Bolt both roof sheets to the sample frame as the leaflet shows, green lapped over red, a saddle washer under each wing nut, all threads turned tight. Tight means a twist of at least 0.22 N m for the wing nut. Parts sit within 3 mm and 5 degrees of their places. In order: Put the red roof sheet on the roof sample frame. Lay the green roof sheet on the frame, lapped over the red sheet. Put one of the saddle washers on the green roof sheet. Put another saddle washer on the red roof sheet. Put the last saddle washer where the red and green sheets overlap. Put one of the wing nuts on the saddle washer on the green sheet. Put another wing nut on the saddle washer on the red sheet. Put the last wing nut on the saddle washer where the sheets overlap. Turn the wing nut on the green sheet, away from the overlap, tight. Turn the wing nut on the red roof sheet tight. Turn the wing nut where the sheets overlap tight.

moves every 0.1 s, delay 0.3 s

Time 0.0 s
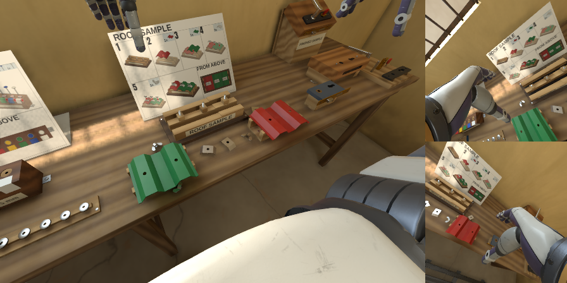C551 R578531354500600500452500588096t515488623i521606624m504606625r487607622l472604602e622551301 L461533342500600500548500412096t515512623i521394624m504394625r487393622l472396602e410512273 E471551

hold
R500499500 L500498500
R500495500e500495500 L500495500e500495500
R500489500e500489500 L500489500e500489500
R500483500e500483499 L500484500e500483500
R500479499e500480501 L500479499e500480500
R500475499e499477502 L500475499e501477500
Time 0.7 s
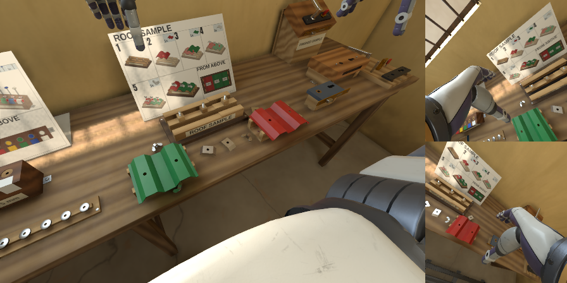C551 R578531354500600500452500588096t515488623i521606624m504606625r487607622l472604602e622551301 L461533342500600500548500412096t515512623i521394624m504394625r487393622l472396602e410513273 E471551

R500474500e499475502 L500474500e502476500
R500477501e499477501 L500477500e501478500
R500479501e500479501 L500479500e500479500
R500479500e500480500 L500479501e500479500
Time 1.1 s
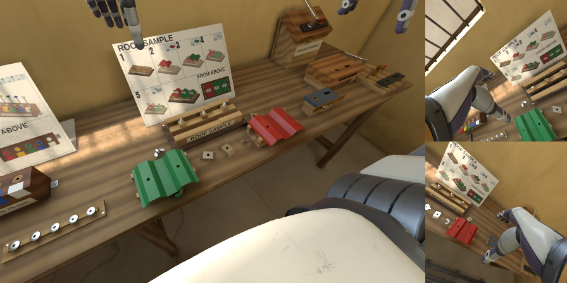C551 R578530354500600500452500588096t515488623i521606624m504606625r487607622l472604602e622551302 L461532342500600500548500412096t515512623i521394624m504394625r487393622l472396602e410513273 E471551

R500479500e500479500 L500478501e500478500
R500478500e500478500 L500478500e500478500
R500479500e501479499 L500480499e499479500
R500479500e500478499 L500479500e500479500
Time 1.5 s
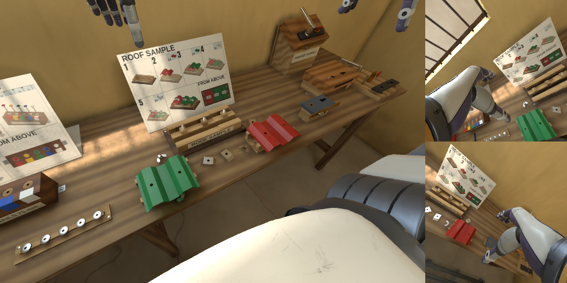C551 R578529354500600500452500588096t515488623i521606624m504606625r487607622l472604602e621551302 L461531342500600500548500412096t515512623i521394624m504394625r487393622l472396602e410512273 E471551

R500481500e500480499 L500480500e500480500
R500480500e500480500 L500479500e500480500
R500478500e500479501 L500479500e500479500
R500478500e500479500 L500479500e500479500
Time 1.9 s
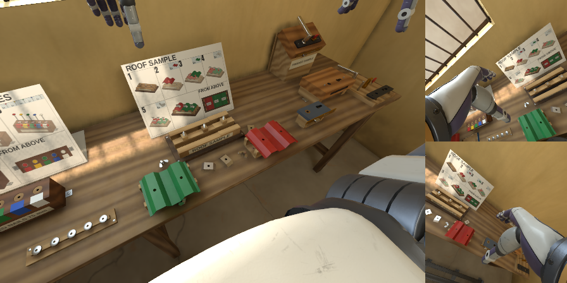C551 R578530354500600500452500588096t515488623i521606624m504606625r487607622l472604602e621550302 L461532342500600500548500412096t515512623i521394624m504394625r487393622l472396602e410512273 E471551

R500480500e500480500 L500480500e500479500
R500481500e500480499 L500481500e500480500
R500481500e500480499 L500481500e500480500
R500481500e500480500 L500480500e500480500
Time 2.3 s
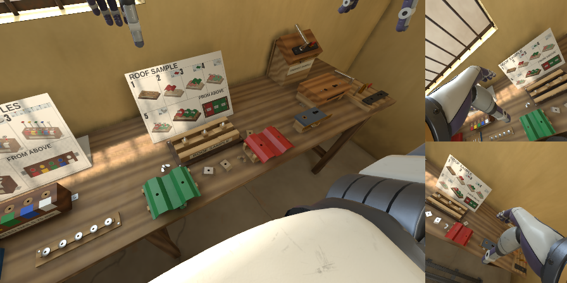C551 R578529354500600500452500588096t515488623i521606624m504606625r487607622l472604602e621550302 L461531342500600500548500412096t515512623i521394624m504394625r487393622l472396602e410512273 E471551

R500480500e500480500 L500479500e500480500
R500481500e500481500 L500481500e500481500
R500485500e501483498 L500485500e499483501
R500490500e502487496 L500490500e498486501
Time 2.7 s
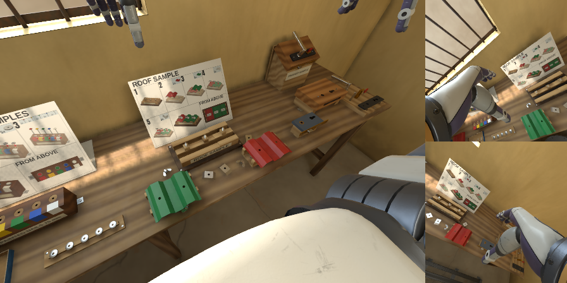C551 R578530354500600500452500588096t515488623i521606624m504606625r487607622l472604602e621551302 L461531342500600500548500412096t515512623i521394624m504394625r487393622l472396602e410512273 E471551

R500495500
hold
hold
hold
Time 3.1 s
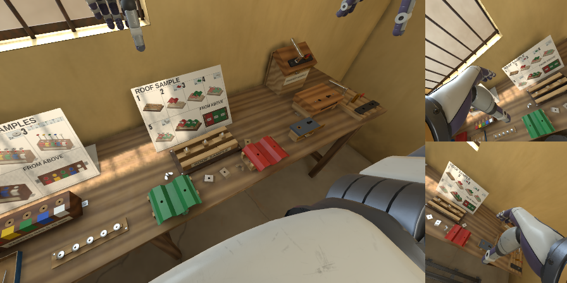C551 R578532354500600500452500588096t515488623i521606624m504606625r487607622l472604602e622551301 L461533342500600500548500412096t515512623i521394624m504394625r487393622l472396602e410513274 E471551

hold
hold
B500494500
B500483500
B500469500
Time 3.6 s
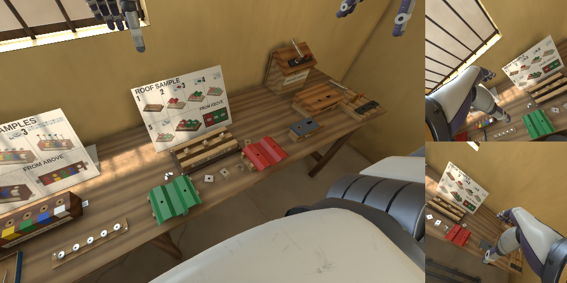C551 R578531354500600500452500588096t515488623i521606624m504606625r487607622l472604602e622551301 L461533342500600500548500412096t515512623i521394624m504394625r487393622l472396602e409512273 E471551

B500457500
B500447499
B500440499
B500436500
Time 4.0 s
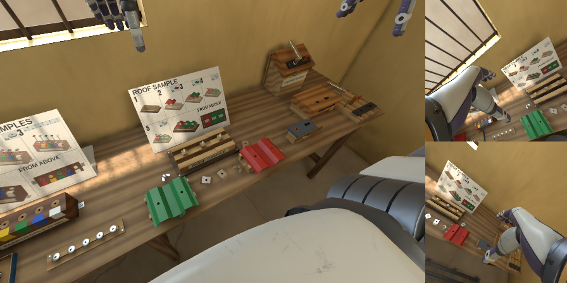C551 R578530354501600500452500588096t515488623i521606624m504606625r487607622l472604602e624551302 L461533342501600500548500412096t515512623i521394624m504394625r487393622l472396602e411512275 E471551

B500436500
B500439500
B500444499
B500452500
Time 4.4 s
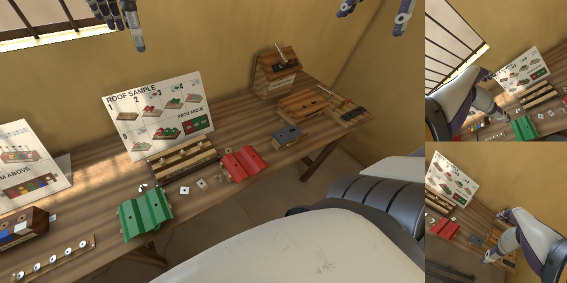C551 R578531354500600500452500588096t515488623i521606624m504606625r487607622l472604602e622550301 L461533342500600500548500412096t515512623i521394624m504394625r487393622l472396602e409512273 E471551

B500462500
B500475500
B500487499
hold
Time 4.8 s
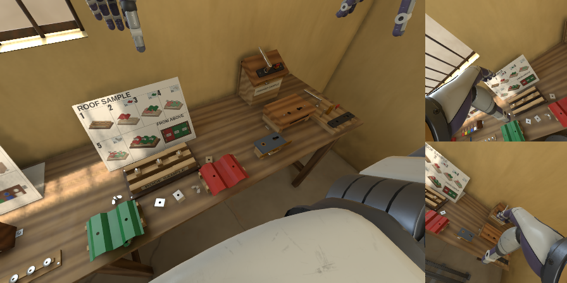C551 R577532354500600500452500588096t515488623i521606624m504606625r487607622l472604602e621550301 L461533342500600500548500412096t515512623i521394624m504394625r487393622l472396602e409512273 E471551

hold
hold
hold
hold
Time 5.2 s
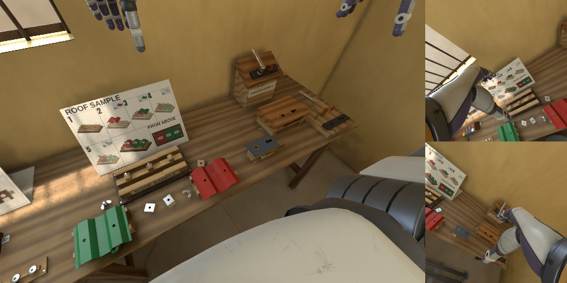C551 R577532354500600500452500588096t515488623i521606624m504606625r487607622l472604602e621550301 L461533342500600500548500412096t515512623i521394624m504394625r487393622l472396602e409512273 E471551

hold
hold
hold
hold
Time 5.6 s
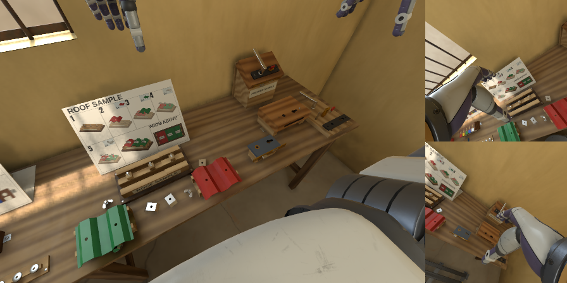C551 R578531354500600500452500588096t515488623i521606624m504606625r487607622l472604602e622550301 L461533342500600500548500412096t515512623i521394624m504394625r487393622l472396602e410512273 E471551

E512500
E539500
E571501
E594501
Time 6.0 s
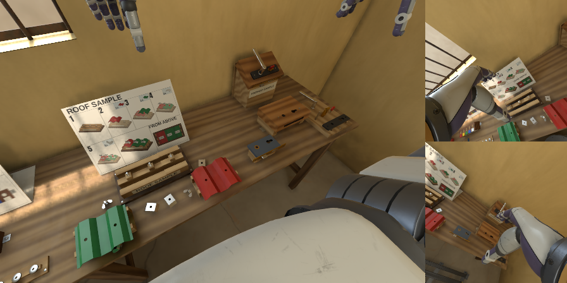C551 R578531354500600500452500588096t515488623i521606624m504606625r487607622l472604602e622550301 L461533342500600500548500412096t515512623i521394624m504394625r487393622l472396602e410512274 E471551

E596501
E576501
hold
hold
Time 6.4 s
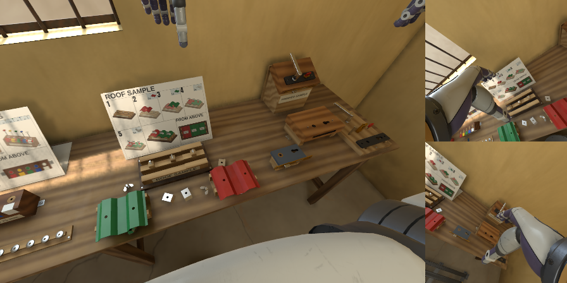C551 R604531333500600500474500596096t515488623i521606624m504606625r487607622l472604602e635550271 L488533348500600500527500404096t515512623i521394624m504394625r487393622l472396602e422512293 E485551

hold
hold
hold
hold
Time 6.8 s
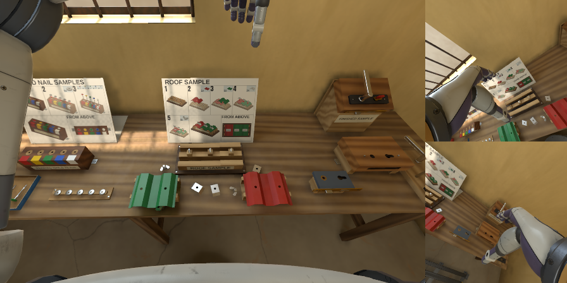C551 R627531303500600500499500600096t515488623i521606624m504606625r487607622l472604602e641550235 L518533347500600500501500400096t515512623i521394624m504394625r487393622l472396602e440512311 E500552

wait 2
R500501501
R500502502
R500503502499500499500
R500505503499500498500
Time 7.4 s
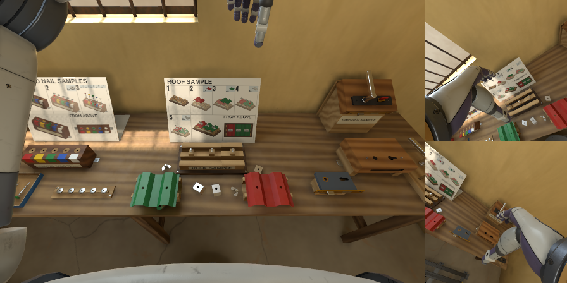C551 R627531302500600500500500600096t515488623i521606624m504606625r487607622l472604602e641550234 L519533347500600500501500400096t515512623i521394624m504394625r487393622l472396602e441512311 E500552

R500506505498499497500
R500507506498499497500
R500509507498499497500
R500511508498500497500
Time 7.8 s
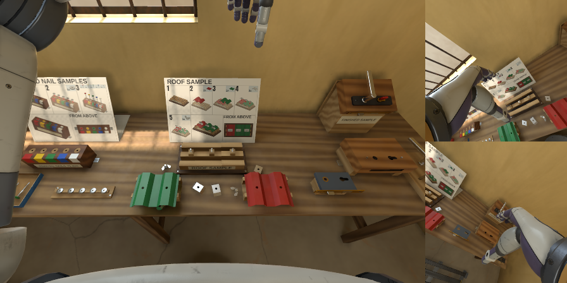C551 R627533303502600499500501600096t515488623i521606624m504606625r487607622l472604602e641550234 L519533347500600500501500400096t515512623i521394624m504394625r487393622l472396602e441512311 E500552

R500512509497499496500
R500513509497499495500e500502506 Le500500500
R500514510497499494500e500502506
R500515510496498494500e500500504
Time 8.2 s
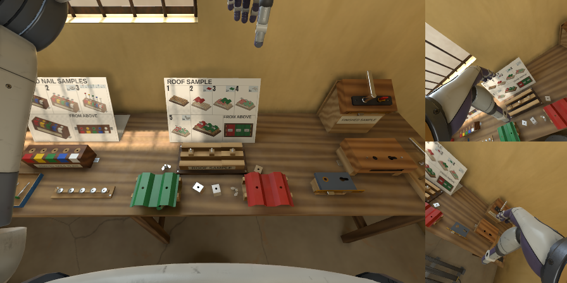C551 R627537306506600495499505600096t515488623i521606624m504606625r487607622l472604602e641550235 L519533347500600500501500400096t515512623i521394624m504394625r487393622l472396602e441512311 E500552

R499517511495498494500e500500504
R499517510496498493500e500501505 Le501502500
R499518510496497492500
R500518510496497492500
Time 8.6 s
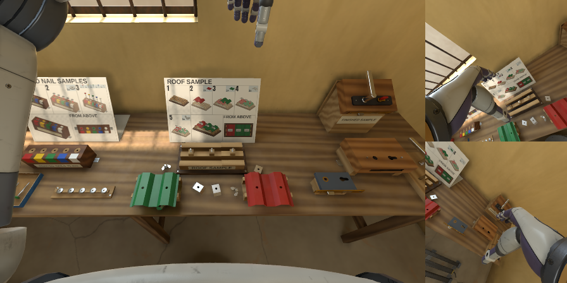C551 R628543310515598490497511599096t515488623i521606624m504606625r487607622l472604602e641550236 L519533347500600500501500400096t515512623i521394624m504394625r487393622l472396602e441512311 E500552

R500521509495497492500
R499521509495496492500
R500521508495496492500
R500521508495496491500
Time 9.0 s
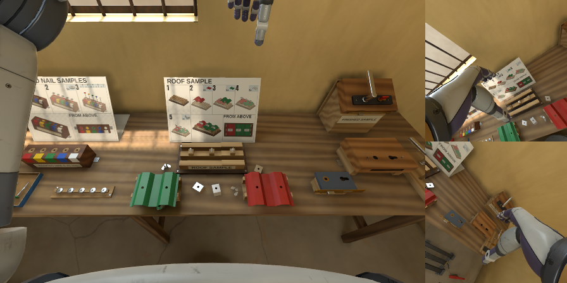C551 R628550314526595484495518598096t515488623i521606624m504606625r487607622l472604602e641550238 L519532347500600500501500400096t515512623i521394624m504394625r487393622l472396602e441512311 E500552

R500521507495495491500
R500522506495495491500
R501522505495495491500
R501522504494495491500
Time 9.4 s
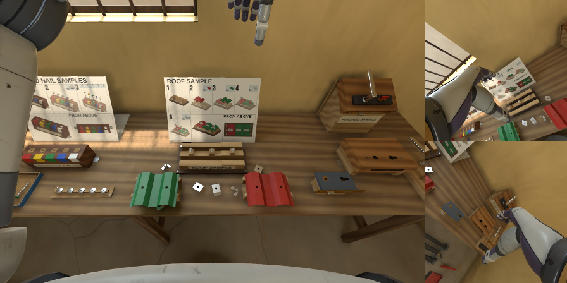C551 R628559317539590479492526596096t515488623i521606624m504606625r487607622l472604602e641549239 L519533347500600500501500400096t515512623i521394624m504394625r487393622l472396602e441512311 E500552

R501521503494494491500
R501521502495494491500
R501521500495494491500
R502521499494494492500
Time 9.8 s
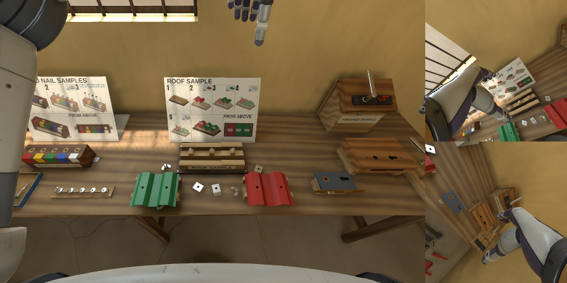C551 R629568319552582475489535593096t515488623i521606624m504606625r487607622l472604602e641549241 L519533347500600500501500400096t515512623i521394624m504394625r487393622l472396602e441512311 E500552

R502521499494494492500
R502520499495494492500e500499500
R501520497495494493500e500501499
R501519496495494493500e500503498
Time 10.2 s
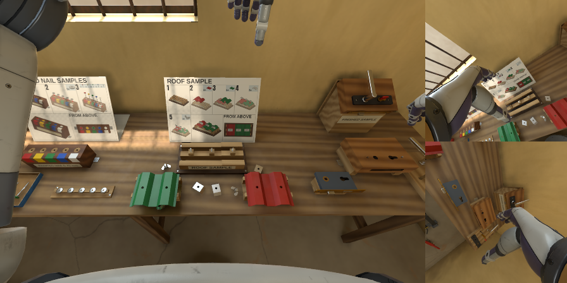C551 R630576319564572474486544588096t515488623i521606624m504606625r487607622l472604602e641549241 L519532347500600500501500400096t515512623i521394624m504394625r487393622l472396602e441512311 E500552

R502519496495494493500e500504499
R502517496495494494500e501503498
R501516495495494495500e501504497
R501516495495494495500e500504497
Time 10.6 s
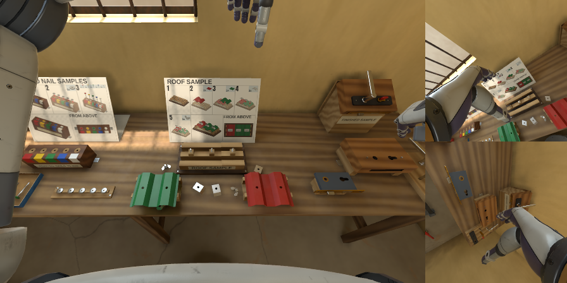C551 R631585318574562475483553583096t515488623i521606624m504606625r487607622l472604602e641550241 L519533347500600500501500400096t515512623i521394624m504394625r487393622l472396602e441512311 E500552

R501515495495495495500e500504497
R501514495496495496500e500504497
R500514495496495497500e500504496
R500512495496496497500e500487498 Le501500500
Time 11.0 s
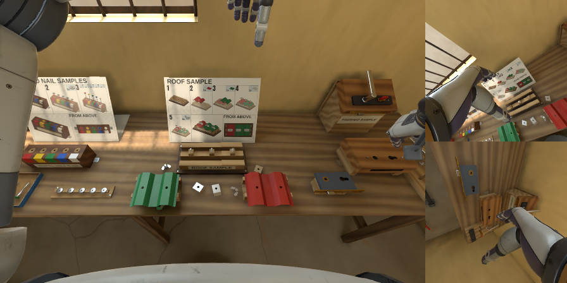C551 R632591316581554478481560578096t515488623i521606624m504606625r487607622l472604602e641551240 L519533347500600500501500400096t515512623i521394624m504394625r487393622l472396602e441512311 E500552

R500511495497496497500e500499497
R500511495497496497500e500500496
R500509495497496498500e499502497
R500507497498497498500e499502498
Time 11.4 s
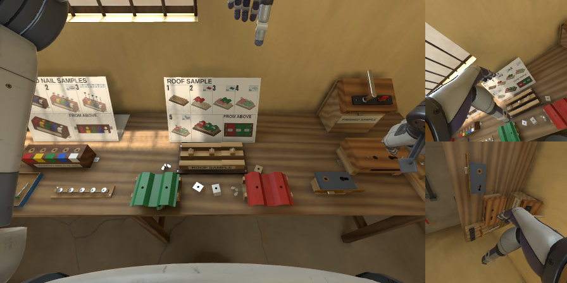C551 R632596314585549480479565573096t515488623i521606624m504606625r487607622l472604602e641552239 L519533347500600500501500400096t515512623i521394624m504394625r487393622l472396602e441512311 E500552

R500506497498498499500e499502498
R500505498498498499500e500485501 Le501500500
R500504498e499501498
Re500485500
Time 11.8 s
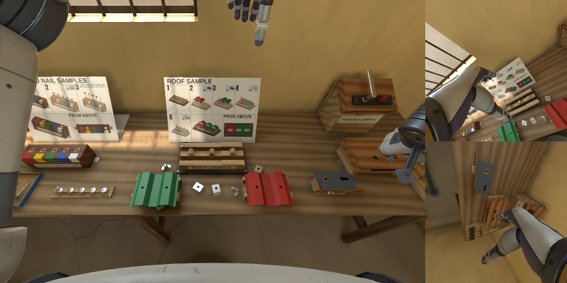C551 R633599312587546483478569569096t515488623i521606624m504606625r487607622l472604602e641552238 L519533347500600500501500400096t515512623i521394624m504394625r487393622l472396602e441512311 E500552

Re499501498
Re500484502
Re500484502
Re500484502
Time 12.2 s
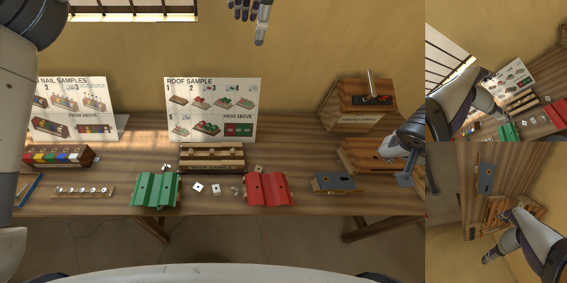C551 R633601312588545483477570568096t515488623i521606624m504606625r487607622l472604602e641553238 L519532347500600500501500400096t515512623i521394624m504394625r487393622l472396602e441512311 E500552

Re500484502
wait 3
Ri501500500r500492501l500499501
Ri502500500m501500500r500462496l502480507
Rm502500500r502437471l505448499
Ri502500500m502500500r502445450l507437472
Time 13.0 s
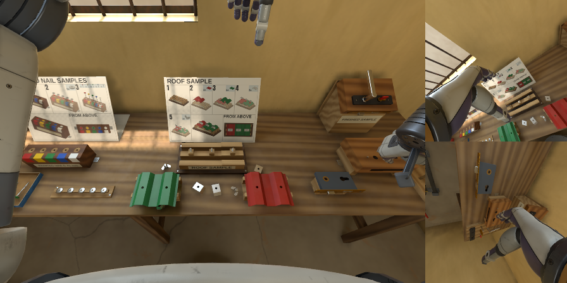C551 R633601312588545483477570568096t515488623i521606624m504606625r487607622l472604602e641553238 L519532347500600500501500400096t515512623i521394624m504394625r487393622l472396602e441512311 E500552

Rr502471450l505456452
Rr501494474l502485459
Rl500500480
Rr501500498
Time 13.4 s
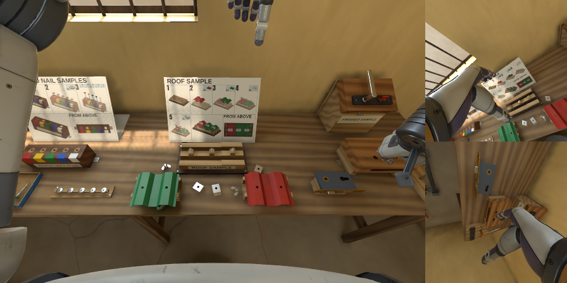C551 R633601312588545483477570568096t515488623i523605624m506606625r489541585l478544591e641553238 L519532347500600500501500400096t515512623i521394624m504394625r487393622l472396602e441512311 E500552

Rl501500498
Rr500500498 Li501500500r500508501l500501501
Rr500500498 Li502500500m501500500r500538496l502520507
Lm502500500r502563471l505552499
Li502500500r502555450l507563472
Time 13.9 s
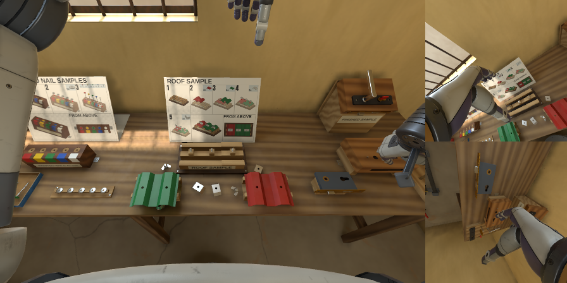C551 R633601312588545483477570568096t515488623i524605624m506606625r490540569l479539560e641553238 L519532347500600500501500400096t515512623i521394624m504394625r487393622l472396602e441512311 E500552

Lr502529450l505543453
Lr501506474l502516460
Ll500501483
Lr501500498l501500497
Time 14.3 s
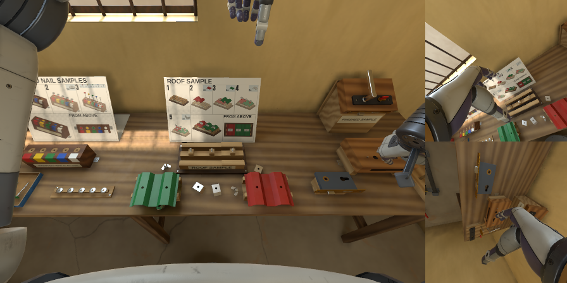C551 R633601312588545483477570568096t515488623i524605624m506606625r490540567l479539560e641553238 L519532347500600500501500400096t515512623i523395624m506394625r489454596l476446602e441512311 E500552

Lr500499497l501500498
hold
Lr500500498
Re499503499 Ll500500498
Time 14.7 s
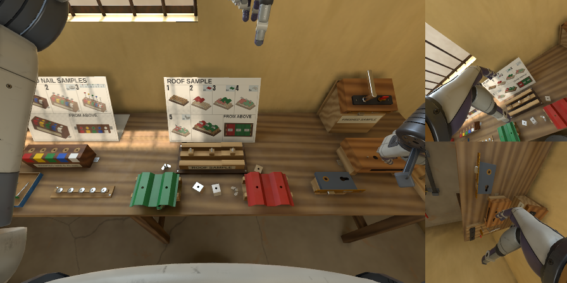C551 R633601312588545483477570568096t515488623i524605624m506606625r490540567l479539560e641553238 L519532347500600500501500400096t515512623i524395624m506394625r490460570l478462563e441512311 E500552

hold
Re499502499
Re500506500 Le500500501
hold
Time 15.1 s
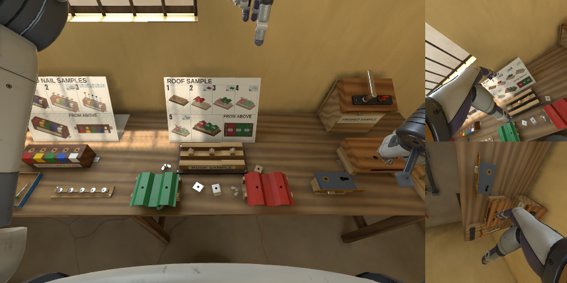C551 R633600312588545483477570568096t515488623i524605624m506606625r490540567l479539560e641553238 L519532347500600500501500400096t515512623i524395624m506394625r490460567l479462561e441512311 E500552

Re499509500 Ll500499500e500500501
hold
Re499509499
Re499513499
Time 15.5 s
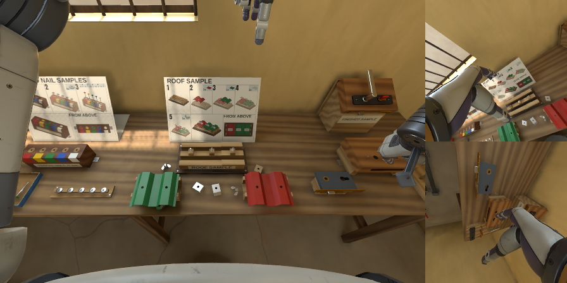C551 R633600312588545483477570568096t515488623i524605624m506606625r490540567l479539560e641554237 L519532347500600500501500400096t515512623i524395624m506394625r490460566l479462560e441512311 E500552

Re498517500
Re497521500
Re496524500
Re494529501
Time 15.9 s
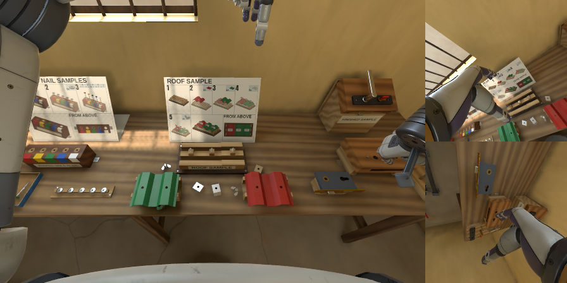C551 R633600312588545483477570568096t515488623i524605624m506606625r490540567l479539560e640559237 L519532347500600500501500400096t515512623i524395624m506394625r490460566l479461560e441512312 E500552

R500501499499499499500t500508501i500489501m500492500e494528500 L499502500t500492501i500511501m500508500
R500503498498498498500t500512501i500485501m500488500e497513499 L497506501500502502500t500488501i500515501m500512500e495498499
R499507497497496497500t500513501i500486500m500488500 L494512503501505504500t500487501i500514500m500512500e490496498
R499512495495492495500t500512500i500489500m500488500 L488521504502509507500t500488500i500511500m500512500e484499499
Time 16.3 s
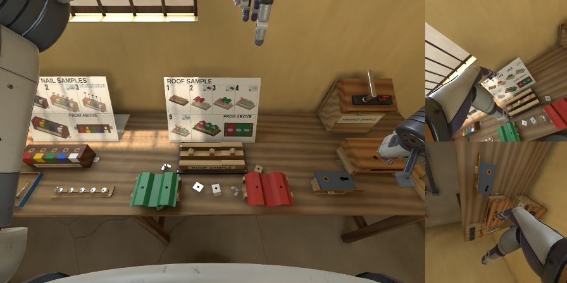C551 R633600312588545483477570568096t515488623i524605624m506606625r490540567l479539560e639569237 L519532347500600500501500400096t515512623i524395624m506394625r490460566l479461560e441512312 E500552

R498518493493488493500t500513500i500488500m500488500 L482532505502513511500t500487500i500512500m500512500e480508502
R495523491490484491500t500513500i500487500m500488500 L476543506503516514500t500487500i500513500m500512500e477516505
R491527490488481490500t500513500i500488500m500488500 L473551505503519517500t500487500i500512500m500512500e474520505
R487529490488479491500t500511500i500488500m500488500e503489495 L471556503503521520500t500489500i500512500m500512500e475520504
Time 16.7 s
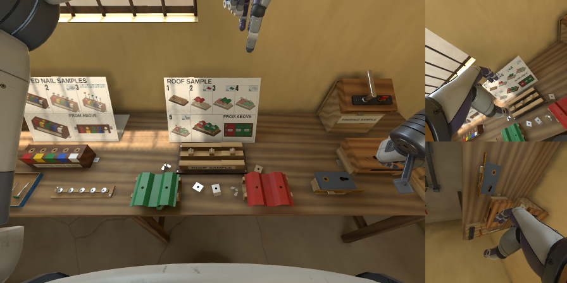C551 R633604311591540487476574563074t515502624i524589625m506593625r490540567l479539560e638573236 L516538348494600502493501400074t515498624i524411625m506407625r490460566l479461560e437512311 E500552

R483529490488478492500t500510500i500489500m500488500e502491497 L471556500503521521500t500490500i500511500m500512500e477519503
R479528491489477493500t500509500i500495500m500489500e500498499 L471555496503521522500t500491500i500505500m500511500e479517502
R475527492489476494500t500508500i500497500m500495500e499505501 L471556492502522523500t500492500i500503500m500505500e481522503
R471526494490476494500t500503500i500499500m500496500 L471556489501523523500t500497500i500501500m500504500
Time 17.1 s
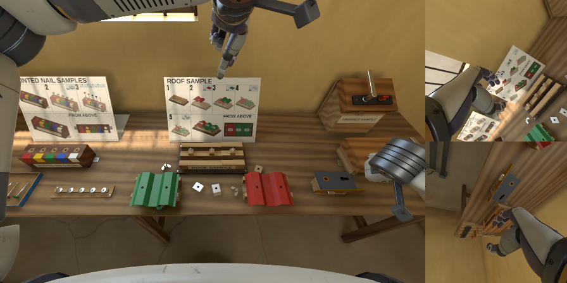C551 R629613307596527507473586544043t515517624i524573625m506578625r490540567l479539560e639570232 L505558350471595510467500406044t515483624i524427625m506423625r490460566l479461560e427519313 E500552

R468525495491475495500t500499500m500499500 L472555487501523524500t500501500m500501500
R465524496492475496500t500505499i499496499m500495499r500501498l500500499 L472553485501523524500t500495499i499504499m500505499r500500499l500500499
R463522495493474496500t500501500i500499500m500499500r500500499l500501500 L473552482501523524500t500499500i500501500m500501500
R461519496494474496500t500506499i500497499m500497499r500500498l500500499 L475549479501523524500t500494499i500503499m500502499e498510502
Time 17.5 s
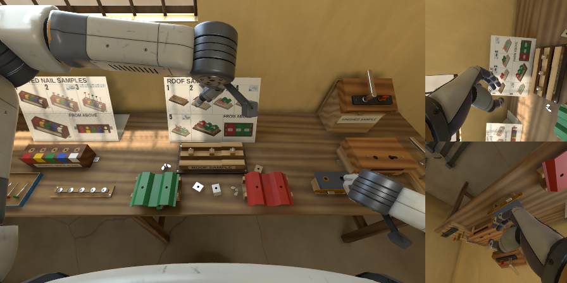C551 R619625305591520536471594519026t515526624i524567625m506568625r490540567l479539560e638572233 L491581348448581527440487421027t515474624i524433625m506432625r490460566l479461560e419528314 E500552

R459518496495474496500t500499500i500502500m500501500r500500501l500500501 L476546477501524524500t500501500i500498500m501498500r500500501l501500500e504507502
R457516496497474496500 L477544476500524524500r500500501
R455514495498474497500r500500501 L477543474499524524500
R454511495498474497500 L478539474500524524500
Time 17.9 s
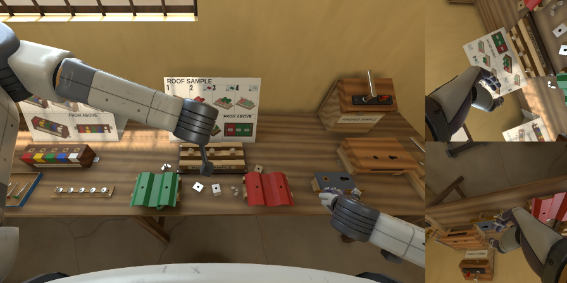C551 R603634304573520565474597499022t515528624i524565625m506565625r490540566l479539559e635581231 L479602342435559548425464444022t515472624i524435625m506435625r490460565l478461559e416534314 E500552

R454509494499473497500 L479537472500524523500e502531504
R455507494501474497500 L481534471500524523500e492543502
R455505492502474497500 L482533470500525522500e488547497
R454503491502474497500 L483531470500526522500e486544494
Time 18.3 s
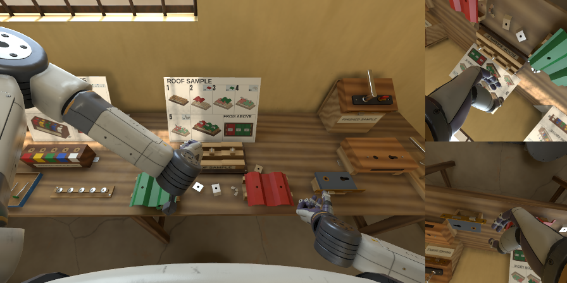C551 R583640303545520587483598487024t515527624i523566625m506566625r490540566l479539560e631589228 L470619332440536571428438471024t515473624i523434625m507433625r490460566l479461559e419538316 E500552

R456502490503475497500 L483528469501526522500e485542491
R460502489504477498500 L485525469501526522500e484539488
R465504489505479498500 L486524468502526521500e472544478
R470508490504482498500 L487522467502527521500e456547464
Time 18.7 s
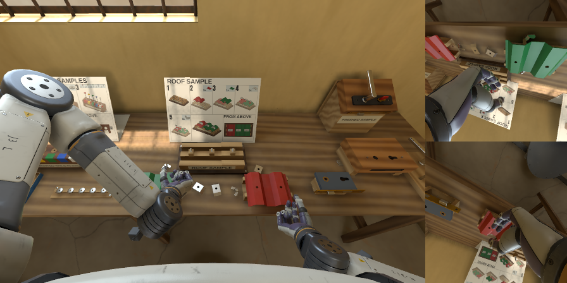C551 R562642301509517598493598484024t515527624i523566625m506566625r490540566l479539560e628595227 L463633320461519590446416495024t515473624i523433625m507433625r490460566l479461559e415557315 E500552

R477514493503486499500 L487521468503527520500e448541455
R485521497502491499500 L489521471503527518500e452530452
R492525500501495499500 L491523475503524516500e461521457
R498526501 L495524485502517511500e476515468
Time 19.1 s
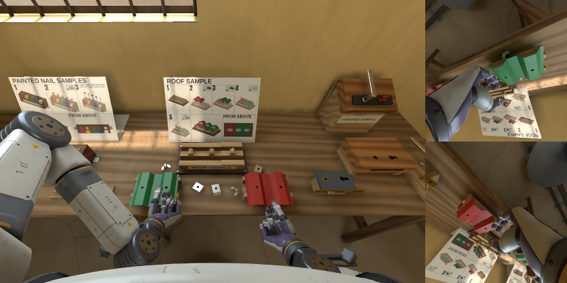C551 R545644296480511597501599489024t515527624i523566625m506566625r490540566l479539560e625598225 L458643306494510599475403508024t515473624i523433625m507433625r490460566l479461559e402576306 E500552

R501523502 L498524494501509506500e488511480
R501517502 L500521500e493510485
R501511501 L500515502e494508487
R500505500 L500507502e496504493
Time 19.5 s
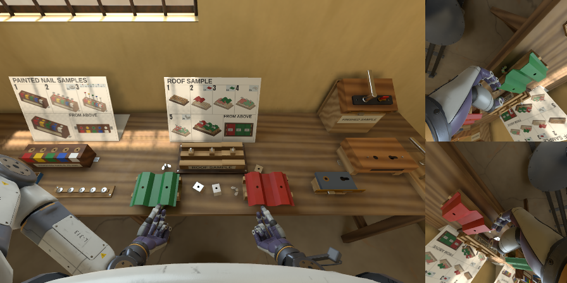C551 R541653296471509595503600492024t515527624i523566625m506566625r490540566l479539560e624601225 L456652296524508597500400509024t515473624i523433625m507433625r490460566l479461559e387586289 E500552

hold
L500500500
L500500500
R500500502 L500500502
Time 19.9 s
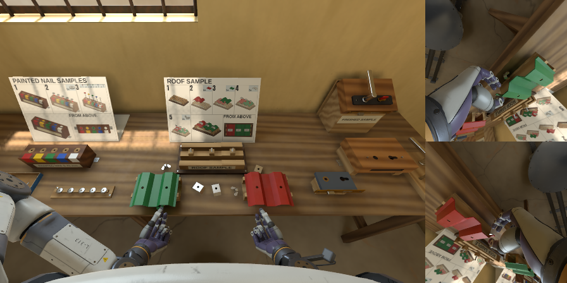C551 R541659296471509595503600491024t515527624i523566625m506566625r490540566l479539560e622603225 L455659296527509596502400508024t515473624i523433625m507433625r490460566l479461559e385590283 E500552

R501499507 L501500506e498498499
R501499513 L501499511e495497497
R501500519 L501500516e492496494
R501500521500501501500 L501500519e492496493
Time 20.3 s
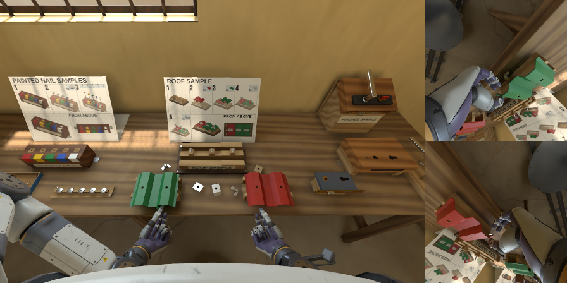C551 R541659296471509595503600491024t515527624i523566625m506566625r490540566l479539560e622603225 L455659297527509596502400508024t515473624i523433625m507433625r490460566l479461559e384590283 E500552

R501500519 L500500517e493496494
R500500513500500500500 L500500512e495497497
R500500507 L500499506500501500500e497498498
R500500502 L500499502
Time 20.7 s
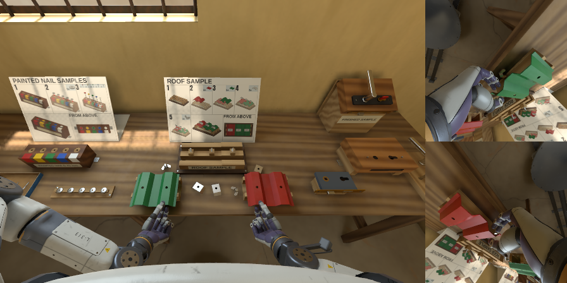C551 R541659303472509596502600491024t515527624i523566625m506566625r490540566l479539560e621604228 L456659303526509596502400508024t515473624i523433625m507433625r490460566l479461559e382588281 E500552

hold
hold
Rt500504500i500497500m500496500
hold
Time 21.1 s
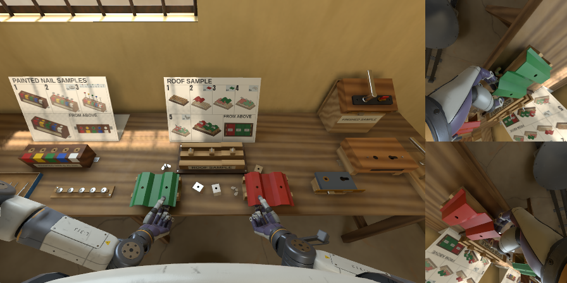C551 R541658307472509596502600491024t515527624i523566625m506566625r490540566l479539560e621605231 L456658306527509596502400508024t515473624i523433625m507433625r490460566l479461559e381587280 E500552

Rt500504500i500497500m500496500
Rt500503500i500496500m500496500
Rt500503500m500496500
Rt500503500i500496500m500496500
Rt500503500i500496500m500496500
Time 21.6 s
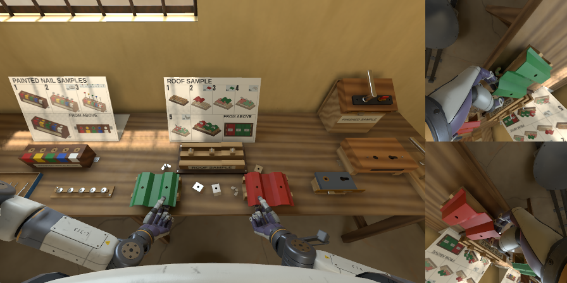C551 R541658307472509596502600491017t515531624i523564625m506562625r490540566l479539560e621605231 L456658306527509596502400508024t515473624i523433625m507433625r490460566l479461559e381587280 E500552

Rt500503500i500496500m500496500
Rt500503500i500496500m500496500
Rt500498500i500496500m500495500
Ri500496500m500495500
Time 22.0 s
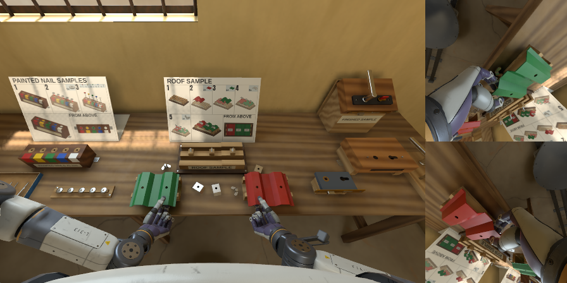C551 R541658307472509596502600491009t515534624i523559625m506557625r490540566l479539560e621605231 L456658306527509596502400508024t515473624i523433625m507433625r490460566l479461559e381587280 E500552

Ri500496500
Rt500499500i500497500m500500499
Rt500506499i500499499m500498498r500500499l500500499
Rt501514496i499496498m500495497r500500497l500500497
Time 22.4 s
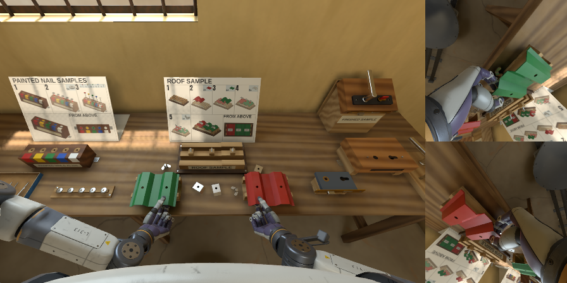C551 R541658307472509596502600491004t515534624i523555625m506553626r490540566l479539560e621605231 L456658306527509596502400508024t515473624i523433625m507433625r490460566l479461559e381587280 E500552

Rt502520493i498493496m499491495l501500497
Rr500500497
Ri498492497m499490495r500500497l501501497
R500498500
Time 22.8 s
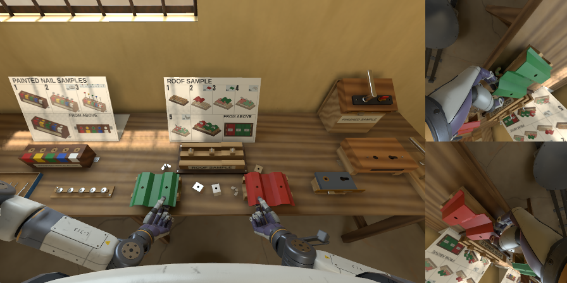C551 R541658307472509596502600491000t515537623i523552624m506551624r490540565l479539559e621605231 L456658306527509596502400508024t515473624i523433625m507433625r490460566l479461559e381587280 E500552

R500494500r500500497
R500488501501500499500t502516494i499493497r500500497l500500498
R500481503503500496500
R500478504505500494500m500492496r500501497l500500498
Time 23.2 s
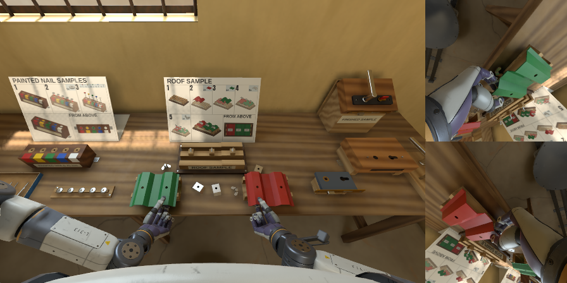C551 R541658307472509596502600491000t515538623i523551624m505551624r491540562l479540555e621605231 L456658306527509596502400508024t515473624i523433625m507433625r490460566l479461559e381587280 E500552

R500482503505500494500
R500488502504500496500
Rt500517493r499501499l500501499
hold
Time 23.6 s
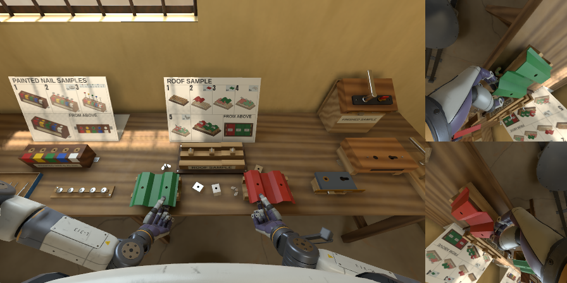C551 R541651308472507596507600495000t516538623i524552625m506549624r491540559l479540553e622604231 L456658306527509596502400508024t515473624i523433625m507433625r490460566l479461559e381587280 E500552

hold
R495497503501500499500m499494497r500501499l500501499
R489493507502501498500
R479491514503501497500
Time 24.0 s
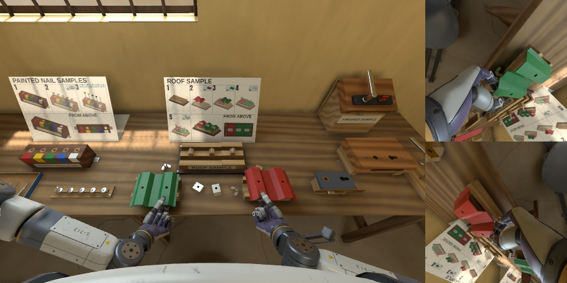C551 R541648308472504596511599498000t516538623i524552625m507549624r490541557l479541552e621605231 L456658306527509596502400508024t515473624i523433625m507433625r490460566l479461559e381587280 E500552

R468492520503501497500
R459495526502501498500
R454498528501501498500
R453500528
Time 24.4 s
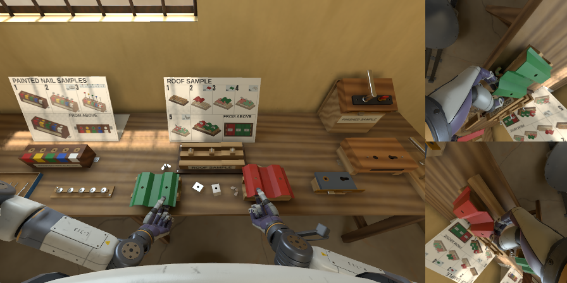C551 R537646311473503596513599501000t517538623i524552625m507549624r490542556l478542551e617610233 L456658306527509596502400508024t515473624i523433625m507433625r490460566l479461559e381587280 E500552

R452500528501500499500t499516494i498491496r500501499
R453500527502500499500
R453500527
R453500527501501499500
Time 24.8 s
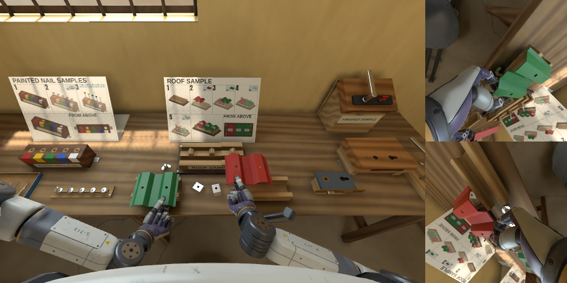C551 R519645322475501597516599503000t517538623i524552625m507549624r490542556l478542551e597625243 L456658306527509596502400509024t515473624i523433625m507433625r490460566l479461559e381587280 E500552

R452500528501501498500
R452500528
R455501526501500499500
R464507521e462497514
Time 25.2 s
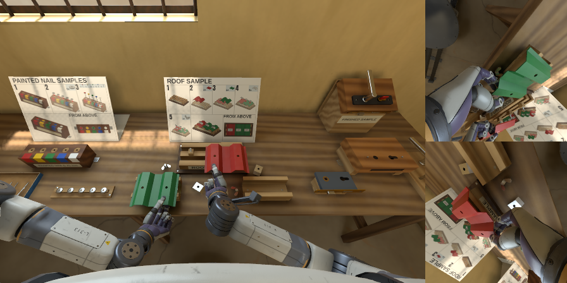C551 R499645334475500597517598505000t516538623i524552624m507549624r490543555l478542551e576631254 L456658306527509596502400508024t515473624i523433625m507433625r490460566l479461559e381587280 E500552

R474513516
R485515510
R493513505
R499509501
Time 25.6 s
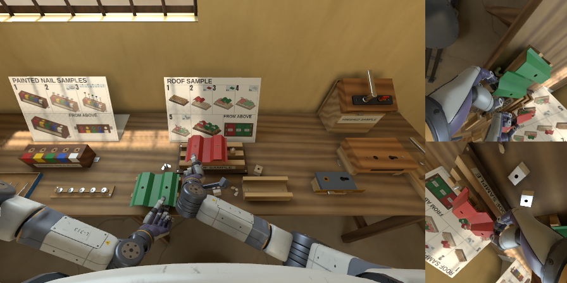C552 R480646345476498597519598506000t516538624i524552624m507549624r490543555l478542551e556631263 L456658306527509596502400508024t515473624i523433625m507433625r490460566l479461559e381587280 E500552

hold
hold
R500500500
hold
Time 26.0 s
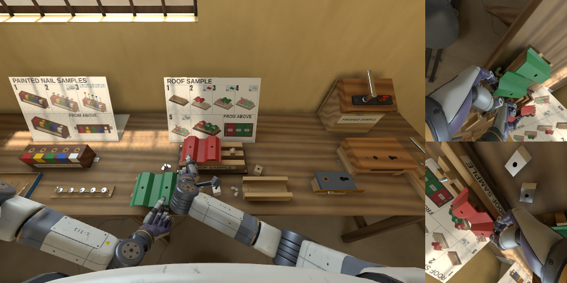C551 R476651348476499597519598506000t516538624i524552624m507549624r490543555l478542551e551631264 L456659306527509596502400508024t515473624i523433625m507433625r490460566l479461559e381587280 E500552

R500500500500499500500
R500500500501498501500
R501500499501498502500
R501501499501499502500
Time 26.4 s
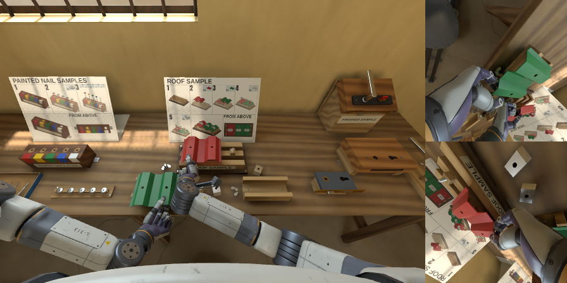C551 R476651348476499597519598506000t516538624i524552624m507549624r490543555l478542551e552631264 L456659306527509596502400508024t515473624i523433625m507433625r490460566l479461559e381587280 E500552

R501501500501499502500
R500500500
R500500500500500500500
hold
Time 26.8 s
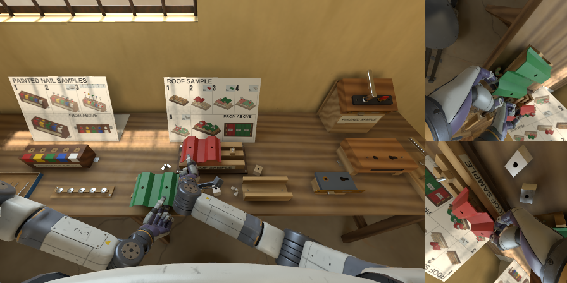C551 R476651348474497596516598507000t516538624i524552624m507549624r490543555l478542551e553631264 L456659306527509596502400508024t515473624i523433625m507433625r490460566l479461559e381587280 E500552

hold
hold
R500500500
R500501500
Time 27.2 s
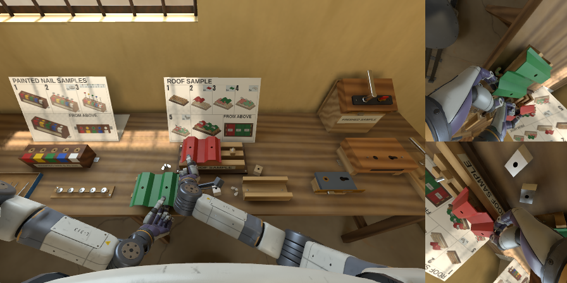C551 R476652348473497596515599508000t516538624i524552624m507549624r490543555l478542551e554631264 L456659306527509596502400508024t515473624i523433625m507433625r490460566l479461559e381587280 E500552

R500503500
R500504499
R500505499
R500505500499500500500t498517493i497493497m499495497
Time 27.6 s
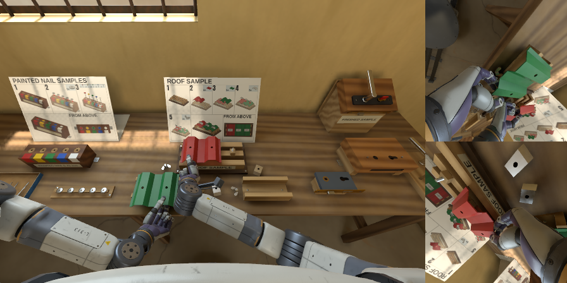C551 R476652348473497596515599508000t516538624i524552624m507549624r490543555l478542551e554631264 L456659306527509596502400508024t515473624i523433625m507433625r490460566l479461559e381587280 E500552

R500504500
R500503500498500500500
R500503500497500500500
hold
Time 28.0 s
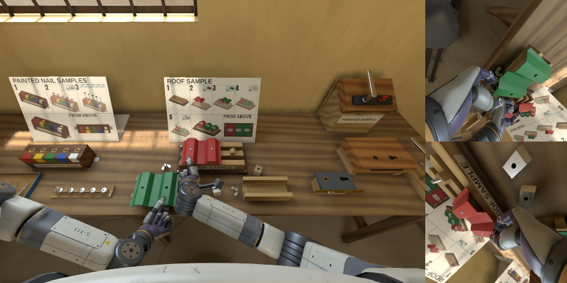C551 R476654348473498596515599507000t516538623i523552625m507549624r490543555l478542551e554631264 L456659306527509596502400508024t515473624i523433625m507433625r490460566l479461559e381587280 E500552

hold
hold
Rt499508497i500496498m499497498 Lt500496500i500503500m500504500
Rt501500500i500499500m500499500
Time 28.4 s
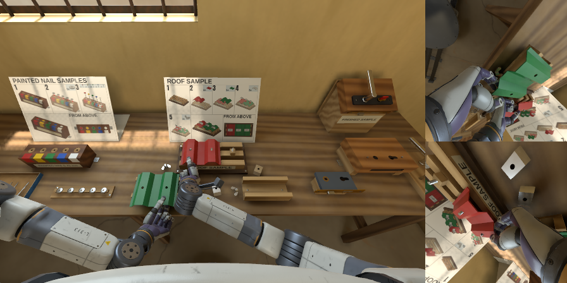C551 R476655348474500596515599504000t515538623i522552625m506549624r490543555l478542551e554631264 L456659306527509596502400508024t515473624i523433625m507433625r490460566l479461559e381587280 E500552

Rt500498500i500502500m500502500 Li500504500m500504500
Rt500496500i500504500m501504500 Lt500497500i500504500m500505500
Rt499495500i500507500m500511500r500499502l500499501 Lt500497500
Rt499495500i500508500m500511500r500498506l501497503 Li500504500m500505500
Rt499498501i501505501m500512502r500499504l500499504 Lt500497500i500504500m500505500
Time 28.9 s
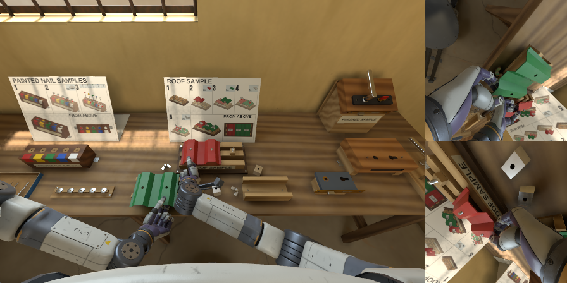C551 R476655348473500596515599504001t516536624i523554625m506550624r490543555l478542551e554631264 L456659306527509596502400508017t515469624i523437625m507437625r490460566l479461559e381587280 E500552

Rm500513503r500497504l500499503 Lt500497500i500504500m500505500
Rm500513504r500499505l500501504 Lt500497500i500504500m500505500
Rm500514504l501499504 Lt500497500i500504500m499505500
Rm500514505l501499504 Lt500497500i500504500m499505500
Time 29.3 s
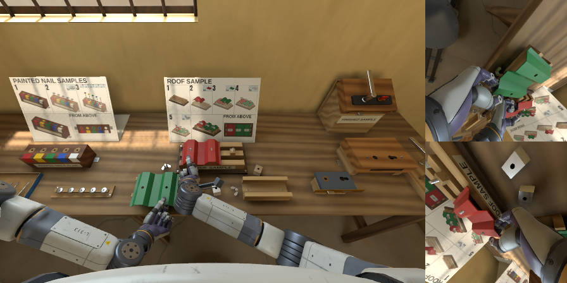C551 R476654348473500596515599504012t515531624i523561625m506555622r490541560l478540554e553631264 L456659306527509596502400508009t515466624i523442625m507443625r490460566l479461559e381588281 E500552

Rm500515505r500500502 Lt500496500i500504500
Rm500515505 Lt499500500i500501500m500501499
Rm500515505 Lt501493497i499502498m500504497r500500498l500500499
Rm500516504 Lt502485494i499505497m500508495r500500497l500500497
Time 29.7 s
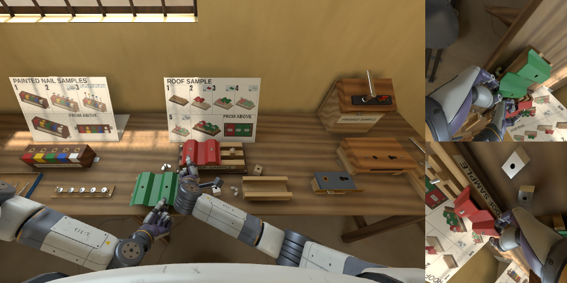C551 R476654348473500596515599504012t515532625i524561626m506558623r490540565l479539559e553631265 L456659306527509596502400508001t515463624i523446625m506448626r490460566l479461559e381588281 E500552

Rm500516504 Lt502481492i498508496m499510494
R500506500499500500500m500516504 L500498502m499510495r500500497
R500506498498500500500m500517504 L500493502r500500497l501500498e496499495
R501507496496500500500 L499486503501500502500l501499498e493499490
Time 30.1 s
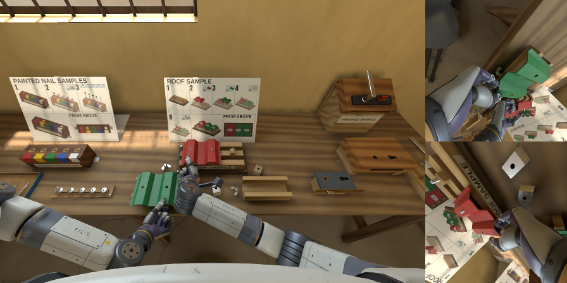C551 R476654348473500596515599504013t515532625i524562626m506559625r490540566l479539559e553631265 L456659306527509596502400508000t515461623i523447624m507448625r490460564l479461558e381588281 E500552

R501508493494500500500m500517504 L499480503503500505500r500500497l501499498e493500490
R501508491493501499500 L500479504505500506500r500500497l500500498e496502492
R501504490494501499500i499500499 L500484504505500506500e498504493
R503498486494500500500m501507502 L500490503m499507496r500499497l500500498e500502496
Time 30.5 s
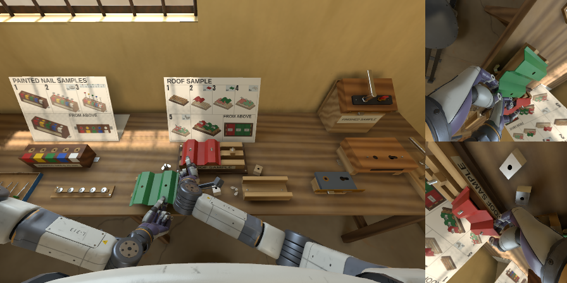C551 R476655346473504596515599500016t515532625i524562626m506564626r490540566l479539559e554631264 L456654307527508596505400507000t516461623i523447624m507449625r490460561l479460555e379587279 E500552

R506489483494500500500m501500500 Le500501497
R513479482495501500500m500489497
R523471482496501500500i501500501m500488497 L500500499501500501500t500483493r499499499l500499499
R534473485497501501500m500490498
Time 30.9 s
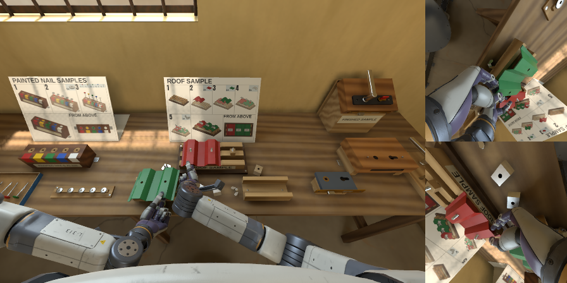C552 R477655340473512596515599491021t515532625i523561625m506575629r490540566l479539559e554632261 L456648307527505596511401502000t517461623i523447625m507450624r491460558l479460553e378588275 E500552

R544482490498502502500m500495499
R551490493498504503500e540499484 Lr500498499l500499499
R553494494498504503500e542497482
R552495494499504502500e543493483
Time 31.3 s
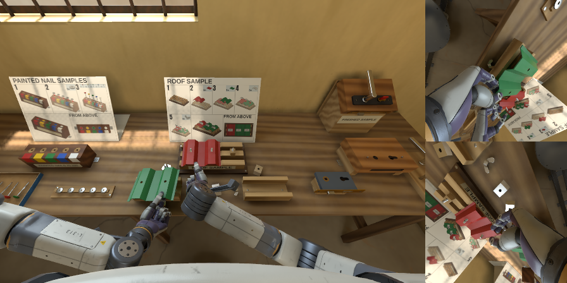C551 R488645334474518595514598486015t515532625i524562626m507563626r490540566l479539559e561633259 L456648307527505596512401502000t517461623i523447625m507450624r490459557l478459552e378588275 E500552

R552494495499504502500e544490484
R552494495498504503500e545486483
R552495495498503503500e546483483
R545496496499503502500e540482485
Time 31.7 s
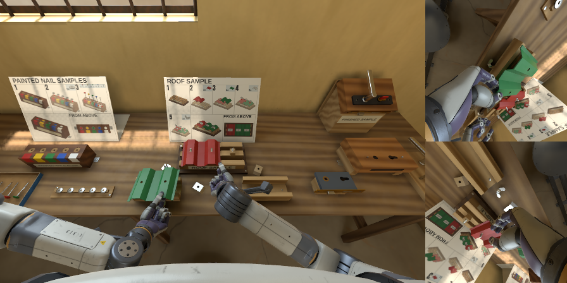C551 R510642331479519596509598482015t515532625i524562626m507562626r490540566l479539559e579631252 L456648307527505596512401502000t517461623i523447625m507450624r490457556l478458551e378588275 E500552

R533497497499502501500e529485488
R519498498500501501500e516490493
Lt499483493
R501500500500501500500
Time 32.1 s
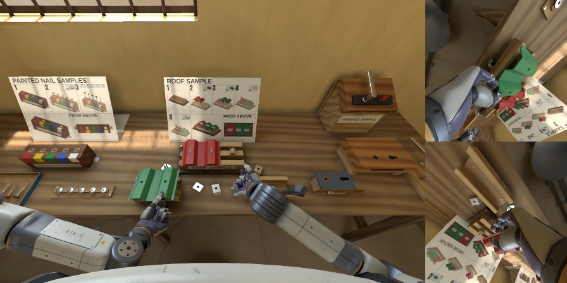C551 R530640329482521596505598480015t515532625i524562626m507562626r490540566l479539559e598624245 L456648307527505596512401502000t517461623i523447625m507450624r490457556l478458551e377588275 E500552

hold
hold
R502500501499502503500 L502499502
R505499501498504508500 L505497503501499501500
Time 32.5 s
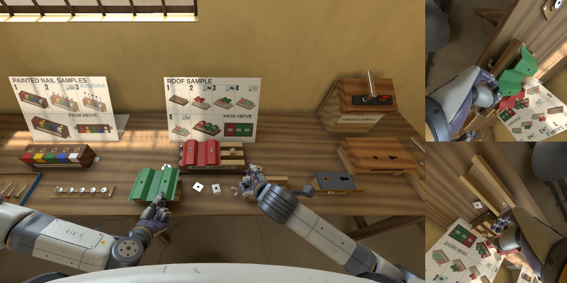C551 R534639329483521596504598479015t515532625i524562626m507562626r490540566l479539559e602622243 L456648307527505596512401502000t516461623i523447625m507450624r490457556l478458551e378588275 E500552

R509497501495508514500 L509494507502499502500
R512496501492513520500 L514492510502499503500
R514496502490517523500 L521492514502499503500
R515495502488519523500 L527495517502500503500
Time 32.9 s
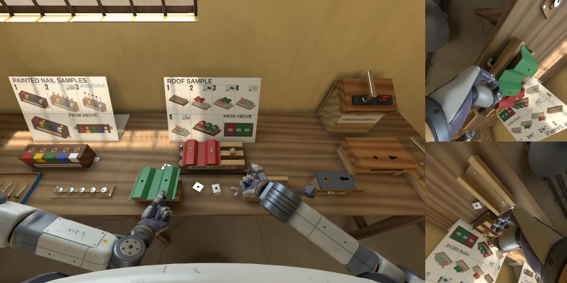C551 R535639329485522596495597477015t515532625i524562626m507562626r490540566l479539559e603621243 L457647308526504596513401501000t516461623i523447625m507450624r490457556l478458551e379589276 E500552

R515495502487520522500e492505495 L531497519501500502500
R514494503487521521500e488508497 L532499519t498483493i499508497m498506497
R513495503486523519500e485509501 L532500519501499501500
R513495503486523518500e483509504 L532500519
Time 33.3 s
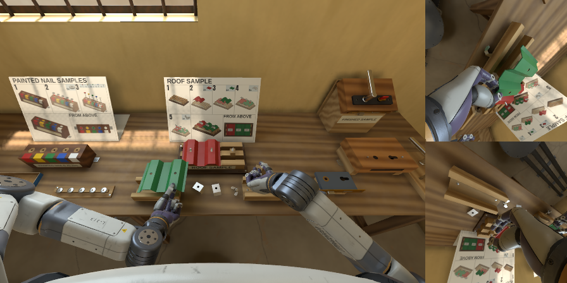C551 R541638330500535594458585468015t515532625i524562626m507562626r490540566l479539559e604621240 L466644315525503597517401498000t516461623i523447625m507450624r490457556l478458551e386593283 E500552

R512494503486524518500 L532500519501500501500
R512494504486525517500 L532500519
R512495504486526516500 L533499520501500501500
R513495504487526516500 L533499520501500502500e533503516
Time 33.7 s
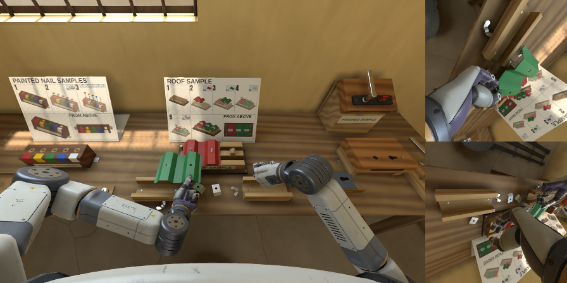C551 R548636330517556581427562473015t515532625i524562626m507562626r490540566l479539559e598624240 L480644323524502597518402498000t516461623i524446625m506450625r490457556l478458551e400598291 E500552

R512495504487526515500e478509510 L533500519
R512496504487526515500e478508511 L533500519500500501500
R512496504488526515500e479506511 L532500519500500501500
R512496504489527515500 L532500519501500501500
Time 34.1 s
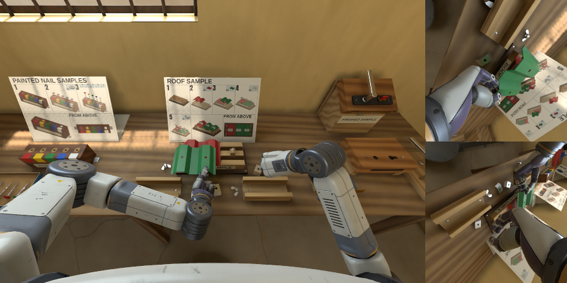C551 R553635331528576559408538494015t515532625i524562626m507562626r490540566l479539559e590628243 L494644331524501597520402496000t516461623i524446625m506450625r490457556l478458551e413601297 E500552

R512496504488527515500 L532499519501500501500
R513496504489527515500 L530500518
R513497503489527516500e496500507 L527502516500500501500
R513497503490527516500e508497503 L522506513500500501500
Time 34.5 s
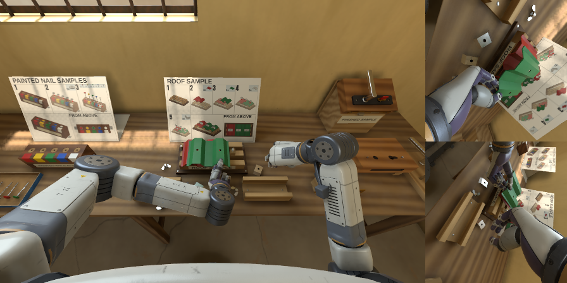C551 R558634332527590533405518526015t515532625i524562626m507562626r490540566l479539559e581631248 L508645340524501597521402495000t516461623i524446625m506450625r490457556l478458551e427602302 E500552

R513497503491526515500e510497501 L515511509
R511497503492524514500 L510514507
R508498502494517510500 L505512504
R504499501496511506500 L502508502
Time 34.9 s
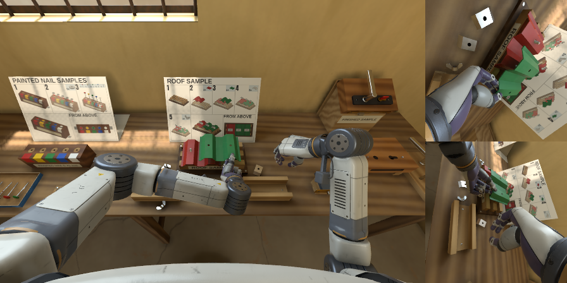C551 R563632332513599510420505560015t515532625i524562626m507562626r490540566l479539559e579631251 L518646346523501597522403495000t516461623i524446625m506450625r490457556l478458551e438602303 E500552

R502499500498505503500 L500505501
hold
R501500500500500500500
Lt497483493m500505498
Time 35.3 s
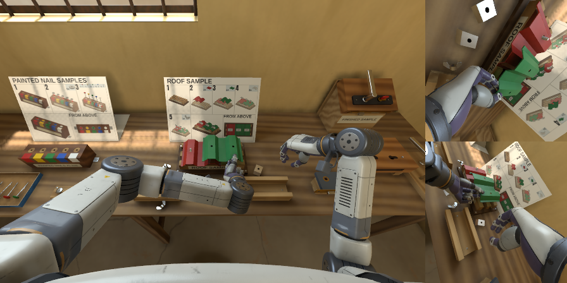C551 R566632333500600500435500576015t515532625i524562626m507562626r490540566l479539559e578631251 L520651348523501597522403495000t516461623i524446625m506450625r490457556l478458551e442603302 E500552

L500500499
L500500499501500499500
L500500498501500497500
hold
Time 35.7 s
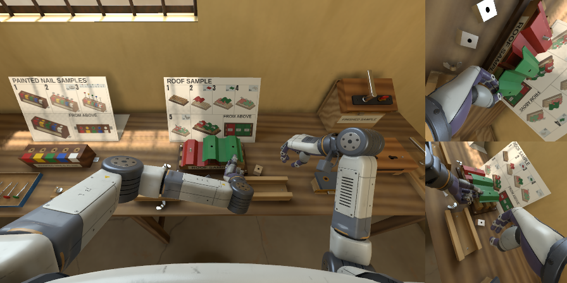C551 R566632333500600500435500576015t515532625i524562626m507562626r490540566l479539559e578631252 L520651348524501597522403496000t515461623i524447625m506450625r490457556l478458551e441604302 E500552

hold
hold
L500500501499500499500
L500500501499501499500
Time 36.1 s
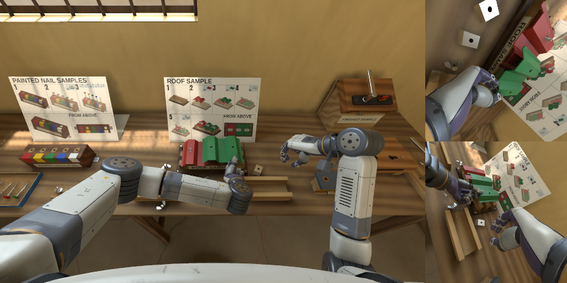C551 R566632333500600500435500576015t515532625i524562626m507562626r490540566l479539559e578631252 L521651347523500597520402495000t515461623i524447625m506449625r490457556l478458551e441604302 E500552

L500499501499502498500
L500499500499502498500
L500500500499501499500
hold
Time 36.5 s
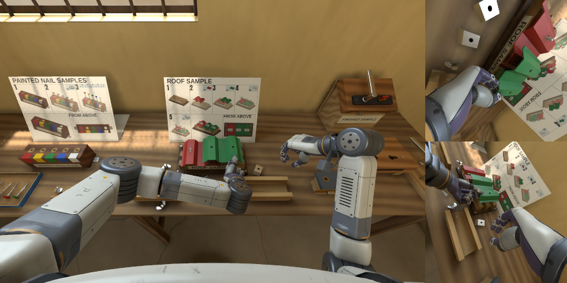C551 R566632333500600500435500576015t515532625i524562626m507562626r490540566l479539559e578631252 L521651347524500597518402496000t515461623i524447625m506449625r490457556l478458551e440604302 E500552

hold
hold
hold
L499501500500500499500
L499502500
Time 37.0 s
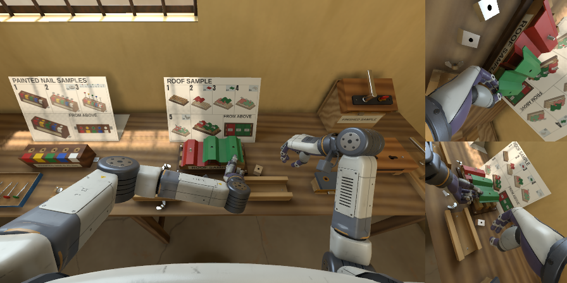C551 R566632333500600500435500576015t515532625i524562626m507562626r490540566l479539559e578631252 L521651348526501597517401497000t515461623i524447625m506449625r490457556l478458551e439604302 E500552

L500503500t498483493m499506496
L500504500
L500504500
L500504500499500500500
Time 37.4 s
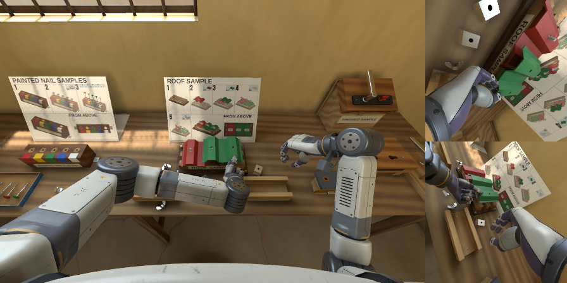C551 R566632333500600500435500576015t515532625i524562626m507562626r490540566l479539559e578631252 L520651348526501597516401497000t515461623i524447625m506449625r490457556l478458551e439604302 E500552

L500504500
L500503500498500500500
L500501500497500500500
hold
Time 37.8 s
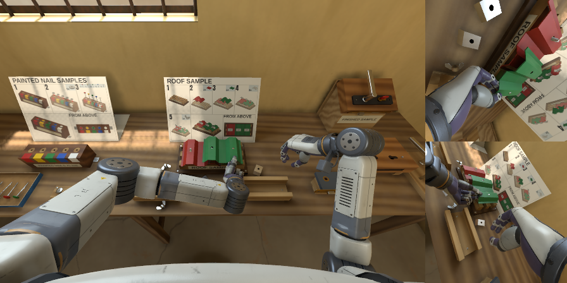C551 R566632333500600500435500576015t515532625i524562626m507562626r490540566l479539559e578631252 L520653348526502597516401498000t515461623i523447625m505449625r490457556l478458551e439604301 E500552

hold
hold
L500497500
L500494500501500500500
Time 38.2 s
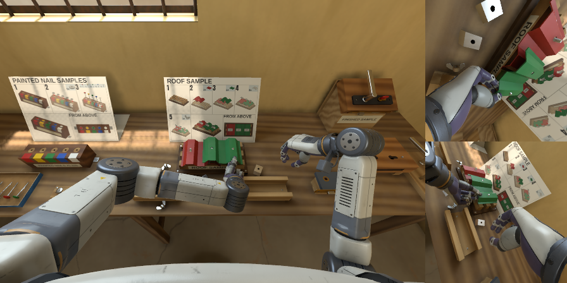C551 R566632333500600500435500576015t515532625i524562626m507562626r490540566l479539559e578631252 L520654348526505597516401501000t515461623i523447624m505449625r490457556l478458551e439604302 E500552

L500492500502500500500
L500491500502500500500
L500492500502500500500
L500493500
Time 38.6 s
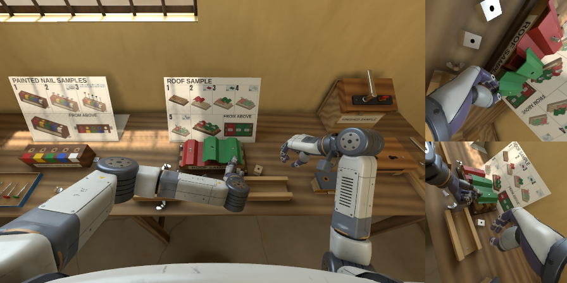C551 R566632333500600500435500576015t515532625i524562626m507562626r490540566l479539559e578631252 L520652348526504597516401500000t515461623i523447624m505449625r490457556l478458551e438604302 E500552

L499496500501500500500
hold
L500500500
hold
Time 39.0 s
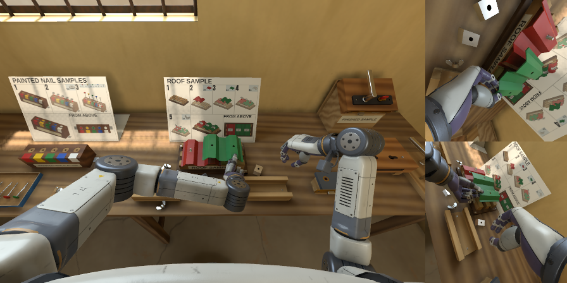C551 R566632333500600500435500576015t515532625i524562626m507562626r490540566l479539559e578631252 L520649348526502597515401498000t515461623i523447624m505449625r490457556l478458551e438603302 E500552

hold
L501502499500500498500
L501504499500499497500
L500505500499499496500
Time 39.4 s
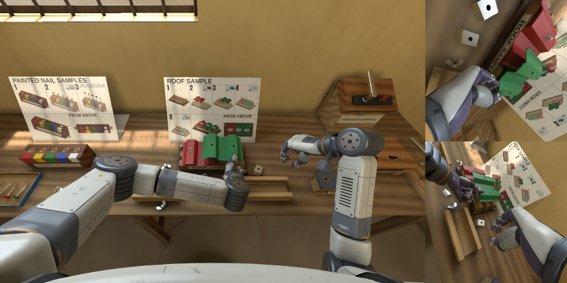C551 R566632333500600500435500576015t515532625i524562626m507562626r490540566l479539559e578631252 L520649348526502597515401497000t515461623i523447624m505449625r490457556l478458551e438603303 E500552

L500504500499499496500
L500502500
hold
Lt500483493i498508497m500506498
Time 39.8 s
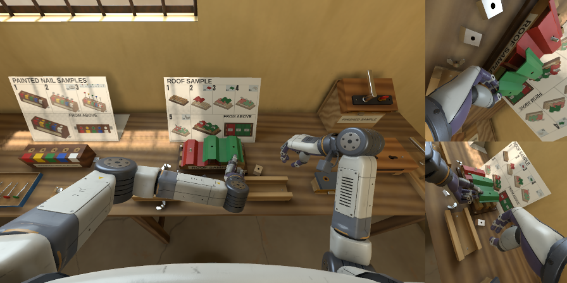C551 R566632333500600500435500576015t515532625i524562626m507562626r490540566l479539559e578631252 L521651348525501597511401499000t515461623i523447625m505449625r490457556l478458551e438604302 E500552

hold
L500500500
hold
L500501500501499500500
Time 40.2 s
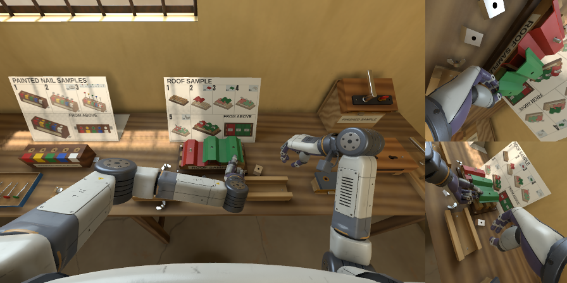C551 R566632333500600500435500576015t515532625i524562626m507562626r490540566l479539559e578631252 L521651347524501597509400499000t515461623i523447625m505449625r490457556l478458551e437604301 E500552

L500502500
L500503500
L499504500
L499505500
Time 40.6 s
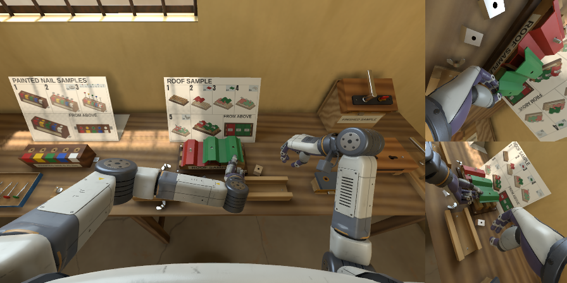C551 R566632333500600500435500576015t515532625i524562626m507562626r490540566l479539559e578631252 L521651348524500597509400498000t515461623i523447625m506449625r490457556l478458551e438605301 E500552

L500505500
L500504499499500500500
L500503499498500500500
L500501500497500500500
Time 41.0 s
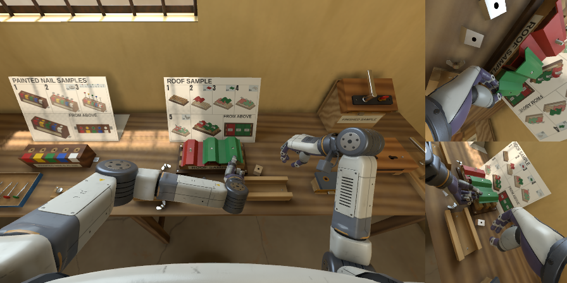C551 R566632333500600500435500576015t515532625i524562626m507562626r490540566l479539559e578631252 L520653348523500597509400498000t515461623i523447625m506449625r490457556l478458551e438605301 E500552

hold
hold
hold
Lt500491497i499504498m500503498
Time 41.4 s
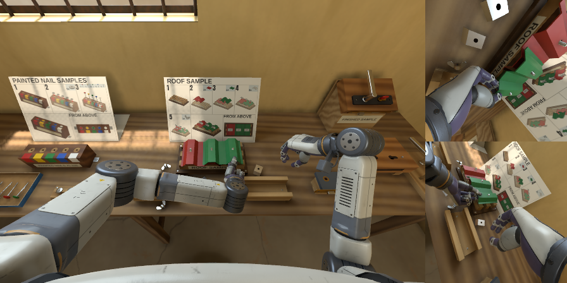C551 R566632333500600500435500576015t515532625i524562626m507562626r490540566l479539559e578631252 L521654347524503597509400501000t515461623i523447625m506449625r490457556l478458551e438605300 E500552

Lt501500500i500501500m500501500
Lt500502500i500498500m500498500
Lt500504500i500496500m500496500
Lt499506500i500493500m500489500r500501502l500501501
Li500493500m500490500r500503503l501503503
Lt500503501m500494500r500502506l500501504
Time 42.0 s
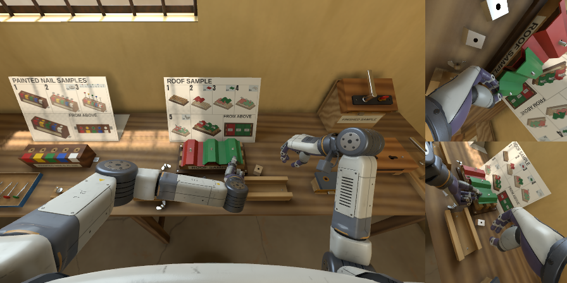C551 R566632333500600500435500576015t515532625i524562626m507562626r490540566l479539559e578631252 L520654347524503597509400501000t516463624i523446625m506448626r490457556l478458551e438605301 E500552

Lm501494501r500501504l500501503
L500502499499500500500r500500503l500501506
L500502498498500500500m501494502r500500502
L499503495496500500500m501493502r500500502
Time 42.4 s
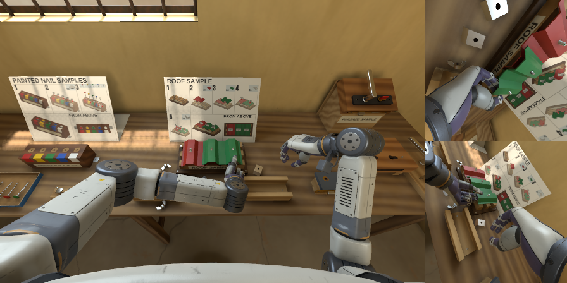C551 R566632333500600500435500576015t515532625i524562626m507562626r490540566l479539559e578631252 L521654348524503597509400501013t515468624i523439625m506442624r490459559l478460553e438605301 E500552

L499504493494500500500r500500502
L500503490494500500500m500497501r500500502
L501500486494500500500i501501501m499502500r500500502
L498494483494500500500r500500502
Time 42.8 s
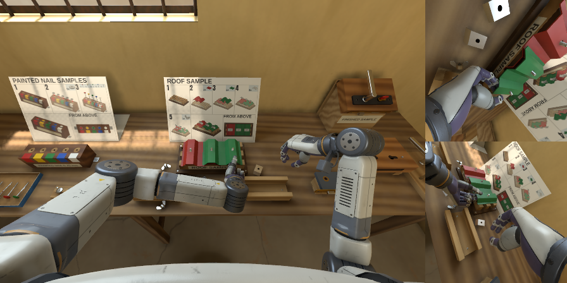C551 R566632333500600500435500576015t515532625i524562626m507562626r490540566l479539559e578631252 L520654346524506597509400504015t515468625i523438625m507438625r490459563l478461559e437605301 E500552

L493484481494500500500m500503499
L483476482495500500500
R499500500 L470471483496499500500
L458475486496496498500
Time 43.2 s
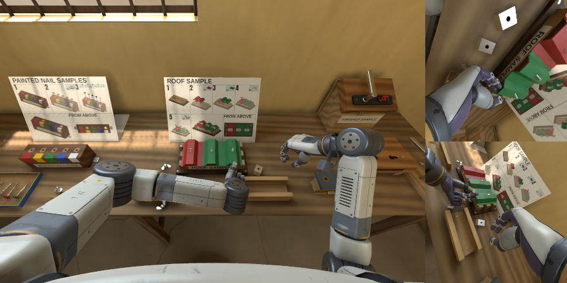C551 R566632333500600500435500576015t515532625i524562626m507562626r490540566l479539559e578631252 L520654341524515596509401513016t515468625i524438626m506437626r490460565l478461559e436606300 E500552

L449483491495491494500
L450490496492484490500
L459493498488478486500
L467493500486475483500
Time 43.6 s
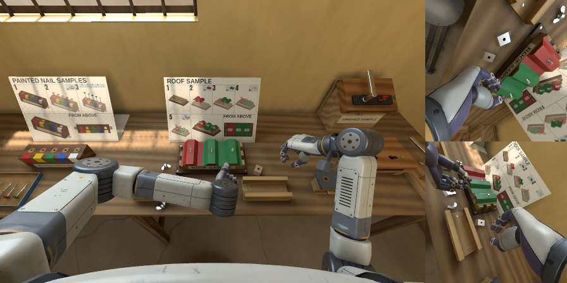C551 R566632333500600500435500576015t515532625i524562626m507562626r490540566l479539559e578631252 L509644333522522595508402520015t515468625i524439626m507438625r490460566l478461559e424602301 E500552

L471494501485473482500
L472494501486472482500
L472493501487472483500e479498486
L471493501488472483500
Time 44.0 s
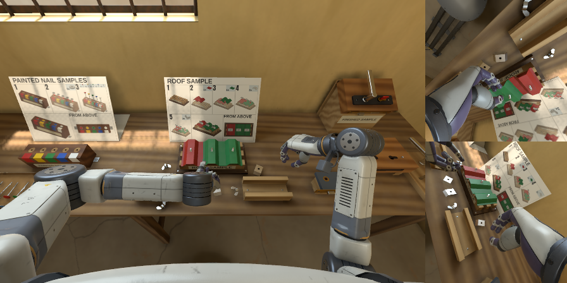C551 R566632333500600500435500576015t515532625i524562626m507562626r490540566l479539559e578631252 L490641332500535594481408534015t515468625i524439626m507438625r490460566l478461559e409602294 E500552

L471494502489471483500
L472494502490471484500
L472493503490471484500
L472494503490471483500
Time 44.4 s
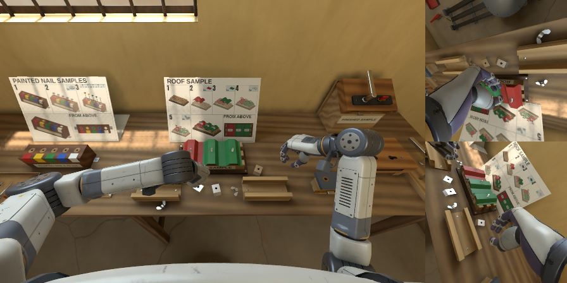C551 R566632333500600500435500576015t515532625i524562626m507562626r490540566l479539559e578631251 L477639332476555580444425535015t515468625i524439626m507438625r490460566l478461559e399602288 E500552

L471494503491471483500
L471494502492471483500
L470494502492471483500
L470495502492471483500
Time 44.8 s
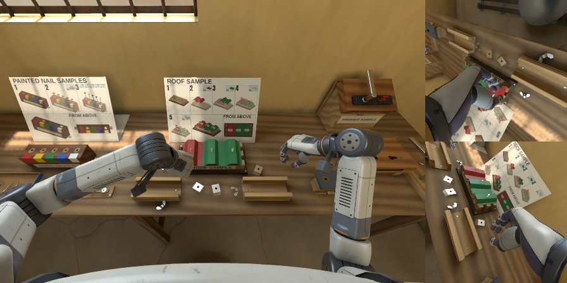C551 R566632333500600500435500576015t515532625i524562626m507562626r490540566l479539559e578631251 L464637332462574556417446515015t515468625i524439626m507438625r490460566l478461559e390601280 E500552

L470495503492471483500
L470495503493471483500
L469494502493470482500
L469495501494471482500
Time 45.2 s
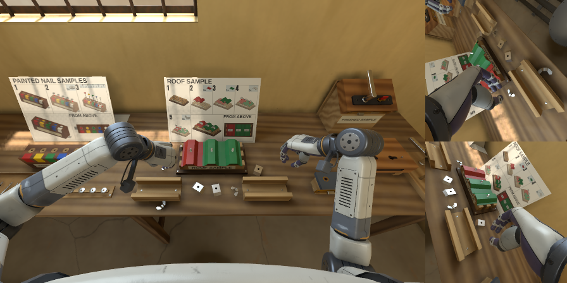C551 R566632333500600500435500576015t515532625i524562626m507562626r490540566l479539559e578631251 L452635331465589530407469481015t515468625i524439626m507438625r490460566l478461559e381598270 E500552

L468495501495471481500
L472496501496475483500
L478497500497481488500
L487498500498489493500
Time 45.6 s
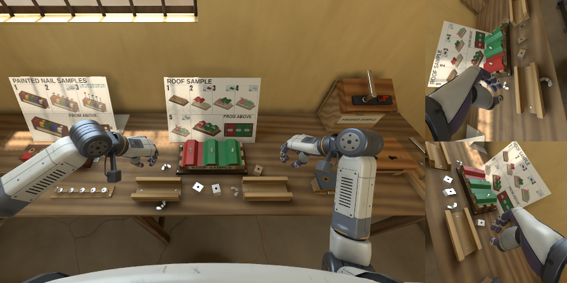C551 R566632333500600500435500576015t515532625i524562626m507562626r490540566l479539559e578631251 L440633331481598508417489445015t515468625i524439626m507438625r490460566l478461559e372592257 E500552

L495500500499495497500
hold
L501500500
hold
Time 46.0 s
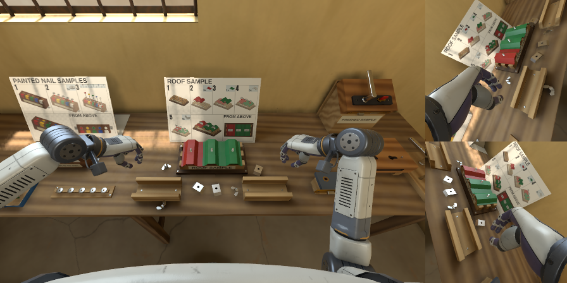C551 R566632333500600500435500576015t515532625i524562626m507562626r490540566l479539559e578631252 L431632331499600500436500424015t515468625i524439626m507438625r490460566l478461559e366585248 E500552

Rt500499500i500502500m500499499 L500500500
Rt500490502i499513502m499493494
Rt500474502i497528502m499482476
Rt500464500i494536500m499482460
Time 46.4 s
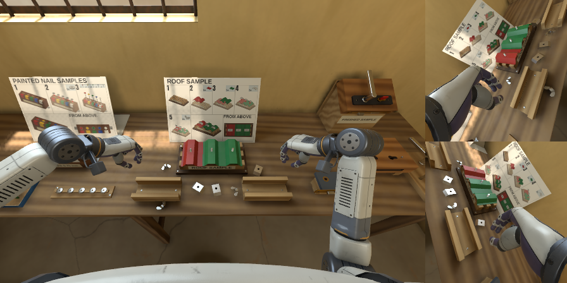C551 R566632333500600500435500576015t515532625i524562626m507562626r490540566l479539559e578631251 L431632331500600500437500423015t515468625i524439626m507438625r490460566l478461559e366584248 E500552

Rt500465497i495530497m501490462
Ri494518496m501500474
Ri496508497m501501488
Rm500500494
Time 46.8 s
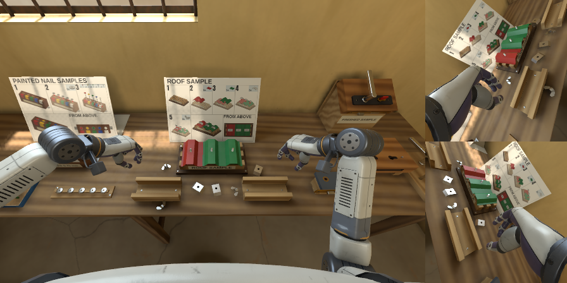C551 R566632333500600500435500576041t515510627i521587628m505544602r490540566l479539559e578631251 L431632331500600500436500423015t515468625i524439626m507438625r490460566l478461559e366584248 E500552

hold
Rt501502501i500499501
R499501500t501516501i500489500
R498503501500499500500
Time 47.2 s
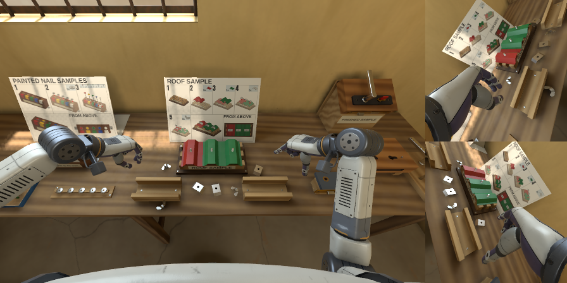C551 R566632333500600500435500576070t515488623i515603625m506543576r490540566l479539559e578631251 L431632331500600500436500423015t515468625i524439626m507438625r490460566l478461559e366584248 E500552

R497506504500498500500t500513500i500488500
R495509506500496500500t500510500i500488500
R492512508500494500500t500513500i500487500
R489516510500492500500t500504500i500498500
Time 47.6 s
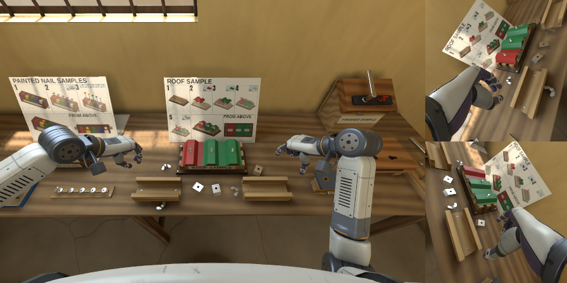C551 R566633333500600500435500576052t516500625i515592626m506543575r490540566l479539559e578631251 L431632331500600500436500423015t515468625i524439626m507438625r490460566l478461559e366584248 E500552

R487520512501491501500t500510499i500493499m500500498r500501499l500500499
R486523513501490501500t500503500i500497500m500501500r500501500l500500501
R485525514501489501500
R485526515501488500500t500501500i500498500m500500501l500500501e495500510
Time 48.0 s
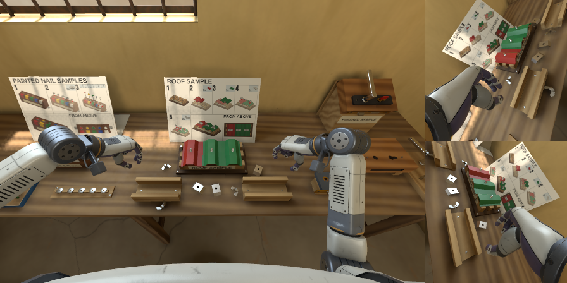C551 R562638336500600500429500570034t516513624i515580625m506543575r490540566l479539559e578631253 L431632331500600500436500423015t515468625i524439626m507438625r490460566l478461559e366584248 E500552

R486526514500489500500t500510499i500490499m500500498r500500499l500500498e494500511
R486526513500490501500t500501500i500499500m500499500r500499500l500500499
R488524511501491501500i500502500
R491522509501493500500m500500501l500500501
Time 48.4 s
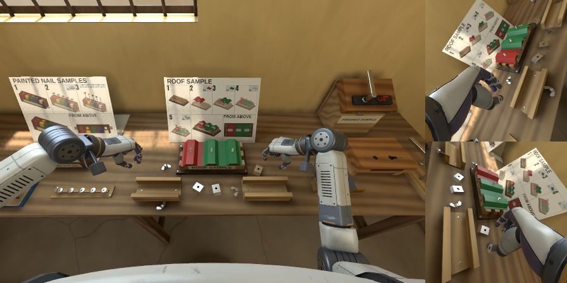C551 R556648342499600501419499558030t515516624i515577625m506544574r490541566l479539560e576631256 L431632331500600500436500423015t515468625i524439626m507438625r490460566l478461559e366584248 E500552

R493519507501495500500
R495516505500496500500
R497511503
R498508501
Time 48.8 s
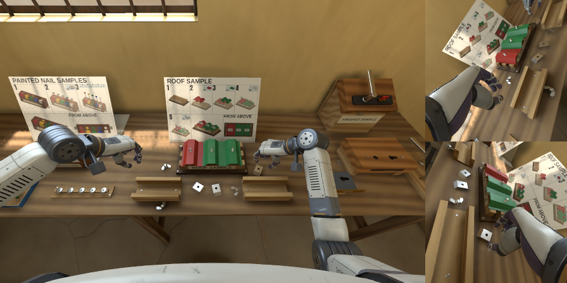C551 R551658347498600501412498547027t515518624i515576625m506543574r490540566l479539559e575630260 L431632331500600500436500423015t515468625i524439626m507438625r490460566l478461559e366584248 E500552

R499504500
R500502500
hold
hold
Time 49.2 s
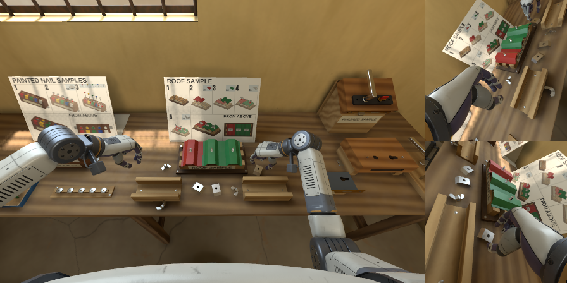C551 R550663348498600500410498543028t515517624i515577625m506543574r490540566l478539559e574630261 L431632331500600500436500423015t515468625i524439626m507438625r490460566l478461559e366584248 E500552

R500500500t500502500
R500503500t500504500i500498500
R500507499t500511498i500491499m500500498r500501498l501500498
R499511499t500504500i500497500m501500500r500501500l501500500
R499512500501499501500t501510499i501491499m500500498r500501498l500500498e503500497
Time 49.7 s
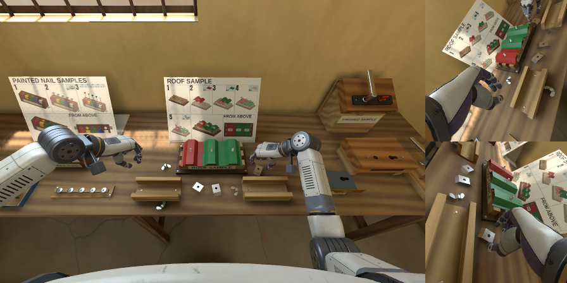C551 R550664348498600501410498544028t515517624i515577625m506543574r490540566l478539559e574630261 L431632331500600500436500423015t515468625i524439626m507438625r490460566l478461559e366584248 E500552

R500511500t500495501i500503501m500500501r500500502l500500501e507499498
R501508500500500500500e508498498
R500505500m500500502e505499499
hold
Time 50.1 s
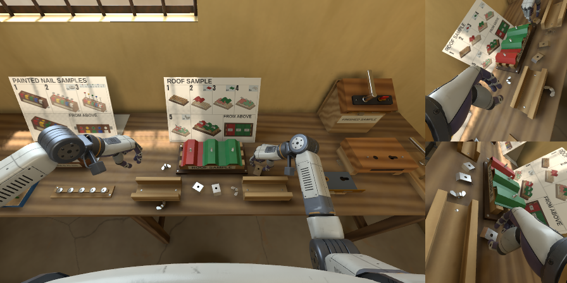C551 R549668348498600501410498543017t515525624i516571625m507543573r491541565l479539559e574630260 L431632331500600500436500423015t515468625i524439626m507438625r490460566l478461559e366584248 E500552

hold
R500499500
hold
hold
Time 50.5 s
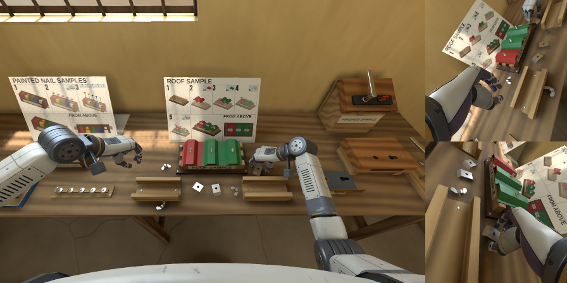C551 R549670348498600501410498543024t515520624i515574626m506543574r491540566l479539559e576630260 L431632331500600500436500423015t515468625i524439626m507438625r490460566l478461559e366584248 E500552

Rt500506500i500495500
hold
Ri500494500
Rt500501500i500498500
Rt500502499i500497499m500500499r500500498l500500499
Rm500500498
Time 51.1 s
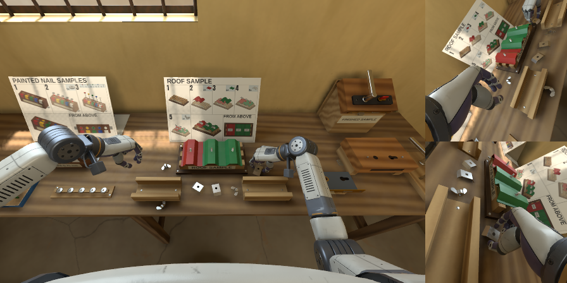C551 R549670348498600501410498543018t515523624i516571626m506543574r491540566l479539559e576630260 L431632331500600500436500423015t515468625i524439626m507438625r490460566l478461559e366584248 E500552

Rl500500498
Rt500502500m500500498r499500498
hold
hold
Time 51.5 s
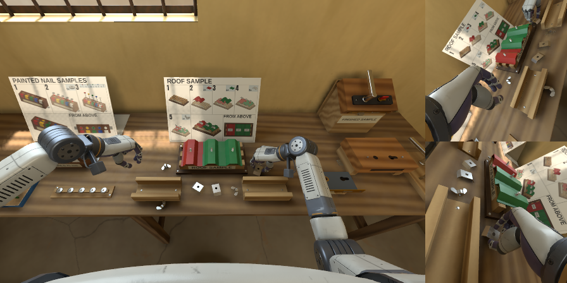C551 R549670348498600501410498543015t515525624i516568625m506543573r491540565l479539559e576630260 L431632331500600500436500423015t515468625i524439626m507438625r490460566l478461559e366584248 E500552

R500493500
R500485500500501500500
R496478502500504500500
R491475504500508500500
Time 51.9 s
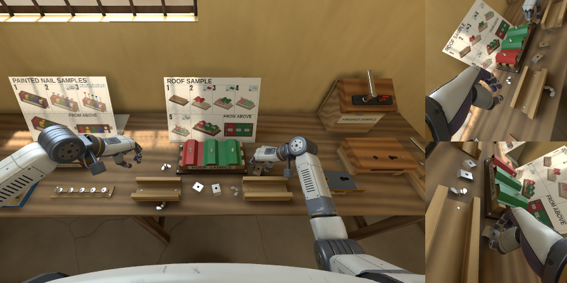C551 R549670348498600501410498543015t515525624i516568625m506543572r490540563l479539557e576630260 L431632331500600500436500423015t515468625i524439626m507438625r490460566l478461559e366584248 E500552

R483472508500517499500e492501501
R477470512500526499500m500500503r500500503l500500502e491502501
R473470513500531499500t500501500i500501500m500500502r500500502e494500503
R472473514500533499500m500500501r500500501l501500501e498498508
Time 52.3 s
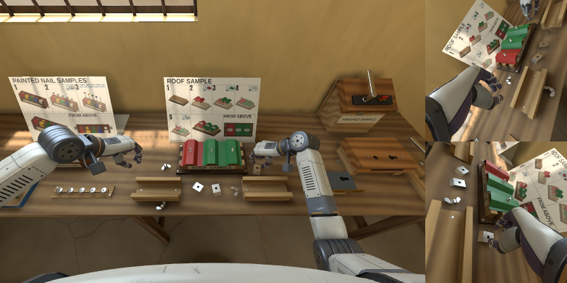C551 R547661349498600501414498551013t515527624i516567625m506543572r490540563l479539557e576630260 L431632331500600500436500423015t515468625i524439626m507438625r490460566l478461559e366584248 E500552

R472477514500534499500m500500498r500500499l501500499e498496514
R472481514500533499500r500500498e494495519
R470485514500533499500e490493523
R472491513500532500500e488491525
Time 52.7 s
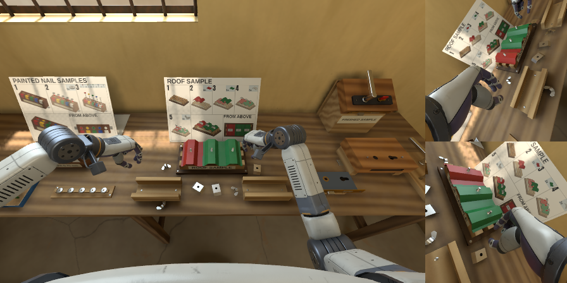C551 R536649355501600501444499583013t516528624i516568625m506543573r490540565l479539559e574630262 L431632331500600500436500423015t515468625i524439626m507438625r490460566l478461559e366584248 E500552

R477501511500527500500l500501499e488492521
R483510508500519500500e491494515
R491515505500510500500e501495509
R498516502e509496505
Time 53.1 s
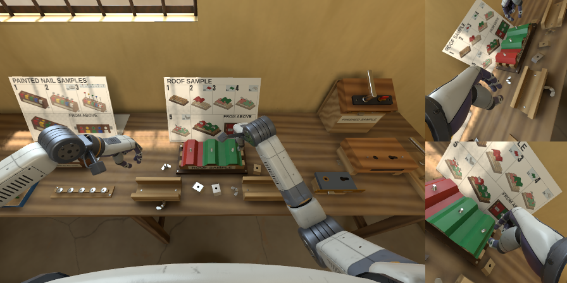C551 R524643360502600500488500599013t516528624i516568625m507543572r490540564l479539558e570627271 L431632331500600500436500423015t515468625i524439626m507438625r490460566l478461559e366584248 E500552

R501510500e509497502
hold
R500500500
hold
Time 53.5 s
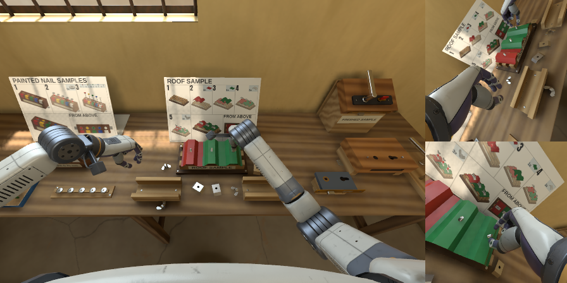C551 R521649362503600500501500600013t516528624i516568625m507543572r490540563l479540557e570625276 L431632331500600500436500423015t515468625i524439626m507438625r490460566l478461559e366584248 E500552

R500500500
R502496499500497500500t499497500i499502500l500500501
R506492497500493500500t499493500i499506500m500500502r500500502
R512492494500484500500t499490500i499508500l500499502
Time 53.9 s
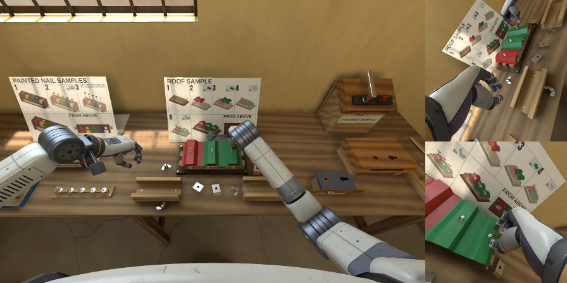C551 R521650362503600500501500600013t516528624i516568625m507543572r490540563l479540557e571624276 L431632331500600500436500423015t515468625i524439626m507438625r490460566l478461559e366584248 E500552

R518495491500476501500t500492500m500500502r500500502l500500501
R522499490500471501500l501500501
R523502490500468501500r500500501l501500501
R522504490499467501500
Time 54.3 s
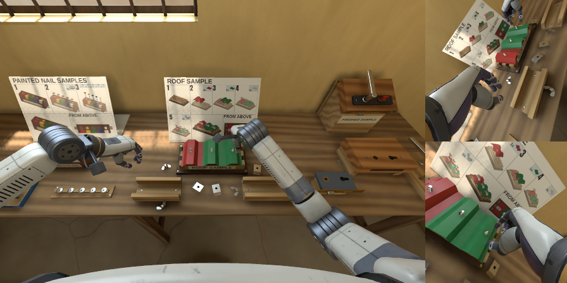C551 R524647360503600501484500599023t515520624i515574625m507543573r490540565l478539558e576623275 L431632331500600500436500423015t515468625i524439626m507438625r490460566l478461559e366584248 E500552

R521506490499467501500
R522509490500467502500
R522511490500467502500
R522514491500468501500
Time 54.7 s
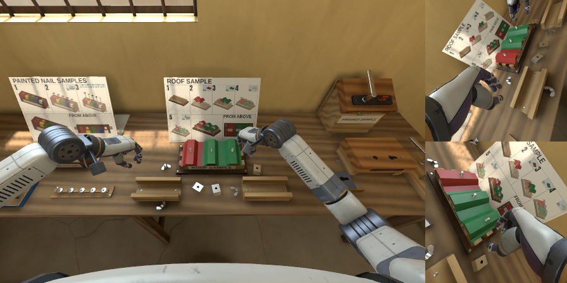C551 R533648356501600501442500582027t515517624i515576625m507543574r490540566l479539559e593618272 L431632331500600500436500423015t515468625i524439626m507438625r490460566l478461559e366584248 E500552

R522517491500468501500
R519522491500472501500
R516524493500477501500
R510523495499485500500
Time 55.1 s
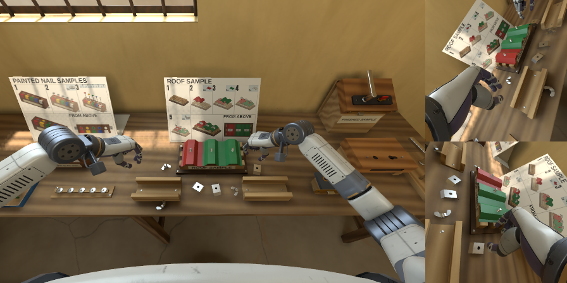C551 R542653352499600501411499546027t515517624i515576625m507543574r490540566l479539560e604611272 L431632331500600500436500423015t515468625i524439626m507438625r490460566l478461559e366584248 E500552

R504517498500493500500
R501509499
R500503499500500500500
hold
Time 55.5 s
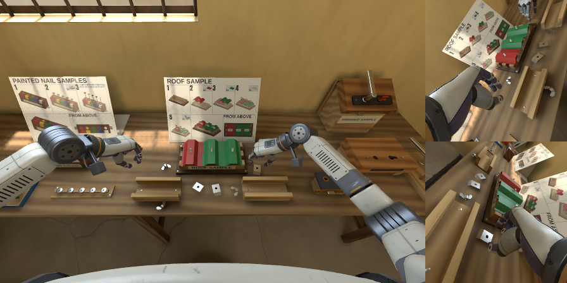C551 R548663349498600500402498519027t515517624i515576625m507543574r490540566l479539560e605609273 L431632331500600500436500423015t515468625i524439626m507438625r490460566l478461559e366584248 E500552

hold
R500504500
R500508500t500502500i500499500m500500499r500500499l500500499
R500512500i500498500m500500501r500501500l500499500
R500513500t500502500m500501500r500500499l500500499
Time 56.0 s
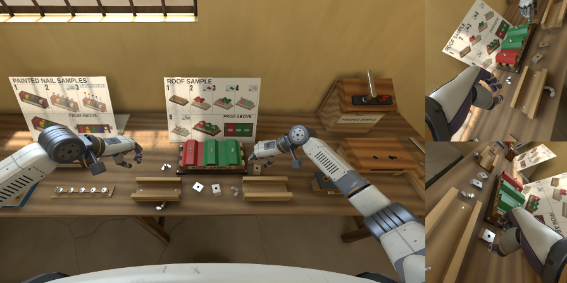C551 R548664349498600501402498518027t515517624i515576625m507543574r490540566l479539560e604610273 L431632331500600500436500423015t515468625i524439626m507438625r490460566l478461559e366584248 E500552

R500512500t500502500i501499500m500500499r500500499
R500508500m499500500r500500499l500501500
R500504501i500499500m500500499l501500500
Rt500501500m500500499r500500499l500500499
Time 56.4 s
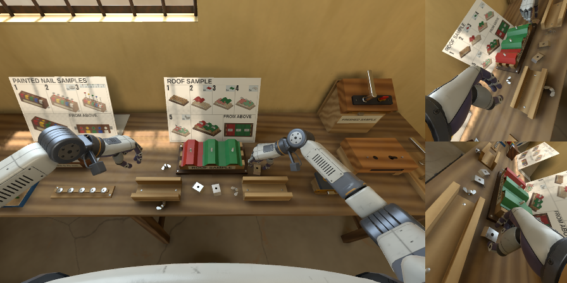C551 R548669349498600500402498518025t515519624i515574625m507544574r490540566l479539559e603611273 L431632331500600500436500423015t515468625i524439626m507438625r490460566l478461559e366584248 E500552

Rt500501500m500500501r500500501l501500500
Rt500499500l500500501
Rt500504500i500497500
hold
Ri500497500
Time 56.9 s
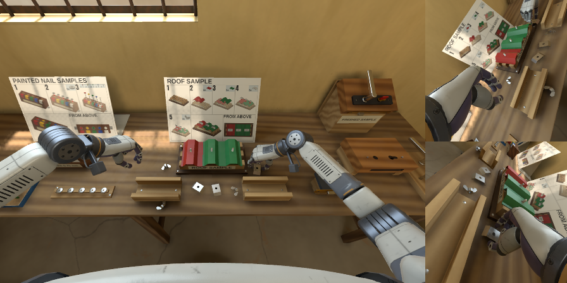C551 R548671349498600501402498518023t515521624i515574625m506543574r490540565l479539559e602612273 L431632331500600500436500423015t515468625i524439626m507438625r490460566l478461559e366584248 E500552

Rt500504500i500497500
Ri500497500
Rt500503500i500497500
Ri500497500
Rt499500500i500501500
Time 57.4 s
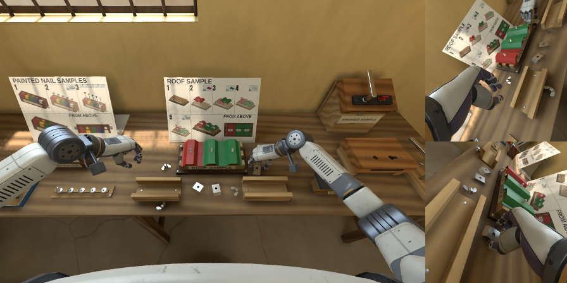C551 R548671349498600501402498518017t515525624i515571625m506543574r490540566l479539560e602612273 L431632331500600500436500423015t515468625i524439626m507438625r490460566l478461559e366584248 E500552

Rt500501500i500499500m500500499r500500499l500500499
Rt500502500m500500498r500500498
Rl501500498
Ri500498500
Rm500500499
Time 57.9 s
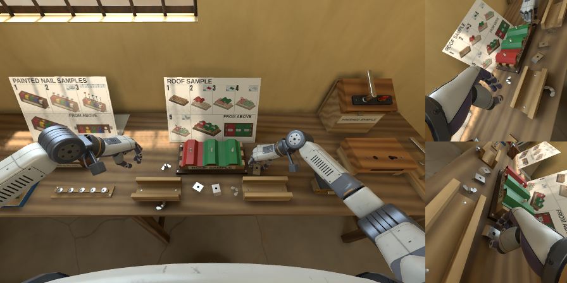C551 R548671349498600501402498518015t515526624i515570625m506543574r490540566l478539559e602612273 L431632331500600500436500423015t515468625i524439626m507438625r490460566l478461559e366584248 E500552

R500499500
R500493500t500502500i500498500
R499485500r500500499
R497475501500504500500t500503499i500497499
R493468503499509500500
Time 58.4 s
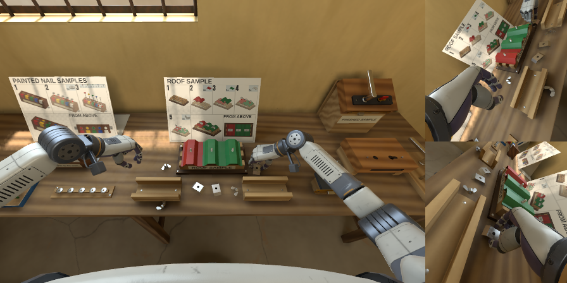C551 R548670349498600501402498518015t515527625i515569625m506543572r490540564l479539558e602612273 L431632331500600500436500423015t515468625i524439626m507438625r490460566l478461559e366584248 E500552

R486465506499519500500
R481467509499527500500
R478473509499531500500
R477477510500533500500e488510500
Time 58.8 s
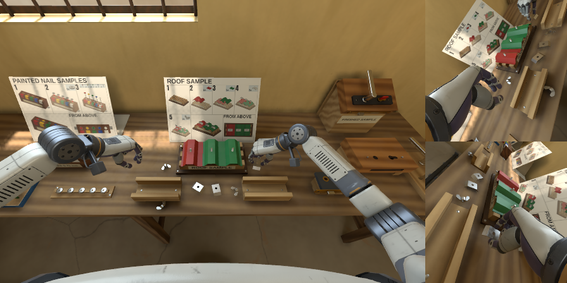C551 R546659350498600500404498527014t515527624i515569625m506543572r490540563l479539557e604610273 L431632331500600500436500423015t515468625i524439626m507438625r490460566l478461559e366584248 E500552

R478481510500533500500e481514501
R478484510499533500500
R479487510499533499500
R479491510499533499500
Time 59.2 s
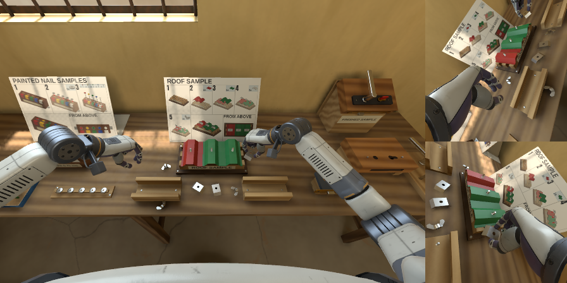C551 R537648354499600500426499567014t515527624i515569625m506543572r490540563l479539557e603611273 L431632331500600500436500423015t515468625i524439626m507438625r490460566l478461559e366584248 E500552

R478494510500533500500
R478499510500532500500
R481508508500527499500
R486515506500520499500
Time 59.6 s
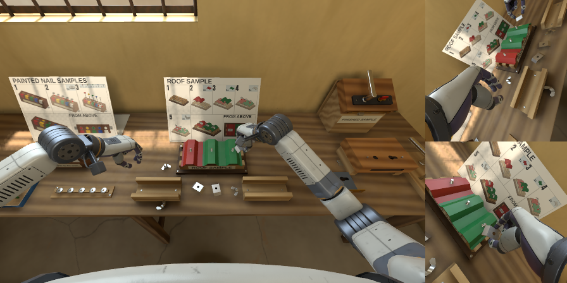C551 R528643358499600499465500594014t515527624i515569625m506543572r490540563l479539557e591617275 L431632331500600500436500423015t515468625i524439626m507438625r490460566l478461559e366584248 E500552

R492518503500511499500
R498516501
R500510500
hold
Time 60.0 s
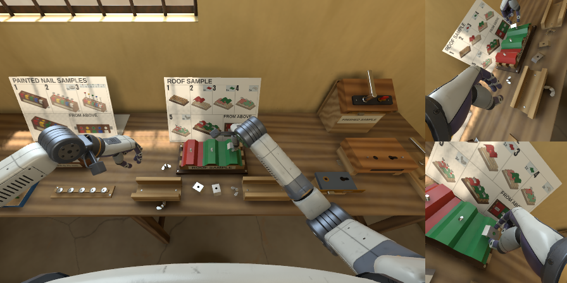C551 R521646362499600500499500600014t515527624i515569625m506543572r490540563l479539557e576622277 L431632331500600500436500423015t515468625i524439626m507438625r490460566l478461559e366584248 E500552

hold
R500500500
hold
R501501500501500500500
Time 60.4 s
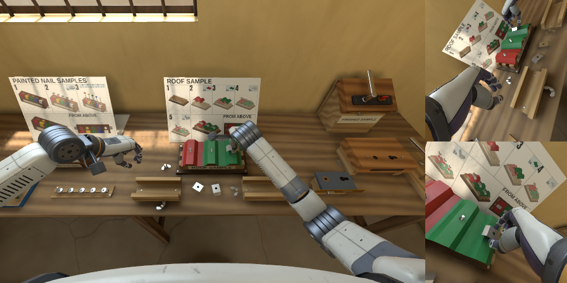C551 R521650362500600500501500600014t515527624i515569625m506543572r490540563l479539557e574623276 L431632331500600500436500423015t515468625i524439626m507438625r490460566l478461559e366584248 E500552

R501502501502500500500
R501503500
R500503500
R500503500
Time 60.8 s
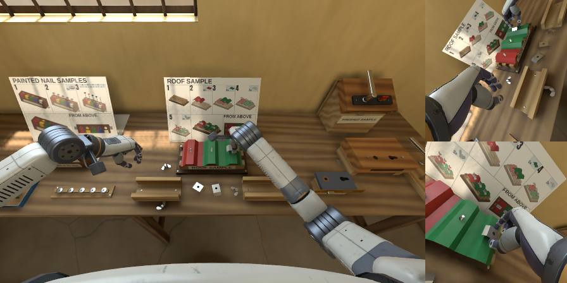C551 R521650362500600501501499600014t515527624i515569625m506543572r490540563l479539557e574623276 L431632331500600500436500423015t515468625i524439626m507438625r490460566l478461559e366584248 E500552

R500504500
R500504500
R500504500
hold
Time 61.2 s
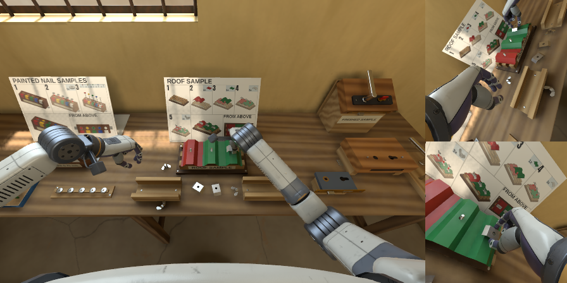C551 R521651362500600502501498600014t515527624i515569625m506543572r490540563l479539557e574624275 L431632331500600500436500423015t515468625i524439626m507438625r490460566l478461559e366584248 E500552

hold
hold
R500501500t500501500i500499500
R500502500t500501500i500499500
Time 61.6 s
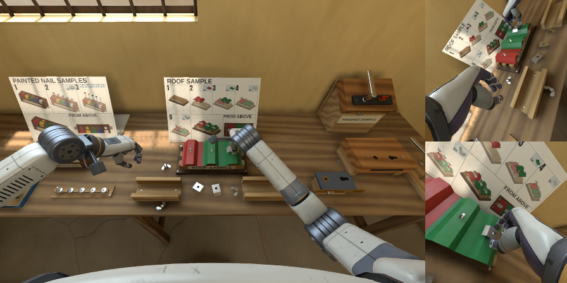C551 R521653362500600501501499600014t515527624i515569625m506543572r490540563l479539557e574624275 L431632331500600500436500423015t515468625i524439626m507438625r490460566l478461559e366584248 E500552

R500502500t500498500i500502500
R500501500t500495500i500504500
R500494500t500490500i500508500m500500501r500500501
R500485499t500488500i500506500m500500502r500500502l500500501
R497477498t500493500i500503500l500500502
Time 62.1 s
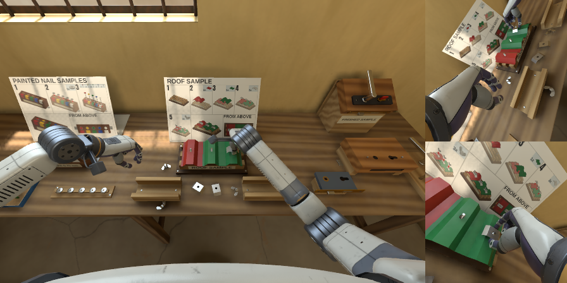C551 R521653362500600502501498600015t515527624i515570625m506543572r490540563l479539557e574624275 L431632331500600500436500423015t515468625i524439626m507438625r490460566l478461559e366584248 E500552

R493474494500502500500t500498500r500500502
R482479484500507500500e487501504
R472488474500512500500m500500501e485501504
R465499466500515499500e477505499
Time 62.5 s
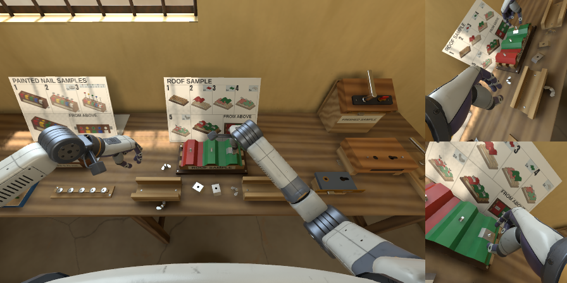C551 R520646361500600501501499600029t515516624i515577625m506543573r490540565l479539559e574623276 L431632331500600500436500423015t515468625i524439626m507438625r490460566l478461559e366584248 E500552

R461507463500517499500e466509492
R460515462500518500500e460512485
R460520463500518500500
R463525465499516500500
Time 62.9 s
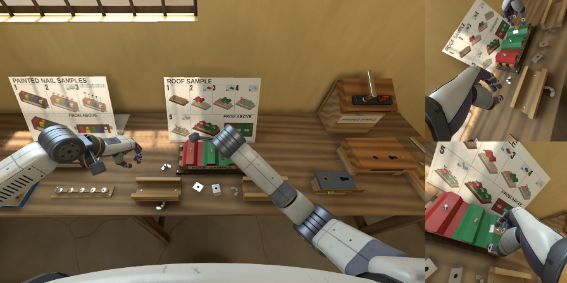C551 R508642350500600502519498598028t515517624i515576625m506543574r490540566l479539559e567624277 L431632331500600500436500423015t515468625i524439626m507438625r490460566l478461559e366584248 E500552

R465528466499514500500e472502490
R472530473500511499500e486497502
R481529482500508500500e493496507
R490524490499505500500e498498506
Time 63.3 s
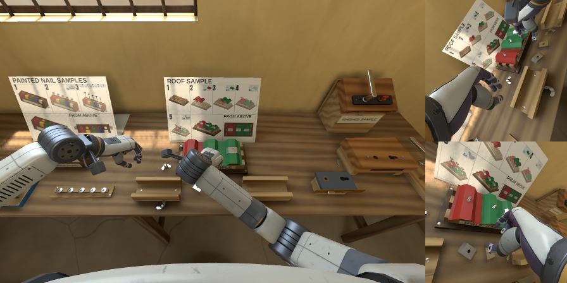C551 R492651334500600501543499590028t515517624i515576625m506543574r490540566l479539559e551629270 L431632331500600500436500423015t515468625i524439626m507438625r490460566l478461559e366584248 E500552

R496516496e501498504
R498508499e502499502
R500503499
hold
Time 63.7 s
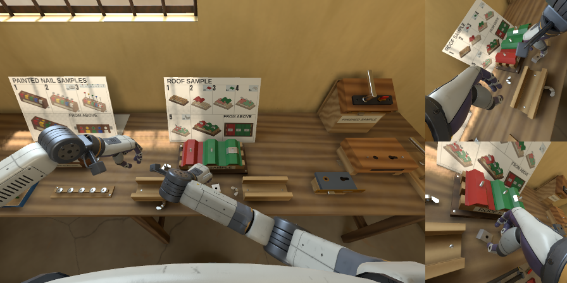C551 R485662327502600502552498585028t515517624i515576625m506543574r490540566l479539559e546628271 L431632331500600500436500423015t515468625i524439626m507438625r490460566l478461559e366584248 E500552

hold
R500504501e502499502
R500508501t500502500i500498500m500500499r500500499l500500499e503498505
R500512501501501501500t500503500m500501500r499500500l500500501e505497507
R500513501t500502500m500500499r500500499l500500499e504498504
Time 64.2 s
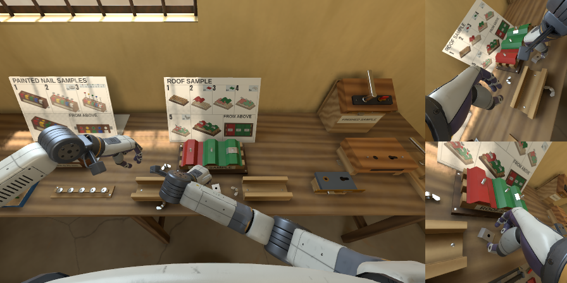C551 R485664327501600501552498586028t515517624i515576625m506543574r490540566l479539559e547628271 L431632331500600500436500423015t515468625i524439626m507438625r490460566l478461559e366584248 E500552

R500511500t500499500i500501500m500500501r500500501l500500501
R500509499t500501500i500498500m500500499r500500499l500500499
Rt500499500i499500500m500500501r500500501l500500501
Rt500502500i500498500m500500499r500500499l501500499
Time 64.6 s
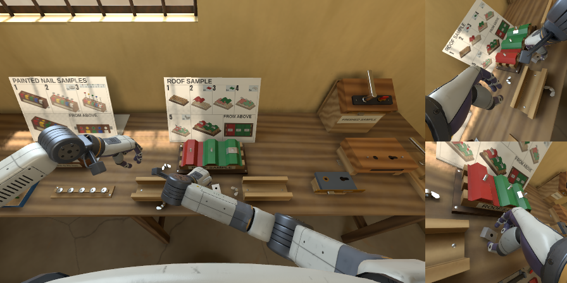C551 R485668327501600502553498585025t515519624i515575625m506544574r490540566l479539559e548627273 L431632331500600500436500423015t515468625i524439626m507438625r490460566l478461559e366584248 E500552

Rt500502500m500500499
Rm500500498r500501498l501500498
Rt500505500i500495500m500500501r500500501l500500501
hold
Rt500504500
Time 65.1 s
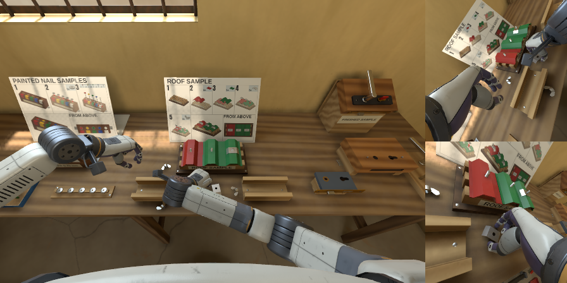C551 R485671327500600502553498585024t515520624i515574625m506543573r490540565l479539559e548627273 L431632331500600500436500423015t515468625i524439626m507438625r490460566l478461559e366584248 E500552

Rt500504500i500496500
Rt500501500i500499500
Rt500501500i500498500m500500499r500500499l500500499
Rt500502500i500497500m500500498r500501498l500500498
hold
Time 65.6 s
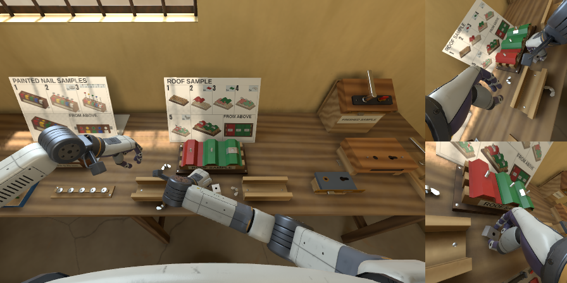C551 R485671327501600502553498585016t515525624i515569625m506543574r490540566l479539560e548627273 L431632331500600500436500423015t515468625i524439626m507438625r490460566l478461559e366584248 E500552

hold
Rt500503499i500497499r500500499
hold
Rm500501499
R500494500
R500486501
R498474506500498500500e501494514
R497464512500495500500e503486527
R494460523499490499500e504480533
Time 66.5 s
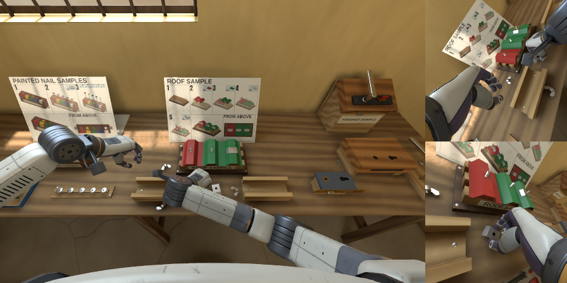C551 R485670327501600502553498585015t515525624i515567625m506544571r490541564l478539558e548627273 L431632331500600500436500423015t515468625i524439626m507438625r490460566l478461559e366584248 E500552

R492461534499485499500e502478533
R489466543499480500500e502477532
R488472546499478500500e503476530
R489481548499478500500e503476527
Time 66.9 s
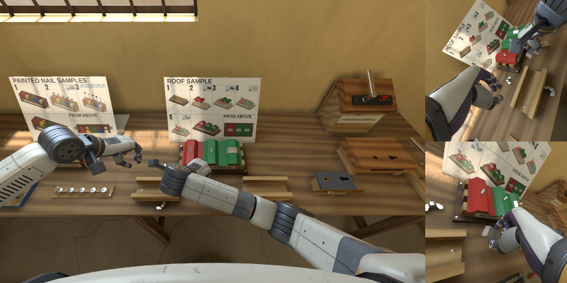C551 R483656332501600502546498589015t515525624i515567625m506544571r490541564l478539558e549622282 L431632331500600500436500423015t515468625i524439626m507438625r490460566l478461559e366584248 E500552

R489492545500479500500
R492504536500483501500
R494515524500489501500
R498519511
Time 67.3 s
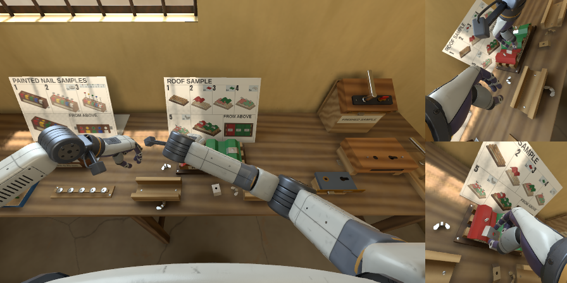C551 R478644351501600500517499598015t515525624i515567625m506544571r490541564l478539558e550612295 L431632331500600500436500423015t515468625i524439626m507438625r490460566l478461559e366584248 E500552

R499516503
R500509500
R500504500
hold
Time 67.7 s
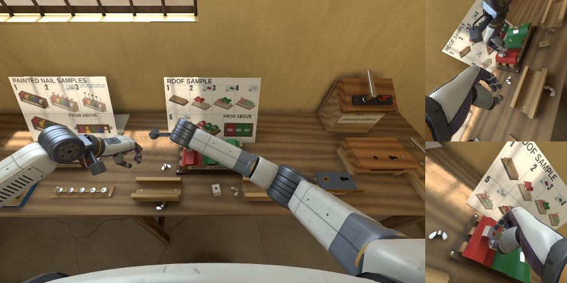C551 R476648362501600500500500600015t515525624i515567625m506544571r490541564l478539558e549608298 L431632331500600500436500423015t515468625i524439626m507438625r490460566l478461559e366584247 E500552

hold
R500501498501499500500
R500502498
R500503499501499500500
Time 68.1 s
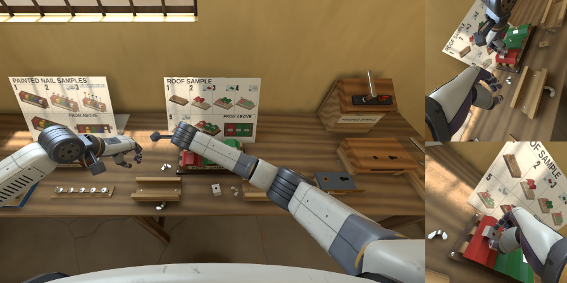C551 R476651362500600500500500600015t515525624i515567625m506544571r490541564l478539558e549609297 L431632331500600500436500423015t515468625i524439626m507438625r490460566l478461559e366584248 E500552

R500503500
R501503500
R500504500
R500504500
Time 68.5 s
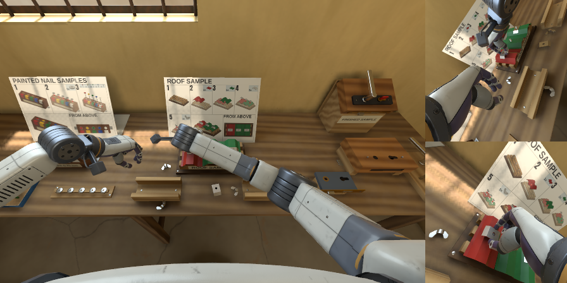C551 R476651362500600502499498600015t515525624i515567625m506544571r490541564l478539558e550610297 L431632331500600500436500423015t515468625i524439626m507438625r490460566l478461559e366584248 E500552

R500503500
hold
hold
hold
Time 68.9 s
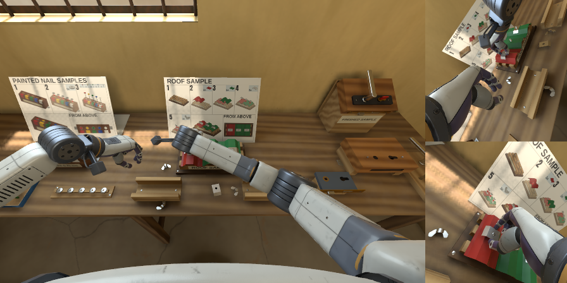C551 R476653362500600502499498600015t515525624i515568625m506544571r490541564l478539558e550610297 L431632331500600500436500423015t515468625i524439626m507438625r490460566l478461559e366584248 E500552

R500501500t500501500i500498500
R500502500t500501500i500499500
R500502500t500498500i500502500
R500500500t500496500i500504500
R500494500t500491500i500509500m500500501r500500501
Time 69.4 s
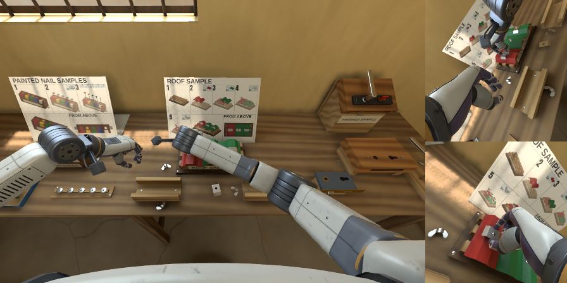C551 R476653362500600502499498600015t515525624i515568625m506544571r490541564l478539558e550610296 L431632331500600500436500423015t515468625i524439626m507438625r490460566l478461559e366584248 E500552

R500486500t500490500m500500502l500500501
R501482499500499500500t500495500i500505500r500500502
R503483496500496500500m500500502
R506489491500489500500l501500501e521498503
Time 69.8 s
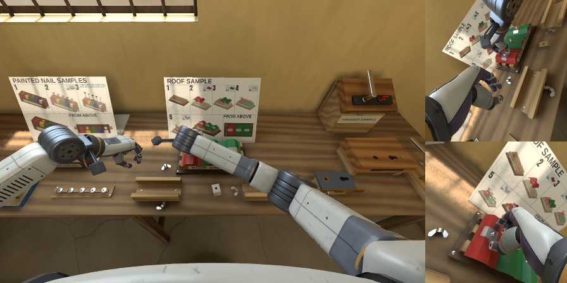C551 R476653362500600502499498600021t515522624i515572626m506544571r490541564l478539558e550610296 L431632331500600500436500423015t515468625i524439626m507438625r490460566l478461559e366584248 E500552

R511495485500481500500
R515501482500474500500m500500501
R516504479500470500500
R517506478499469500500
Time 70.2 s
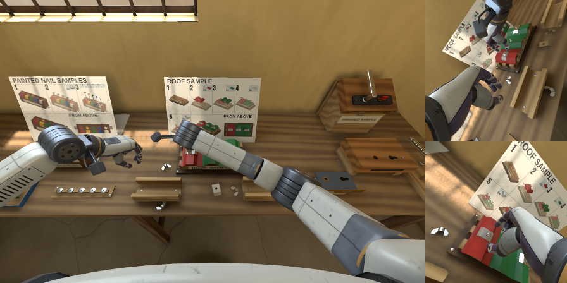C551 R477646360500600502491498600029t515516624i515577626m506544573r490541566l478539559e554609298 L431632331500600500436500423015t515468625i524439626m507438625r490460566l478461559e366584248 E500552

R516507478499469501500
R516507479500469501500e539488497
R516508480500469500500
R516509480499468500500
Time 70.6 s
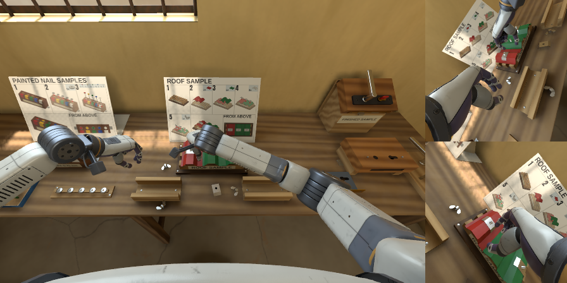C551 R483647351500600502453498588029t515517624i515577626m506544574r490541566l479539559e571609296 L431632331500600500436500423015t515468625i524439626m507438625r490460566l478461559e366584248 E500552

R516511479499468500500
R516511480499469501500
R516512480499469501500
R516513480500469500500
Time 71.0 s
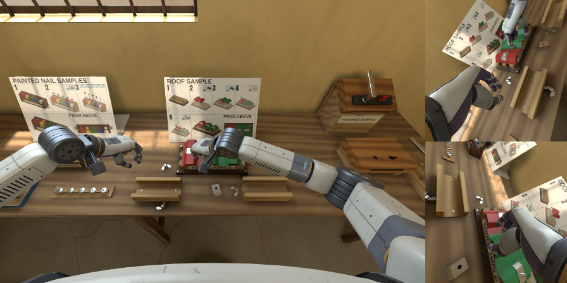C551 R490651342499600502418498558029t515517624i515577626m506544574r490541566l479539559e586604295 L431632331500600500436500423015t515468625i524439626m507438625r490460566l478461559e366584248 E500552

R516514480500470500500
R516516480500471500500
R514517482499474500500
R509515487499482500500
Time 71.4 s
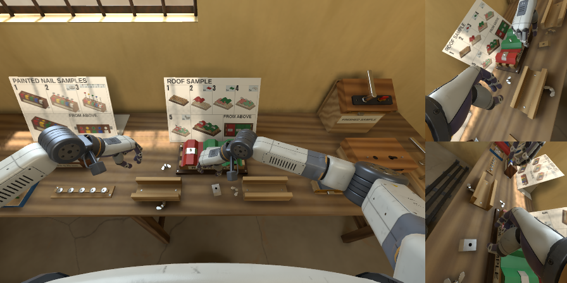C551 R497656334498600501401498517029t515517624i515577626m506544574r490541566l479539559e594599295 L431632331500600500436500423015t515468625i524439626m507438625r490460566l478461559e366584248 E500552

R505512493500491500500
R502507497500497500500
R501503499
hold
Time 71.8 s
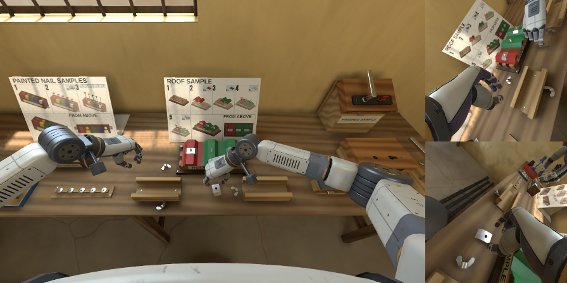C551 R502662326498600500402498481029t515517624i515577626m506544574r490541566l479539559e595598294 L431632331500600500436500423015t515468625i524439626m507438625r490460566l478461559e366584248 E500552

hold
R500503500t500502500i500497500
R500507500m500500498r500500499l500500499
R499512500t500502500m500500499r500499500l500501500
R499513500500499499500t500503500i500498500m500500499r500500499l500500499
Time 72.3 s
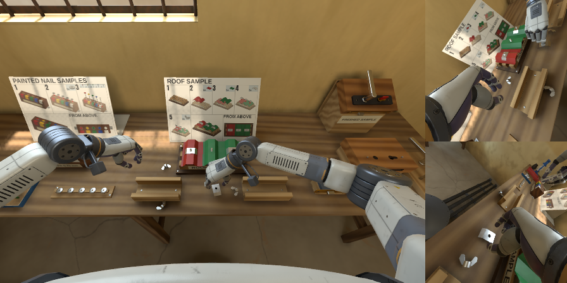C551 R503664326498600500402498478029t515517624i515577626m506544574r490541566l479539559e595599294 L431632331500600500436500423015t515468625i524439626m507438625r490460566l478461559e366584248 E500552

R500511500t500501500i500499500m500500501r500500501l500500501
R500508501t500501500i500500499
Ri500501500
R500501500
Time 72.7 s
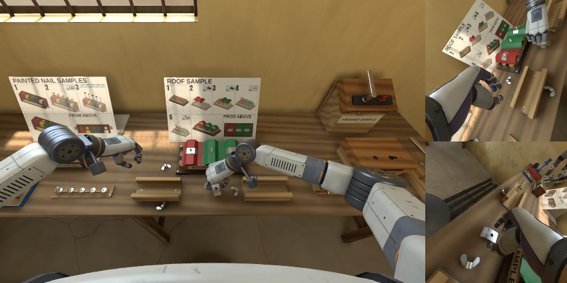C551 R503668325498600499403498478025t515519624i515574626m506544573r490540565l479539559e594601293 L431632331500600500436500423015t515468625i524439626m507438625r490460566l478461559e366584248 E500552

hold
hold
Rt500505500i500495500
hold
Ri500494500
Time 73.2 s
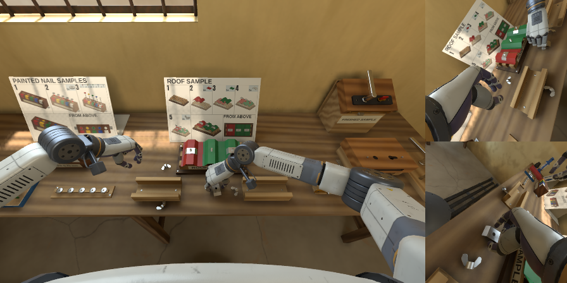C551 R503671326499600500403499477024t515520624i515575626m506544574r490540566l479539560e593602293 L431632331500600500436500423015t515468625i524439626m507438625r490460566l478461559e366584248 E500552

Rt500504500i500495500
Rt500501500i500498500
Rt500502500i500497500m500500499r500500499l500500499
Ri500497499m500500498r500500498l500500498
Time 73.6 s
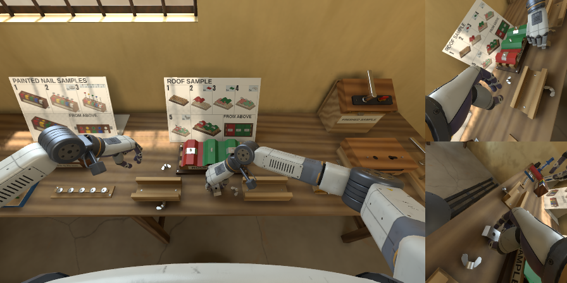C551 R503671326499600500403499477017t515524624i515569626m506544574r490540566l479539560e593602293 L431632331500600500436500423015t515468625i524439626m507438625r490460566l478461559e366584248 E500552

hold
Rt500503499i500497499r500500498
Rm500500499
hold
R500497500
R500490500
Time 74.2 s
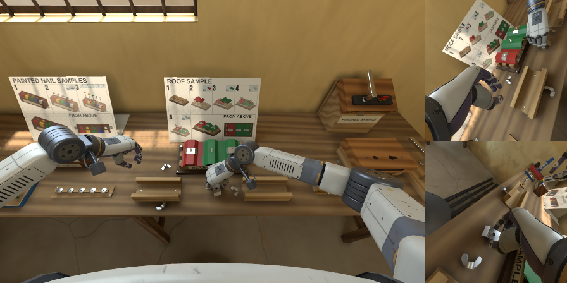C551 R503670326499600500403499477016t515525624i515567625m507544572r490540564l478539558e593602293 L431632331500600500436500423015t515468625i524439626m507438625r490460566l478461559e366584248 E500552

R500480502500502500500
R500469504500504500500
R499464508500510500500
R498464515499520500500e511485505
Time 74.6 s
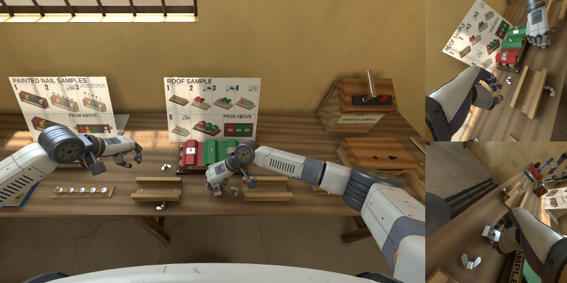C551 R503669326499600500403499477015t515525624i515567625m507544572r490540564l478539558e593601293 L431632331500600500436500423015t515468625i524439626m507438625r490460566l478461559e366584248 E500552

R497470520499527500500
R497477522499531500500
R497483522500532499500
R497487522500532499500
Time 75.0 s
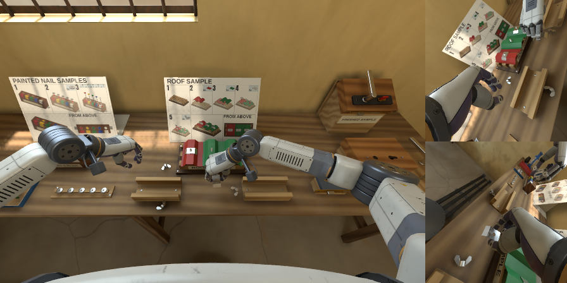C551 R503655329499600500400499493015t515525624i515567625m507544572r490540564l478539558e598596295 L431632331500600500436500423015t515468625i524439626m507438625r490460566l478461559e366584248 E500552

R496490521500532500500
R497493521499532500500
R497494521499532500500
R497495522500532499500
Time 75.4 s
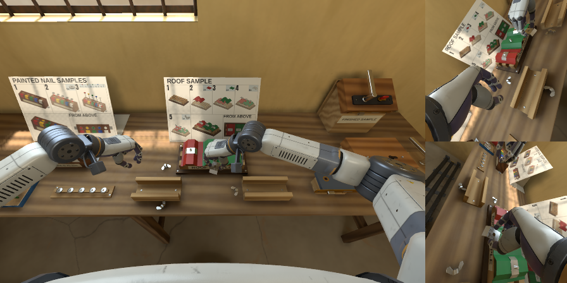C551 R501646339499600500407500538015t515525624i515567625m507544571r490540564l478539558e598594295 L431632331500600500436500423015t515468625i524439626m507438625r490460566l478461559e366584248 E500552

R497497522500533499500
R497499522500532499500
R497501522499532499500
R497503522499532499500
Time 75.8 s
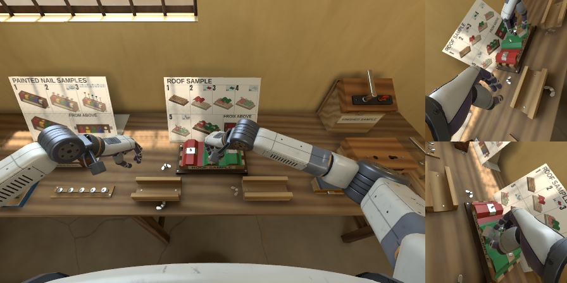C551 R500644348499600499434500575015t515525624i515567625m507544571r490540564l478539558e592599296 L431632331500600500436500423015t515468625i524439626m507438625r490460566l478461559e366584248 E500552

R497506520500529499500e470506506
R497510517500523499500e474504505
R498512512500515499500e481504502
R499513505500507500500e490504499
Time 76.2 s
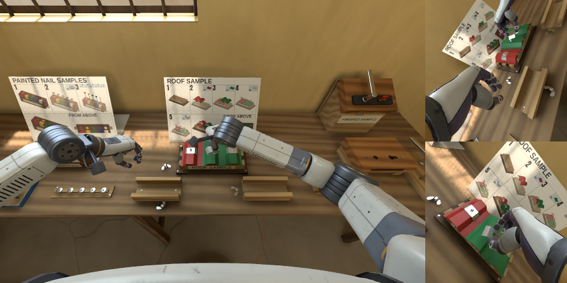C551 R499644357499600498475502597015t515525624i515567625m507544571r490540564l478539558e580604298 L431632331500600500436500423015t515468625i524439626m507438625r490460566l478461559e366584248 E500552

R500510501
hold
hold
hold
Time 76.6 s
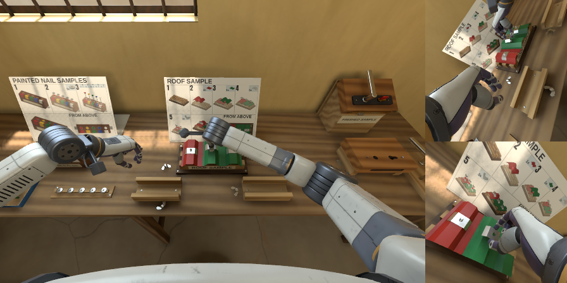C551 R498649362499600498499502600015t515525624i515567625m507544571r490540564l478539558e572606298 L431632331500600500436500423015t515468625i524439626m507438625r490460566l478461559e366584248 E500552

R500502499502500499500
R499503499504499498500
R499503499
R500502499
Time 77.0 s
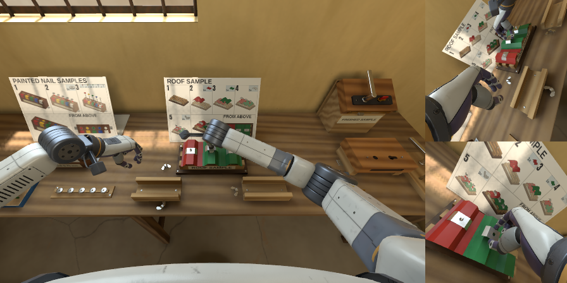C551 R498650362499600498499502600015t515525624i515567625m507544571r490540564l478539558e572606298 L431632331500600500436500423015t515468625i524439626m507438625r490460566l478461559e366584248 E500552

R501504500
R500504500
R500504500
R500503500
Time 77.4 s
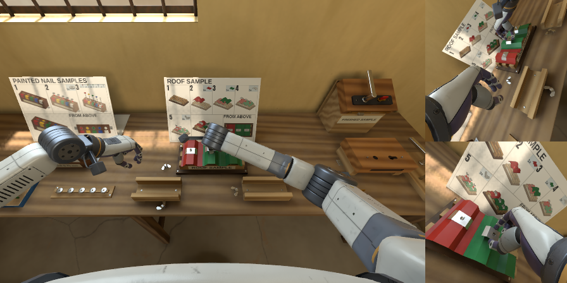C551 R498651362501600501499499600015t515525624i515567625m507544571r490540564l478539558e572607298 L431632331500600500436500423015t515468625i524439626m507438625r490460566l478461559e366584248 E500552

hold
hold
hold
R500501500t500501500i500499500
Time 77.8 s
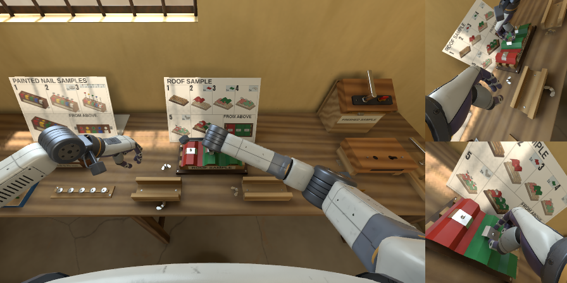C551 R498653362501600501499499600015t515525624i515567625m507544571r490540564l478539558e572607297 L431632331500600500436500423015t515468625i524439626m507438625r490460566l478461559e366584248 E500552

R500502500t501500500i500499500
R500502500t500498500i500502500
Rt500496500i500504500
R500494500t500489500i500512500m500500501r500500501
R500486499t500484500i500513500m500500502l500500501
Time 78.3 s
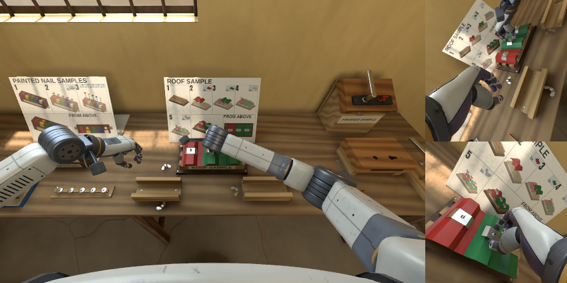C551 R498653362501600502499499600016t515525624i515568625m507544571r490540564l478539558e572608297 L431632331500600500436500423015t515468625i524439626m507438625r490460566l478461559e366584248 E500552

R501481498t500489500r500500502
R503482495501499498500t500496500l500500502
R507487485502496493500i500501500m500500501
R512494475502493487500e512496500
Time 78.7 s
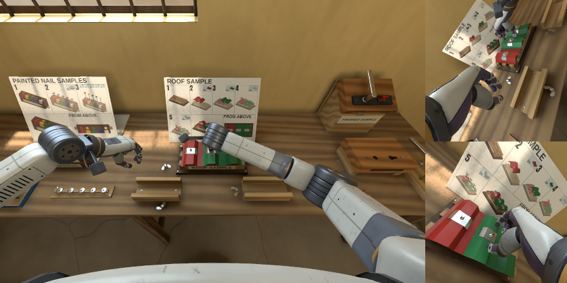C551 R498650362501600501498499600033t515513624i515580626m507544573r490540564l478539558e572607297 L431632331500600500436500423015t515468625i524439626m507438625r490460566l478461559e366584247 E500552

R517503464503491482500e515497498
R520509457504489479500
R522514454505487477500
R523519453505487476500
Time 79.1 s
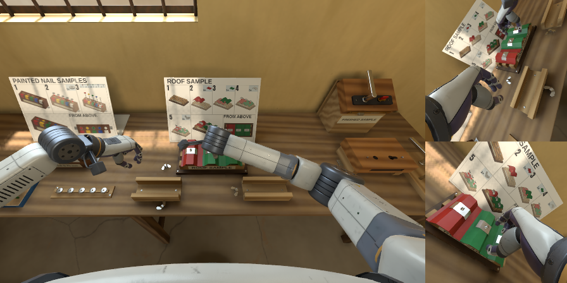C551 R503645354514599505491496600036t515512624i515582625m507544574r490540566l478539560e576605298 L431632331500600500436500423015t515468625i524439626m507438625r490460566l478461559e366584248 E500552

R521524455504488477500e508505492
R520528459504489479500e505506492
R516529468503492484500e503508491
R511528477502495489500e500509491
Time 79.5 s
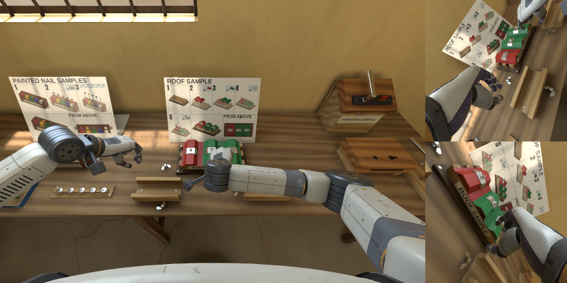C551 R513651335543588518472495596036t515512624i515582625m507544574r490540566l478539560e582606295 L431632331500600500436500423015t515468625i524439626m507438625r490460566l478461559e366584248 E500552

R506523487501497494500
R502516495
R501508499
hold
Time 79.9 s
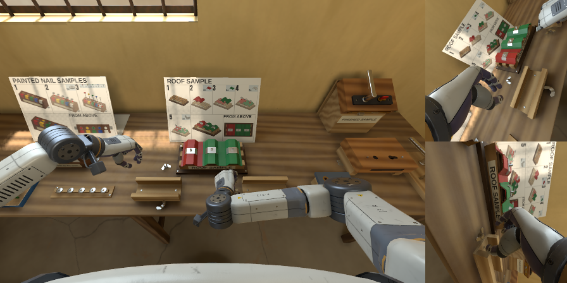C551 R520662323558577527460498592036t515512624i515582625m507544574r490540566l478539560e583609291 L431632331500600500436500423015t515468625i524439626m507438625r490460566l478461559e366584248 E500552

R500500500
hold
Rt500501500i500499500
R500503500t500503500i500498500m500500499r500500499l501500499
R500507501t500501500i500499500m499500500r500500501l501500500
R500512500t500502500i500498500m500500499r500500499l501500499
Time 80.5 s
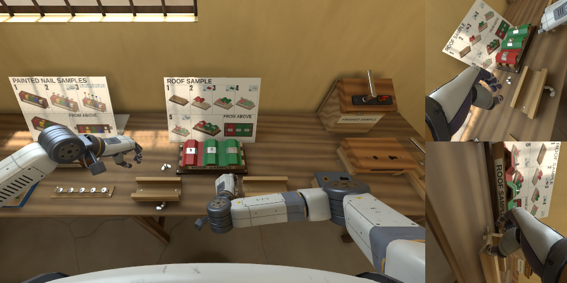C551 R520665323559576527460498592036t515512624i515582625m507544574r490540566l478539560e583611290 L431632331500600500436500423015t515468625i524439626m507438625r490460566l478461559e366584248 E500552

R500513500499500500500i500499500m500500501r500500501l500500501
R500511500
R500507500
R500504500
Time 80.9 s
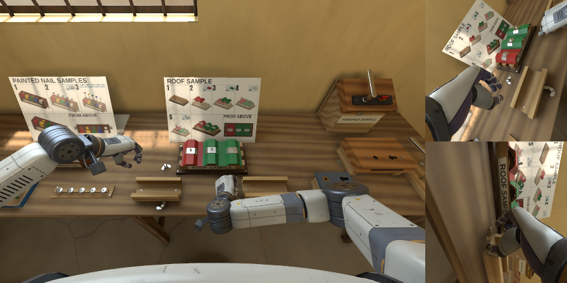C551 R520669323559576527460498592033t515513624i515580625m506544573r490540565l479539559e583612289 L431632331500600500436500423015t515468625i524439626m507438625r490460566l478461559e366584248 E500552

hold
Rl500500499
hold
Rt501505500i500494500
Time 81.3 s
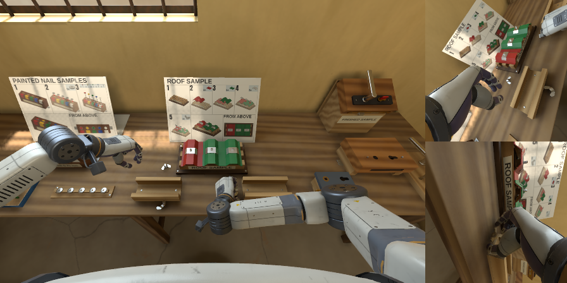C551 R520672323559577526460499592032t515514624i515580625m506544574r490540566l479539560e582613288 L431632331500600500436500423015t515468625i524439626m507438625r490460566l478461559e366584248 E500552

Rt501512500i500488500
Rt500512500
Rt500504500i500497500m500500499r500500499
Rt501503499i501497499m500500497r500500497l500500498
Rt501502499
Rt501506499i500493499m500500497r500500497l501500497
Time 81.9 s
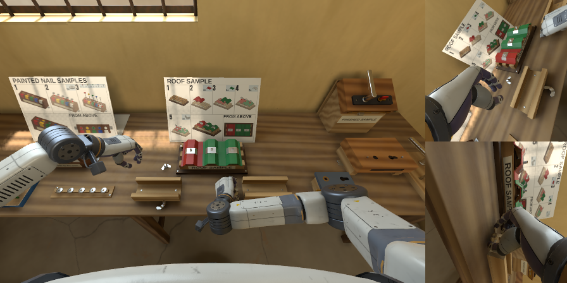C551 R520672323559577526460499592023t514520624i515572626m506544574r490540566l479539559e582613288 L431632331500600500436500423015t515468625i524439626m507438625r490460566l478461559e366584248 E500552

Ri500494499m500500497r500500497l501501498
hold
hold
R500494500
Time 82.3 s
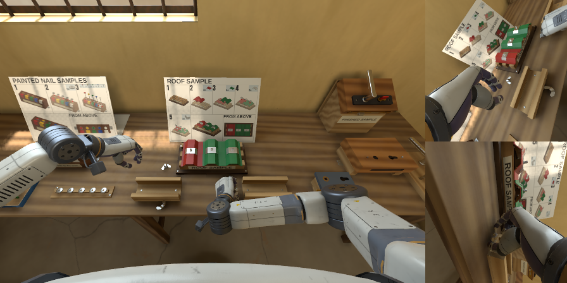C551 R520672323559577526460499592023t515520624i516572625m506544571r490540563l479539557e582612288 L431632331500600500436500423015t515468625i524439626m507438625r490460566l478461559e366584248 E500552

R500487501
R500477504499500503500e507490508
R501471508498500507500e513486509
R503468516495501515500e525482505
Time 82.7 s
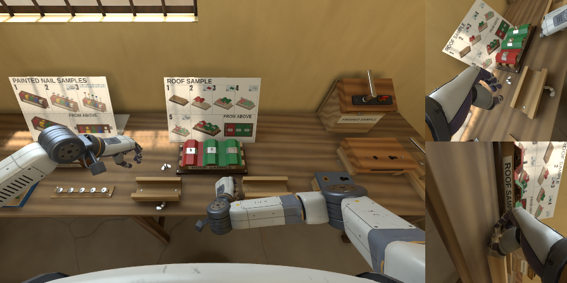C551 R520671323559577526460499592022t515520624i515572625m506544569r491540561l479540556e583612288 L431632331500600500436500423015t515468625i524439626m507438625r490460566l478461559e366584248 E500552

R504469523492502522500e534479499
R506472529491502527500e539477495
R506477529490502529500e539478491
R506481529490502530500e536480488
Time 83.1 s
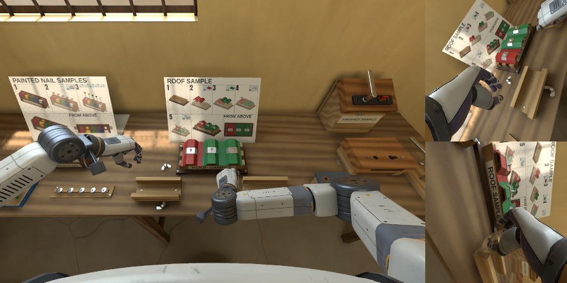C551 R520660326550583523461498592022t515520624i515572625m506544569r491540561l479540556e589607291 L431632331500600500436500423015t515468625i524439626m507438625r490460566l478461559e366584248 E500552

R505484529490503530500e530482488
R505487529490503530500e526484488
R505489528490502530500
R506491528490502529500
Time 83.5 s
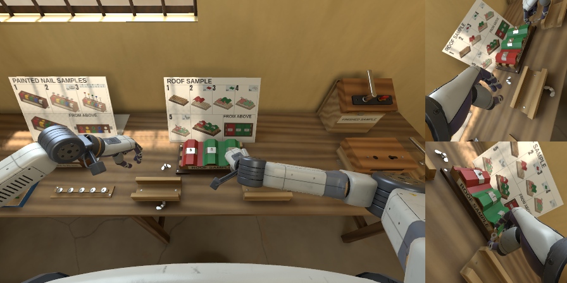C551 R521650337513599509465496593022t515520624i515572625m506544569r491540561l479540556e604598288 L431632331500600500436500423015t515468625i524439626m507438625r490460566l478461559e366584248 E500552

R506493529490502529500i501494499m500500499r499501499l500500499
R505496528491502528500m500500498
R505498527491503526500e499502499
R504503522492503522500e493511498
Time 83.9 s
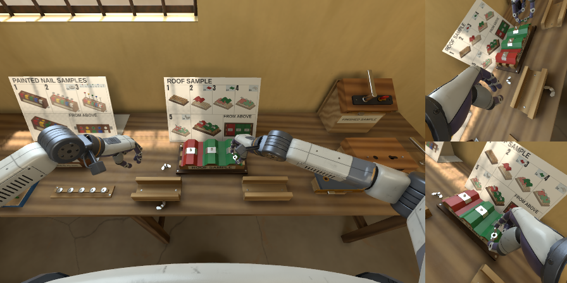C551 R521645349470595494470496595022t515520624i515572625m506544569r491540561l479540556e613592283 L431631331500600500436500423015t515468625i524439626m507438625r490460566l478461559e366584248 E500552

R502506518494502518500
R501509512497501512500
R500511505
R500509500
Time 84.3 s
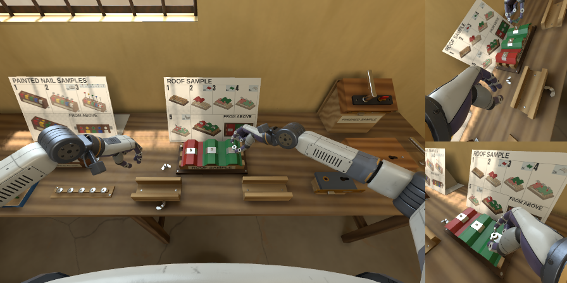C551 R522643359438577485474498597022t515520624i515572625m506544567r490541560l479540555e613592283 L431632331500600500436500423015t515468625i524439626m507438625r490460566l478461559e366584247 E500552

hold
hold
R500502500500500502500
R500503500500499503500
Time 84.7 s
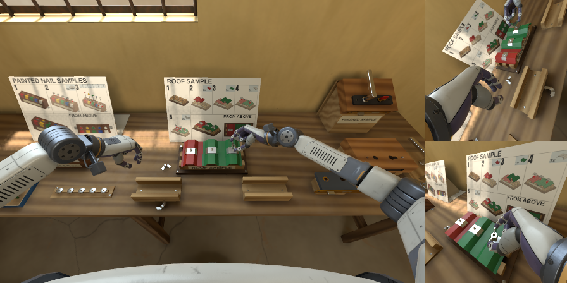C551 R522647363430569483475498597022t515520624i515572625m506544567r490541560l479540555e610597282 L431632331500600500436500423015t515468625i524439626m507438625r490460566l478461559e366584247 E500552

R500503500500499503500
R500502500
R500503499
hold
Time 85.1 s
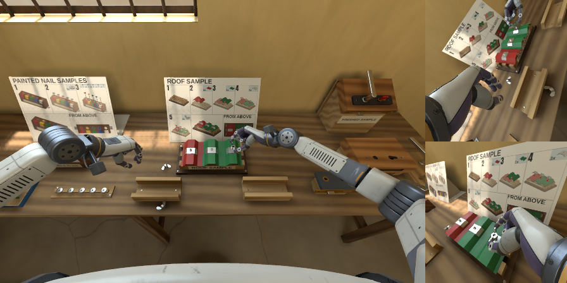C551 R522648363428567483475498597022t515520624i515572625m506544567r490541560l479540555e609599282 L431632331500600500436500423015t515468625i524439626m507438625r490460566l478461559e366584248 E500552

R500501500
R500501500
R500502500
R500502500
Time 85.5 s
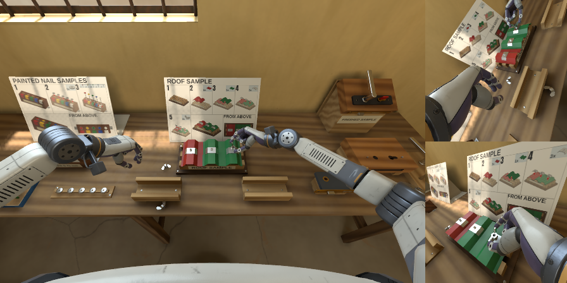C551 R522649362427566483474497597022t515520624i515572625m506544567r490541560l479540555e608600281 L431632331500600500436500423015t515468625i524439626m507438625r490460566l478461559e366584248 E500552

hold
R500501500
hold
hold
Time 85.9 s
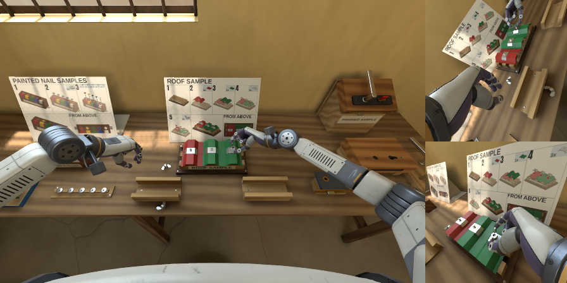C551 R522649362427566483474497597022t515520624i515572625m506544567r490541560l479540555e608600281 L431632331500600500436500423015t515468625i524439626m507438625r490460566l478461559e366584248 E500552

Li500499500
Lt500505501i500493501m499503498
Lt499518502i498479502m498514486
Lt500532501i495466501m499520467
Lt501534499i495465498m500513459
Lt501529496i493475495m501503466
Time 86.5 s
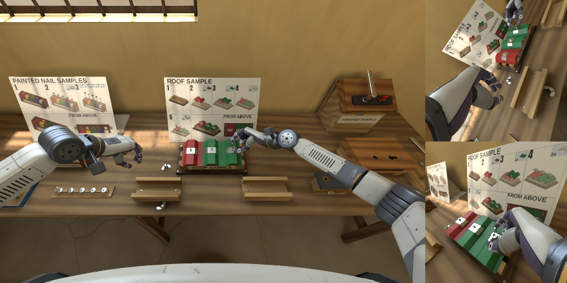C551 R522649363427566483474497597022t515520624i515572625m506544567r490541560l479540555e608600281 L431632331500600500436500423018t515470625i524435626m506440624r490460566l478461559e366584248 E500552

Lm501499481
hold
Lm500501497
hold
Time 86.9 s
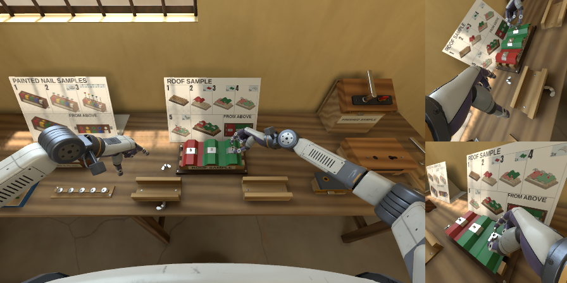C551 R522649363427566483474497597022t515520624i515572625m506544567r490541560l479540555e608600281 L431632331500600500436500423066t515507624i518397625m506456580r490460566l478461559e366584248 E500552

Rt500505499i500496499m500500501 Lt499494502i499506502m500500499
R500501500t500502500i500498500 L501501501t499482502i499519502
R500502500t500499500i500501500m500500499 L501502502500499500500
Rt500497500i500503500m500500499 L502504503500496500500t500488500
Rt500495500i500505500 L503505504500494500500t500492499i500510500
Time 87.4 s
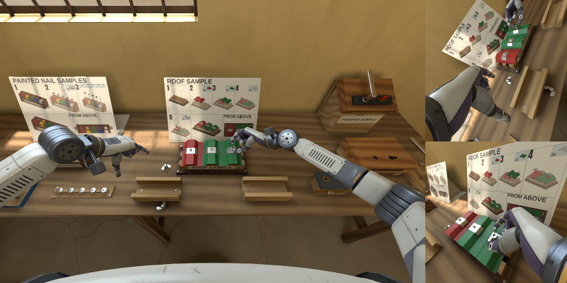C551 R522649363427566483474497597022t515520624i515572625m506544568r490541560l479540555e608600281 L431632331500600500436500423068t515510624i515397624m506456575r490460566l478461559e366584248 E500552

R500495500t500491500i500509500m500500503r500500502l500500502 L505508505500492500500t500490500i500512500
R500487500t500494500i500507500m500500505r500499503 L506509507500489500500t500488500i500512500
R502481499500499499500m500500506 L507511509500486500500t500489500i500512500
R504479497500499498500r500499503l500500502 L508512510501485500500t500491500i500513500
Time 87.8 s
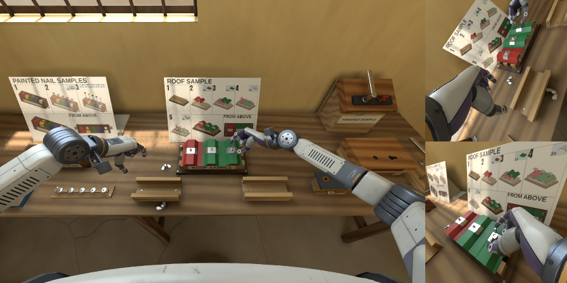C551 R522650363427566483474497597028t515517624i515576625m506544567r490541560l479540555e608601281 L432634333500600500441500419041t515492624i515416626m506456574r490460566l478461559e367587248 E500552

R513481491503497494500r500500502e518480498 L508514510501484500500t500491500i500506500
R521482484506494489500m500500501r500500502e524474494 L508514510500484500500t500490500i500506500
R531484478508491484500 L509514510500483500500t501498499i501506499
R538485473509489480500m500500501r500500501l501499501 L509514510501483500500t500498500i500503500
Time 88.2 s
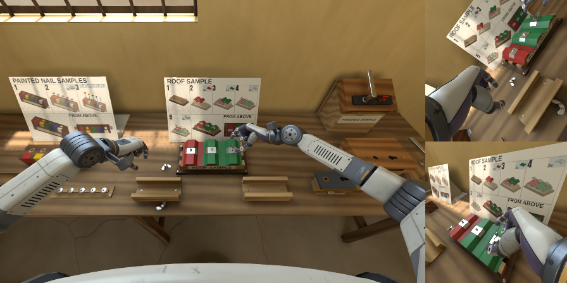C551 R523642361429568482473497596036t514512624i515582625m506544573r490540564l478540558e611597281 L435639337500600501459501409021t514480625i515432626m506457574r490460566l478461559e372595250 E500552

R541488469510488478500 L509515510501484500500t501496499i501505499
R541489468511487477500 L508515510500484500500t501487497i501510497m500500497r500500498l501499498
R541491468511487477500 L508515511500483501500t500499500i500501500m499500500r500501500l501500500
R541492469511488477500 L509516511500483501500t499501501i499496501m500500501r500500501
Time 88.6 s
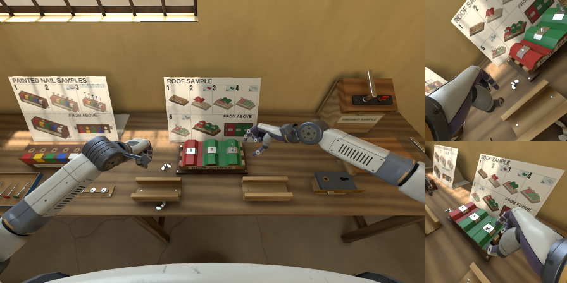C551 R538636352451586484460494591036t515512624i515582625m506544574r490540566l478540559e622585276 L438645341500600501482501402013t515474624i515437625m506457574r490460566l478461559e380606252 E500552

R537494472509489479500 L509517511501484500500t499504502m500500502
R531495476507490483500 L508517510501484500500
R522497483505493489500 L508517510500484500500
R514499489503496493500 L508517510500485500500
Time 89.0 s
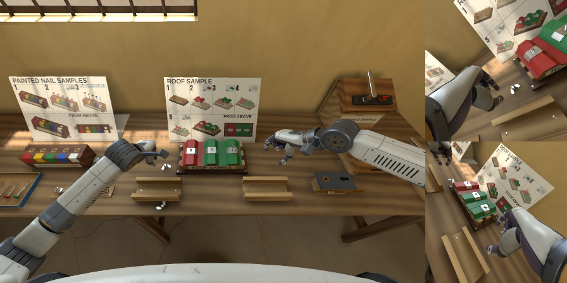C551 R556633339484599494443496582036t515512624i515582625m506544574r490540566l479539559e633573265 L442651346500600501506501400008t515470624i516438625m506456574r490460566l479461559e391615255 E500552

R507500495 L507516509500487500500
L506515508500489501500
R500500500500500500500 L504514506501492501500
L503512503501495500500
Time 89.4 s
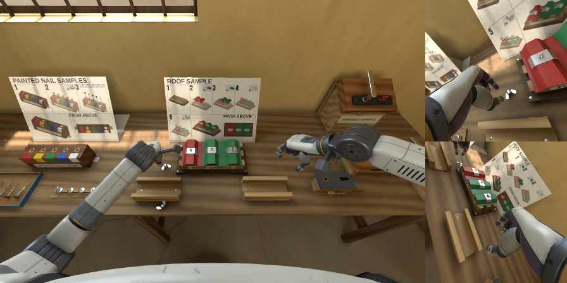C551 R566632333500600500435500576036t515512624i515582625m506544574r490540566l479539559e637566257 L445658350500600501528501404009t515470625i515436626m506456575r490460566l479461559e403622258 E500552

L501509501500497500500
L501506501
hold
hold
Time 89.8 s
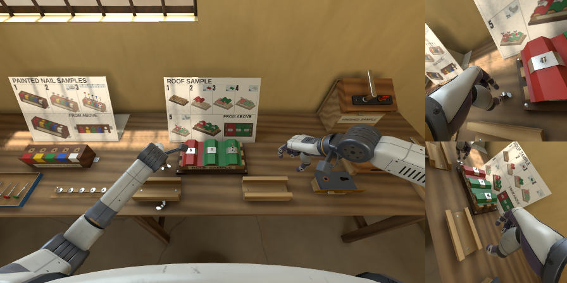C551 R566632332500600500435500576036t515512624i515582625m506544574r490540566l479539559e637566256 L447664352500600502539502408009t515470625i515436626m506456575r490460566l479461559e409625259 E500552

L500500500
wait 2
L500503500
L500507500
L500510499
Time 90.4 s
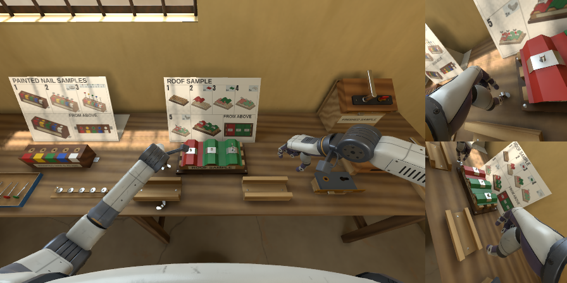C551 R566632332500600500435500576036t515512624i515582625m506544574r490540566l479539559e637566256 L447665352499600502539502408009t515470625i515436626m506456575r490460566l479461559e410626259 E500552

L500512499
L500512500
L500509500
L500505500
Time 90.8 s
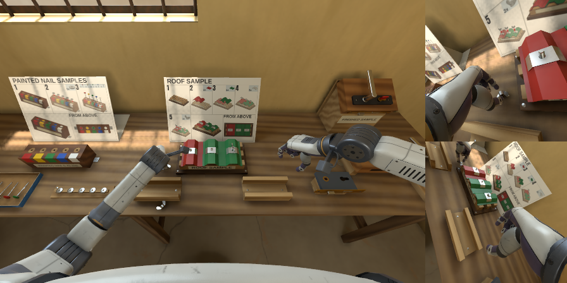C551 R566632332500600500435500576036t515512624i515582625m506544574r490540566l479539559e637566256 L447668352499600501539502408009t515470625i515436626m506456575r490460566l479461559e411626259 E500552

hold
hold
Lt500493500i500505500
hold
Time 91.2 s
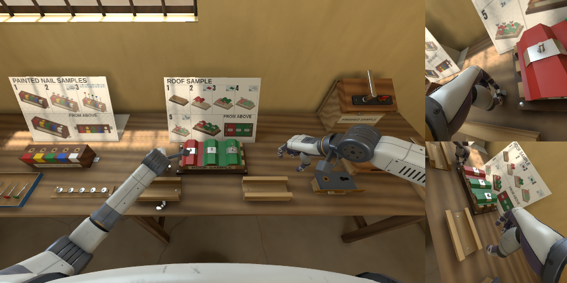C551 R566632332500600500435500576036t515512624i515582625m506544574r490540566l479539559e637566256 L447671352499600502539502408009t515470625i515436626m506456575r490460566l479461559e411626258 E500552

Li501506500
Lt501493500i501506500
Li501506500
hold
Lt501494498i501505498m500500499r500500499
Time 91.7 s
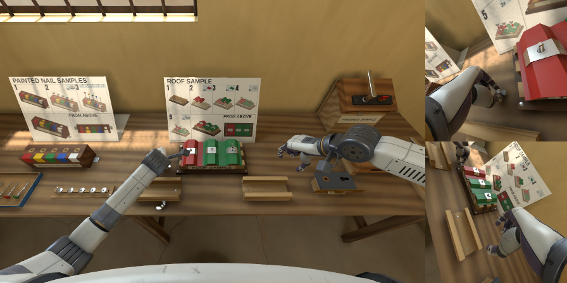C551 R566632332500600500435500576036t515512624i515582625m506544574r490540566l479539559e637566256 L447671352499600502539502408000t515464625i516442626m506456575r490460566l479461559e411626258 E500552

Lm500500497r500500497l500499498
Ll500500498
Lm500500497r500500497l500500497
Lt500495498m500500497r500500497l500500498
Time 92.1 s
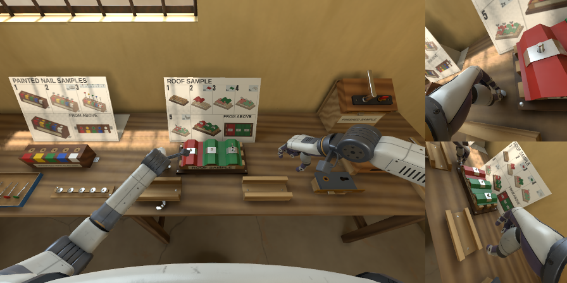C551 R566632332500600500435500576036t515512624i515582625m506544574r490540566l479539559e637566256 L447671352499600502539502408000t515463625i516444626m506456574r490460566l479461559e411626258 E500552

hold
hold
R494500499500502502500t500503500i500497500 L500493500
R487501497501504504500t500505500i500495500m500500498r500501498l500500498 L501486500500499499500e496497504
R477503494502508509500t500503500i500497500m500500499r500501500l501500500 L505480497498497495500
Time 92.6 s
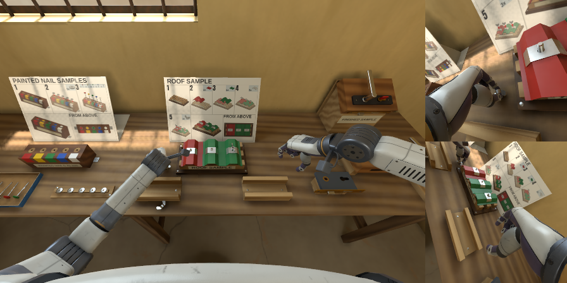C551 R566632332500600500435500576036t515512624i515582625m506544574r490540566l479539559e637566256 L447671352499600502539502408000t515462625i516443626m506456570r490460562l479461556e411626258 E500552

R467504491503512513500t500499500i500501500m500500501r500500501l500500501 L510479492495495490500
R458505489504515518500m500500501 L517479488491492483500
R452507488505518521500 L522480484488490478500
R448508487505519523500 L524481483486489474500
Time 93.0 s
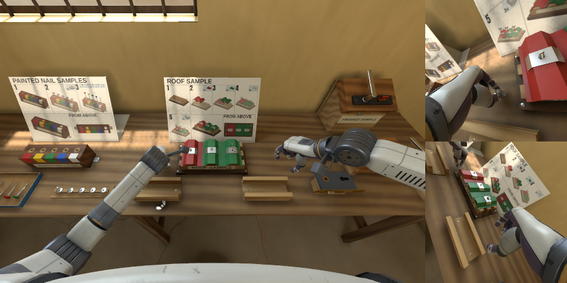C551 R560633331493600501440495580031t515515624i515578625m506544573r490540565l479539558e637567256 L448666351502600501541500409000t515462624i516443626m506456569r490460561l479461556e411626259 E500552

R447507487505520524500e479558489 L525484482485488473500
R446507488505521524500 L525486481485487472500
R445508488506521524500 L525488480485487472500
R445509488506521524500 L525490480485487472500e521509488
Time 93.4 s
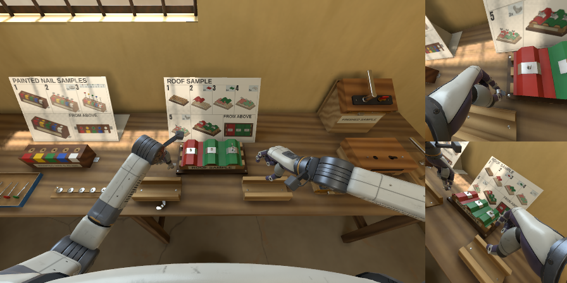C551 R540635327467594512465476591034t515513624i515580625m506544574r490540566l479539560e633580255 L458658345532594488549472417000t515462624i516443626m506456569r490460561l479461556e415628259 E500552

R446510488505520523500 L526493480485488473500e511506486
R447511490504519521500e420558448 L525496481486488474500e501503484
R450511493504517518500e419542452 L523499482488489476500e499503482
R458512497504512513500e432527465 L517504487491492483500e499503484
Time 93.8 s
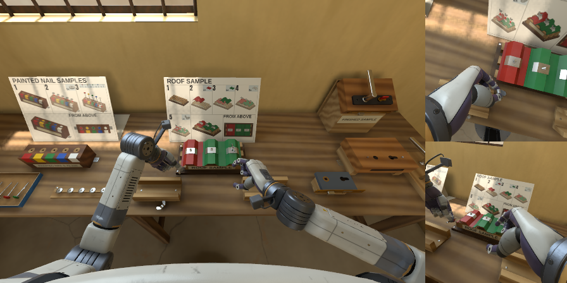C551 R516638322443576532504464593034t515513624i515580625m506544574r490540567l479539560e615611243 L470651336569569480544437436000t515462624i516443626m506456569r490460561l479461556e424631255 E500552

R468511502503507508500 L511507492495496490500t501496499m500500499r500499499l500499499e499501489
R480509506 L506506497498498496500e498500495
R488508507500501501500 Le499500498
R494505505
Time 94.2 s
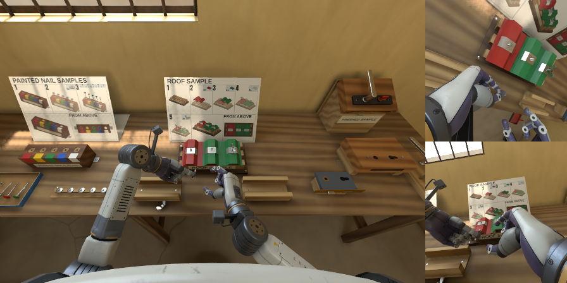C551 R496642320435558550535464587034t515513624i515580625m506544574r490540567l479539560e584630224 L481650329591539483528415455000t515462624i516443626m506456569r490460561l479461556e426633248 E500552

hold
hold
R500500500
hold
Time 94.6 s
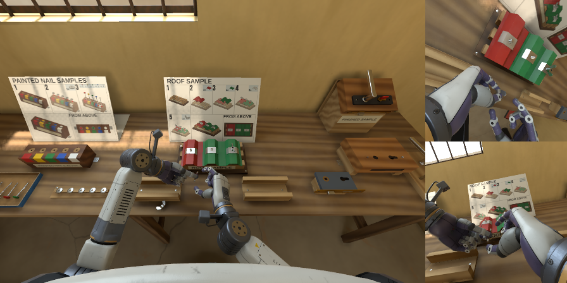C552 R489645322435555552539465585034t515513624i515580625m506544574r490540567l479539560e574633223 L482651328592535484525413457000t515463625i516443626m506456569r490459561l478460555e425633246 E500552

R499501502501499498500
R497502504502497495500
R494505507503496493500
R492507509504496493500
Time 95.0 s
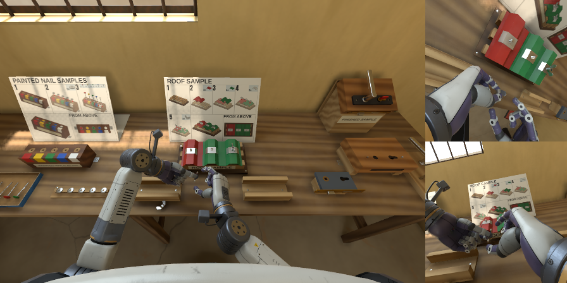C551 R489645322435555552539465585034t515513624i515580625m506544574r490540567l479539560e574633223 L482651328592535484525414457000t515463625i516443626m506456569r490459561l478460555e425633246 E500552

R492507508503497495500
R494506505
R496503503
hold
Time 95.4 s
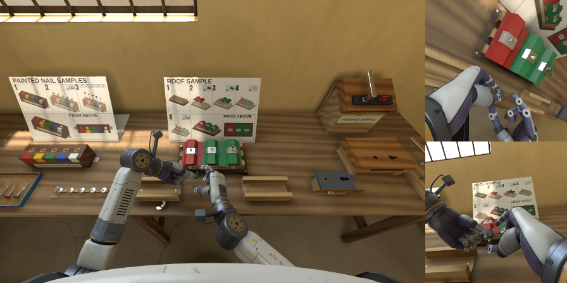C551 R487647325437558552531458585034t515513624i515580625m506544574r490540567l479539560e574633228 L482651328592535484525414457000t515463625i516443626m506456569r490459561l478460555e425633246 E500552

R500500500
hold
Rt500505500i500495500
Rt500513500i500488500 Lt502495499
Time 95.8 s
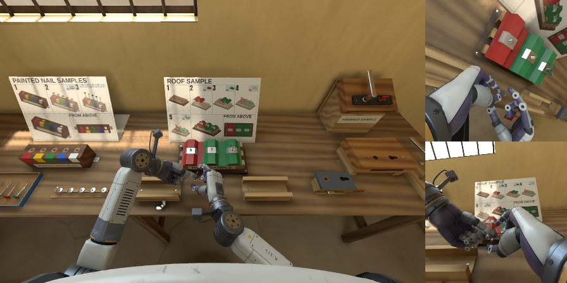C551 R485649326438559552530457585034t515513624i515580625m506544574r490540567l479539560e572634229 L482651328592535484525414457000t515463625i516443626m506456569r490459561l478460555e425633246 E500552

Ri500488500
Rt500502500i500498500r500500499
Rt501502499i501496499m500500498r500500497l500500498
Rm500500497l501500497
Rt501507499i501493499m500500497r500500497
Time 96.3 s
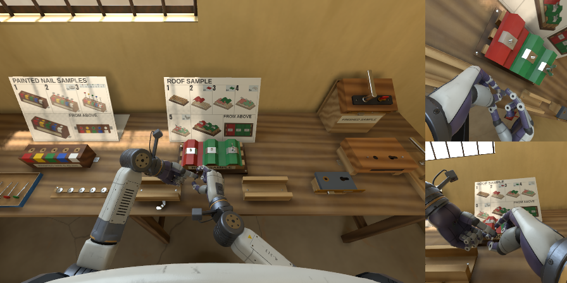C551 R485649326438559552530457585022t515521625i515573626m507544574r490540567l479539560e573634229 L482651328592535484525414457000t515462625i516443626m506456569r490459561l478460555e425633246 E500552

Rm500500497r500500497l501500497
Ri500494499m500500497
Rm500500497r500501498l500501498
Rt500505499r500501498
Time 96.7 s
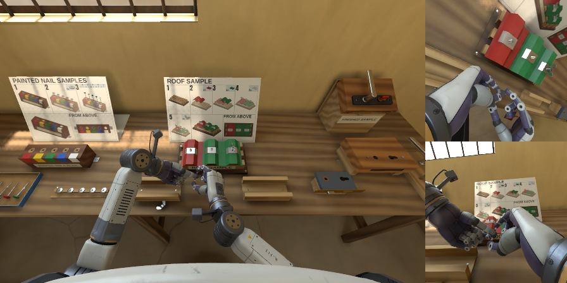C551 R485649326438559552530457585022t515521624i515573625m507544571r490540563l479539557e573634229 L482651328592535484525414457000t515462625i516443626m506456569r490459561l478460555e425633246 E500552

Rl500501499 Lt501497499
Lt500499500i500502500
Lt500501500i500499500
Lt500503500i500497500
Lt500505500i499495500
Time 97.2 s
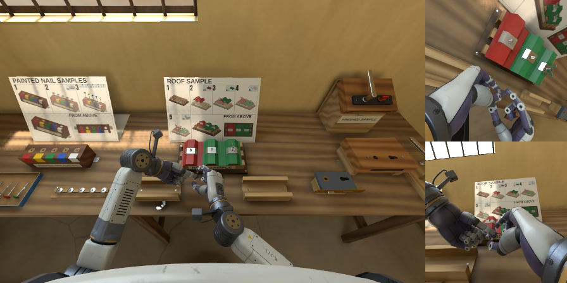C551 R485649326438559552530457585022t515521624i515573625m507544568r490541560l479540555e573634229 L482651328592535484525414457000t515463625i516443626m506456569r490459561l478460555e425633246 E500552

Lt500508499i499491499m500500502r500500502l500500502
Lt500506500i499495500l500501503
Lm500500502
Lt500501500m500500502r500500502l501501503
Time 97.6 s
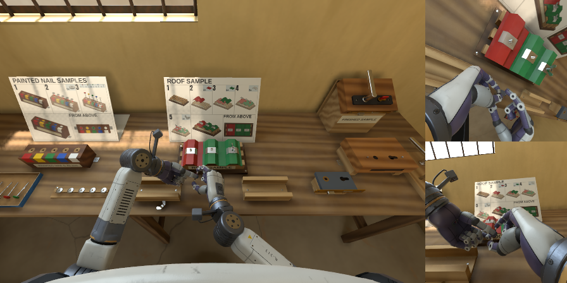C551 R485649326438559552530457585022t515521624i515572625m507544568r490541560l479540554e573634229 L482651328592535484525414457002t515465625i516441626m506456569r490459561l478460555e425633246 E500552

Lm500500502
L499500500m500500502r500500502
L494498501m500500502
L487495502m500500502r500501502
L480492504500501500500
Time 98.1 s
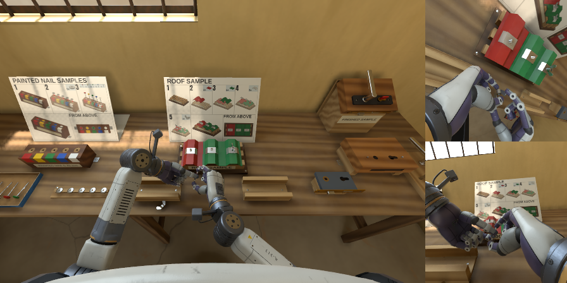C551 R485649326438559552530457585022t515521624i515572625m507544568r490541560l479540554e573634229 L482651328592535484525414457010t515471625i515435626m506456572r490459564l479461559e425633246 E500552

L477491504501502501500
Re511498515 L484494503
Re522496530 L493497501
Re525494538
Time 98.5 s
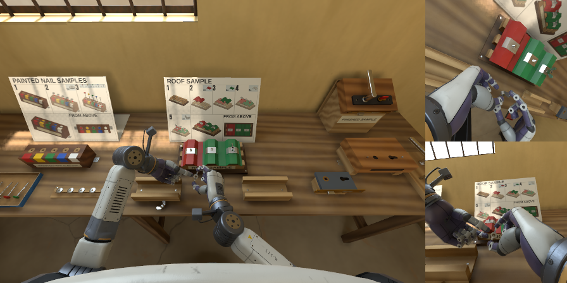C551 R485649326438559552530457585022t515521624i515572625m507544568r490541560l479540554e572634229 L476649329592535483525414456010t515471624i515435626m506457574r491460566l479461559e422632247 E500552

Re522492539
Re520489540
R499500500e517488540 L500500500
Re514486540
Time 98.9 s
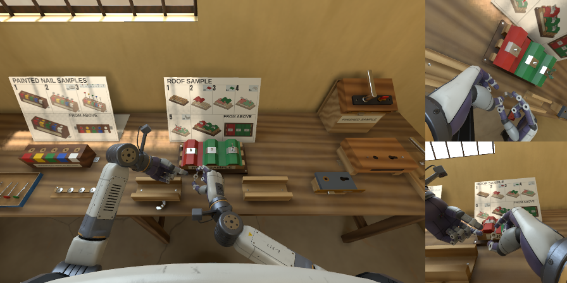C551 R485649326438559552530457585022t515521624i515572625m507544568r490541560l479540554e579632239 L473647330592536482526414456010t515471624i515436626m506456574r491460566l479461559e419631248 E500552

Re511485540
Re508483539
Re506482539
Re503481539
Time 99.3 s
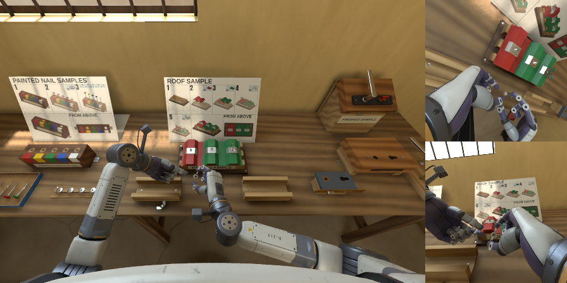C551 R485649326438559552530457585022t515521624i515572625m507544568r490541560l479540554e587628256 L473648330592536482525414456010t515471624i515436626m506456574r491460566l479461559e420632248 E500552

Re500480538
R499499502499500500500e497482533 L496498501502503501500
R498498507497502500500e495489520 L485493503508511505500
R496496514494505499500e490497512 L476490504514518508500
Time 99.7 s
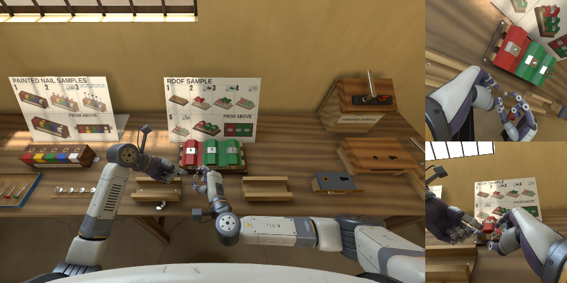C551 R485649326438558552530456585022t515521624i515572625m507544568r490541560l479540554e589620272 L473648330592536482525414456010t515471624i515436626m506456574r491460566l479461559e419631248 E500552

R492492524490510498500t499506499i501494499m500500499r500501500e481500512 L474488503517522510500
R489489535485514497500e470500517 L475488503519523511500
R487488543481518496500e459498521 L476488503520524512500
R487489548479520496500e451492527 L478489502519525512500
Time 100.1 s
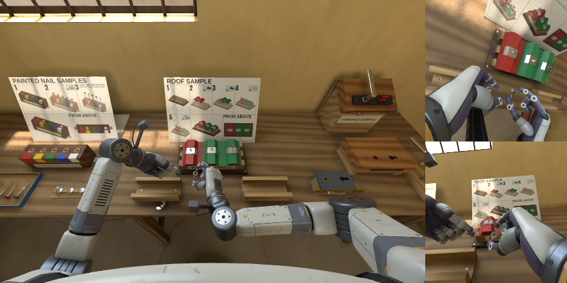C551 R484648331441562551534462586022t515521624i515572625m507544568r490541560l479540554e586615282 L466645330584547472522423440010t515471624i515436626m506456574r491460566l479461559e413629251 E500552

R487491547478520496500e448487528 L479489502519524511500
R488495543480519496500e450485524 L479489501519524511500
R490501532485514497500 L480490500519524511500
R494506522491509498500 L480490500520525512500
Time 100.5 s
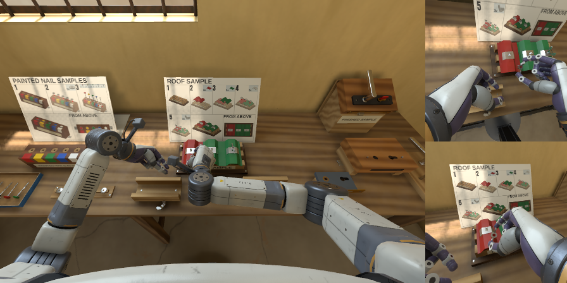C551 R479644349457578546555483582022t514521624i515572625m507544567r490541560l479540554e571614291 L455641331562569462507447416010t515471624i515436626m506456574r491460566l479461559e402623254 E500552

R498511510496504499500 L481490499520525512500
R500510503t501505500 L482490498519524511500
R501506500 L482491498519524511500
L481491499519524511500
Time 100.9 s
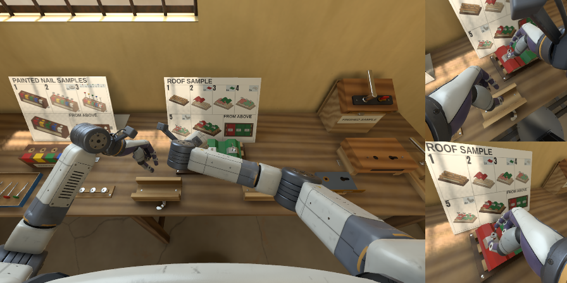C551 R476645361468587536569495572022t514521624i515572625m507544567r490541560l479540554e554609297 L446637332535588467482472406010t515471624i515436626m506456574r491460566l479461559e393617254 E500552

L480492499518523511500
L482493498516521510500
L486495498512515507500
L492497499507509504500
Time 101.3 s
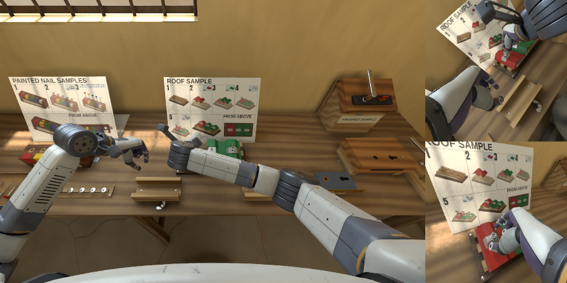C551 R476647361468588536569495572022t514521625i515572625m507544567r490541560l479540554e552610297 L437634332511598485452492413010t515471624i515436626m506456574r491460566l479461559e384610250 E500552

Rt501506499 L496499500503504502500
hold
hold
L500500500
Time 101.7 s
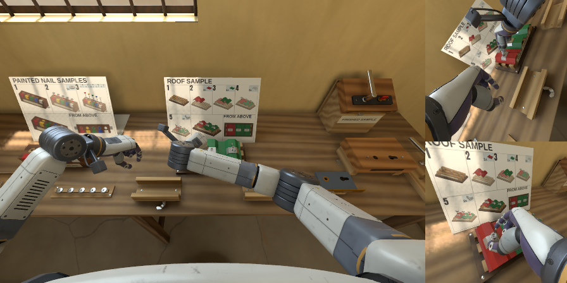C551 R476647361468587536569495572022t514521625i515572625m507544567r490541560l479540554e552610297 L431632332500600500436500423010t515471624i515436626m506456574r491460566l479461559e378605245 E500552

R500500500500501500500
R500501500500502501500
R499502500500503501500
R500502500
R500502500
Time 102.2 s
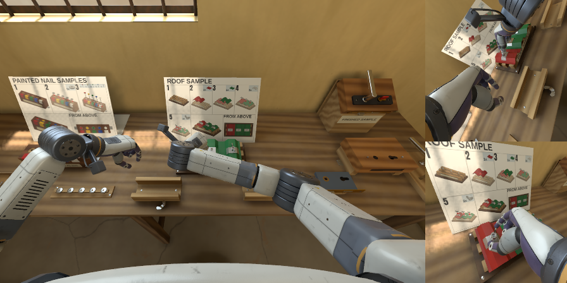C551 R476647361468588536569495572022t514521624i515572625m507544567r490541560l479540554e552610297 L431632332500600500436500423010t515471624i515436626m506456574r491460566l479461559e378605245 E500552

R500502500
hold
R499501500
R499501499t502506499
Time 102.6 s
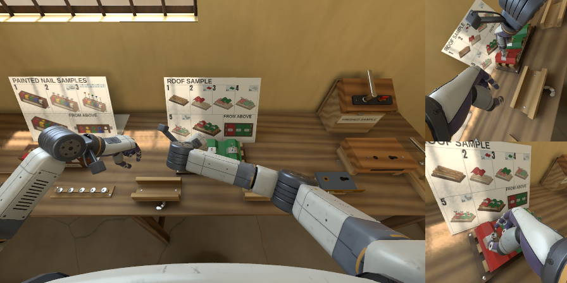C551 R476648361468587537571496570022t514521624i515572625m507544567r490541560l479540554e551610296 L431632332500600500436500423010t515471624i515436626m506456574r491460566l479461559e378605245 E500552

R500502499
R500502500
hold
hold
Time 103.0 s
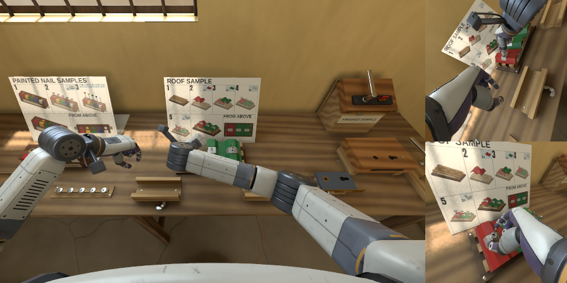C551 R476649361468587537571496570022t514521624i515572625m507544567r490541560l479540554e551611296 L431632332500600500436500423010t515471624i515436626m506456574r491460566l479461559e378605245 E500552

R500501500t500505499i500495499
R500502500t500502500i500498500
R500502500t500499500i500501500
R500500500t500497500i500503500
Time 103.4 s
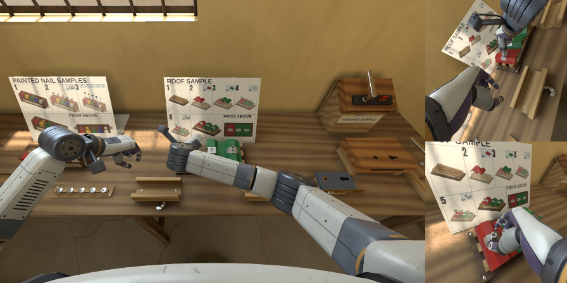C551 R476649361468587537571496570022t516521624i515572625m507544567r490541560l479540554e551611296 L431632332500600500436500423010t515471624i515436626m506456574r491460566l479461559e378605245 E500552

R500494500t500495500i500505500
R500486500t500491500i500509500m500500503r500500502l500500502
R501481500t500493500i500506500m500500505l500498503e502493507
R500480500t500496500i500504500m500500506l500499504
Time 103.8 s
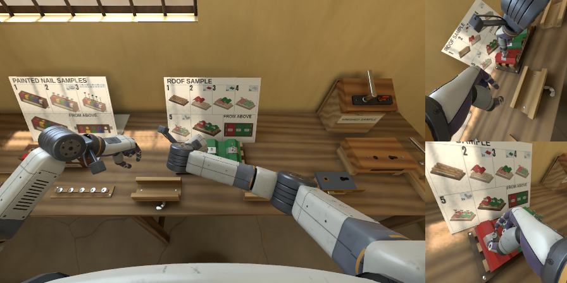C551 R476650361468587537571496570024t515519625i515574625m507544567r490541560l479540554e551611296 L431632332500600500436500423010t515471624i515436626m506456574r491460566l479461559e378605245 E500552

R500485500r500500502l501499503
R500489501
R500497500m500500501r500500502
R500504500r500500502l500500501
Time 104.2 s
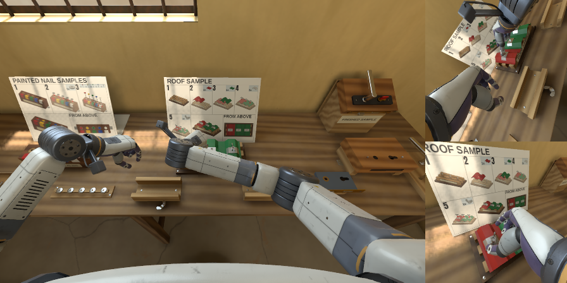C551 R476643361468587537571496570036t515512625i515581625m507544571r490541562l478539557e552609298 L431632332500600500436500423010t515471624i515436626m506456574r491460566l479461559e378605245 E500552

R500506500
Rm500500501r500499501
Rr500499501
hold
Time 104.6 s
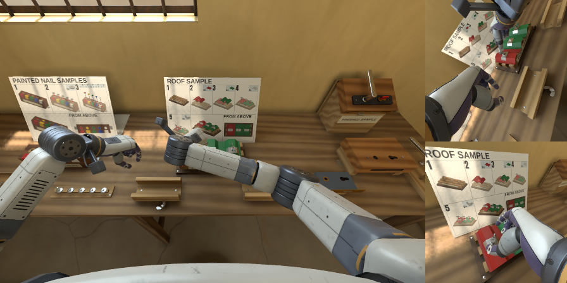C551 R476641361468587537571496570036t515512625i515582625m507544574r490541564l479539559e552608298 L431632332500600500436500423010t515471624i515436626m506456574r491460566l479461559e378605245 E500552

R501500499
R506499498500498499500 L502502497502503500500
R513498496500495498500 L504504493503507500500
R525497493500490496500 L508508487506515501500e498500486
R535496489499485494500e550495500 L510511483510522502500
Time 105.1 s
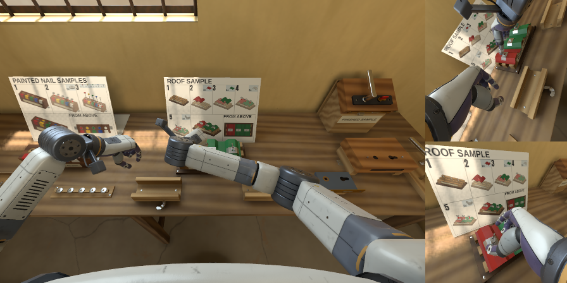C551 R477642361468587537571496570036t515512625i515582625m507544574r490540566l479539560e552609298 L431632332500600500436500423010t515471624i515436626m506456574r491460566l479461559e378605245 E500552

R545495487499480493500e564489498 L512513480511526502500
R550493485499476492500e571483494 L512514480512527501500
R554494484499474490500e573477489 L513516480512528501500
R554494483498474490500e571471485 L512517480512528501500
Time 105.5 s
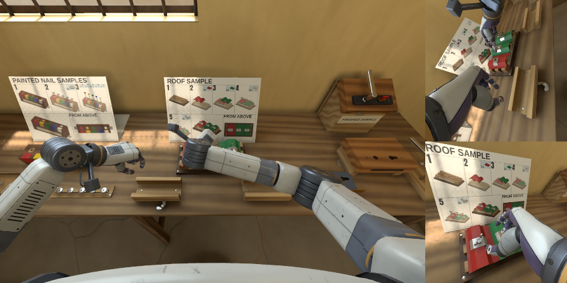C551 R488641357468590531557492582036t515512625i515582625m507544574r490540566l479539560e565608298 L434636326500599511419506442010t515471624i515436626m506456574r491460566l479461559e377604239 E500552

R553494483498475490500e567466480 L511518480512528502500
R552493484498474490500e562463476 L511519481512528502500
R552493484498474490500e557459472 L511520481512528501500
R553494484498474490500e552457468 L511521481512528501500
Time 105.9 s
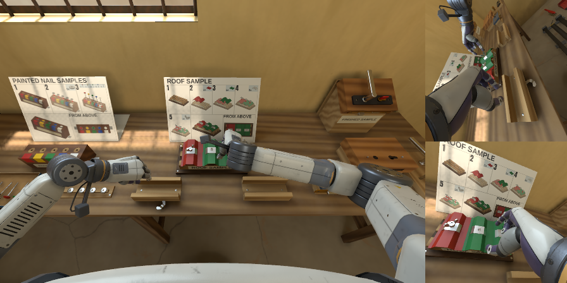C551 R511638350472594518522488597036t515512625i515582625m507544574r490540566l479539560e595599294 L440642318506596527403511480010t515471624i515436626m506456574r491460566l479461559e375602233 E500552

R553494484499474491500e546456465 L512524482512528502500
R553494483499474491500 L512527483512528502500
R552494483498475490500 L511528486510523501500
R551494484498475490500 L509528490508518501500
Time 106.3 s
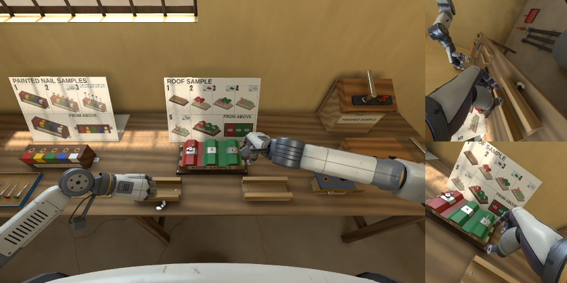C551 R533636343482598507483489598036t515512625i515582625m507544574r490540566l479539560e619582282 L445651311517590539403509523010t515471624i515436626m506456574r491460566l479461559e375602230 E500552

R545494486499478492500 L506523495504511501500
R537495488499482494500 L503516499
R526497492499488495500 L501508501500501500500
R517499495499493497500
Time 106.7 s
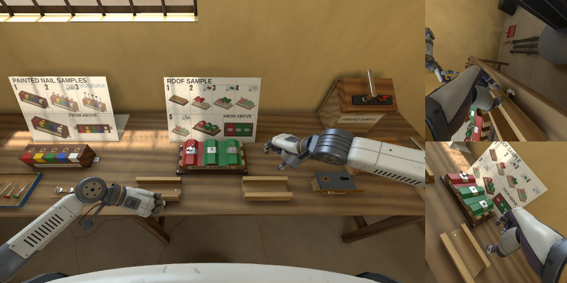C551 R555633335494600501448496586036t515512625i515582625m507544574r490540566l479539560e633566267 L450662306529585544415502552010t515471624i515436626m506456574r491460566l479461559e378605230 E500552

R507500497 L500500500
R502500499 L500500500
hold
R500500500
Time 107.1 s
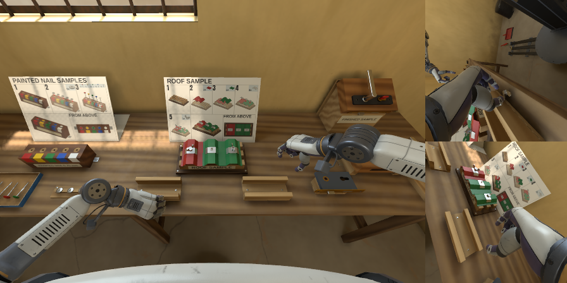C551 R566632332499600500436500577036t515512625i515582625m507544574r490540566l479539560e637560259 L450665306530585543416502554010t515471624i515436626m506456574r491460566l479461559e380607231 E500552

hold
L500503501
L501507501501499500500
L501511502
L502513502
L501511502
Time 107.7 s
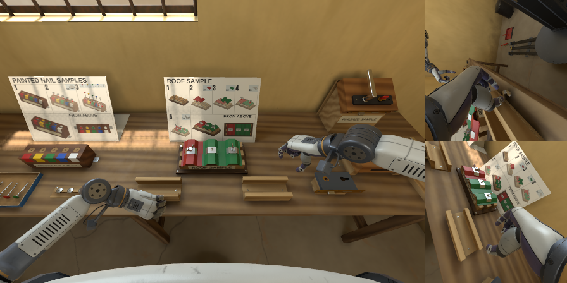C551 R566632332499600500436500577036t515512625i515582625m507544574r490540566l479539560e637559258 L450665306530585543416502554010t515471624i515436626m506456574r491460566l479461559e380608231 E500552

L501508502
L501505501
L500502500
hold
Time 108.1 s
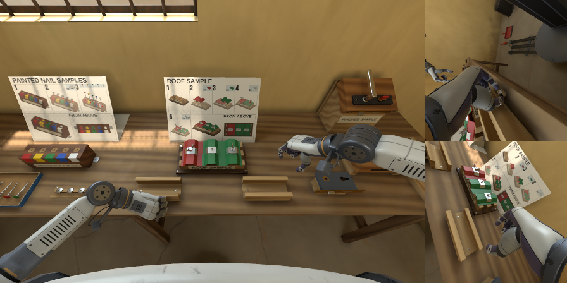C551 R566632332499600500436500577036t515512625i515582625m507544574r490540566l479539560e637559258 L451670306529585544415502553010t515471624i515436626m506456574r491460566l479461559e382610231 E500552

hold
Lt500495500i500507500
hold
Li501508499
Lt500495500i501508499
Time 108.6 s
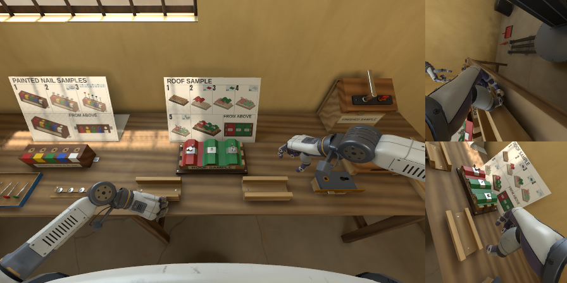C551 R566632332499600500436500577036t515512625i515582625m507544574r490540566l479539560e637559258 L451671307529585544415502553010t515471624i515436626m506456574r491460566l479461559e383610231 E500552

Lt500496500i501507500
Lt501495500i501506500
Lt501497499i501504498
Lt501496498i501505497m500500498r499500498l500500498
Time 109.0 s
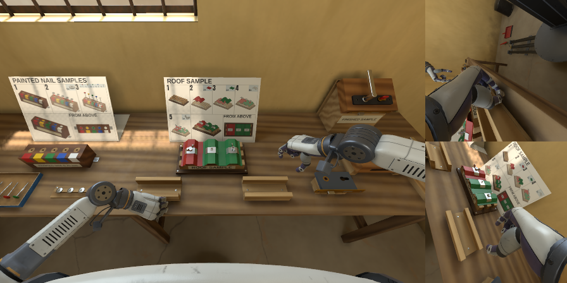C551 R566632332499600500436500577036t515512625i515582625m507544574r490540566l479539560e637559258 L451671307529585544415502553000t515465625i516443626m506456574r491460566l479461559e383610231 E500552

Lm500500497r500500497
Lm500500497l500500497
Lm500500497r500500497
hold
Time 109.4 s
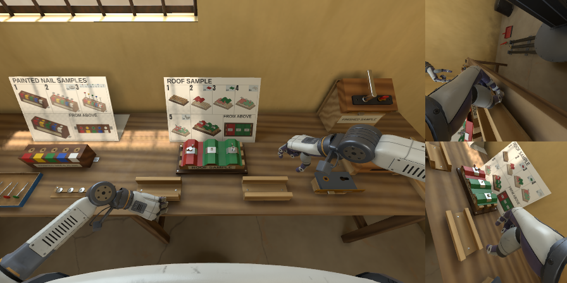C551 R566632332499600500436500577036t515512625i515582625m507544574r490540566l479539560e637559258 L451671307529585544415502553000t515465624i516445626m506456573r490460565l479461559e383610231 E500552

Lm500500498r500499498l500499499
R499500500t500501500i500499500 L500499500
R495501499502498498500t500505500i501495500m500500498r500500499l500500499 L500493499
R489503496505495496500t500501500i500499500m499500500r499500500l501500500 L499485498500499500500
R480505492509490493500l501500500 L501475498497496500500
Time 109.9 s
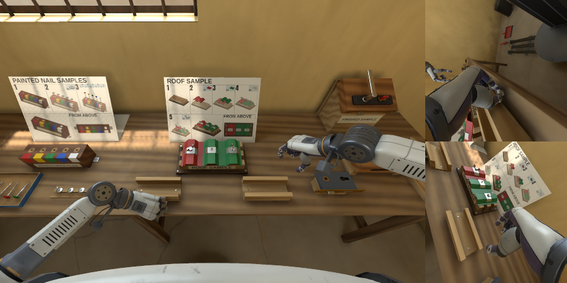C551 R566632332499600500436500577036t515512625i515582625m507544574r490540566l479539560e637559258 L451671307529585544415502553000t515464624i516445625m506456569r490460561l479460556e383610231 E500552

R472507489513485490500m500500501r500500501l500500501 L504468500493491500500
R467508488517481487500 L509468504488484501500e499498505
R464509487519479486500 L514473509483477501500
R465509487519479486500 L516480512481474500500
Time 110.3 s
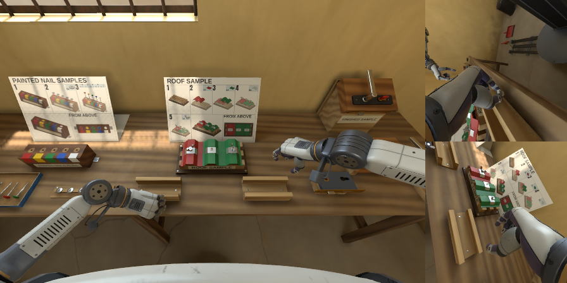C551 R560633330506599509428498570033t515513625i515580625m506544574r490540566l479539559e637561260 L451664306527586543413503549000t515464624i516445625m506456569r491459561l479460556e380608231 E500552

R465509487520479486500e487522520 L517485512480473500500
R466509488520479486500 L517489512480473501500
R465509488519479486500 L517491513481473501500
R466509488519479485500 L516493514481473501500
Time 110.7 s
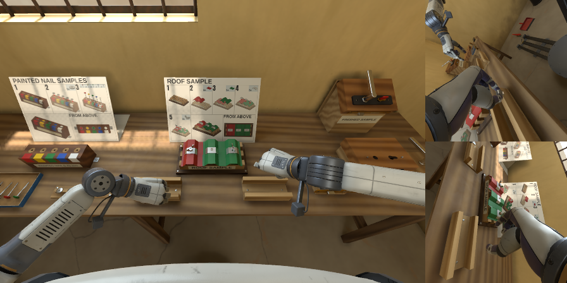C551 R546637326519590539410499544034t515513625i515581625m506544574r490540566l479539560e633569267 L456654309514595528402510517000t515464624i516445625m506456569r491459561l479460556e382610235 E500552

R467510488520479486500 L516494514480473500500
R467511489520479486500 L516496514480473500500e527517519
R467511489519479486500 L516497514480473501500
R467510489519479486500e475520518 L516497514480473501500
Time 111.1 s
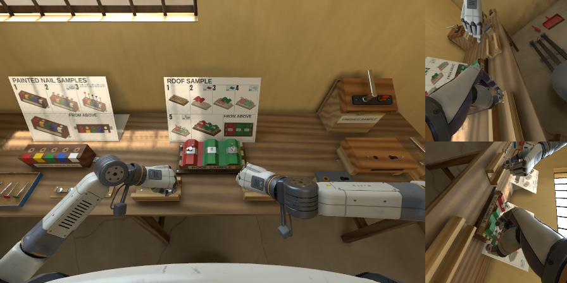C551 R531640322519570568402511516034t515513625i515581625m506544574r490540566l479539560e626579275 L463650314507600504403507475000t515464624i516445625m506456569r491459561l479460556e389616242 E500552

R468510490519479485500 L515498515480473501500
R467510491520479485500 L515500515480473501500
R467511492519479486500 L515501514481473501500
R467511493519479486500 L516501514481473501500
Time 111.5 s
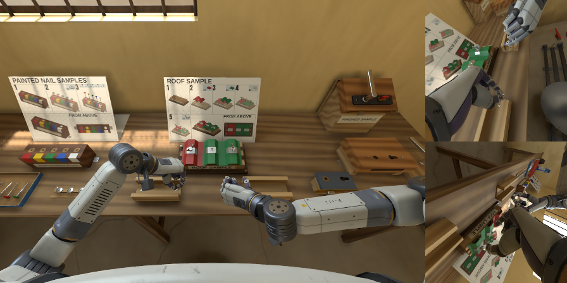C551 R517643318506545589405530492034t515513625i515581625m506544574r490540566l479539560e616589282 L470649319509597477420494440000t515464624i516445625m506456569r491459561l479460556e400622251 E500552

R467511494518479486500e472507519 L515501514480473501500
R468510496518480486500e471503520 L515502513480474501500
R469509499516482488500e472501519 L514502513482476501500
R475507502511487492500 L511502510487482501500
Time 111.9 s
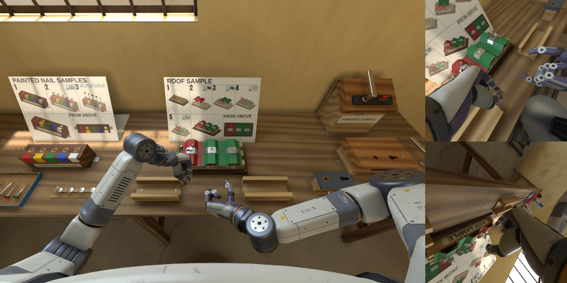C551 R502646315484518597419554477034t515513625i515581625m506544574r490540566l479539560e605596289 L477649324521587456449472419000t515464624i516445625m506456569r491459561l479460556e411626259 E500552

R482504506506492495500 L508501507492488501500
R489502511 L504501503496494500500
R493501512500499499500 L501500501499498500500
R497500508
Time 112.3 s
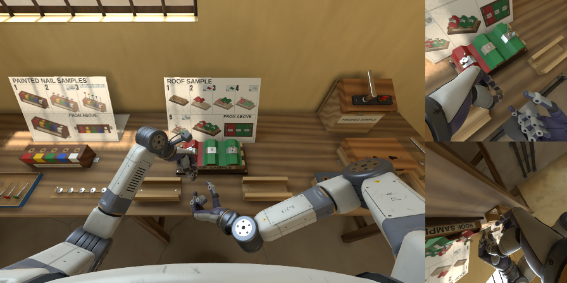C552 R489650314464503593434570473034t515513625i515581625m506544574r490540566l479539560e593598296 L482650328536576446475452416000t515464624i516445625m506456569r491459561l479460556e421628264 E500552

R499500503500500500500
R500500500
hold
R500500500
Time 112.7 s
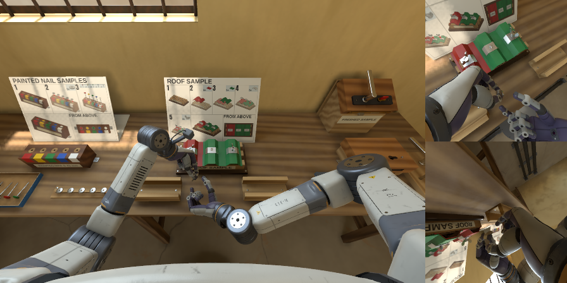C551 R486650318463502593436572472034t515513625i515581625m506544574r490540566l479539560e590596299 L483650329537575445478450416000t515464624i516445625m506456569r491459561l479460556e423628265 E500552

R499499503499500497500
R498498506498500494500
R495496510498500492500
R495497513498501492500
R495498512498501495500
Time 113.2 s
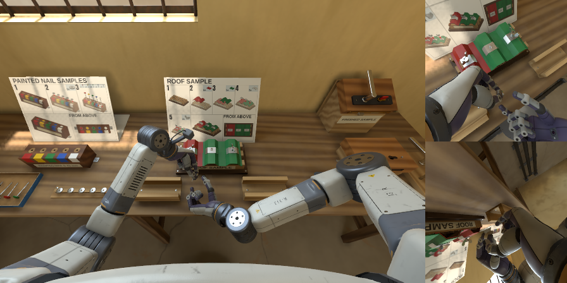C551 R486650319463504593438573472034t515513625i515581625m506544574r490540566l479539560e590596300 L483650329537575446478450416000t515464624i516445625m506456569r491459561l479460556e423628265 E500552

R496500509499500498500
R498500505
hold
hold
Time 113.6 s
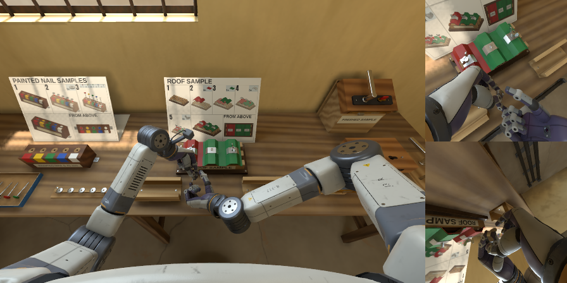C551 R484649324464510593444578470034t515513625i515581625m506544574r490540566l479539560e585591305 L483650329537575446478450416000t515464624i516445625m506456569r491459561l479460556e423628265 E500552

hold
Rt500506500i500494500
Rt500512500i500488500
Rt500512500i500488500
Rt500503500i500497500l500500499
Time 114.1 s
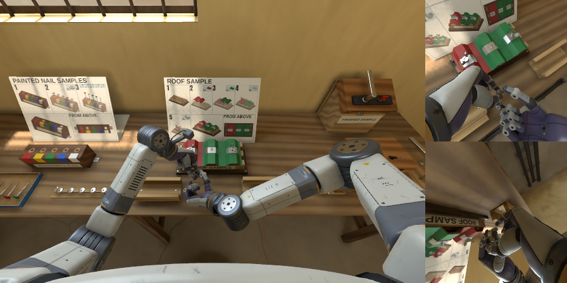C551 R484649325463510593444578470034t515513625i515581625m506544574r490540566l479539560e585590305 L483650329537575446478450416000t515464624i516445625m506456569r491459561l479460556e423628265 E500552

Rt500503499i501496499m500500497r500500497l500500497
Rt500506499i501493499l501500497
Rm500500497r500500497
Rm500500497r500500497l501501498
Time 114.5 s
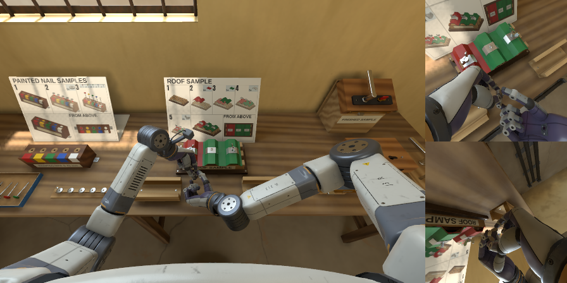C551 R484649325463510593444578470023t515520625i515573626m506544574r490540566l478539560e585590305 L483650329537575446478450416000t515464624i516445625m506456569r491459561l479460556e423628265 E500552

Rm500500497l500501498
Rm500500497
Rr500501498l500501498
Lt500497499i501503499
Lt500499500i500501500
Lt500501500i500499500
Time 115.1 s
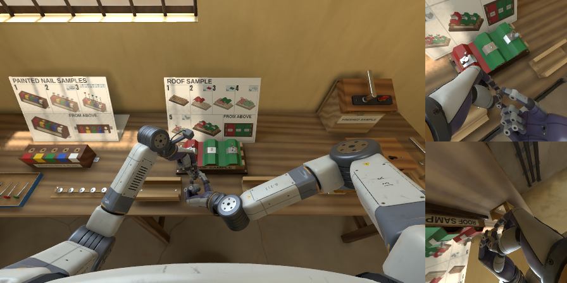C551 R484649325463510593444578470022t515521625i515572626m506544568r490540561l479540555e585590305 L483650329537575446478450416000t515464624i516445625m506456569r491459561l479460556e423628265 E500552

Lt500503500i499497500
Lt500505500i499495500
Lt500506500i499492500m500500502r500500502l500500502
Lt500503500m500501503l500501502
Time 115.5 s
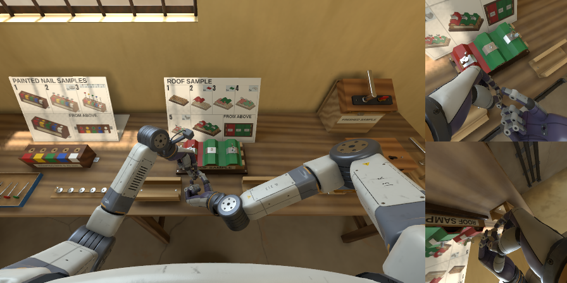C551 R484649325463510593444578470022t515521625i515572626m506544568r490541560l479541554e585590305 L483650329537575446478450416000t515465624i516444625m506456569r491459561l479460556e423628265 E500552

Lm500501503l500501503
Lm500500502r499500502
Lm500500502
L500499501r500500502l501500501
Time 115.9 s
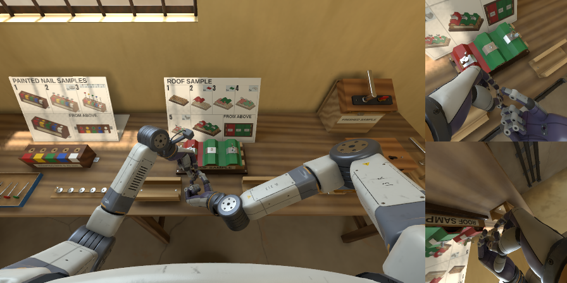C551 R484649325463510593444578470022t515521625i515572626m506544568r490541560l479541554e585590305 L483650329537575446478450416009t515470624i515437625m507457571r491459563l478461557e423628265 E500552

L498495503t500501500m500500502r500500502
L496491507
L492486510
R500500501 L488482512501501500500
R501499504498502502500 L481482510504503501500
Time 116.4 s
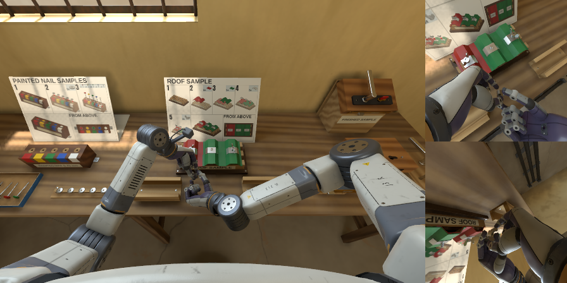C551 R484649325463510593444578470022t515521625i515572626m506544568r490541560l479541554e585590305 L483648330537575446478450416009t515470624i515435625m507457574r490459565l479461559e423628266 E500552

R503497509495504504500 L473485506508507503500
R506494515491508509500 L463485501514511505500
R507492522487512513500e513495497 L455485498519515506500
R509491527483515516500t501506499m500500499 L451487495521517507500e461491478
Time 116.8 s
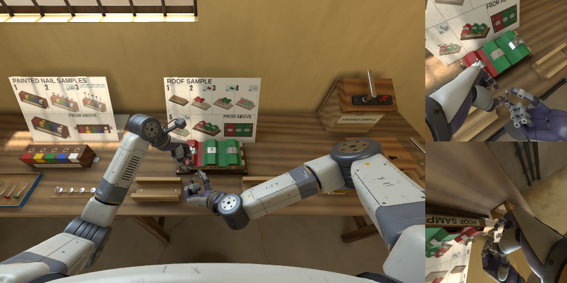C552 R484649326465511593442576470022t515521625i515572626m506544568r490541560l479541554e585590305 L476642334535578447476453415010t515471624i515435625m507457574r490459566l479461559e420625270 E500552

R510490529482516517500 L450488495522518507500e461490473
R511490530481517517500 L450489494522518507500
R511491530481517517500 L451490493522518507500
R511492531481517518500 L457492493519516506500
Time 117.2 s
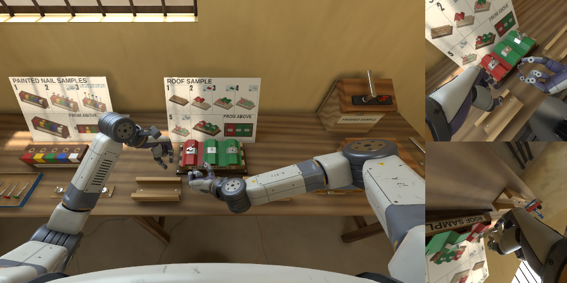C551 R488646336479525595424556468022t515521625i515572626m506544567r490541560l479541554e590589304 L457636334517592465460474412010t515471624i515435625m507457574r490459566l479461559e406621265 E500552

R511493530481517518500 L465495494515512505500
R511495531482517517500 L476497496510508503500
R512497531483516517500 L485498498506505502500
R510502525486513514500 L493499500
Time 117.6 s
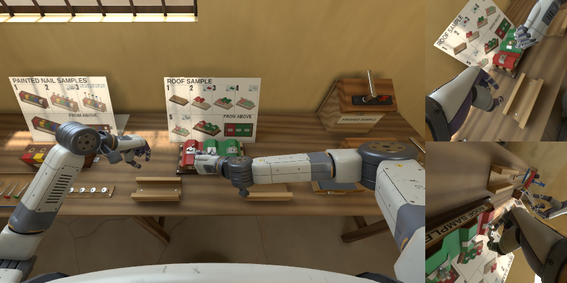C551 R493643348492547588406526478022t516521625i515572626m506544567r490541560l479541554e596587302 L437633332503600492441495419010t515471624i515435625m507457574r490459566l479461559e390615251 E500552

R508506519490509510500
R504509510494505505500 L500500500500500500500
R501510504
R499507500
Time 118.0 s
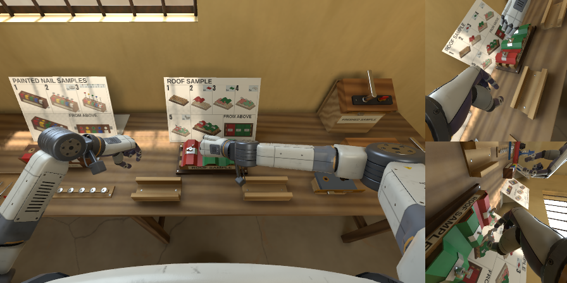C551 R498644359497565576400502495022t516521625i515572626m506544567r490541560l479541554e598587300 L431632332500600500436500423010t515471624i515435625m507457574r490459566l479461559e385612244 E500552

hold
hold
hold
R501502500500498501500
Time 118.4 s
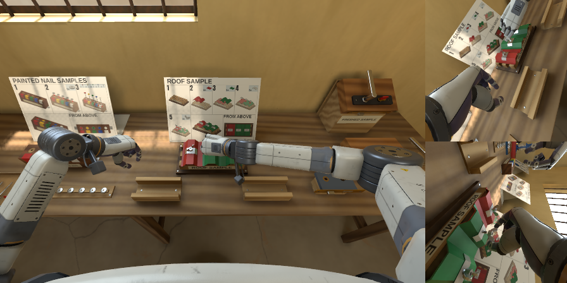C551 R498647361498568573400498498022t516521625i515572626m506544567r490541560l479541554e597589300 L431632332500600500436500423010t515471624i515435625m507457574r490459566l479461559e385612244 E500552

R501503500500497502500
R501503500500497502500
R501503500
R500503500500500500500
hold
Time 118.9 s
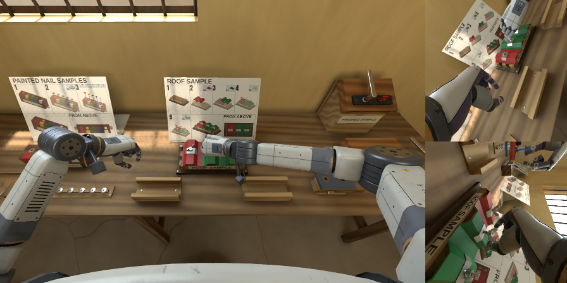C551 R498647361495568573400497496022t516521625i515572626m506544567r490541560l479541554e598589300 L431632332500600500436500423010t515471624i515435625m507457574r490459566l479461559e385612244 E500552

R500501500
R501501500
R501502500
R500502500
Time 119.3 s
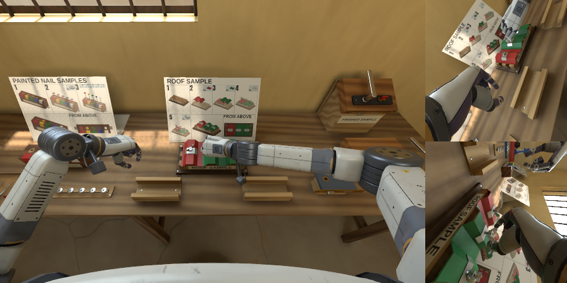C551 R498649361494568573400496495022t516521625i515572626m506544567r490541560l479541554e598589299 L431632332500600500436500423010t515471624i515435625m507457574r490459566l479461559e385612244 E500552

hold
hold
hold
Lt504498501i499496501m499500501
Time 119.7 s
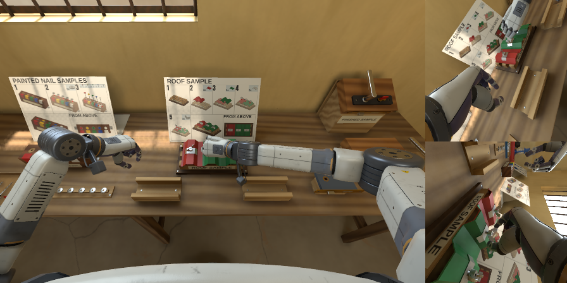C551 R499649361494568573400496495022t516521625i515572626m506544567r490541560l479541554e598589299 L431632332500600500436500423010t515471624i515435625m507457574r490459566l479461559e385612244 E500552

Lt527486497i499477501m499499514r500501507l500500501
Lt546467485i503448492m497470545r499493532l500500514
Lt547451469i508433477m497418544r494453553l492480540
Lt523443457i509448474m497398516r493408534l483438538
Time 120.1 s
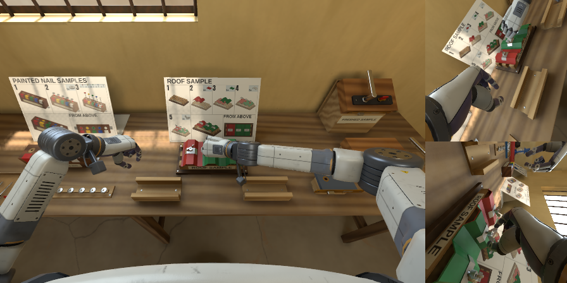C551 R499649361494568573400496495022t516521625i515572626m506544567r490541560l479541554e598590299 L431632332500600500436500423010t516471624i515435626m506457575r490459566l479461559e385612244 E500552

Lt498453461i509470478m501420488r494407504l478419512
Lt491473477l487438491
Lt493492494i502499500m502492494l496475487
Lt498508506i494522519m500522513r500505503l501497497
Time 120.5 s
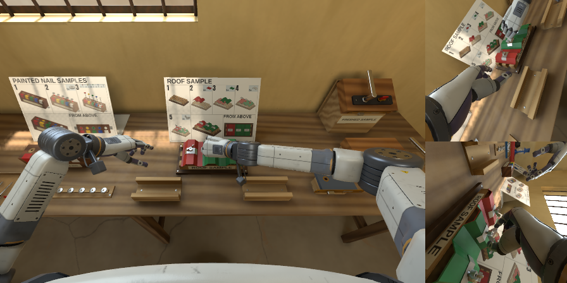C551 R499649361494568573400496495022t516521625i515572626m506544567r490541560l479541554e598590299 L431632332500600500436500423032t570425597i521369609m503387625r486419620l473443599e385612244 E500552

Lt493522513i491555529m499572514r502544517l503521512
Lt481535512i492581523m501595485r505587498l511557509
Lt469543502i497571508m502577457r507587462l516575479
Lt470536494i500545497m505537456r506554447l514556459
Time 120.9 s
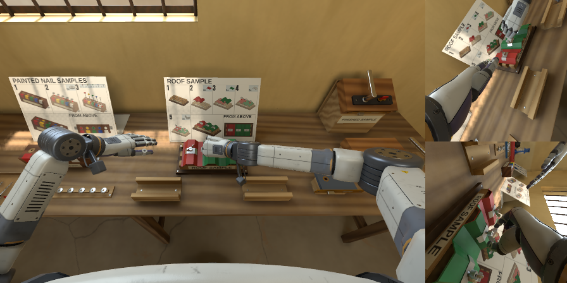C551 R499649361494568573400496495022t516521625i515572626m506544567r490541560l479541554e598590299 L431632332500600500436500423026t561400577i524363604m505356611r483362604l459383591e385612244 E500552

Lt480524495i501518496m502508476l509523461
Lt491510495m500502493
Lt494504496i500498501m500501495r500500496l501500495
R500501500t500503499i500497499 L502501502500499500500t496501497l500500498
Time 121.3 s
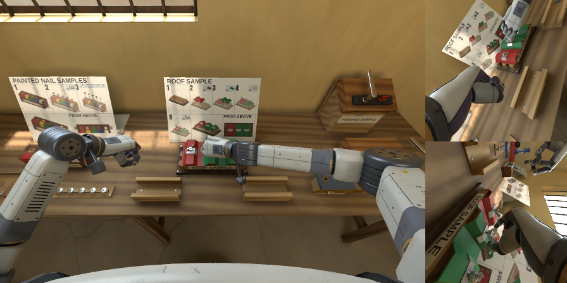C551 R499649361494568573400496495022t516521625i515572626m506544567r490541560l479541554e598590299 L431632332500600500436500423000t533444586i517449626m506454585r490458580l474459579e385612244 E500552

R500502500t500499500i500499500 L506502505501498500500
R500502500t500498500i500502500 L513505511502496499500t499500498
Rt500496500i500504500 L522507517503492498500t498500498
R500497500t500490500i500511500m500500502r500500502l500499501 L530509524504488498500
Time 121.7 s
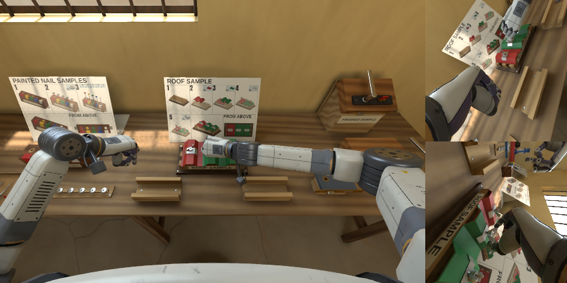C551 R499649361494568573400496495022t516521625i515572626m506544567r490541560l479541554e598590299 L431632332500600500437500423000t523456582i517452625m506456575r490459566l477461560e385612244 E500552

R500490500t500492500i500509500m500500504l500498503 L536511529505486498500e538524518
R501483500t500495500i500505500m500500506r499500503 L540512531506484498500
R503479500498501501500r499500503l501499503 L541512532506484498500
R507479501493503503500m500500503l500500502 L540511531506484498500
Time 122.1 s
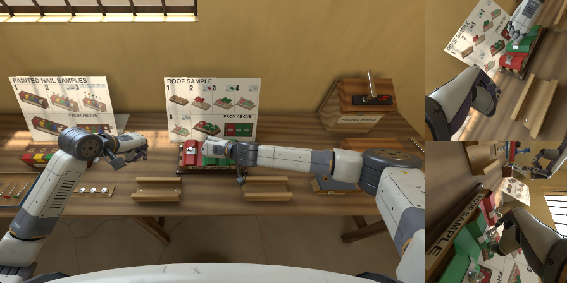C551 R499649361494568573400496495029t515516625i515577626m506544567r491541560l479541554e598590299 L440635339502600504445504416000t521456580i517452625m506456574r490459566l477461560e392617249 E500552

R512482503485505505500r500500502 L540512532506484498500
R517487504478507507500t500501500m500500501r500500502l500500502 L537511529506485498500
R521492505474508509500e505447514 L532510525505487498500
R518495504477507508500r500499501 L523507518504491499500e523503509
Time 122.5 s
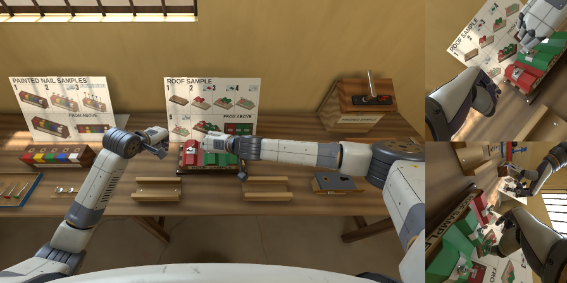C551 R500642361494571570400494497037t515511625i515582626m506544573r490541564l479539558e600583301 L456640353503599512466513407000t521456580i517452625m506456574r490459566l477461560e411627257 E500552

R512497504485506505500 L511504509502495499500e507500507
R506500501490504503500 L503502503e500499503
R504501499492502502500 L501501501e500499501
R500501497492501503500e481464513 L502501501e500499502
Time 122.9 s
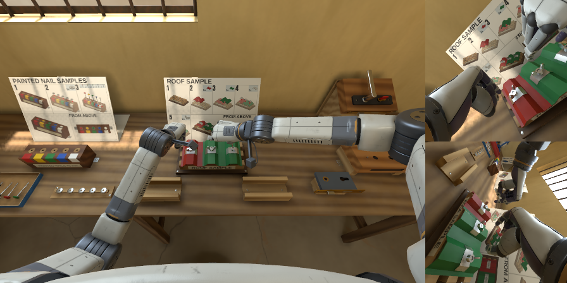C551 R507638362491589545402484510036t515512625i515582626m506544574r490541566l478539560e602564306 L470644363503598519484519403000t521456580i517452625m506456574r490459566l477461560e427630262 E500552

R501502498492501503500e464447519 L503501502500499500500e501500502
R508500504494503502500e460446516 L502501502e501500502
R511498506494504501500e473465508 L501501502e501500502
R510501503492504502500e488486503 L501501501e500500501
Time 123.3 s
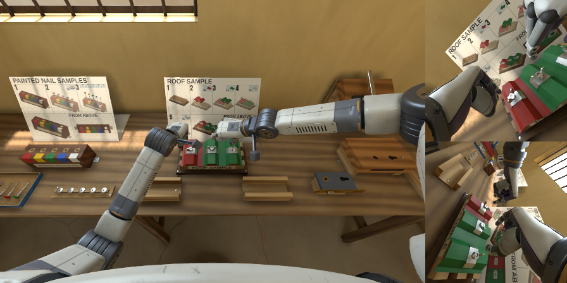C551 R509639361488593534403482516036t515512625i515582626m506544574r490540566l478539560e598552310 L471644365503598520485520403000t521456580i517452625m506456574r490459566l477461560e428630263 E500552

R510505501489504504500e497500501 L502500501501499500500e500499500
R512508502487504505500e501507501 L502500500
R512509502486504504500e502510501 L501500500500500500500
R509511501489504503500
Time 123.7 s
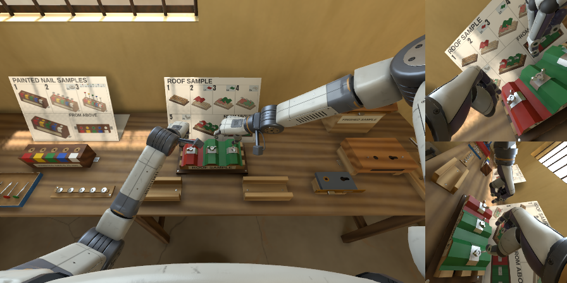C551 R513638362486596525405480523036t515512625i515582626m506544574r490540566l478539560e587537314 L472644365503598520486520403000t521456580i517452625m506456574r490459566l477461560e429629264 E500552

R504510501494502502500
R502506500498501501500
hold
hold
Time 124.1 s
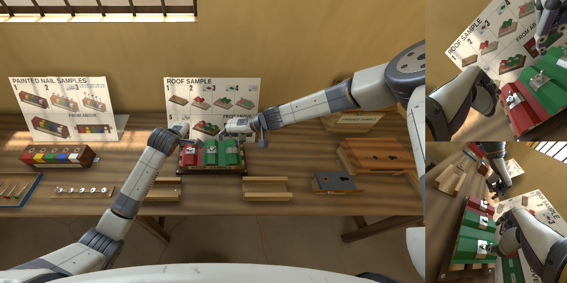C551 R516642362481598509407479531036t515512625i515582626m506544574r490540566l478539560e587540314 L472645365503598521487521403000t521456580i517452625m506456574r490459566l477461560e428629264 E500552

hold
Rt508504501i500506499m500500503
Rt535523497i502522496m499503521r500497508l500500502
Rt552546482i506543486m497538549r498515541l499502520
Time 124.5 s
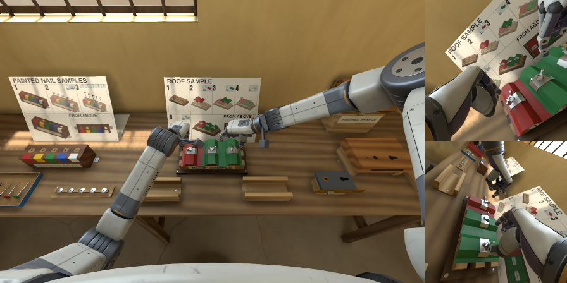C551 R517644362480598507408479533036t515512625i515582626m506544574r490540566l478539560e587541315 L472644365503598521487521403000t521456580i517452625m506456574r490459566l477461560e428629264 E500552

Rt546565464i508548478m497591538r493563553l490530543
Rt511571454i509538477m499601510r493598529l482567535
Rt487554462i507520484r494592492l482580506
Rt487527479i504509491l485557484
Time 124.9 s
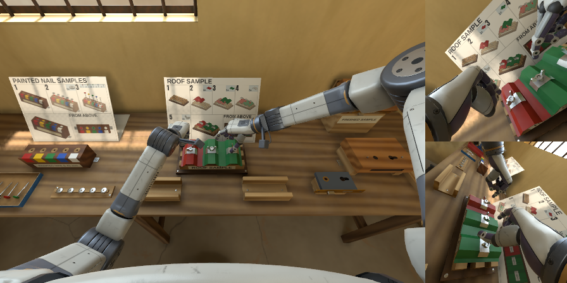C551 R517644362480598507408479533030t558540618i518613619m504558612r489541591l478538571e587541314 L472644365503598521487521403000t521456580i517452625m506456574r490459566l477461560e428629264 E500552

Rt493507496i500498503m500503497r500517486l495524484
Rt498491507i493472522m499475513r501490508l499502498
Rt492477513i490438530m500423510r503444521l503476514
Rt481463511i493417521m502403474r506406497l514434509
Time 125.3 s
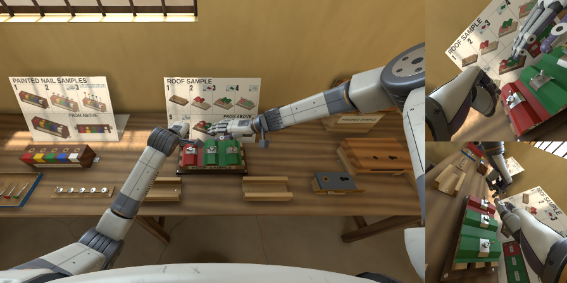C551 R517644362480598507408479533027t559602574i526642598m504648608r482642600l459619589e587541314 L472644365503598521487521403000t521456580i517452625m506456574r490459566l477461560e428629264 E500552

Rt470455501i498433506m503426454r507413457l518423477
Rt473463495i501461496m502469457l514445458
Rt481476495i500487497l508480464
Rt490489496i500495498m500499494l503499485
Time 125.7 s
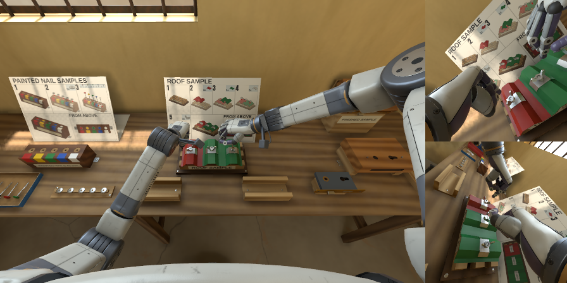C551 R517644362480598507408479533000t546576587i516573629m504558606r486568613l468576603e587541314 L472644365503598521487521403000t521456580i517452625m506456574r490459566l477461560e428629264 E500552

Rt496497497i501496499r500501495l501500496
R499505499t498498498i500498500 L500505500
R499511499e503513500 L500511499
R499515500t499499500e505517499 L500515499
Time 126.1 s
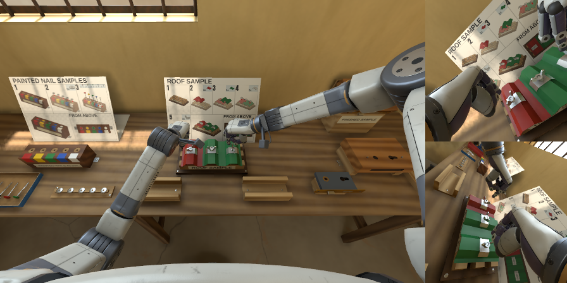C551 R517644362480598507408479533000t523546581i517548625m506544575r490539569l477539561e587541314 L472644365503598521487521403000t521456580i517452625m506456574r490459566l477461560e428629264 E500552

R500514502e502516500 L501514500e495499498
R502510505e499511501 L505510501e495497503
R504505509e498507501 L509505501e498498506
R508502511e501505500 L513502499e503500504
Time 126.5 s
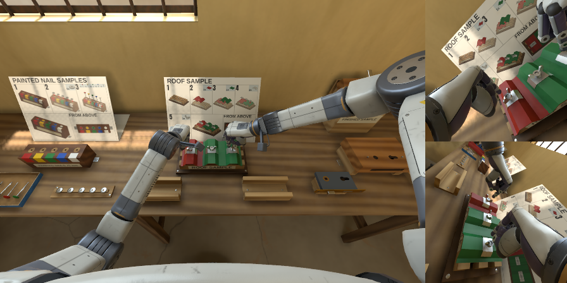C551 R517648362481598507408479533000t521544580i517547624m506544575r490541566l478539560e588546315 L472649365503598520487521403000t521456580i517452625m506456574r490459566l477461560e428630263 E500552

R513501510e504505498 L514501495e502499503
R516501506e509505496 L514500490e500500498
R520500504e513504494 L512500485i500502499e500502493
R518500495e518503492 L505500481
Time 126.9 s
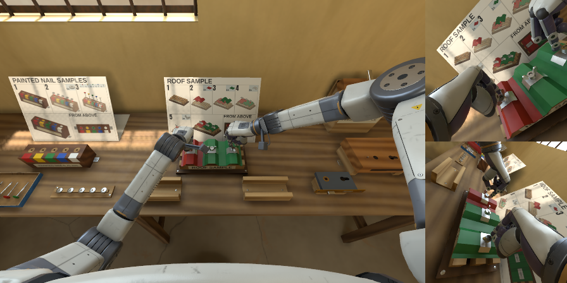C551 R519650366480598507408479532000t521544580i517547624m506544575r490541566l478539560e588549315 L477651365503598520487521403000t521456580i517451625m506456574r490459566l477461560e427629264 E500552

R513500485e521501490 L495500480i500504499
R502501478e517501491 L484500487i500503499
R490500477e510502495 L477501496i501504499
R480501483e500502500 L476501509i501504499
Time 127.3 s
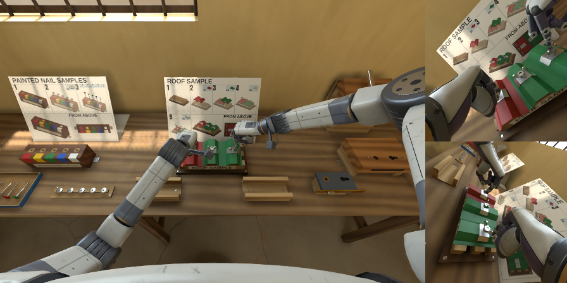C552 R525650365480598507408479533000t521544580i517549625m506544575r490541566l478539560e593551312 L479651359503598521487521403000t521456580i516448626m506456574r490459566l477461560e427630261 E500552

R474501492499500500500e491503505 L480502518i501505498e492497505
R477500505i500502501e484502508 L492500523i500503499e502493516
R485499517i500502501e482501509 L505499523e503496511
R499500522 L516500514i499496502e514498514
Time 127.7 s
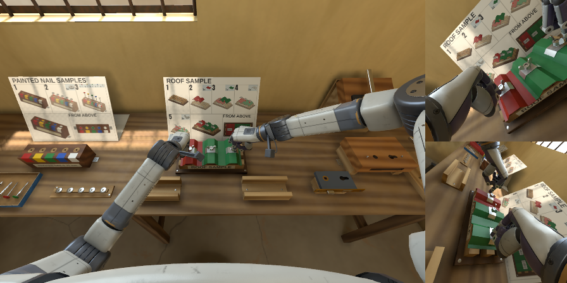C551 R521650359480598507408479533000t521544580i518545624m506544575r490541566l478539560e597551311 L471651359503598521487521403000t521456580i518454624m506456574r490459566l477461560e420629259 E500552

R511500523i499505501 L523500503i499497501
R520500516 L523500491i499497501
R524500507i499504501e512502494 L518500482
R522501495i499504501e518501491 L507500478i499498501
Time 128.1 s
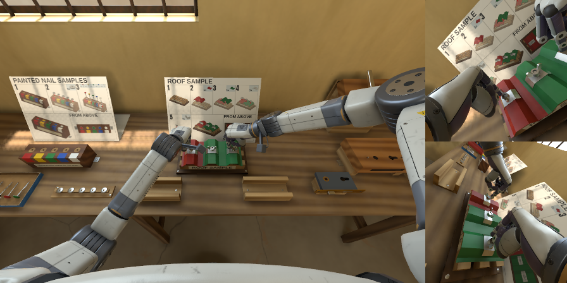C551 R518651364481598507408479533000t521544580i518546624m506544575r490541566l478539560e591552313 L475652366503598520487521403000t521456580i518456623m506456574r490459566l477461560e424628265 E500552

R515501484i499503501e519499490 L495500477i499499500
R502501478e516499491 L484501484
R489500477 L477501496i500502499
R480501483i500499500 L477501509i500501500
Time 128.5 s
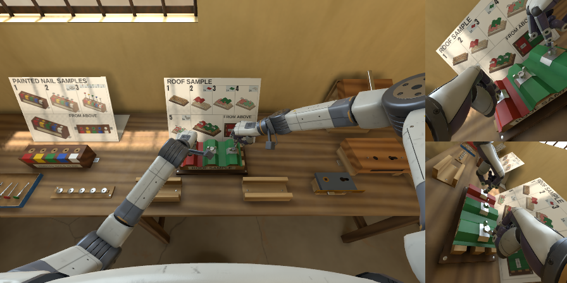C552 R525651365480598507408479533000t521544580i517549625m506544575r490541566l478539560e594553311 L479652359503598521487521403000t521456580i517450625m506456574r490459566l477461560e427630261 E500552

R474501492 L480501519
R477500505i500501500 L492501522i499499501
R484499516 L504500522i500501500
R497499522i499502500 L516500514i500499500
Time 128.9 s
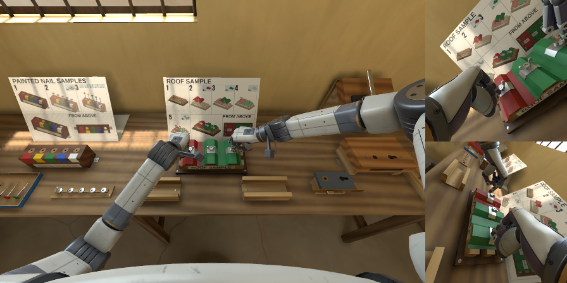C551 R521651359481598507408479533000t521544580i517547624m506544575r490541566l478539560e597553310 L471652359503598521487521403000t521456580i517453624m506456574r490459566l477461560e420630259 E500552

R511500523i499502501 L523500503
R521500516i499503501 L522499491
R524500507 L518499481
R521501494e518503491 L507500477i499498501
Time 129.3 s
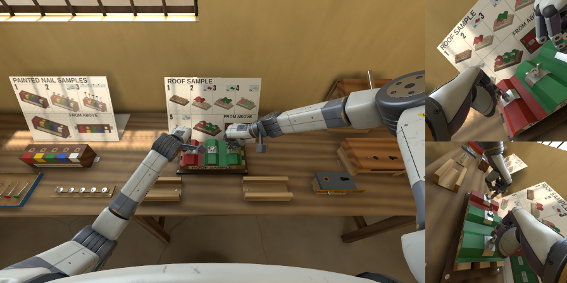C551 R518651364481598507408480533000t521544580i517546624m506544575r490541566l478539560e592553313 L475652366503598520487521403000t521456580i518455624m506456574r490459566l477461560e424628265 E500552

R514501483i500501500 L495501478i499498501
R501501477i499502501 L484501486i499498501
R489501477 L477501497i500501500
R480501484i499502500 L476501509i500503499
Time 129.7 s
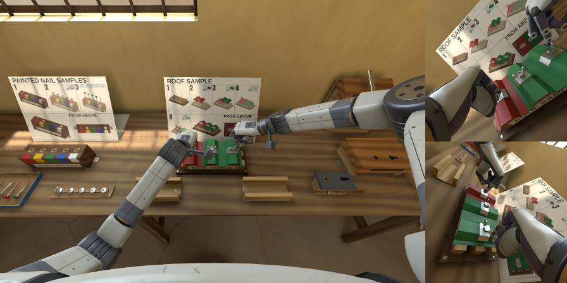C552 R525651365480598507408479533000t521544580i517548625m506544575r490541566l478539560e595553311 L479651359503598521487521403000t521456580i517452625m506456574r490459566l477461560e427630261 E500552

R475501493i500501500 L480501519i500502499
R476500505 L492501523
R484499516i499506502 L505500523i500499500
R498499522 L517500514e513497515
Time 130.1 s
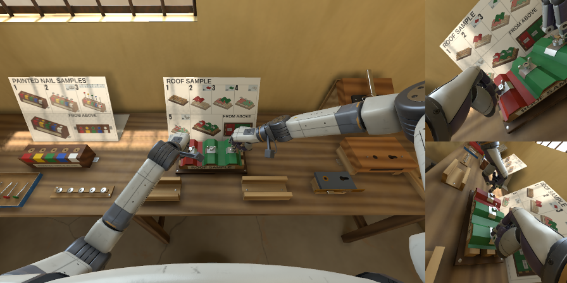C551 R521651359481598507408479533000t521544580i517546624m506544575r490541566l478539560e598554310 L471652359503598521487521403000t521456580i518454624m506456574r490459566l477461560e421630259 E500552

R511500523i499506502 L523499503i499497501
R519501516i499506502 L522500491
R524501507i500499500 L518500481i499497502
R521500494i500495499 L507500478i499499501
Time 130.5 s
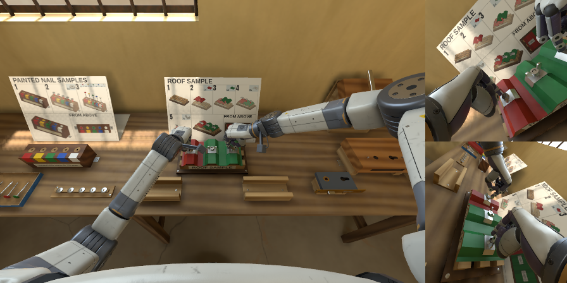C551 R518651364481598507408479533000t521544580i517549625m506544575r490541566l478539560e593554312 L475652366503598520487521403000t521456580i518456623m506456574r490459566l477461560e424628265 E500552

R513500483i501491497 L495500478
R501500477 L484501486
R489501476i501494498 L477502496i500504498
R480501483i500499500 L476502508i500504498
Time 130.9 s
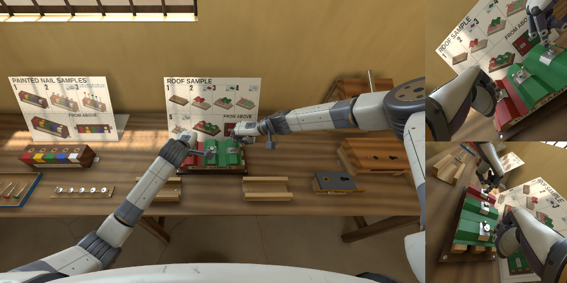C552 R526651366480598507408479533000t521544580i516554626m506544575r490541566l478539560e595554311 L479652359503598521487521403000t521456580i516446626m506456574r490459566l477461560e427630261 E500552

R475501493i499500500 L480502518i500501499
R478500505i500501500 L492501522i500499500
R486501515i499503501 L504500520i499496501
R497501518 L512500513i499494502
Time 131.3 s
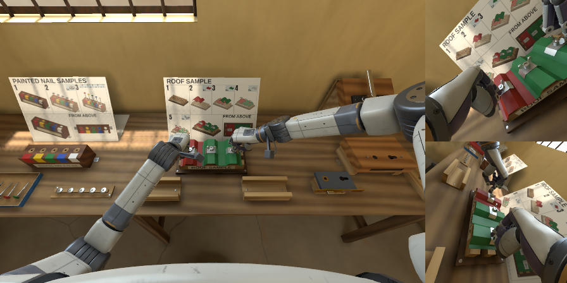C551 R521652358481598507408479533000t521544580i518544623m506544575r490541566l478539560e598554310 L471653359503598521487521403000t521456580i518455623m506456574r490459566l477461560e421630259 E500552

R505501516i498508503 L515500505
R509501512 L514500499i499494502
R512501510i499506502 L513501495i499496501
R512501507500505500500 L510501494500505500500i499496501
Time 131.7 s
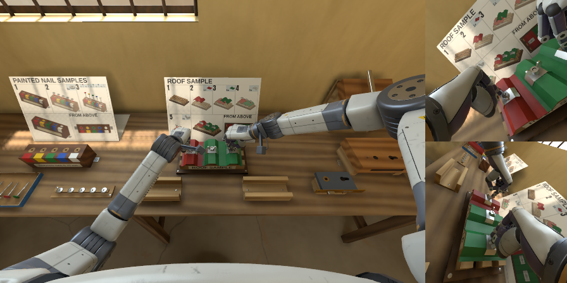C551 R517652363480598507408479533000t521544580i518544623m506544575r490541566l478539560e593555312 L473653366503598520487521403000t521457580i518455623m506456574r490459566l477461560e423628264 E500552

R511500504500512500500i499503501 L507501494500512500500
R509500501501517500500i500499500 L505501494500517500500i499497501
R508500499501518499500i500496499 L504501494500518500500
R507500498500518499500 L503501494499518500500i499500500
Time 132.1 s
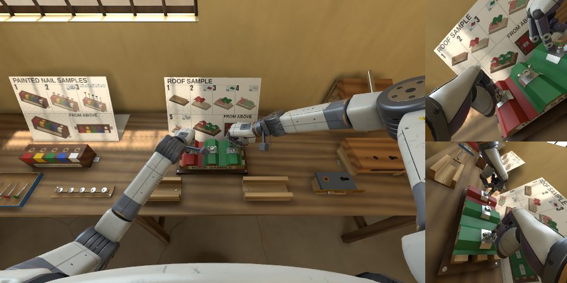C551 R521652366481598507410479537000t521544580i517552626m506544575r490541566l478539560e593555312 L477653364504598521482521404000t521456580i517451625m506456574r490459566l477461560e426629264 E500552

R507501497500518500500i501494498 L503501495499518500500i500502499
R507501496500518500500i501493498 L502501495500518500500i501505498
R508501495500518500500i501492497 L501501494500518500500i500504499
R507500494500518500500i501491497 L500501493499518500500i501505498
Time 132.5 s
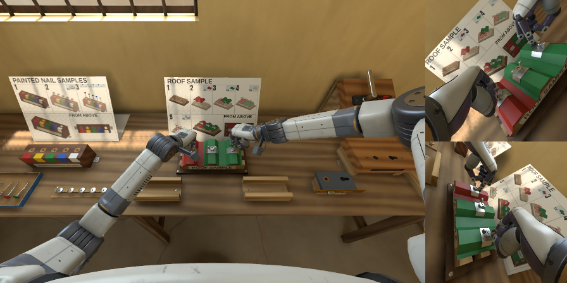C551 R523652366484598512422480559000t521544580i516554626m506544575r490541566l478539560e599557309 L478653362508598519459521411000t521456580i516446626m506456574r490459566l477461560e416625266 E500552

R507501494500518500500i502490497 L499501493499518500500i501506498
R506501493500518499500i502486496 L498501493500518499500i501506498
R506501492500518499500i502486495 L498500493500518499500i501509498
R505501493500513500500i502486495 L498500493499514500500i502511497
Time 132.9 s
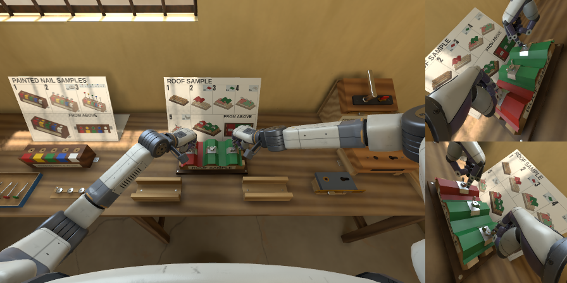C552 R524652364487598516439479576000t521544580i516556627m506544575r490541566l478539560e605563304 L478653361512598516438520424000t521456580i516445626m506456574r490459566l477461560e407619270 E500552

R504501494500506500500i502489496
Ri502488496 Li502513496
Li502513496
Ri502487495 Li502514496
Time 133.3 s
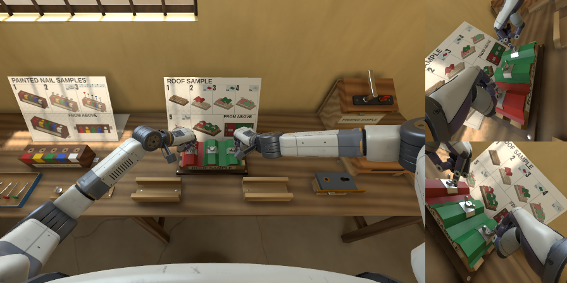C552 R525652363490598518456479587000t521544580i516553626m506544575r490541566l478539560e606569301 L477653360516598513424521439000t521456580i516443627m506456574r490459566l477461560e402613274 E500552

R503500495i502486495 L498501492500505501500i503516495
R500500498i503485495 L498501491500511501500
R498500501 L496501492500515500500i503517494
R497499503i502486494 L495501492499516500500i503518494
R496499502i501488495 L494501492499516500500i503519493
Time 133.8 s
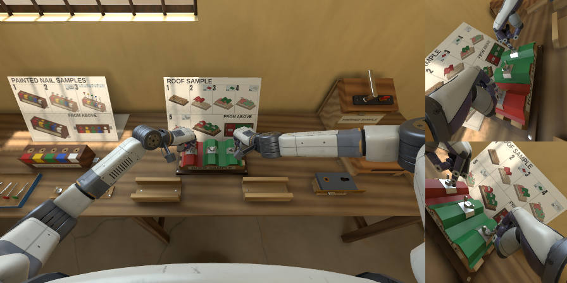C552 R525652363490598518456479588000t521544580i517552626m506544575r490541566l478539560e606569301 L477653360517598513422521441000t521456580i516445627m506456574r490459566l477461560e401613274 E500552

L493501492499516500500i503521493
L492501492500516500500i502522492
Ri501495498 L492502491500516501500i502525490
L492501491500512501500
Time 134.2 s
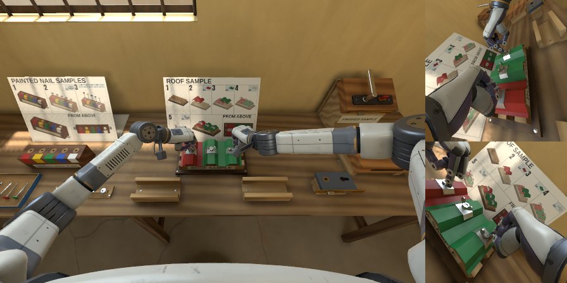C552 R523652366490598518456480588000t521544580i518543623m506544575r490541566l478539560e603569303 L476653360519598509412521458000t521456580i517444627m506456574r490459566l477461560e400610279 E500552

Ri501496498 Li502526489
Ri500496498 L491501493499503500500i505528488
Ri500497499
Ri500498499
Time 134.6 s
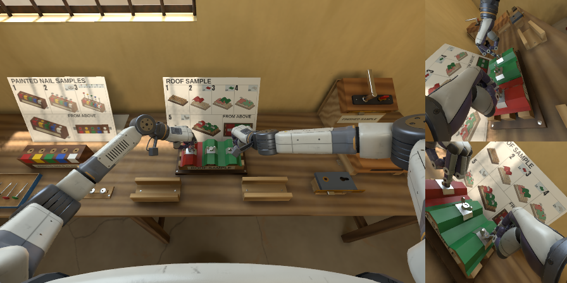C552 R523652366490598518456480588000t521543581i518543623m506544575r490541566l478539560e602569303 L475653359520598506405521476000t521456580i517444627m506456574r490459566l477461560e402608282 E500552

Ri500499500
L496501496
R497498499 L502501500
R497495500 L505501505i506527488
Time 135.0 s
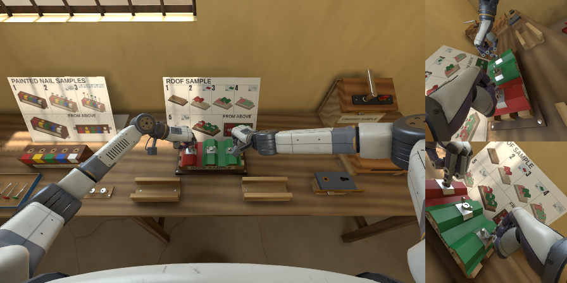C552 R523652366490598518456480588000t521543581i518543623m506544575r490541566l478539560e602569303 L475653359521598505405522478000t521456580i516444627m506456574r490459566l477461560e402608283 E500552

R498489500i499500500 L506500508
R497484500501499500500i499503501 L504495508
R495482500500497500500i499504501 L500489505i504516492
R487484500500491500500 L495485499500499501500i503510494
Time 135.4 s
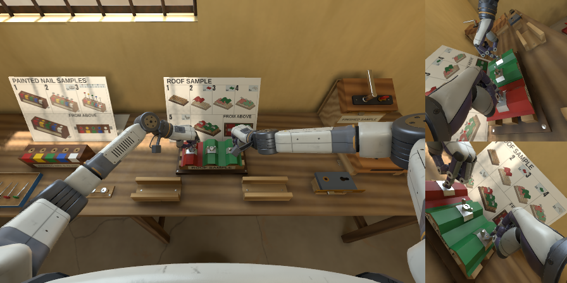C552 R523651367491598518456480588000t521544580i518543623m506544575r490541566l478539560e603569304 L479653362521598504405521479000t521456580i518457623m506456574r490459566l477461560e406608286 E500552

R478487501500485500500 L491481494500497501500i499494503e484492497
R469492501500478500500i500502501 L482480487499493502500i498492504
R464497501500474500500 L471482480498489503500i498488505
R464500501500474500500 L461484475497485503500
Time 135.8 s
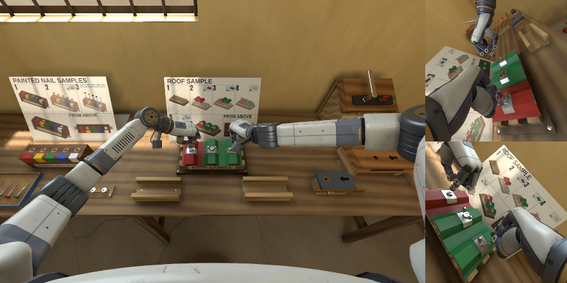C551 R519644367489598518449479583000t521544580i518545624m506544575r490541566l478539560e604564305 L479648363520598505405520477000t520458581i520465619m506456574r490459566l477461560e406607288 E500552

R469501500500477500500 L456485472497483504500i500498501
R477501500500483500500 L455486470496482505500i500498501
R485501500500489500500 L455487469496482505500
R493501500500495500500 L456488469496482505500i499498501
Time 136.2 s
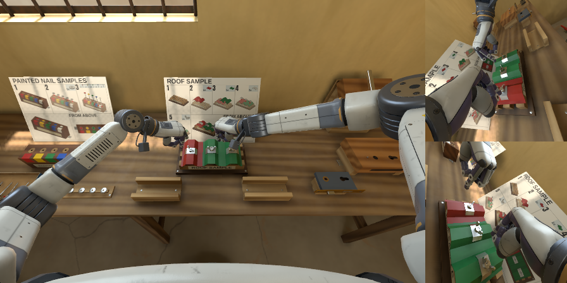C551 R505644367484598513423479560000t521544580i518547624m506544575r490541566l478539560e592555313 L466641354514599505409515460000t521456580i518455624m506456574r490459566l477461560e393603280 E500552

L456489470497482505500
L460491473497484505500
L464493477497486504500
R500500500 L474495483498490502500
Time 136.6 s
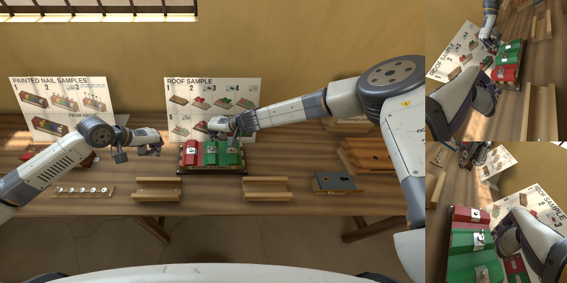C551 R499644367482598510415479548000t521544580i518547624m506544575r490541566l478539560e581549317 L446635341506600503423507437000t521456580i517453624m506456574r490459566l477461560e376594264 E500552

L483497489498494502500
L491498495
hold
L500500500500500500500
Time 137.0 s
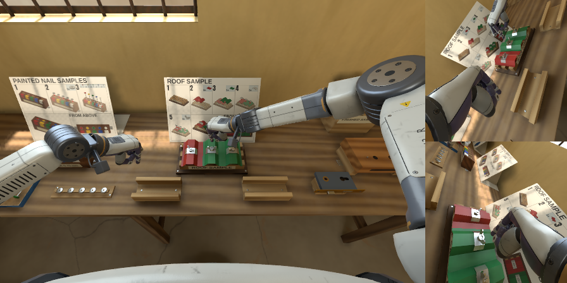C551 R499644367482598510415479549000t521544580i518547624m506544575r490541566l478539560e581549317 L433632332501600501435501424000t521456580i517452625m506456574r490459566l477461560e365581251 E500552

hold
hold
R500504500
R500511500500499500500
R500515500
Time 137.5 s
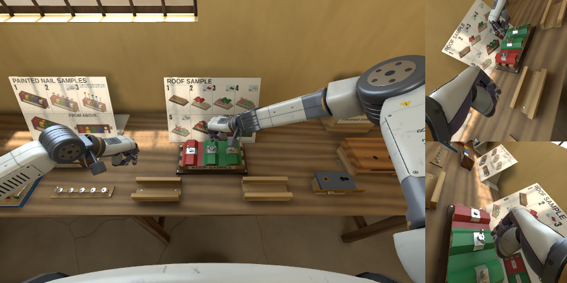C551 R499644367482598510415479549000t521544580i518547624m506544575r490541566l478539560e581549317 L431632331500600500436500423000t521456580i517452625m506456574r490459566l477461560e364579249 E500552

R501514500
R505509498
R509505494
R510502490
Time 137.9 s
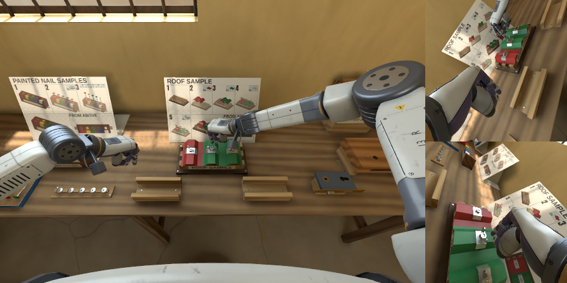C551 R499648367482598510415479548000t521544580i518547624m506544575r490541566l478539560e581552317 L431632331500600500436500423000t521456580i517452625m506456574r490459566l477461560e364579249 E500552

R508501488
R502500486
R496501483
R487502483
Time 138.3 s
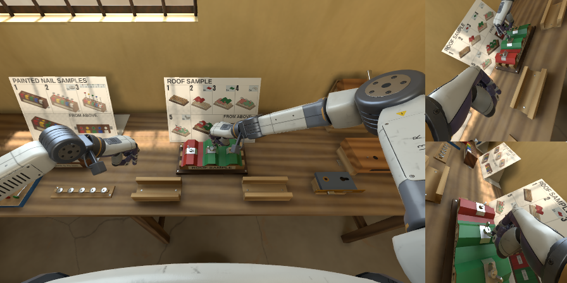C551 R502650365482598510415479548000t521544580i518547624m506544575r490541566l478539560e585555316 L431632331500600500436500423000t521456580i517452625m506456574r490459566l477461560e364579249 E500552

R478502487i500498499
R475501497
R479499510
R490499519i500501501
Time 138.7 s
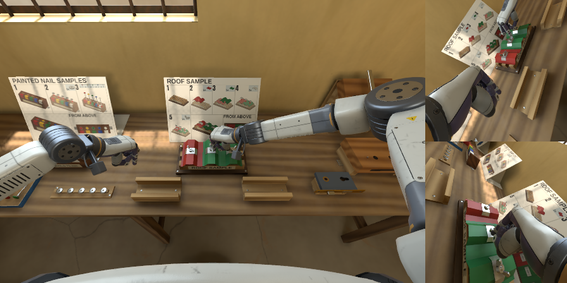C552 R501651359482598511415479548000t521544580i517547624m506544575r490541566l478539560e588558314 L431632331500600500436500423000t521456580i517452625m506456574r490459566l477461560e364579249 E500552

R502499523i499502501
R514500519i499503501
R523500513i499506502
R525500502i499505502
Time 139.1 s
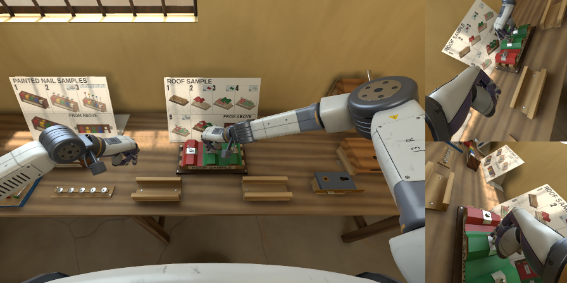C551 R494651362482598510415479548000t521543581i518544623m506544575r490541566l478539560e581558317 L431632331500600500436500423000t521456580i517452625m506456574r490459566l477461560e364579250 E500552

R521500491
R509501482i499501500
R497502477i500498499
R486502480i500497499
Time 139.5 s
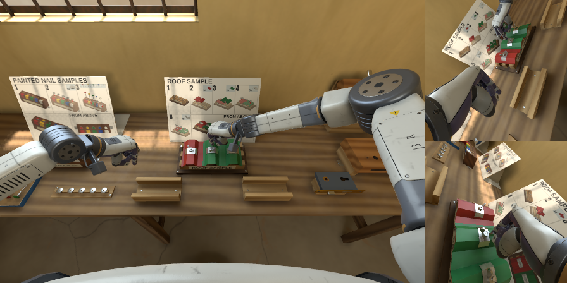C551 R501651367482598510415479548000t521544580i517551626m506544575r490541566l478539560e582555317 L431632331500600500436500423000t521456580i517452625m506456574r490459566l477461560e364579249 E500552

R476502484
R474501496
R478499509i499502501
R490499519
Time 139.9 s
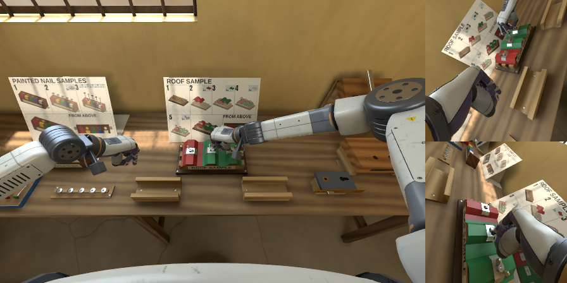C552 R501651360482598511415479548000t521544580i517548625m506544575r490541566l478539560e588558314 L431632331500600500436500423000t521456580i517452625m506456574r490459566l477461560e364579249 E500552

R503499523
R515500519i499504501
R522500513
R523500502
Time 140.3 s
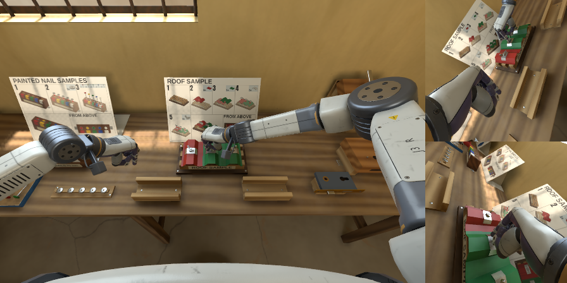C551 R494651362482598510415479548000t521544580i518545623m506544575r490541566l478539560e581558317 L431632331500600500436500423000t521456580i517452625m506456574r490459566l477461560e364579250 E500552

R520500490
R510501481
R498502477i500496499
R486502480i501495499
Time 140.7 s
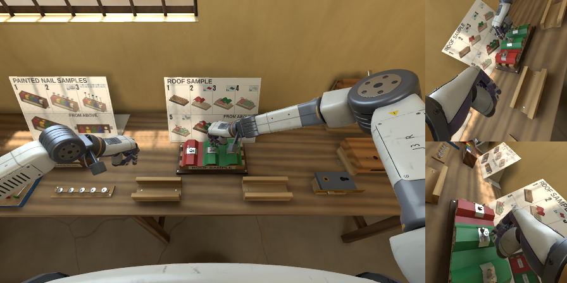C551 R501651367482598510415479548000t521544580i517551625m506544575r490541566l478539560e582556317 L431632331500600500436500423000t521456580i517452625m506456574r490459566l477461560e364579249 E500552

R475502485
R473501496
R478499509
R490499519i499503501
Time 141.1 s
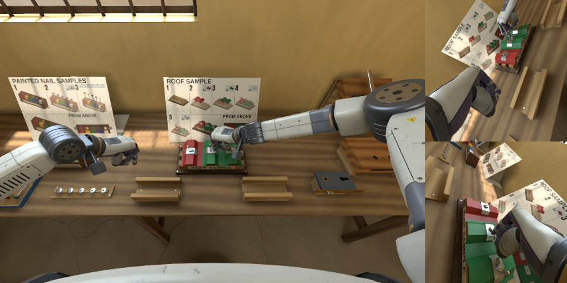C552 R502651360482598511415479548000t521544580i517550625m506544575r490541566l478539560e588559314 L431632331500600500436500423000t521456580i517452625m506456574r490459566l477461560e363579249 E500552

R503499523i499504501
R515499520i499504501
R522500512i499504501
R524500502
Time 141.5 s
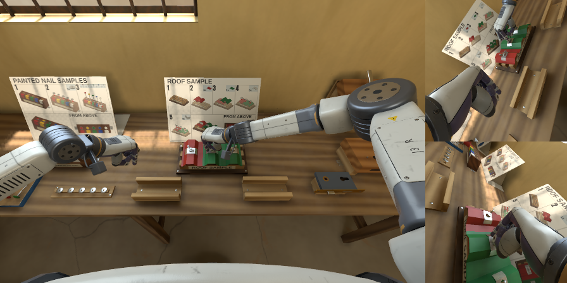C551 R494651362482598510415480548000t521544580i518545624m506544575r490541566l478539560e581559317 L431632331500600500436500423000t521456580i517452625m506456574r490459566l477461560e364579250 E500552

R521501490i499504501
R510501482
R498502477
R486502480
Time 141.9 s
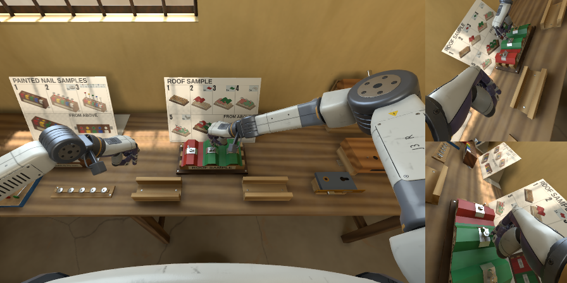C551 R501651367482598510415479548000t521544580i517548625m506544575r490541566l478539560e582556317 L431632331500600500436500423000t521456580i517452625m506456574r490459566l477461560e364579249 E500552

R477501486
R475501496
R479499509i499504501
R490499519
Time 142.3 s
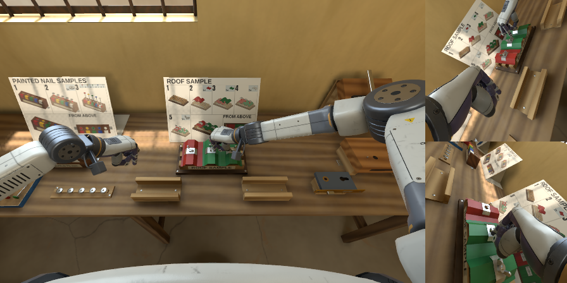C551 R501652360482598511415479548000t521544580i517548625m506544575r490541566l478539560e588559314 L431632331500600500436500423000t521456580i517452625m506456574r490459566l477461560e364579249 E500552

R502499523
R513500520i499505502
R519501512
R520501503i499506502
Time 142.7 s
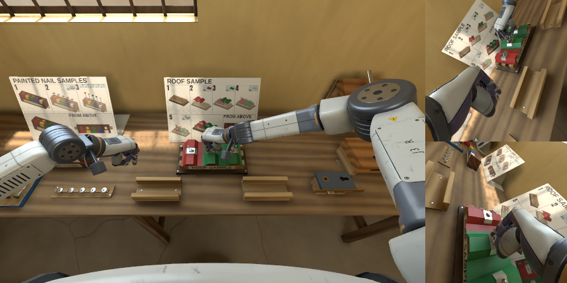C551 R494652362482598510415480548000t521544580i518545624m506544575r490541566l478539560e581559317 L431632331500600500436500423000t521456580i517452625m506456574r490459566l477461560e364579250 E500552

R517501496i499502500
R510501492i499501500
R506502491i500496499
R502501490500505500500i501494499
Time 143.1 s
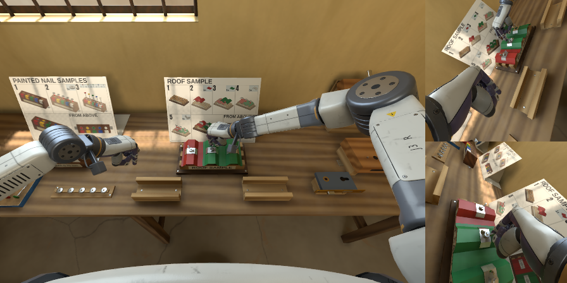C551 R500652367482598510415479548000t521544580i516553626m506544575r490541566l478539560e581556317 L431632331500600500436500423000t521456580i517452625m506456574r490459566l477461560e364579249 E500552

R499501489499512500500i501491498e522525488
R498501488499517500500e522533485
R497501489500518500500i501493498e518535484
R495500490500518501500i501495498e511534486
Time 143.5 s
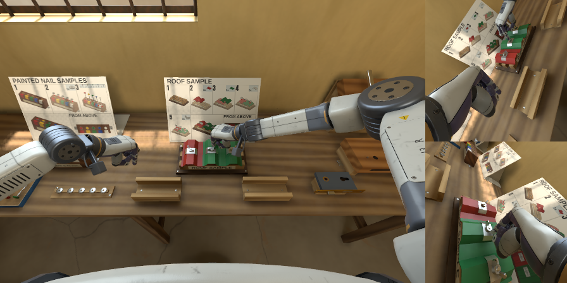C552 R503652364482598511416479550000t521544580i516556627m506544575r490541566l478539560e587559314 L431632331500600500436500423000t521456580i517452625m506456574r490459566l477461560e364579249 E500552

R494500490500518501500i501495498e504530489
R492500490500518501500i501494498 L499500499
R491500490500518501500i501495498
R489500490499517501500i501494498
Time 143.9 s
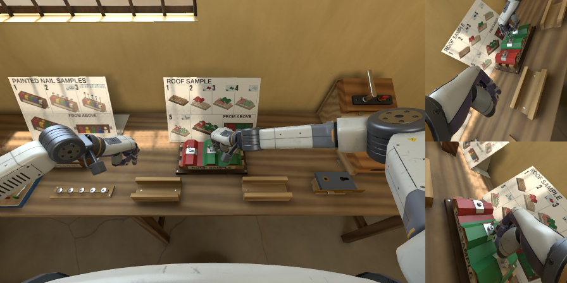C552 R503652361486598515432480570000t521544580i517551625m506544575r490541566l478539560e594572308 L431632331500600500436500423000t521456580i517452625m506456574r490459566l477461560e364579249 E500552

R488500489499517501500
R488500490500512501500i501493498
hold
Ri501493498
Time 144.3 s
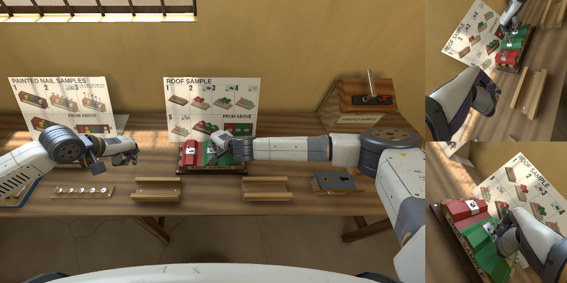C552 R502652359491598518453479586000t521544580i517551625m506544575r490541566l478539560e593581305 L431632331500600500436500423000t521456580i517452625m506456574r490459566l477461560e363578249 E500552

Ri502491497
Ri502490497
R488499493499503500500
R486500493499509500500i502490496
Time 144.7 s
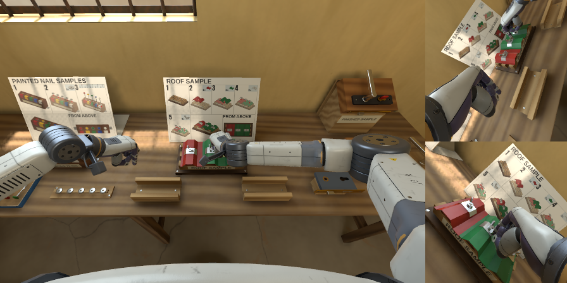C552 R502652358493598520464479591000t521544580i517551625m506544575r490541566l478539560e591585305 L431632331500600500436500423000t521456580i517452625m506456574r490459566l477461560e363578249 E500552

R485500491500512501500e481510504
R484500490500513501500
R483499490500513501500i501493497
R482499491499513501500
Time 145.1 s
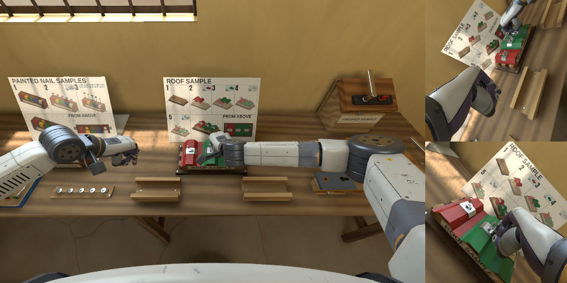C552 R501652359495598520471480593000t521544580i517547624m506544575r490541566l478539560e588586305 L431632331500600500436500423000t521456580i517452625m506456574r490459566l477461560e363578249 E500552

R481499492499513501500
R481499492500513501500
R481499493500509501500
hold
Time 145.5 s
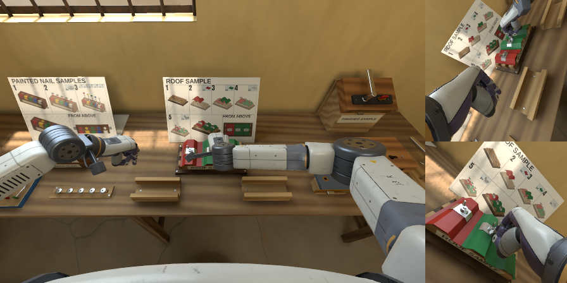C552 R500652358499598521492479597000t521544580i517547624m506544575r490541566l478539560e581590306 L431632331500600500436499423000t521456580i517452625m506456574r490459566l477461560e363578249 E500552

R483499494500499500500
hold
R484499494500498501500i501494498
hold
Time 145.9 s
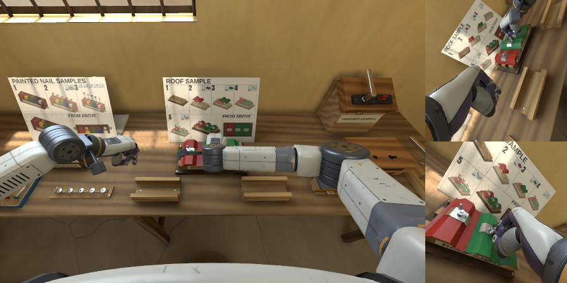C552 R499652358502598520507479598000t521544580i517547624m506544575r490541566l478539560e576593306 L431632331500600500436500423000t521456580i517452625m506456574r490459566l477461560e363578249 E500552

Ri501495498
R483500498500500501500
R481501503500503501500e483500504
R480501506500504501500
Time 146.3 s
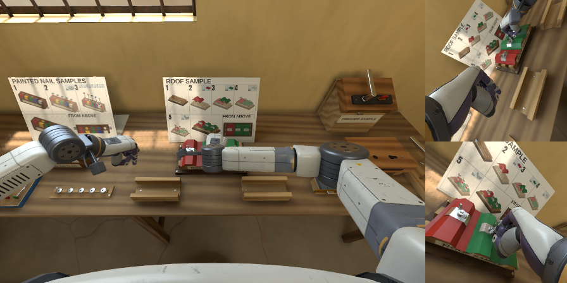C552 R499652358502598521507479598000t521544580i517548625m506544575r490541566l478539560e575593306 L431632331500600500436500423000t521456580i517452625m506456574r490459566l477461560e363578249 E500552

R479501507500504501500i501496498
R479502506500503501500i500501500
R478502505500501501500
Ri499504501
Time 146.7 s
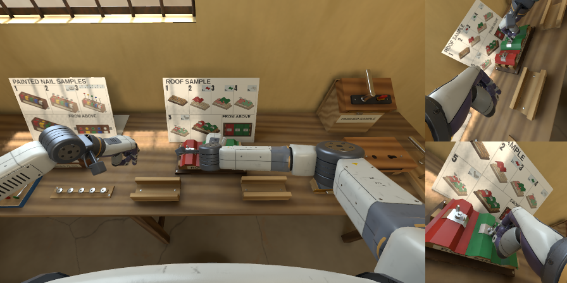C551 R498653360503598521513479597000t521543580i518543623m506544575r490541566l478539560e572594308 L430631332499600500436500423000t521456580i517452625m506456574r490459566l477461560e362579250 E500552

Ri499505502
R479501504i499506502
R482501500
R488500494i499506502
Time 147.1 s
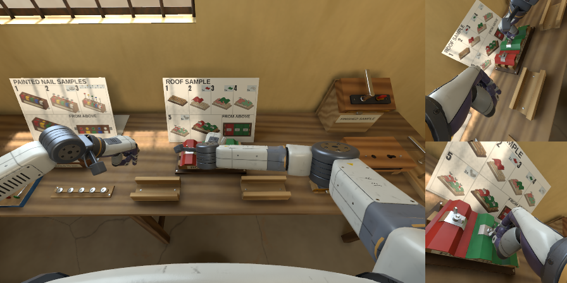C551 R498653361504598521517479596000t521542581i518541622m506544575r490541566l478539560e570594309 L430631332499600500436500423000t521456580i517452625m506456574r490459566l477461560e362579251 E500552

R495499493i499506502
R502499496
R504495498i499503501
R503489498
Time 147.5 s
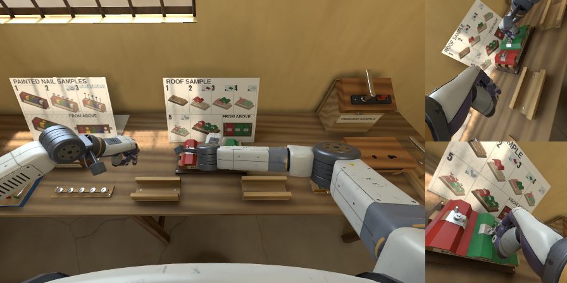C551 R499652359504598521517479596000t521543581i518545624m506544575r490541566l478539560e572595307 L431632331500600500436500423000t521456580i517452625m506456574r490459566l477461560e362579250 E500552

R504484498499499500500i500502501e506490504
R508483498499498500500i500499500e512487504
R519483494498493499500
R532484489497488499500
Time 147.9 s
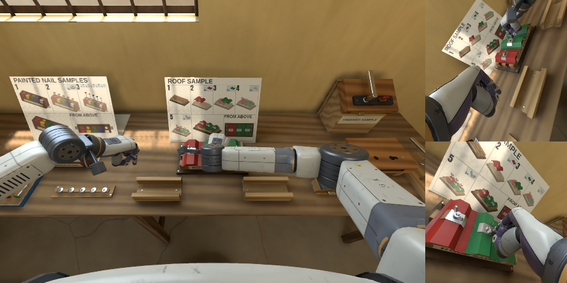C551 R502650357503598521516479596000t521544580i517549625m506544575r490541566l478539560e577594306 L431632331500600500436500423000t521456580i517452625m506456574r490459566l477461560e364579250 E500552

R543484484496484499500
R549486482496482499500e562472476
R551488481495480499500e563467469
R551490481494479499500e560466462
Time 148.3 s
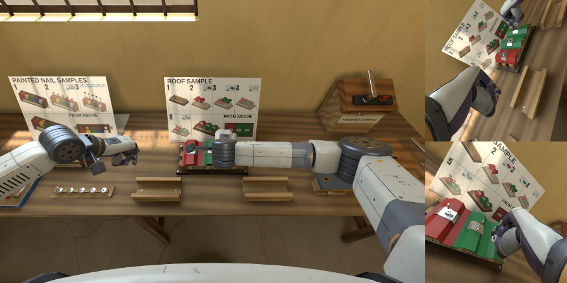C552 R510643354502598518506482598000t521544580i517547624m506544575r490541566l478539560e589588305 L431632331500600500436500423000t521456580i517452625m506456574r490459566l477461560e364578249 E500552

R551491481494479499500e554467457
R552491481495479498500e548465454
R552491481495479498500
R551491481494480499500
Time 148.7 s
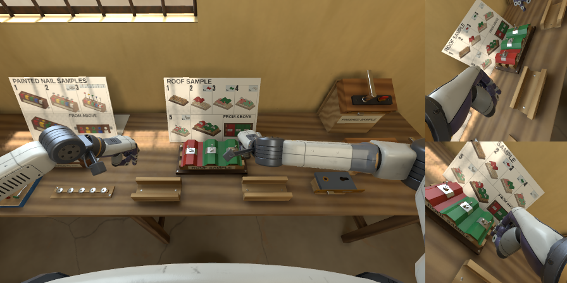C551 R530638346500599512478488597000t521544580i517547624m506544575r490541566l478539560e614575293 L431632331500600500436500423000t521456580i517452625m506456574r490459566l477461560e364579249 E500552

R547493483495482499500
R540494486496484499500
R529496490497488500500
R519498494498493500500
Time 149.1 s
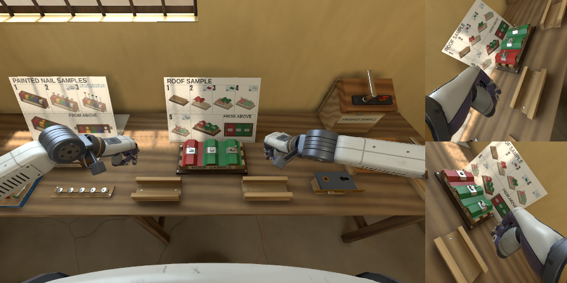C551 R552634338500600504450496586000t521544580i517547624m506544575r490541566l478539560e631561273 L431632331500600500436500423000t521456580i517452625m506456574r490459566l477461560e364578249 E500552

R510499497
R503500499
hold
hold
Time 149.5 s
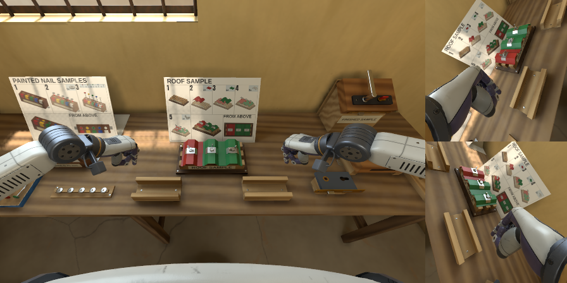C551 R565632333500600500436499577000t521544580i517547624m506544575r490541566l478539560e637556261 L431632331500600500436500423000t521456580i517452625m506456574r490459566l477461560e364578249 E500552

R500500500500499500500
hold
R501500500500500500500
hold
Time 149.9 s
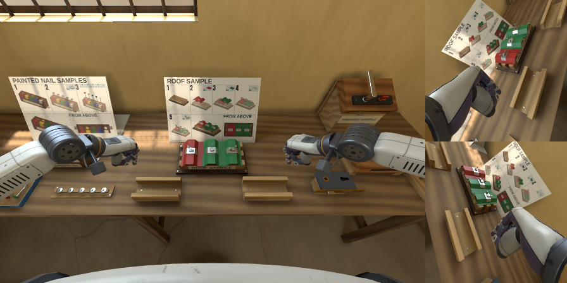C551 R566632333500600500435500576000t521544580i517547624m506544575r490541566l478539560e637556260 L431632331500600500436500423000t521456580i517452625m506456574r490459566l477461560e364578249 E500552

R500500500
hold
hold
hold
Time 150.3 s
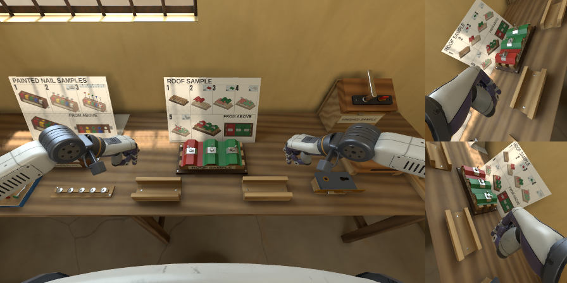C551 R566632333500600500435500576000t521544580i517547624m506544575r490541566l478539560e637555260 L431632331500600500436500423000t521456580i517452625m506456574r490459566l477461560e364578249 E500552

hold
hold
hold
hold
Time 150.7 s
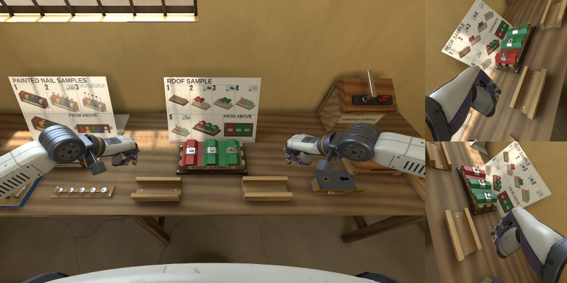C551 R566632333500600500435500576000t521544580i517547624m506544575r490541566l478539560e637555260 L431632331500600500436500423000t521456580i517452625m506456574r490459566l477461560e364578249 E500552

done
